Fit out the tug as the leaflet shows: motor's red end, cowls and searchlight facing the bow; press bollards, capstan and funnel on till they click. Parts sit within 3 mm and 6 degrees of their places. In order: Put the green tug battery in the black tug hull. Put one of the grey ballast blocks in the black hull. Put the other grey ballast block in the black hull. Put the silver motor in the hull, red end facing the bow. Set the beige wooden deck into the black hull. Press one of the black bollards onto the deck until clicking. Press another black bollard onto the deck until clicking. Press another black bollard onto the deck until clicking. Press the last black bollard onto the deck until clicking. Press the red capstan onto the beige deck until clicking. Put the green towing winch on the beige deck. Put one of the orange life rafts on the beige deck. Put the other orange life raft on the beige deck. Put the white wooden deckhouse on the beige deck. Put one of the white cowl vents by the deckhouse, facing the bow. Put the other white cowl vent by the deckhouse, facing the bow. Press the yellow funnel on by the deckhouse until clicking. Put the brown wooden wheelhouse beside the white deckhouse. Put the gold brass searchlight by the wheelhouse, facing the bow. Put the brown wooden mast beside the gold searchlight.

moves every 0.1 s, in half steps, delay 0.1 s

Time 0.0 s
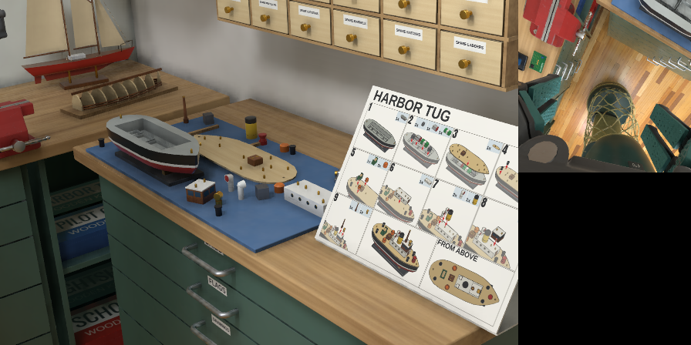C522 R349593681500600500572500431112e397496578

hold
R508502500
R520506497
R542512491
R567520486
R591528480502502498500e550510471
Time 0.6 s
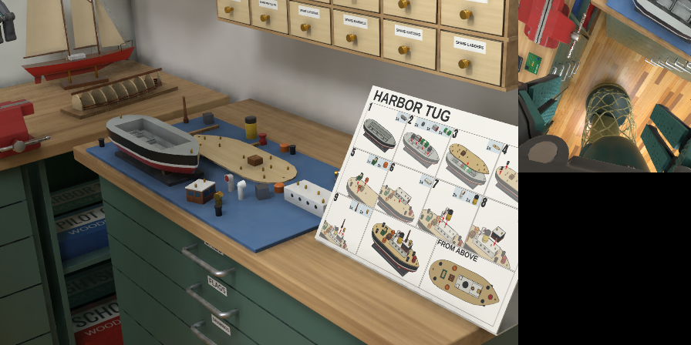C522 R356595680500600500572500431112e400496576

R607532479504506496500e558512464
R615534477504508496500
R615534479504508496495
R613534477506510494500e540510461
R617536479507512492493e536508460
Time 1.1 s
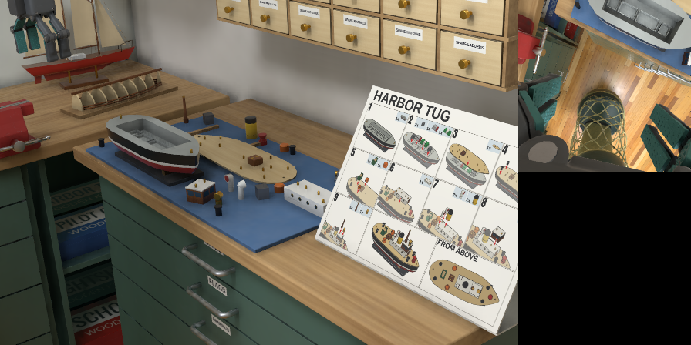C522 R386604674503600503568501427109e414499567

R619536477507512490500e530508462
R617534477505514490497e524506466
R615534479507514490500e522506471
R617534479507514488500e522506473
R615534479505514488500e519508479
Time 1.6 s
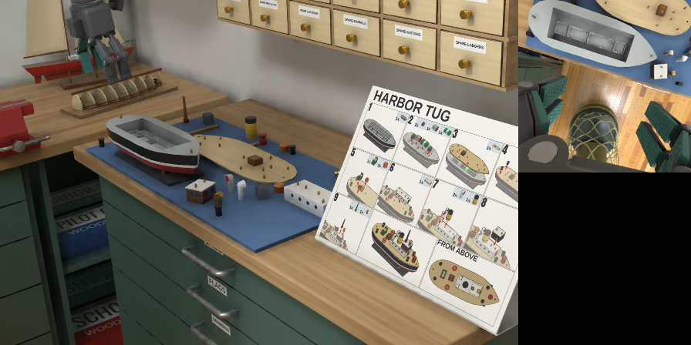C522 R419615668511599509558501419102e424502556

R615532479505514490495e517508481
R615532479507514490500e517508485
R617534479507514488500e519510489
R617534479505514488500e518512495
R617534479505514488495e516514499
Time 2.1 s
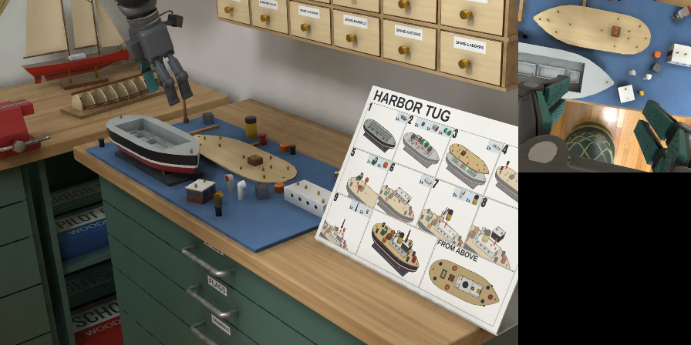C522 R451625661521597512547501412097e431506551

R619534479505516488500e518514503
R617532479505514488500e518516507
R615532479505514486500e519518511
R617534479505514486495
R619534481503514488500
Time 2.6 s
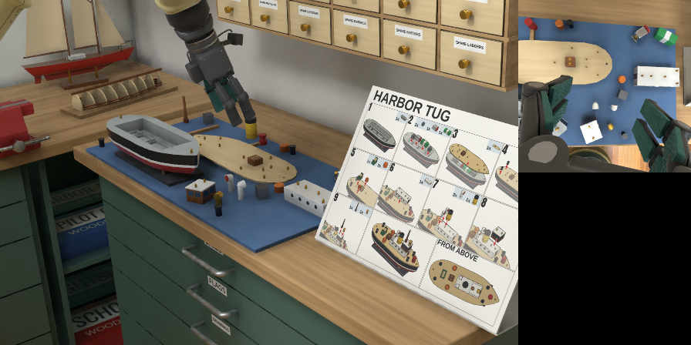C522 R483635654533594512535500406089e437511551

R617534479503514488500e523526521
R617534479503512488500e529532516
R617532479503510490495e531536514
R617532481504510492500e535542512
R613532481502508492500e539546510
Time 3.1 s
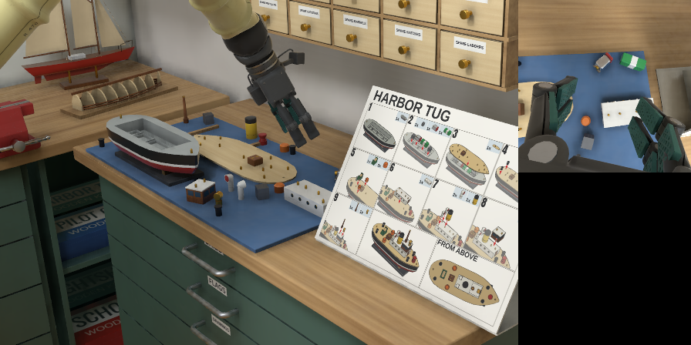C522 R515645648542590511524500403082e446520555

R603530482502504494500e538546506
R589524484502504494500e536544502
R571520488e530538500
R554518493
R532518498
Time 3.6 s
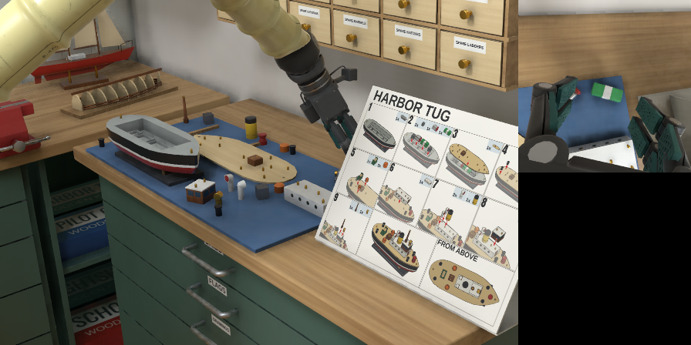C522 R540653643545589509521500402082e456533555

R512516501
R500510502
hold
hold
hold
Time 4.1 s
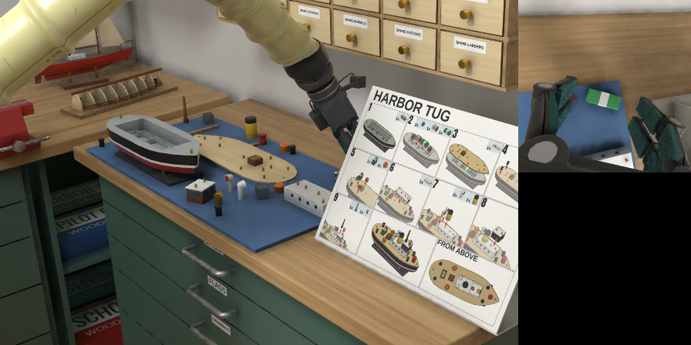C522 R543656643546588509521500402082e458536556

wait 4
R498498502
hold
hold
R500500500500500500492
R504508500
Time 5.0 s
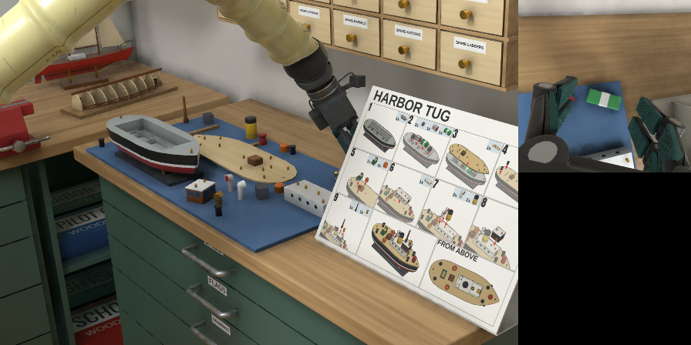C522 R542656643546588510521500402082e458536556

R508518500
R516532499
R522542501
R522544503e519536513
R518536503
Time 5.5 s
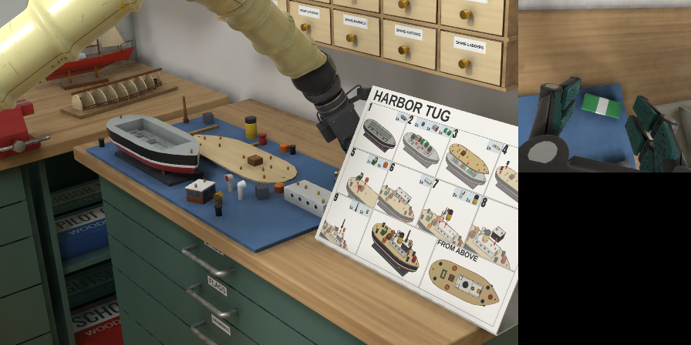C522 R547664643546588509521500402074e461541559

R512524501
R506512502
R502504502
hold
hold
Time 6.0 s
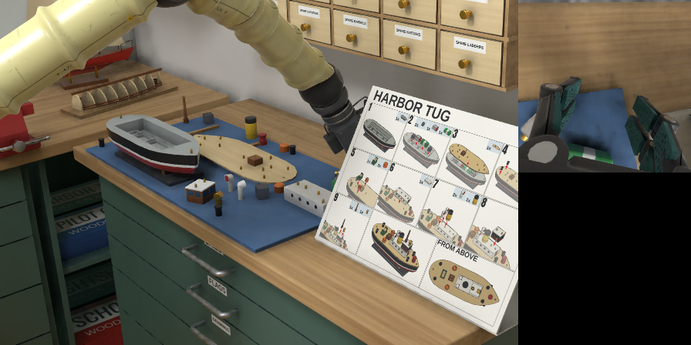C522 R549669643546588509521500402074e463546561

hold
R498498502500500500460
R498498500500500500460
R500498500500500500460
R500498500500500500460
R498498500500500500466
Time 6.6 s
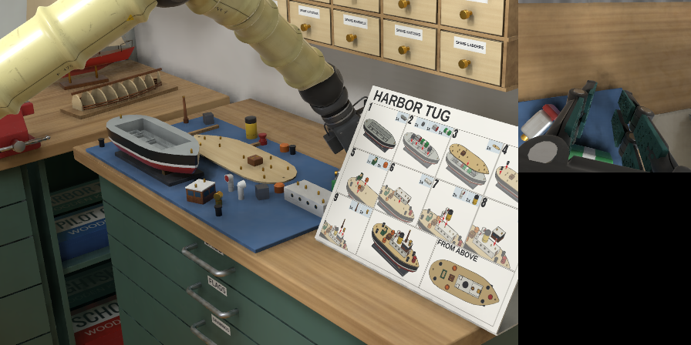C522 R549669643546588510521500402028e463546561

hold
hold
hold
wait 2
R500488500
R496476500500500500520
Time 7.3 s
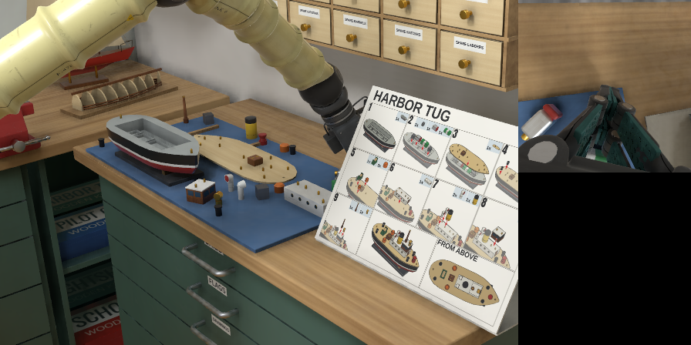C522 R549669643546588510521500402000e463546561

R482468497
R464466494500500500540
R443464491500502500540e473452486
R431462488498502500540e467444486
R433464488498500500525e465446488
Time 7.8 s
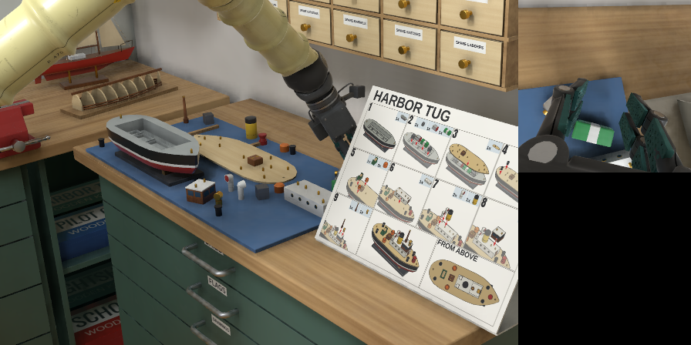C522 R540660642546588510520500402067e459537558

R443470489e469456490
R457484493e478470493
R472494496500502502500e486484497
R486506497e496496502
R494512498e500502504
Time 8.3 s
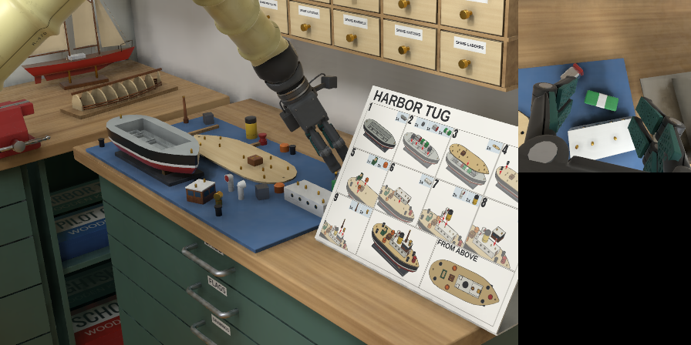C522 R528655640546588509520500402081e451527556

Re502504504
hold
hold
hold
R504508502500500498492
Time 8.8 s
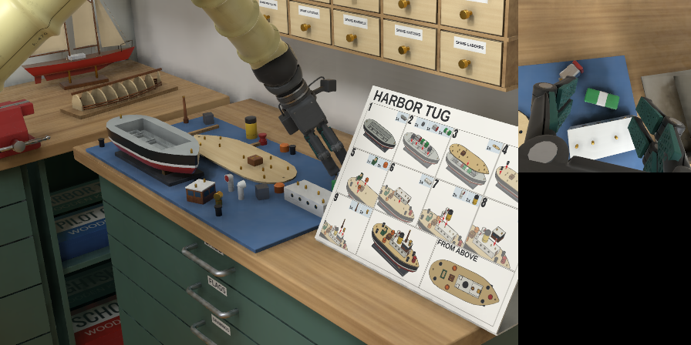C522 R528656639546589509520500402081e451527557

R510520503
R516534505
R520542505500498500500e521532515
R520540505e521532513
R518534503e517528513
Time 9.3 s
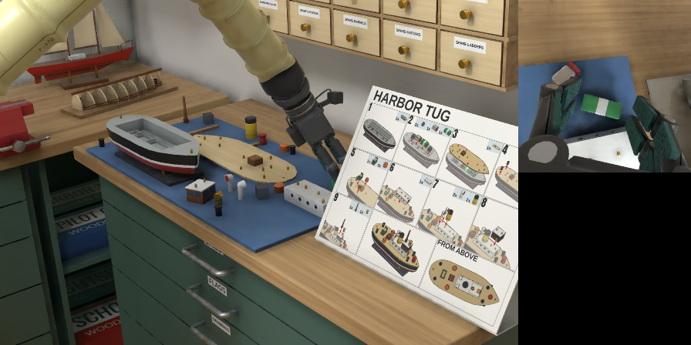C522 R532664640546588509520499402073e454531560

R512522503
R506512502
R502504502
R500502500
hold
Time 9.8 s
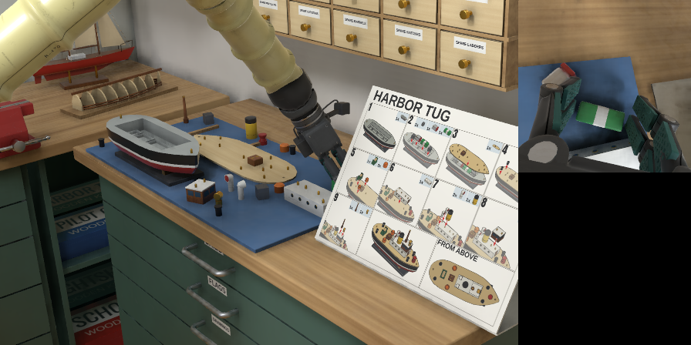C522 R534669641546588509520500402073e456536563

hold
R498498500500500500460
R498498500500500500460
R498500500500500500460
R500500502500500500490
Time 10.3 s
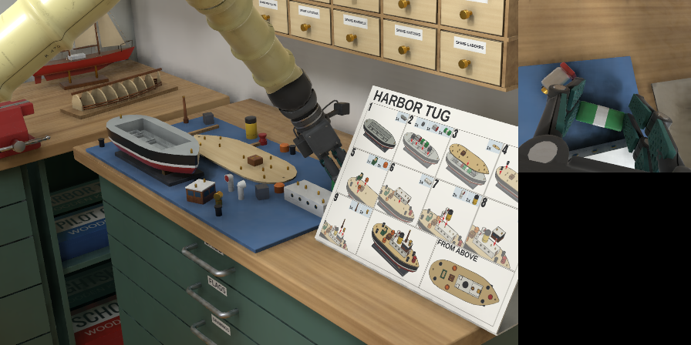C522 R534669641546588509520500402063e456536563

R500500502500500500490
R500500500500500500490
hold
hold
R498500500
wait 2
R500486500
R498468500
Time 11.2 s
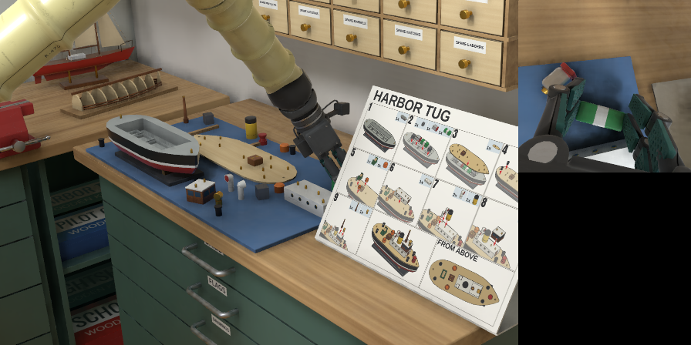C522 R534669641546588509520500402063e456536563

R492438504e490474473
R485414509e484464465
R463410518500496500500e474456472
R442420532500494500500e465454486
R419444545498492500500e458456507
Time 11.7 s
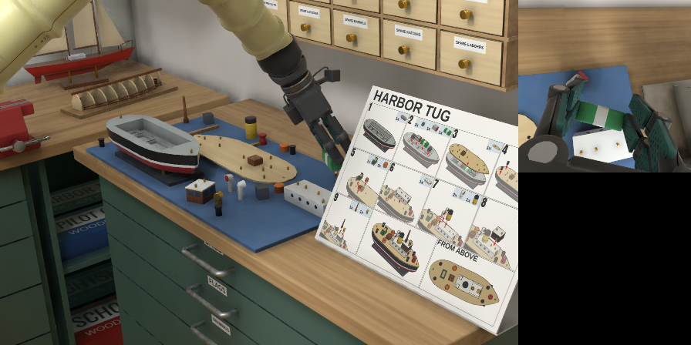C522 R529650644546588511522500403063e452528556

R399468556498488500500e457462523
R392486561500486500500e458466535
R388496563500484500500e458472539
R390500561500484502500e458478541
R390500561500484502500e458480541
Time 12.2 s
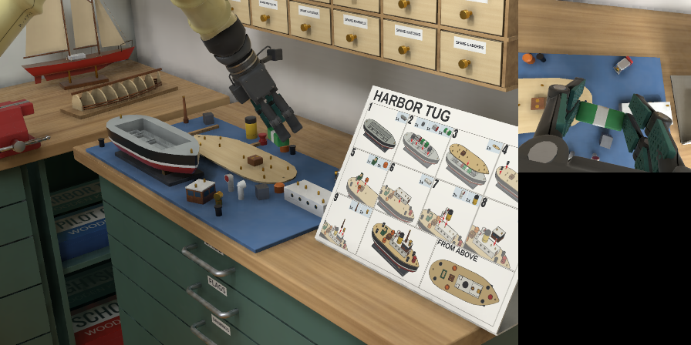C522 R501644660545588516534499406063e440517563

R390498561500484500500e460482541
R388500561500484500500e459484545
R388500561500484502500e457486545
R390500561500484502500e457488545
R390500561500484502500e459492545
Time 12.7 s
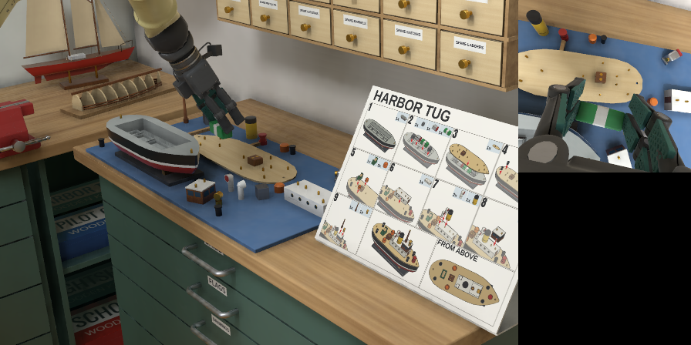C522 R470644677542588522548499412063e427512576

R390500561500484500500e457494545
R395500559500488500500e457496545
R407500552500492502500e459498543
R422506543500494502500e464502538
R440516532500496500500e470506536
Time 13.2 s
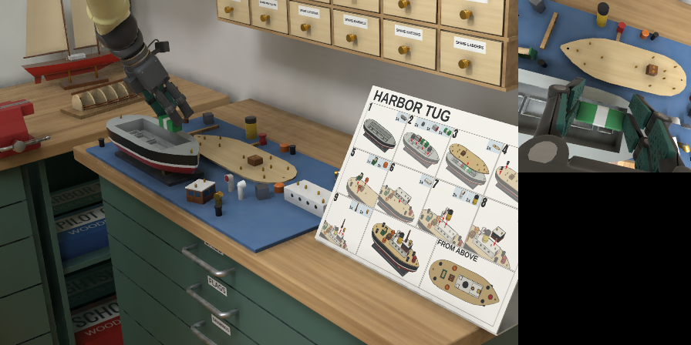C522 R442644693539588526557499418063e414510589

R465532520
R483542511
R494536502
R498522500
R500510498
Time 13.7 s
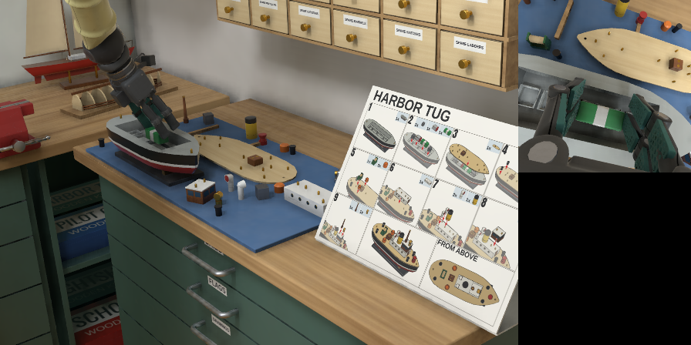C522 R435653697539588527558499419063e408513598

hold
hold
R498498500
hold
R498502500502498502500
R500508498502496502500
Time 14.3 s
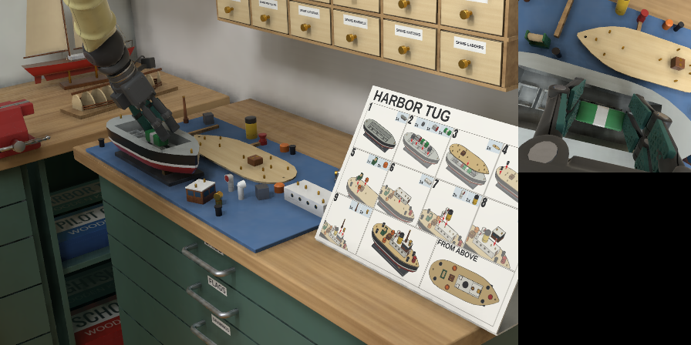C522 R435654697538588527558500419063e407513600

R500510498e506504502
R500510500e504506506
R500510500e500504508
R498508500e496504506
R498504500e498502502
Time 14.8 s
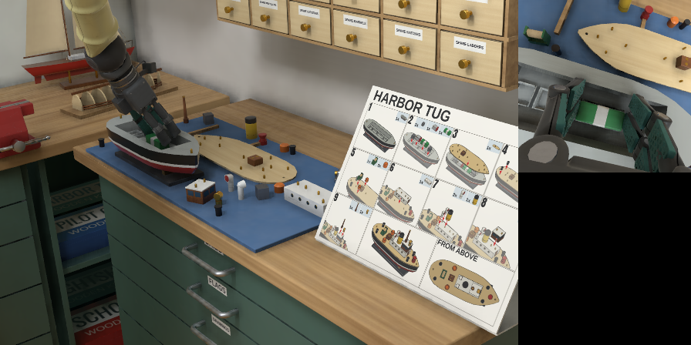C522 R435657696537588528560501420063e408514600

hold
hold
R500500498500500500510
R500500500500500500508
hold
hold
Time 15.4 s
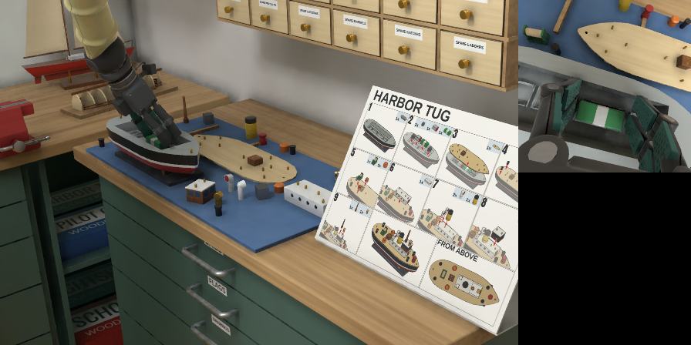C522 R435657696538588528560500420073e408515601

R500492498
R498480498
R502460496
R509440491500502502500e527480450
R525440478498504504500e546484437
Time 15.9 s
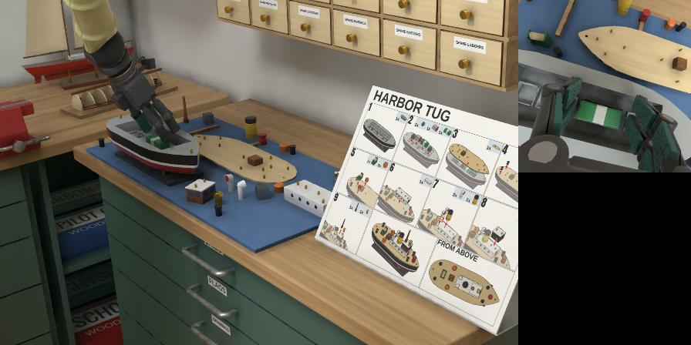C522 R435652696538588528560500420071e408513598

R544458461494508506500
R561482444491514513496
R576504431489518519500e590524430
R585520421487522523493e600538428
R591524418487524523500e594544430
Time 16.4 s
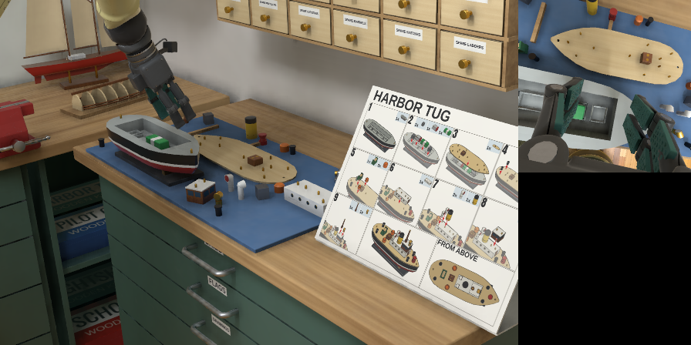C522 R448644684531593519551501414067e425512580

R587524419487526523494e588546430
R587522419487526525500e582550431
R587522420489524525494e572550431
R587524422491524525500e566552432
R578522429493520520495e554546439
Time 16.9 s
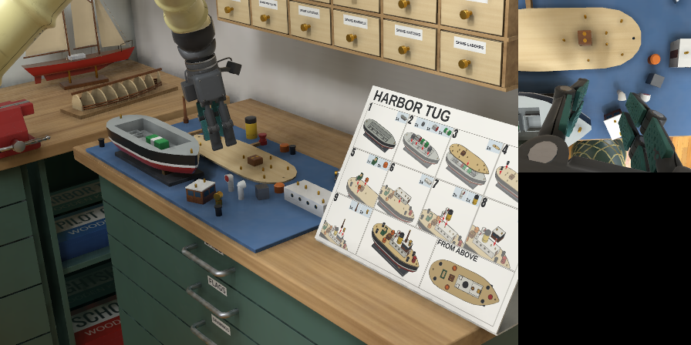C522 R473650661512599504529500404051e449525560

R564518438495512512500e539534450
R551514451496508506496e526524460
R540514465
R525516478
R509518491500500500500
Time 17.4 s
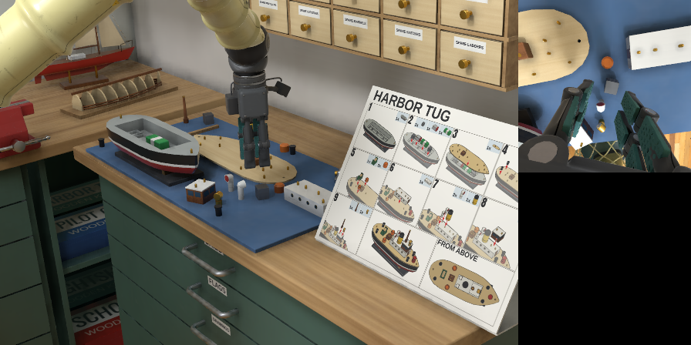C522 R490655645500600500518500402042e459535547

R500512498
R500504500
hold
hold
R498508500500496500492
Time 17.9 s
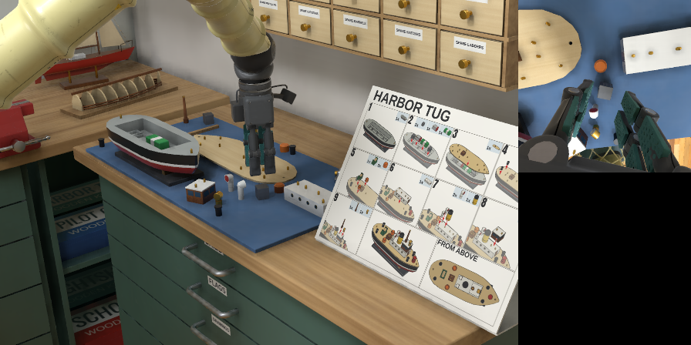C522 R491658644500600500518500402042e460536547

R498518500500492500500
R500532500500490498500
R500542500500490498500e513522509
R498542500500494500500
R498534500
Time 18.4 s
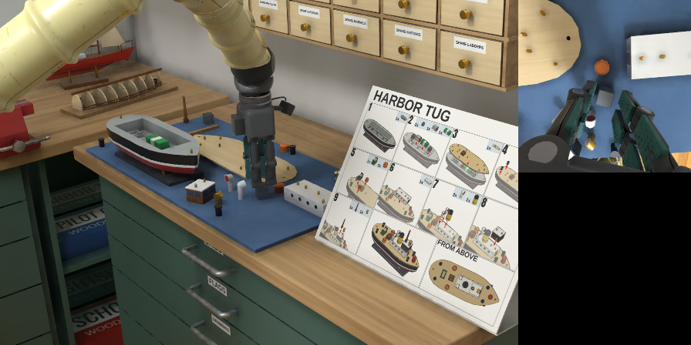C522 R491666644500600499525499403034e462539548

R498522500
R498514500
hold
hold
R500498500500500500466
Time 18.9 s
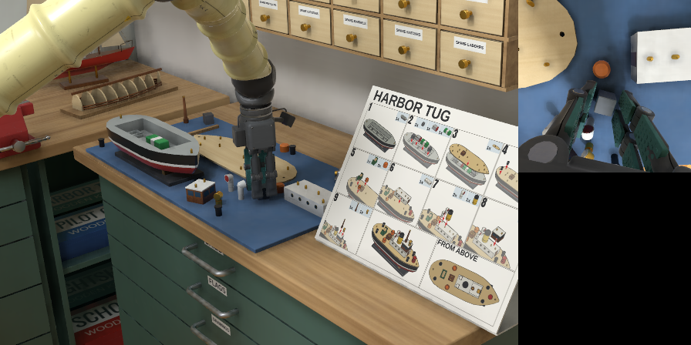C522 R491671643500600500525500403034e463542550

hold
hold
hold
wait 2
R498488500
R498472502
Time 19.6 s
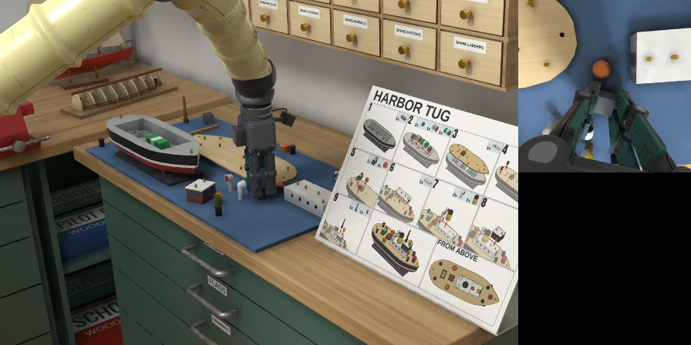C522 R491671643500600500525500403024e463542550

R496444504500502500500e489478483
R488422507500508500500e483466481
R473414518500520500500e470454496
R456420533500534500500e459448517
R437438550498550500500e449446545
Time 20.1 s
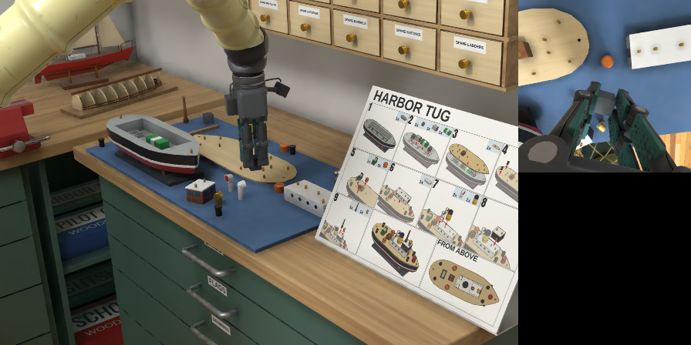C522 R487653646500600500514500401024e459534547

R422460563498560500500e440446568
R410482570500566500500e433452584
R406494572500568500500e429458589
R404498572502570500500e424464593
R406498572502568500500e419470589
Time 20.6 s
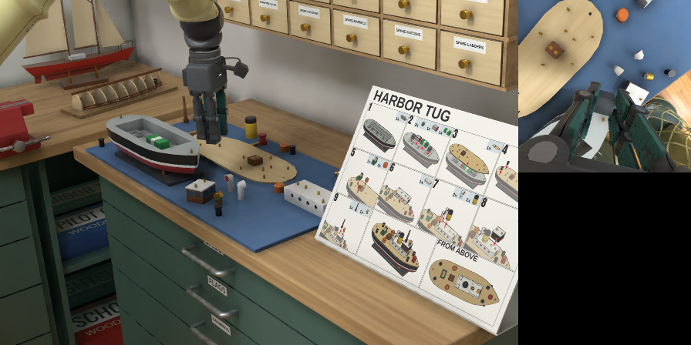C522 R464646664500600499456499410024e442520566

R414498565500558502500e427478579
R425500559500548502500e434486568
R441510548502534500500e451494555
R456520535502518500500
R473532522500510500500
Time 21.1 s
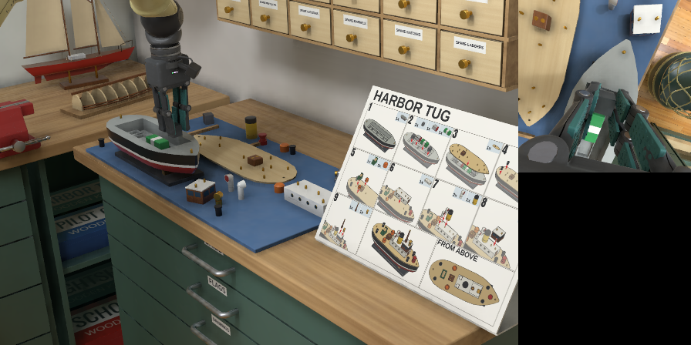C522 R444647681500600500421500439024e422515587

R489540509
R496532502
R500520500502500500500
hold
R500500500
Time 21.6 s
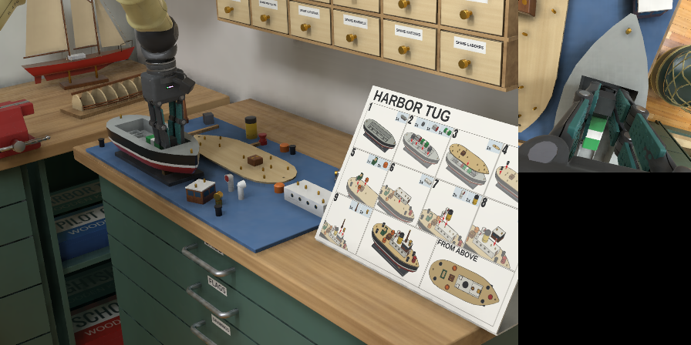C522 R442656683500600500419500441024e420518594

hold
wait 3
R500498498
hold
hold
hold
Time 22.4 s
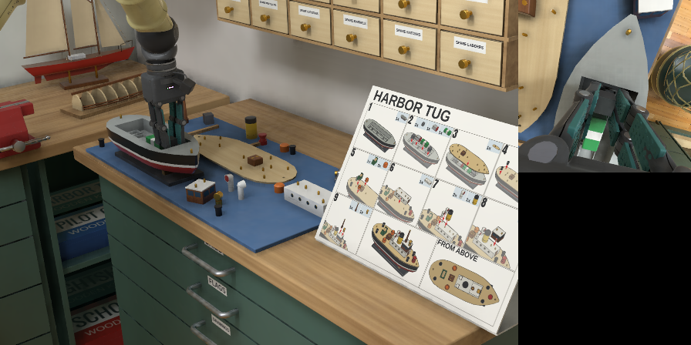C522 R442656682500600500419500441024e421518594

R498504500
R500510500
R500512500
R500510502
R498510500e510510501
R498508500e510508499
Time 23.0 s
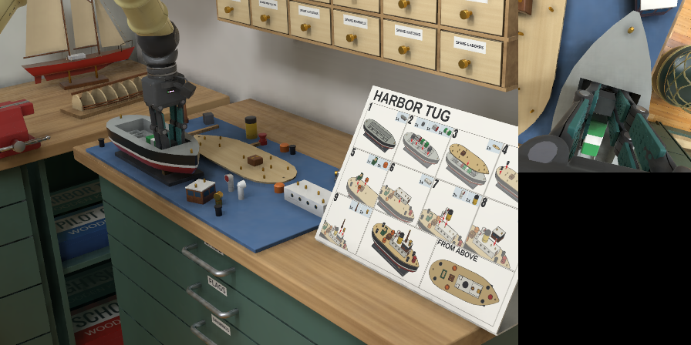C522 R442658683500600500419500441024e421519595

R500504500e504504502
Re500500502
hold
hold
R500502500500500502510
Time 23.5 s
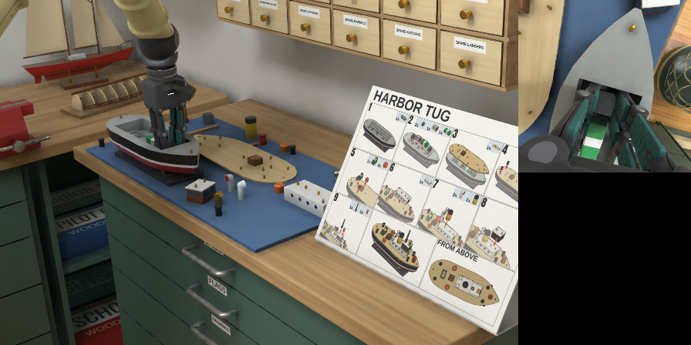C522 R442659683500600500419500441024e422520595

R500502500500500502507
R500502500500500500500
hold
R498496500
R500484500
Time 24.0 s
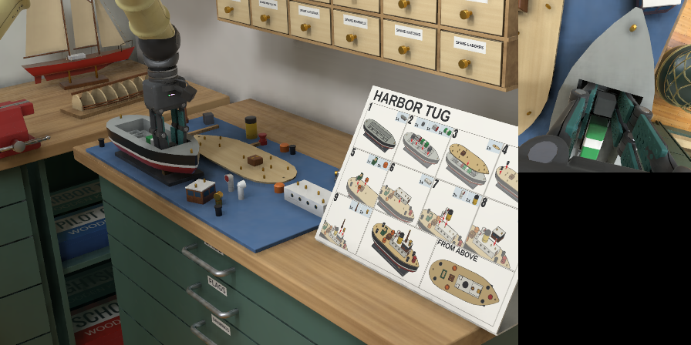C522 R442659683500600500419500441031e423520595

R500470502
R501452510500498500500
R502444526498494498503
R505458556496486496500
R509482584494474496505e501540550
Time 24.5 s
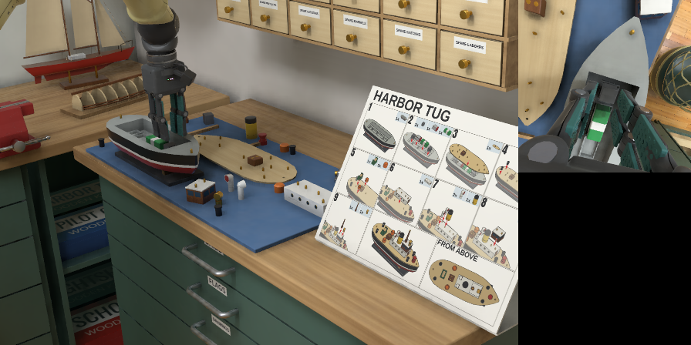C522 R442650685500600499420500440031e420517593

R515500607492456493500e504564572
R517510621491440487500e495578588
R516512627491432483500e486582593
R516512629493428480505e480584591
R518512631495428480500e475584584
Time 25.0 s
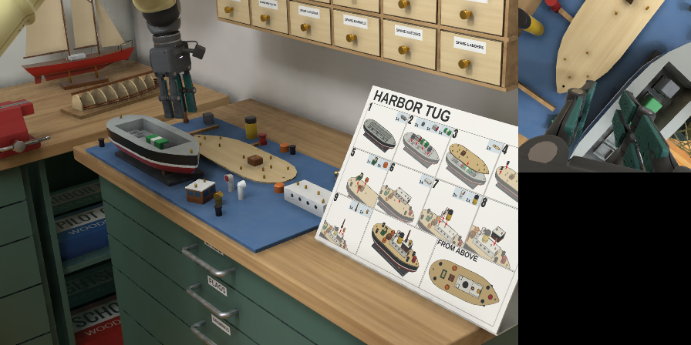C522 R446648714511599494454499411036e419534613

R518512629499430478500e477586576
R516512627501432478500e474586568
R513512621503438482500
R515510607505454486500
R514510593505468490500
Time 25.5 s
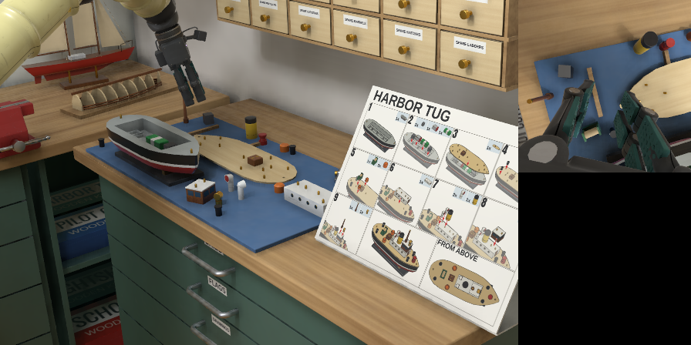C522 R451651748529596503516499401041e413559634

R508510572504482494500
R505512552504492496500
R504516530
R503516510
R500510502
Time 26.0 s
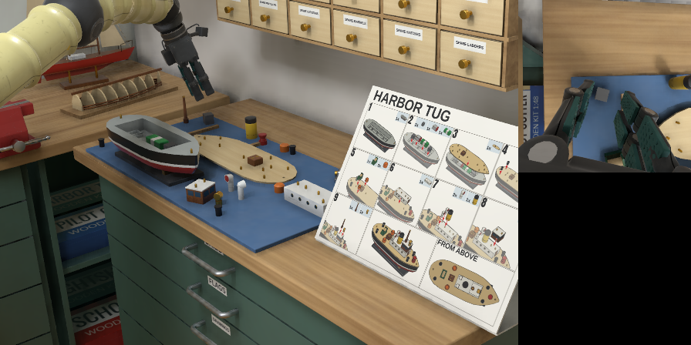C522 R453655766532594510531499405041e407579644

hold
hold
R504508502500498500493
R508520502
R512534503500498500500
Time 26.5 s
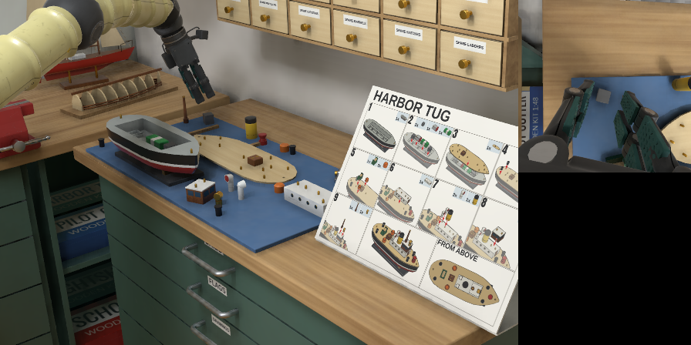C522 R454656766532594511532500405041e407581645

R514542505
R514542505500498498500
R512536503
R508524504
R504514502
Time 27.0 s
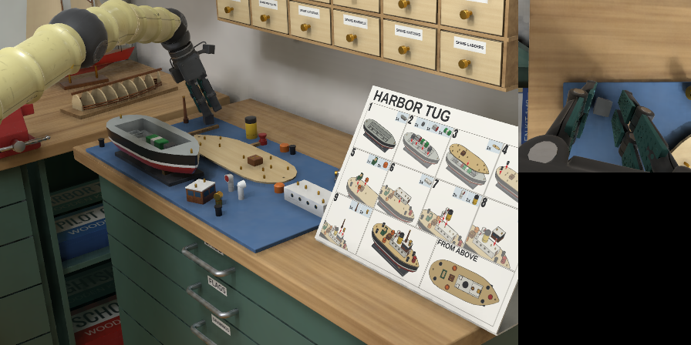C522 R457667767533594511533499406034e407590647

hold
R502500500
R500500500500500500466
hold
hold
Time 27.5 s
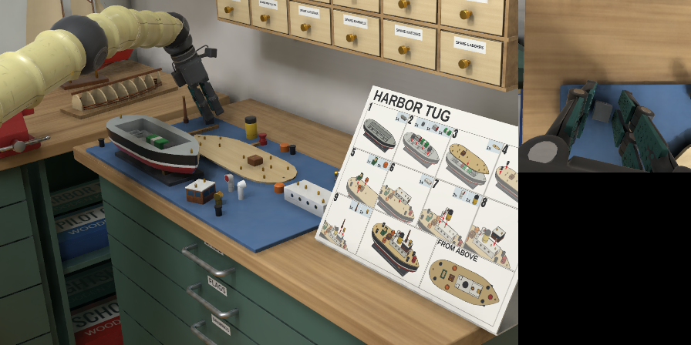C522 R458668767533594511533499406033e407593647

R500500498
hold
hold
hold
R500486500
R498472498
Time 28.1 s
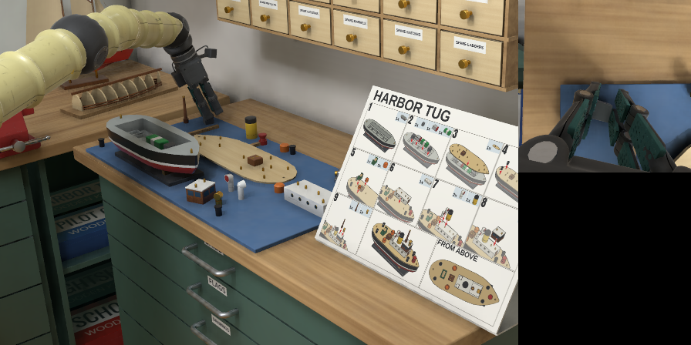C522 R458669767533594511533500406023e407593647

R491460491
R483456477502504500500e519422477
R465456454500514502500e518396467
R446456435500528502500e500380464
R433452418498550502500e478382467
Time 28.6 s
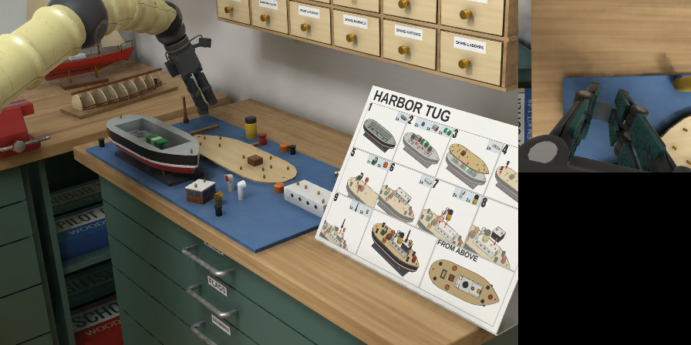C522 R454660762533594510529500404023e409576642

R426450410498568502500e460396474
R426450410498576502500e453410479
R426452408498580502500e456420477
R426450410498580502500e478434471
R429452414496576502500e484442469
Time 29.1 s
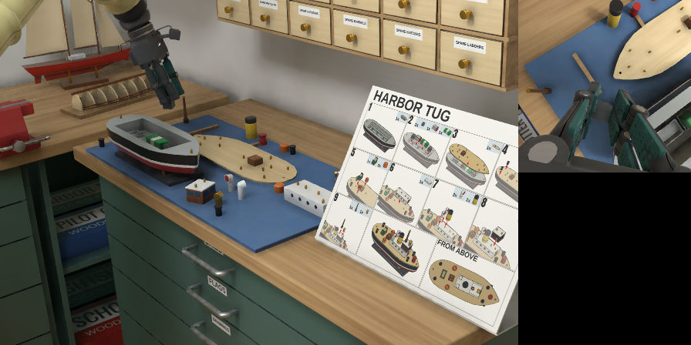C522 R435647739533594491469501405023e400546634

R439466424496566502500e480448473
R446486437498552502500e479458479
R457516451498538502500e485478489
R470542464498526502500e492498502
R485554483498516500500e499514512
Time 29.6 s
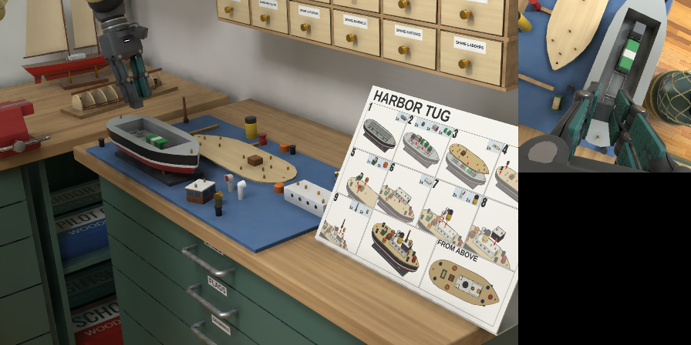C522 R419641719523594474424501435023e395533627

R494552494500508500500
R496538498
R498522500
hold
hold
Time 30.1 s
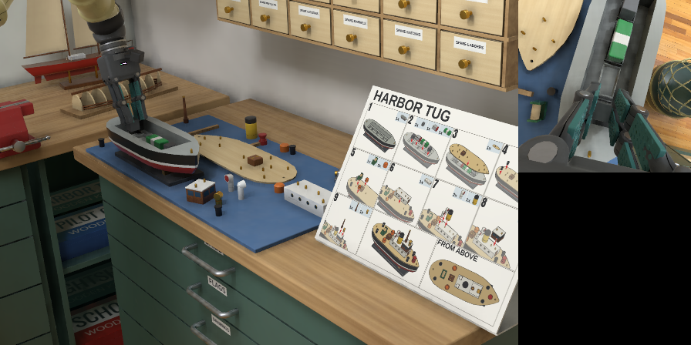C522 R417653717520594472419500441023e395537630

R500498500
hold
hold
R498504500
R498508498
R500510500
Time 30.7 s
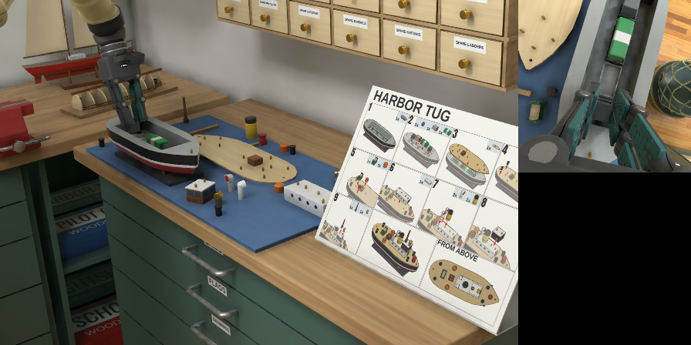C522 R417654717520594472419500441023e395537630

R500510500500502500500
R500510500
R500508500
hold
hold
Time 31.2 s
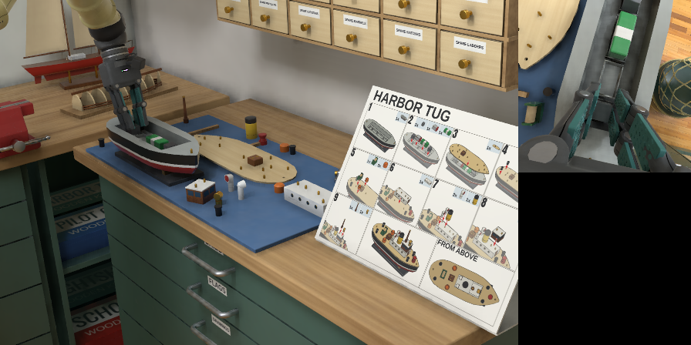C522 R417657717520594472419500442023e395539631

R500502498500500500510
R500502498500500500507
hold
R500500500
R500496500
R498486500
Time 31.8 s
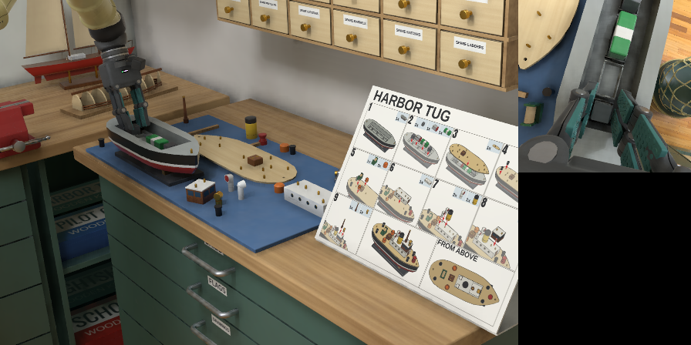C522 R417657717520594472419500442031e395539631

R500474500e503488488
R510458495e507480482
R523448489500498500503e511474475
R545460477500496500500e522474471
R568480466500494500500e536482470
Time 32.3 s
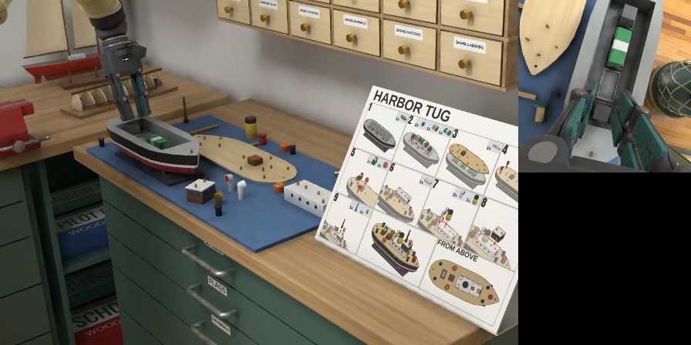C522 R419649716520594472419500441031e396534627

R590496458500490500500e548486465
R603504450500488500500e558490460
R609506447500484500500e560492458
R609506447500480500503e559492456
R607506449500478500500e559494454
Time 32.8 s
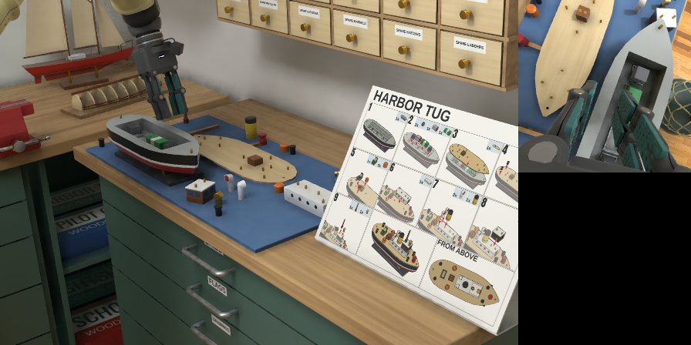C522 R444647704523594475426500433033e409530617

R607508449500476500500e559498454
R607508447500478498500e557502452
R607506447500478498503e557504450
R607506447500478498500e557506450
R609504447500478500500e557508450
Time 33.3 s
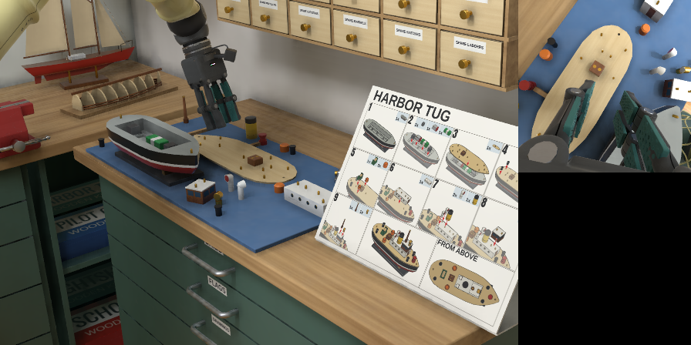C522 R474649689527594480442500419040e426530604

R607506449500478500500e557512448
R607506449500478498500e555514449
R609508449500478498500e555518449
R605506449500480498503e553522449
R603506450500484498500
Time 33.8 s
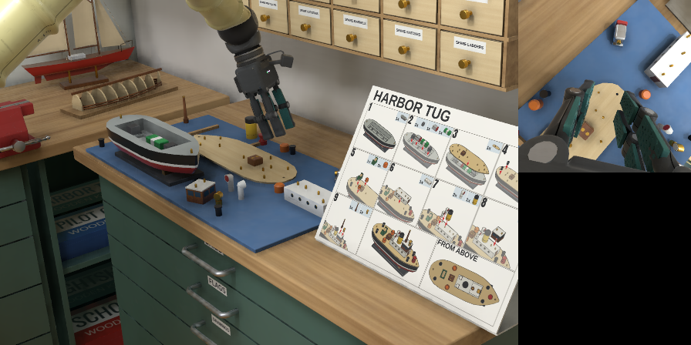C522 R504651675531594486460499408039e442534589

R597506454500488500500
R584504461500492500500e538526466
R568504468500494498500e530522470
R553506475
R535510482
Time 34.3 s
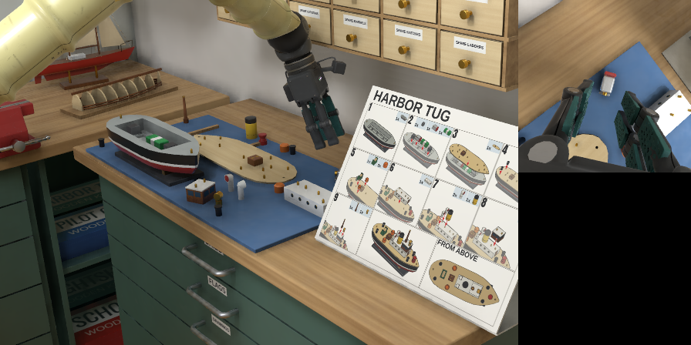C522 R529653662532594489470499404043e454542578

R517514491
R506514498
hold
R498500502
hold
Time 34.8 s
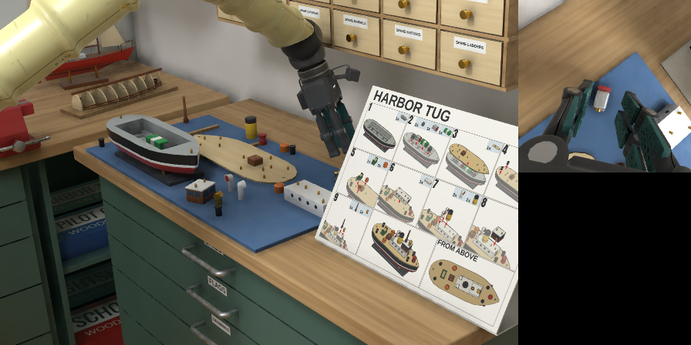C522 R534657660533594489471499404043e456545578

hold
R502508498502500500491
R506518498
R510532495
R514542497
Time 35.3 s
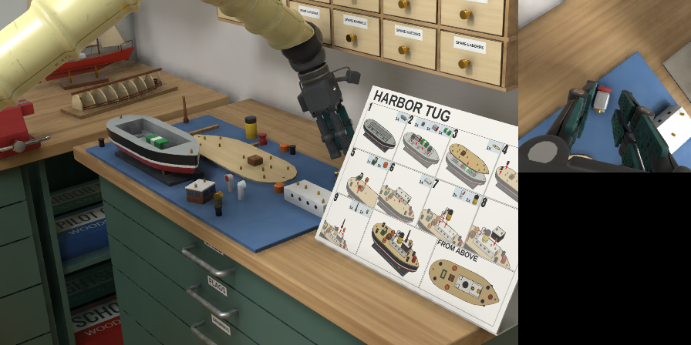C522 R535658659533594490471500404033e456545578

R514542497e516532505
R512534497
R508524496500500500500
R502512500
R500504500
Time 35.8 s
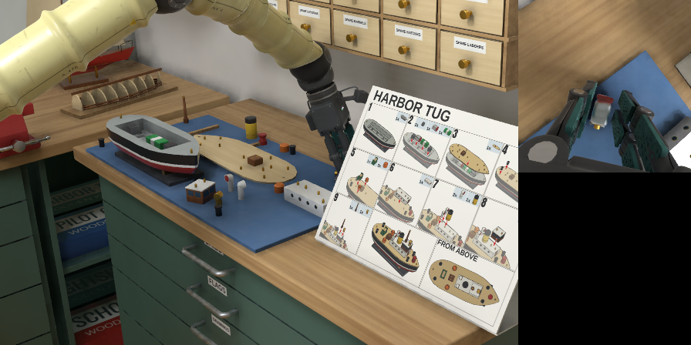C522 R538668658533594490471500404034e459552579

hold
hold
R500500500500500500466
hold
hold
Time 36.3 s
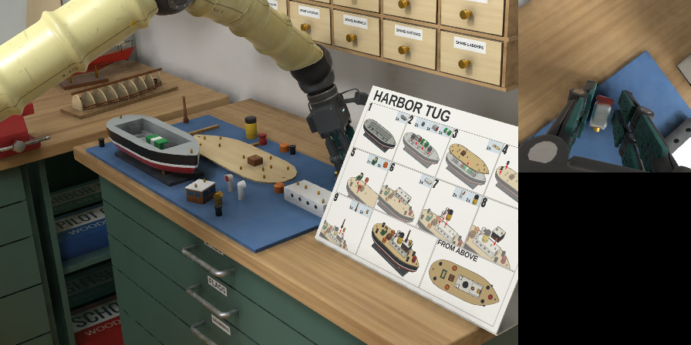C522 R538669658533594490471500404033e460553580

hold
hold
hold
R498486502
R496472502
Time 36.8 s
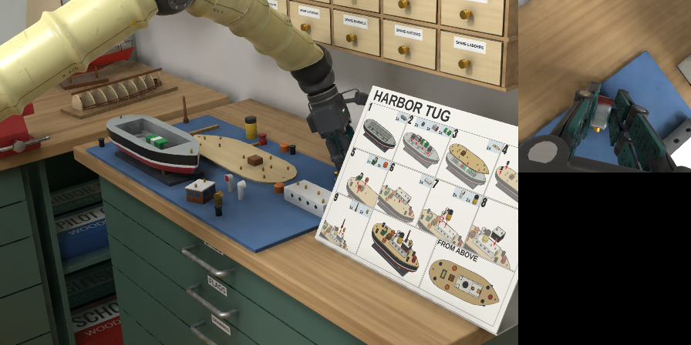C522 R538669658533594490471500404023e460553580

R486464505
R473464510
R445470521498502500500e478468507
R420474533498504500500e469462518
R400474542500508500500e456456529
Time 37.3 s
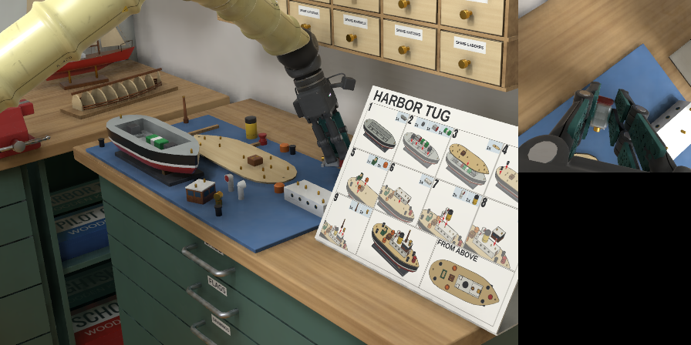C522 R530661662533594489470500405023e456546580

R391472547500514502500e448458537
R387472547500518502500e444460541
R387472547500522502500e443464544
R385472547498524500500e441468546
R385472547498524500500e441472546
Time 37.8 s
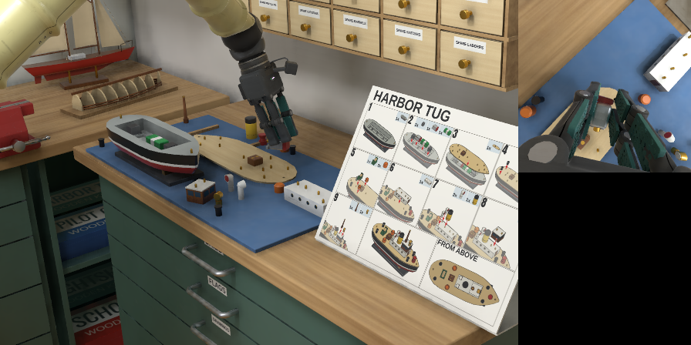C522 R500653675531594485455500411023e442534590

R385474547500522502500e441474544
R387472547500522502500e438476542
R387472547500524502500e438480542
R385472547500524502500e438484542
R387472547500524500500e438486540
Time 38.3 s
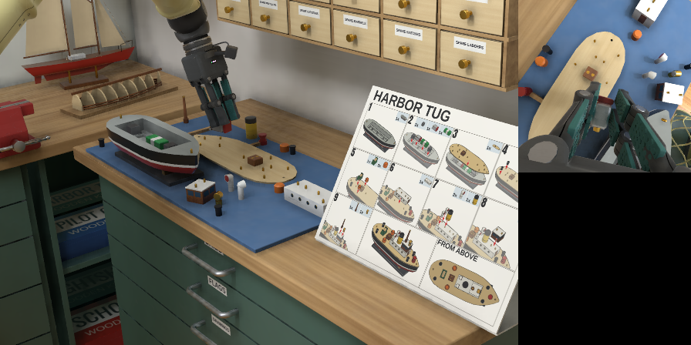C522 R469646688527594479437500422023e424527602

R387472547500524500500e438490540
R387472547500522502500e438492538
R391474547500520502500e440496536
R400484542500516502500e448502535
R414500537500512502500e456508533
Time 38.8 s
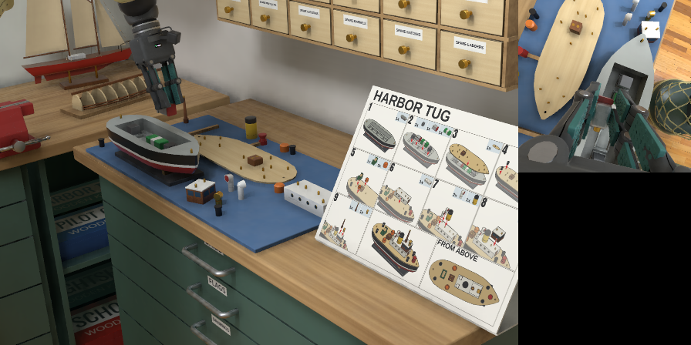C522 R438639701522594474423501437023e407524612

R434528528500508502500e470518534
R453550519500506500500e484526533
R477558511
R490554505
R498538500
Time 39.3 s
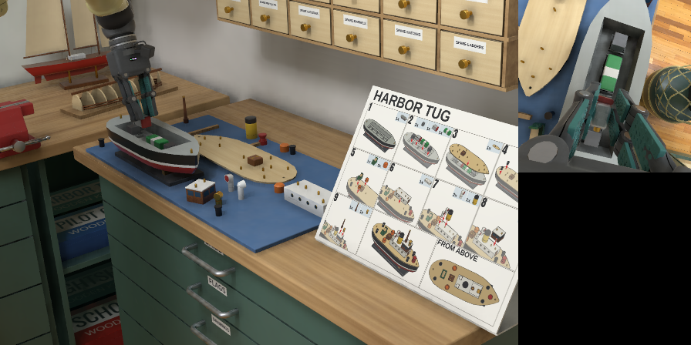C522 R425649706520594472419500441023e399529621

R500522500
hold
R498502500
hold
hold
R500504498498500500500
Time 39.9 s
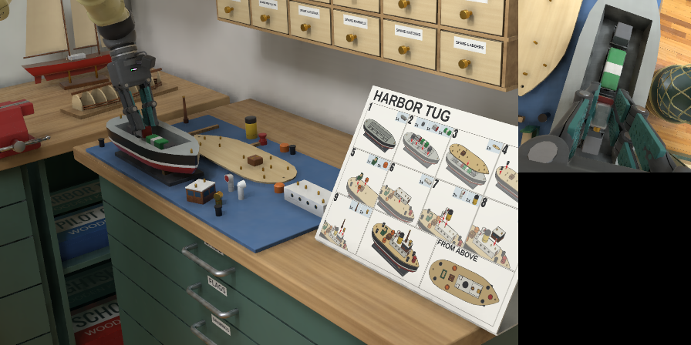C522 R425654707520594472419500441023e399531623

R500510498
R500512500
R500510500
R500510500
R500508500
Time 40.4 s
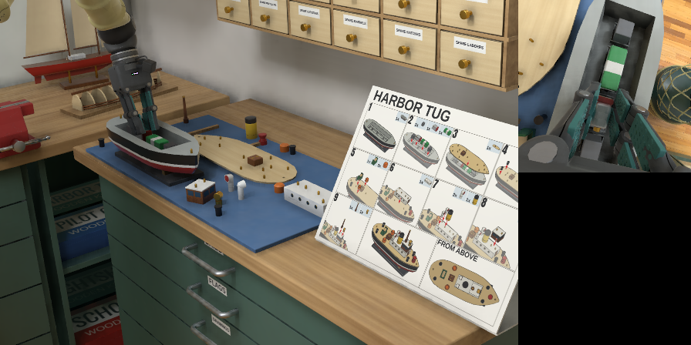C522 R425656706520594472419500441023e399533625

R500504500
hold
hold
R500502500498500500510
R500502500500500500507
hold
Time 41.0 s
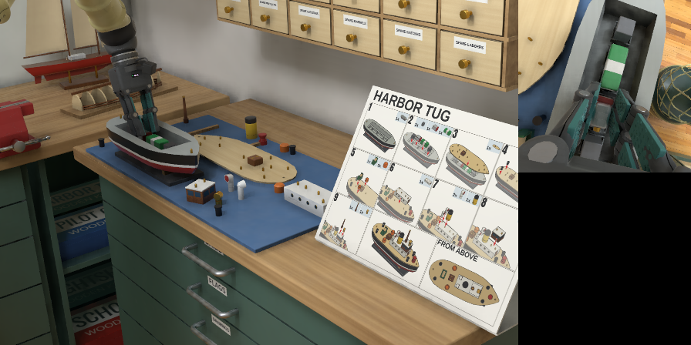C522 R425657706520594472419499441030e399533625

hold
R500490500e506498498
R500478500e504492494
R508468496e503486488
R519462491e511482479
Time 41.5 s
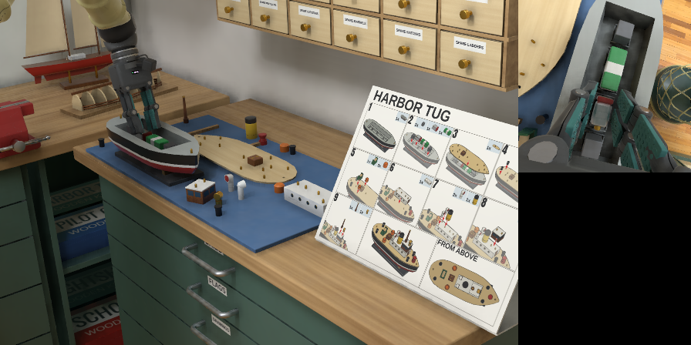C522 R425655706520594472419500441031e400532624

R545468483502500502504
R577484475506500506500
R600496468513498509505e579494445
R614500463519498513500e598496430
R618500461521498515503e603502422
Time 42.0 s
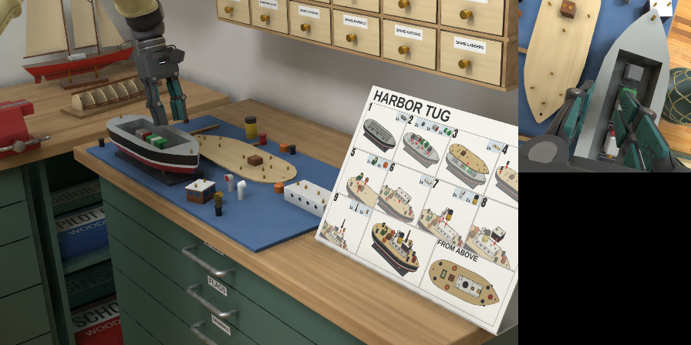C522 R444649700516596479420500441037e411529614

R620498461521498515500e605510417
R616500463521498515503e601518416
R612500463521498513500e593526418
R600502466517498511500e578530429
R584506471513498509500e561530448
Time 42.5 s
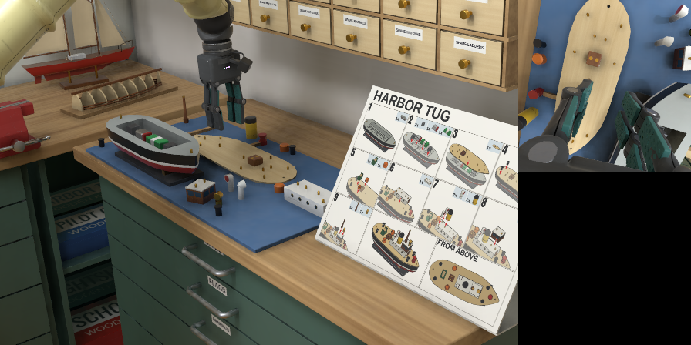C522 R476650689502600498421500439044e438532592

R563518482508500505500e544530469
R537536490e529530490
R516542495
R506530498
R500514500
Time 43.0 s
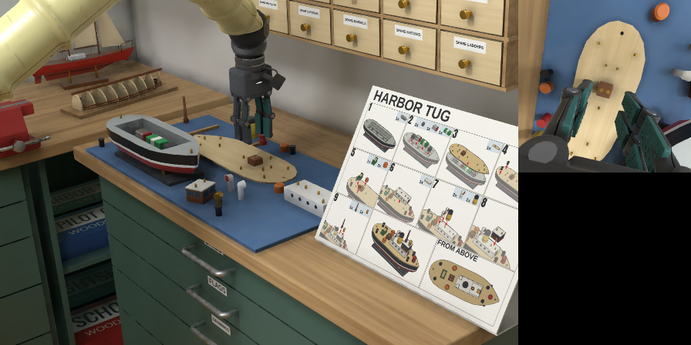C522 R488657685498600503421500439044e450541585

R498504500
hold
hold
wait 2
R498514502500500500492
R498532502
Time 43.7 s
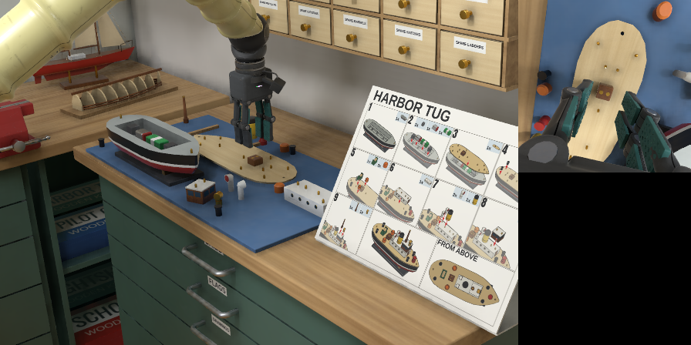C522 R488659685499600503421501439044e450541586

R498546502
R498550502
R498540502502498500500e510522505
R498524500e510516499
R500510498
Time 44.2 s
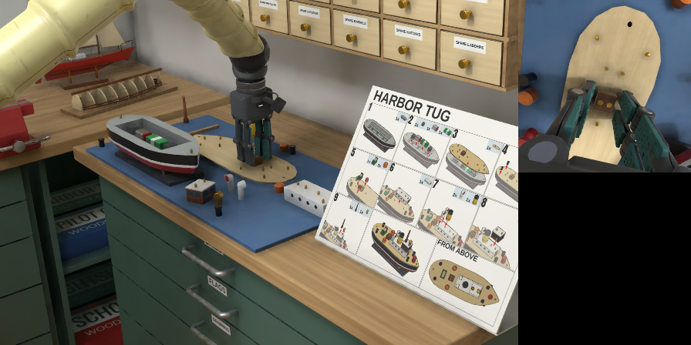C522 R488670686498600503421501438036e451547589

hold
hold
R498500500500500500464
R500500500
hold
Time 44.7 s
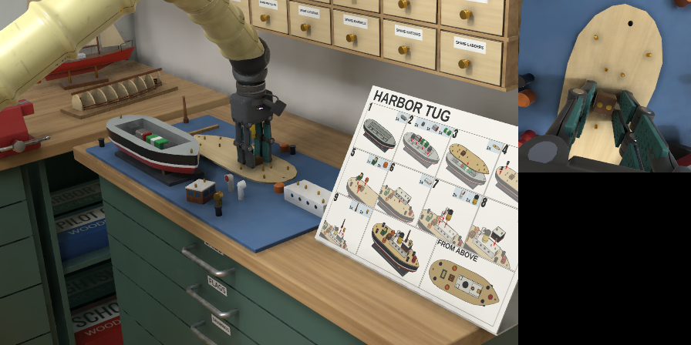C522 R488671686498600504421501438028e452548589

hold
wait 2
R498486500
R498470500
R498440500500490500500
R500418500500476500500e498472472
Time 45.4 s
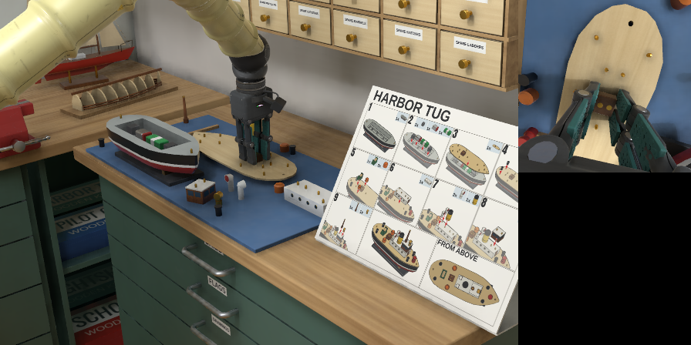C522 R488668686499600503421501438025e451546588

R500410500500452500500e508480463
R498416500498428500500e514490463
R486436505498418500500e514498473
R473456510500418498500e511502481
R457476515500414498500e509508491
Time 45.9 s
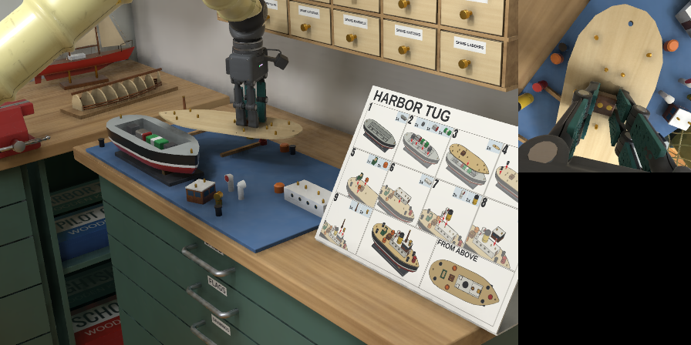C522 R487647686497600502462501407025e453541580

R447490517500412500500e508512500
R443498520500412500500e508514504
R443500520500412498500e508516505
R443500520500412498500e506516508
R441500520500412500500e507518510
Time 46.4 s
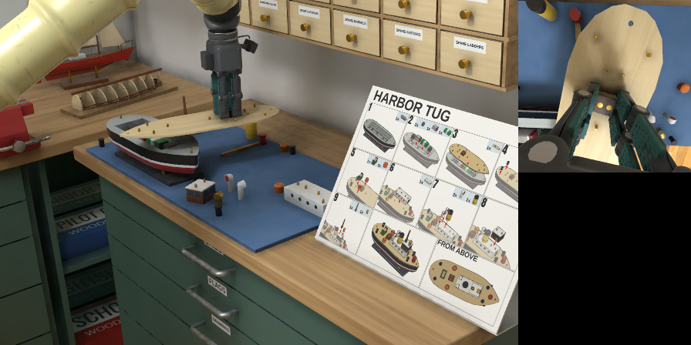C522 R473644691498600500544500410025e455544579

R441500520500412500500e507518510
R443498520502412500500e507518510
R443498520500412500500e505518512
R443500520500412500500e505520514
R443500522502412500500e503520516
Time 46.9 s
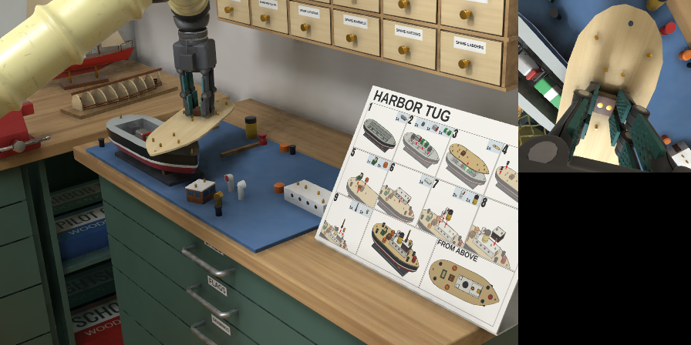C522 R457644696500600499597500475025e456549582

R439500522502414500500e501520518
R431500522500422500500e495516524
R429500522500434500500e492512529
R441510520500456500500
R459518515500476502500
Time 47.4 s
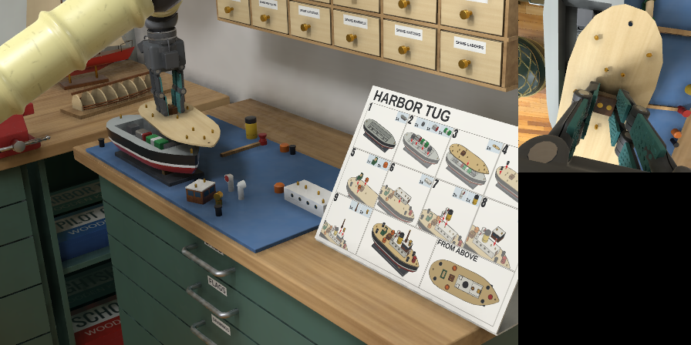C522 R440644702500600500587500549025e456553588

R478522507500490502500
R494518502
hold
R498502498
hold
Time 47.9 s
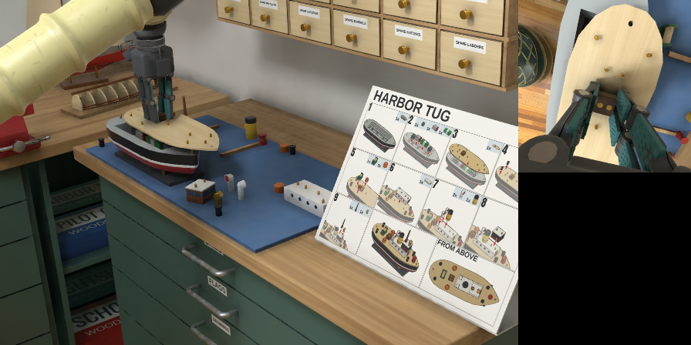C522 R434648705500600500581500558025e455555591

R500500500
R500498500500498498500
R500498500
R494498502500500500500
R486500507
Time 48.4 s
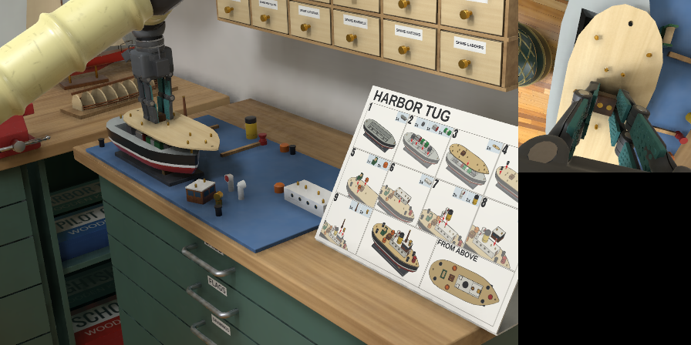C522 R434648704500600500581500559025e455555591

R477502511e493504516
R467502514498500500500e489504521
R465502516e484502525
R465500516498498500500e483500523
R471498512e487500519
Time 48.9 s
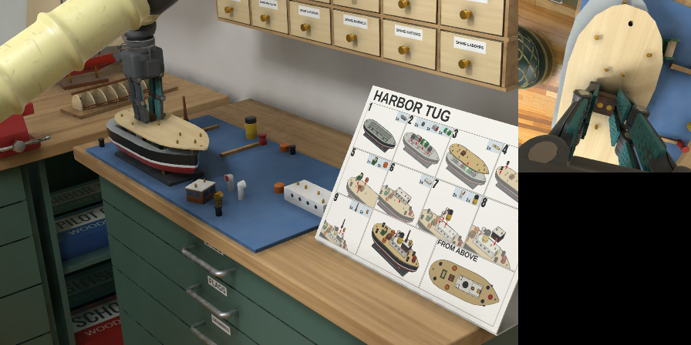C522 R427649708500600499581501559025e452555596

R479500509
R486504505
R494506502
R498510500
R500512500
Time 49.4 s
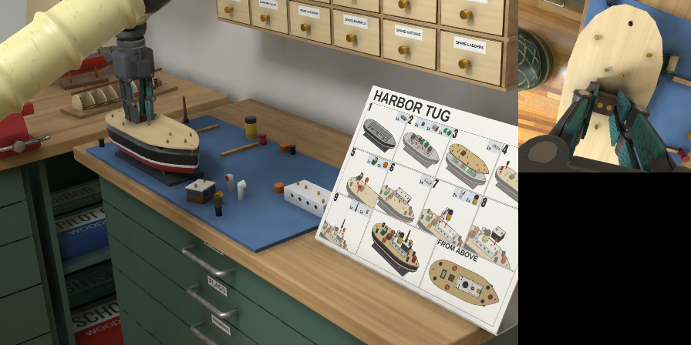C522 R422650710500600499580501559025e450556599

R500512500
R500510500
R498506500
hold
R500500500
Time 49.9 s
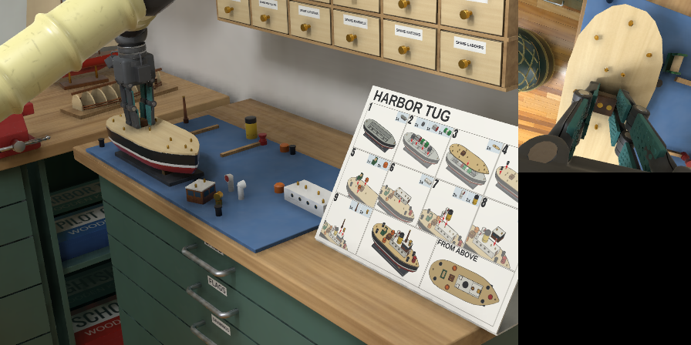C522 R422653710500600499581501559025e450557600

hold
R500500500
hold
R500500500500498500510
R500500500500500500507
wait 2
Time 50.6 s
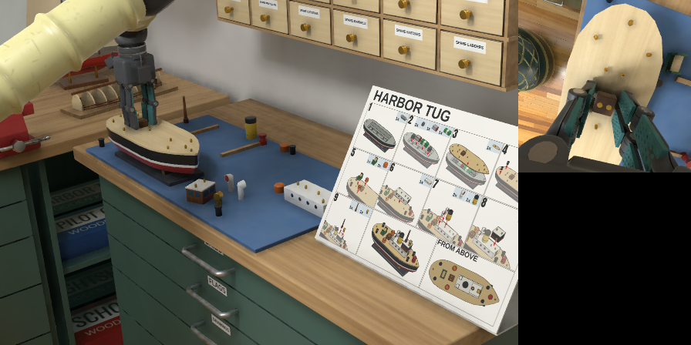C522 R422653710500600499581501559033e450557600

R498498500
R498488500
R498476502
R492464506e496490498
R483460513
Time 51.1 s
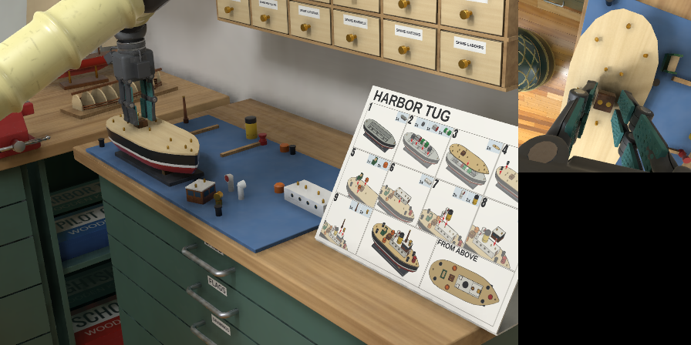C522 R422649710500600499581501559033e449555600

R466470528
R447486545500500500503
R427498559e454508559
R418502567e446514567
R420508565502500498500e444518568
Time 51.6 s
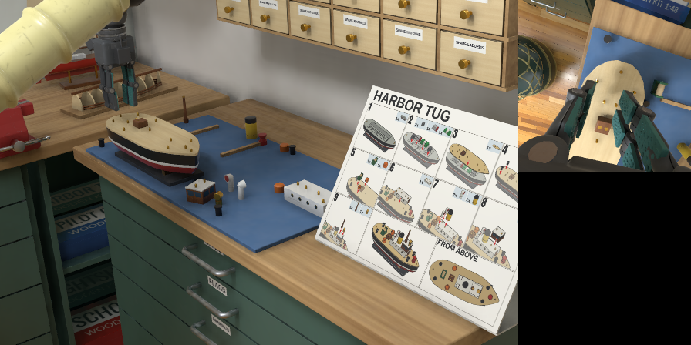C522 R408644722499600498581501559036e441554609

R429516558
R445536543
R462552530
R481554515
R492546506e503526510
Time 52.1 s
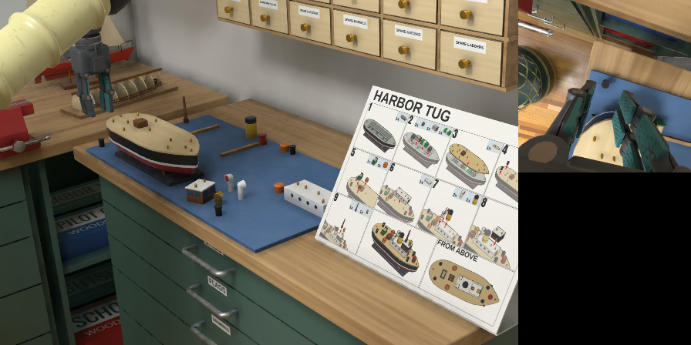C522 R393653734501600499581500559036e428560624

R498532502
R500520500
R500508500502500500500
hold
hold
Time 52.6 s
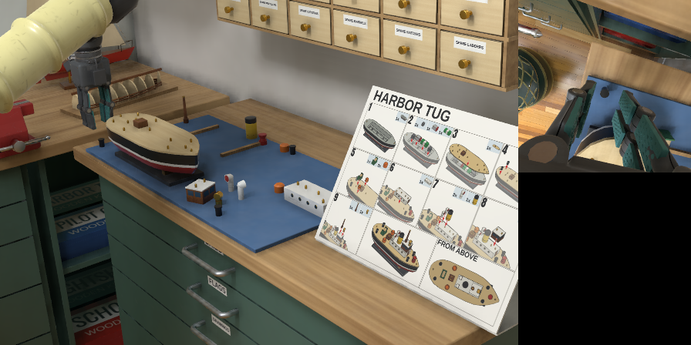C522 R392660735501600500581500559036e428564626

hold
R500510500500500500490
R500520498
R500532498
R500540500500500502500
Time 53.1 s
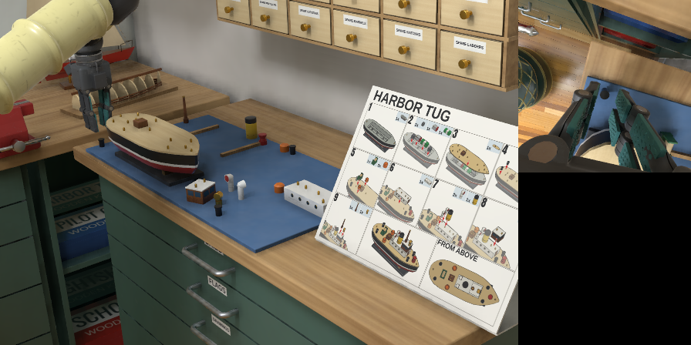C522 R393663735500600500581500559025e428565627

R500542500
R500536500500500500500e504524506
R500524500
R500514500
hold
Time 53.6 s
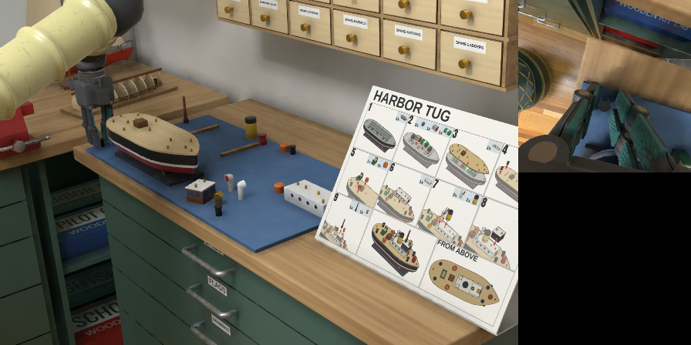C522 R393672735500600500581500559026e429571628

hold
R500500500500500500474
R500500500
hold
hold
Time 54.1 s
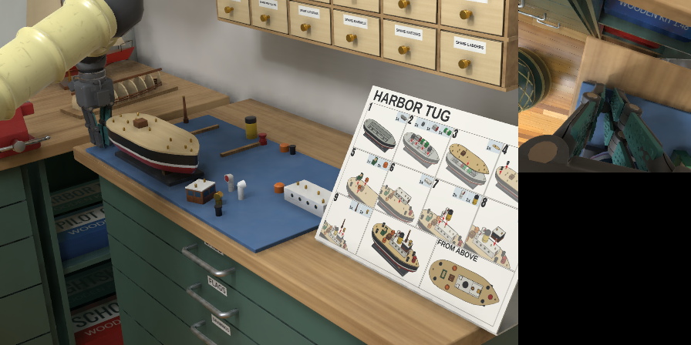C522 R393672735500600500581500559010e429571628

hold
hold
R500486500
R500470500
R498446498500498500500
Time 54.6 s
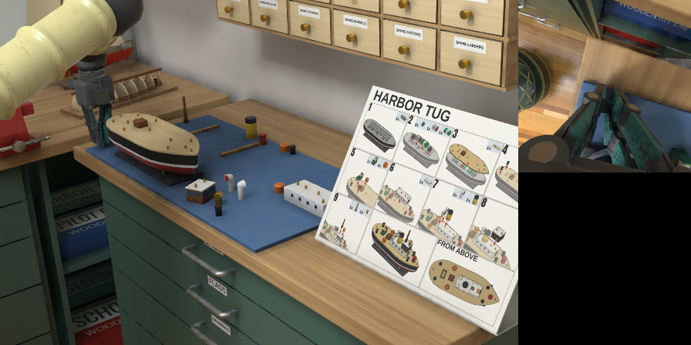C522 R393670735500600500581500559010e429571628

R498428498500494500500e501466484
R502422498500490500500e503468484
R506426494500488500500e505468482
R517444477498486500500e516470471
R532464460498486500500e532476460
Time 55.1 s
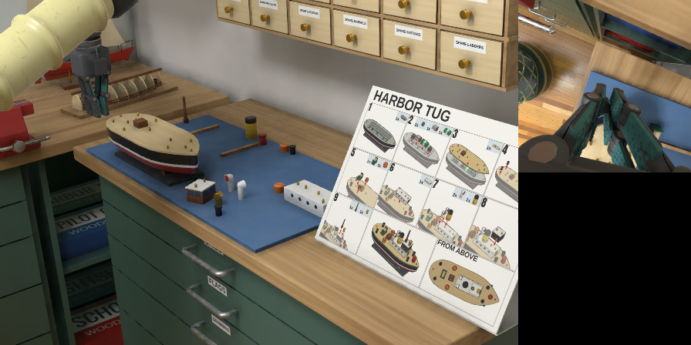C522 R394652733500600500576500565010e429562624

R541476451500488500500e541482453
R541484451500490500500e541484451
R534492460e534490462
R522500473498496500500
R513508485
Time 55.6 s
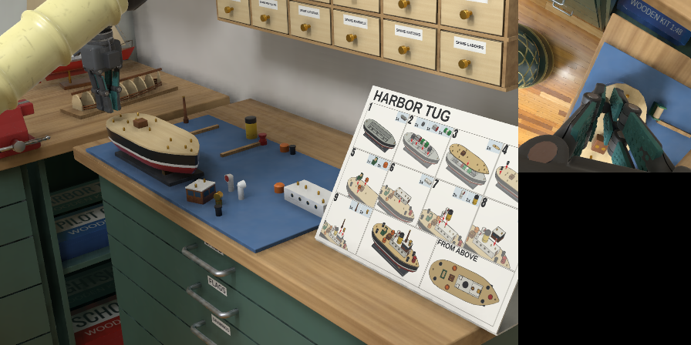C522 R403647722500600500570500572010e439556612

R504514494
R500510500
hold
R500500500
hold
hold
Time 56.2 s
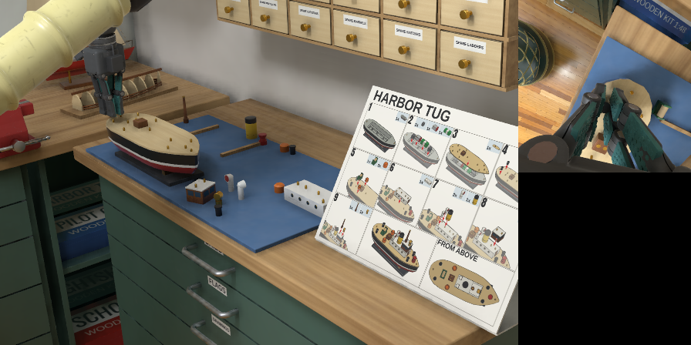C522 R404649720500600500569500573010e441557611

R500504500
R500510500502502500500
R500514500
R500514500
R500516500
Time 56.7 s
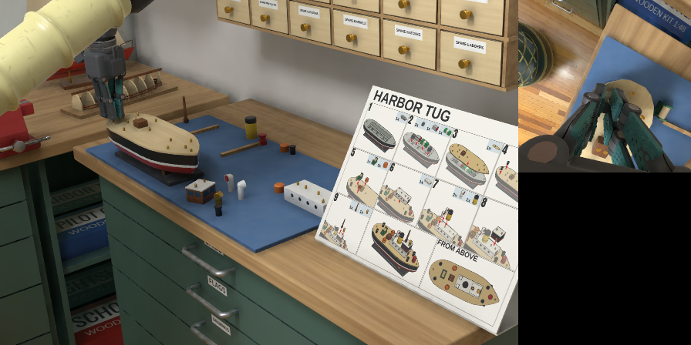C522 R405651720500600500570500572010e441557611

R500516500
R500516500
R500520500
hold
hold
R500516500
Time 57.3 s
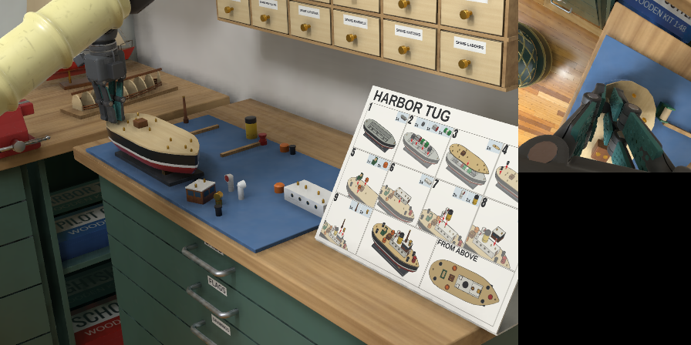C522 R405653720500600501570499572010e441558611

R500512500
R500506500e504508500
R500502500
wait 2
R500502500500500500513
hold
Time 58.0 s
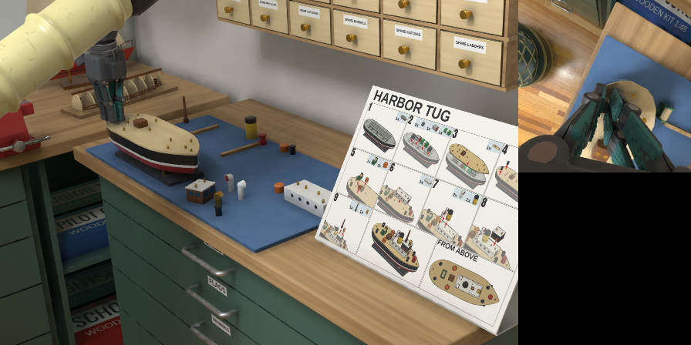C522 R405653720500600501570500572010e441558611

hold
hold
R498490500
R500478500
R506466502
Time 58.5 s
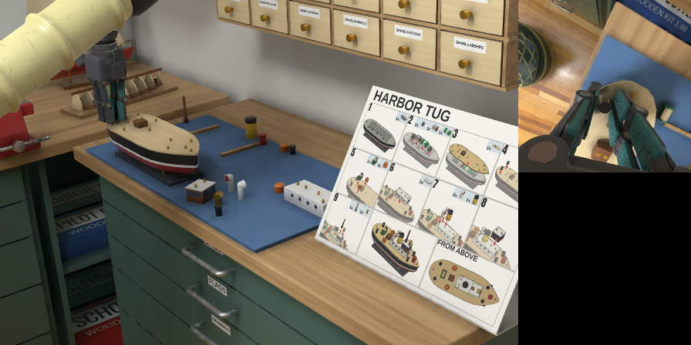C522 R405652720500600500570500572023e441558611

R518458505500500500503
R543464511500504500506e507498492
R573480520500508500500e514514495
R596498524500512500505e514524501
R606508528498516500500e512530505
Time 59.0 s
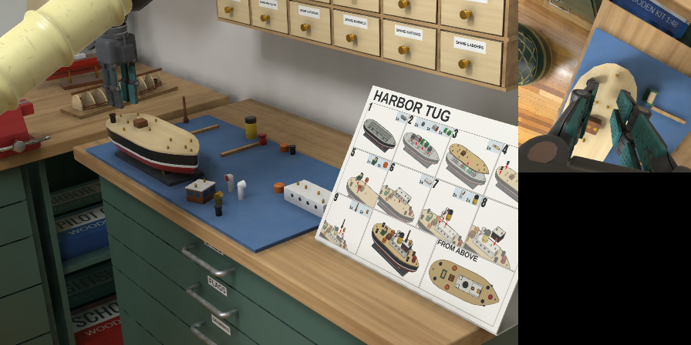C522 R414644723500600501572500570029e442557609

R596520526500516500500e509532511
R573542520500514498500e507538514
R549558513500510498500
R525560509
R508548504502502498503
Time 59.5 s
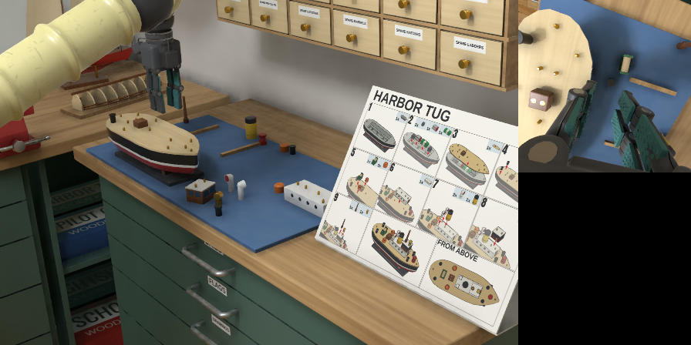C522 R437652728499600499580501560034e445567612

R500530500
R498516500
hold
R500502500
hold
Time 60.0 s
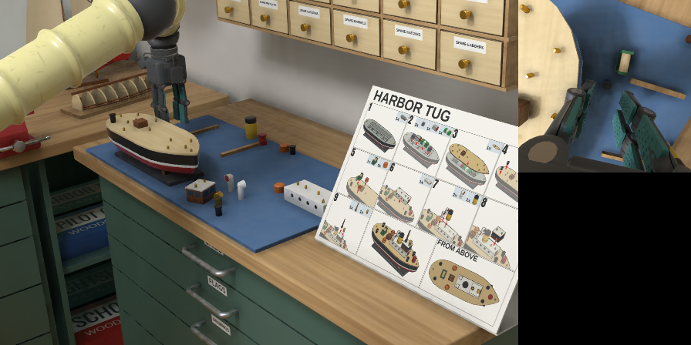C522 R438660729500600500581500559037e445570613

hold
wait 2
R498508500500500500485
R498518500
R498532500498500500500e504522506
R500542500
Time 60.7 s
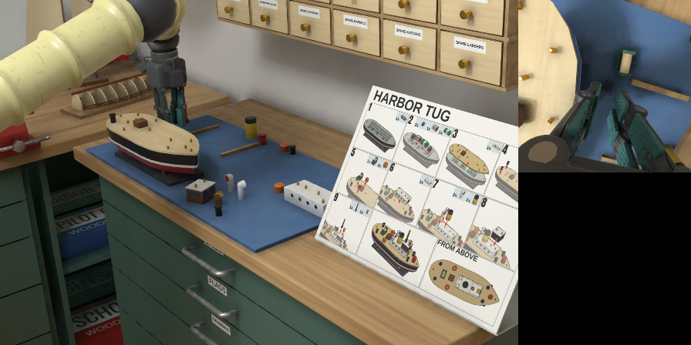C522 R438663729500600500581500559022e445571613

R500542500
R500534500
R500522500
R500514498
R500506500
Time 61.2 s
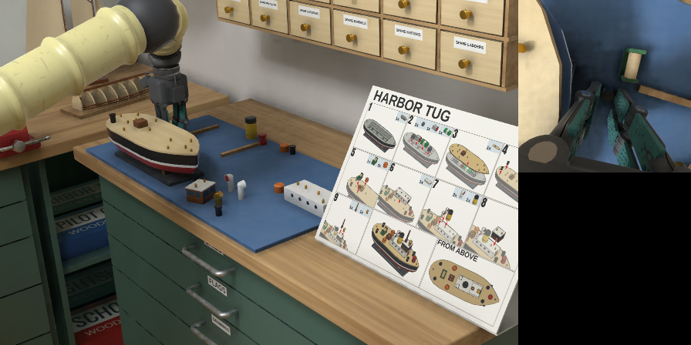C522 R438672729500600499581500559022e446576615

hold
R498500500
R498500500500500500478
hold
hold
hold
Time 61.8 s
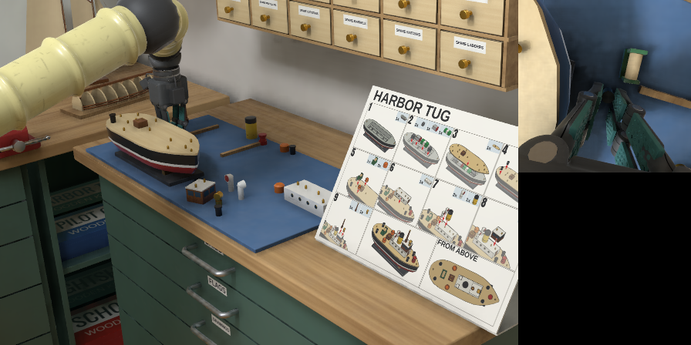C522 R438672729500600499581500559014e446576615

hold
hold
R500488498
R500472498
R500448500500496500500e501480488
R498428500500490500500e499472488
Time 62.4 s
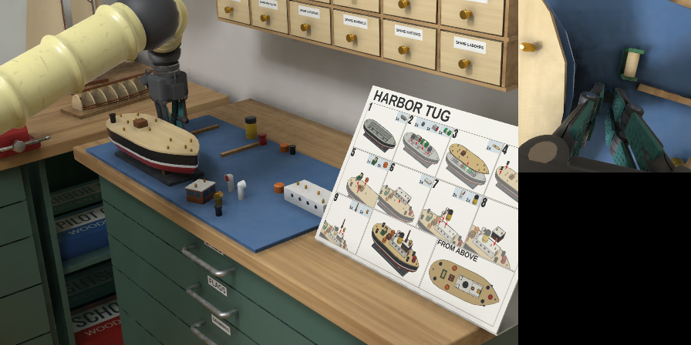C522 R438668729500600499580500560014e446575615

R498420500500482500500e497466488
R492424500500474500500e497470488
R474442498500472500500
R454462497500474500500
R442474498500476500500
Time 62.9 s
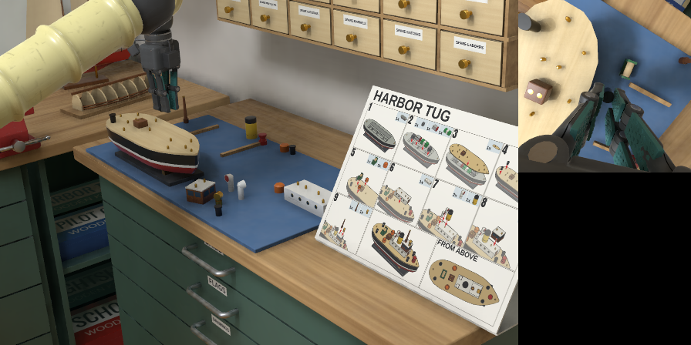C522 R434650728500600500566500575014e445567611

R438482498498478500500
R448494497498486500500
R464502498500494500500
R482508499e502506500
R494512498
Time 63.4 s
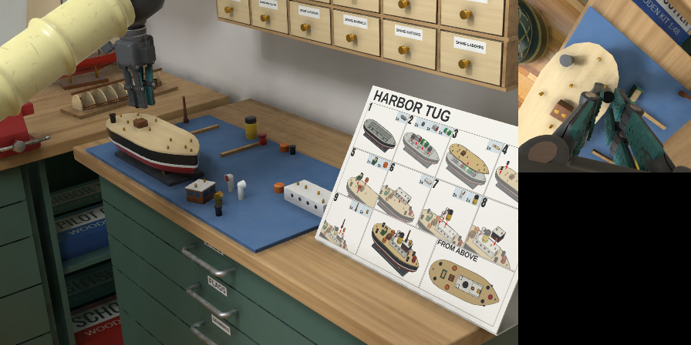C522 R421647728501600500556500583014e442562613

hold
R500502500
hold
hold
R500506500
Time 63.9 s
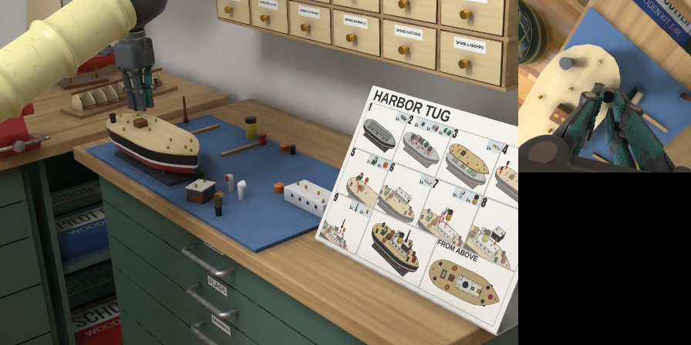C522 R421649728501600500556500583014e443564613

R500510500502500502500
R500514500
R502514500
R500516500
R498516500
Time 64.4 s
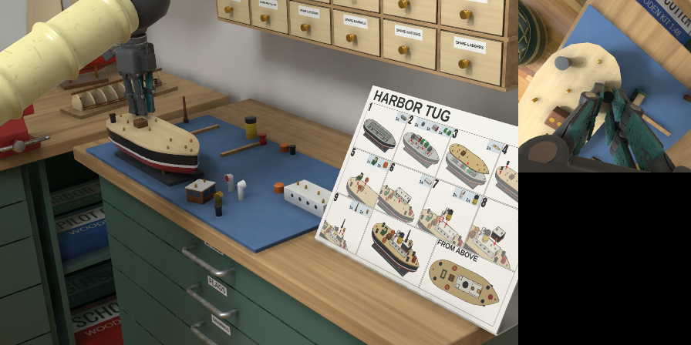C522 R421652728500600501556500583014e443565613

R500518500
R500522500
R500522500
hold
R500516500
R500512500
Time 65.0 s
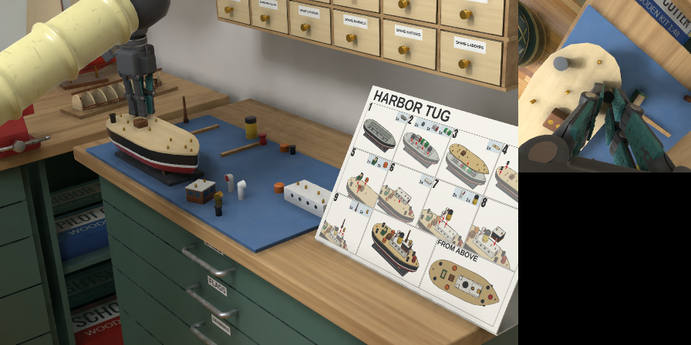C522 R421652728499600502556499583014e444565613

R500506500
R500502500
hold
hold
R500502500500500498510
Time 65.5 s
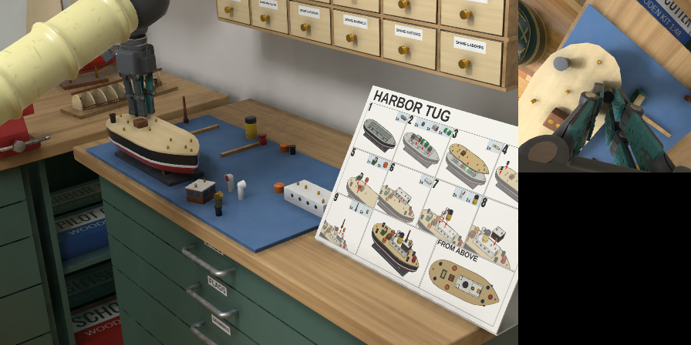C522 R421652728500600501556500583014e443565613

R500502500500500498509
hold
hold
R500492500e504504498
R500480500
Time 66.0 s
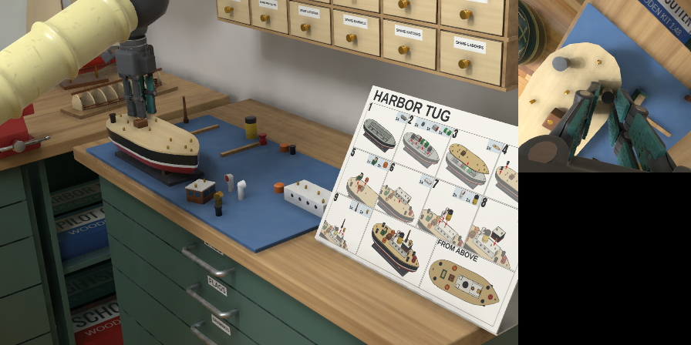C522 R421653728500600501556499583023e443565613

R502468494
R505456484
R516462463500500500503
R530480436500502500503e540478439
R543494413500508502500e553482421
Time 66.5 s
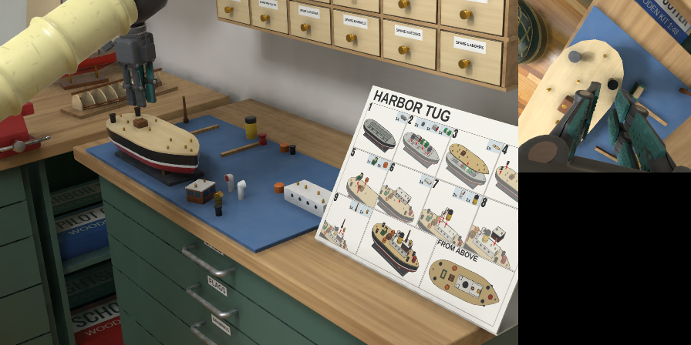C522 R423644724501600501556499583025e445560608

R550498399500512502500e554478406
R553498391498514500500e552476399
R553500387498518500500e548480397
R553500389498520502504e544484395
R555500388498520502500e540486393
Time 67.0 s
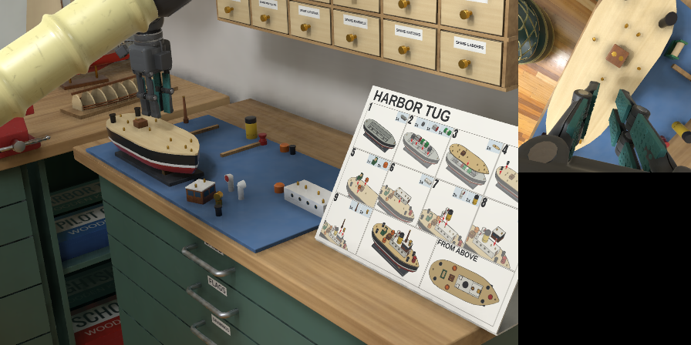C522 R436644696501600501565499576026e459554582

R553500389498520500500e534488394
R553500389496520500500e529494392
R553500389496520500504e525498390
R553500391498520500500e521500388
R555500388498520500500e519504385
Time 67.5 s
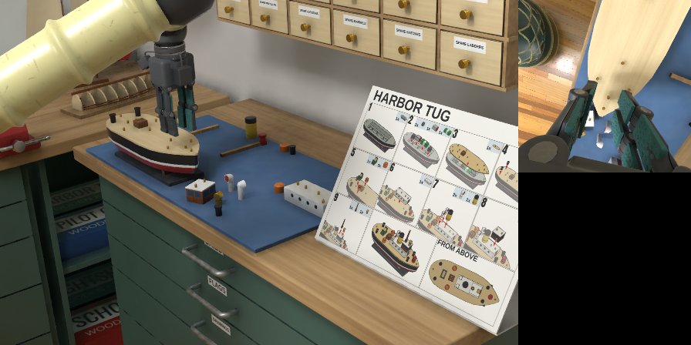C522 R450644666500600501578499562034e468551551

R553500389498520500500e515512385
R552502393498518500500e509516389
R550508397498516500500e506520395
R543524413498512500500e505526416
R532544436498508500500e507530443
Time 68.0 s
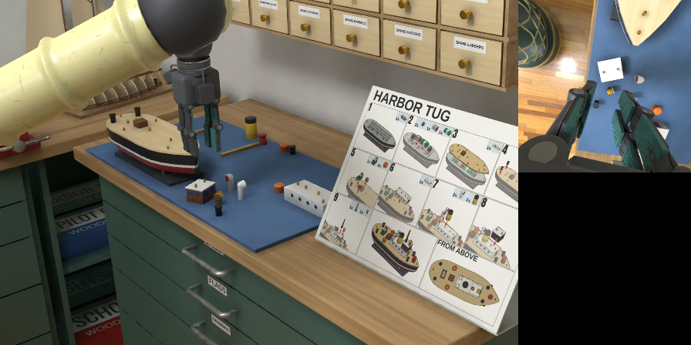C522 R465645636500600501588500548034e472555519

R520558461e508530471
R511558481e508524496
R504544494e506516506
R500528498e504510508
R498516500
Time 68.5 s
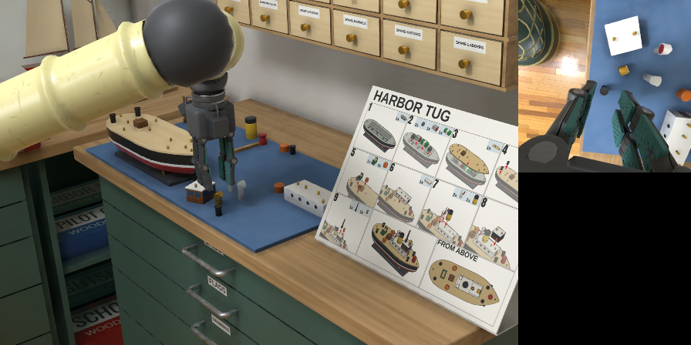C522 R470658625500600500589500545034e474562511

hold
hold
hold
hold
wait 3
R498514502498502500492
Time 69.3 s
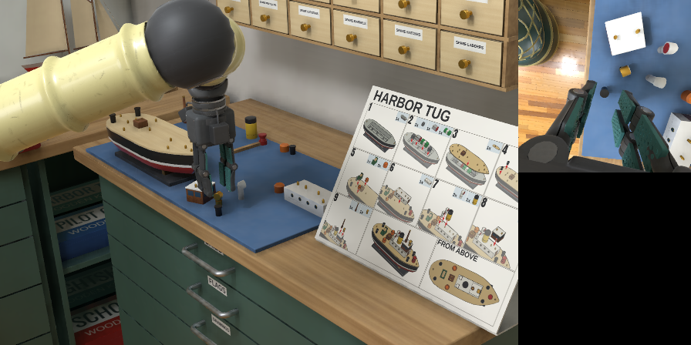C522 R470660625500600500589500545034e474563512

R498530502
R500544502
R500550500e509520511
R498540498e508520505
R498526500
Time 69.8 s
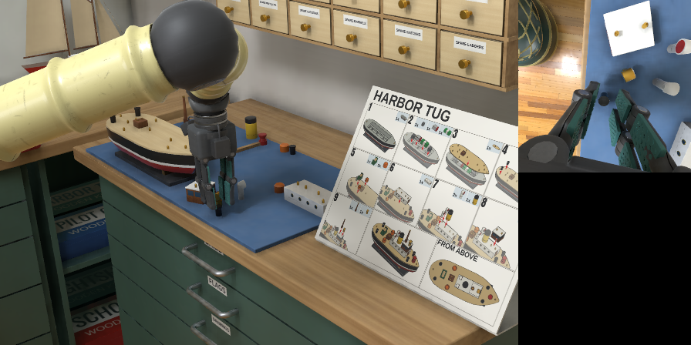C522 R470669626500600499590501544026e476565515

R498512500
hold
hold
R500498500500500500474
hold
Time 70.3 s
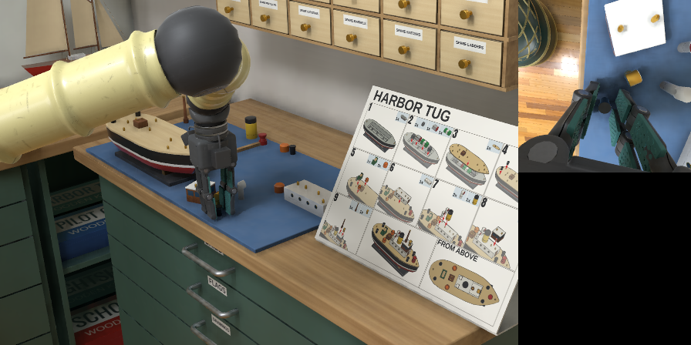C522 R470673625500600499590501544026e476567516

hold
hold
hold
hold
R498486500
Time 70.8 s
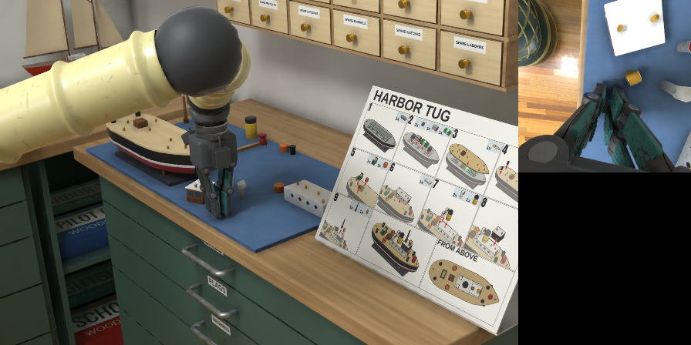C522 R470673625500600499590501544010e476567516

R498468502
R493442508
R485424521e490472503
R471424544e490466531
R456440569e490462563
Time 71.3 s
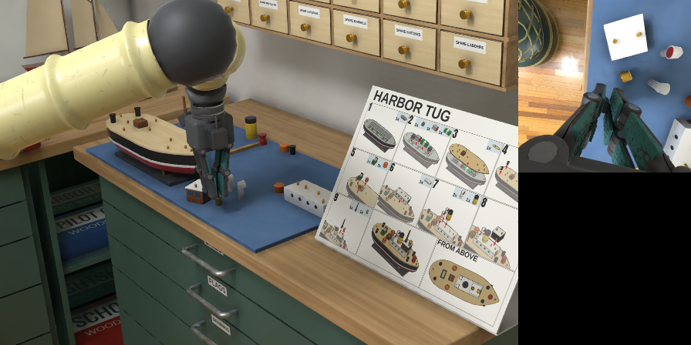C522 R468661628500600500590500544010e474562515

R444458592e490464591
R434472602e487466607
R434478602502500500500e481470609
R438482596e480478599
R445484586e479486587
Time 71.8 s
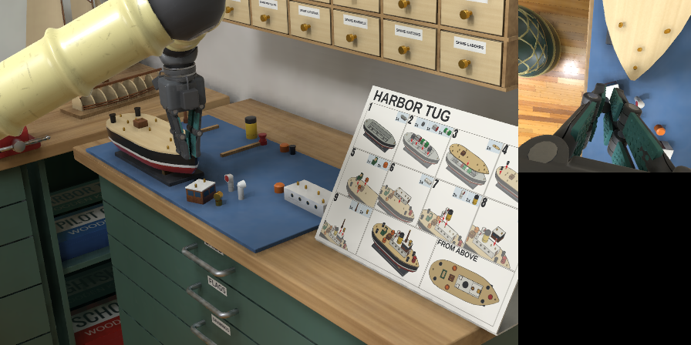C522 R454650651500600499590500544010e471552540

R456486571e482490571
R467494552e487496553
R476500536
R489508519
R496512506
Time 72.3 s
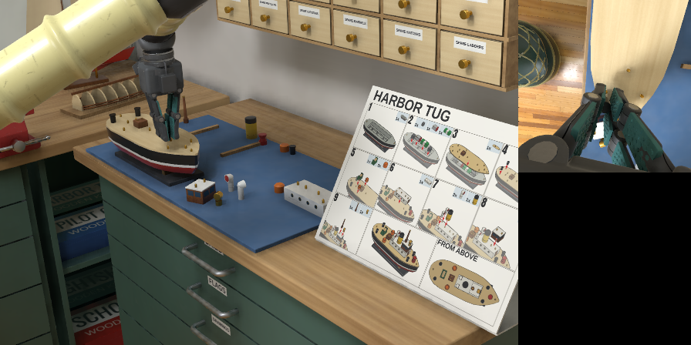C522 R442647669500600499590500544010e466550558

R498510500
hold
hold
R500506500
R502512500502498500500
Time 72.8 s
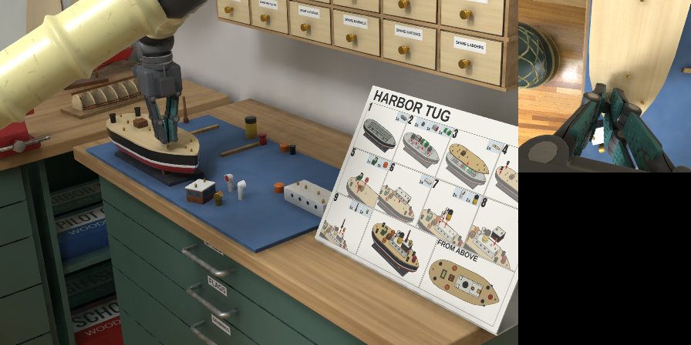C522 R442649670500600500590500544010e466550560

R500514500
R500512500502500500500
R500514500
R500516500
R498518500
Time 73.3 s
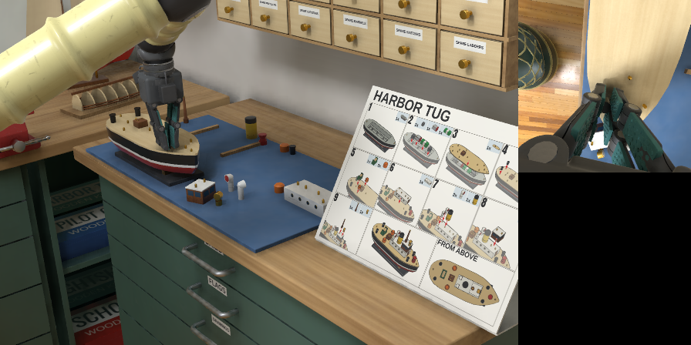C522 R442652670500600501590499544010e467551560

R500522500e504514506
R500522500e504514506
Re504512504
R500516500
R500512500
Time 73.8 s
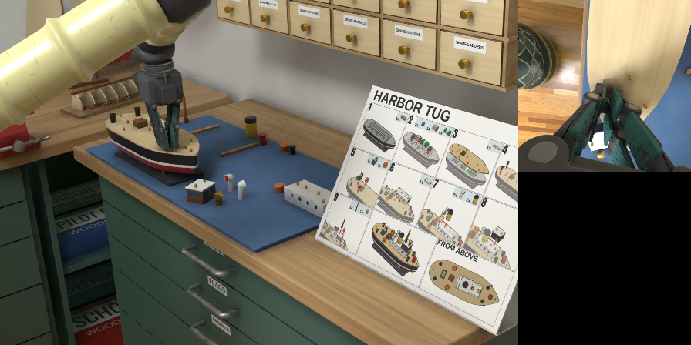C522 R442653670500600502590499544010e467552560

R500508500
R500502500
hold
hold
R498502500500500500513
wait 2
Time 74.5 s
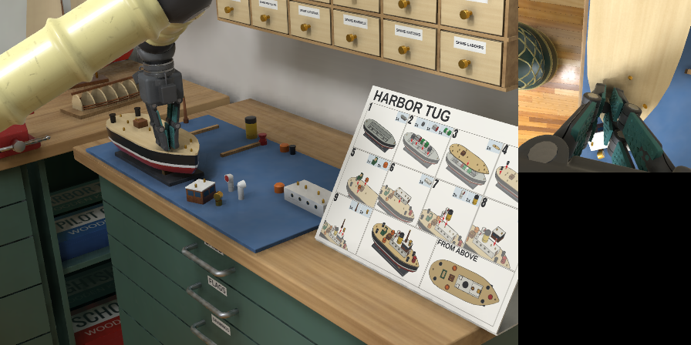C522 R442653670500600501590500544010e467552559

hold
R500492500
R500482500
R504470502
R512460505e497492490
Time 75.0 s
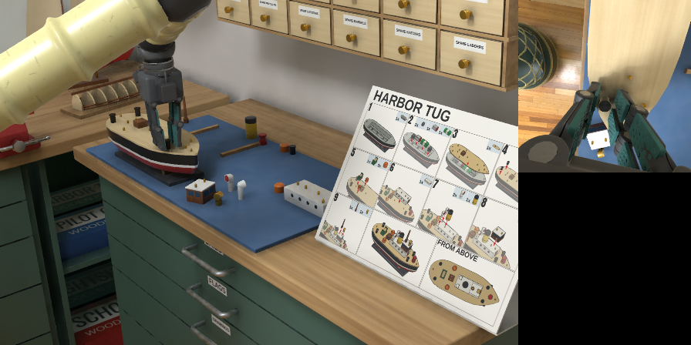C522 R442651670500600501590500544023e466551559

R531468512502504500503e503502490
R551488521506506502500e509514489
R574504530514512507503e519528483
R590512535523522511500e528542470
R601516538531528510503e530550464
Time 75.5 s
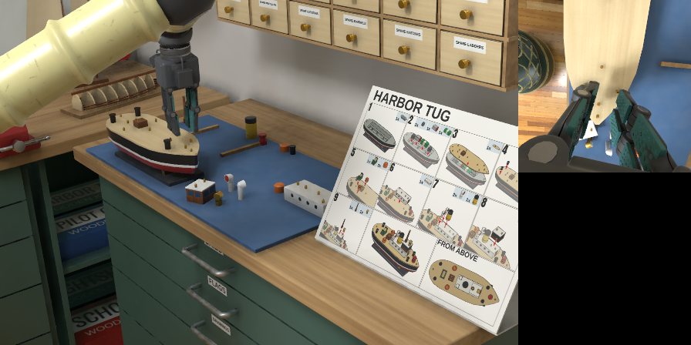C522 R453646674498600507592499539028e468553556

R605516540535530510500e530552460
R605514542537530508503e528552462
R605514542536530506500e522546469
R601516540536530504500e518546475
R601514540536530502500e517544479
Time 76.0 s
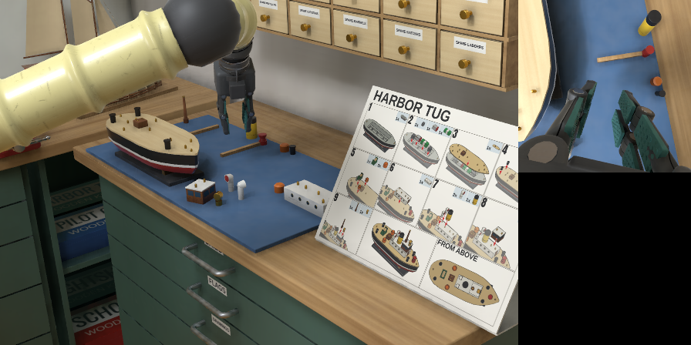C522 R482650685495593537599500513034e476567547

R590514535530524500500e513538491
R578510529520516499500e508530504
R562510524512510499500e505524510
R543512519508506498500e505524512
R527514512e503518510
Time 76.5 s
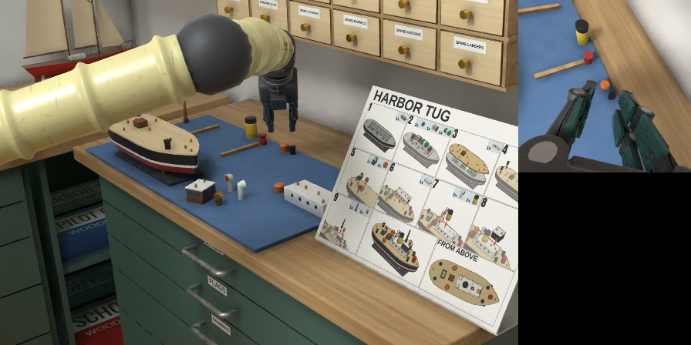C522 R505654694503582556600501494034e479577547

R512516505e502514506
R502512502e500504502
hold
R496500500
hold
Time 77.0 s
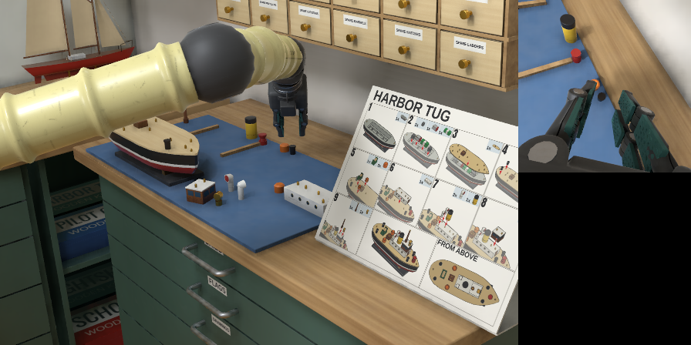C522 R509657695504581558600500493034e479580548

hold
R498508506500500500492
R499518514
R499532524
R502540530
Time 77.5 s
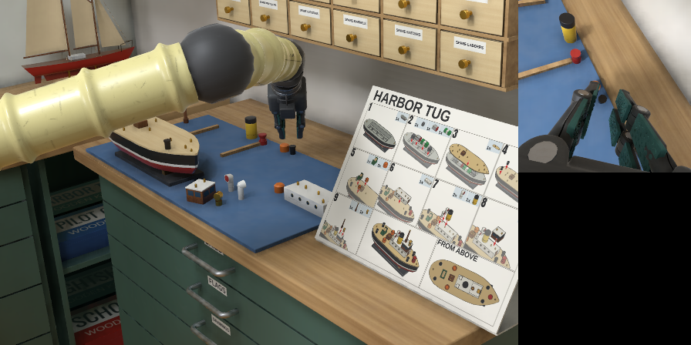C522 R509660697504581558600500493026e479580550

R502540530
R500534526
R499524516
R501512510
R498504506
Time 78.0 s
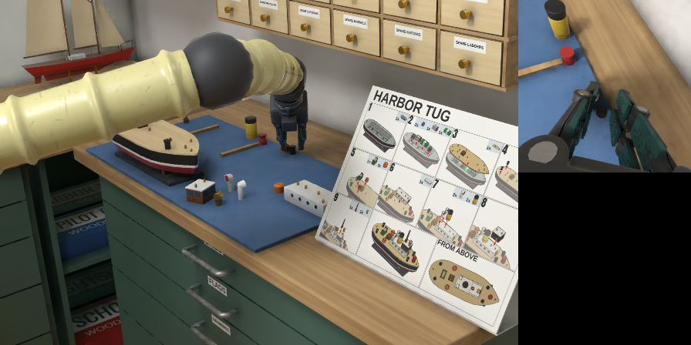C522 R509669703504581558600500493026e478585559

hold
hold
R500498498500500500474
hold
R498500500
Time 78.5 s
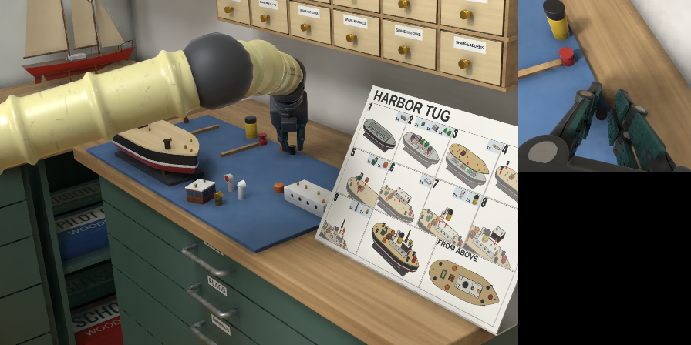C522 R509670704504581558600500493014e478586559

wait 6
R500502500
hold
hold
R498490500
R496478498e502496492
R486468495
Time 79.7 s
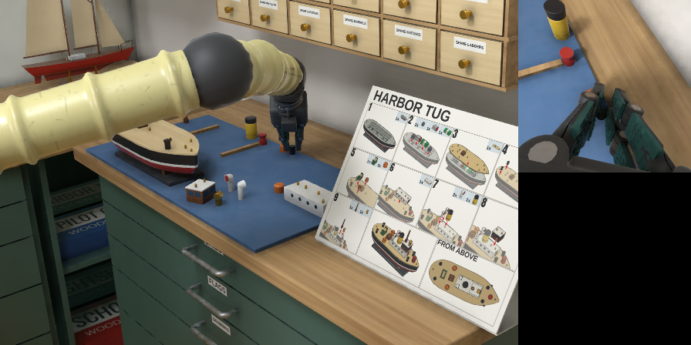C522 R509669704504581558600500493014e478585559

R471468488
R445466477
R422466465
R405460458e493442454
R399458456
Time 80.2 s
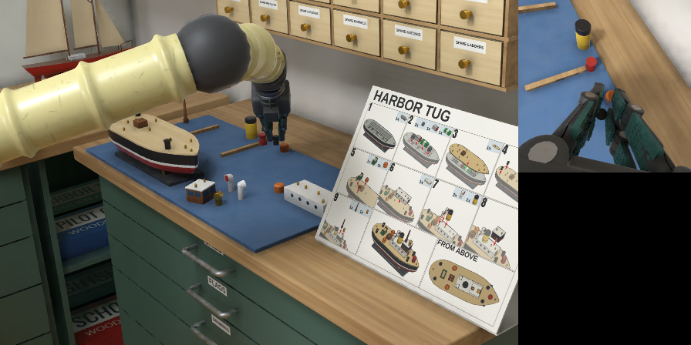C522 R498660699505581558600499493014e477575552

R395460454
R395460454e484442461
R401460458e486452465
R409466461e484456471
R424472467
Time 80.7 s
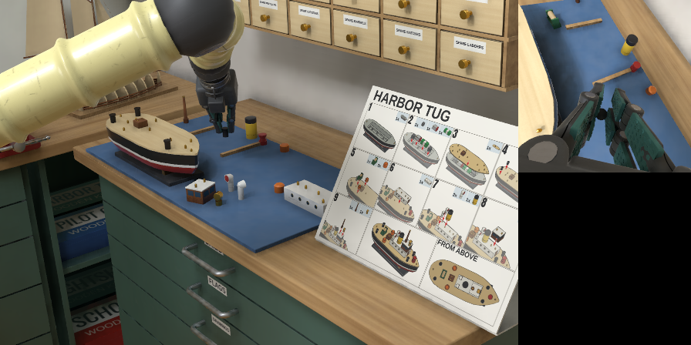C522 R470649687505581559600499493014e473559541

R436476474
R453484481
R467496486
R484508493
R494512498e506510502
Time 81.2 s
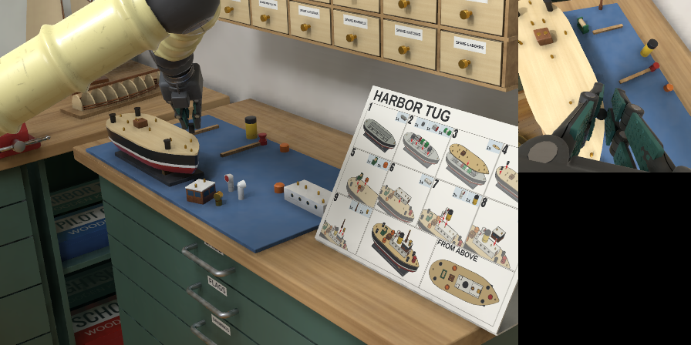C522 R454644680504581558600500493014e470550537

R498510500e506512500
Re502504500
hold
hold
R500504502502500498500
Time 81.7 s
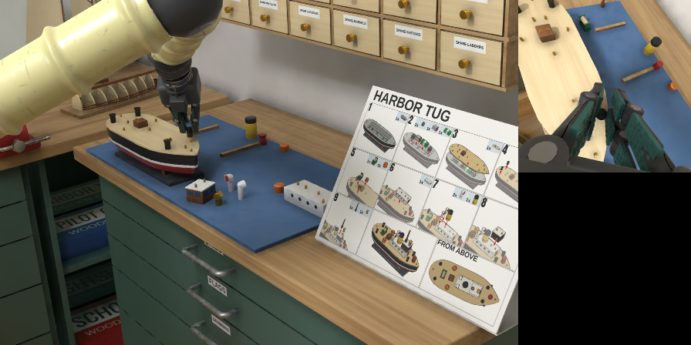C522 R454646680504581558600500493014e470552537

R500510502502500496500
R498512500
R498512500
R500514500
R500516500
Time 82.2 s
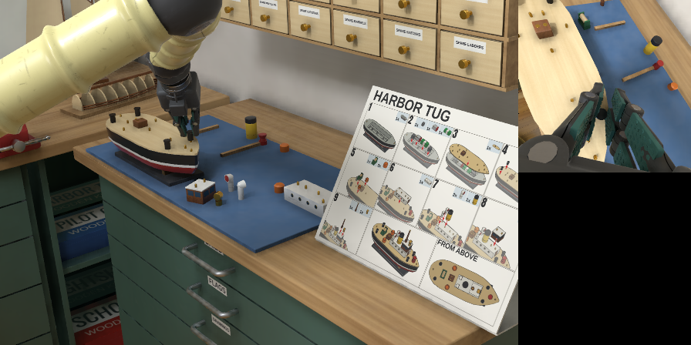C522 R454648680506581559600498493014e470552538

R500518500
R500522500
hold
hold
R500516502
R500512502
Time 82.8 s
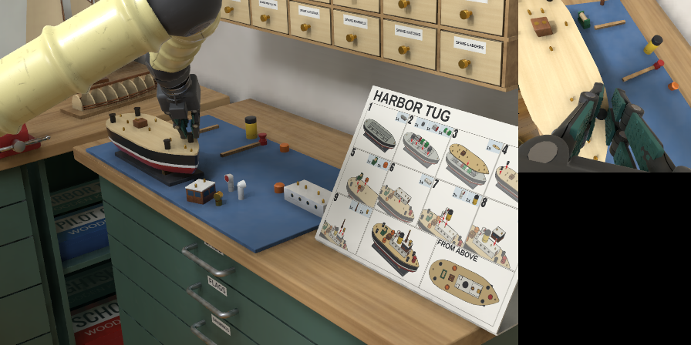C522 R454649680506580559600498493014e471552538

R500506502
R498502500
hold
hold
R500502502500500500510
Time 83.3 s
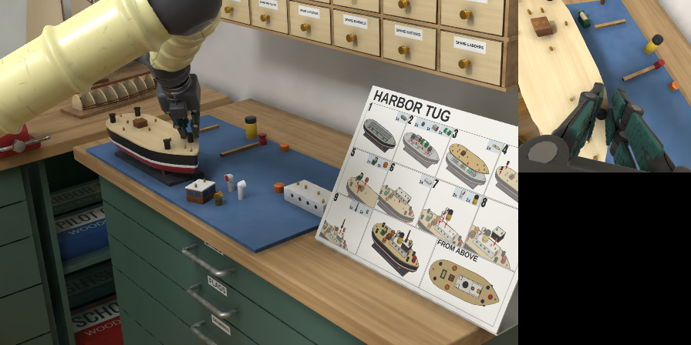C522 R454649680506581559600498493014e470552538

R500502502500500500508
hold
hold
R498496500
R498486500
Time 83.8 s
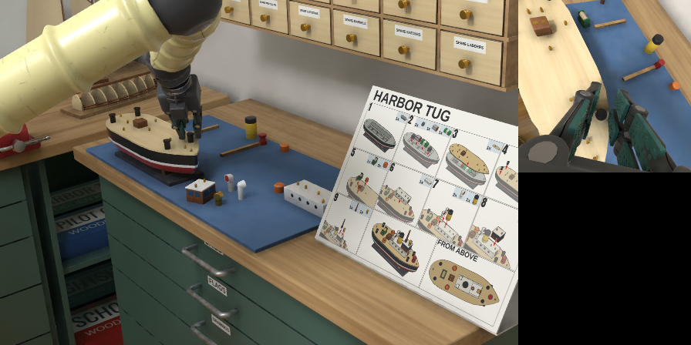C522 R454649680506581559600498493022e470552539

R500474502
R509468509500502500503e498494498
R519472523498504500506e497496510
R535492542496514500500e493494543
R552510563494528502504e486492573
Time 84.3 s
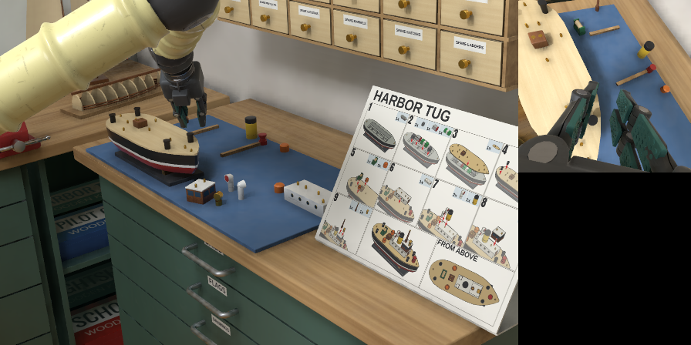C522 R457643683507581558599498490028e470550539

R567524578492542502500e478492602
R575530586490554505504e469496622
R578528587490558505500e466504630
R573526584490556505500e466518624
R565522576492546504500e471528608
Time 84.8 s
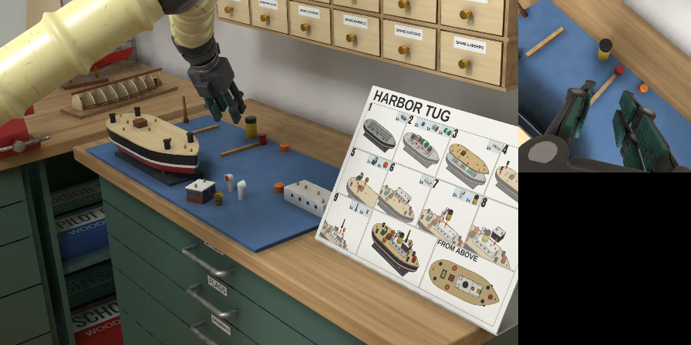C522 R476650705526587543586500449037e464550566

R554522563496534502500e477532586
R543520547498522500500e484530561
R530518534500510500500
R515516519
R506516506
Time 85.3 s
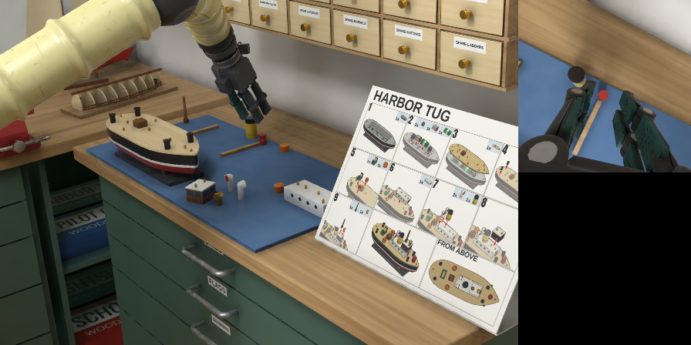C522 R488655718532589533572500431037e459558587

R502510500
hold
R498500500
hold
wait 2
R504508504500502500493
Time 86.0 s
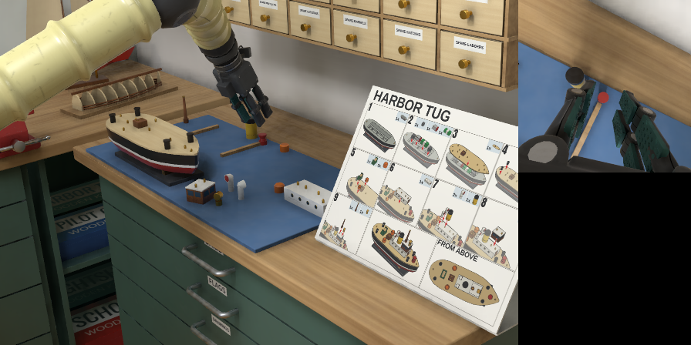C522 R489657719532589534572500431037e459560589

R506518508
R511532511500500498500
R515542515e503532520
R515540515
R513534513
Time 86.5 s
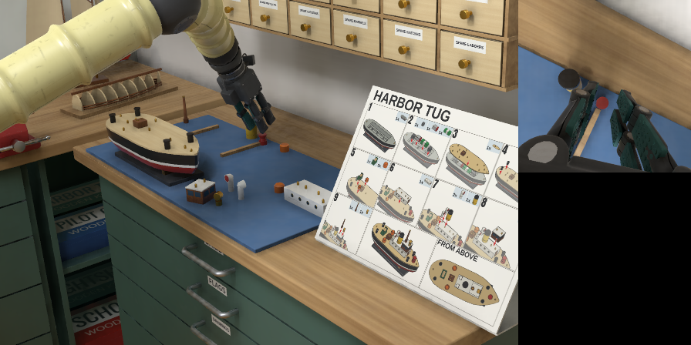C522 R491664721533588533572499431030e459564592

R509522509
R504514506
R502506504
hold
hold
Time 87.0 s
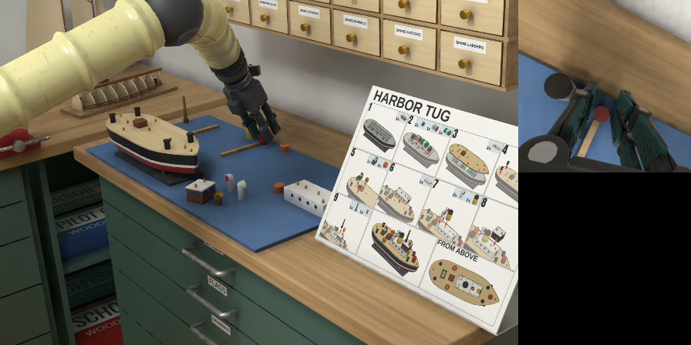C522 R493670723533588533572499431030e459569595

R498498500500500500470
hold
hold
hold
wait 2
R500486500
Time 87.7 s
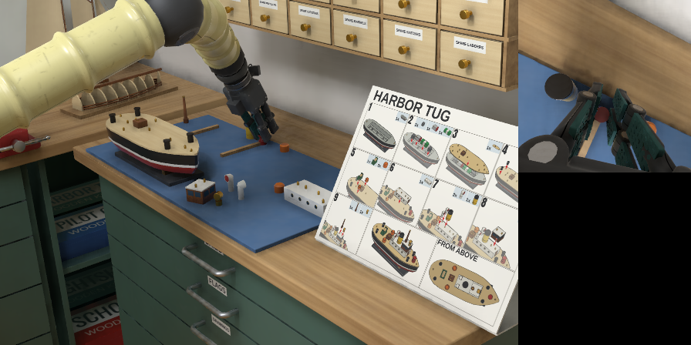C522 R493670724533588533572499431018e459569595

R498472498
R491462489e503478482
R480460475500498500500e506470470
R465456454500492500500e509452447
R448452433498484500500e513442425
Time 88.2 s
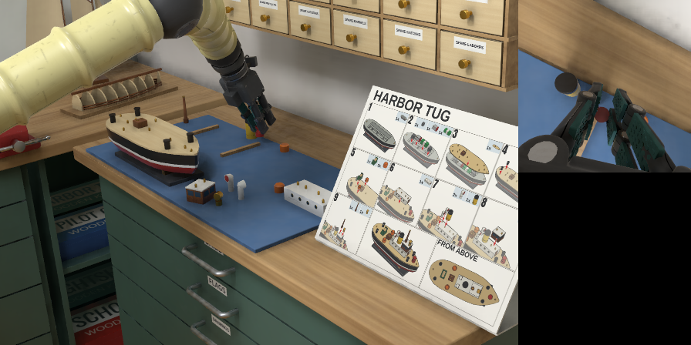C522 R491663721533588534572499431018e459564591

R435448420498474502500e520444405
R431446414498464502500e525454390
R430446410498458502500e527466382
R428446410498458502500e525476382
R428446412498458502500e523486386
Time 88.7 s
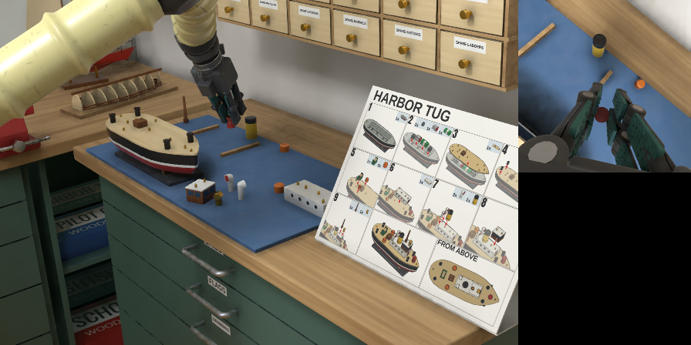C522 R474648700523588541588499453018e464549565

R431446414498458502500e519492389
R437454422498464502500e516500403
R444468431498470502500e513506419
R455496445498478502500e510512441
R465520458500484502500
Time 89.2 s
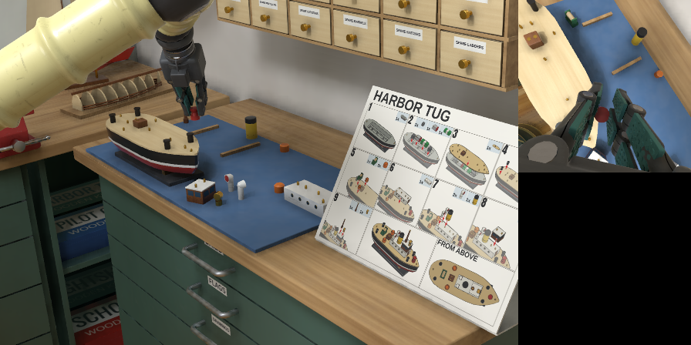C522 R457636678508588546599499485018e468547538

R478540475
R489548489498496500500
R496540496
R500522500500498500500
R500510500
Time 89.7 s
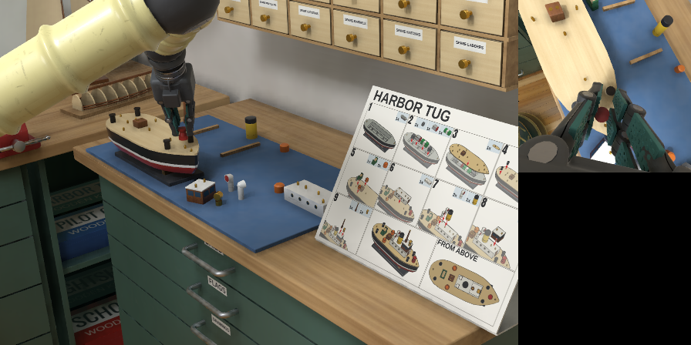C522 R451645671504589546600500493018e470550534

Re504508500
hold
hold
R498498500
hold
R498498500
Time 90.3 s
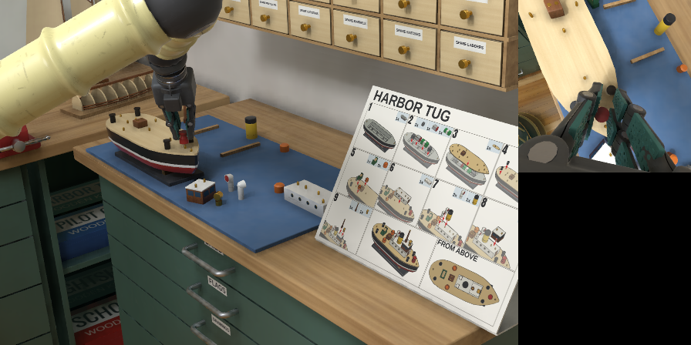C522 R451646671503588547600500493018e471552534

hold
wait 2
R500504502500500498500
R500510502
R500512500
R500512500
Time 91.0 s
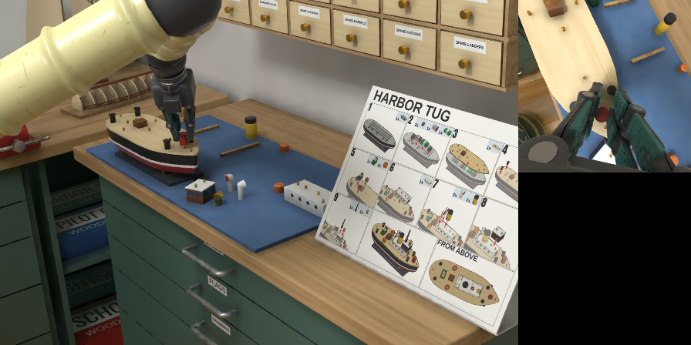C522 R451647671504588546600499494018e470551535

R500514500
R498518500
R498516500
R498522500500502500500
hold
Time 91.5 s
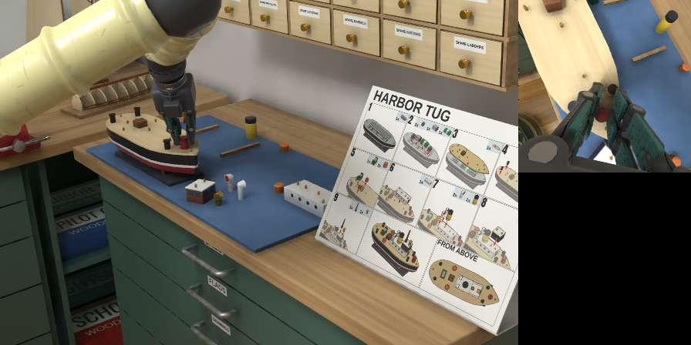C522 R452650671505588547600498493018e471552535

hold
R498516500
R498510500
R498506500e504508500
R498502500
R498500500
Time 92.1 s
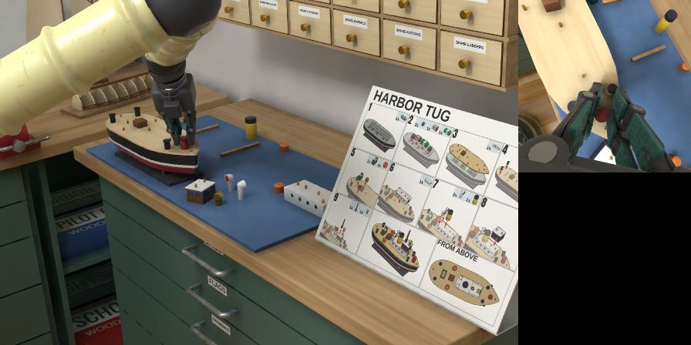C522 R452650671505588547600498493018e471552535

hold
hold
R498500500500500500510
R498500500500500500506
hold
hold
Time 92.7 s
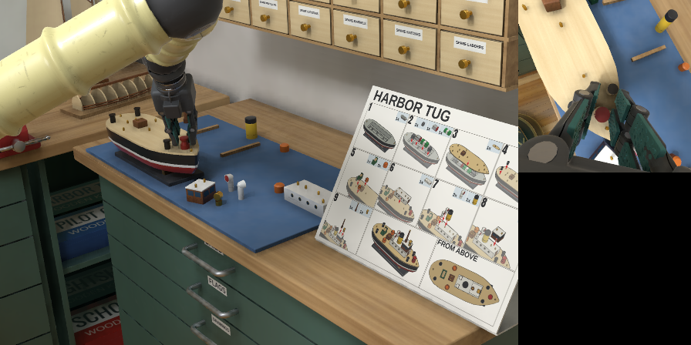C522 R451650671505588547600498493024e471552535

R500492500
R500480500
R496468508
R493458518498500500503
R486464541496504500507e486480541
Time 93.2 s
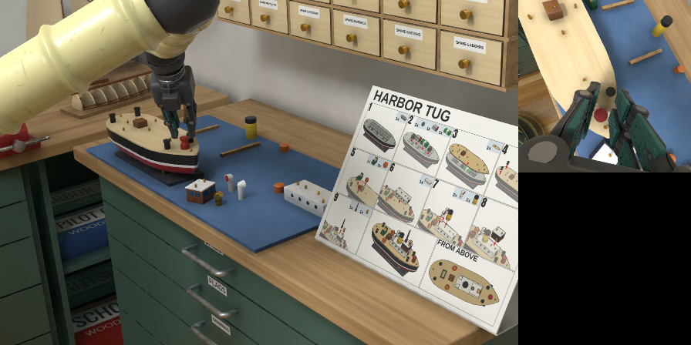C522 R451644672505588547600498493025e470550535

R478480569492512500500e479478583
R470496592486520503506e475486618
R466500604482528505500e465490640
R467502608478534505506e449488651
R465500612476538507500e436494658
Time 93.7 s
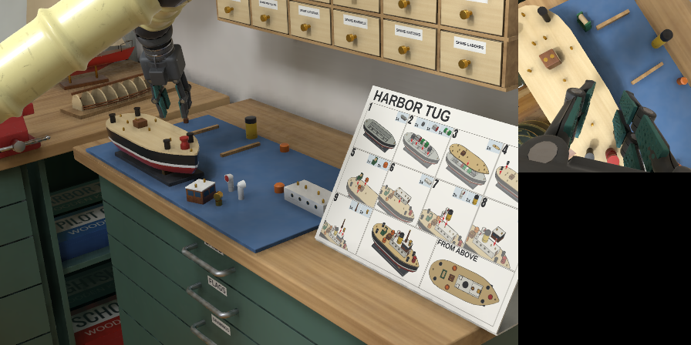C522 R445641694509594534597500475041e464546559

R461500617477540509506e429508657
R461500619477542509500e425524653
R463504612479540511504e427540643
R465512608481538513500e430556631
R470526594485532513500e435564614
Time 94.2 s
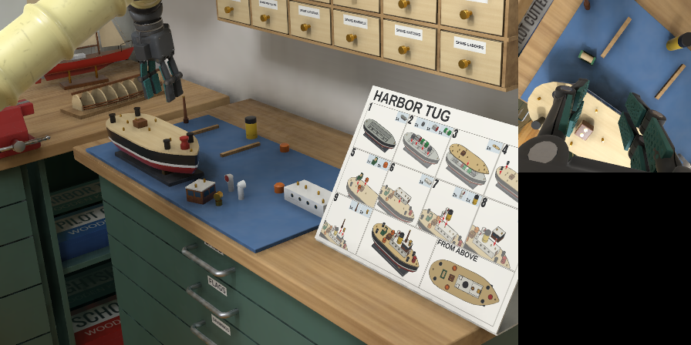C522 R435641726507599508581500441054e445550602

R476548572491524509500e453566585
R487562545494516506500
R495560522
R500550508500502500500
R500534502
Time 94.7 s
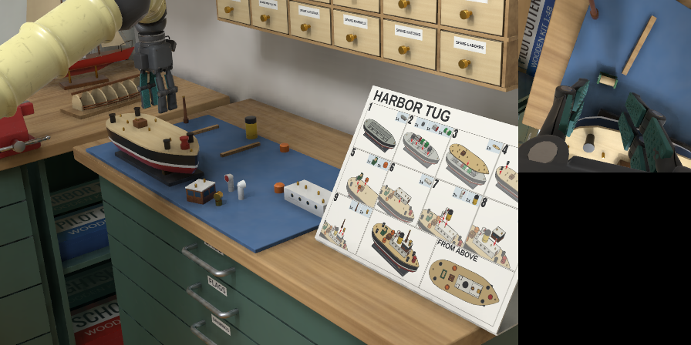C522 R430655740500600499570499428054e433567624

R500520500
hold
hold
hold
hold
hold
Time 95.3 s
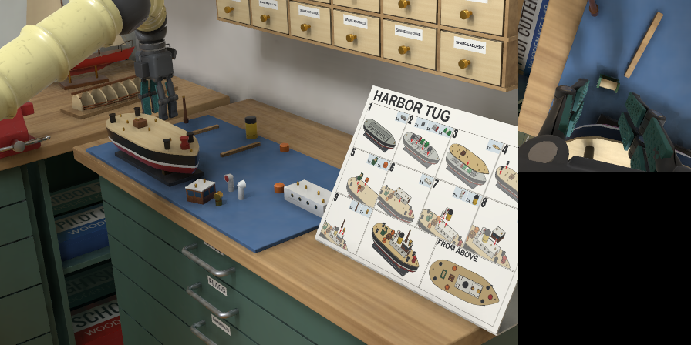C522 R430659741500600499570499428054e433569625

hold
R502500498
hold
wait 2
R500510500500502500492
R500520500
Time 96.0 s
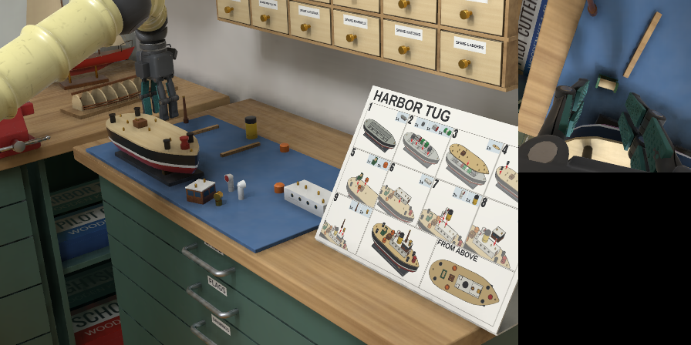C522 R430659740500600499570500428054e433569624

R500532500e506520502
R498540500
R500540500
R500534500
R498524500
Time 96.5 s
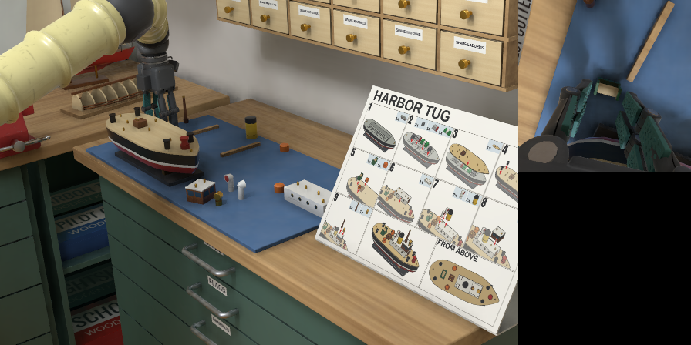C522 R430668740500600499569499427046e434574626

R498514500
R500506500
hold
hold
R500498500500500500460
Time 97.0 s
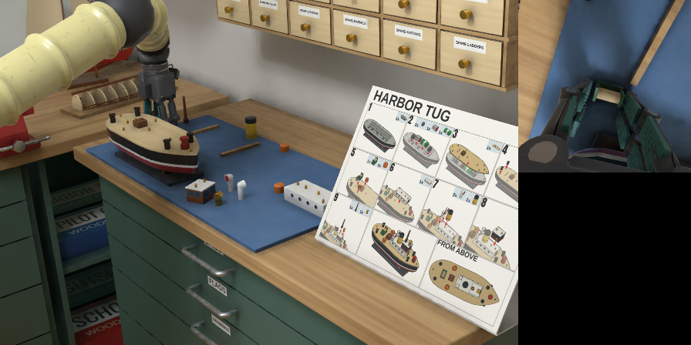C522 R430672740500600499569500428046e434576626

R500498500500500500460
R500500500500500500460
R500500500500500500464
hold
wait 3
R500486498
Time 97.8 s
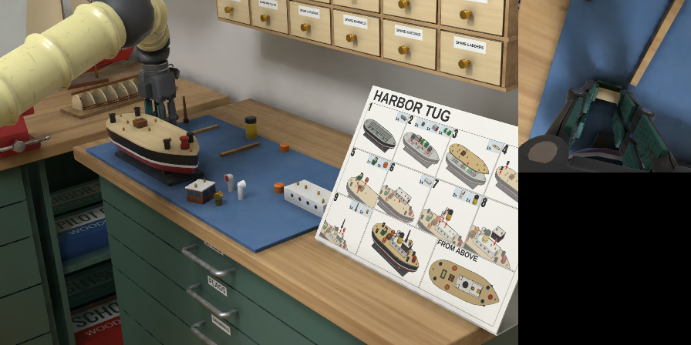C522 R430672740500600499569500428035e434576626

R500468498500498500500
R500440500500490500500e501476490
R498420500500476500500e503470484
R498412496500450500500e505468484
R493412490500426500500e509470479
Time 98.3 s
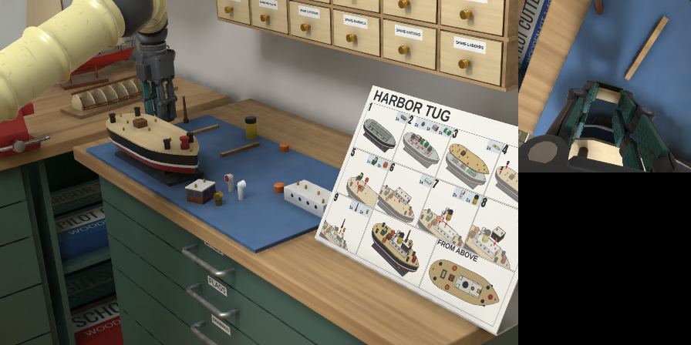C522 R430657740500600500579500438035e434570624

R486426475500414500500e520470469
R479440455500410500500e531468456
R470464440498410500500e539476450
R466486430498410500500e543482445
R464498428498420500500e543488447
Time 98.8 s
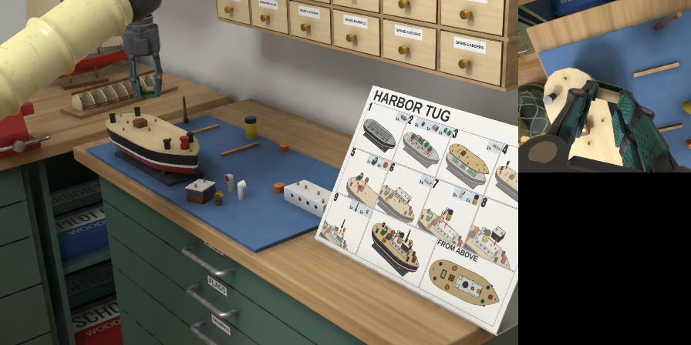C522 R425641729501600500599499516035e441562614

R466504432498432500500
R475518449498456502500
R486534471498478502500
R493536488498490500500
R498524496
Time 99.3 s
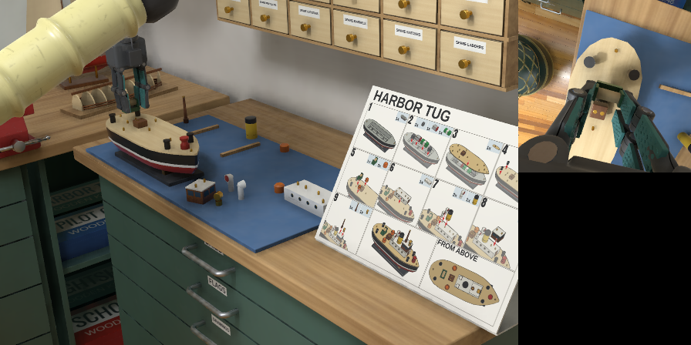C522 R418646716500600500582500558035e449560603

R498510498
hold
hold
R500504500
R500508500e506514500
R500512500e506514500
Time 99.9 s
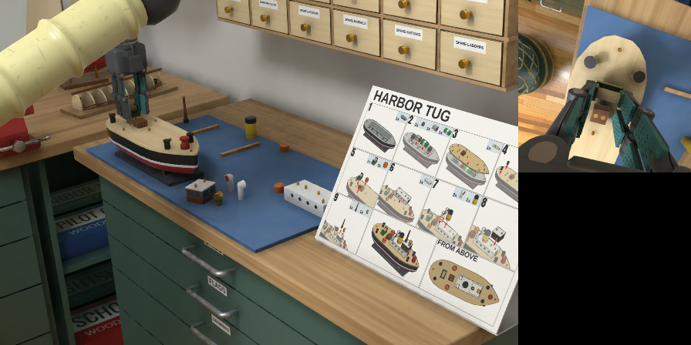C522 R418648716501600500581500558035e449561604

R502514500
R500510500
R500508500
R500506500
hold
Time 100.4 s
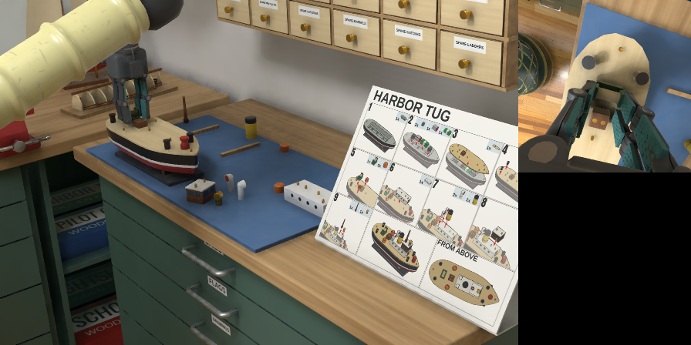C522 R418651716501600499581500558035e450564604

hold
R500502500500500500510
R500502500500500500508
hold
hold
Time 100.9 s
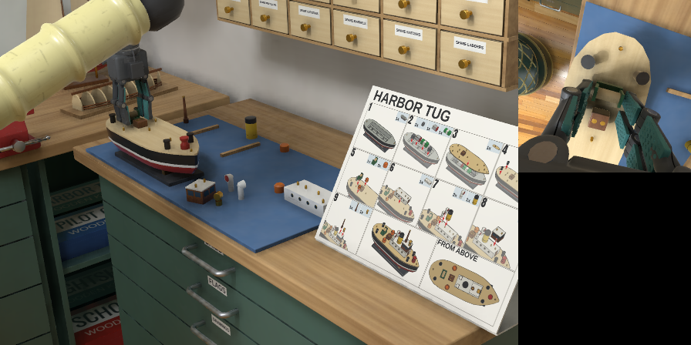C522 R418652716500600500581500558043e450564604

R498492500
R498480500
R502466498
R509454491
R527458478e514484469
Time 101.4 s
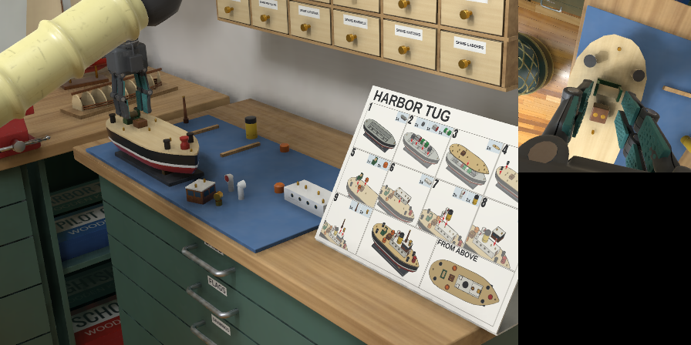C522 R418647715501600500581500558043e450562603

R546476463e529494454
R567492448e538496440
R582496437e546500427
R588498428e547502419
R594500426e545504415
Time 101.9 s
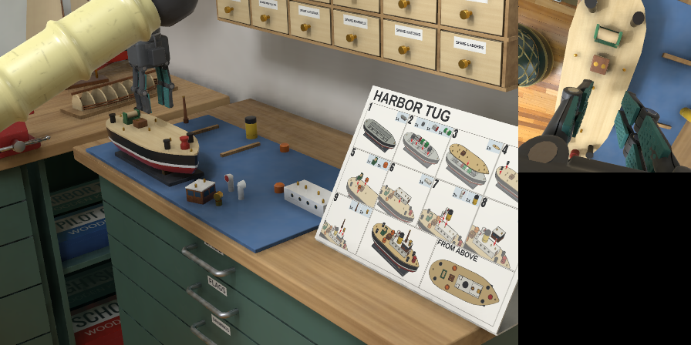C522 R435642702500600500581500558043e458559589

R594500426e541506417
R594500426e537508418
R592500426e533508420
R594498426e529510420
R594498428e525512422
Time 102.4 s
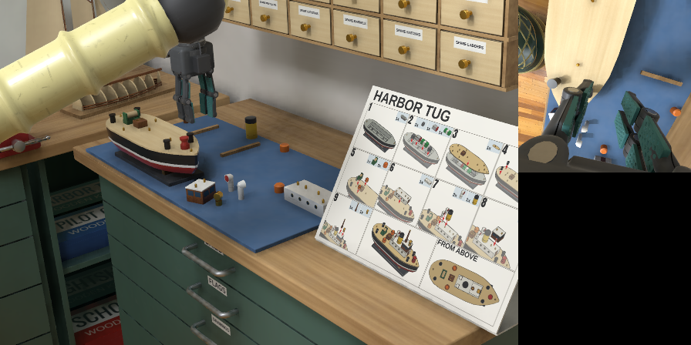C522 R461642681500600500581500558043e469561566

R594500426e523514422
R592500428e520512427
R592500428e516512431
R586506431500500500497e514516435
R580520437e513520445
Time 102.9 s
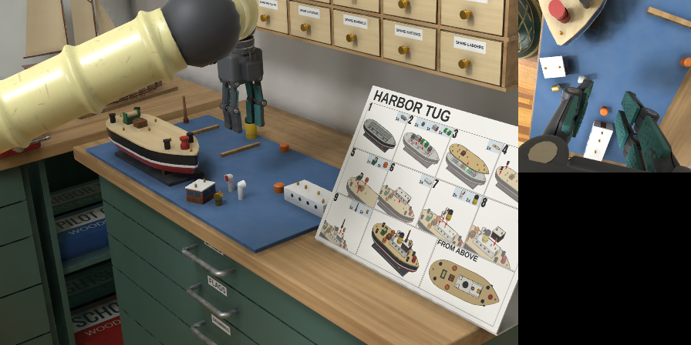C522 R487642661500600500581500558043e475565545

R565540450e514530461
R544558465
R527562480
R511554491
R502544498
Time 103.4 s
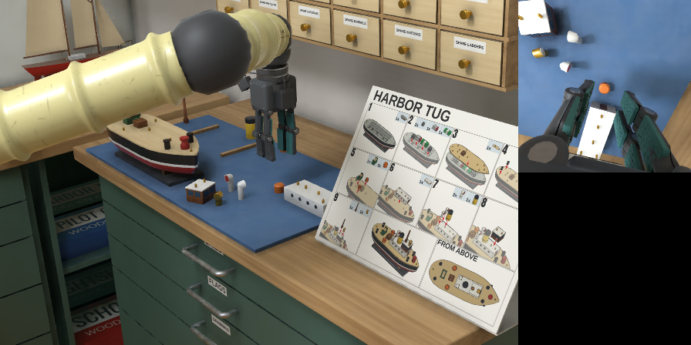C522 R500655650500600500581500558040e479572534

R498526500
R498514500e502508502
Re502508500
hold
hold
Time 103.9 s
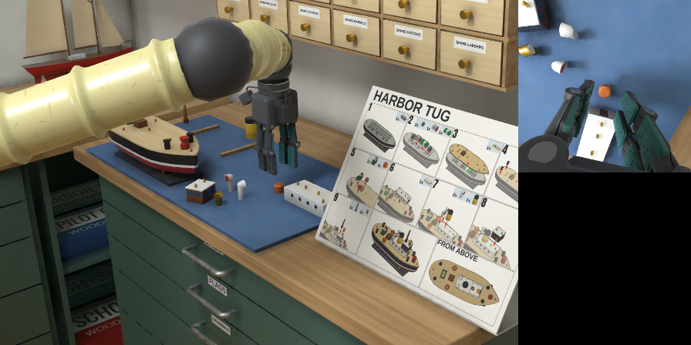C522 R500661650500600500581500558040e479575535

hold
hold
R498498502
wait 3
R498514500498502500492
R498530500
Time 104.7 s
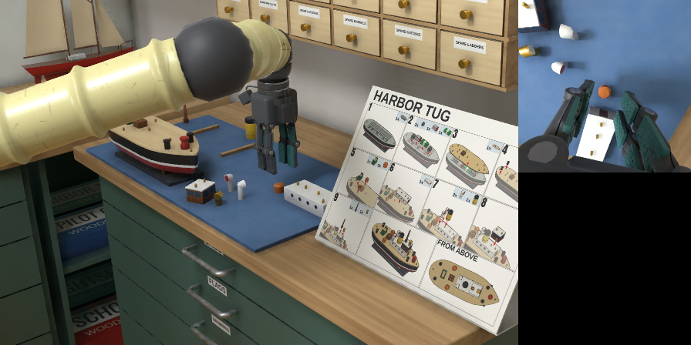C522 R500661650500600500581500558040e479575535

R500544502
R500548500e506524506
R498540500
R498526500
R498510500
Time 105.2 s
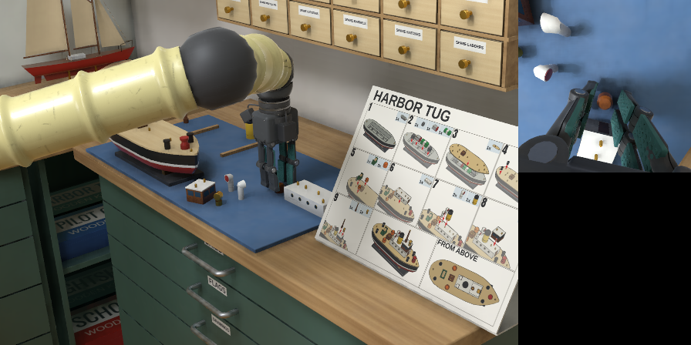C522 R500672650500600499582501558032e480579537

hold
R500500500
R500500500500500500468
hold
hold
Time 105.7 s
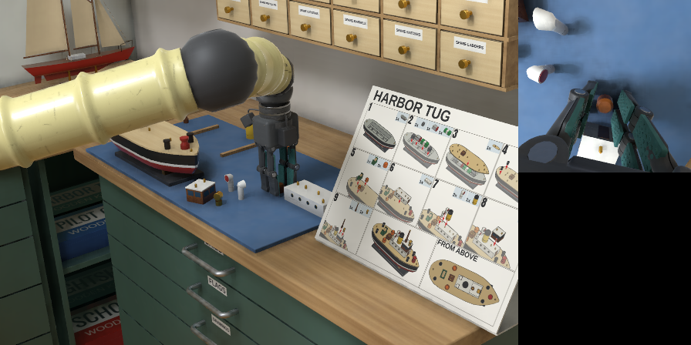C522 R500673650500600499582501558030e480579537

hold
hold
hold
R498486502
R496472504
R483468515
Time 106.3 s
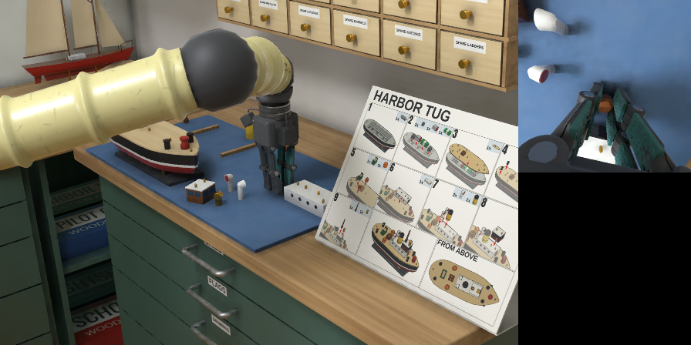C522 R500672650500600499582501558017e480579537

R466468530e495488520
R445464549e492486539
R430460564e487476553
R419452577e482470567
R415452579e478468571
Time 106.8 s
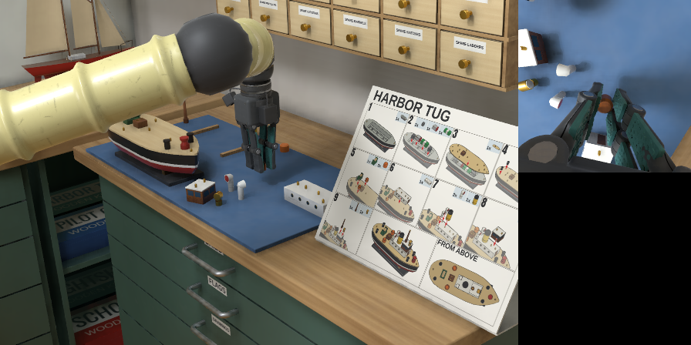C522 R489663661500600499582501557017e478574545

R413452580e476472572
R415450579e472470572
R415452579e468470574
R413452581e465472576
R413452580e463476576
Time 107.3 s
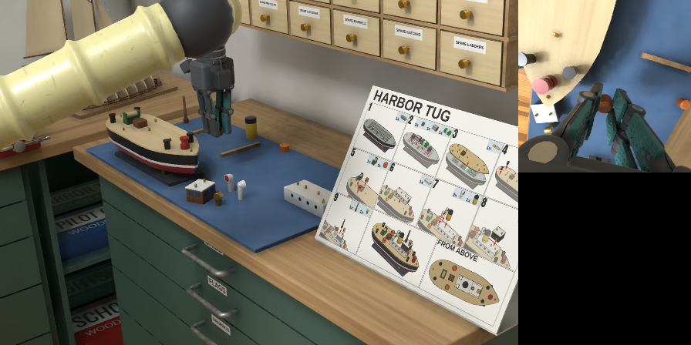C522 R466649683500600499582501557017e471565566

R415452579e459476577
R417452579e456478573
R416456575e454482573
R422470571e454486569
R434492562e460496563
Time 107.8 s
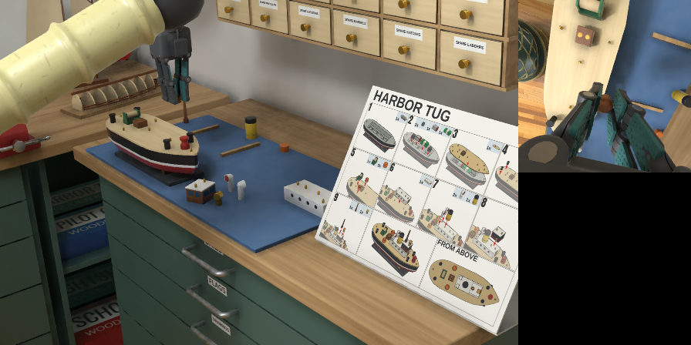C522 R443636704500600499582501557017e459559587

R449522547e473512550
R464548534e484522537
R481558519502498500500e495526524
R491554509e503526514
R496538502
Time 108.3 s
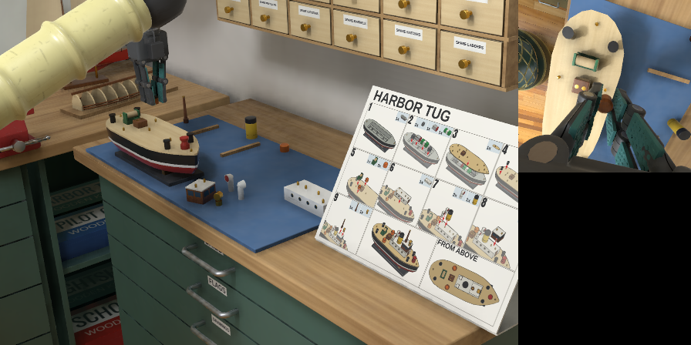C522 R430643716500600499581501558017e452563601

R500524500
hold
R500502500
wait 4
R500500498
hold
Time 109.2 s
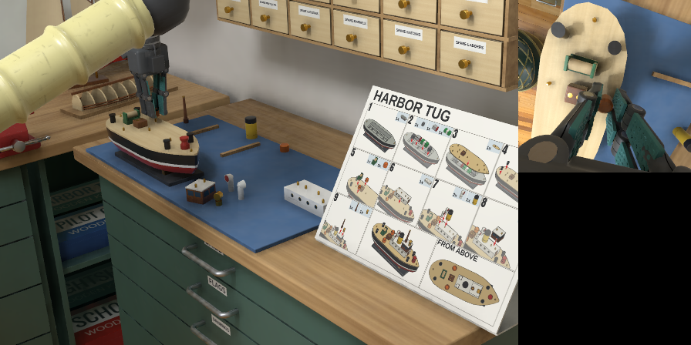C522 R430649717500600499581500558017e453565602

hold
hold
R500504502
R500510502
R500512500
R500512500
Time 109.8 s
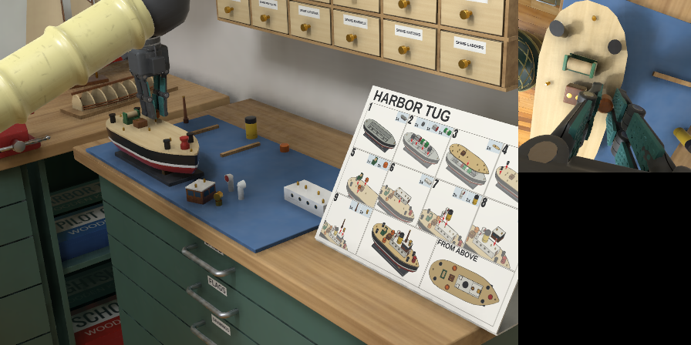C522 R430651717500600499581500558017e453566602

R500510500
R500510500
hold
hold
hold
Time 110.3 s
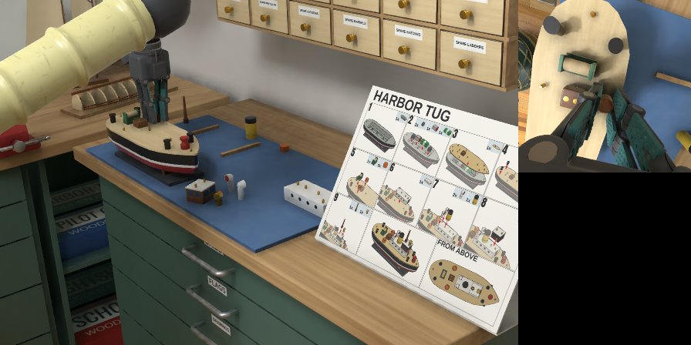C522 R430653717500600499581500558017e453567602

hold
R498502500500502500510
R498500500500502500509
hold
R500500500
R500494500
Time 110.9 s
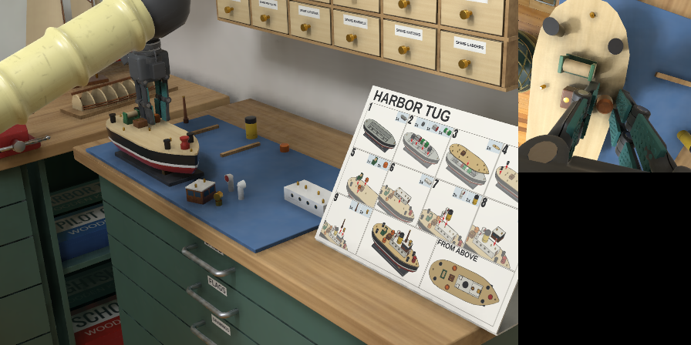C522 R430653717500600499582500557027e453566602

R500482500e502498496
R506468498
R516460497
R534468494502506502503
R557490488504514504500e524506468
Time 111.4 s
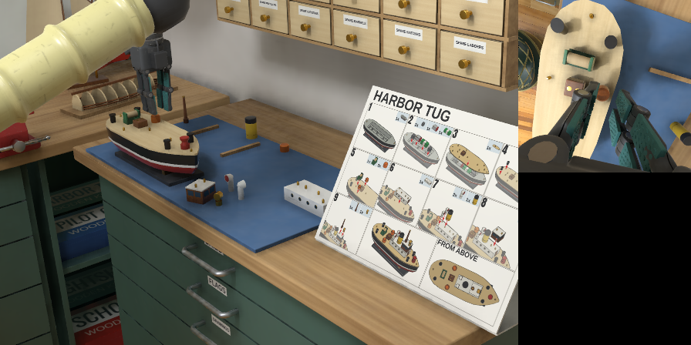C522 R433646716500600500582500557027e453564601

R583506485510526505504e539518452
R601514484519542509500e548522437
R609514481525554511503e549516425
R611514481529558508500e545510421
R609514483528560504503e540510425
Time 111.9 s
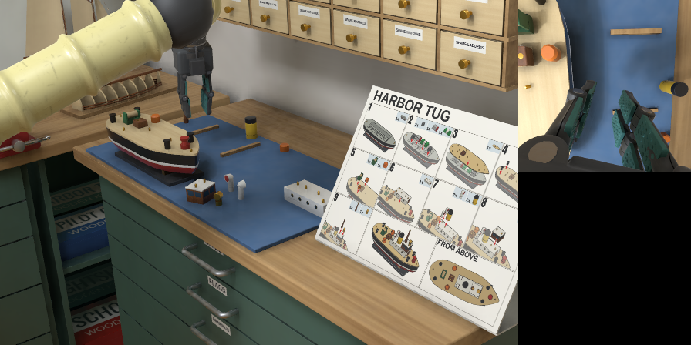C522 R458649712496599516597500524035e463568587

R611514483528560500500e532506432
R611514481528558498500e524500438
R609514481528556496500e517494451
R599514484522546495500e512496463
R583510487516532493500e509502477
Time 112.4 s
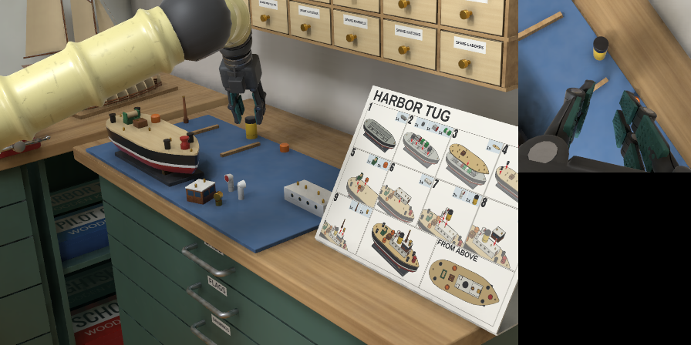C522 R488653707512591539596500471038e471569570

R567510488510520495503
R550512491504510498500
R530514496502504498500
R512518499
R502514500
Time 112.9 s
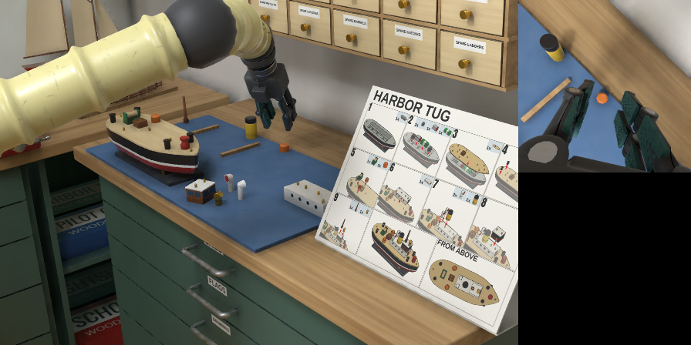C522 R503657704519589542591500458041e473571566

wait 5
R498500500
hold
hold
R500506504500500500491
R503516510
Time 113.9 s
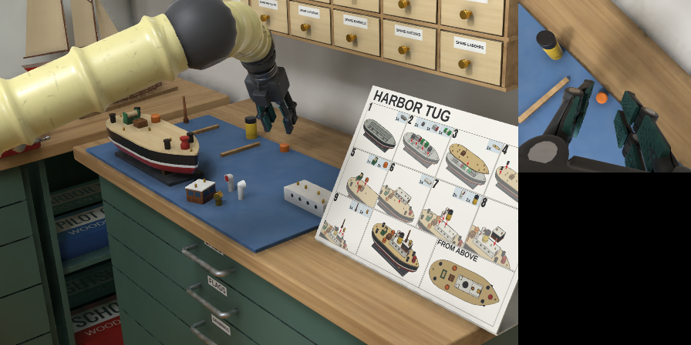C522 R503658704520589542591500458041e473571566

R505532518
R507542522e499528524
R507542522e499530524
R509534515e499524520
R505522512e499518514
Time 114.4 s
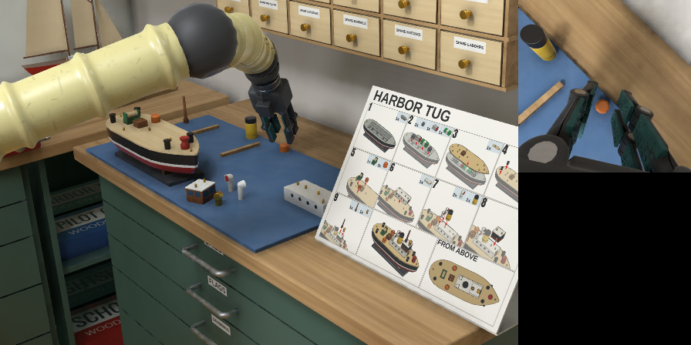C522 R504667709519589542591500458032e473577572

R500512508
R500504504
hold
R500500498500500500468
hold
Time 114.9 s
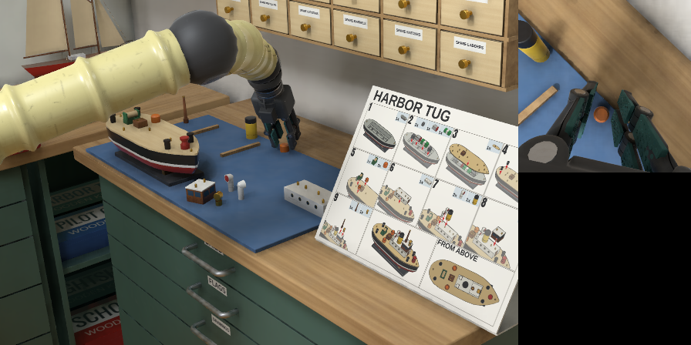C522 R505670710519589542591500458032e472580574

hold
hold
hold
hold
R498488500
R494476500
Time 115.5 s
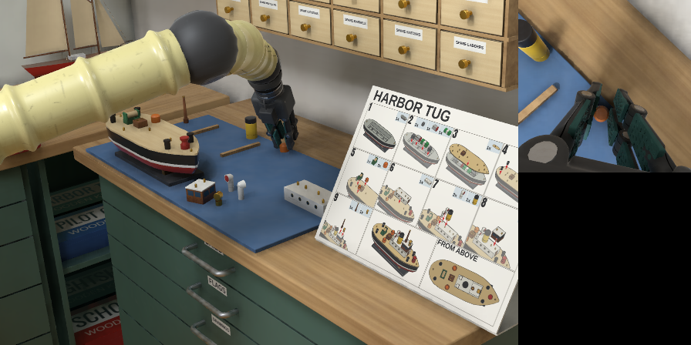C522 R505670710519589542591500458020e472580574

R480470499
R462470498500502500500
R436468496500506500500e490456495
R412462495498510500500e484446499
R397458494498516500500e474434508
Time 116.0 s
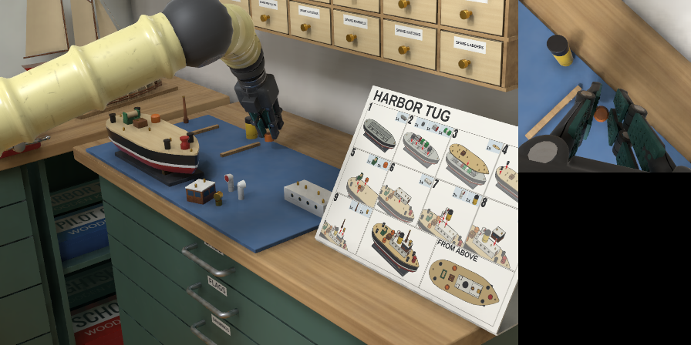C522 R494662710521588542589500455020e471572573

R391458495498524500500e465428516
R385458495498528500500e457426525
R387458493498530500500e454428529
R389456495498530500500e450432533
R387456495498532502500e444436535
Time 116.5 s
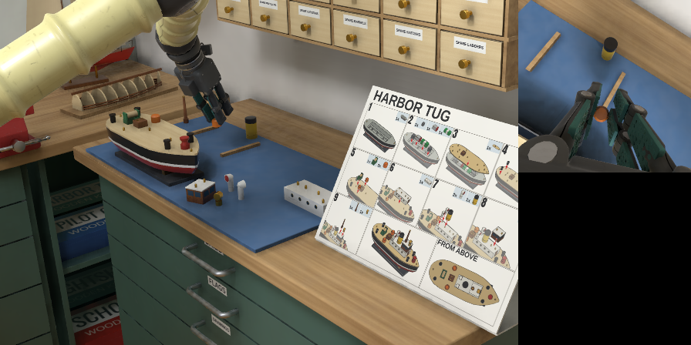C522 R465650708531588536576500435020e461553577

R387458495500532502500e442440538
R387458495500530500500e438444540
R391458495498530500500e438448540
R393460495498528500500e436452540
R401468494498524500500e442460536
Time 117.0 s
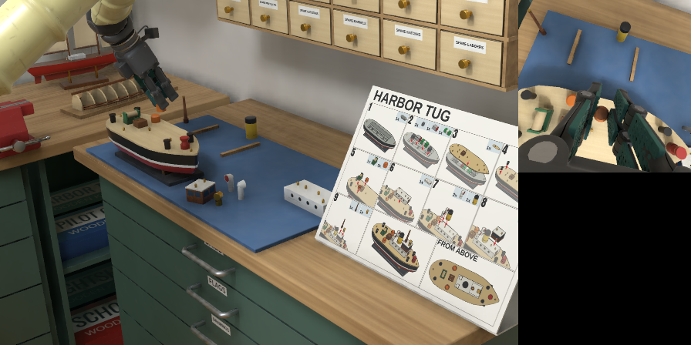C522 R435638706540588526555500416020e445536587

R412482495498518500500
R434506498500512500500
R450530499500508502500
R472544500e492516529
R488546499e501522524
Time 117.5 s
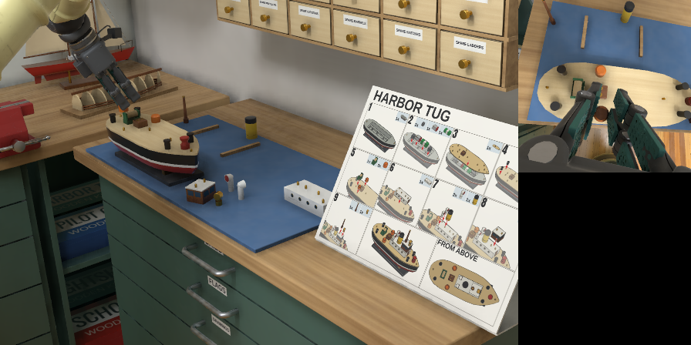C522 R415639706543588520543500410020e432530596

R496536500e501516516
R498522500500500500500e501510510
hold
R498502500
hold
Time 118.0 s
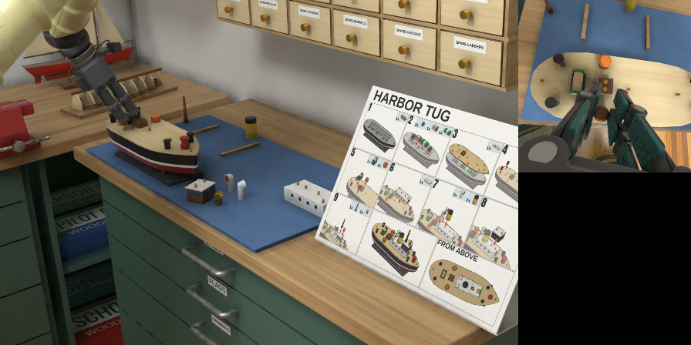C522 R414646706543588520543500410020e433533600

R500500500
hold
hold
hold
R502500500
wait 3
R498504498
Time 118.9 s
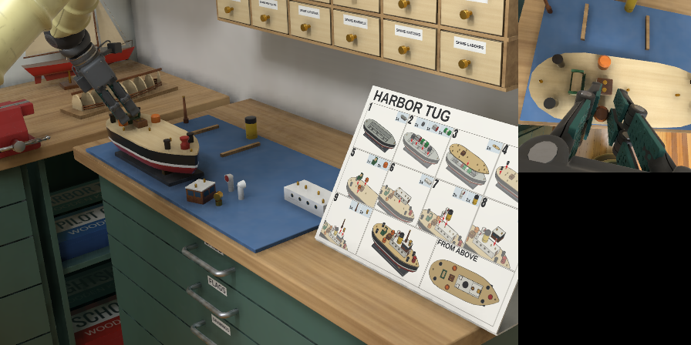C522 R415646706543588520543500410020e433533600

R498508498
R498512500
R500512500
R500510500
R500508500
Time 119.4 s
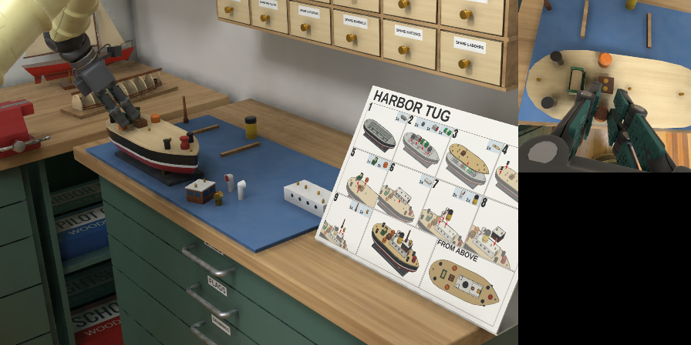C522 R415649705543588520543500410020e433534601

hold
hold
R500500500500500500510
R500500500500500500508
hold
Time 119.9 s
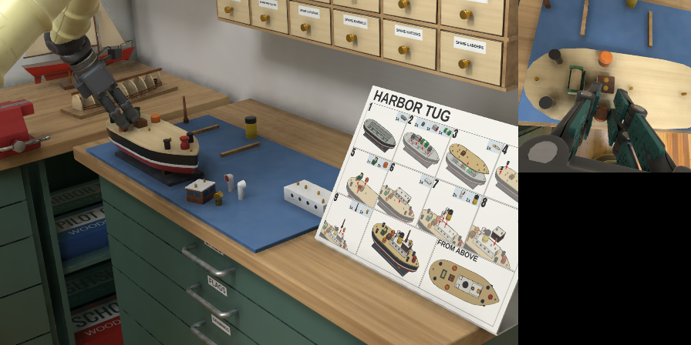C522 R415650705543588520543500410021e433534601

hold
R500498500
R500488500
R500472500500502500504e501490488
R506446496e505482476
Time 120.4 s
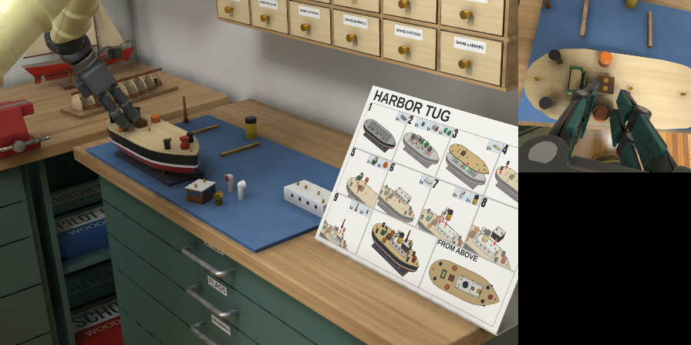C522 R415649705543588520543500410029e432534601

R513430489500504500506e506472462
R531432476498508502500e513472453
R550448463498512504504e525480444
R573476449496522508500e536494442
R588502436497530510506e545508443
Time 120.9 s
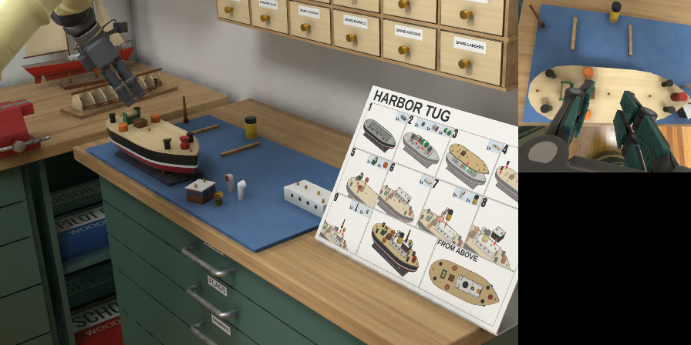C522 R421633700542589517537500407041e436528590

R596516432497538512500e549516443
R594522430497544514505e549522447
R596526430497548516500e551526445
R596526430499546516505e549526443
R596526430501546516500e546528439
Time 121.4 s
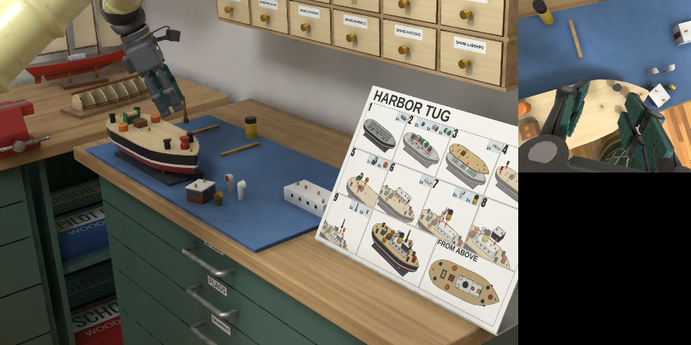C522 R447637682533594501501500400052e449532574

R596524430501546516505e546532437
R594524432503546516500e544534435
R596526432505548516505e542534431
R594524432507546514500e538534430
R594522432507546514504e536536428
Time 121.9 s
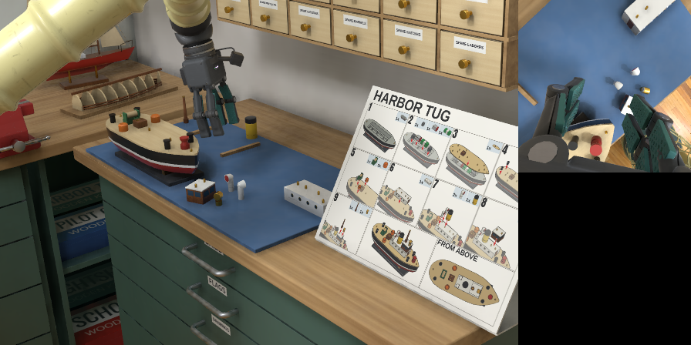C522 R474644662516598492458500409068e462541555

R596524432509546513500e532536428
R596524434511542511500e528536428
R592524434508536507500e524536434
R588522436506528506500e520534441
R577520445504518504500e515528453
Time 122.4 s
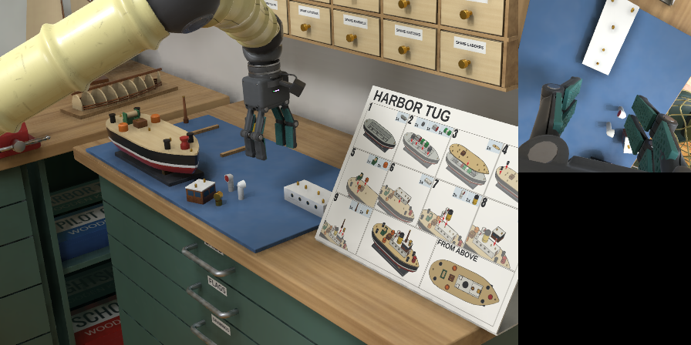C522 R500651643502600497425499434072e470551535

R565518454502510502500e512524465
R550516465502506500500e509520475
R535516476e505514486
R517516489e504510496
R504514498e504506502
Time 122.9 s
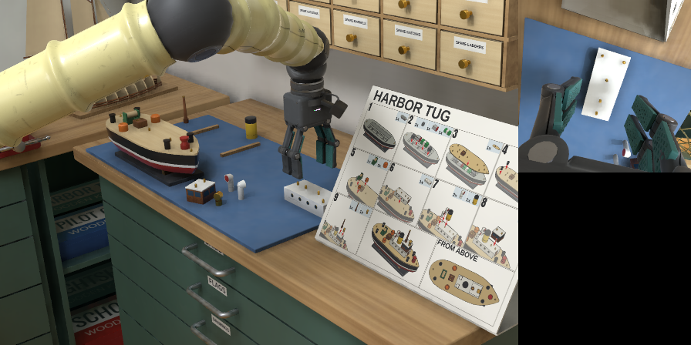C522 R517657631499600500419499442072e474558526

R500508500e502504502
hold
hold
R498498500
hold
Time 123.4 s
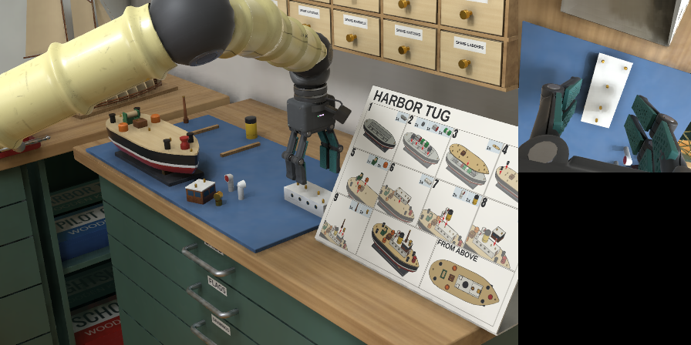C522 R517659630499600500419499442072e474559526

hold
hold
R496500502
hold
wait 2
R500508500500500500492
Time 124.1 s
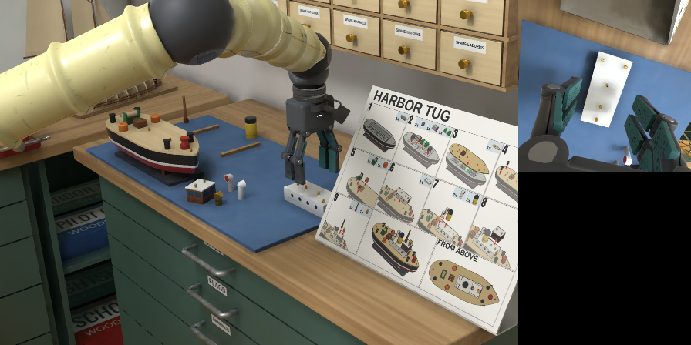C522 R517659631500600500419499442072e474559527

R500518500
R498530500
R498536500
R500538502e506516508
R498534502e508520507
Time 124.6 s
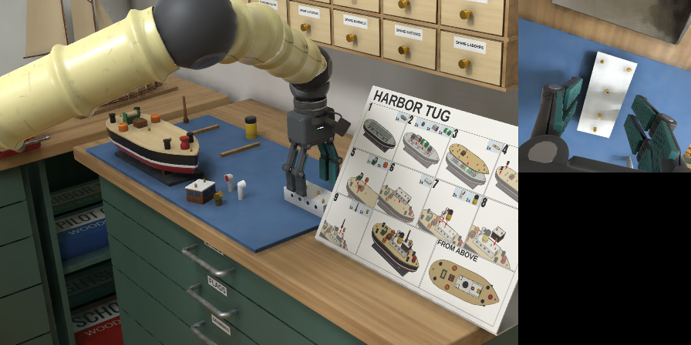C522 R517666631499600499419499442065e475561528

R498524500
R500514500500500498500
hold
hold
R498500500500500500460
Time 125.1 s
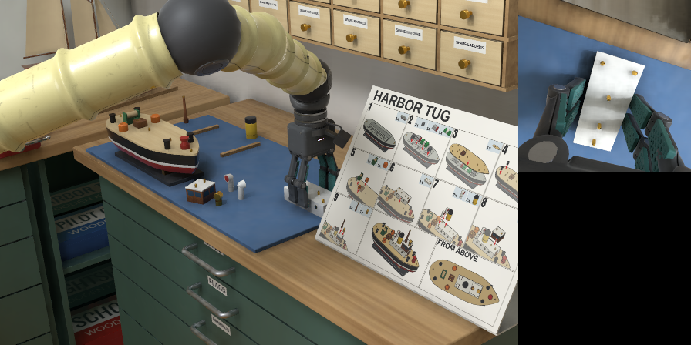C522 R517671631500600499419500442064e476564529

R498500500500500500460
R498498500500500500460
R498498500500500500490
R498498500500500500490
R500498500500500500490
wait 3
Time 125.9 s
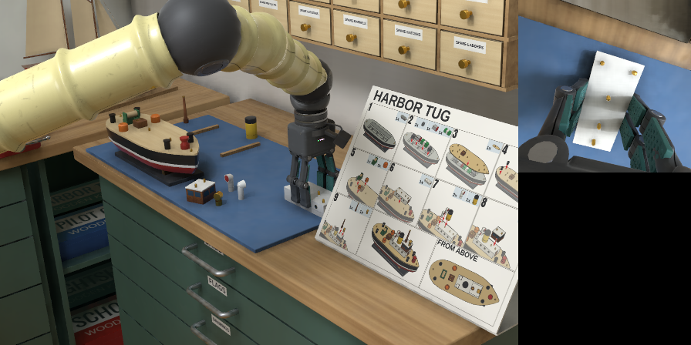C522 R517671631500600499419499442053e476564529

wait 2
R498486502
R496472502
R490460507
R479454513500498500500e494482498
R458458531500488500500e493482508
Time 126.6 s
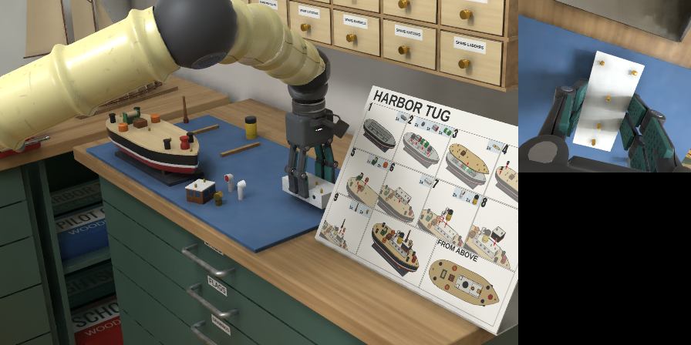C522 R516665632500600499419500442053e475561529

R437464546500476500500e491480523
R423464557498454500500e492482531
R416460561500432500500e492484533
R419464557500420500500e494490530
R429468550500416500500e498498526
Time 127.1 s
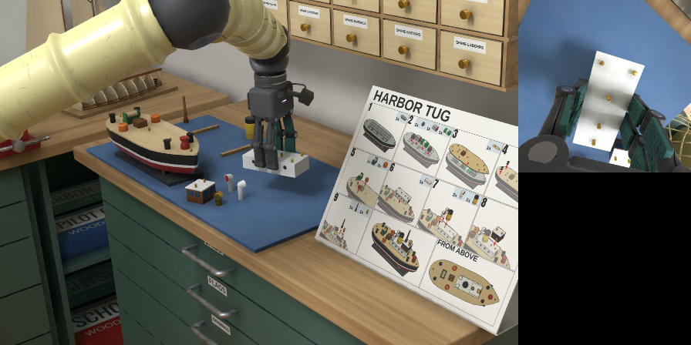C522 R497655645501600499450500413053e473556535

R433470548500412500500e498500528
R433472548500412502500e498500528
R433470548500412502500e498502532
R433470548500412500500e496502534
R435470548500412500500e496502534
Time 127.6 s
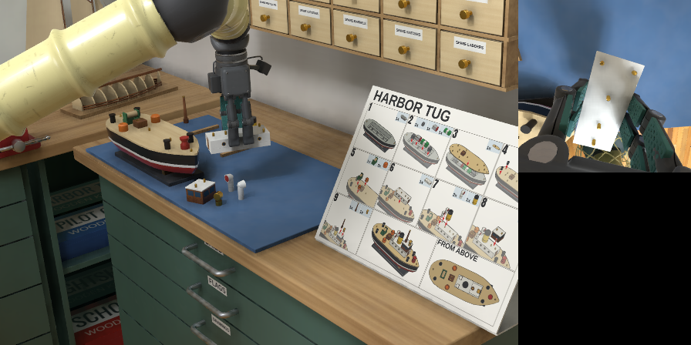C522 R479646659500600499532499405053e472555543

R435470548500412500500e494502538
R435472548500414500500e494502540
R435472548500414500500e493502543
R435470548500412500500e491502543
R433470548500410502500e491504547
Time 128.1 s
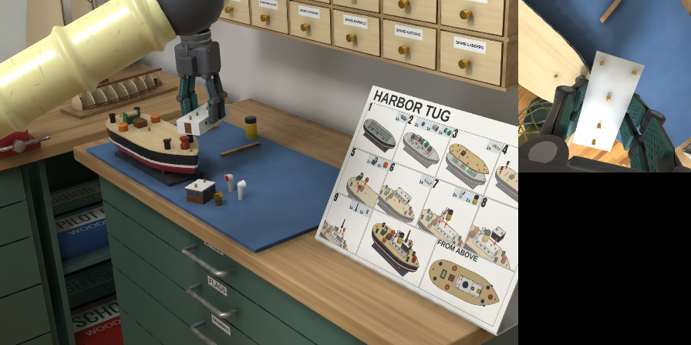C522 R461638673501600500592499461053e470555554

R433470548500412500500e489504549
R433472550500414500500e487504551
R429484550500424500500e485508557
R431500550500436500500e485512557
R446528539500452500500
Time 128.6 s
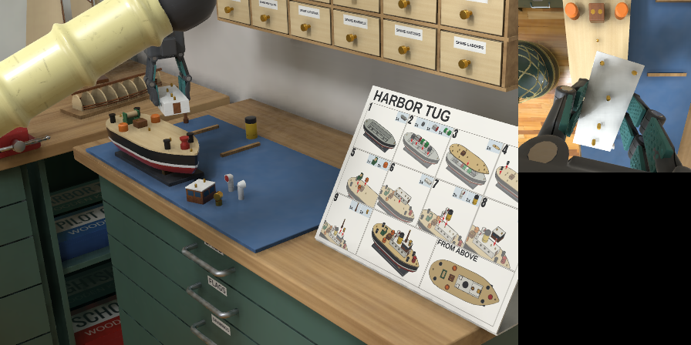C522 R442632686500600500593500538053e466557568

R462550528500468500500
R479556515502482502500
R490552507502490502500e507528512
R498538500500496500500e508524504
R500522500
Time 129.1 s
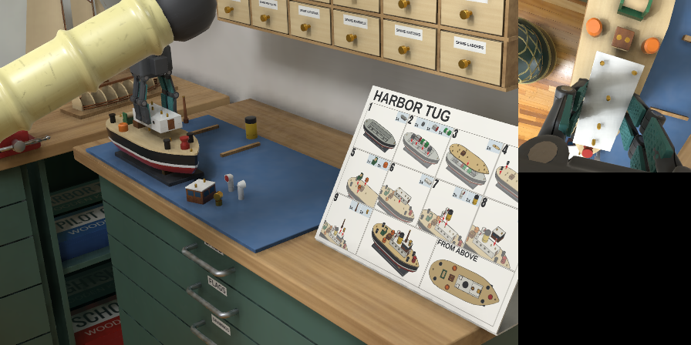C522 R435645692500600500581500558053e465563578

R500510500
hold
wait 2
R498498500
R498500500
R502506498
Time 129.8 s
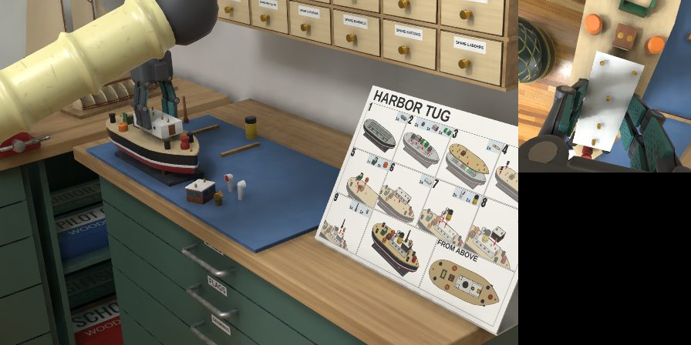C522 R435647692500600500581500558053e466565579

R502512498
R502514498
R500512500
R498510500
R498508500
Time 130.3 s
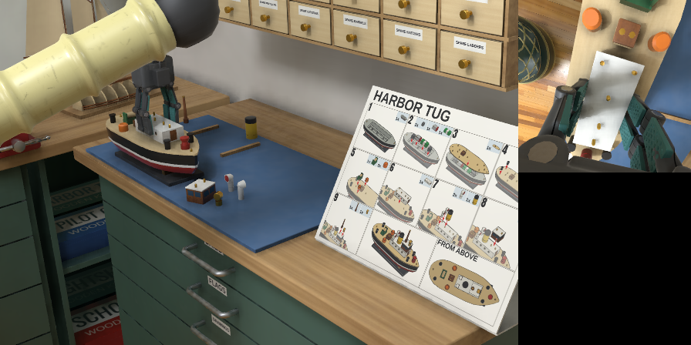C522 R435650692500600499581500558053e466566579

hold
hold
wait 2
R500500500500500500510
R500500500500500500508
hold
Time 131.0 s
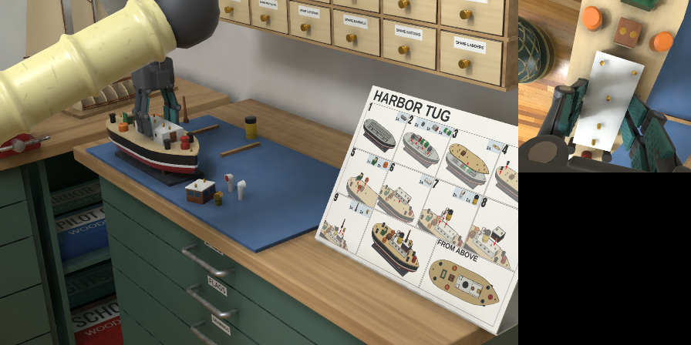C522 R435651692500600499581500558062e466566579

hold
R498498500
R498488500
R500474500
R504458496e499486488
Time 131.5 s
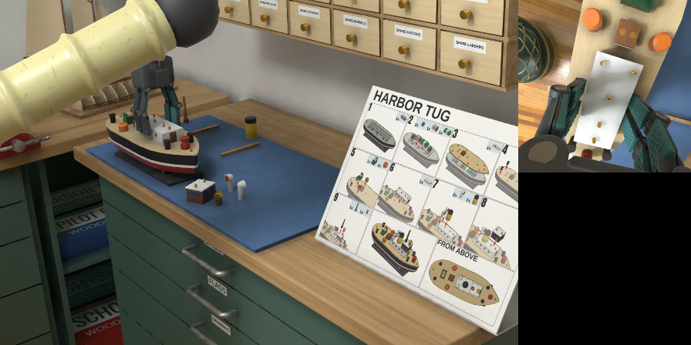C522 R435650692500600499581500558061e466565579

R511448489e503486480
R528458474500498500500e510488465
R546476459500498500497e517494449
R564490440500498500500e526502430
R578498427500496500496e529508418
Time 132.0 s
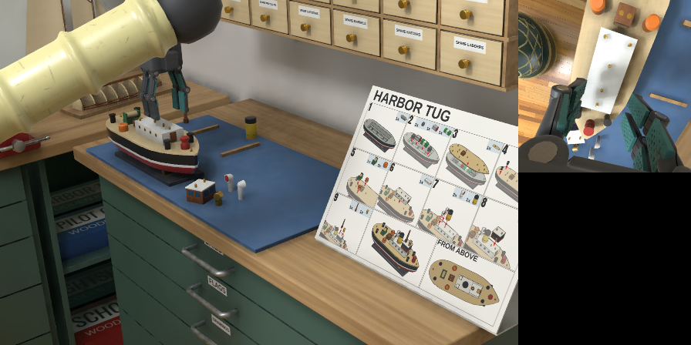C522 R443640685500600500581500559058e468562570

R585500421498496500500e529512412
R585502423498496500493e525516414
R578510429500496500500e521518421
R568524436500496500494e518522433
R553542453498496500500e515526453
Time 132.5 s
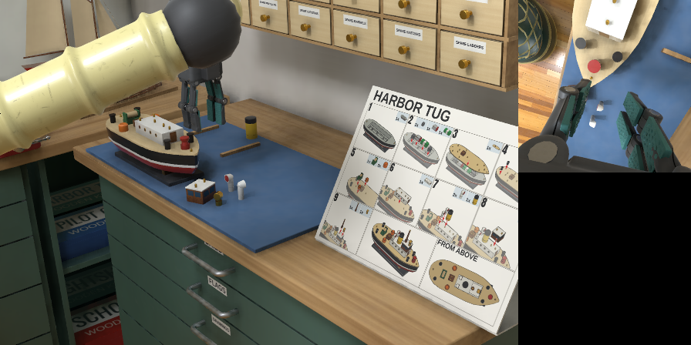C522 R465641664500600500578500562045e475566547

R536558470498498500494e513530475
R517560485e509526489
R506550494500498498500e506520498
R500534498e504514502
R500518500
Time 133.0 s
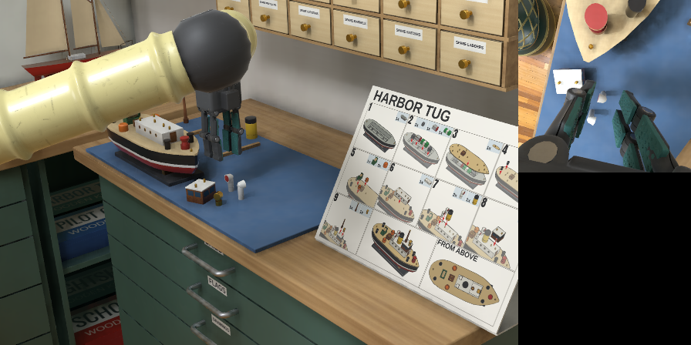C522 R472656657500600499577501564036e478573540

R500508500
R498502500
hold
hold
R498508502500502500489
R498518500
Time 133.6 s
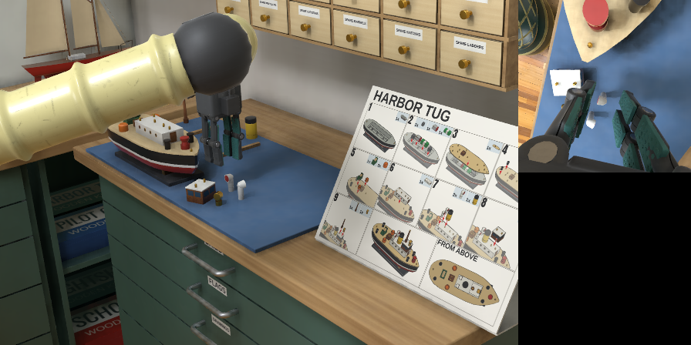C522 R472657657500600499577500564036e479574540

R500530500
R500538500
R500540500e504520506
R500536500e504520506
R500524500e502512504
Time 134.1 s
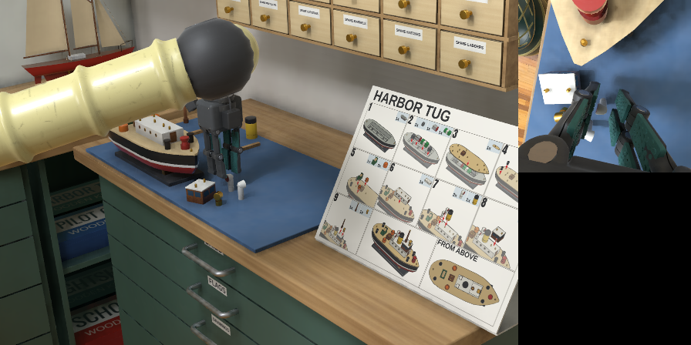C522 R472666657500600499577501563025e479577542

R498514500e502508502
R498506502
hold
hold
R498498500500500500475
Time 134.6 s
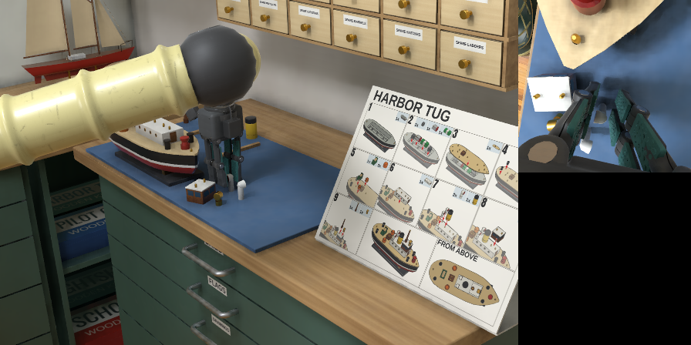C522 R472670657500600499577501563025e480579542

hold
hold
R500500500
hold
hold
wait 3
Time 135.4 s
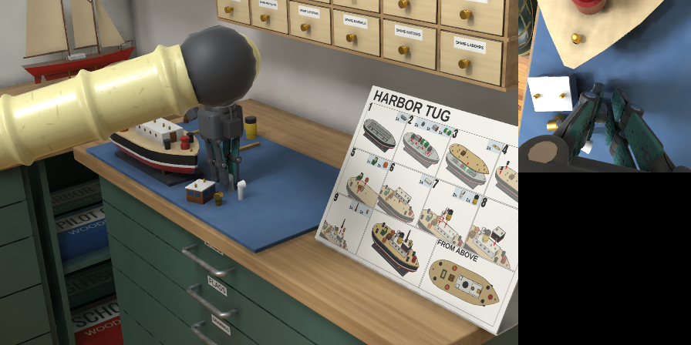C522 R472670657500600499577501563014e480579542

hold
R498488500
R498472500
R498448500500498500500
R494428504500494500500e494474494
R483410517500476500500e490470507
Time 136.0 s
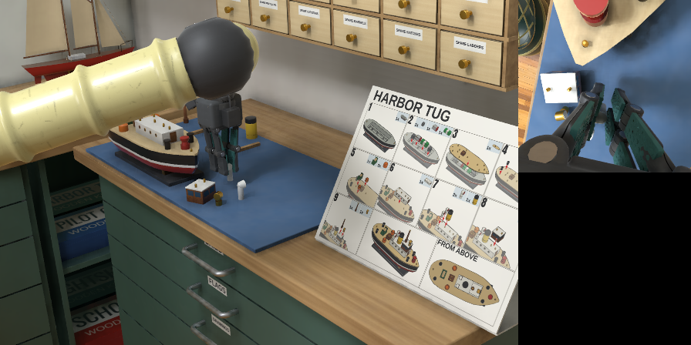C522 R472662658500600500577500564013e479576541

R468404530498456500500e487466523
R451414547498436498500e485468543
R438436562500424500500e484478561
R428460573500418500500e483488575
R423478577500416500500e481496583
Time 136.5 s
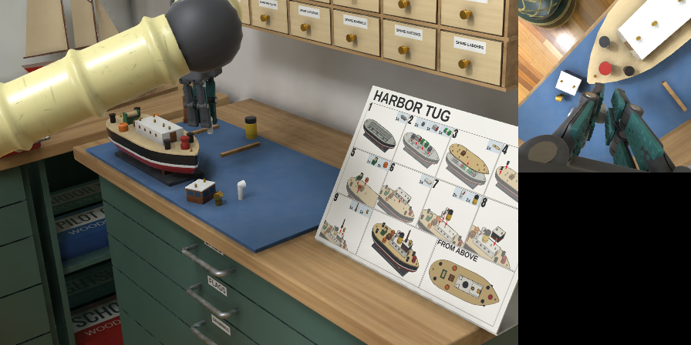C522 R460640670500600500532500595013e476568549

R421490579500416500500e479504587
R421492581500418500500e477510588
R425494577502424500500e475510584
R430496568502436500500e474508574
R439494558502456500500e474504566
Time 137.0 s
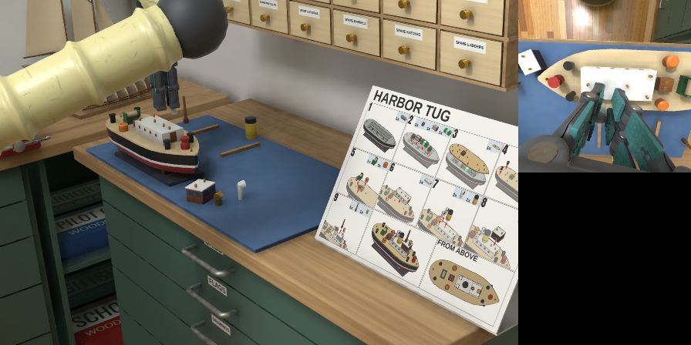C522 R439637691500600499458501591013e469569573

R449498549500472500500e475502556
R462502538500486502500e480504541
R474508528502494502500e488506529
R487512513502498500500e495506514
R496512502
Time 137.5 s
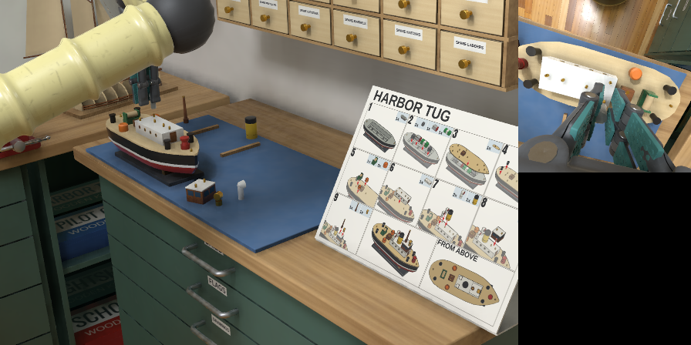C522 R428638702500600499441500581013e464570587

R500508500
R500502500
hold
hold
R500504500
R500510500
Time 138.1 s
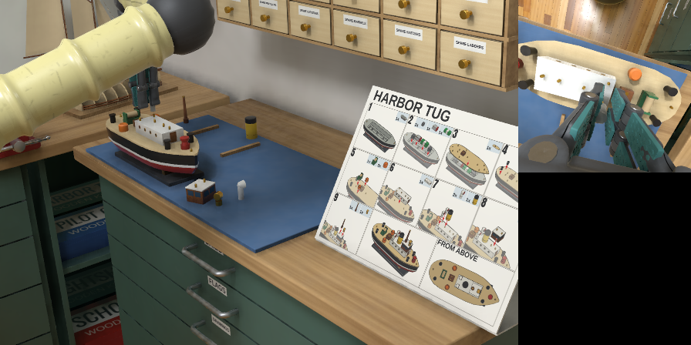C522 R428639702500600500442500581013e463571588

R500512500
R500512500
R500512500
R498510500
hold
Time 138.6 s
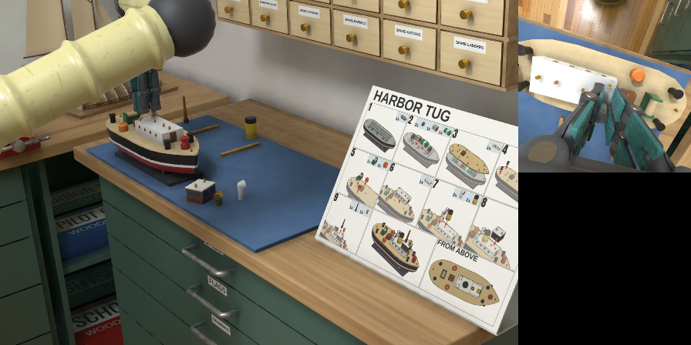C522 R428643702500600500442500581013e464572588

hold
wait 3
R500502500500500500510
R500502500500500500508
hold
hold
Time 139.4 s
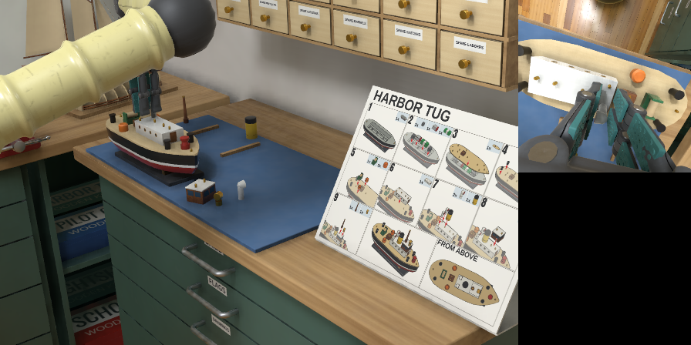C522 R428643702500600500442500581024e464572588

R500492500
R500480500
R500464496e500488494
R504446494500502500500e499482490
R515446483500506500503e503478478
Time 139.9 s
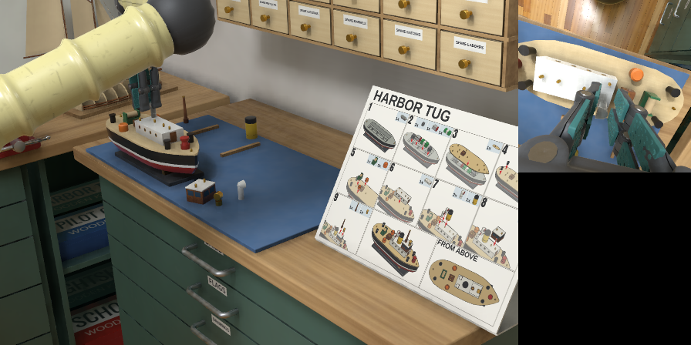C522 R428639702500600500442500581022e464570587

R528466468500510500500e512484463
R545492449500524500500e523492447
R560514432500544500500e532500428
R569530422500562500504e535504416
R573534417500576502500e533504412
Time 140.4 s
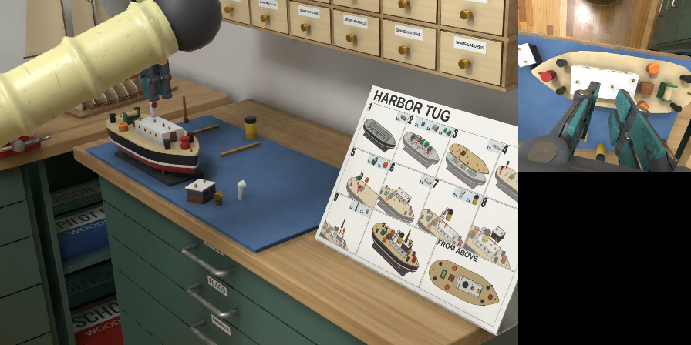C522 R438633691500600500459500591025e468567575

R577536415498584502503e528502408
R575536415498584500500e525508410
R573534415498584500500e521508413
R575534415498584500503e519510411
R575534417500580500504e515512415
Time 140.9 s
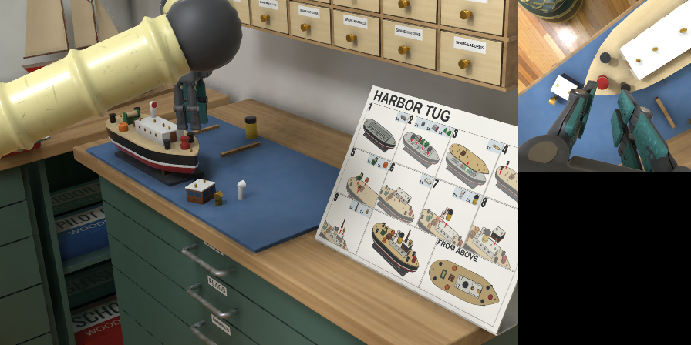C522 R459643667500600500535500594032e476569550

R571534419500574500500e511514419
R566530426498560500500e508514427
R556526436498542500500e506516438
R545524451498524498500e505516452
R534522464498510498500
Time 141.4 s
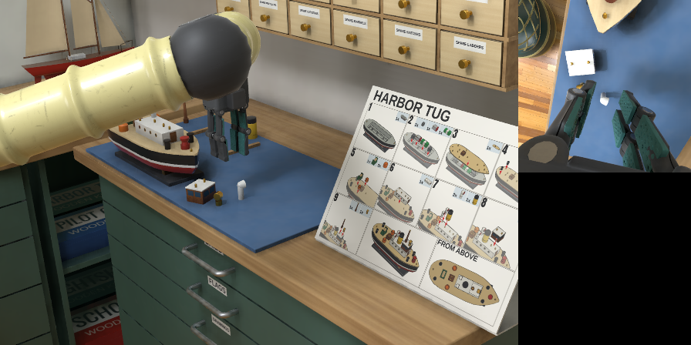C522 R478652646499600500583501556036e479573528

R521522477500504500500
R507518490
R500512498
hold
hold
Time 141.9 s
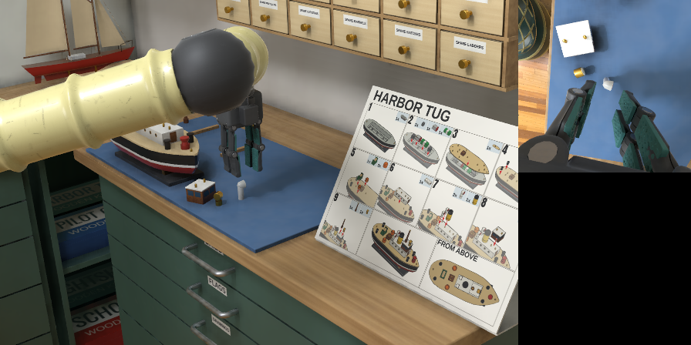C522 R483657640499600500586501551036e480576522

hold
hold
R498508500498500500489
R498518500
R498530502500498498500
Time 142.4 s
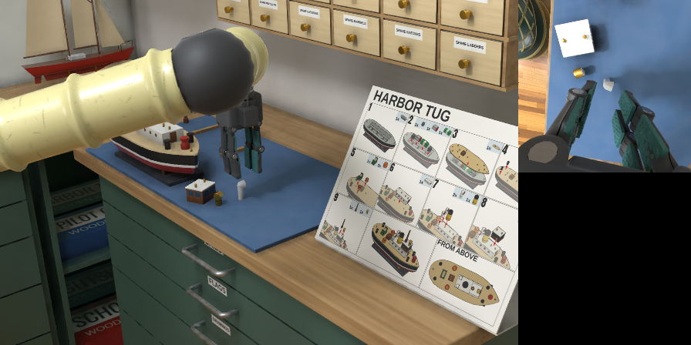C522 R483659640499600499586501551028e480576523

R498538502
R498540500500500500500e504518504
R500534500e504520504
R500524500e504516500
R498514500e502508500
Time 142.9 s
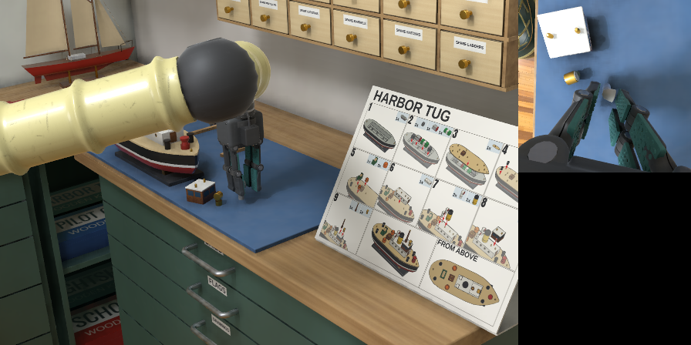C522 R483668640500600499585500552025e480579524

hold
hold
R500498500500500500475
hold
hold
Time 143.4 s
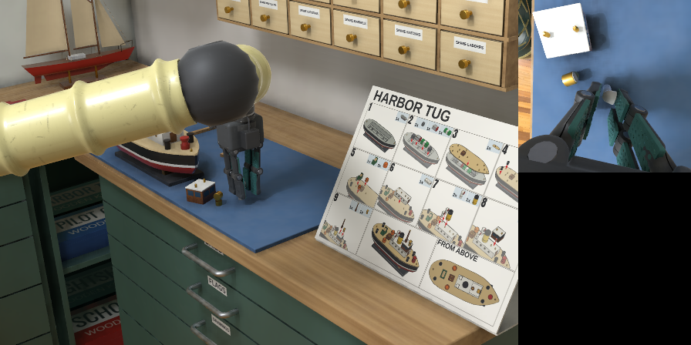C522 R483670640500600499585500552015e481580525

hold
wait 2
R498486500
R498468500
R496438502500502500500
R494412504500506500500e492468493
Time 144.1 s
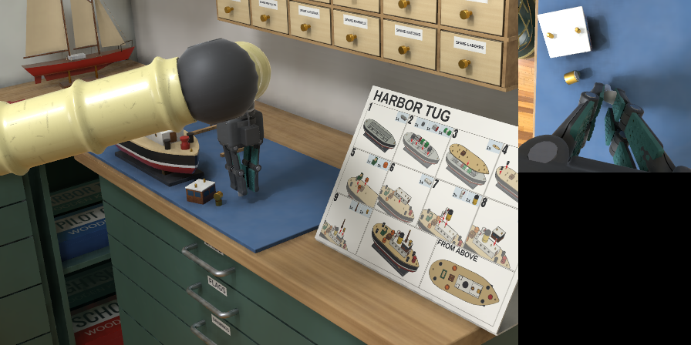C522 R483667640500600499585500552014e480579524

R483392515500520500500e488456503
R468388528500534500500e485448519
R447400547498548500500e483442543
R430420562498562500500e480442565
R417448577500568500500e479448579
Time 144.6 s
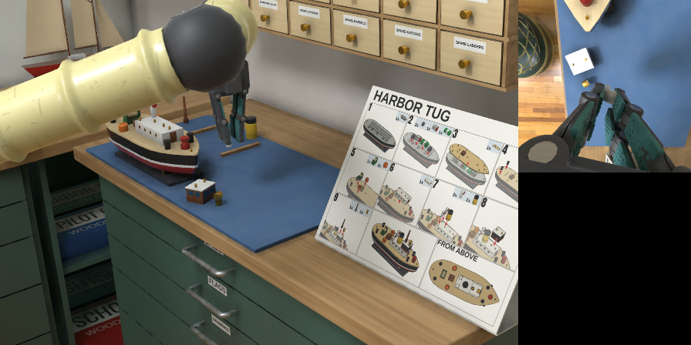C522 R476640646500600500596500529014e477566527

R409474584500568500500e475454588
R405490586500570502500e472458596
R405498586502568502500e468462594
R403500586502570500500e462464599
R403500586502568500500e456466599
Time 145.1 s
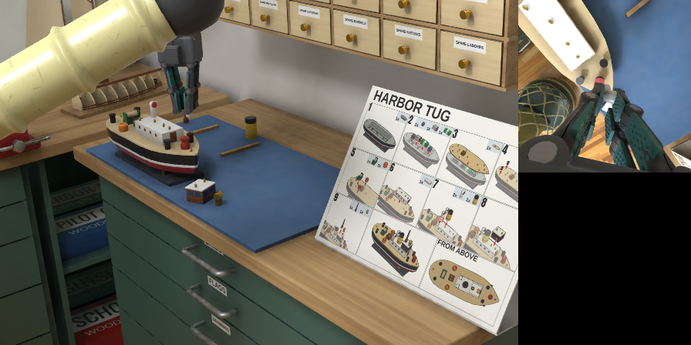C522 R452632669500600499594500465014e469553552

R407500584502562500500e452468595
R415500577500552500500e451474589
R426502569502538500500e457482579
R439506556502522500500e466492562
R458518537502512502500
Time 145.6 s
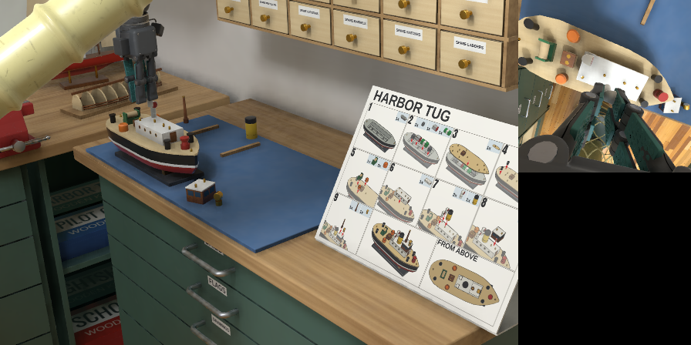C522 R428632691501600499563499422014e456545578

R475530522
R491530511502502500500
R498522502
R498510500500500500500
hold
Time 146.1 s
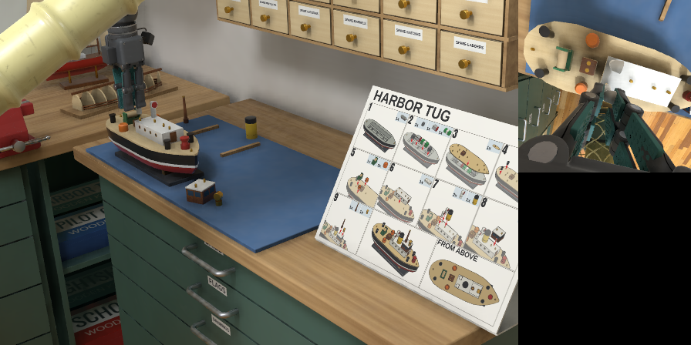C522 R421639697500600500558500419014e453547586

hold
hold
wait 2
R502500498
hold
hold
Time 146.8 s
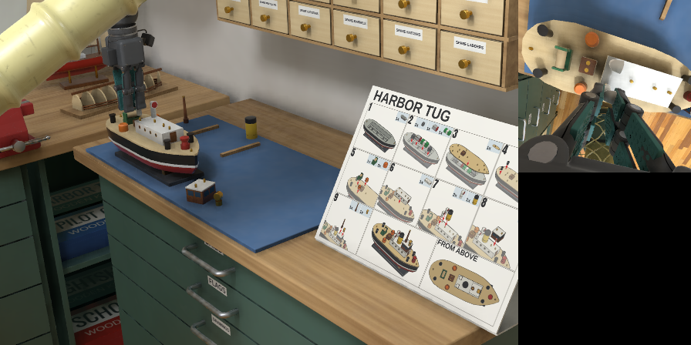C522 R421639697500600500558500419014e453547586

hold
R498504502
R498510502
R500512502e504510504
R500512500e506510502
R500512498e502506502
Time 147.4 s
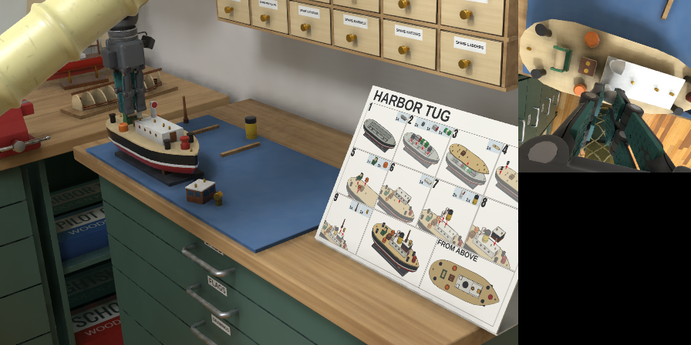C522 R421641697500600500558499419014e453548587

R498510500e500504502
Re500504502
hold
hold
R500500500500500500510
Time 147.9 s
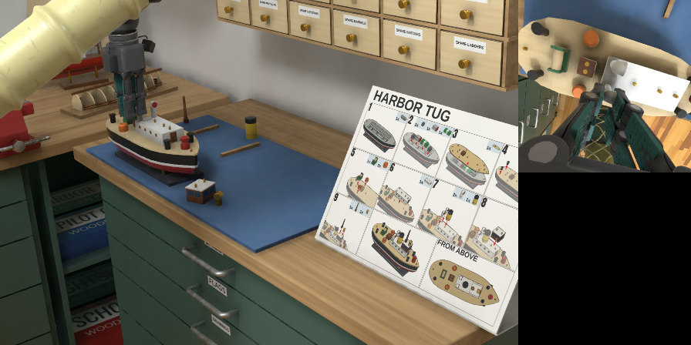C522 R421643697500600500558499419014e454549587

R500500500500500500508
hold
hold
R498494500
R498482500
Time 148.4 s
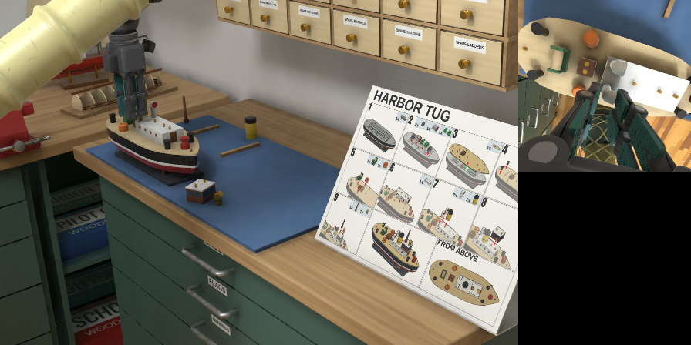C522 R421643697500600500558499419022e454549587

R502462500
R506440502500500500503e495480488
R517436509502498498505e495482490
R531452516502496496500e496490496
R550480527504492494504e500504504
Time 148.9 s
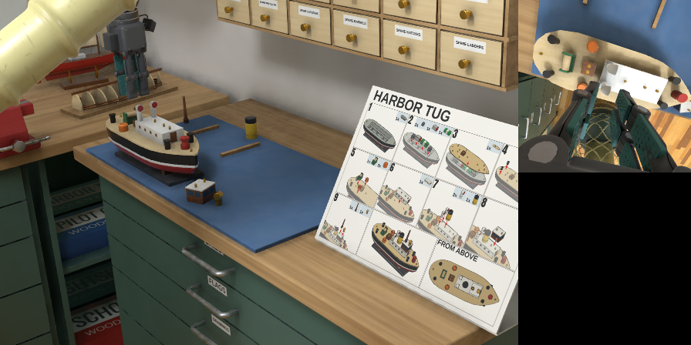C522 R424630698501600501559500419027e453545585

R573510540507488492500e507518510
R587532547511484487505e511530513
R595544550513482485500e515538513
R597550550515480485506e517542513
R597552552515478485500e519546511
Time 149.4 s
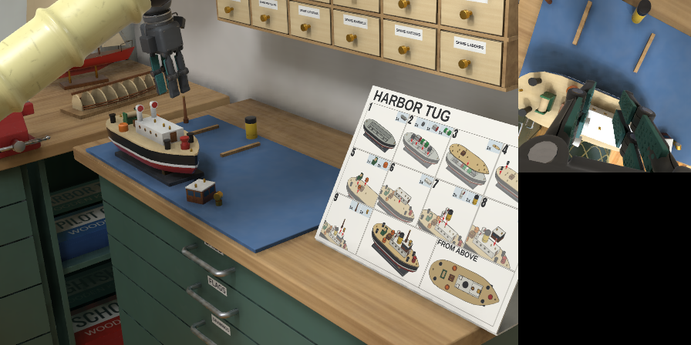C522 R446636710510599509570500428039e455551587

R595550550517480485504e519548511
R593548550517482485500e519550509
R587546547515484487500
R577540541511488491500
R562534532510492495500
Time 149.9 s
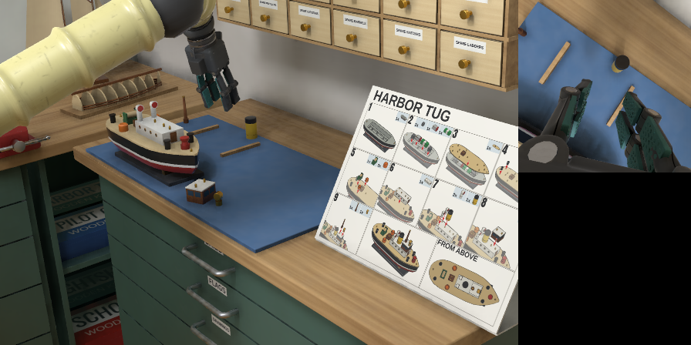C522 R471649723518595524581499441046e459564591

R546530525506496496500
R527526516e503528512
R510522507e504520504
R502514502502500500500
hold
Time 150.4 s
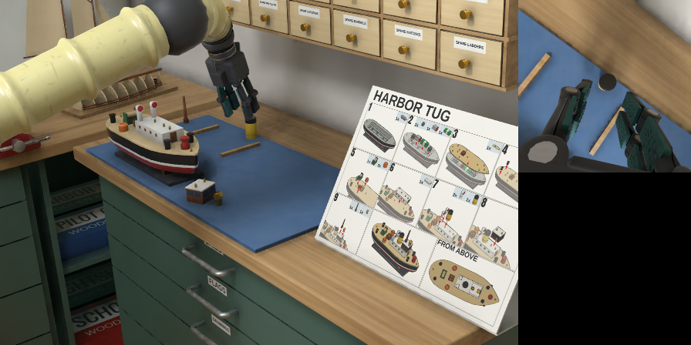C522 R480657727519594527582499443046e460573595

hold
hold
hold
R502508502500500500492
R504520506
R505534510
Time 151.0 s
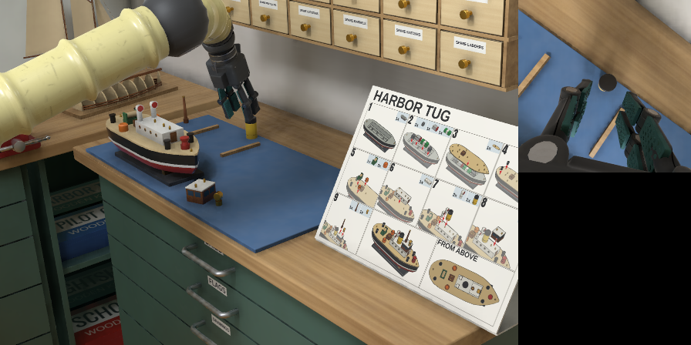C522 R480658728519594528582500443040e460573595

R507540512
R507538512
R507534512
R505526510e499522510
R502516506e500516504
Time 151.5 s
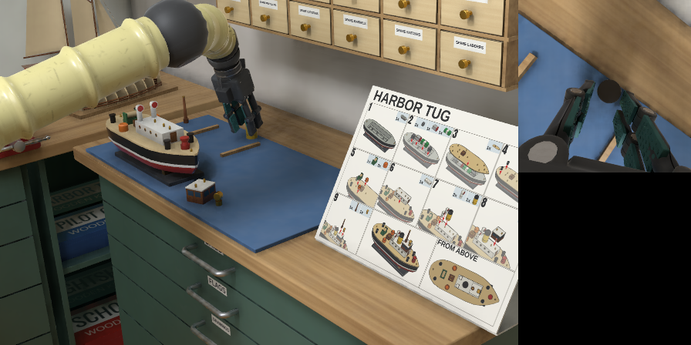C522 R482668731519594527582500443038e459579599

R502506502e500506502
R500502500e500502500
hold
R498500500500498498462
hold
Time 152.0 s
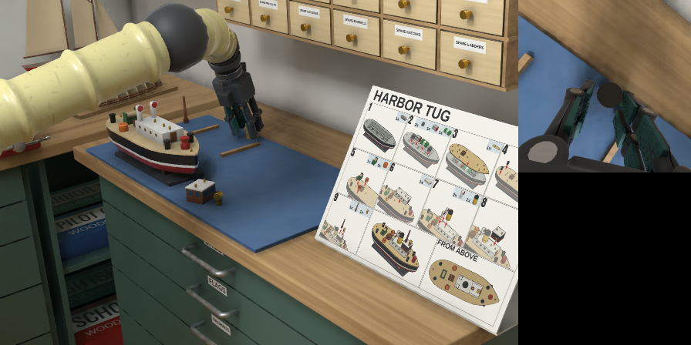C522 R483670731519594528583500444038e459581600

R500500500500500500500
R500500500
hold
hold
R500486500
R498472498
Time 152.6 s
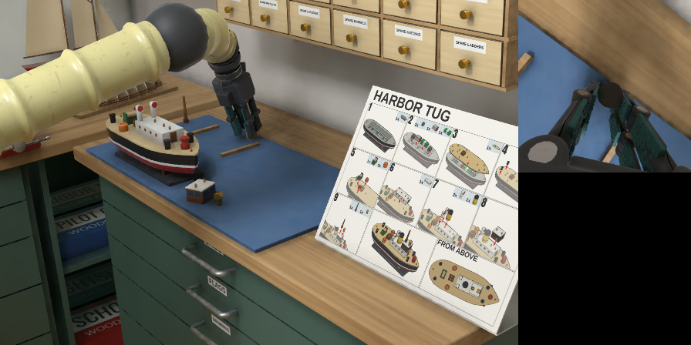C522 R483670731520594528583499444027e459581600

R489456491
R479448483500498500500e507466476
R460444466500488500500e515460455
R441444448500476500500e524456436
R428440434498460502500
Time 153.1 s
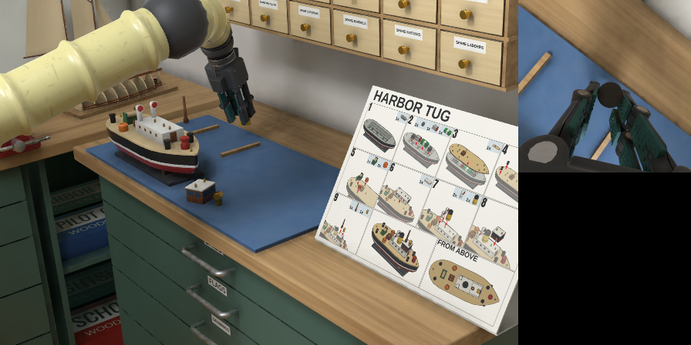C522 R478658727519594529585499447027e461573594

R420434431498444502500
R418434431498436502500e531478414
R417434429498436502500e529490420
R420434431498436502500e524492428
R422438435498438502500e518494439
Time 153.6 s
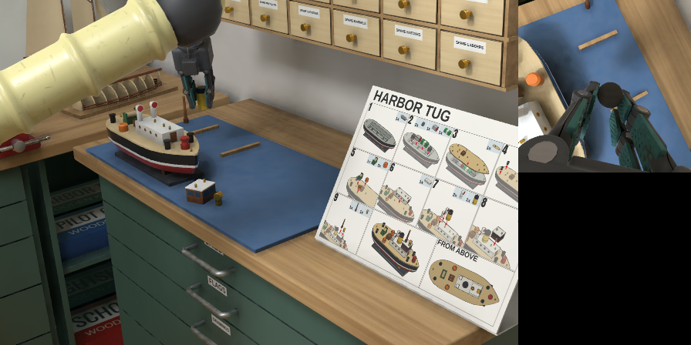C522 R457641709503594534600499494027e468564572

R426446440498446502500e515498449
R437462448498458502500e512502461
R449490457498470502500e510508473
R462516466498480500500e509514483
R477538479498488500500
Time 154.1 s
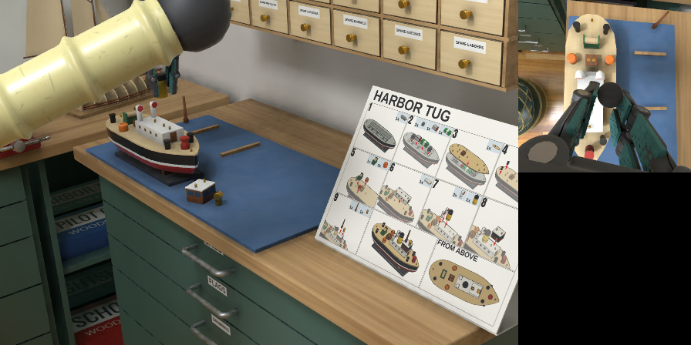C522 R438629693488594532593499537027e472563558

R487548491500492502500
R494540498
R498522500
R500510500
R500502500
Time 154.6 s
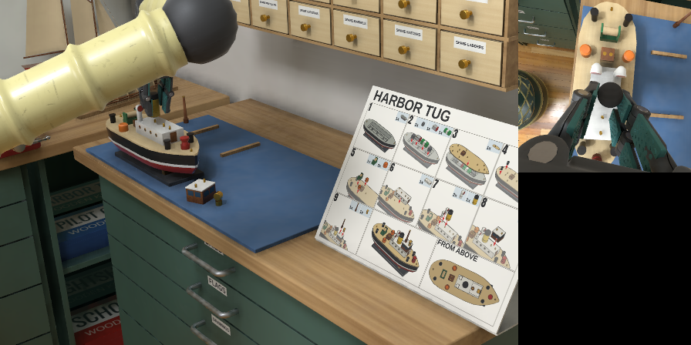C522 R435639691485594531590500543027e474567558

hold
hold
R498504500
R498510500498500498500
R500514500
R500514500e504512502
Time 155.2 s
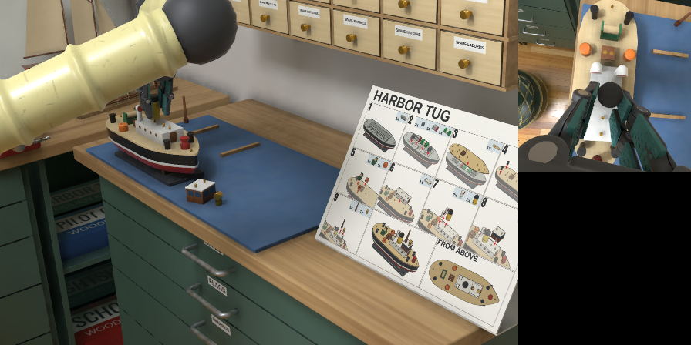C522 R435640690486594530590500543027e474567558

R498516500
R500516500
R500520500
R500524500498500500500
hold
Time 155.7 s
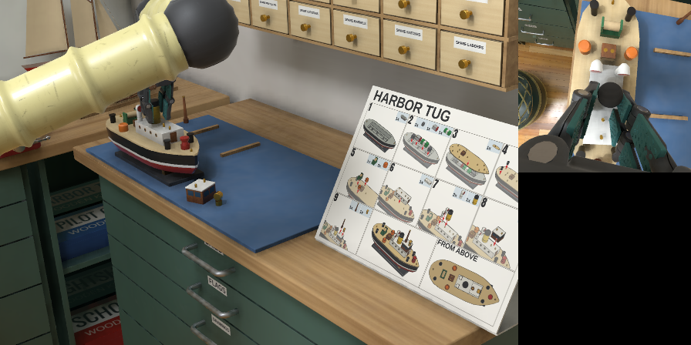C522 R435642690486594531590499543027e474569558

hold
R500518502
R500512502
R500506500
R500502500
hold
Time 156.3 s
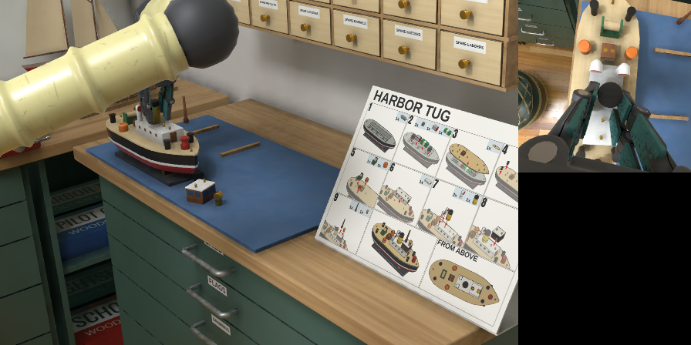C522 R435643690485594531590500543027e474569558

hold
R498502500498500500510
R498502500498500500508
hold
hold
R500492500
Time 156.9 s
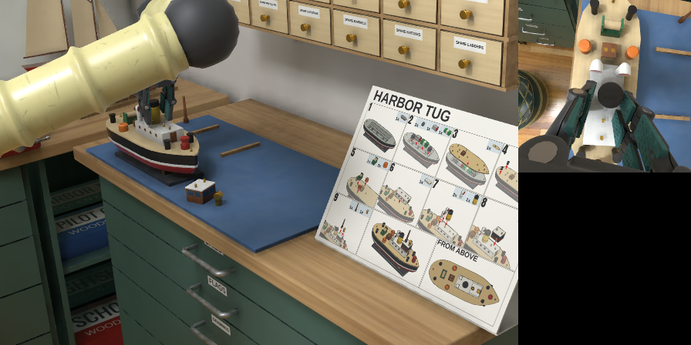C522 R435643690485594530590500543035e474569558

R500480500
R500460500e496486496
R498436500e494478494
R498414500498504498505e488462495
R500398500496512498500e480448497
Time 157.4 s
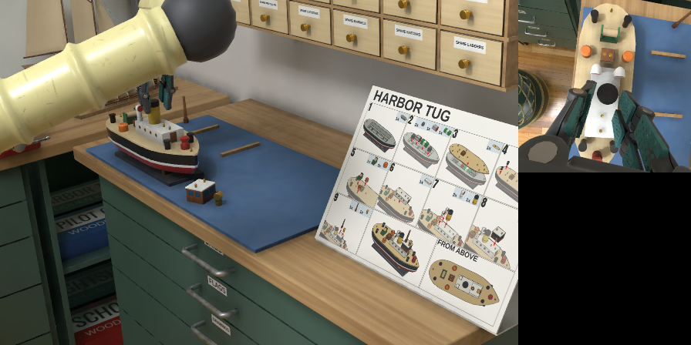C522 R435634690485594530590500543035e473565557

R498396500494518496506e476444501
R498406500492522496500
R502426498492524496500
R505444490494522498500
R511470479494520498503
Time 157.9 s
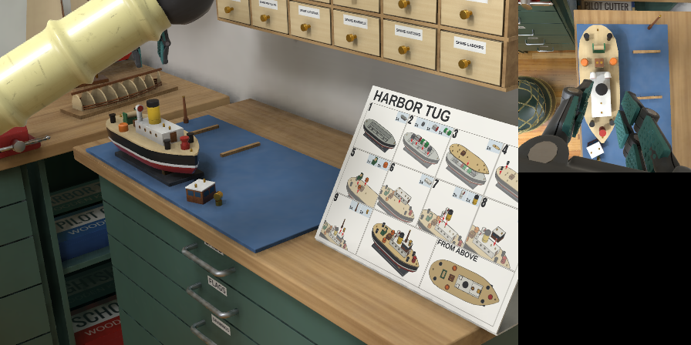C522 R435609690492596527596500527043e467550557

R518502467492520498500e501490478
R525534456490524499503e508502471
R531560446488532499500e508504469
R534576436486540499504e510508465
R536584432486542501500e512510465
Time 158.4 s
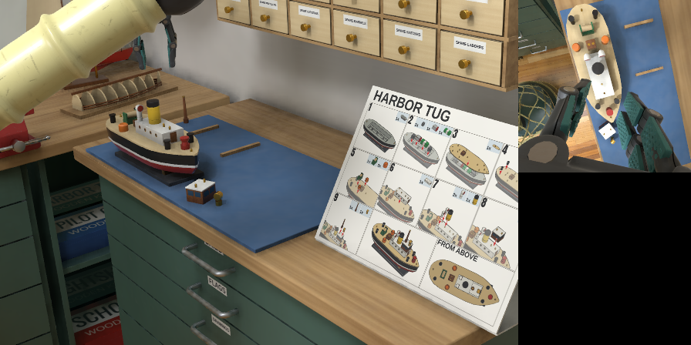C522 R441612680499598520600500504049e466547551

R538586430484544503503e512512467
R538588428484546503500e512516469
R538586430484542503500e514522469
R536584432486538505500e516526469
R534580438490532505500e516528467
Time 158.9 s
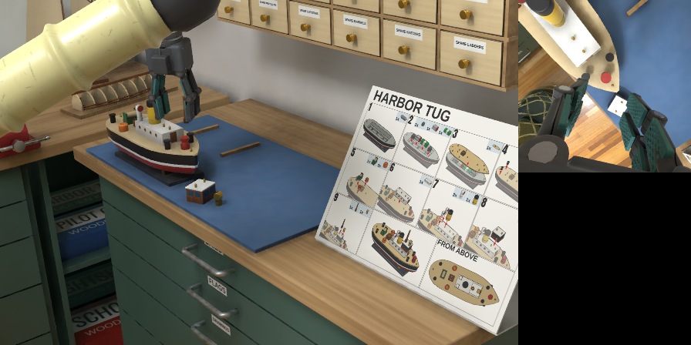C522 R451636660502600506593500463056e470552541

R529570444492520502500e516528467
R523556456496512502503e512526473
R516546469498506500503e511522479
R509534481498502500500
R504524492
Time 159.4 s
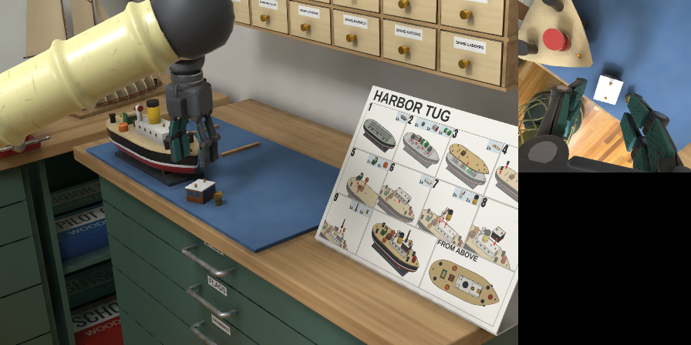C522 R459654646500600500585500447059e474559533

R500514498
hold
hold
hold
R500500502
hold
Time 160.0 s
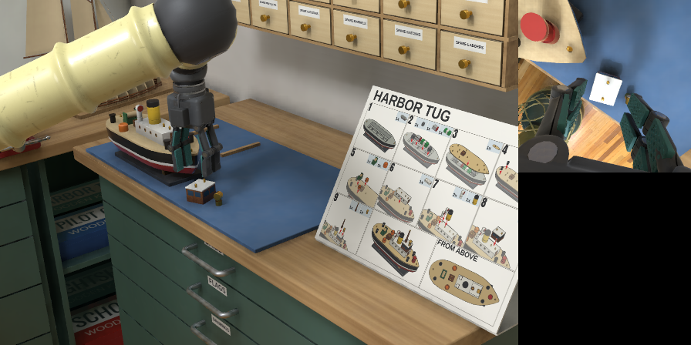C522 R459658645500600499584500446059e475560533

R500500502
R498500502
hold
hold
hold
R500508500500500500491
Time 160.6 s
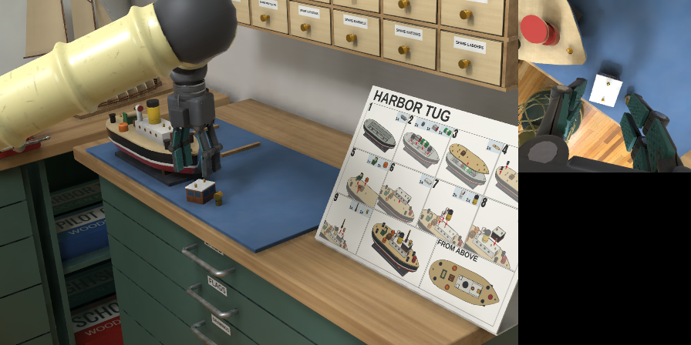C522 R459658646500600499584500446059e475561533

R500518500
R500530500
R500538500e506518508
R500540500e506520508
R498536500e504516508
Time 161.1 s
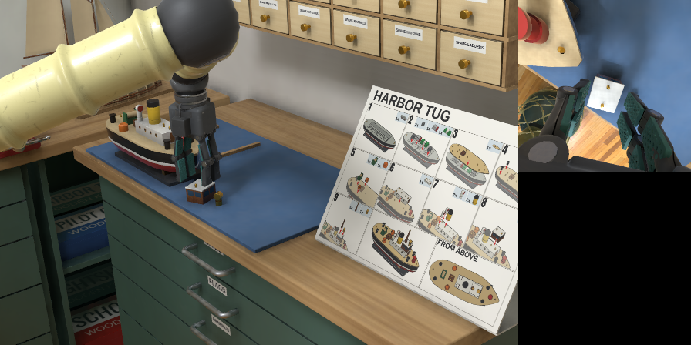C522 R459664646500600499584500446050e476563535

R498524500
R498514500
hold
hold
R500500502500500500460
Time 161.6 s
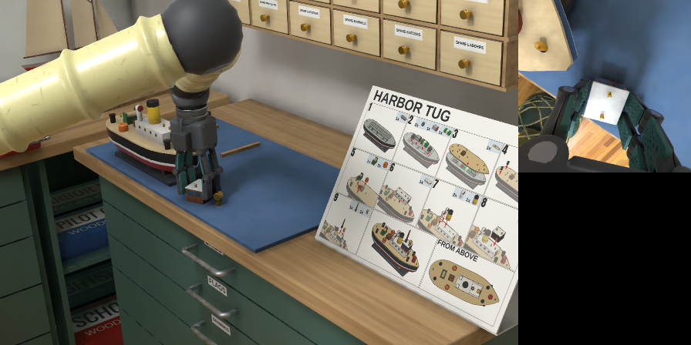C522 R459670645500600499584500446050e476565536

R500500502500500500460
R500500500500500500460
R500500500500500498460
R498500500500500498490
R498500500500500500490
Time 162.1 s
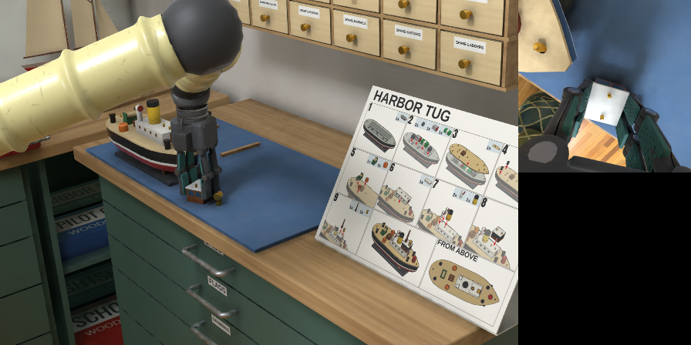C522 R459670645500600499584500447042e476565536

R498500500500500500490
hold
hold
R500500500
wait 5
R500500498
hold
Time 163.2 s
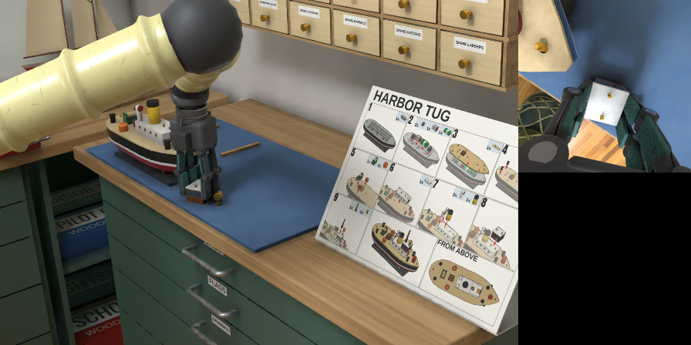C522 R459670645500600499584500447042e476565536

hold
R498500500
R498498500
R498488500
R498472500
R498448502500498500500e495484486
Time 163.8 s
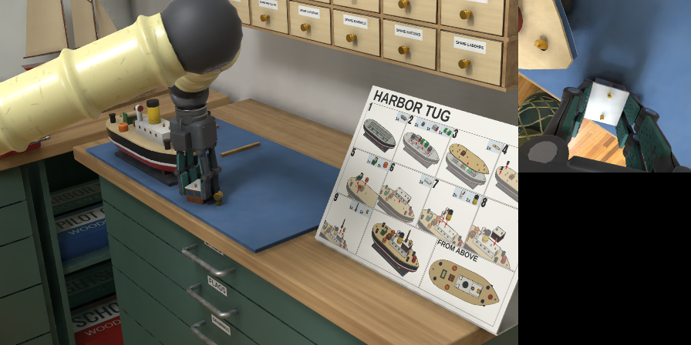C522 R459670645500600499584499447042e476565536

R498424504500492500500e493478482
R495404508500472500500e489470487
R489394519500452500500e488468497
R482398537498436500500e487472519
R473412554498426500500e487478543
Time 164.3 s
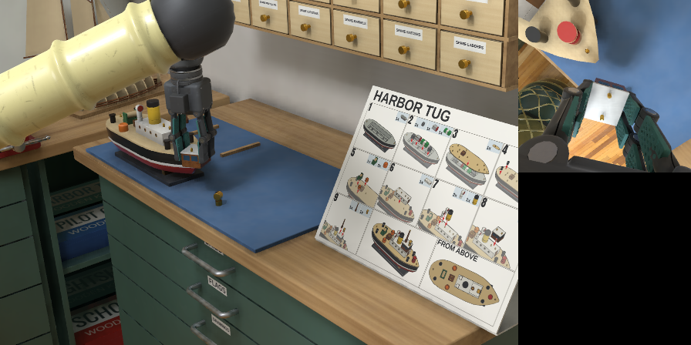C522 R458648647500600500594500465042e474558532

R464440574498424500500e488486569
R457464589500424500500e487494589
R454486595500430500500e488504595
R455498589500436500500e486510593
R463502576502452500500e487510577
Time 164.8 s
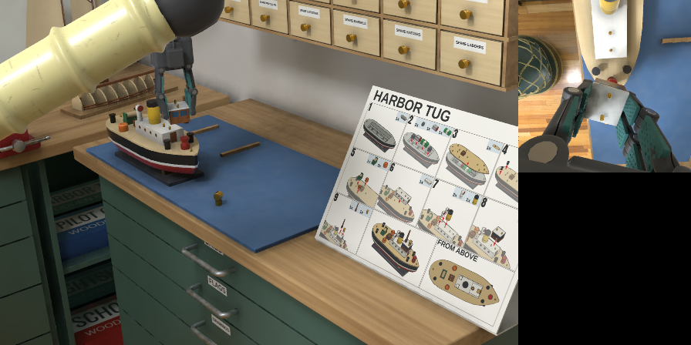C522 R449633668500600499594500533042e470555552

R470508562502468500500e488512561
R480520541502482500500
R489532523502492500500
R496528508
R498518500
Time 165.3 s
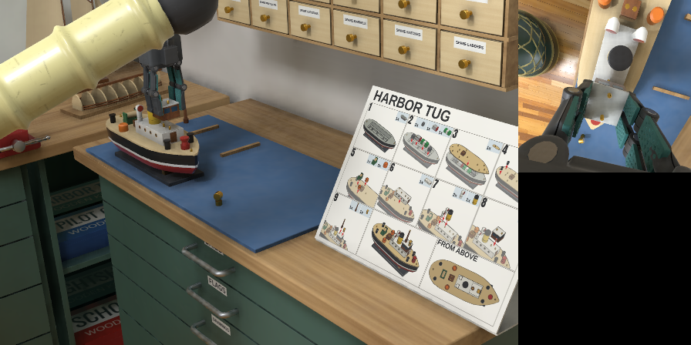C522 R442637682500600499581500558042e467558567

R498508500
hold
R500500500
hold
hold
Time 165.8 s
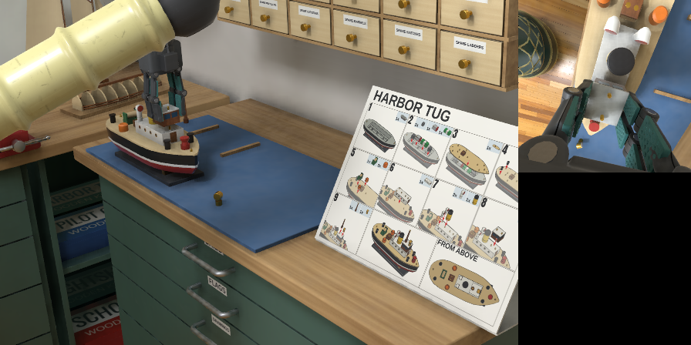C522 R442640683500600499581500558042e467559568

R498504500
R498510502
R498512502
R498510500
R498510498e506514502
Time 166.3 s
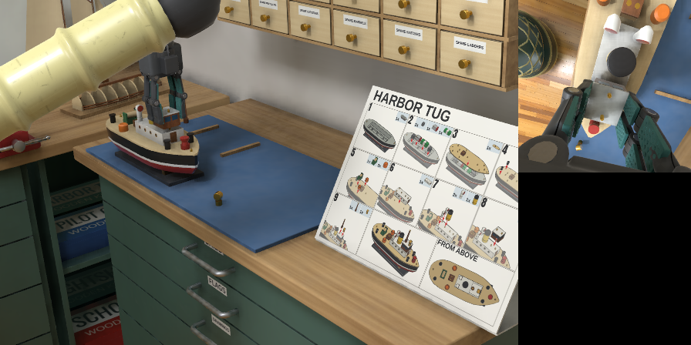C522 R442642683500600499581500558042e468559568

R500508500e506514502
R500506500e502506502
Re498498502
R500502500498500500500
hold
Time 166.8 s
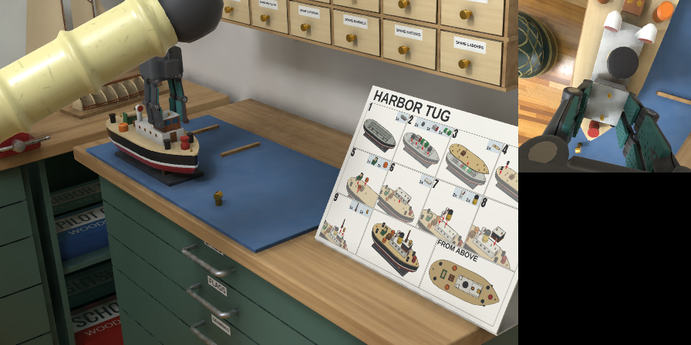C522 R442643683500600500581500558042e468561568

hold
R500502500500500500510
R500502500500500500508
hold
hold
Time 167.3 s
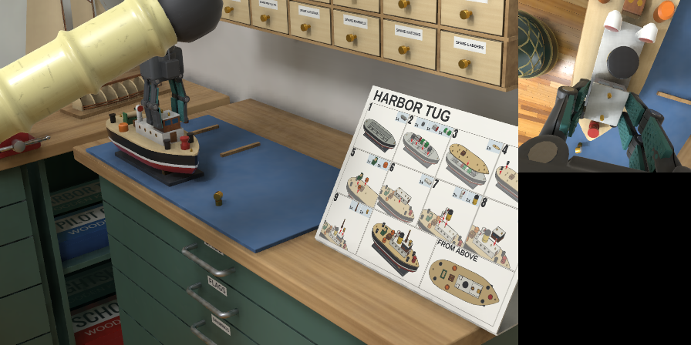C522 R442644683499600499581501558051e468561569

R498496500
R498486500
R500472498
R500450496
R504434492500498500500e495476482
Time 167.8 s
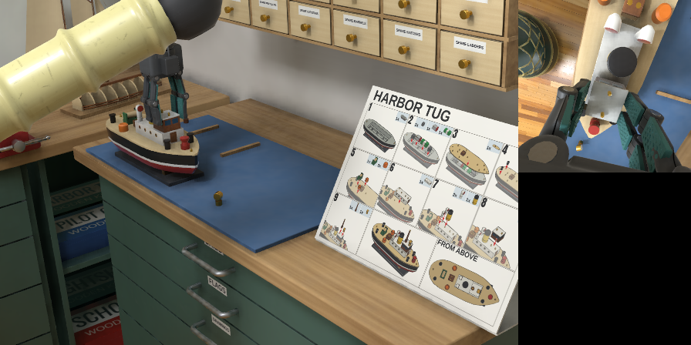C522 R442641683499600499581501558051e468560568

R511444479500494500500e502486472
R520466465500490500500e510494459
R531498446500480500500e521508443
R538530432500470500497e530526430
R545552419500462500500e533540420
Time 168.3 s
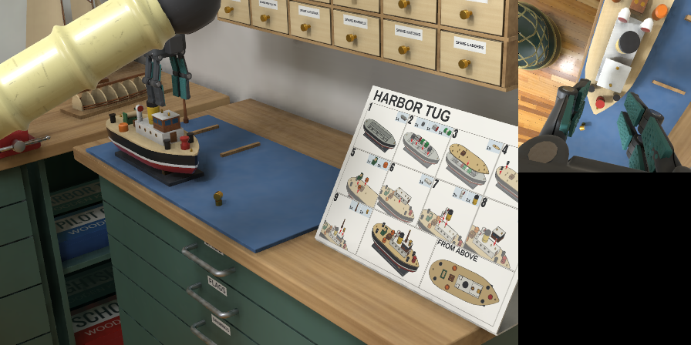C522 R446630675500600499576501566050e469557558

R551564413500456500496e533548414
R551566413500456500500e529548412
R547562415500458500496e523548416
R541558423498466500500e517542423
R536548436498476500496e510532437
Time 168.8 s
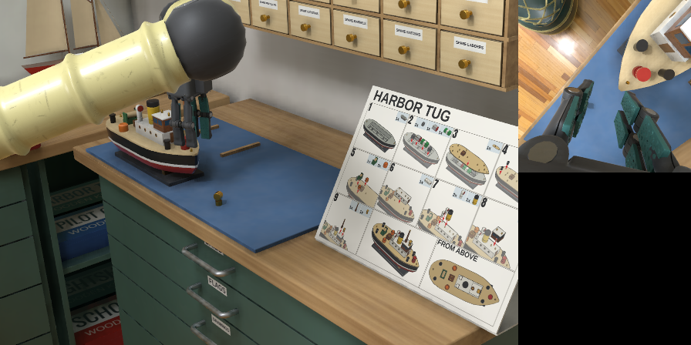C522 R459647651500600500544500590040e478569534

R527542450500484500500e507528449
R518536465e504520466
R509526481498498498500e503512486
R502518496
R500508502500500500500
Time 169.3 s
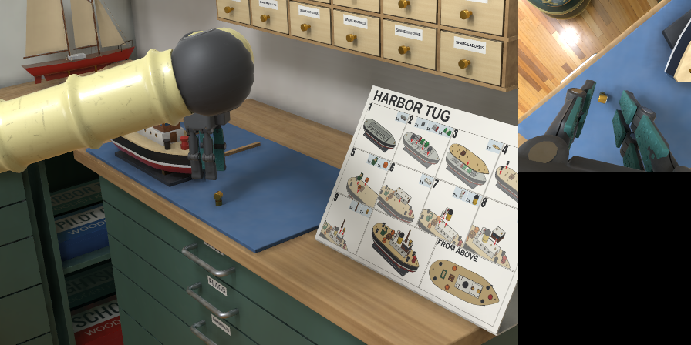C522 R466658639500600499532501595036e480576522

R500502500
hold
hold
hold
hold
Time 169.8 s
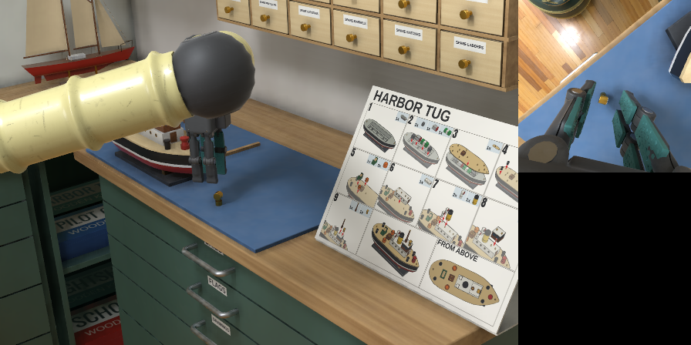C522 R466659639500600499532501595036e480577522

hold
R498498502
hold
hold
hold
R500508500500504500487
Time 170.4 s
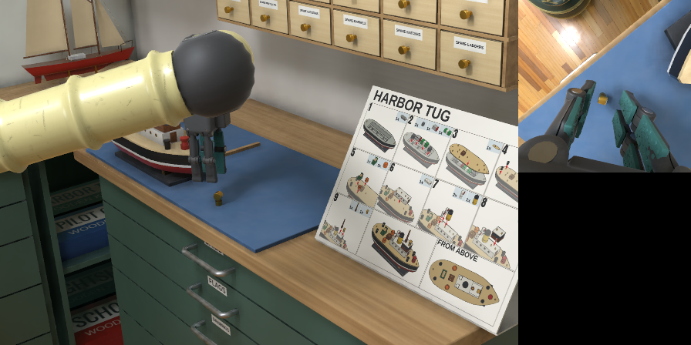C522 R466659639500600499532501595036e480576522

R498518502500508500500
R498532502500508498500
R498540500500508498500
R498540500e504520506
R500534502
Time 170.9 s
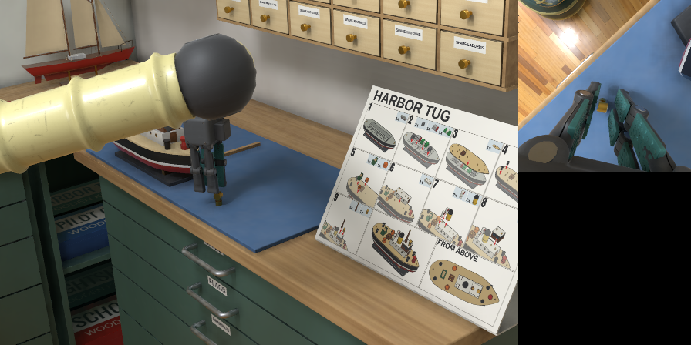C522 R466667639500600499538500592023e480578524

R500524500
R498514500
hold
hold
R500500500500500500476
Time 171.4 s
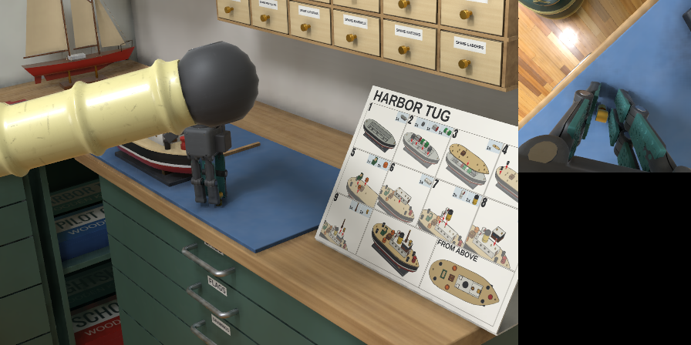C522 R466671639501600499538500593023e481581525

hold
hold
hold
hold
hold
R498486500
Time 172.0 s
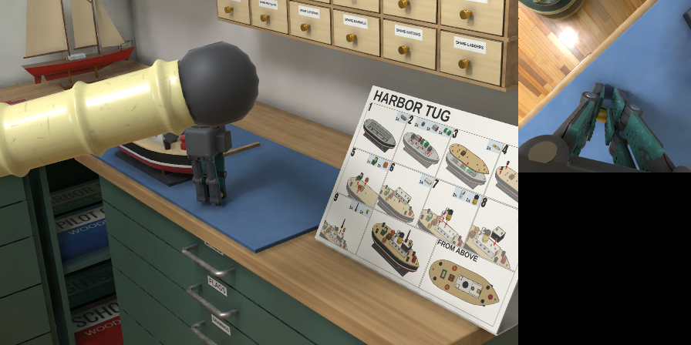C522 R466672639500600499538500593013e481581525

R498470502
R496448504500506500500e496482496
R495430508500514500500e494474498
R489420523500538500500e491462513
R482426533498562502500e490460531
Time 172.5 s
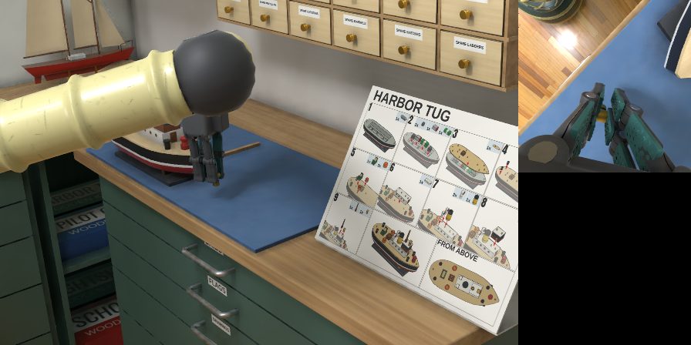C522 R465659641501600500546500589013e480577524

R479440543498576500500e488458541
R479456547500582500500e487460547
R477464550502586500500e485462549
R475470552500584500500e485464551
R475472554500584500500e483466555
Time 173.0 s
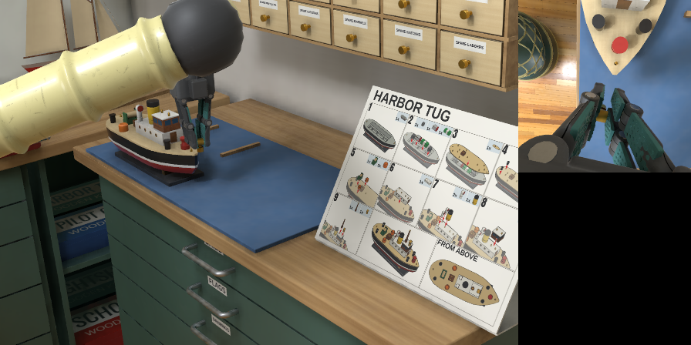C522 R459645653500600500594500533013e476565535

R473474554500584500500e479464555
R473472554502586500500e477464555
R473470556502586500500e473458554
R473470556500584500500e471460558
R473470558500580500500e469464558
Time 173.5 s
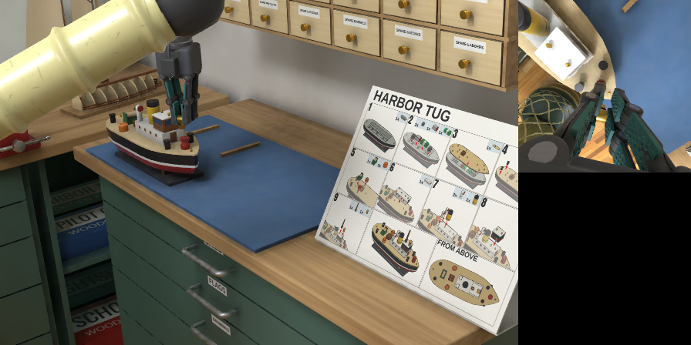C522 R452637668500600500589500454013e470555550

R473472556500564500500e469468554
R475474550500544500500e473476550
R480482541502526500500e480484537
R486494529502512498500e488494527
R493506514e495502514
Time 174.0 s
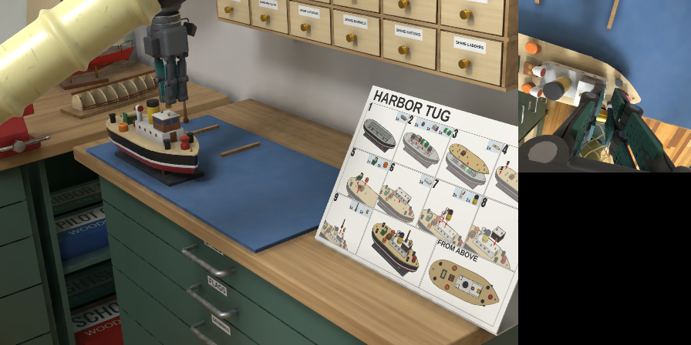C522 R446631682500600499559499419013e463547565

R498512504
hold
hold
hold
R500506500500500502500
R502510500
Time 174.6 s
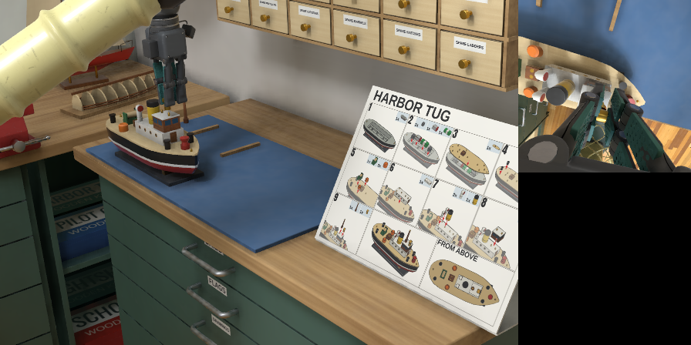C522 R446633683501600500559499419013e462548567

R502514500
R500512500
R498512500
R498510500
hold
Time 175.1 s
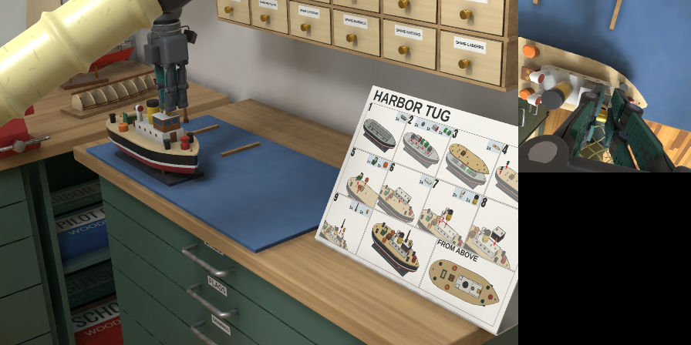C522 R446636683500600500559500419013e463549567

hold
R500502500500500500510
R500502500500502500508
hold
R498498502500500500500
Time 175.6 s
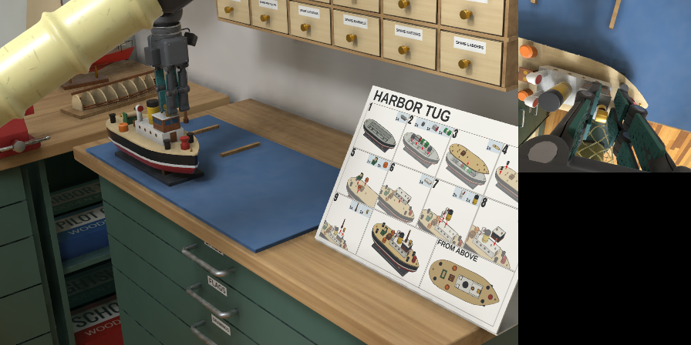C522 R446637683500600500558500418021e463549567

R498496500
R498488500
R500476502
R498462508e496492502
R497458518500498500503
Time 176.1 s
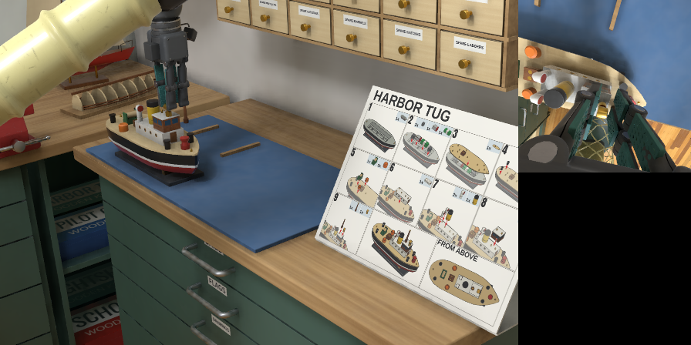C522 R446633683500600500558500419021e462548567

R496474540
R494496564502496496500
R493514589505488492500e477518576
R492524605507482490505e473528586
R493528615511476489500e467528590
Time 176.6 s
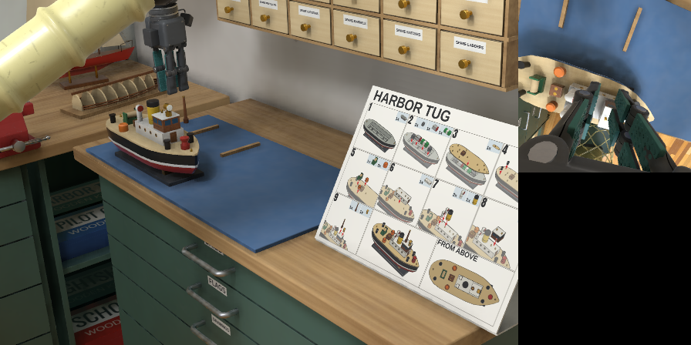C522 R445630700503600502564500423027e458548579

R491528619513474487500e465530586
R489526617515474487503e465534582
R491526619517472487505e463536578
R493526619517472487500e464544574
R491526619517472487500e462550574
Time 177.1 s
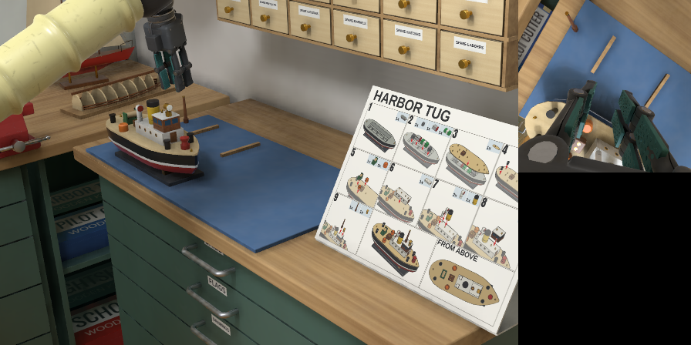C522 R443638732511598515580500441034e448558603

R491526615517476489500e460550571
R493524607515480491500e458550567
R494520593512484493500e456548561
R495518578510490495503e457544555
R496518560508494498503e465538542
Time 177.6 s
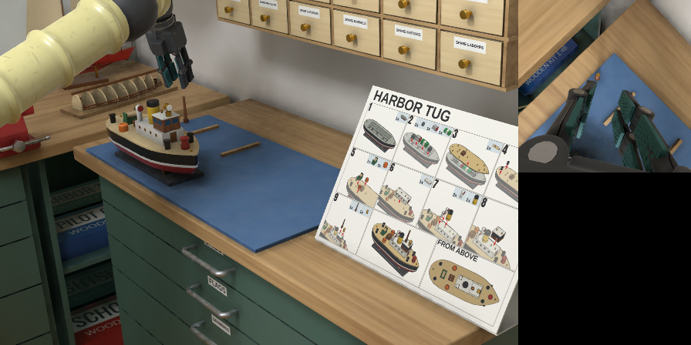C522 R441644760514595528590499457034e436572623

R497518542e472530532
R499518522e485522519
R500514508
R500508500
hold
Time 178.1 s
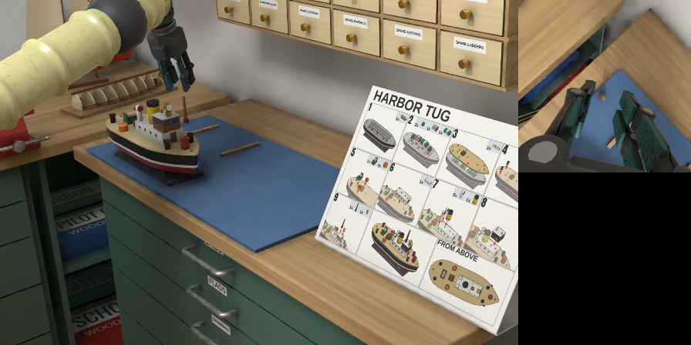C522 R441649768514594530591500459037e429580631

hold
R502512504500500500482
R504526508
R505540512
R507544514
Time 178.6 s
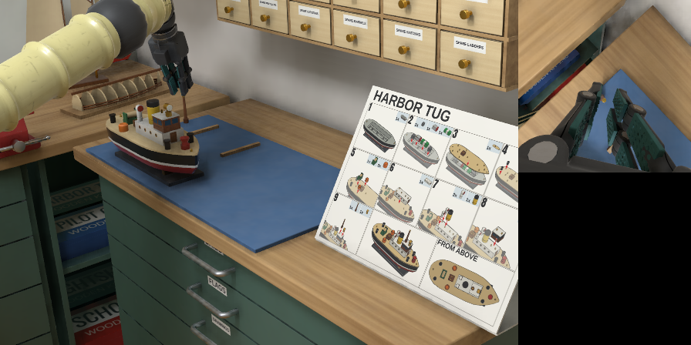C522 R441653769514594531591500459019e429582632

R507544514500500498500
R507542514
R505532512
R502520508
R502508504
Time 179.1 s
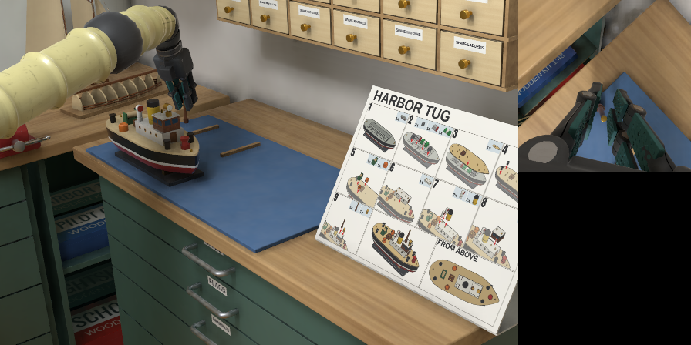C522 R443664773514594530591499459019e425590636

hold
hold
R500498498500500500481
hold
hold
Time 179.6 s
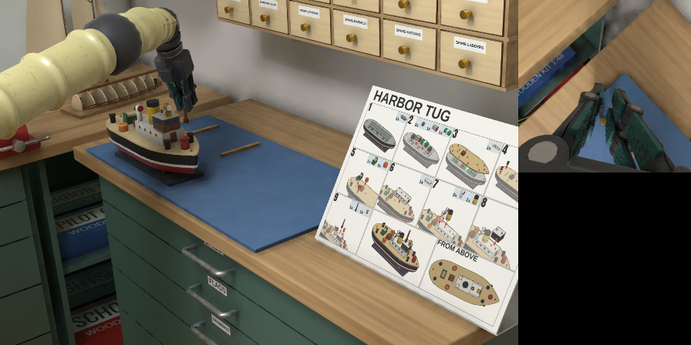C522 R443664773515594530591499459007e425591637

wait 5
R500500500
hold
hold
R500488500e504502498
R500474498
R499462490
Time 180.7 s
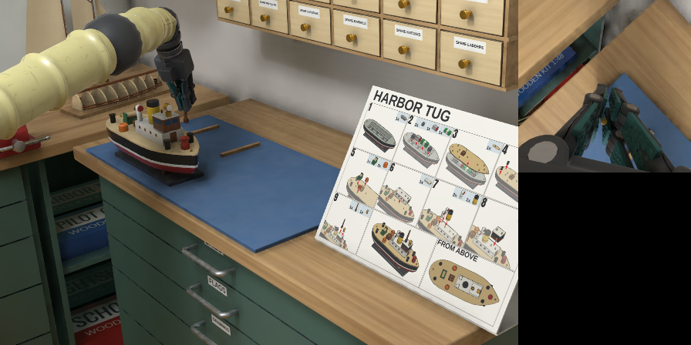C522 R443664773515594530591499459006e425591636

R499454478
R497454454
R498458430
R498452408e571426415
R496448398e570430408
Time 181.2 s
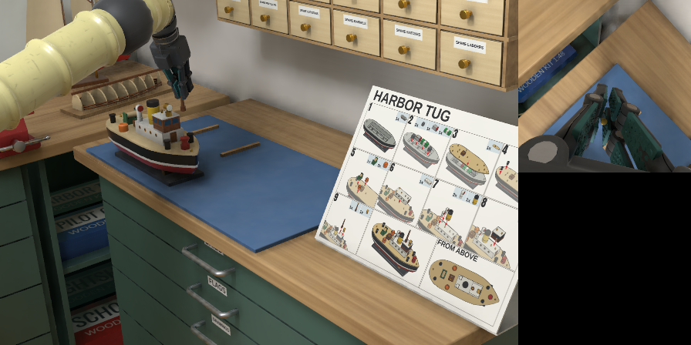C522 R443652763516594531591499459006e434578627

R495446392e562430404
R495446392e552432405
R495446394e544440407
R495446394e540442403
R495448392e534448404
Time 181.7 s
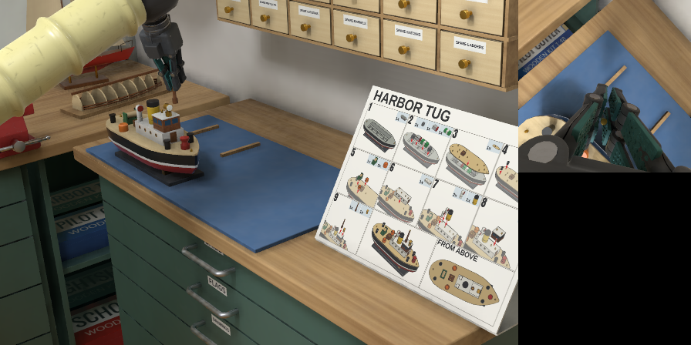C522 R442638735515594532591499459006e450558600

R495448394e530452402
R498448396e526458404
R498448398e522462404
R496456408e519470413
R495464422e513476425
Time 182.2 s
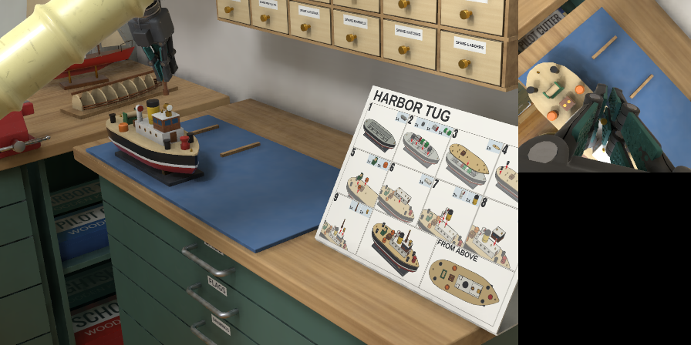C522 R441623706515594531591499459006e458545573

R496480436e510486441
R499498450
R500522468
R499536484
R500532496
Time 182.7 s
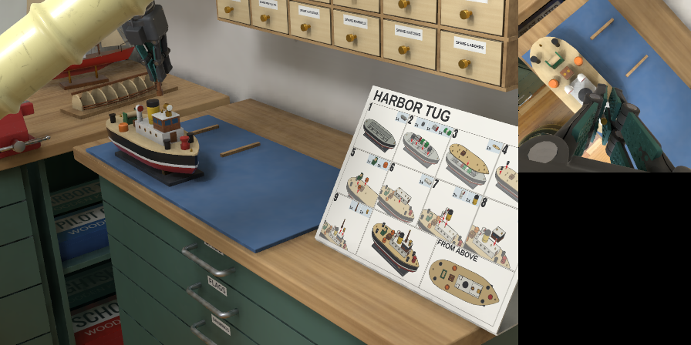C522 R440620690514594531591500459006e461542558

R500520500
R500508500
hold
hold
R498504500500500498500e504506502
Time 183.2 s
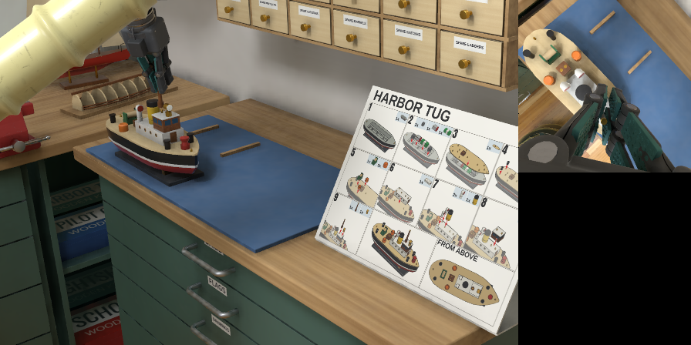C522 R440626689514594530591499459006e462543558

R498510502
R500514502500500498500
R500512500
R498510500
R500510500
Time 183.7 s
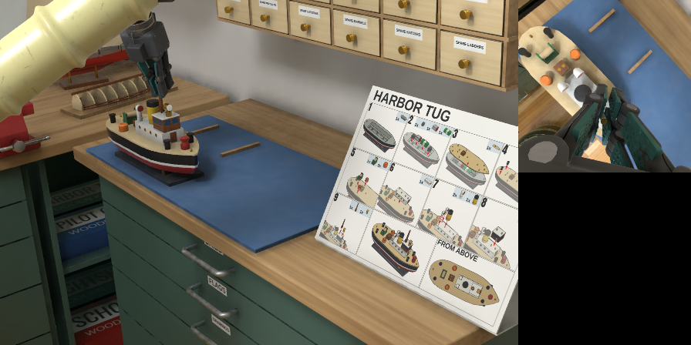C522 R440628689516594530591498459006e462544559

R500506500
hold
hold
R498502500500500500510
hold
hold
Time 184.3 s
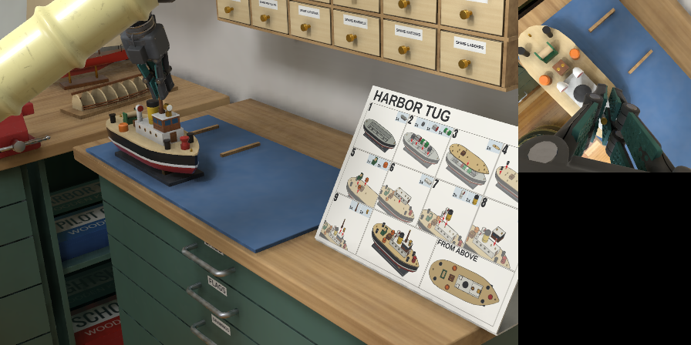C522 R440629689516594531591498459008e462544560

R500498500
R500492500
R500482500
R498462500500500500503
R498440500e493484488
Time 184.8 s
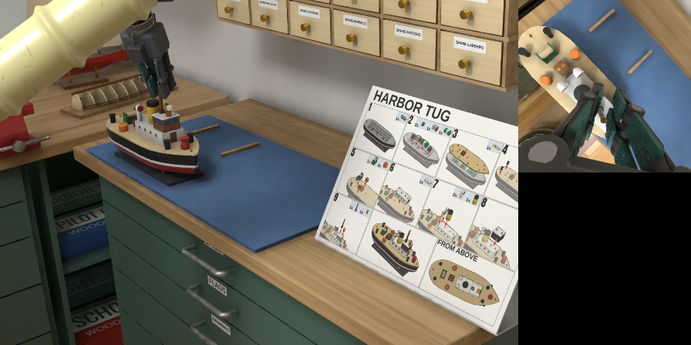C522 R440628689516594531591498459016e462543559

R490432501494500502540e488482499
R476440501483500509540e481480523
R460452506473500514540e475484546
R450464509469500516540e472488562
R448472509469500514540e472492564
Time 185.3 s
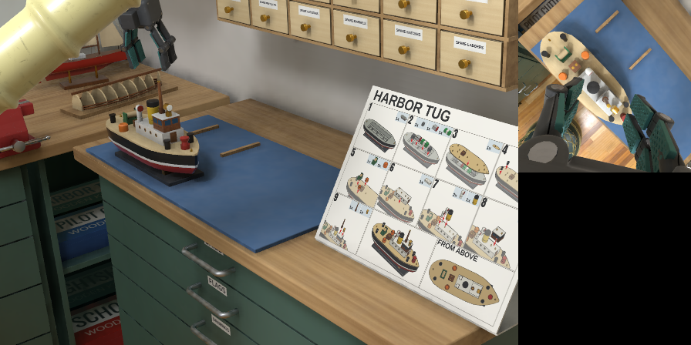C522 R435612689510597520591499459071e458538562

R452476507473500512500e473494558
R460482504481500509500
R474488504490500505500
R486492503
hold
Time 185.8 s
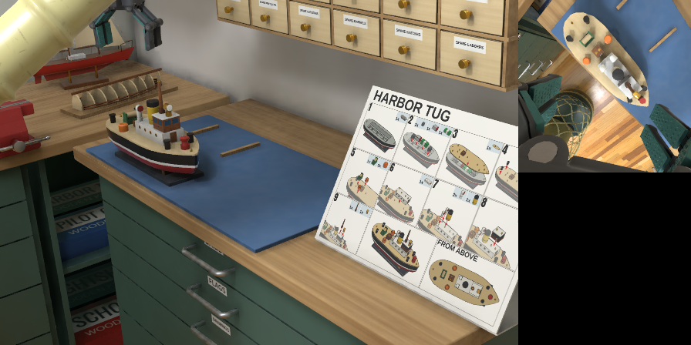C522 R424606691500600500591500459111e452536574

hold
hold
hold
hold
hold
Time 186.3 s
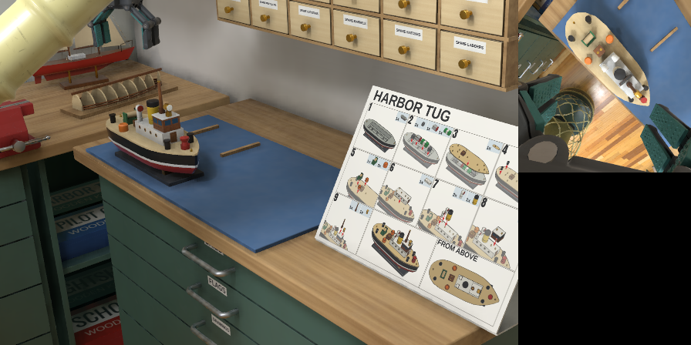C522 R423606691500600500591500459111e452536575

hold
hold
hold
hold
hold
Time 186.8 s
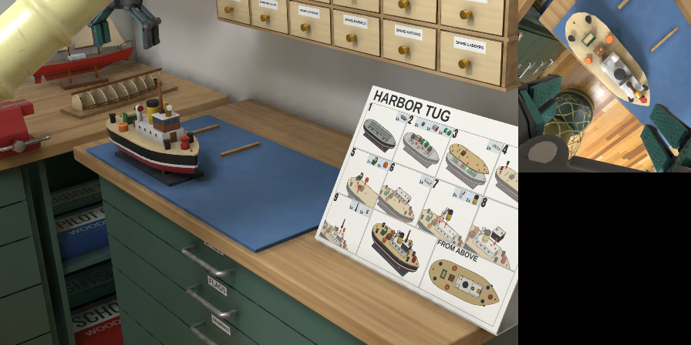C522 R423606691500600500591500459111e452536575

done
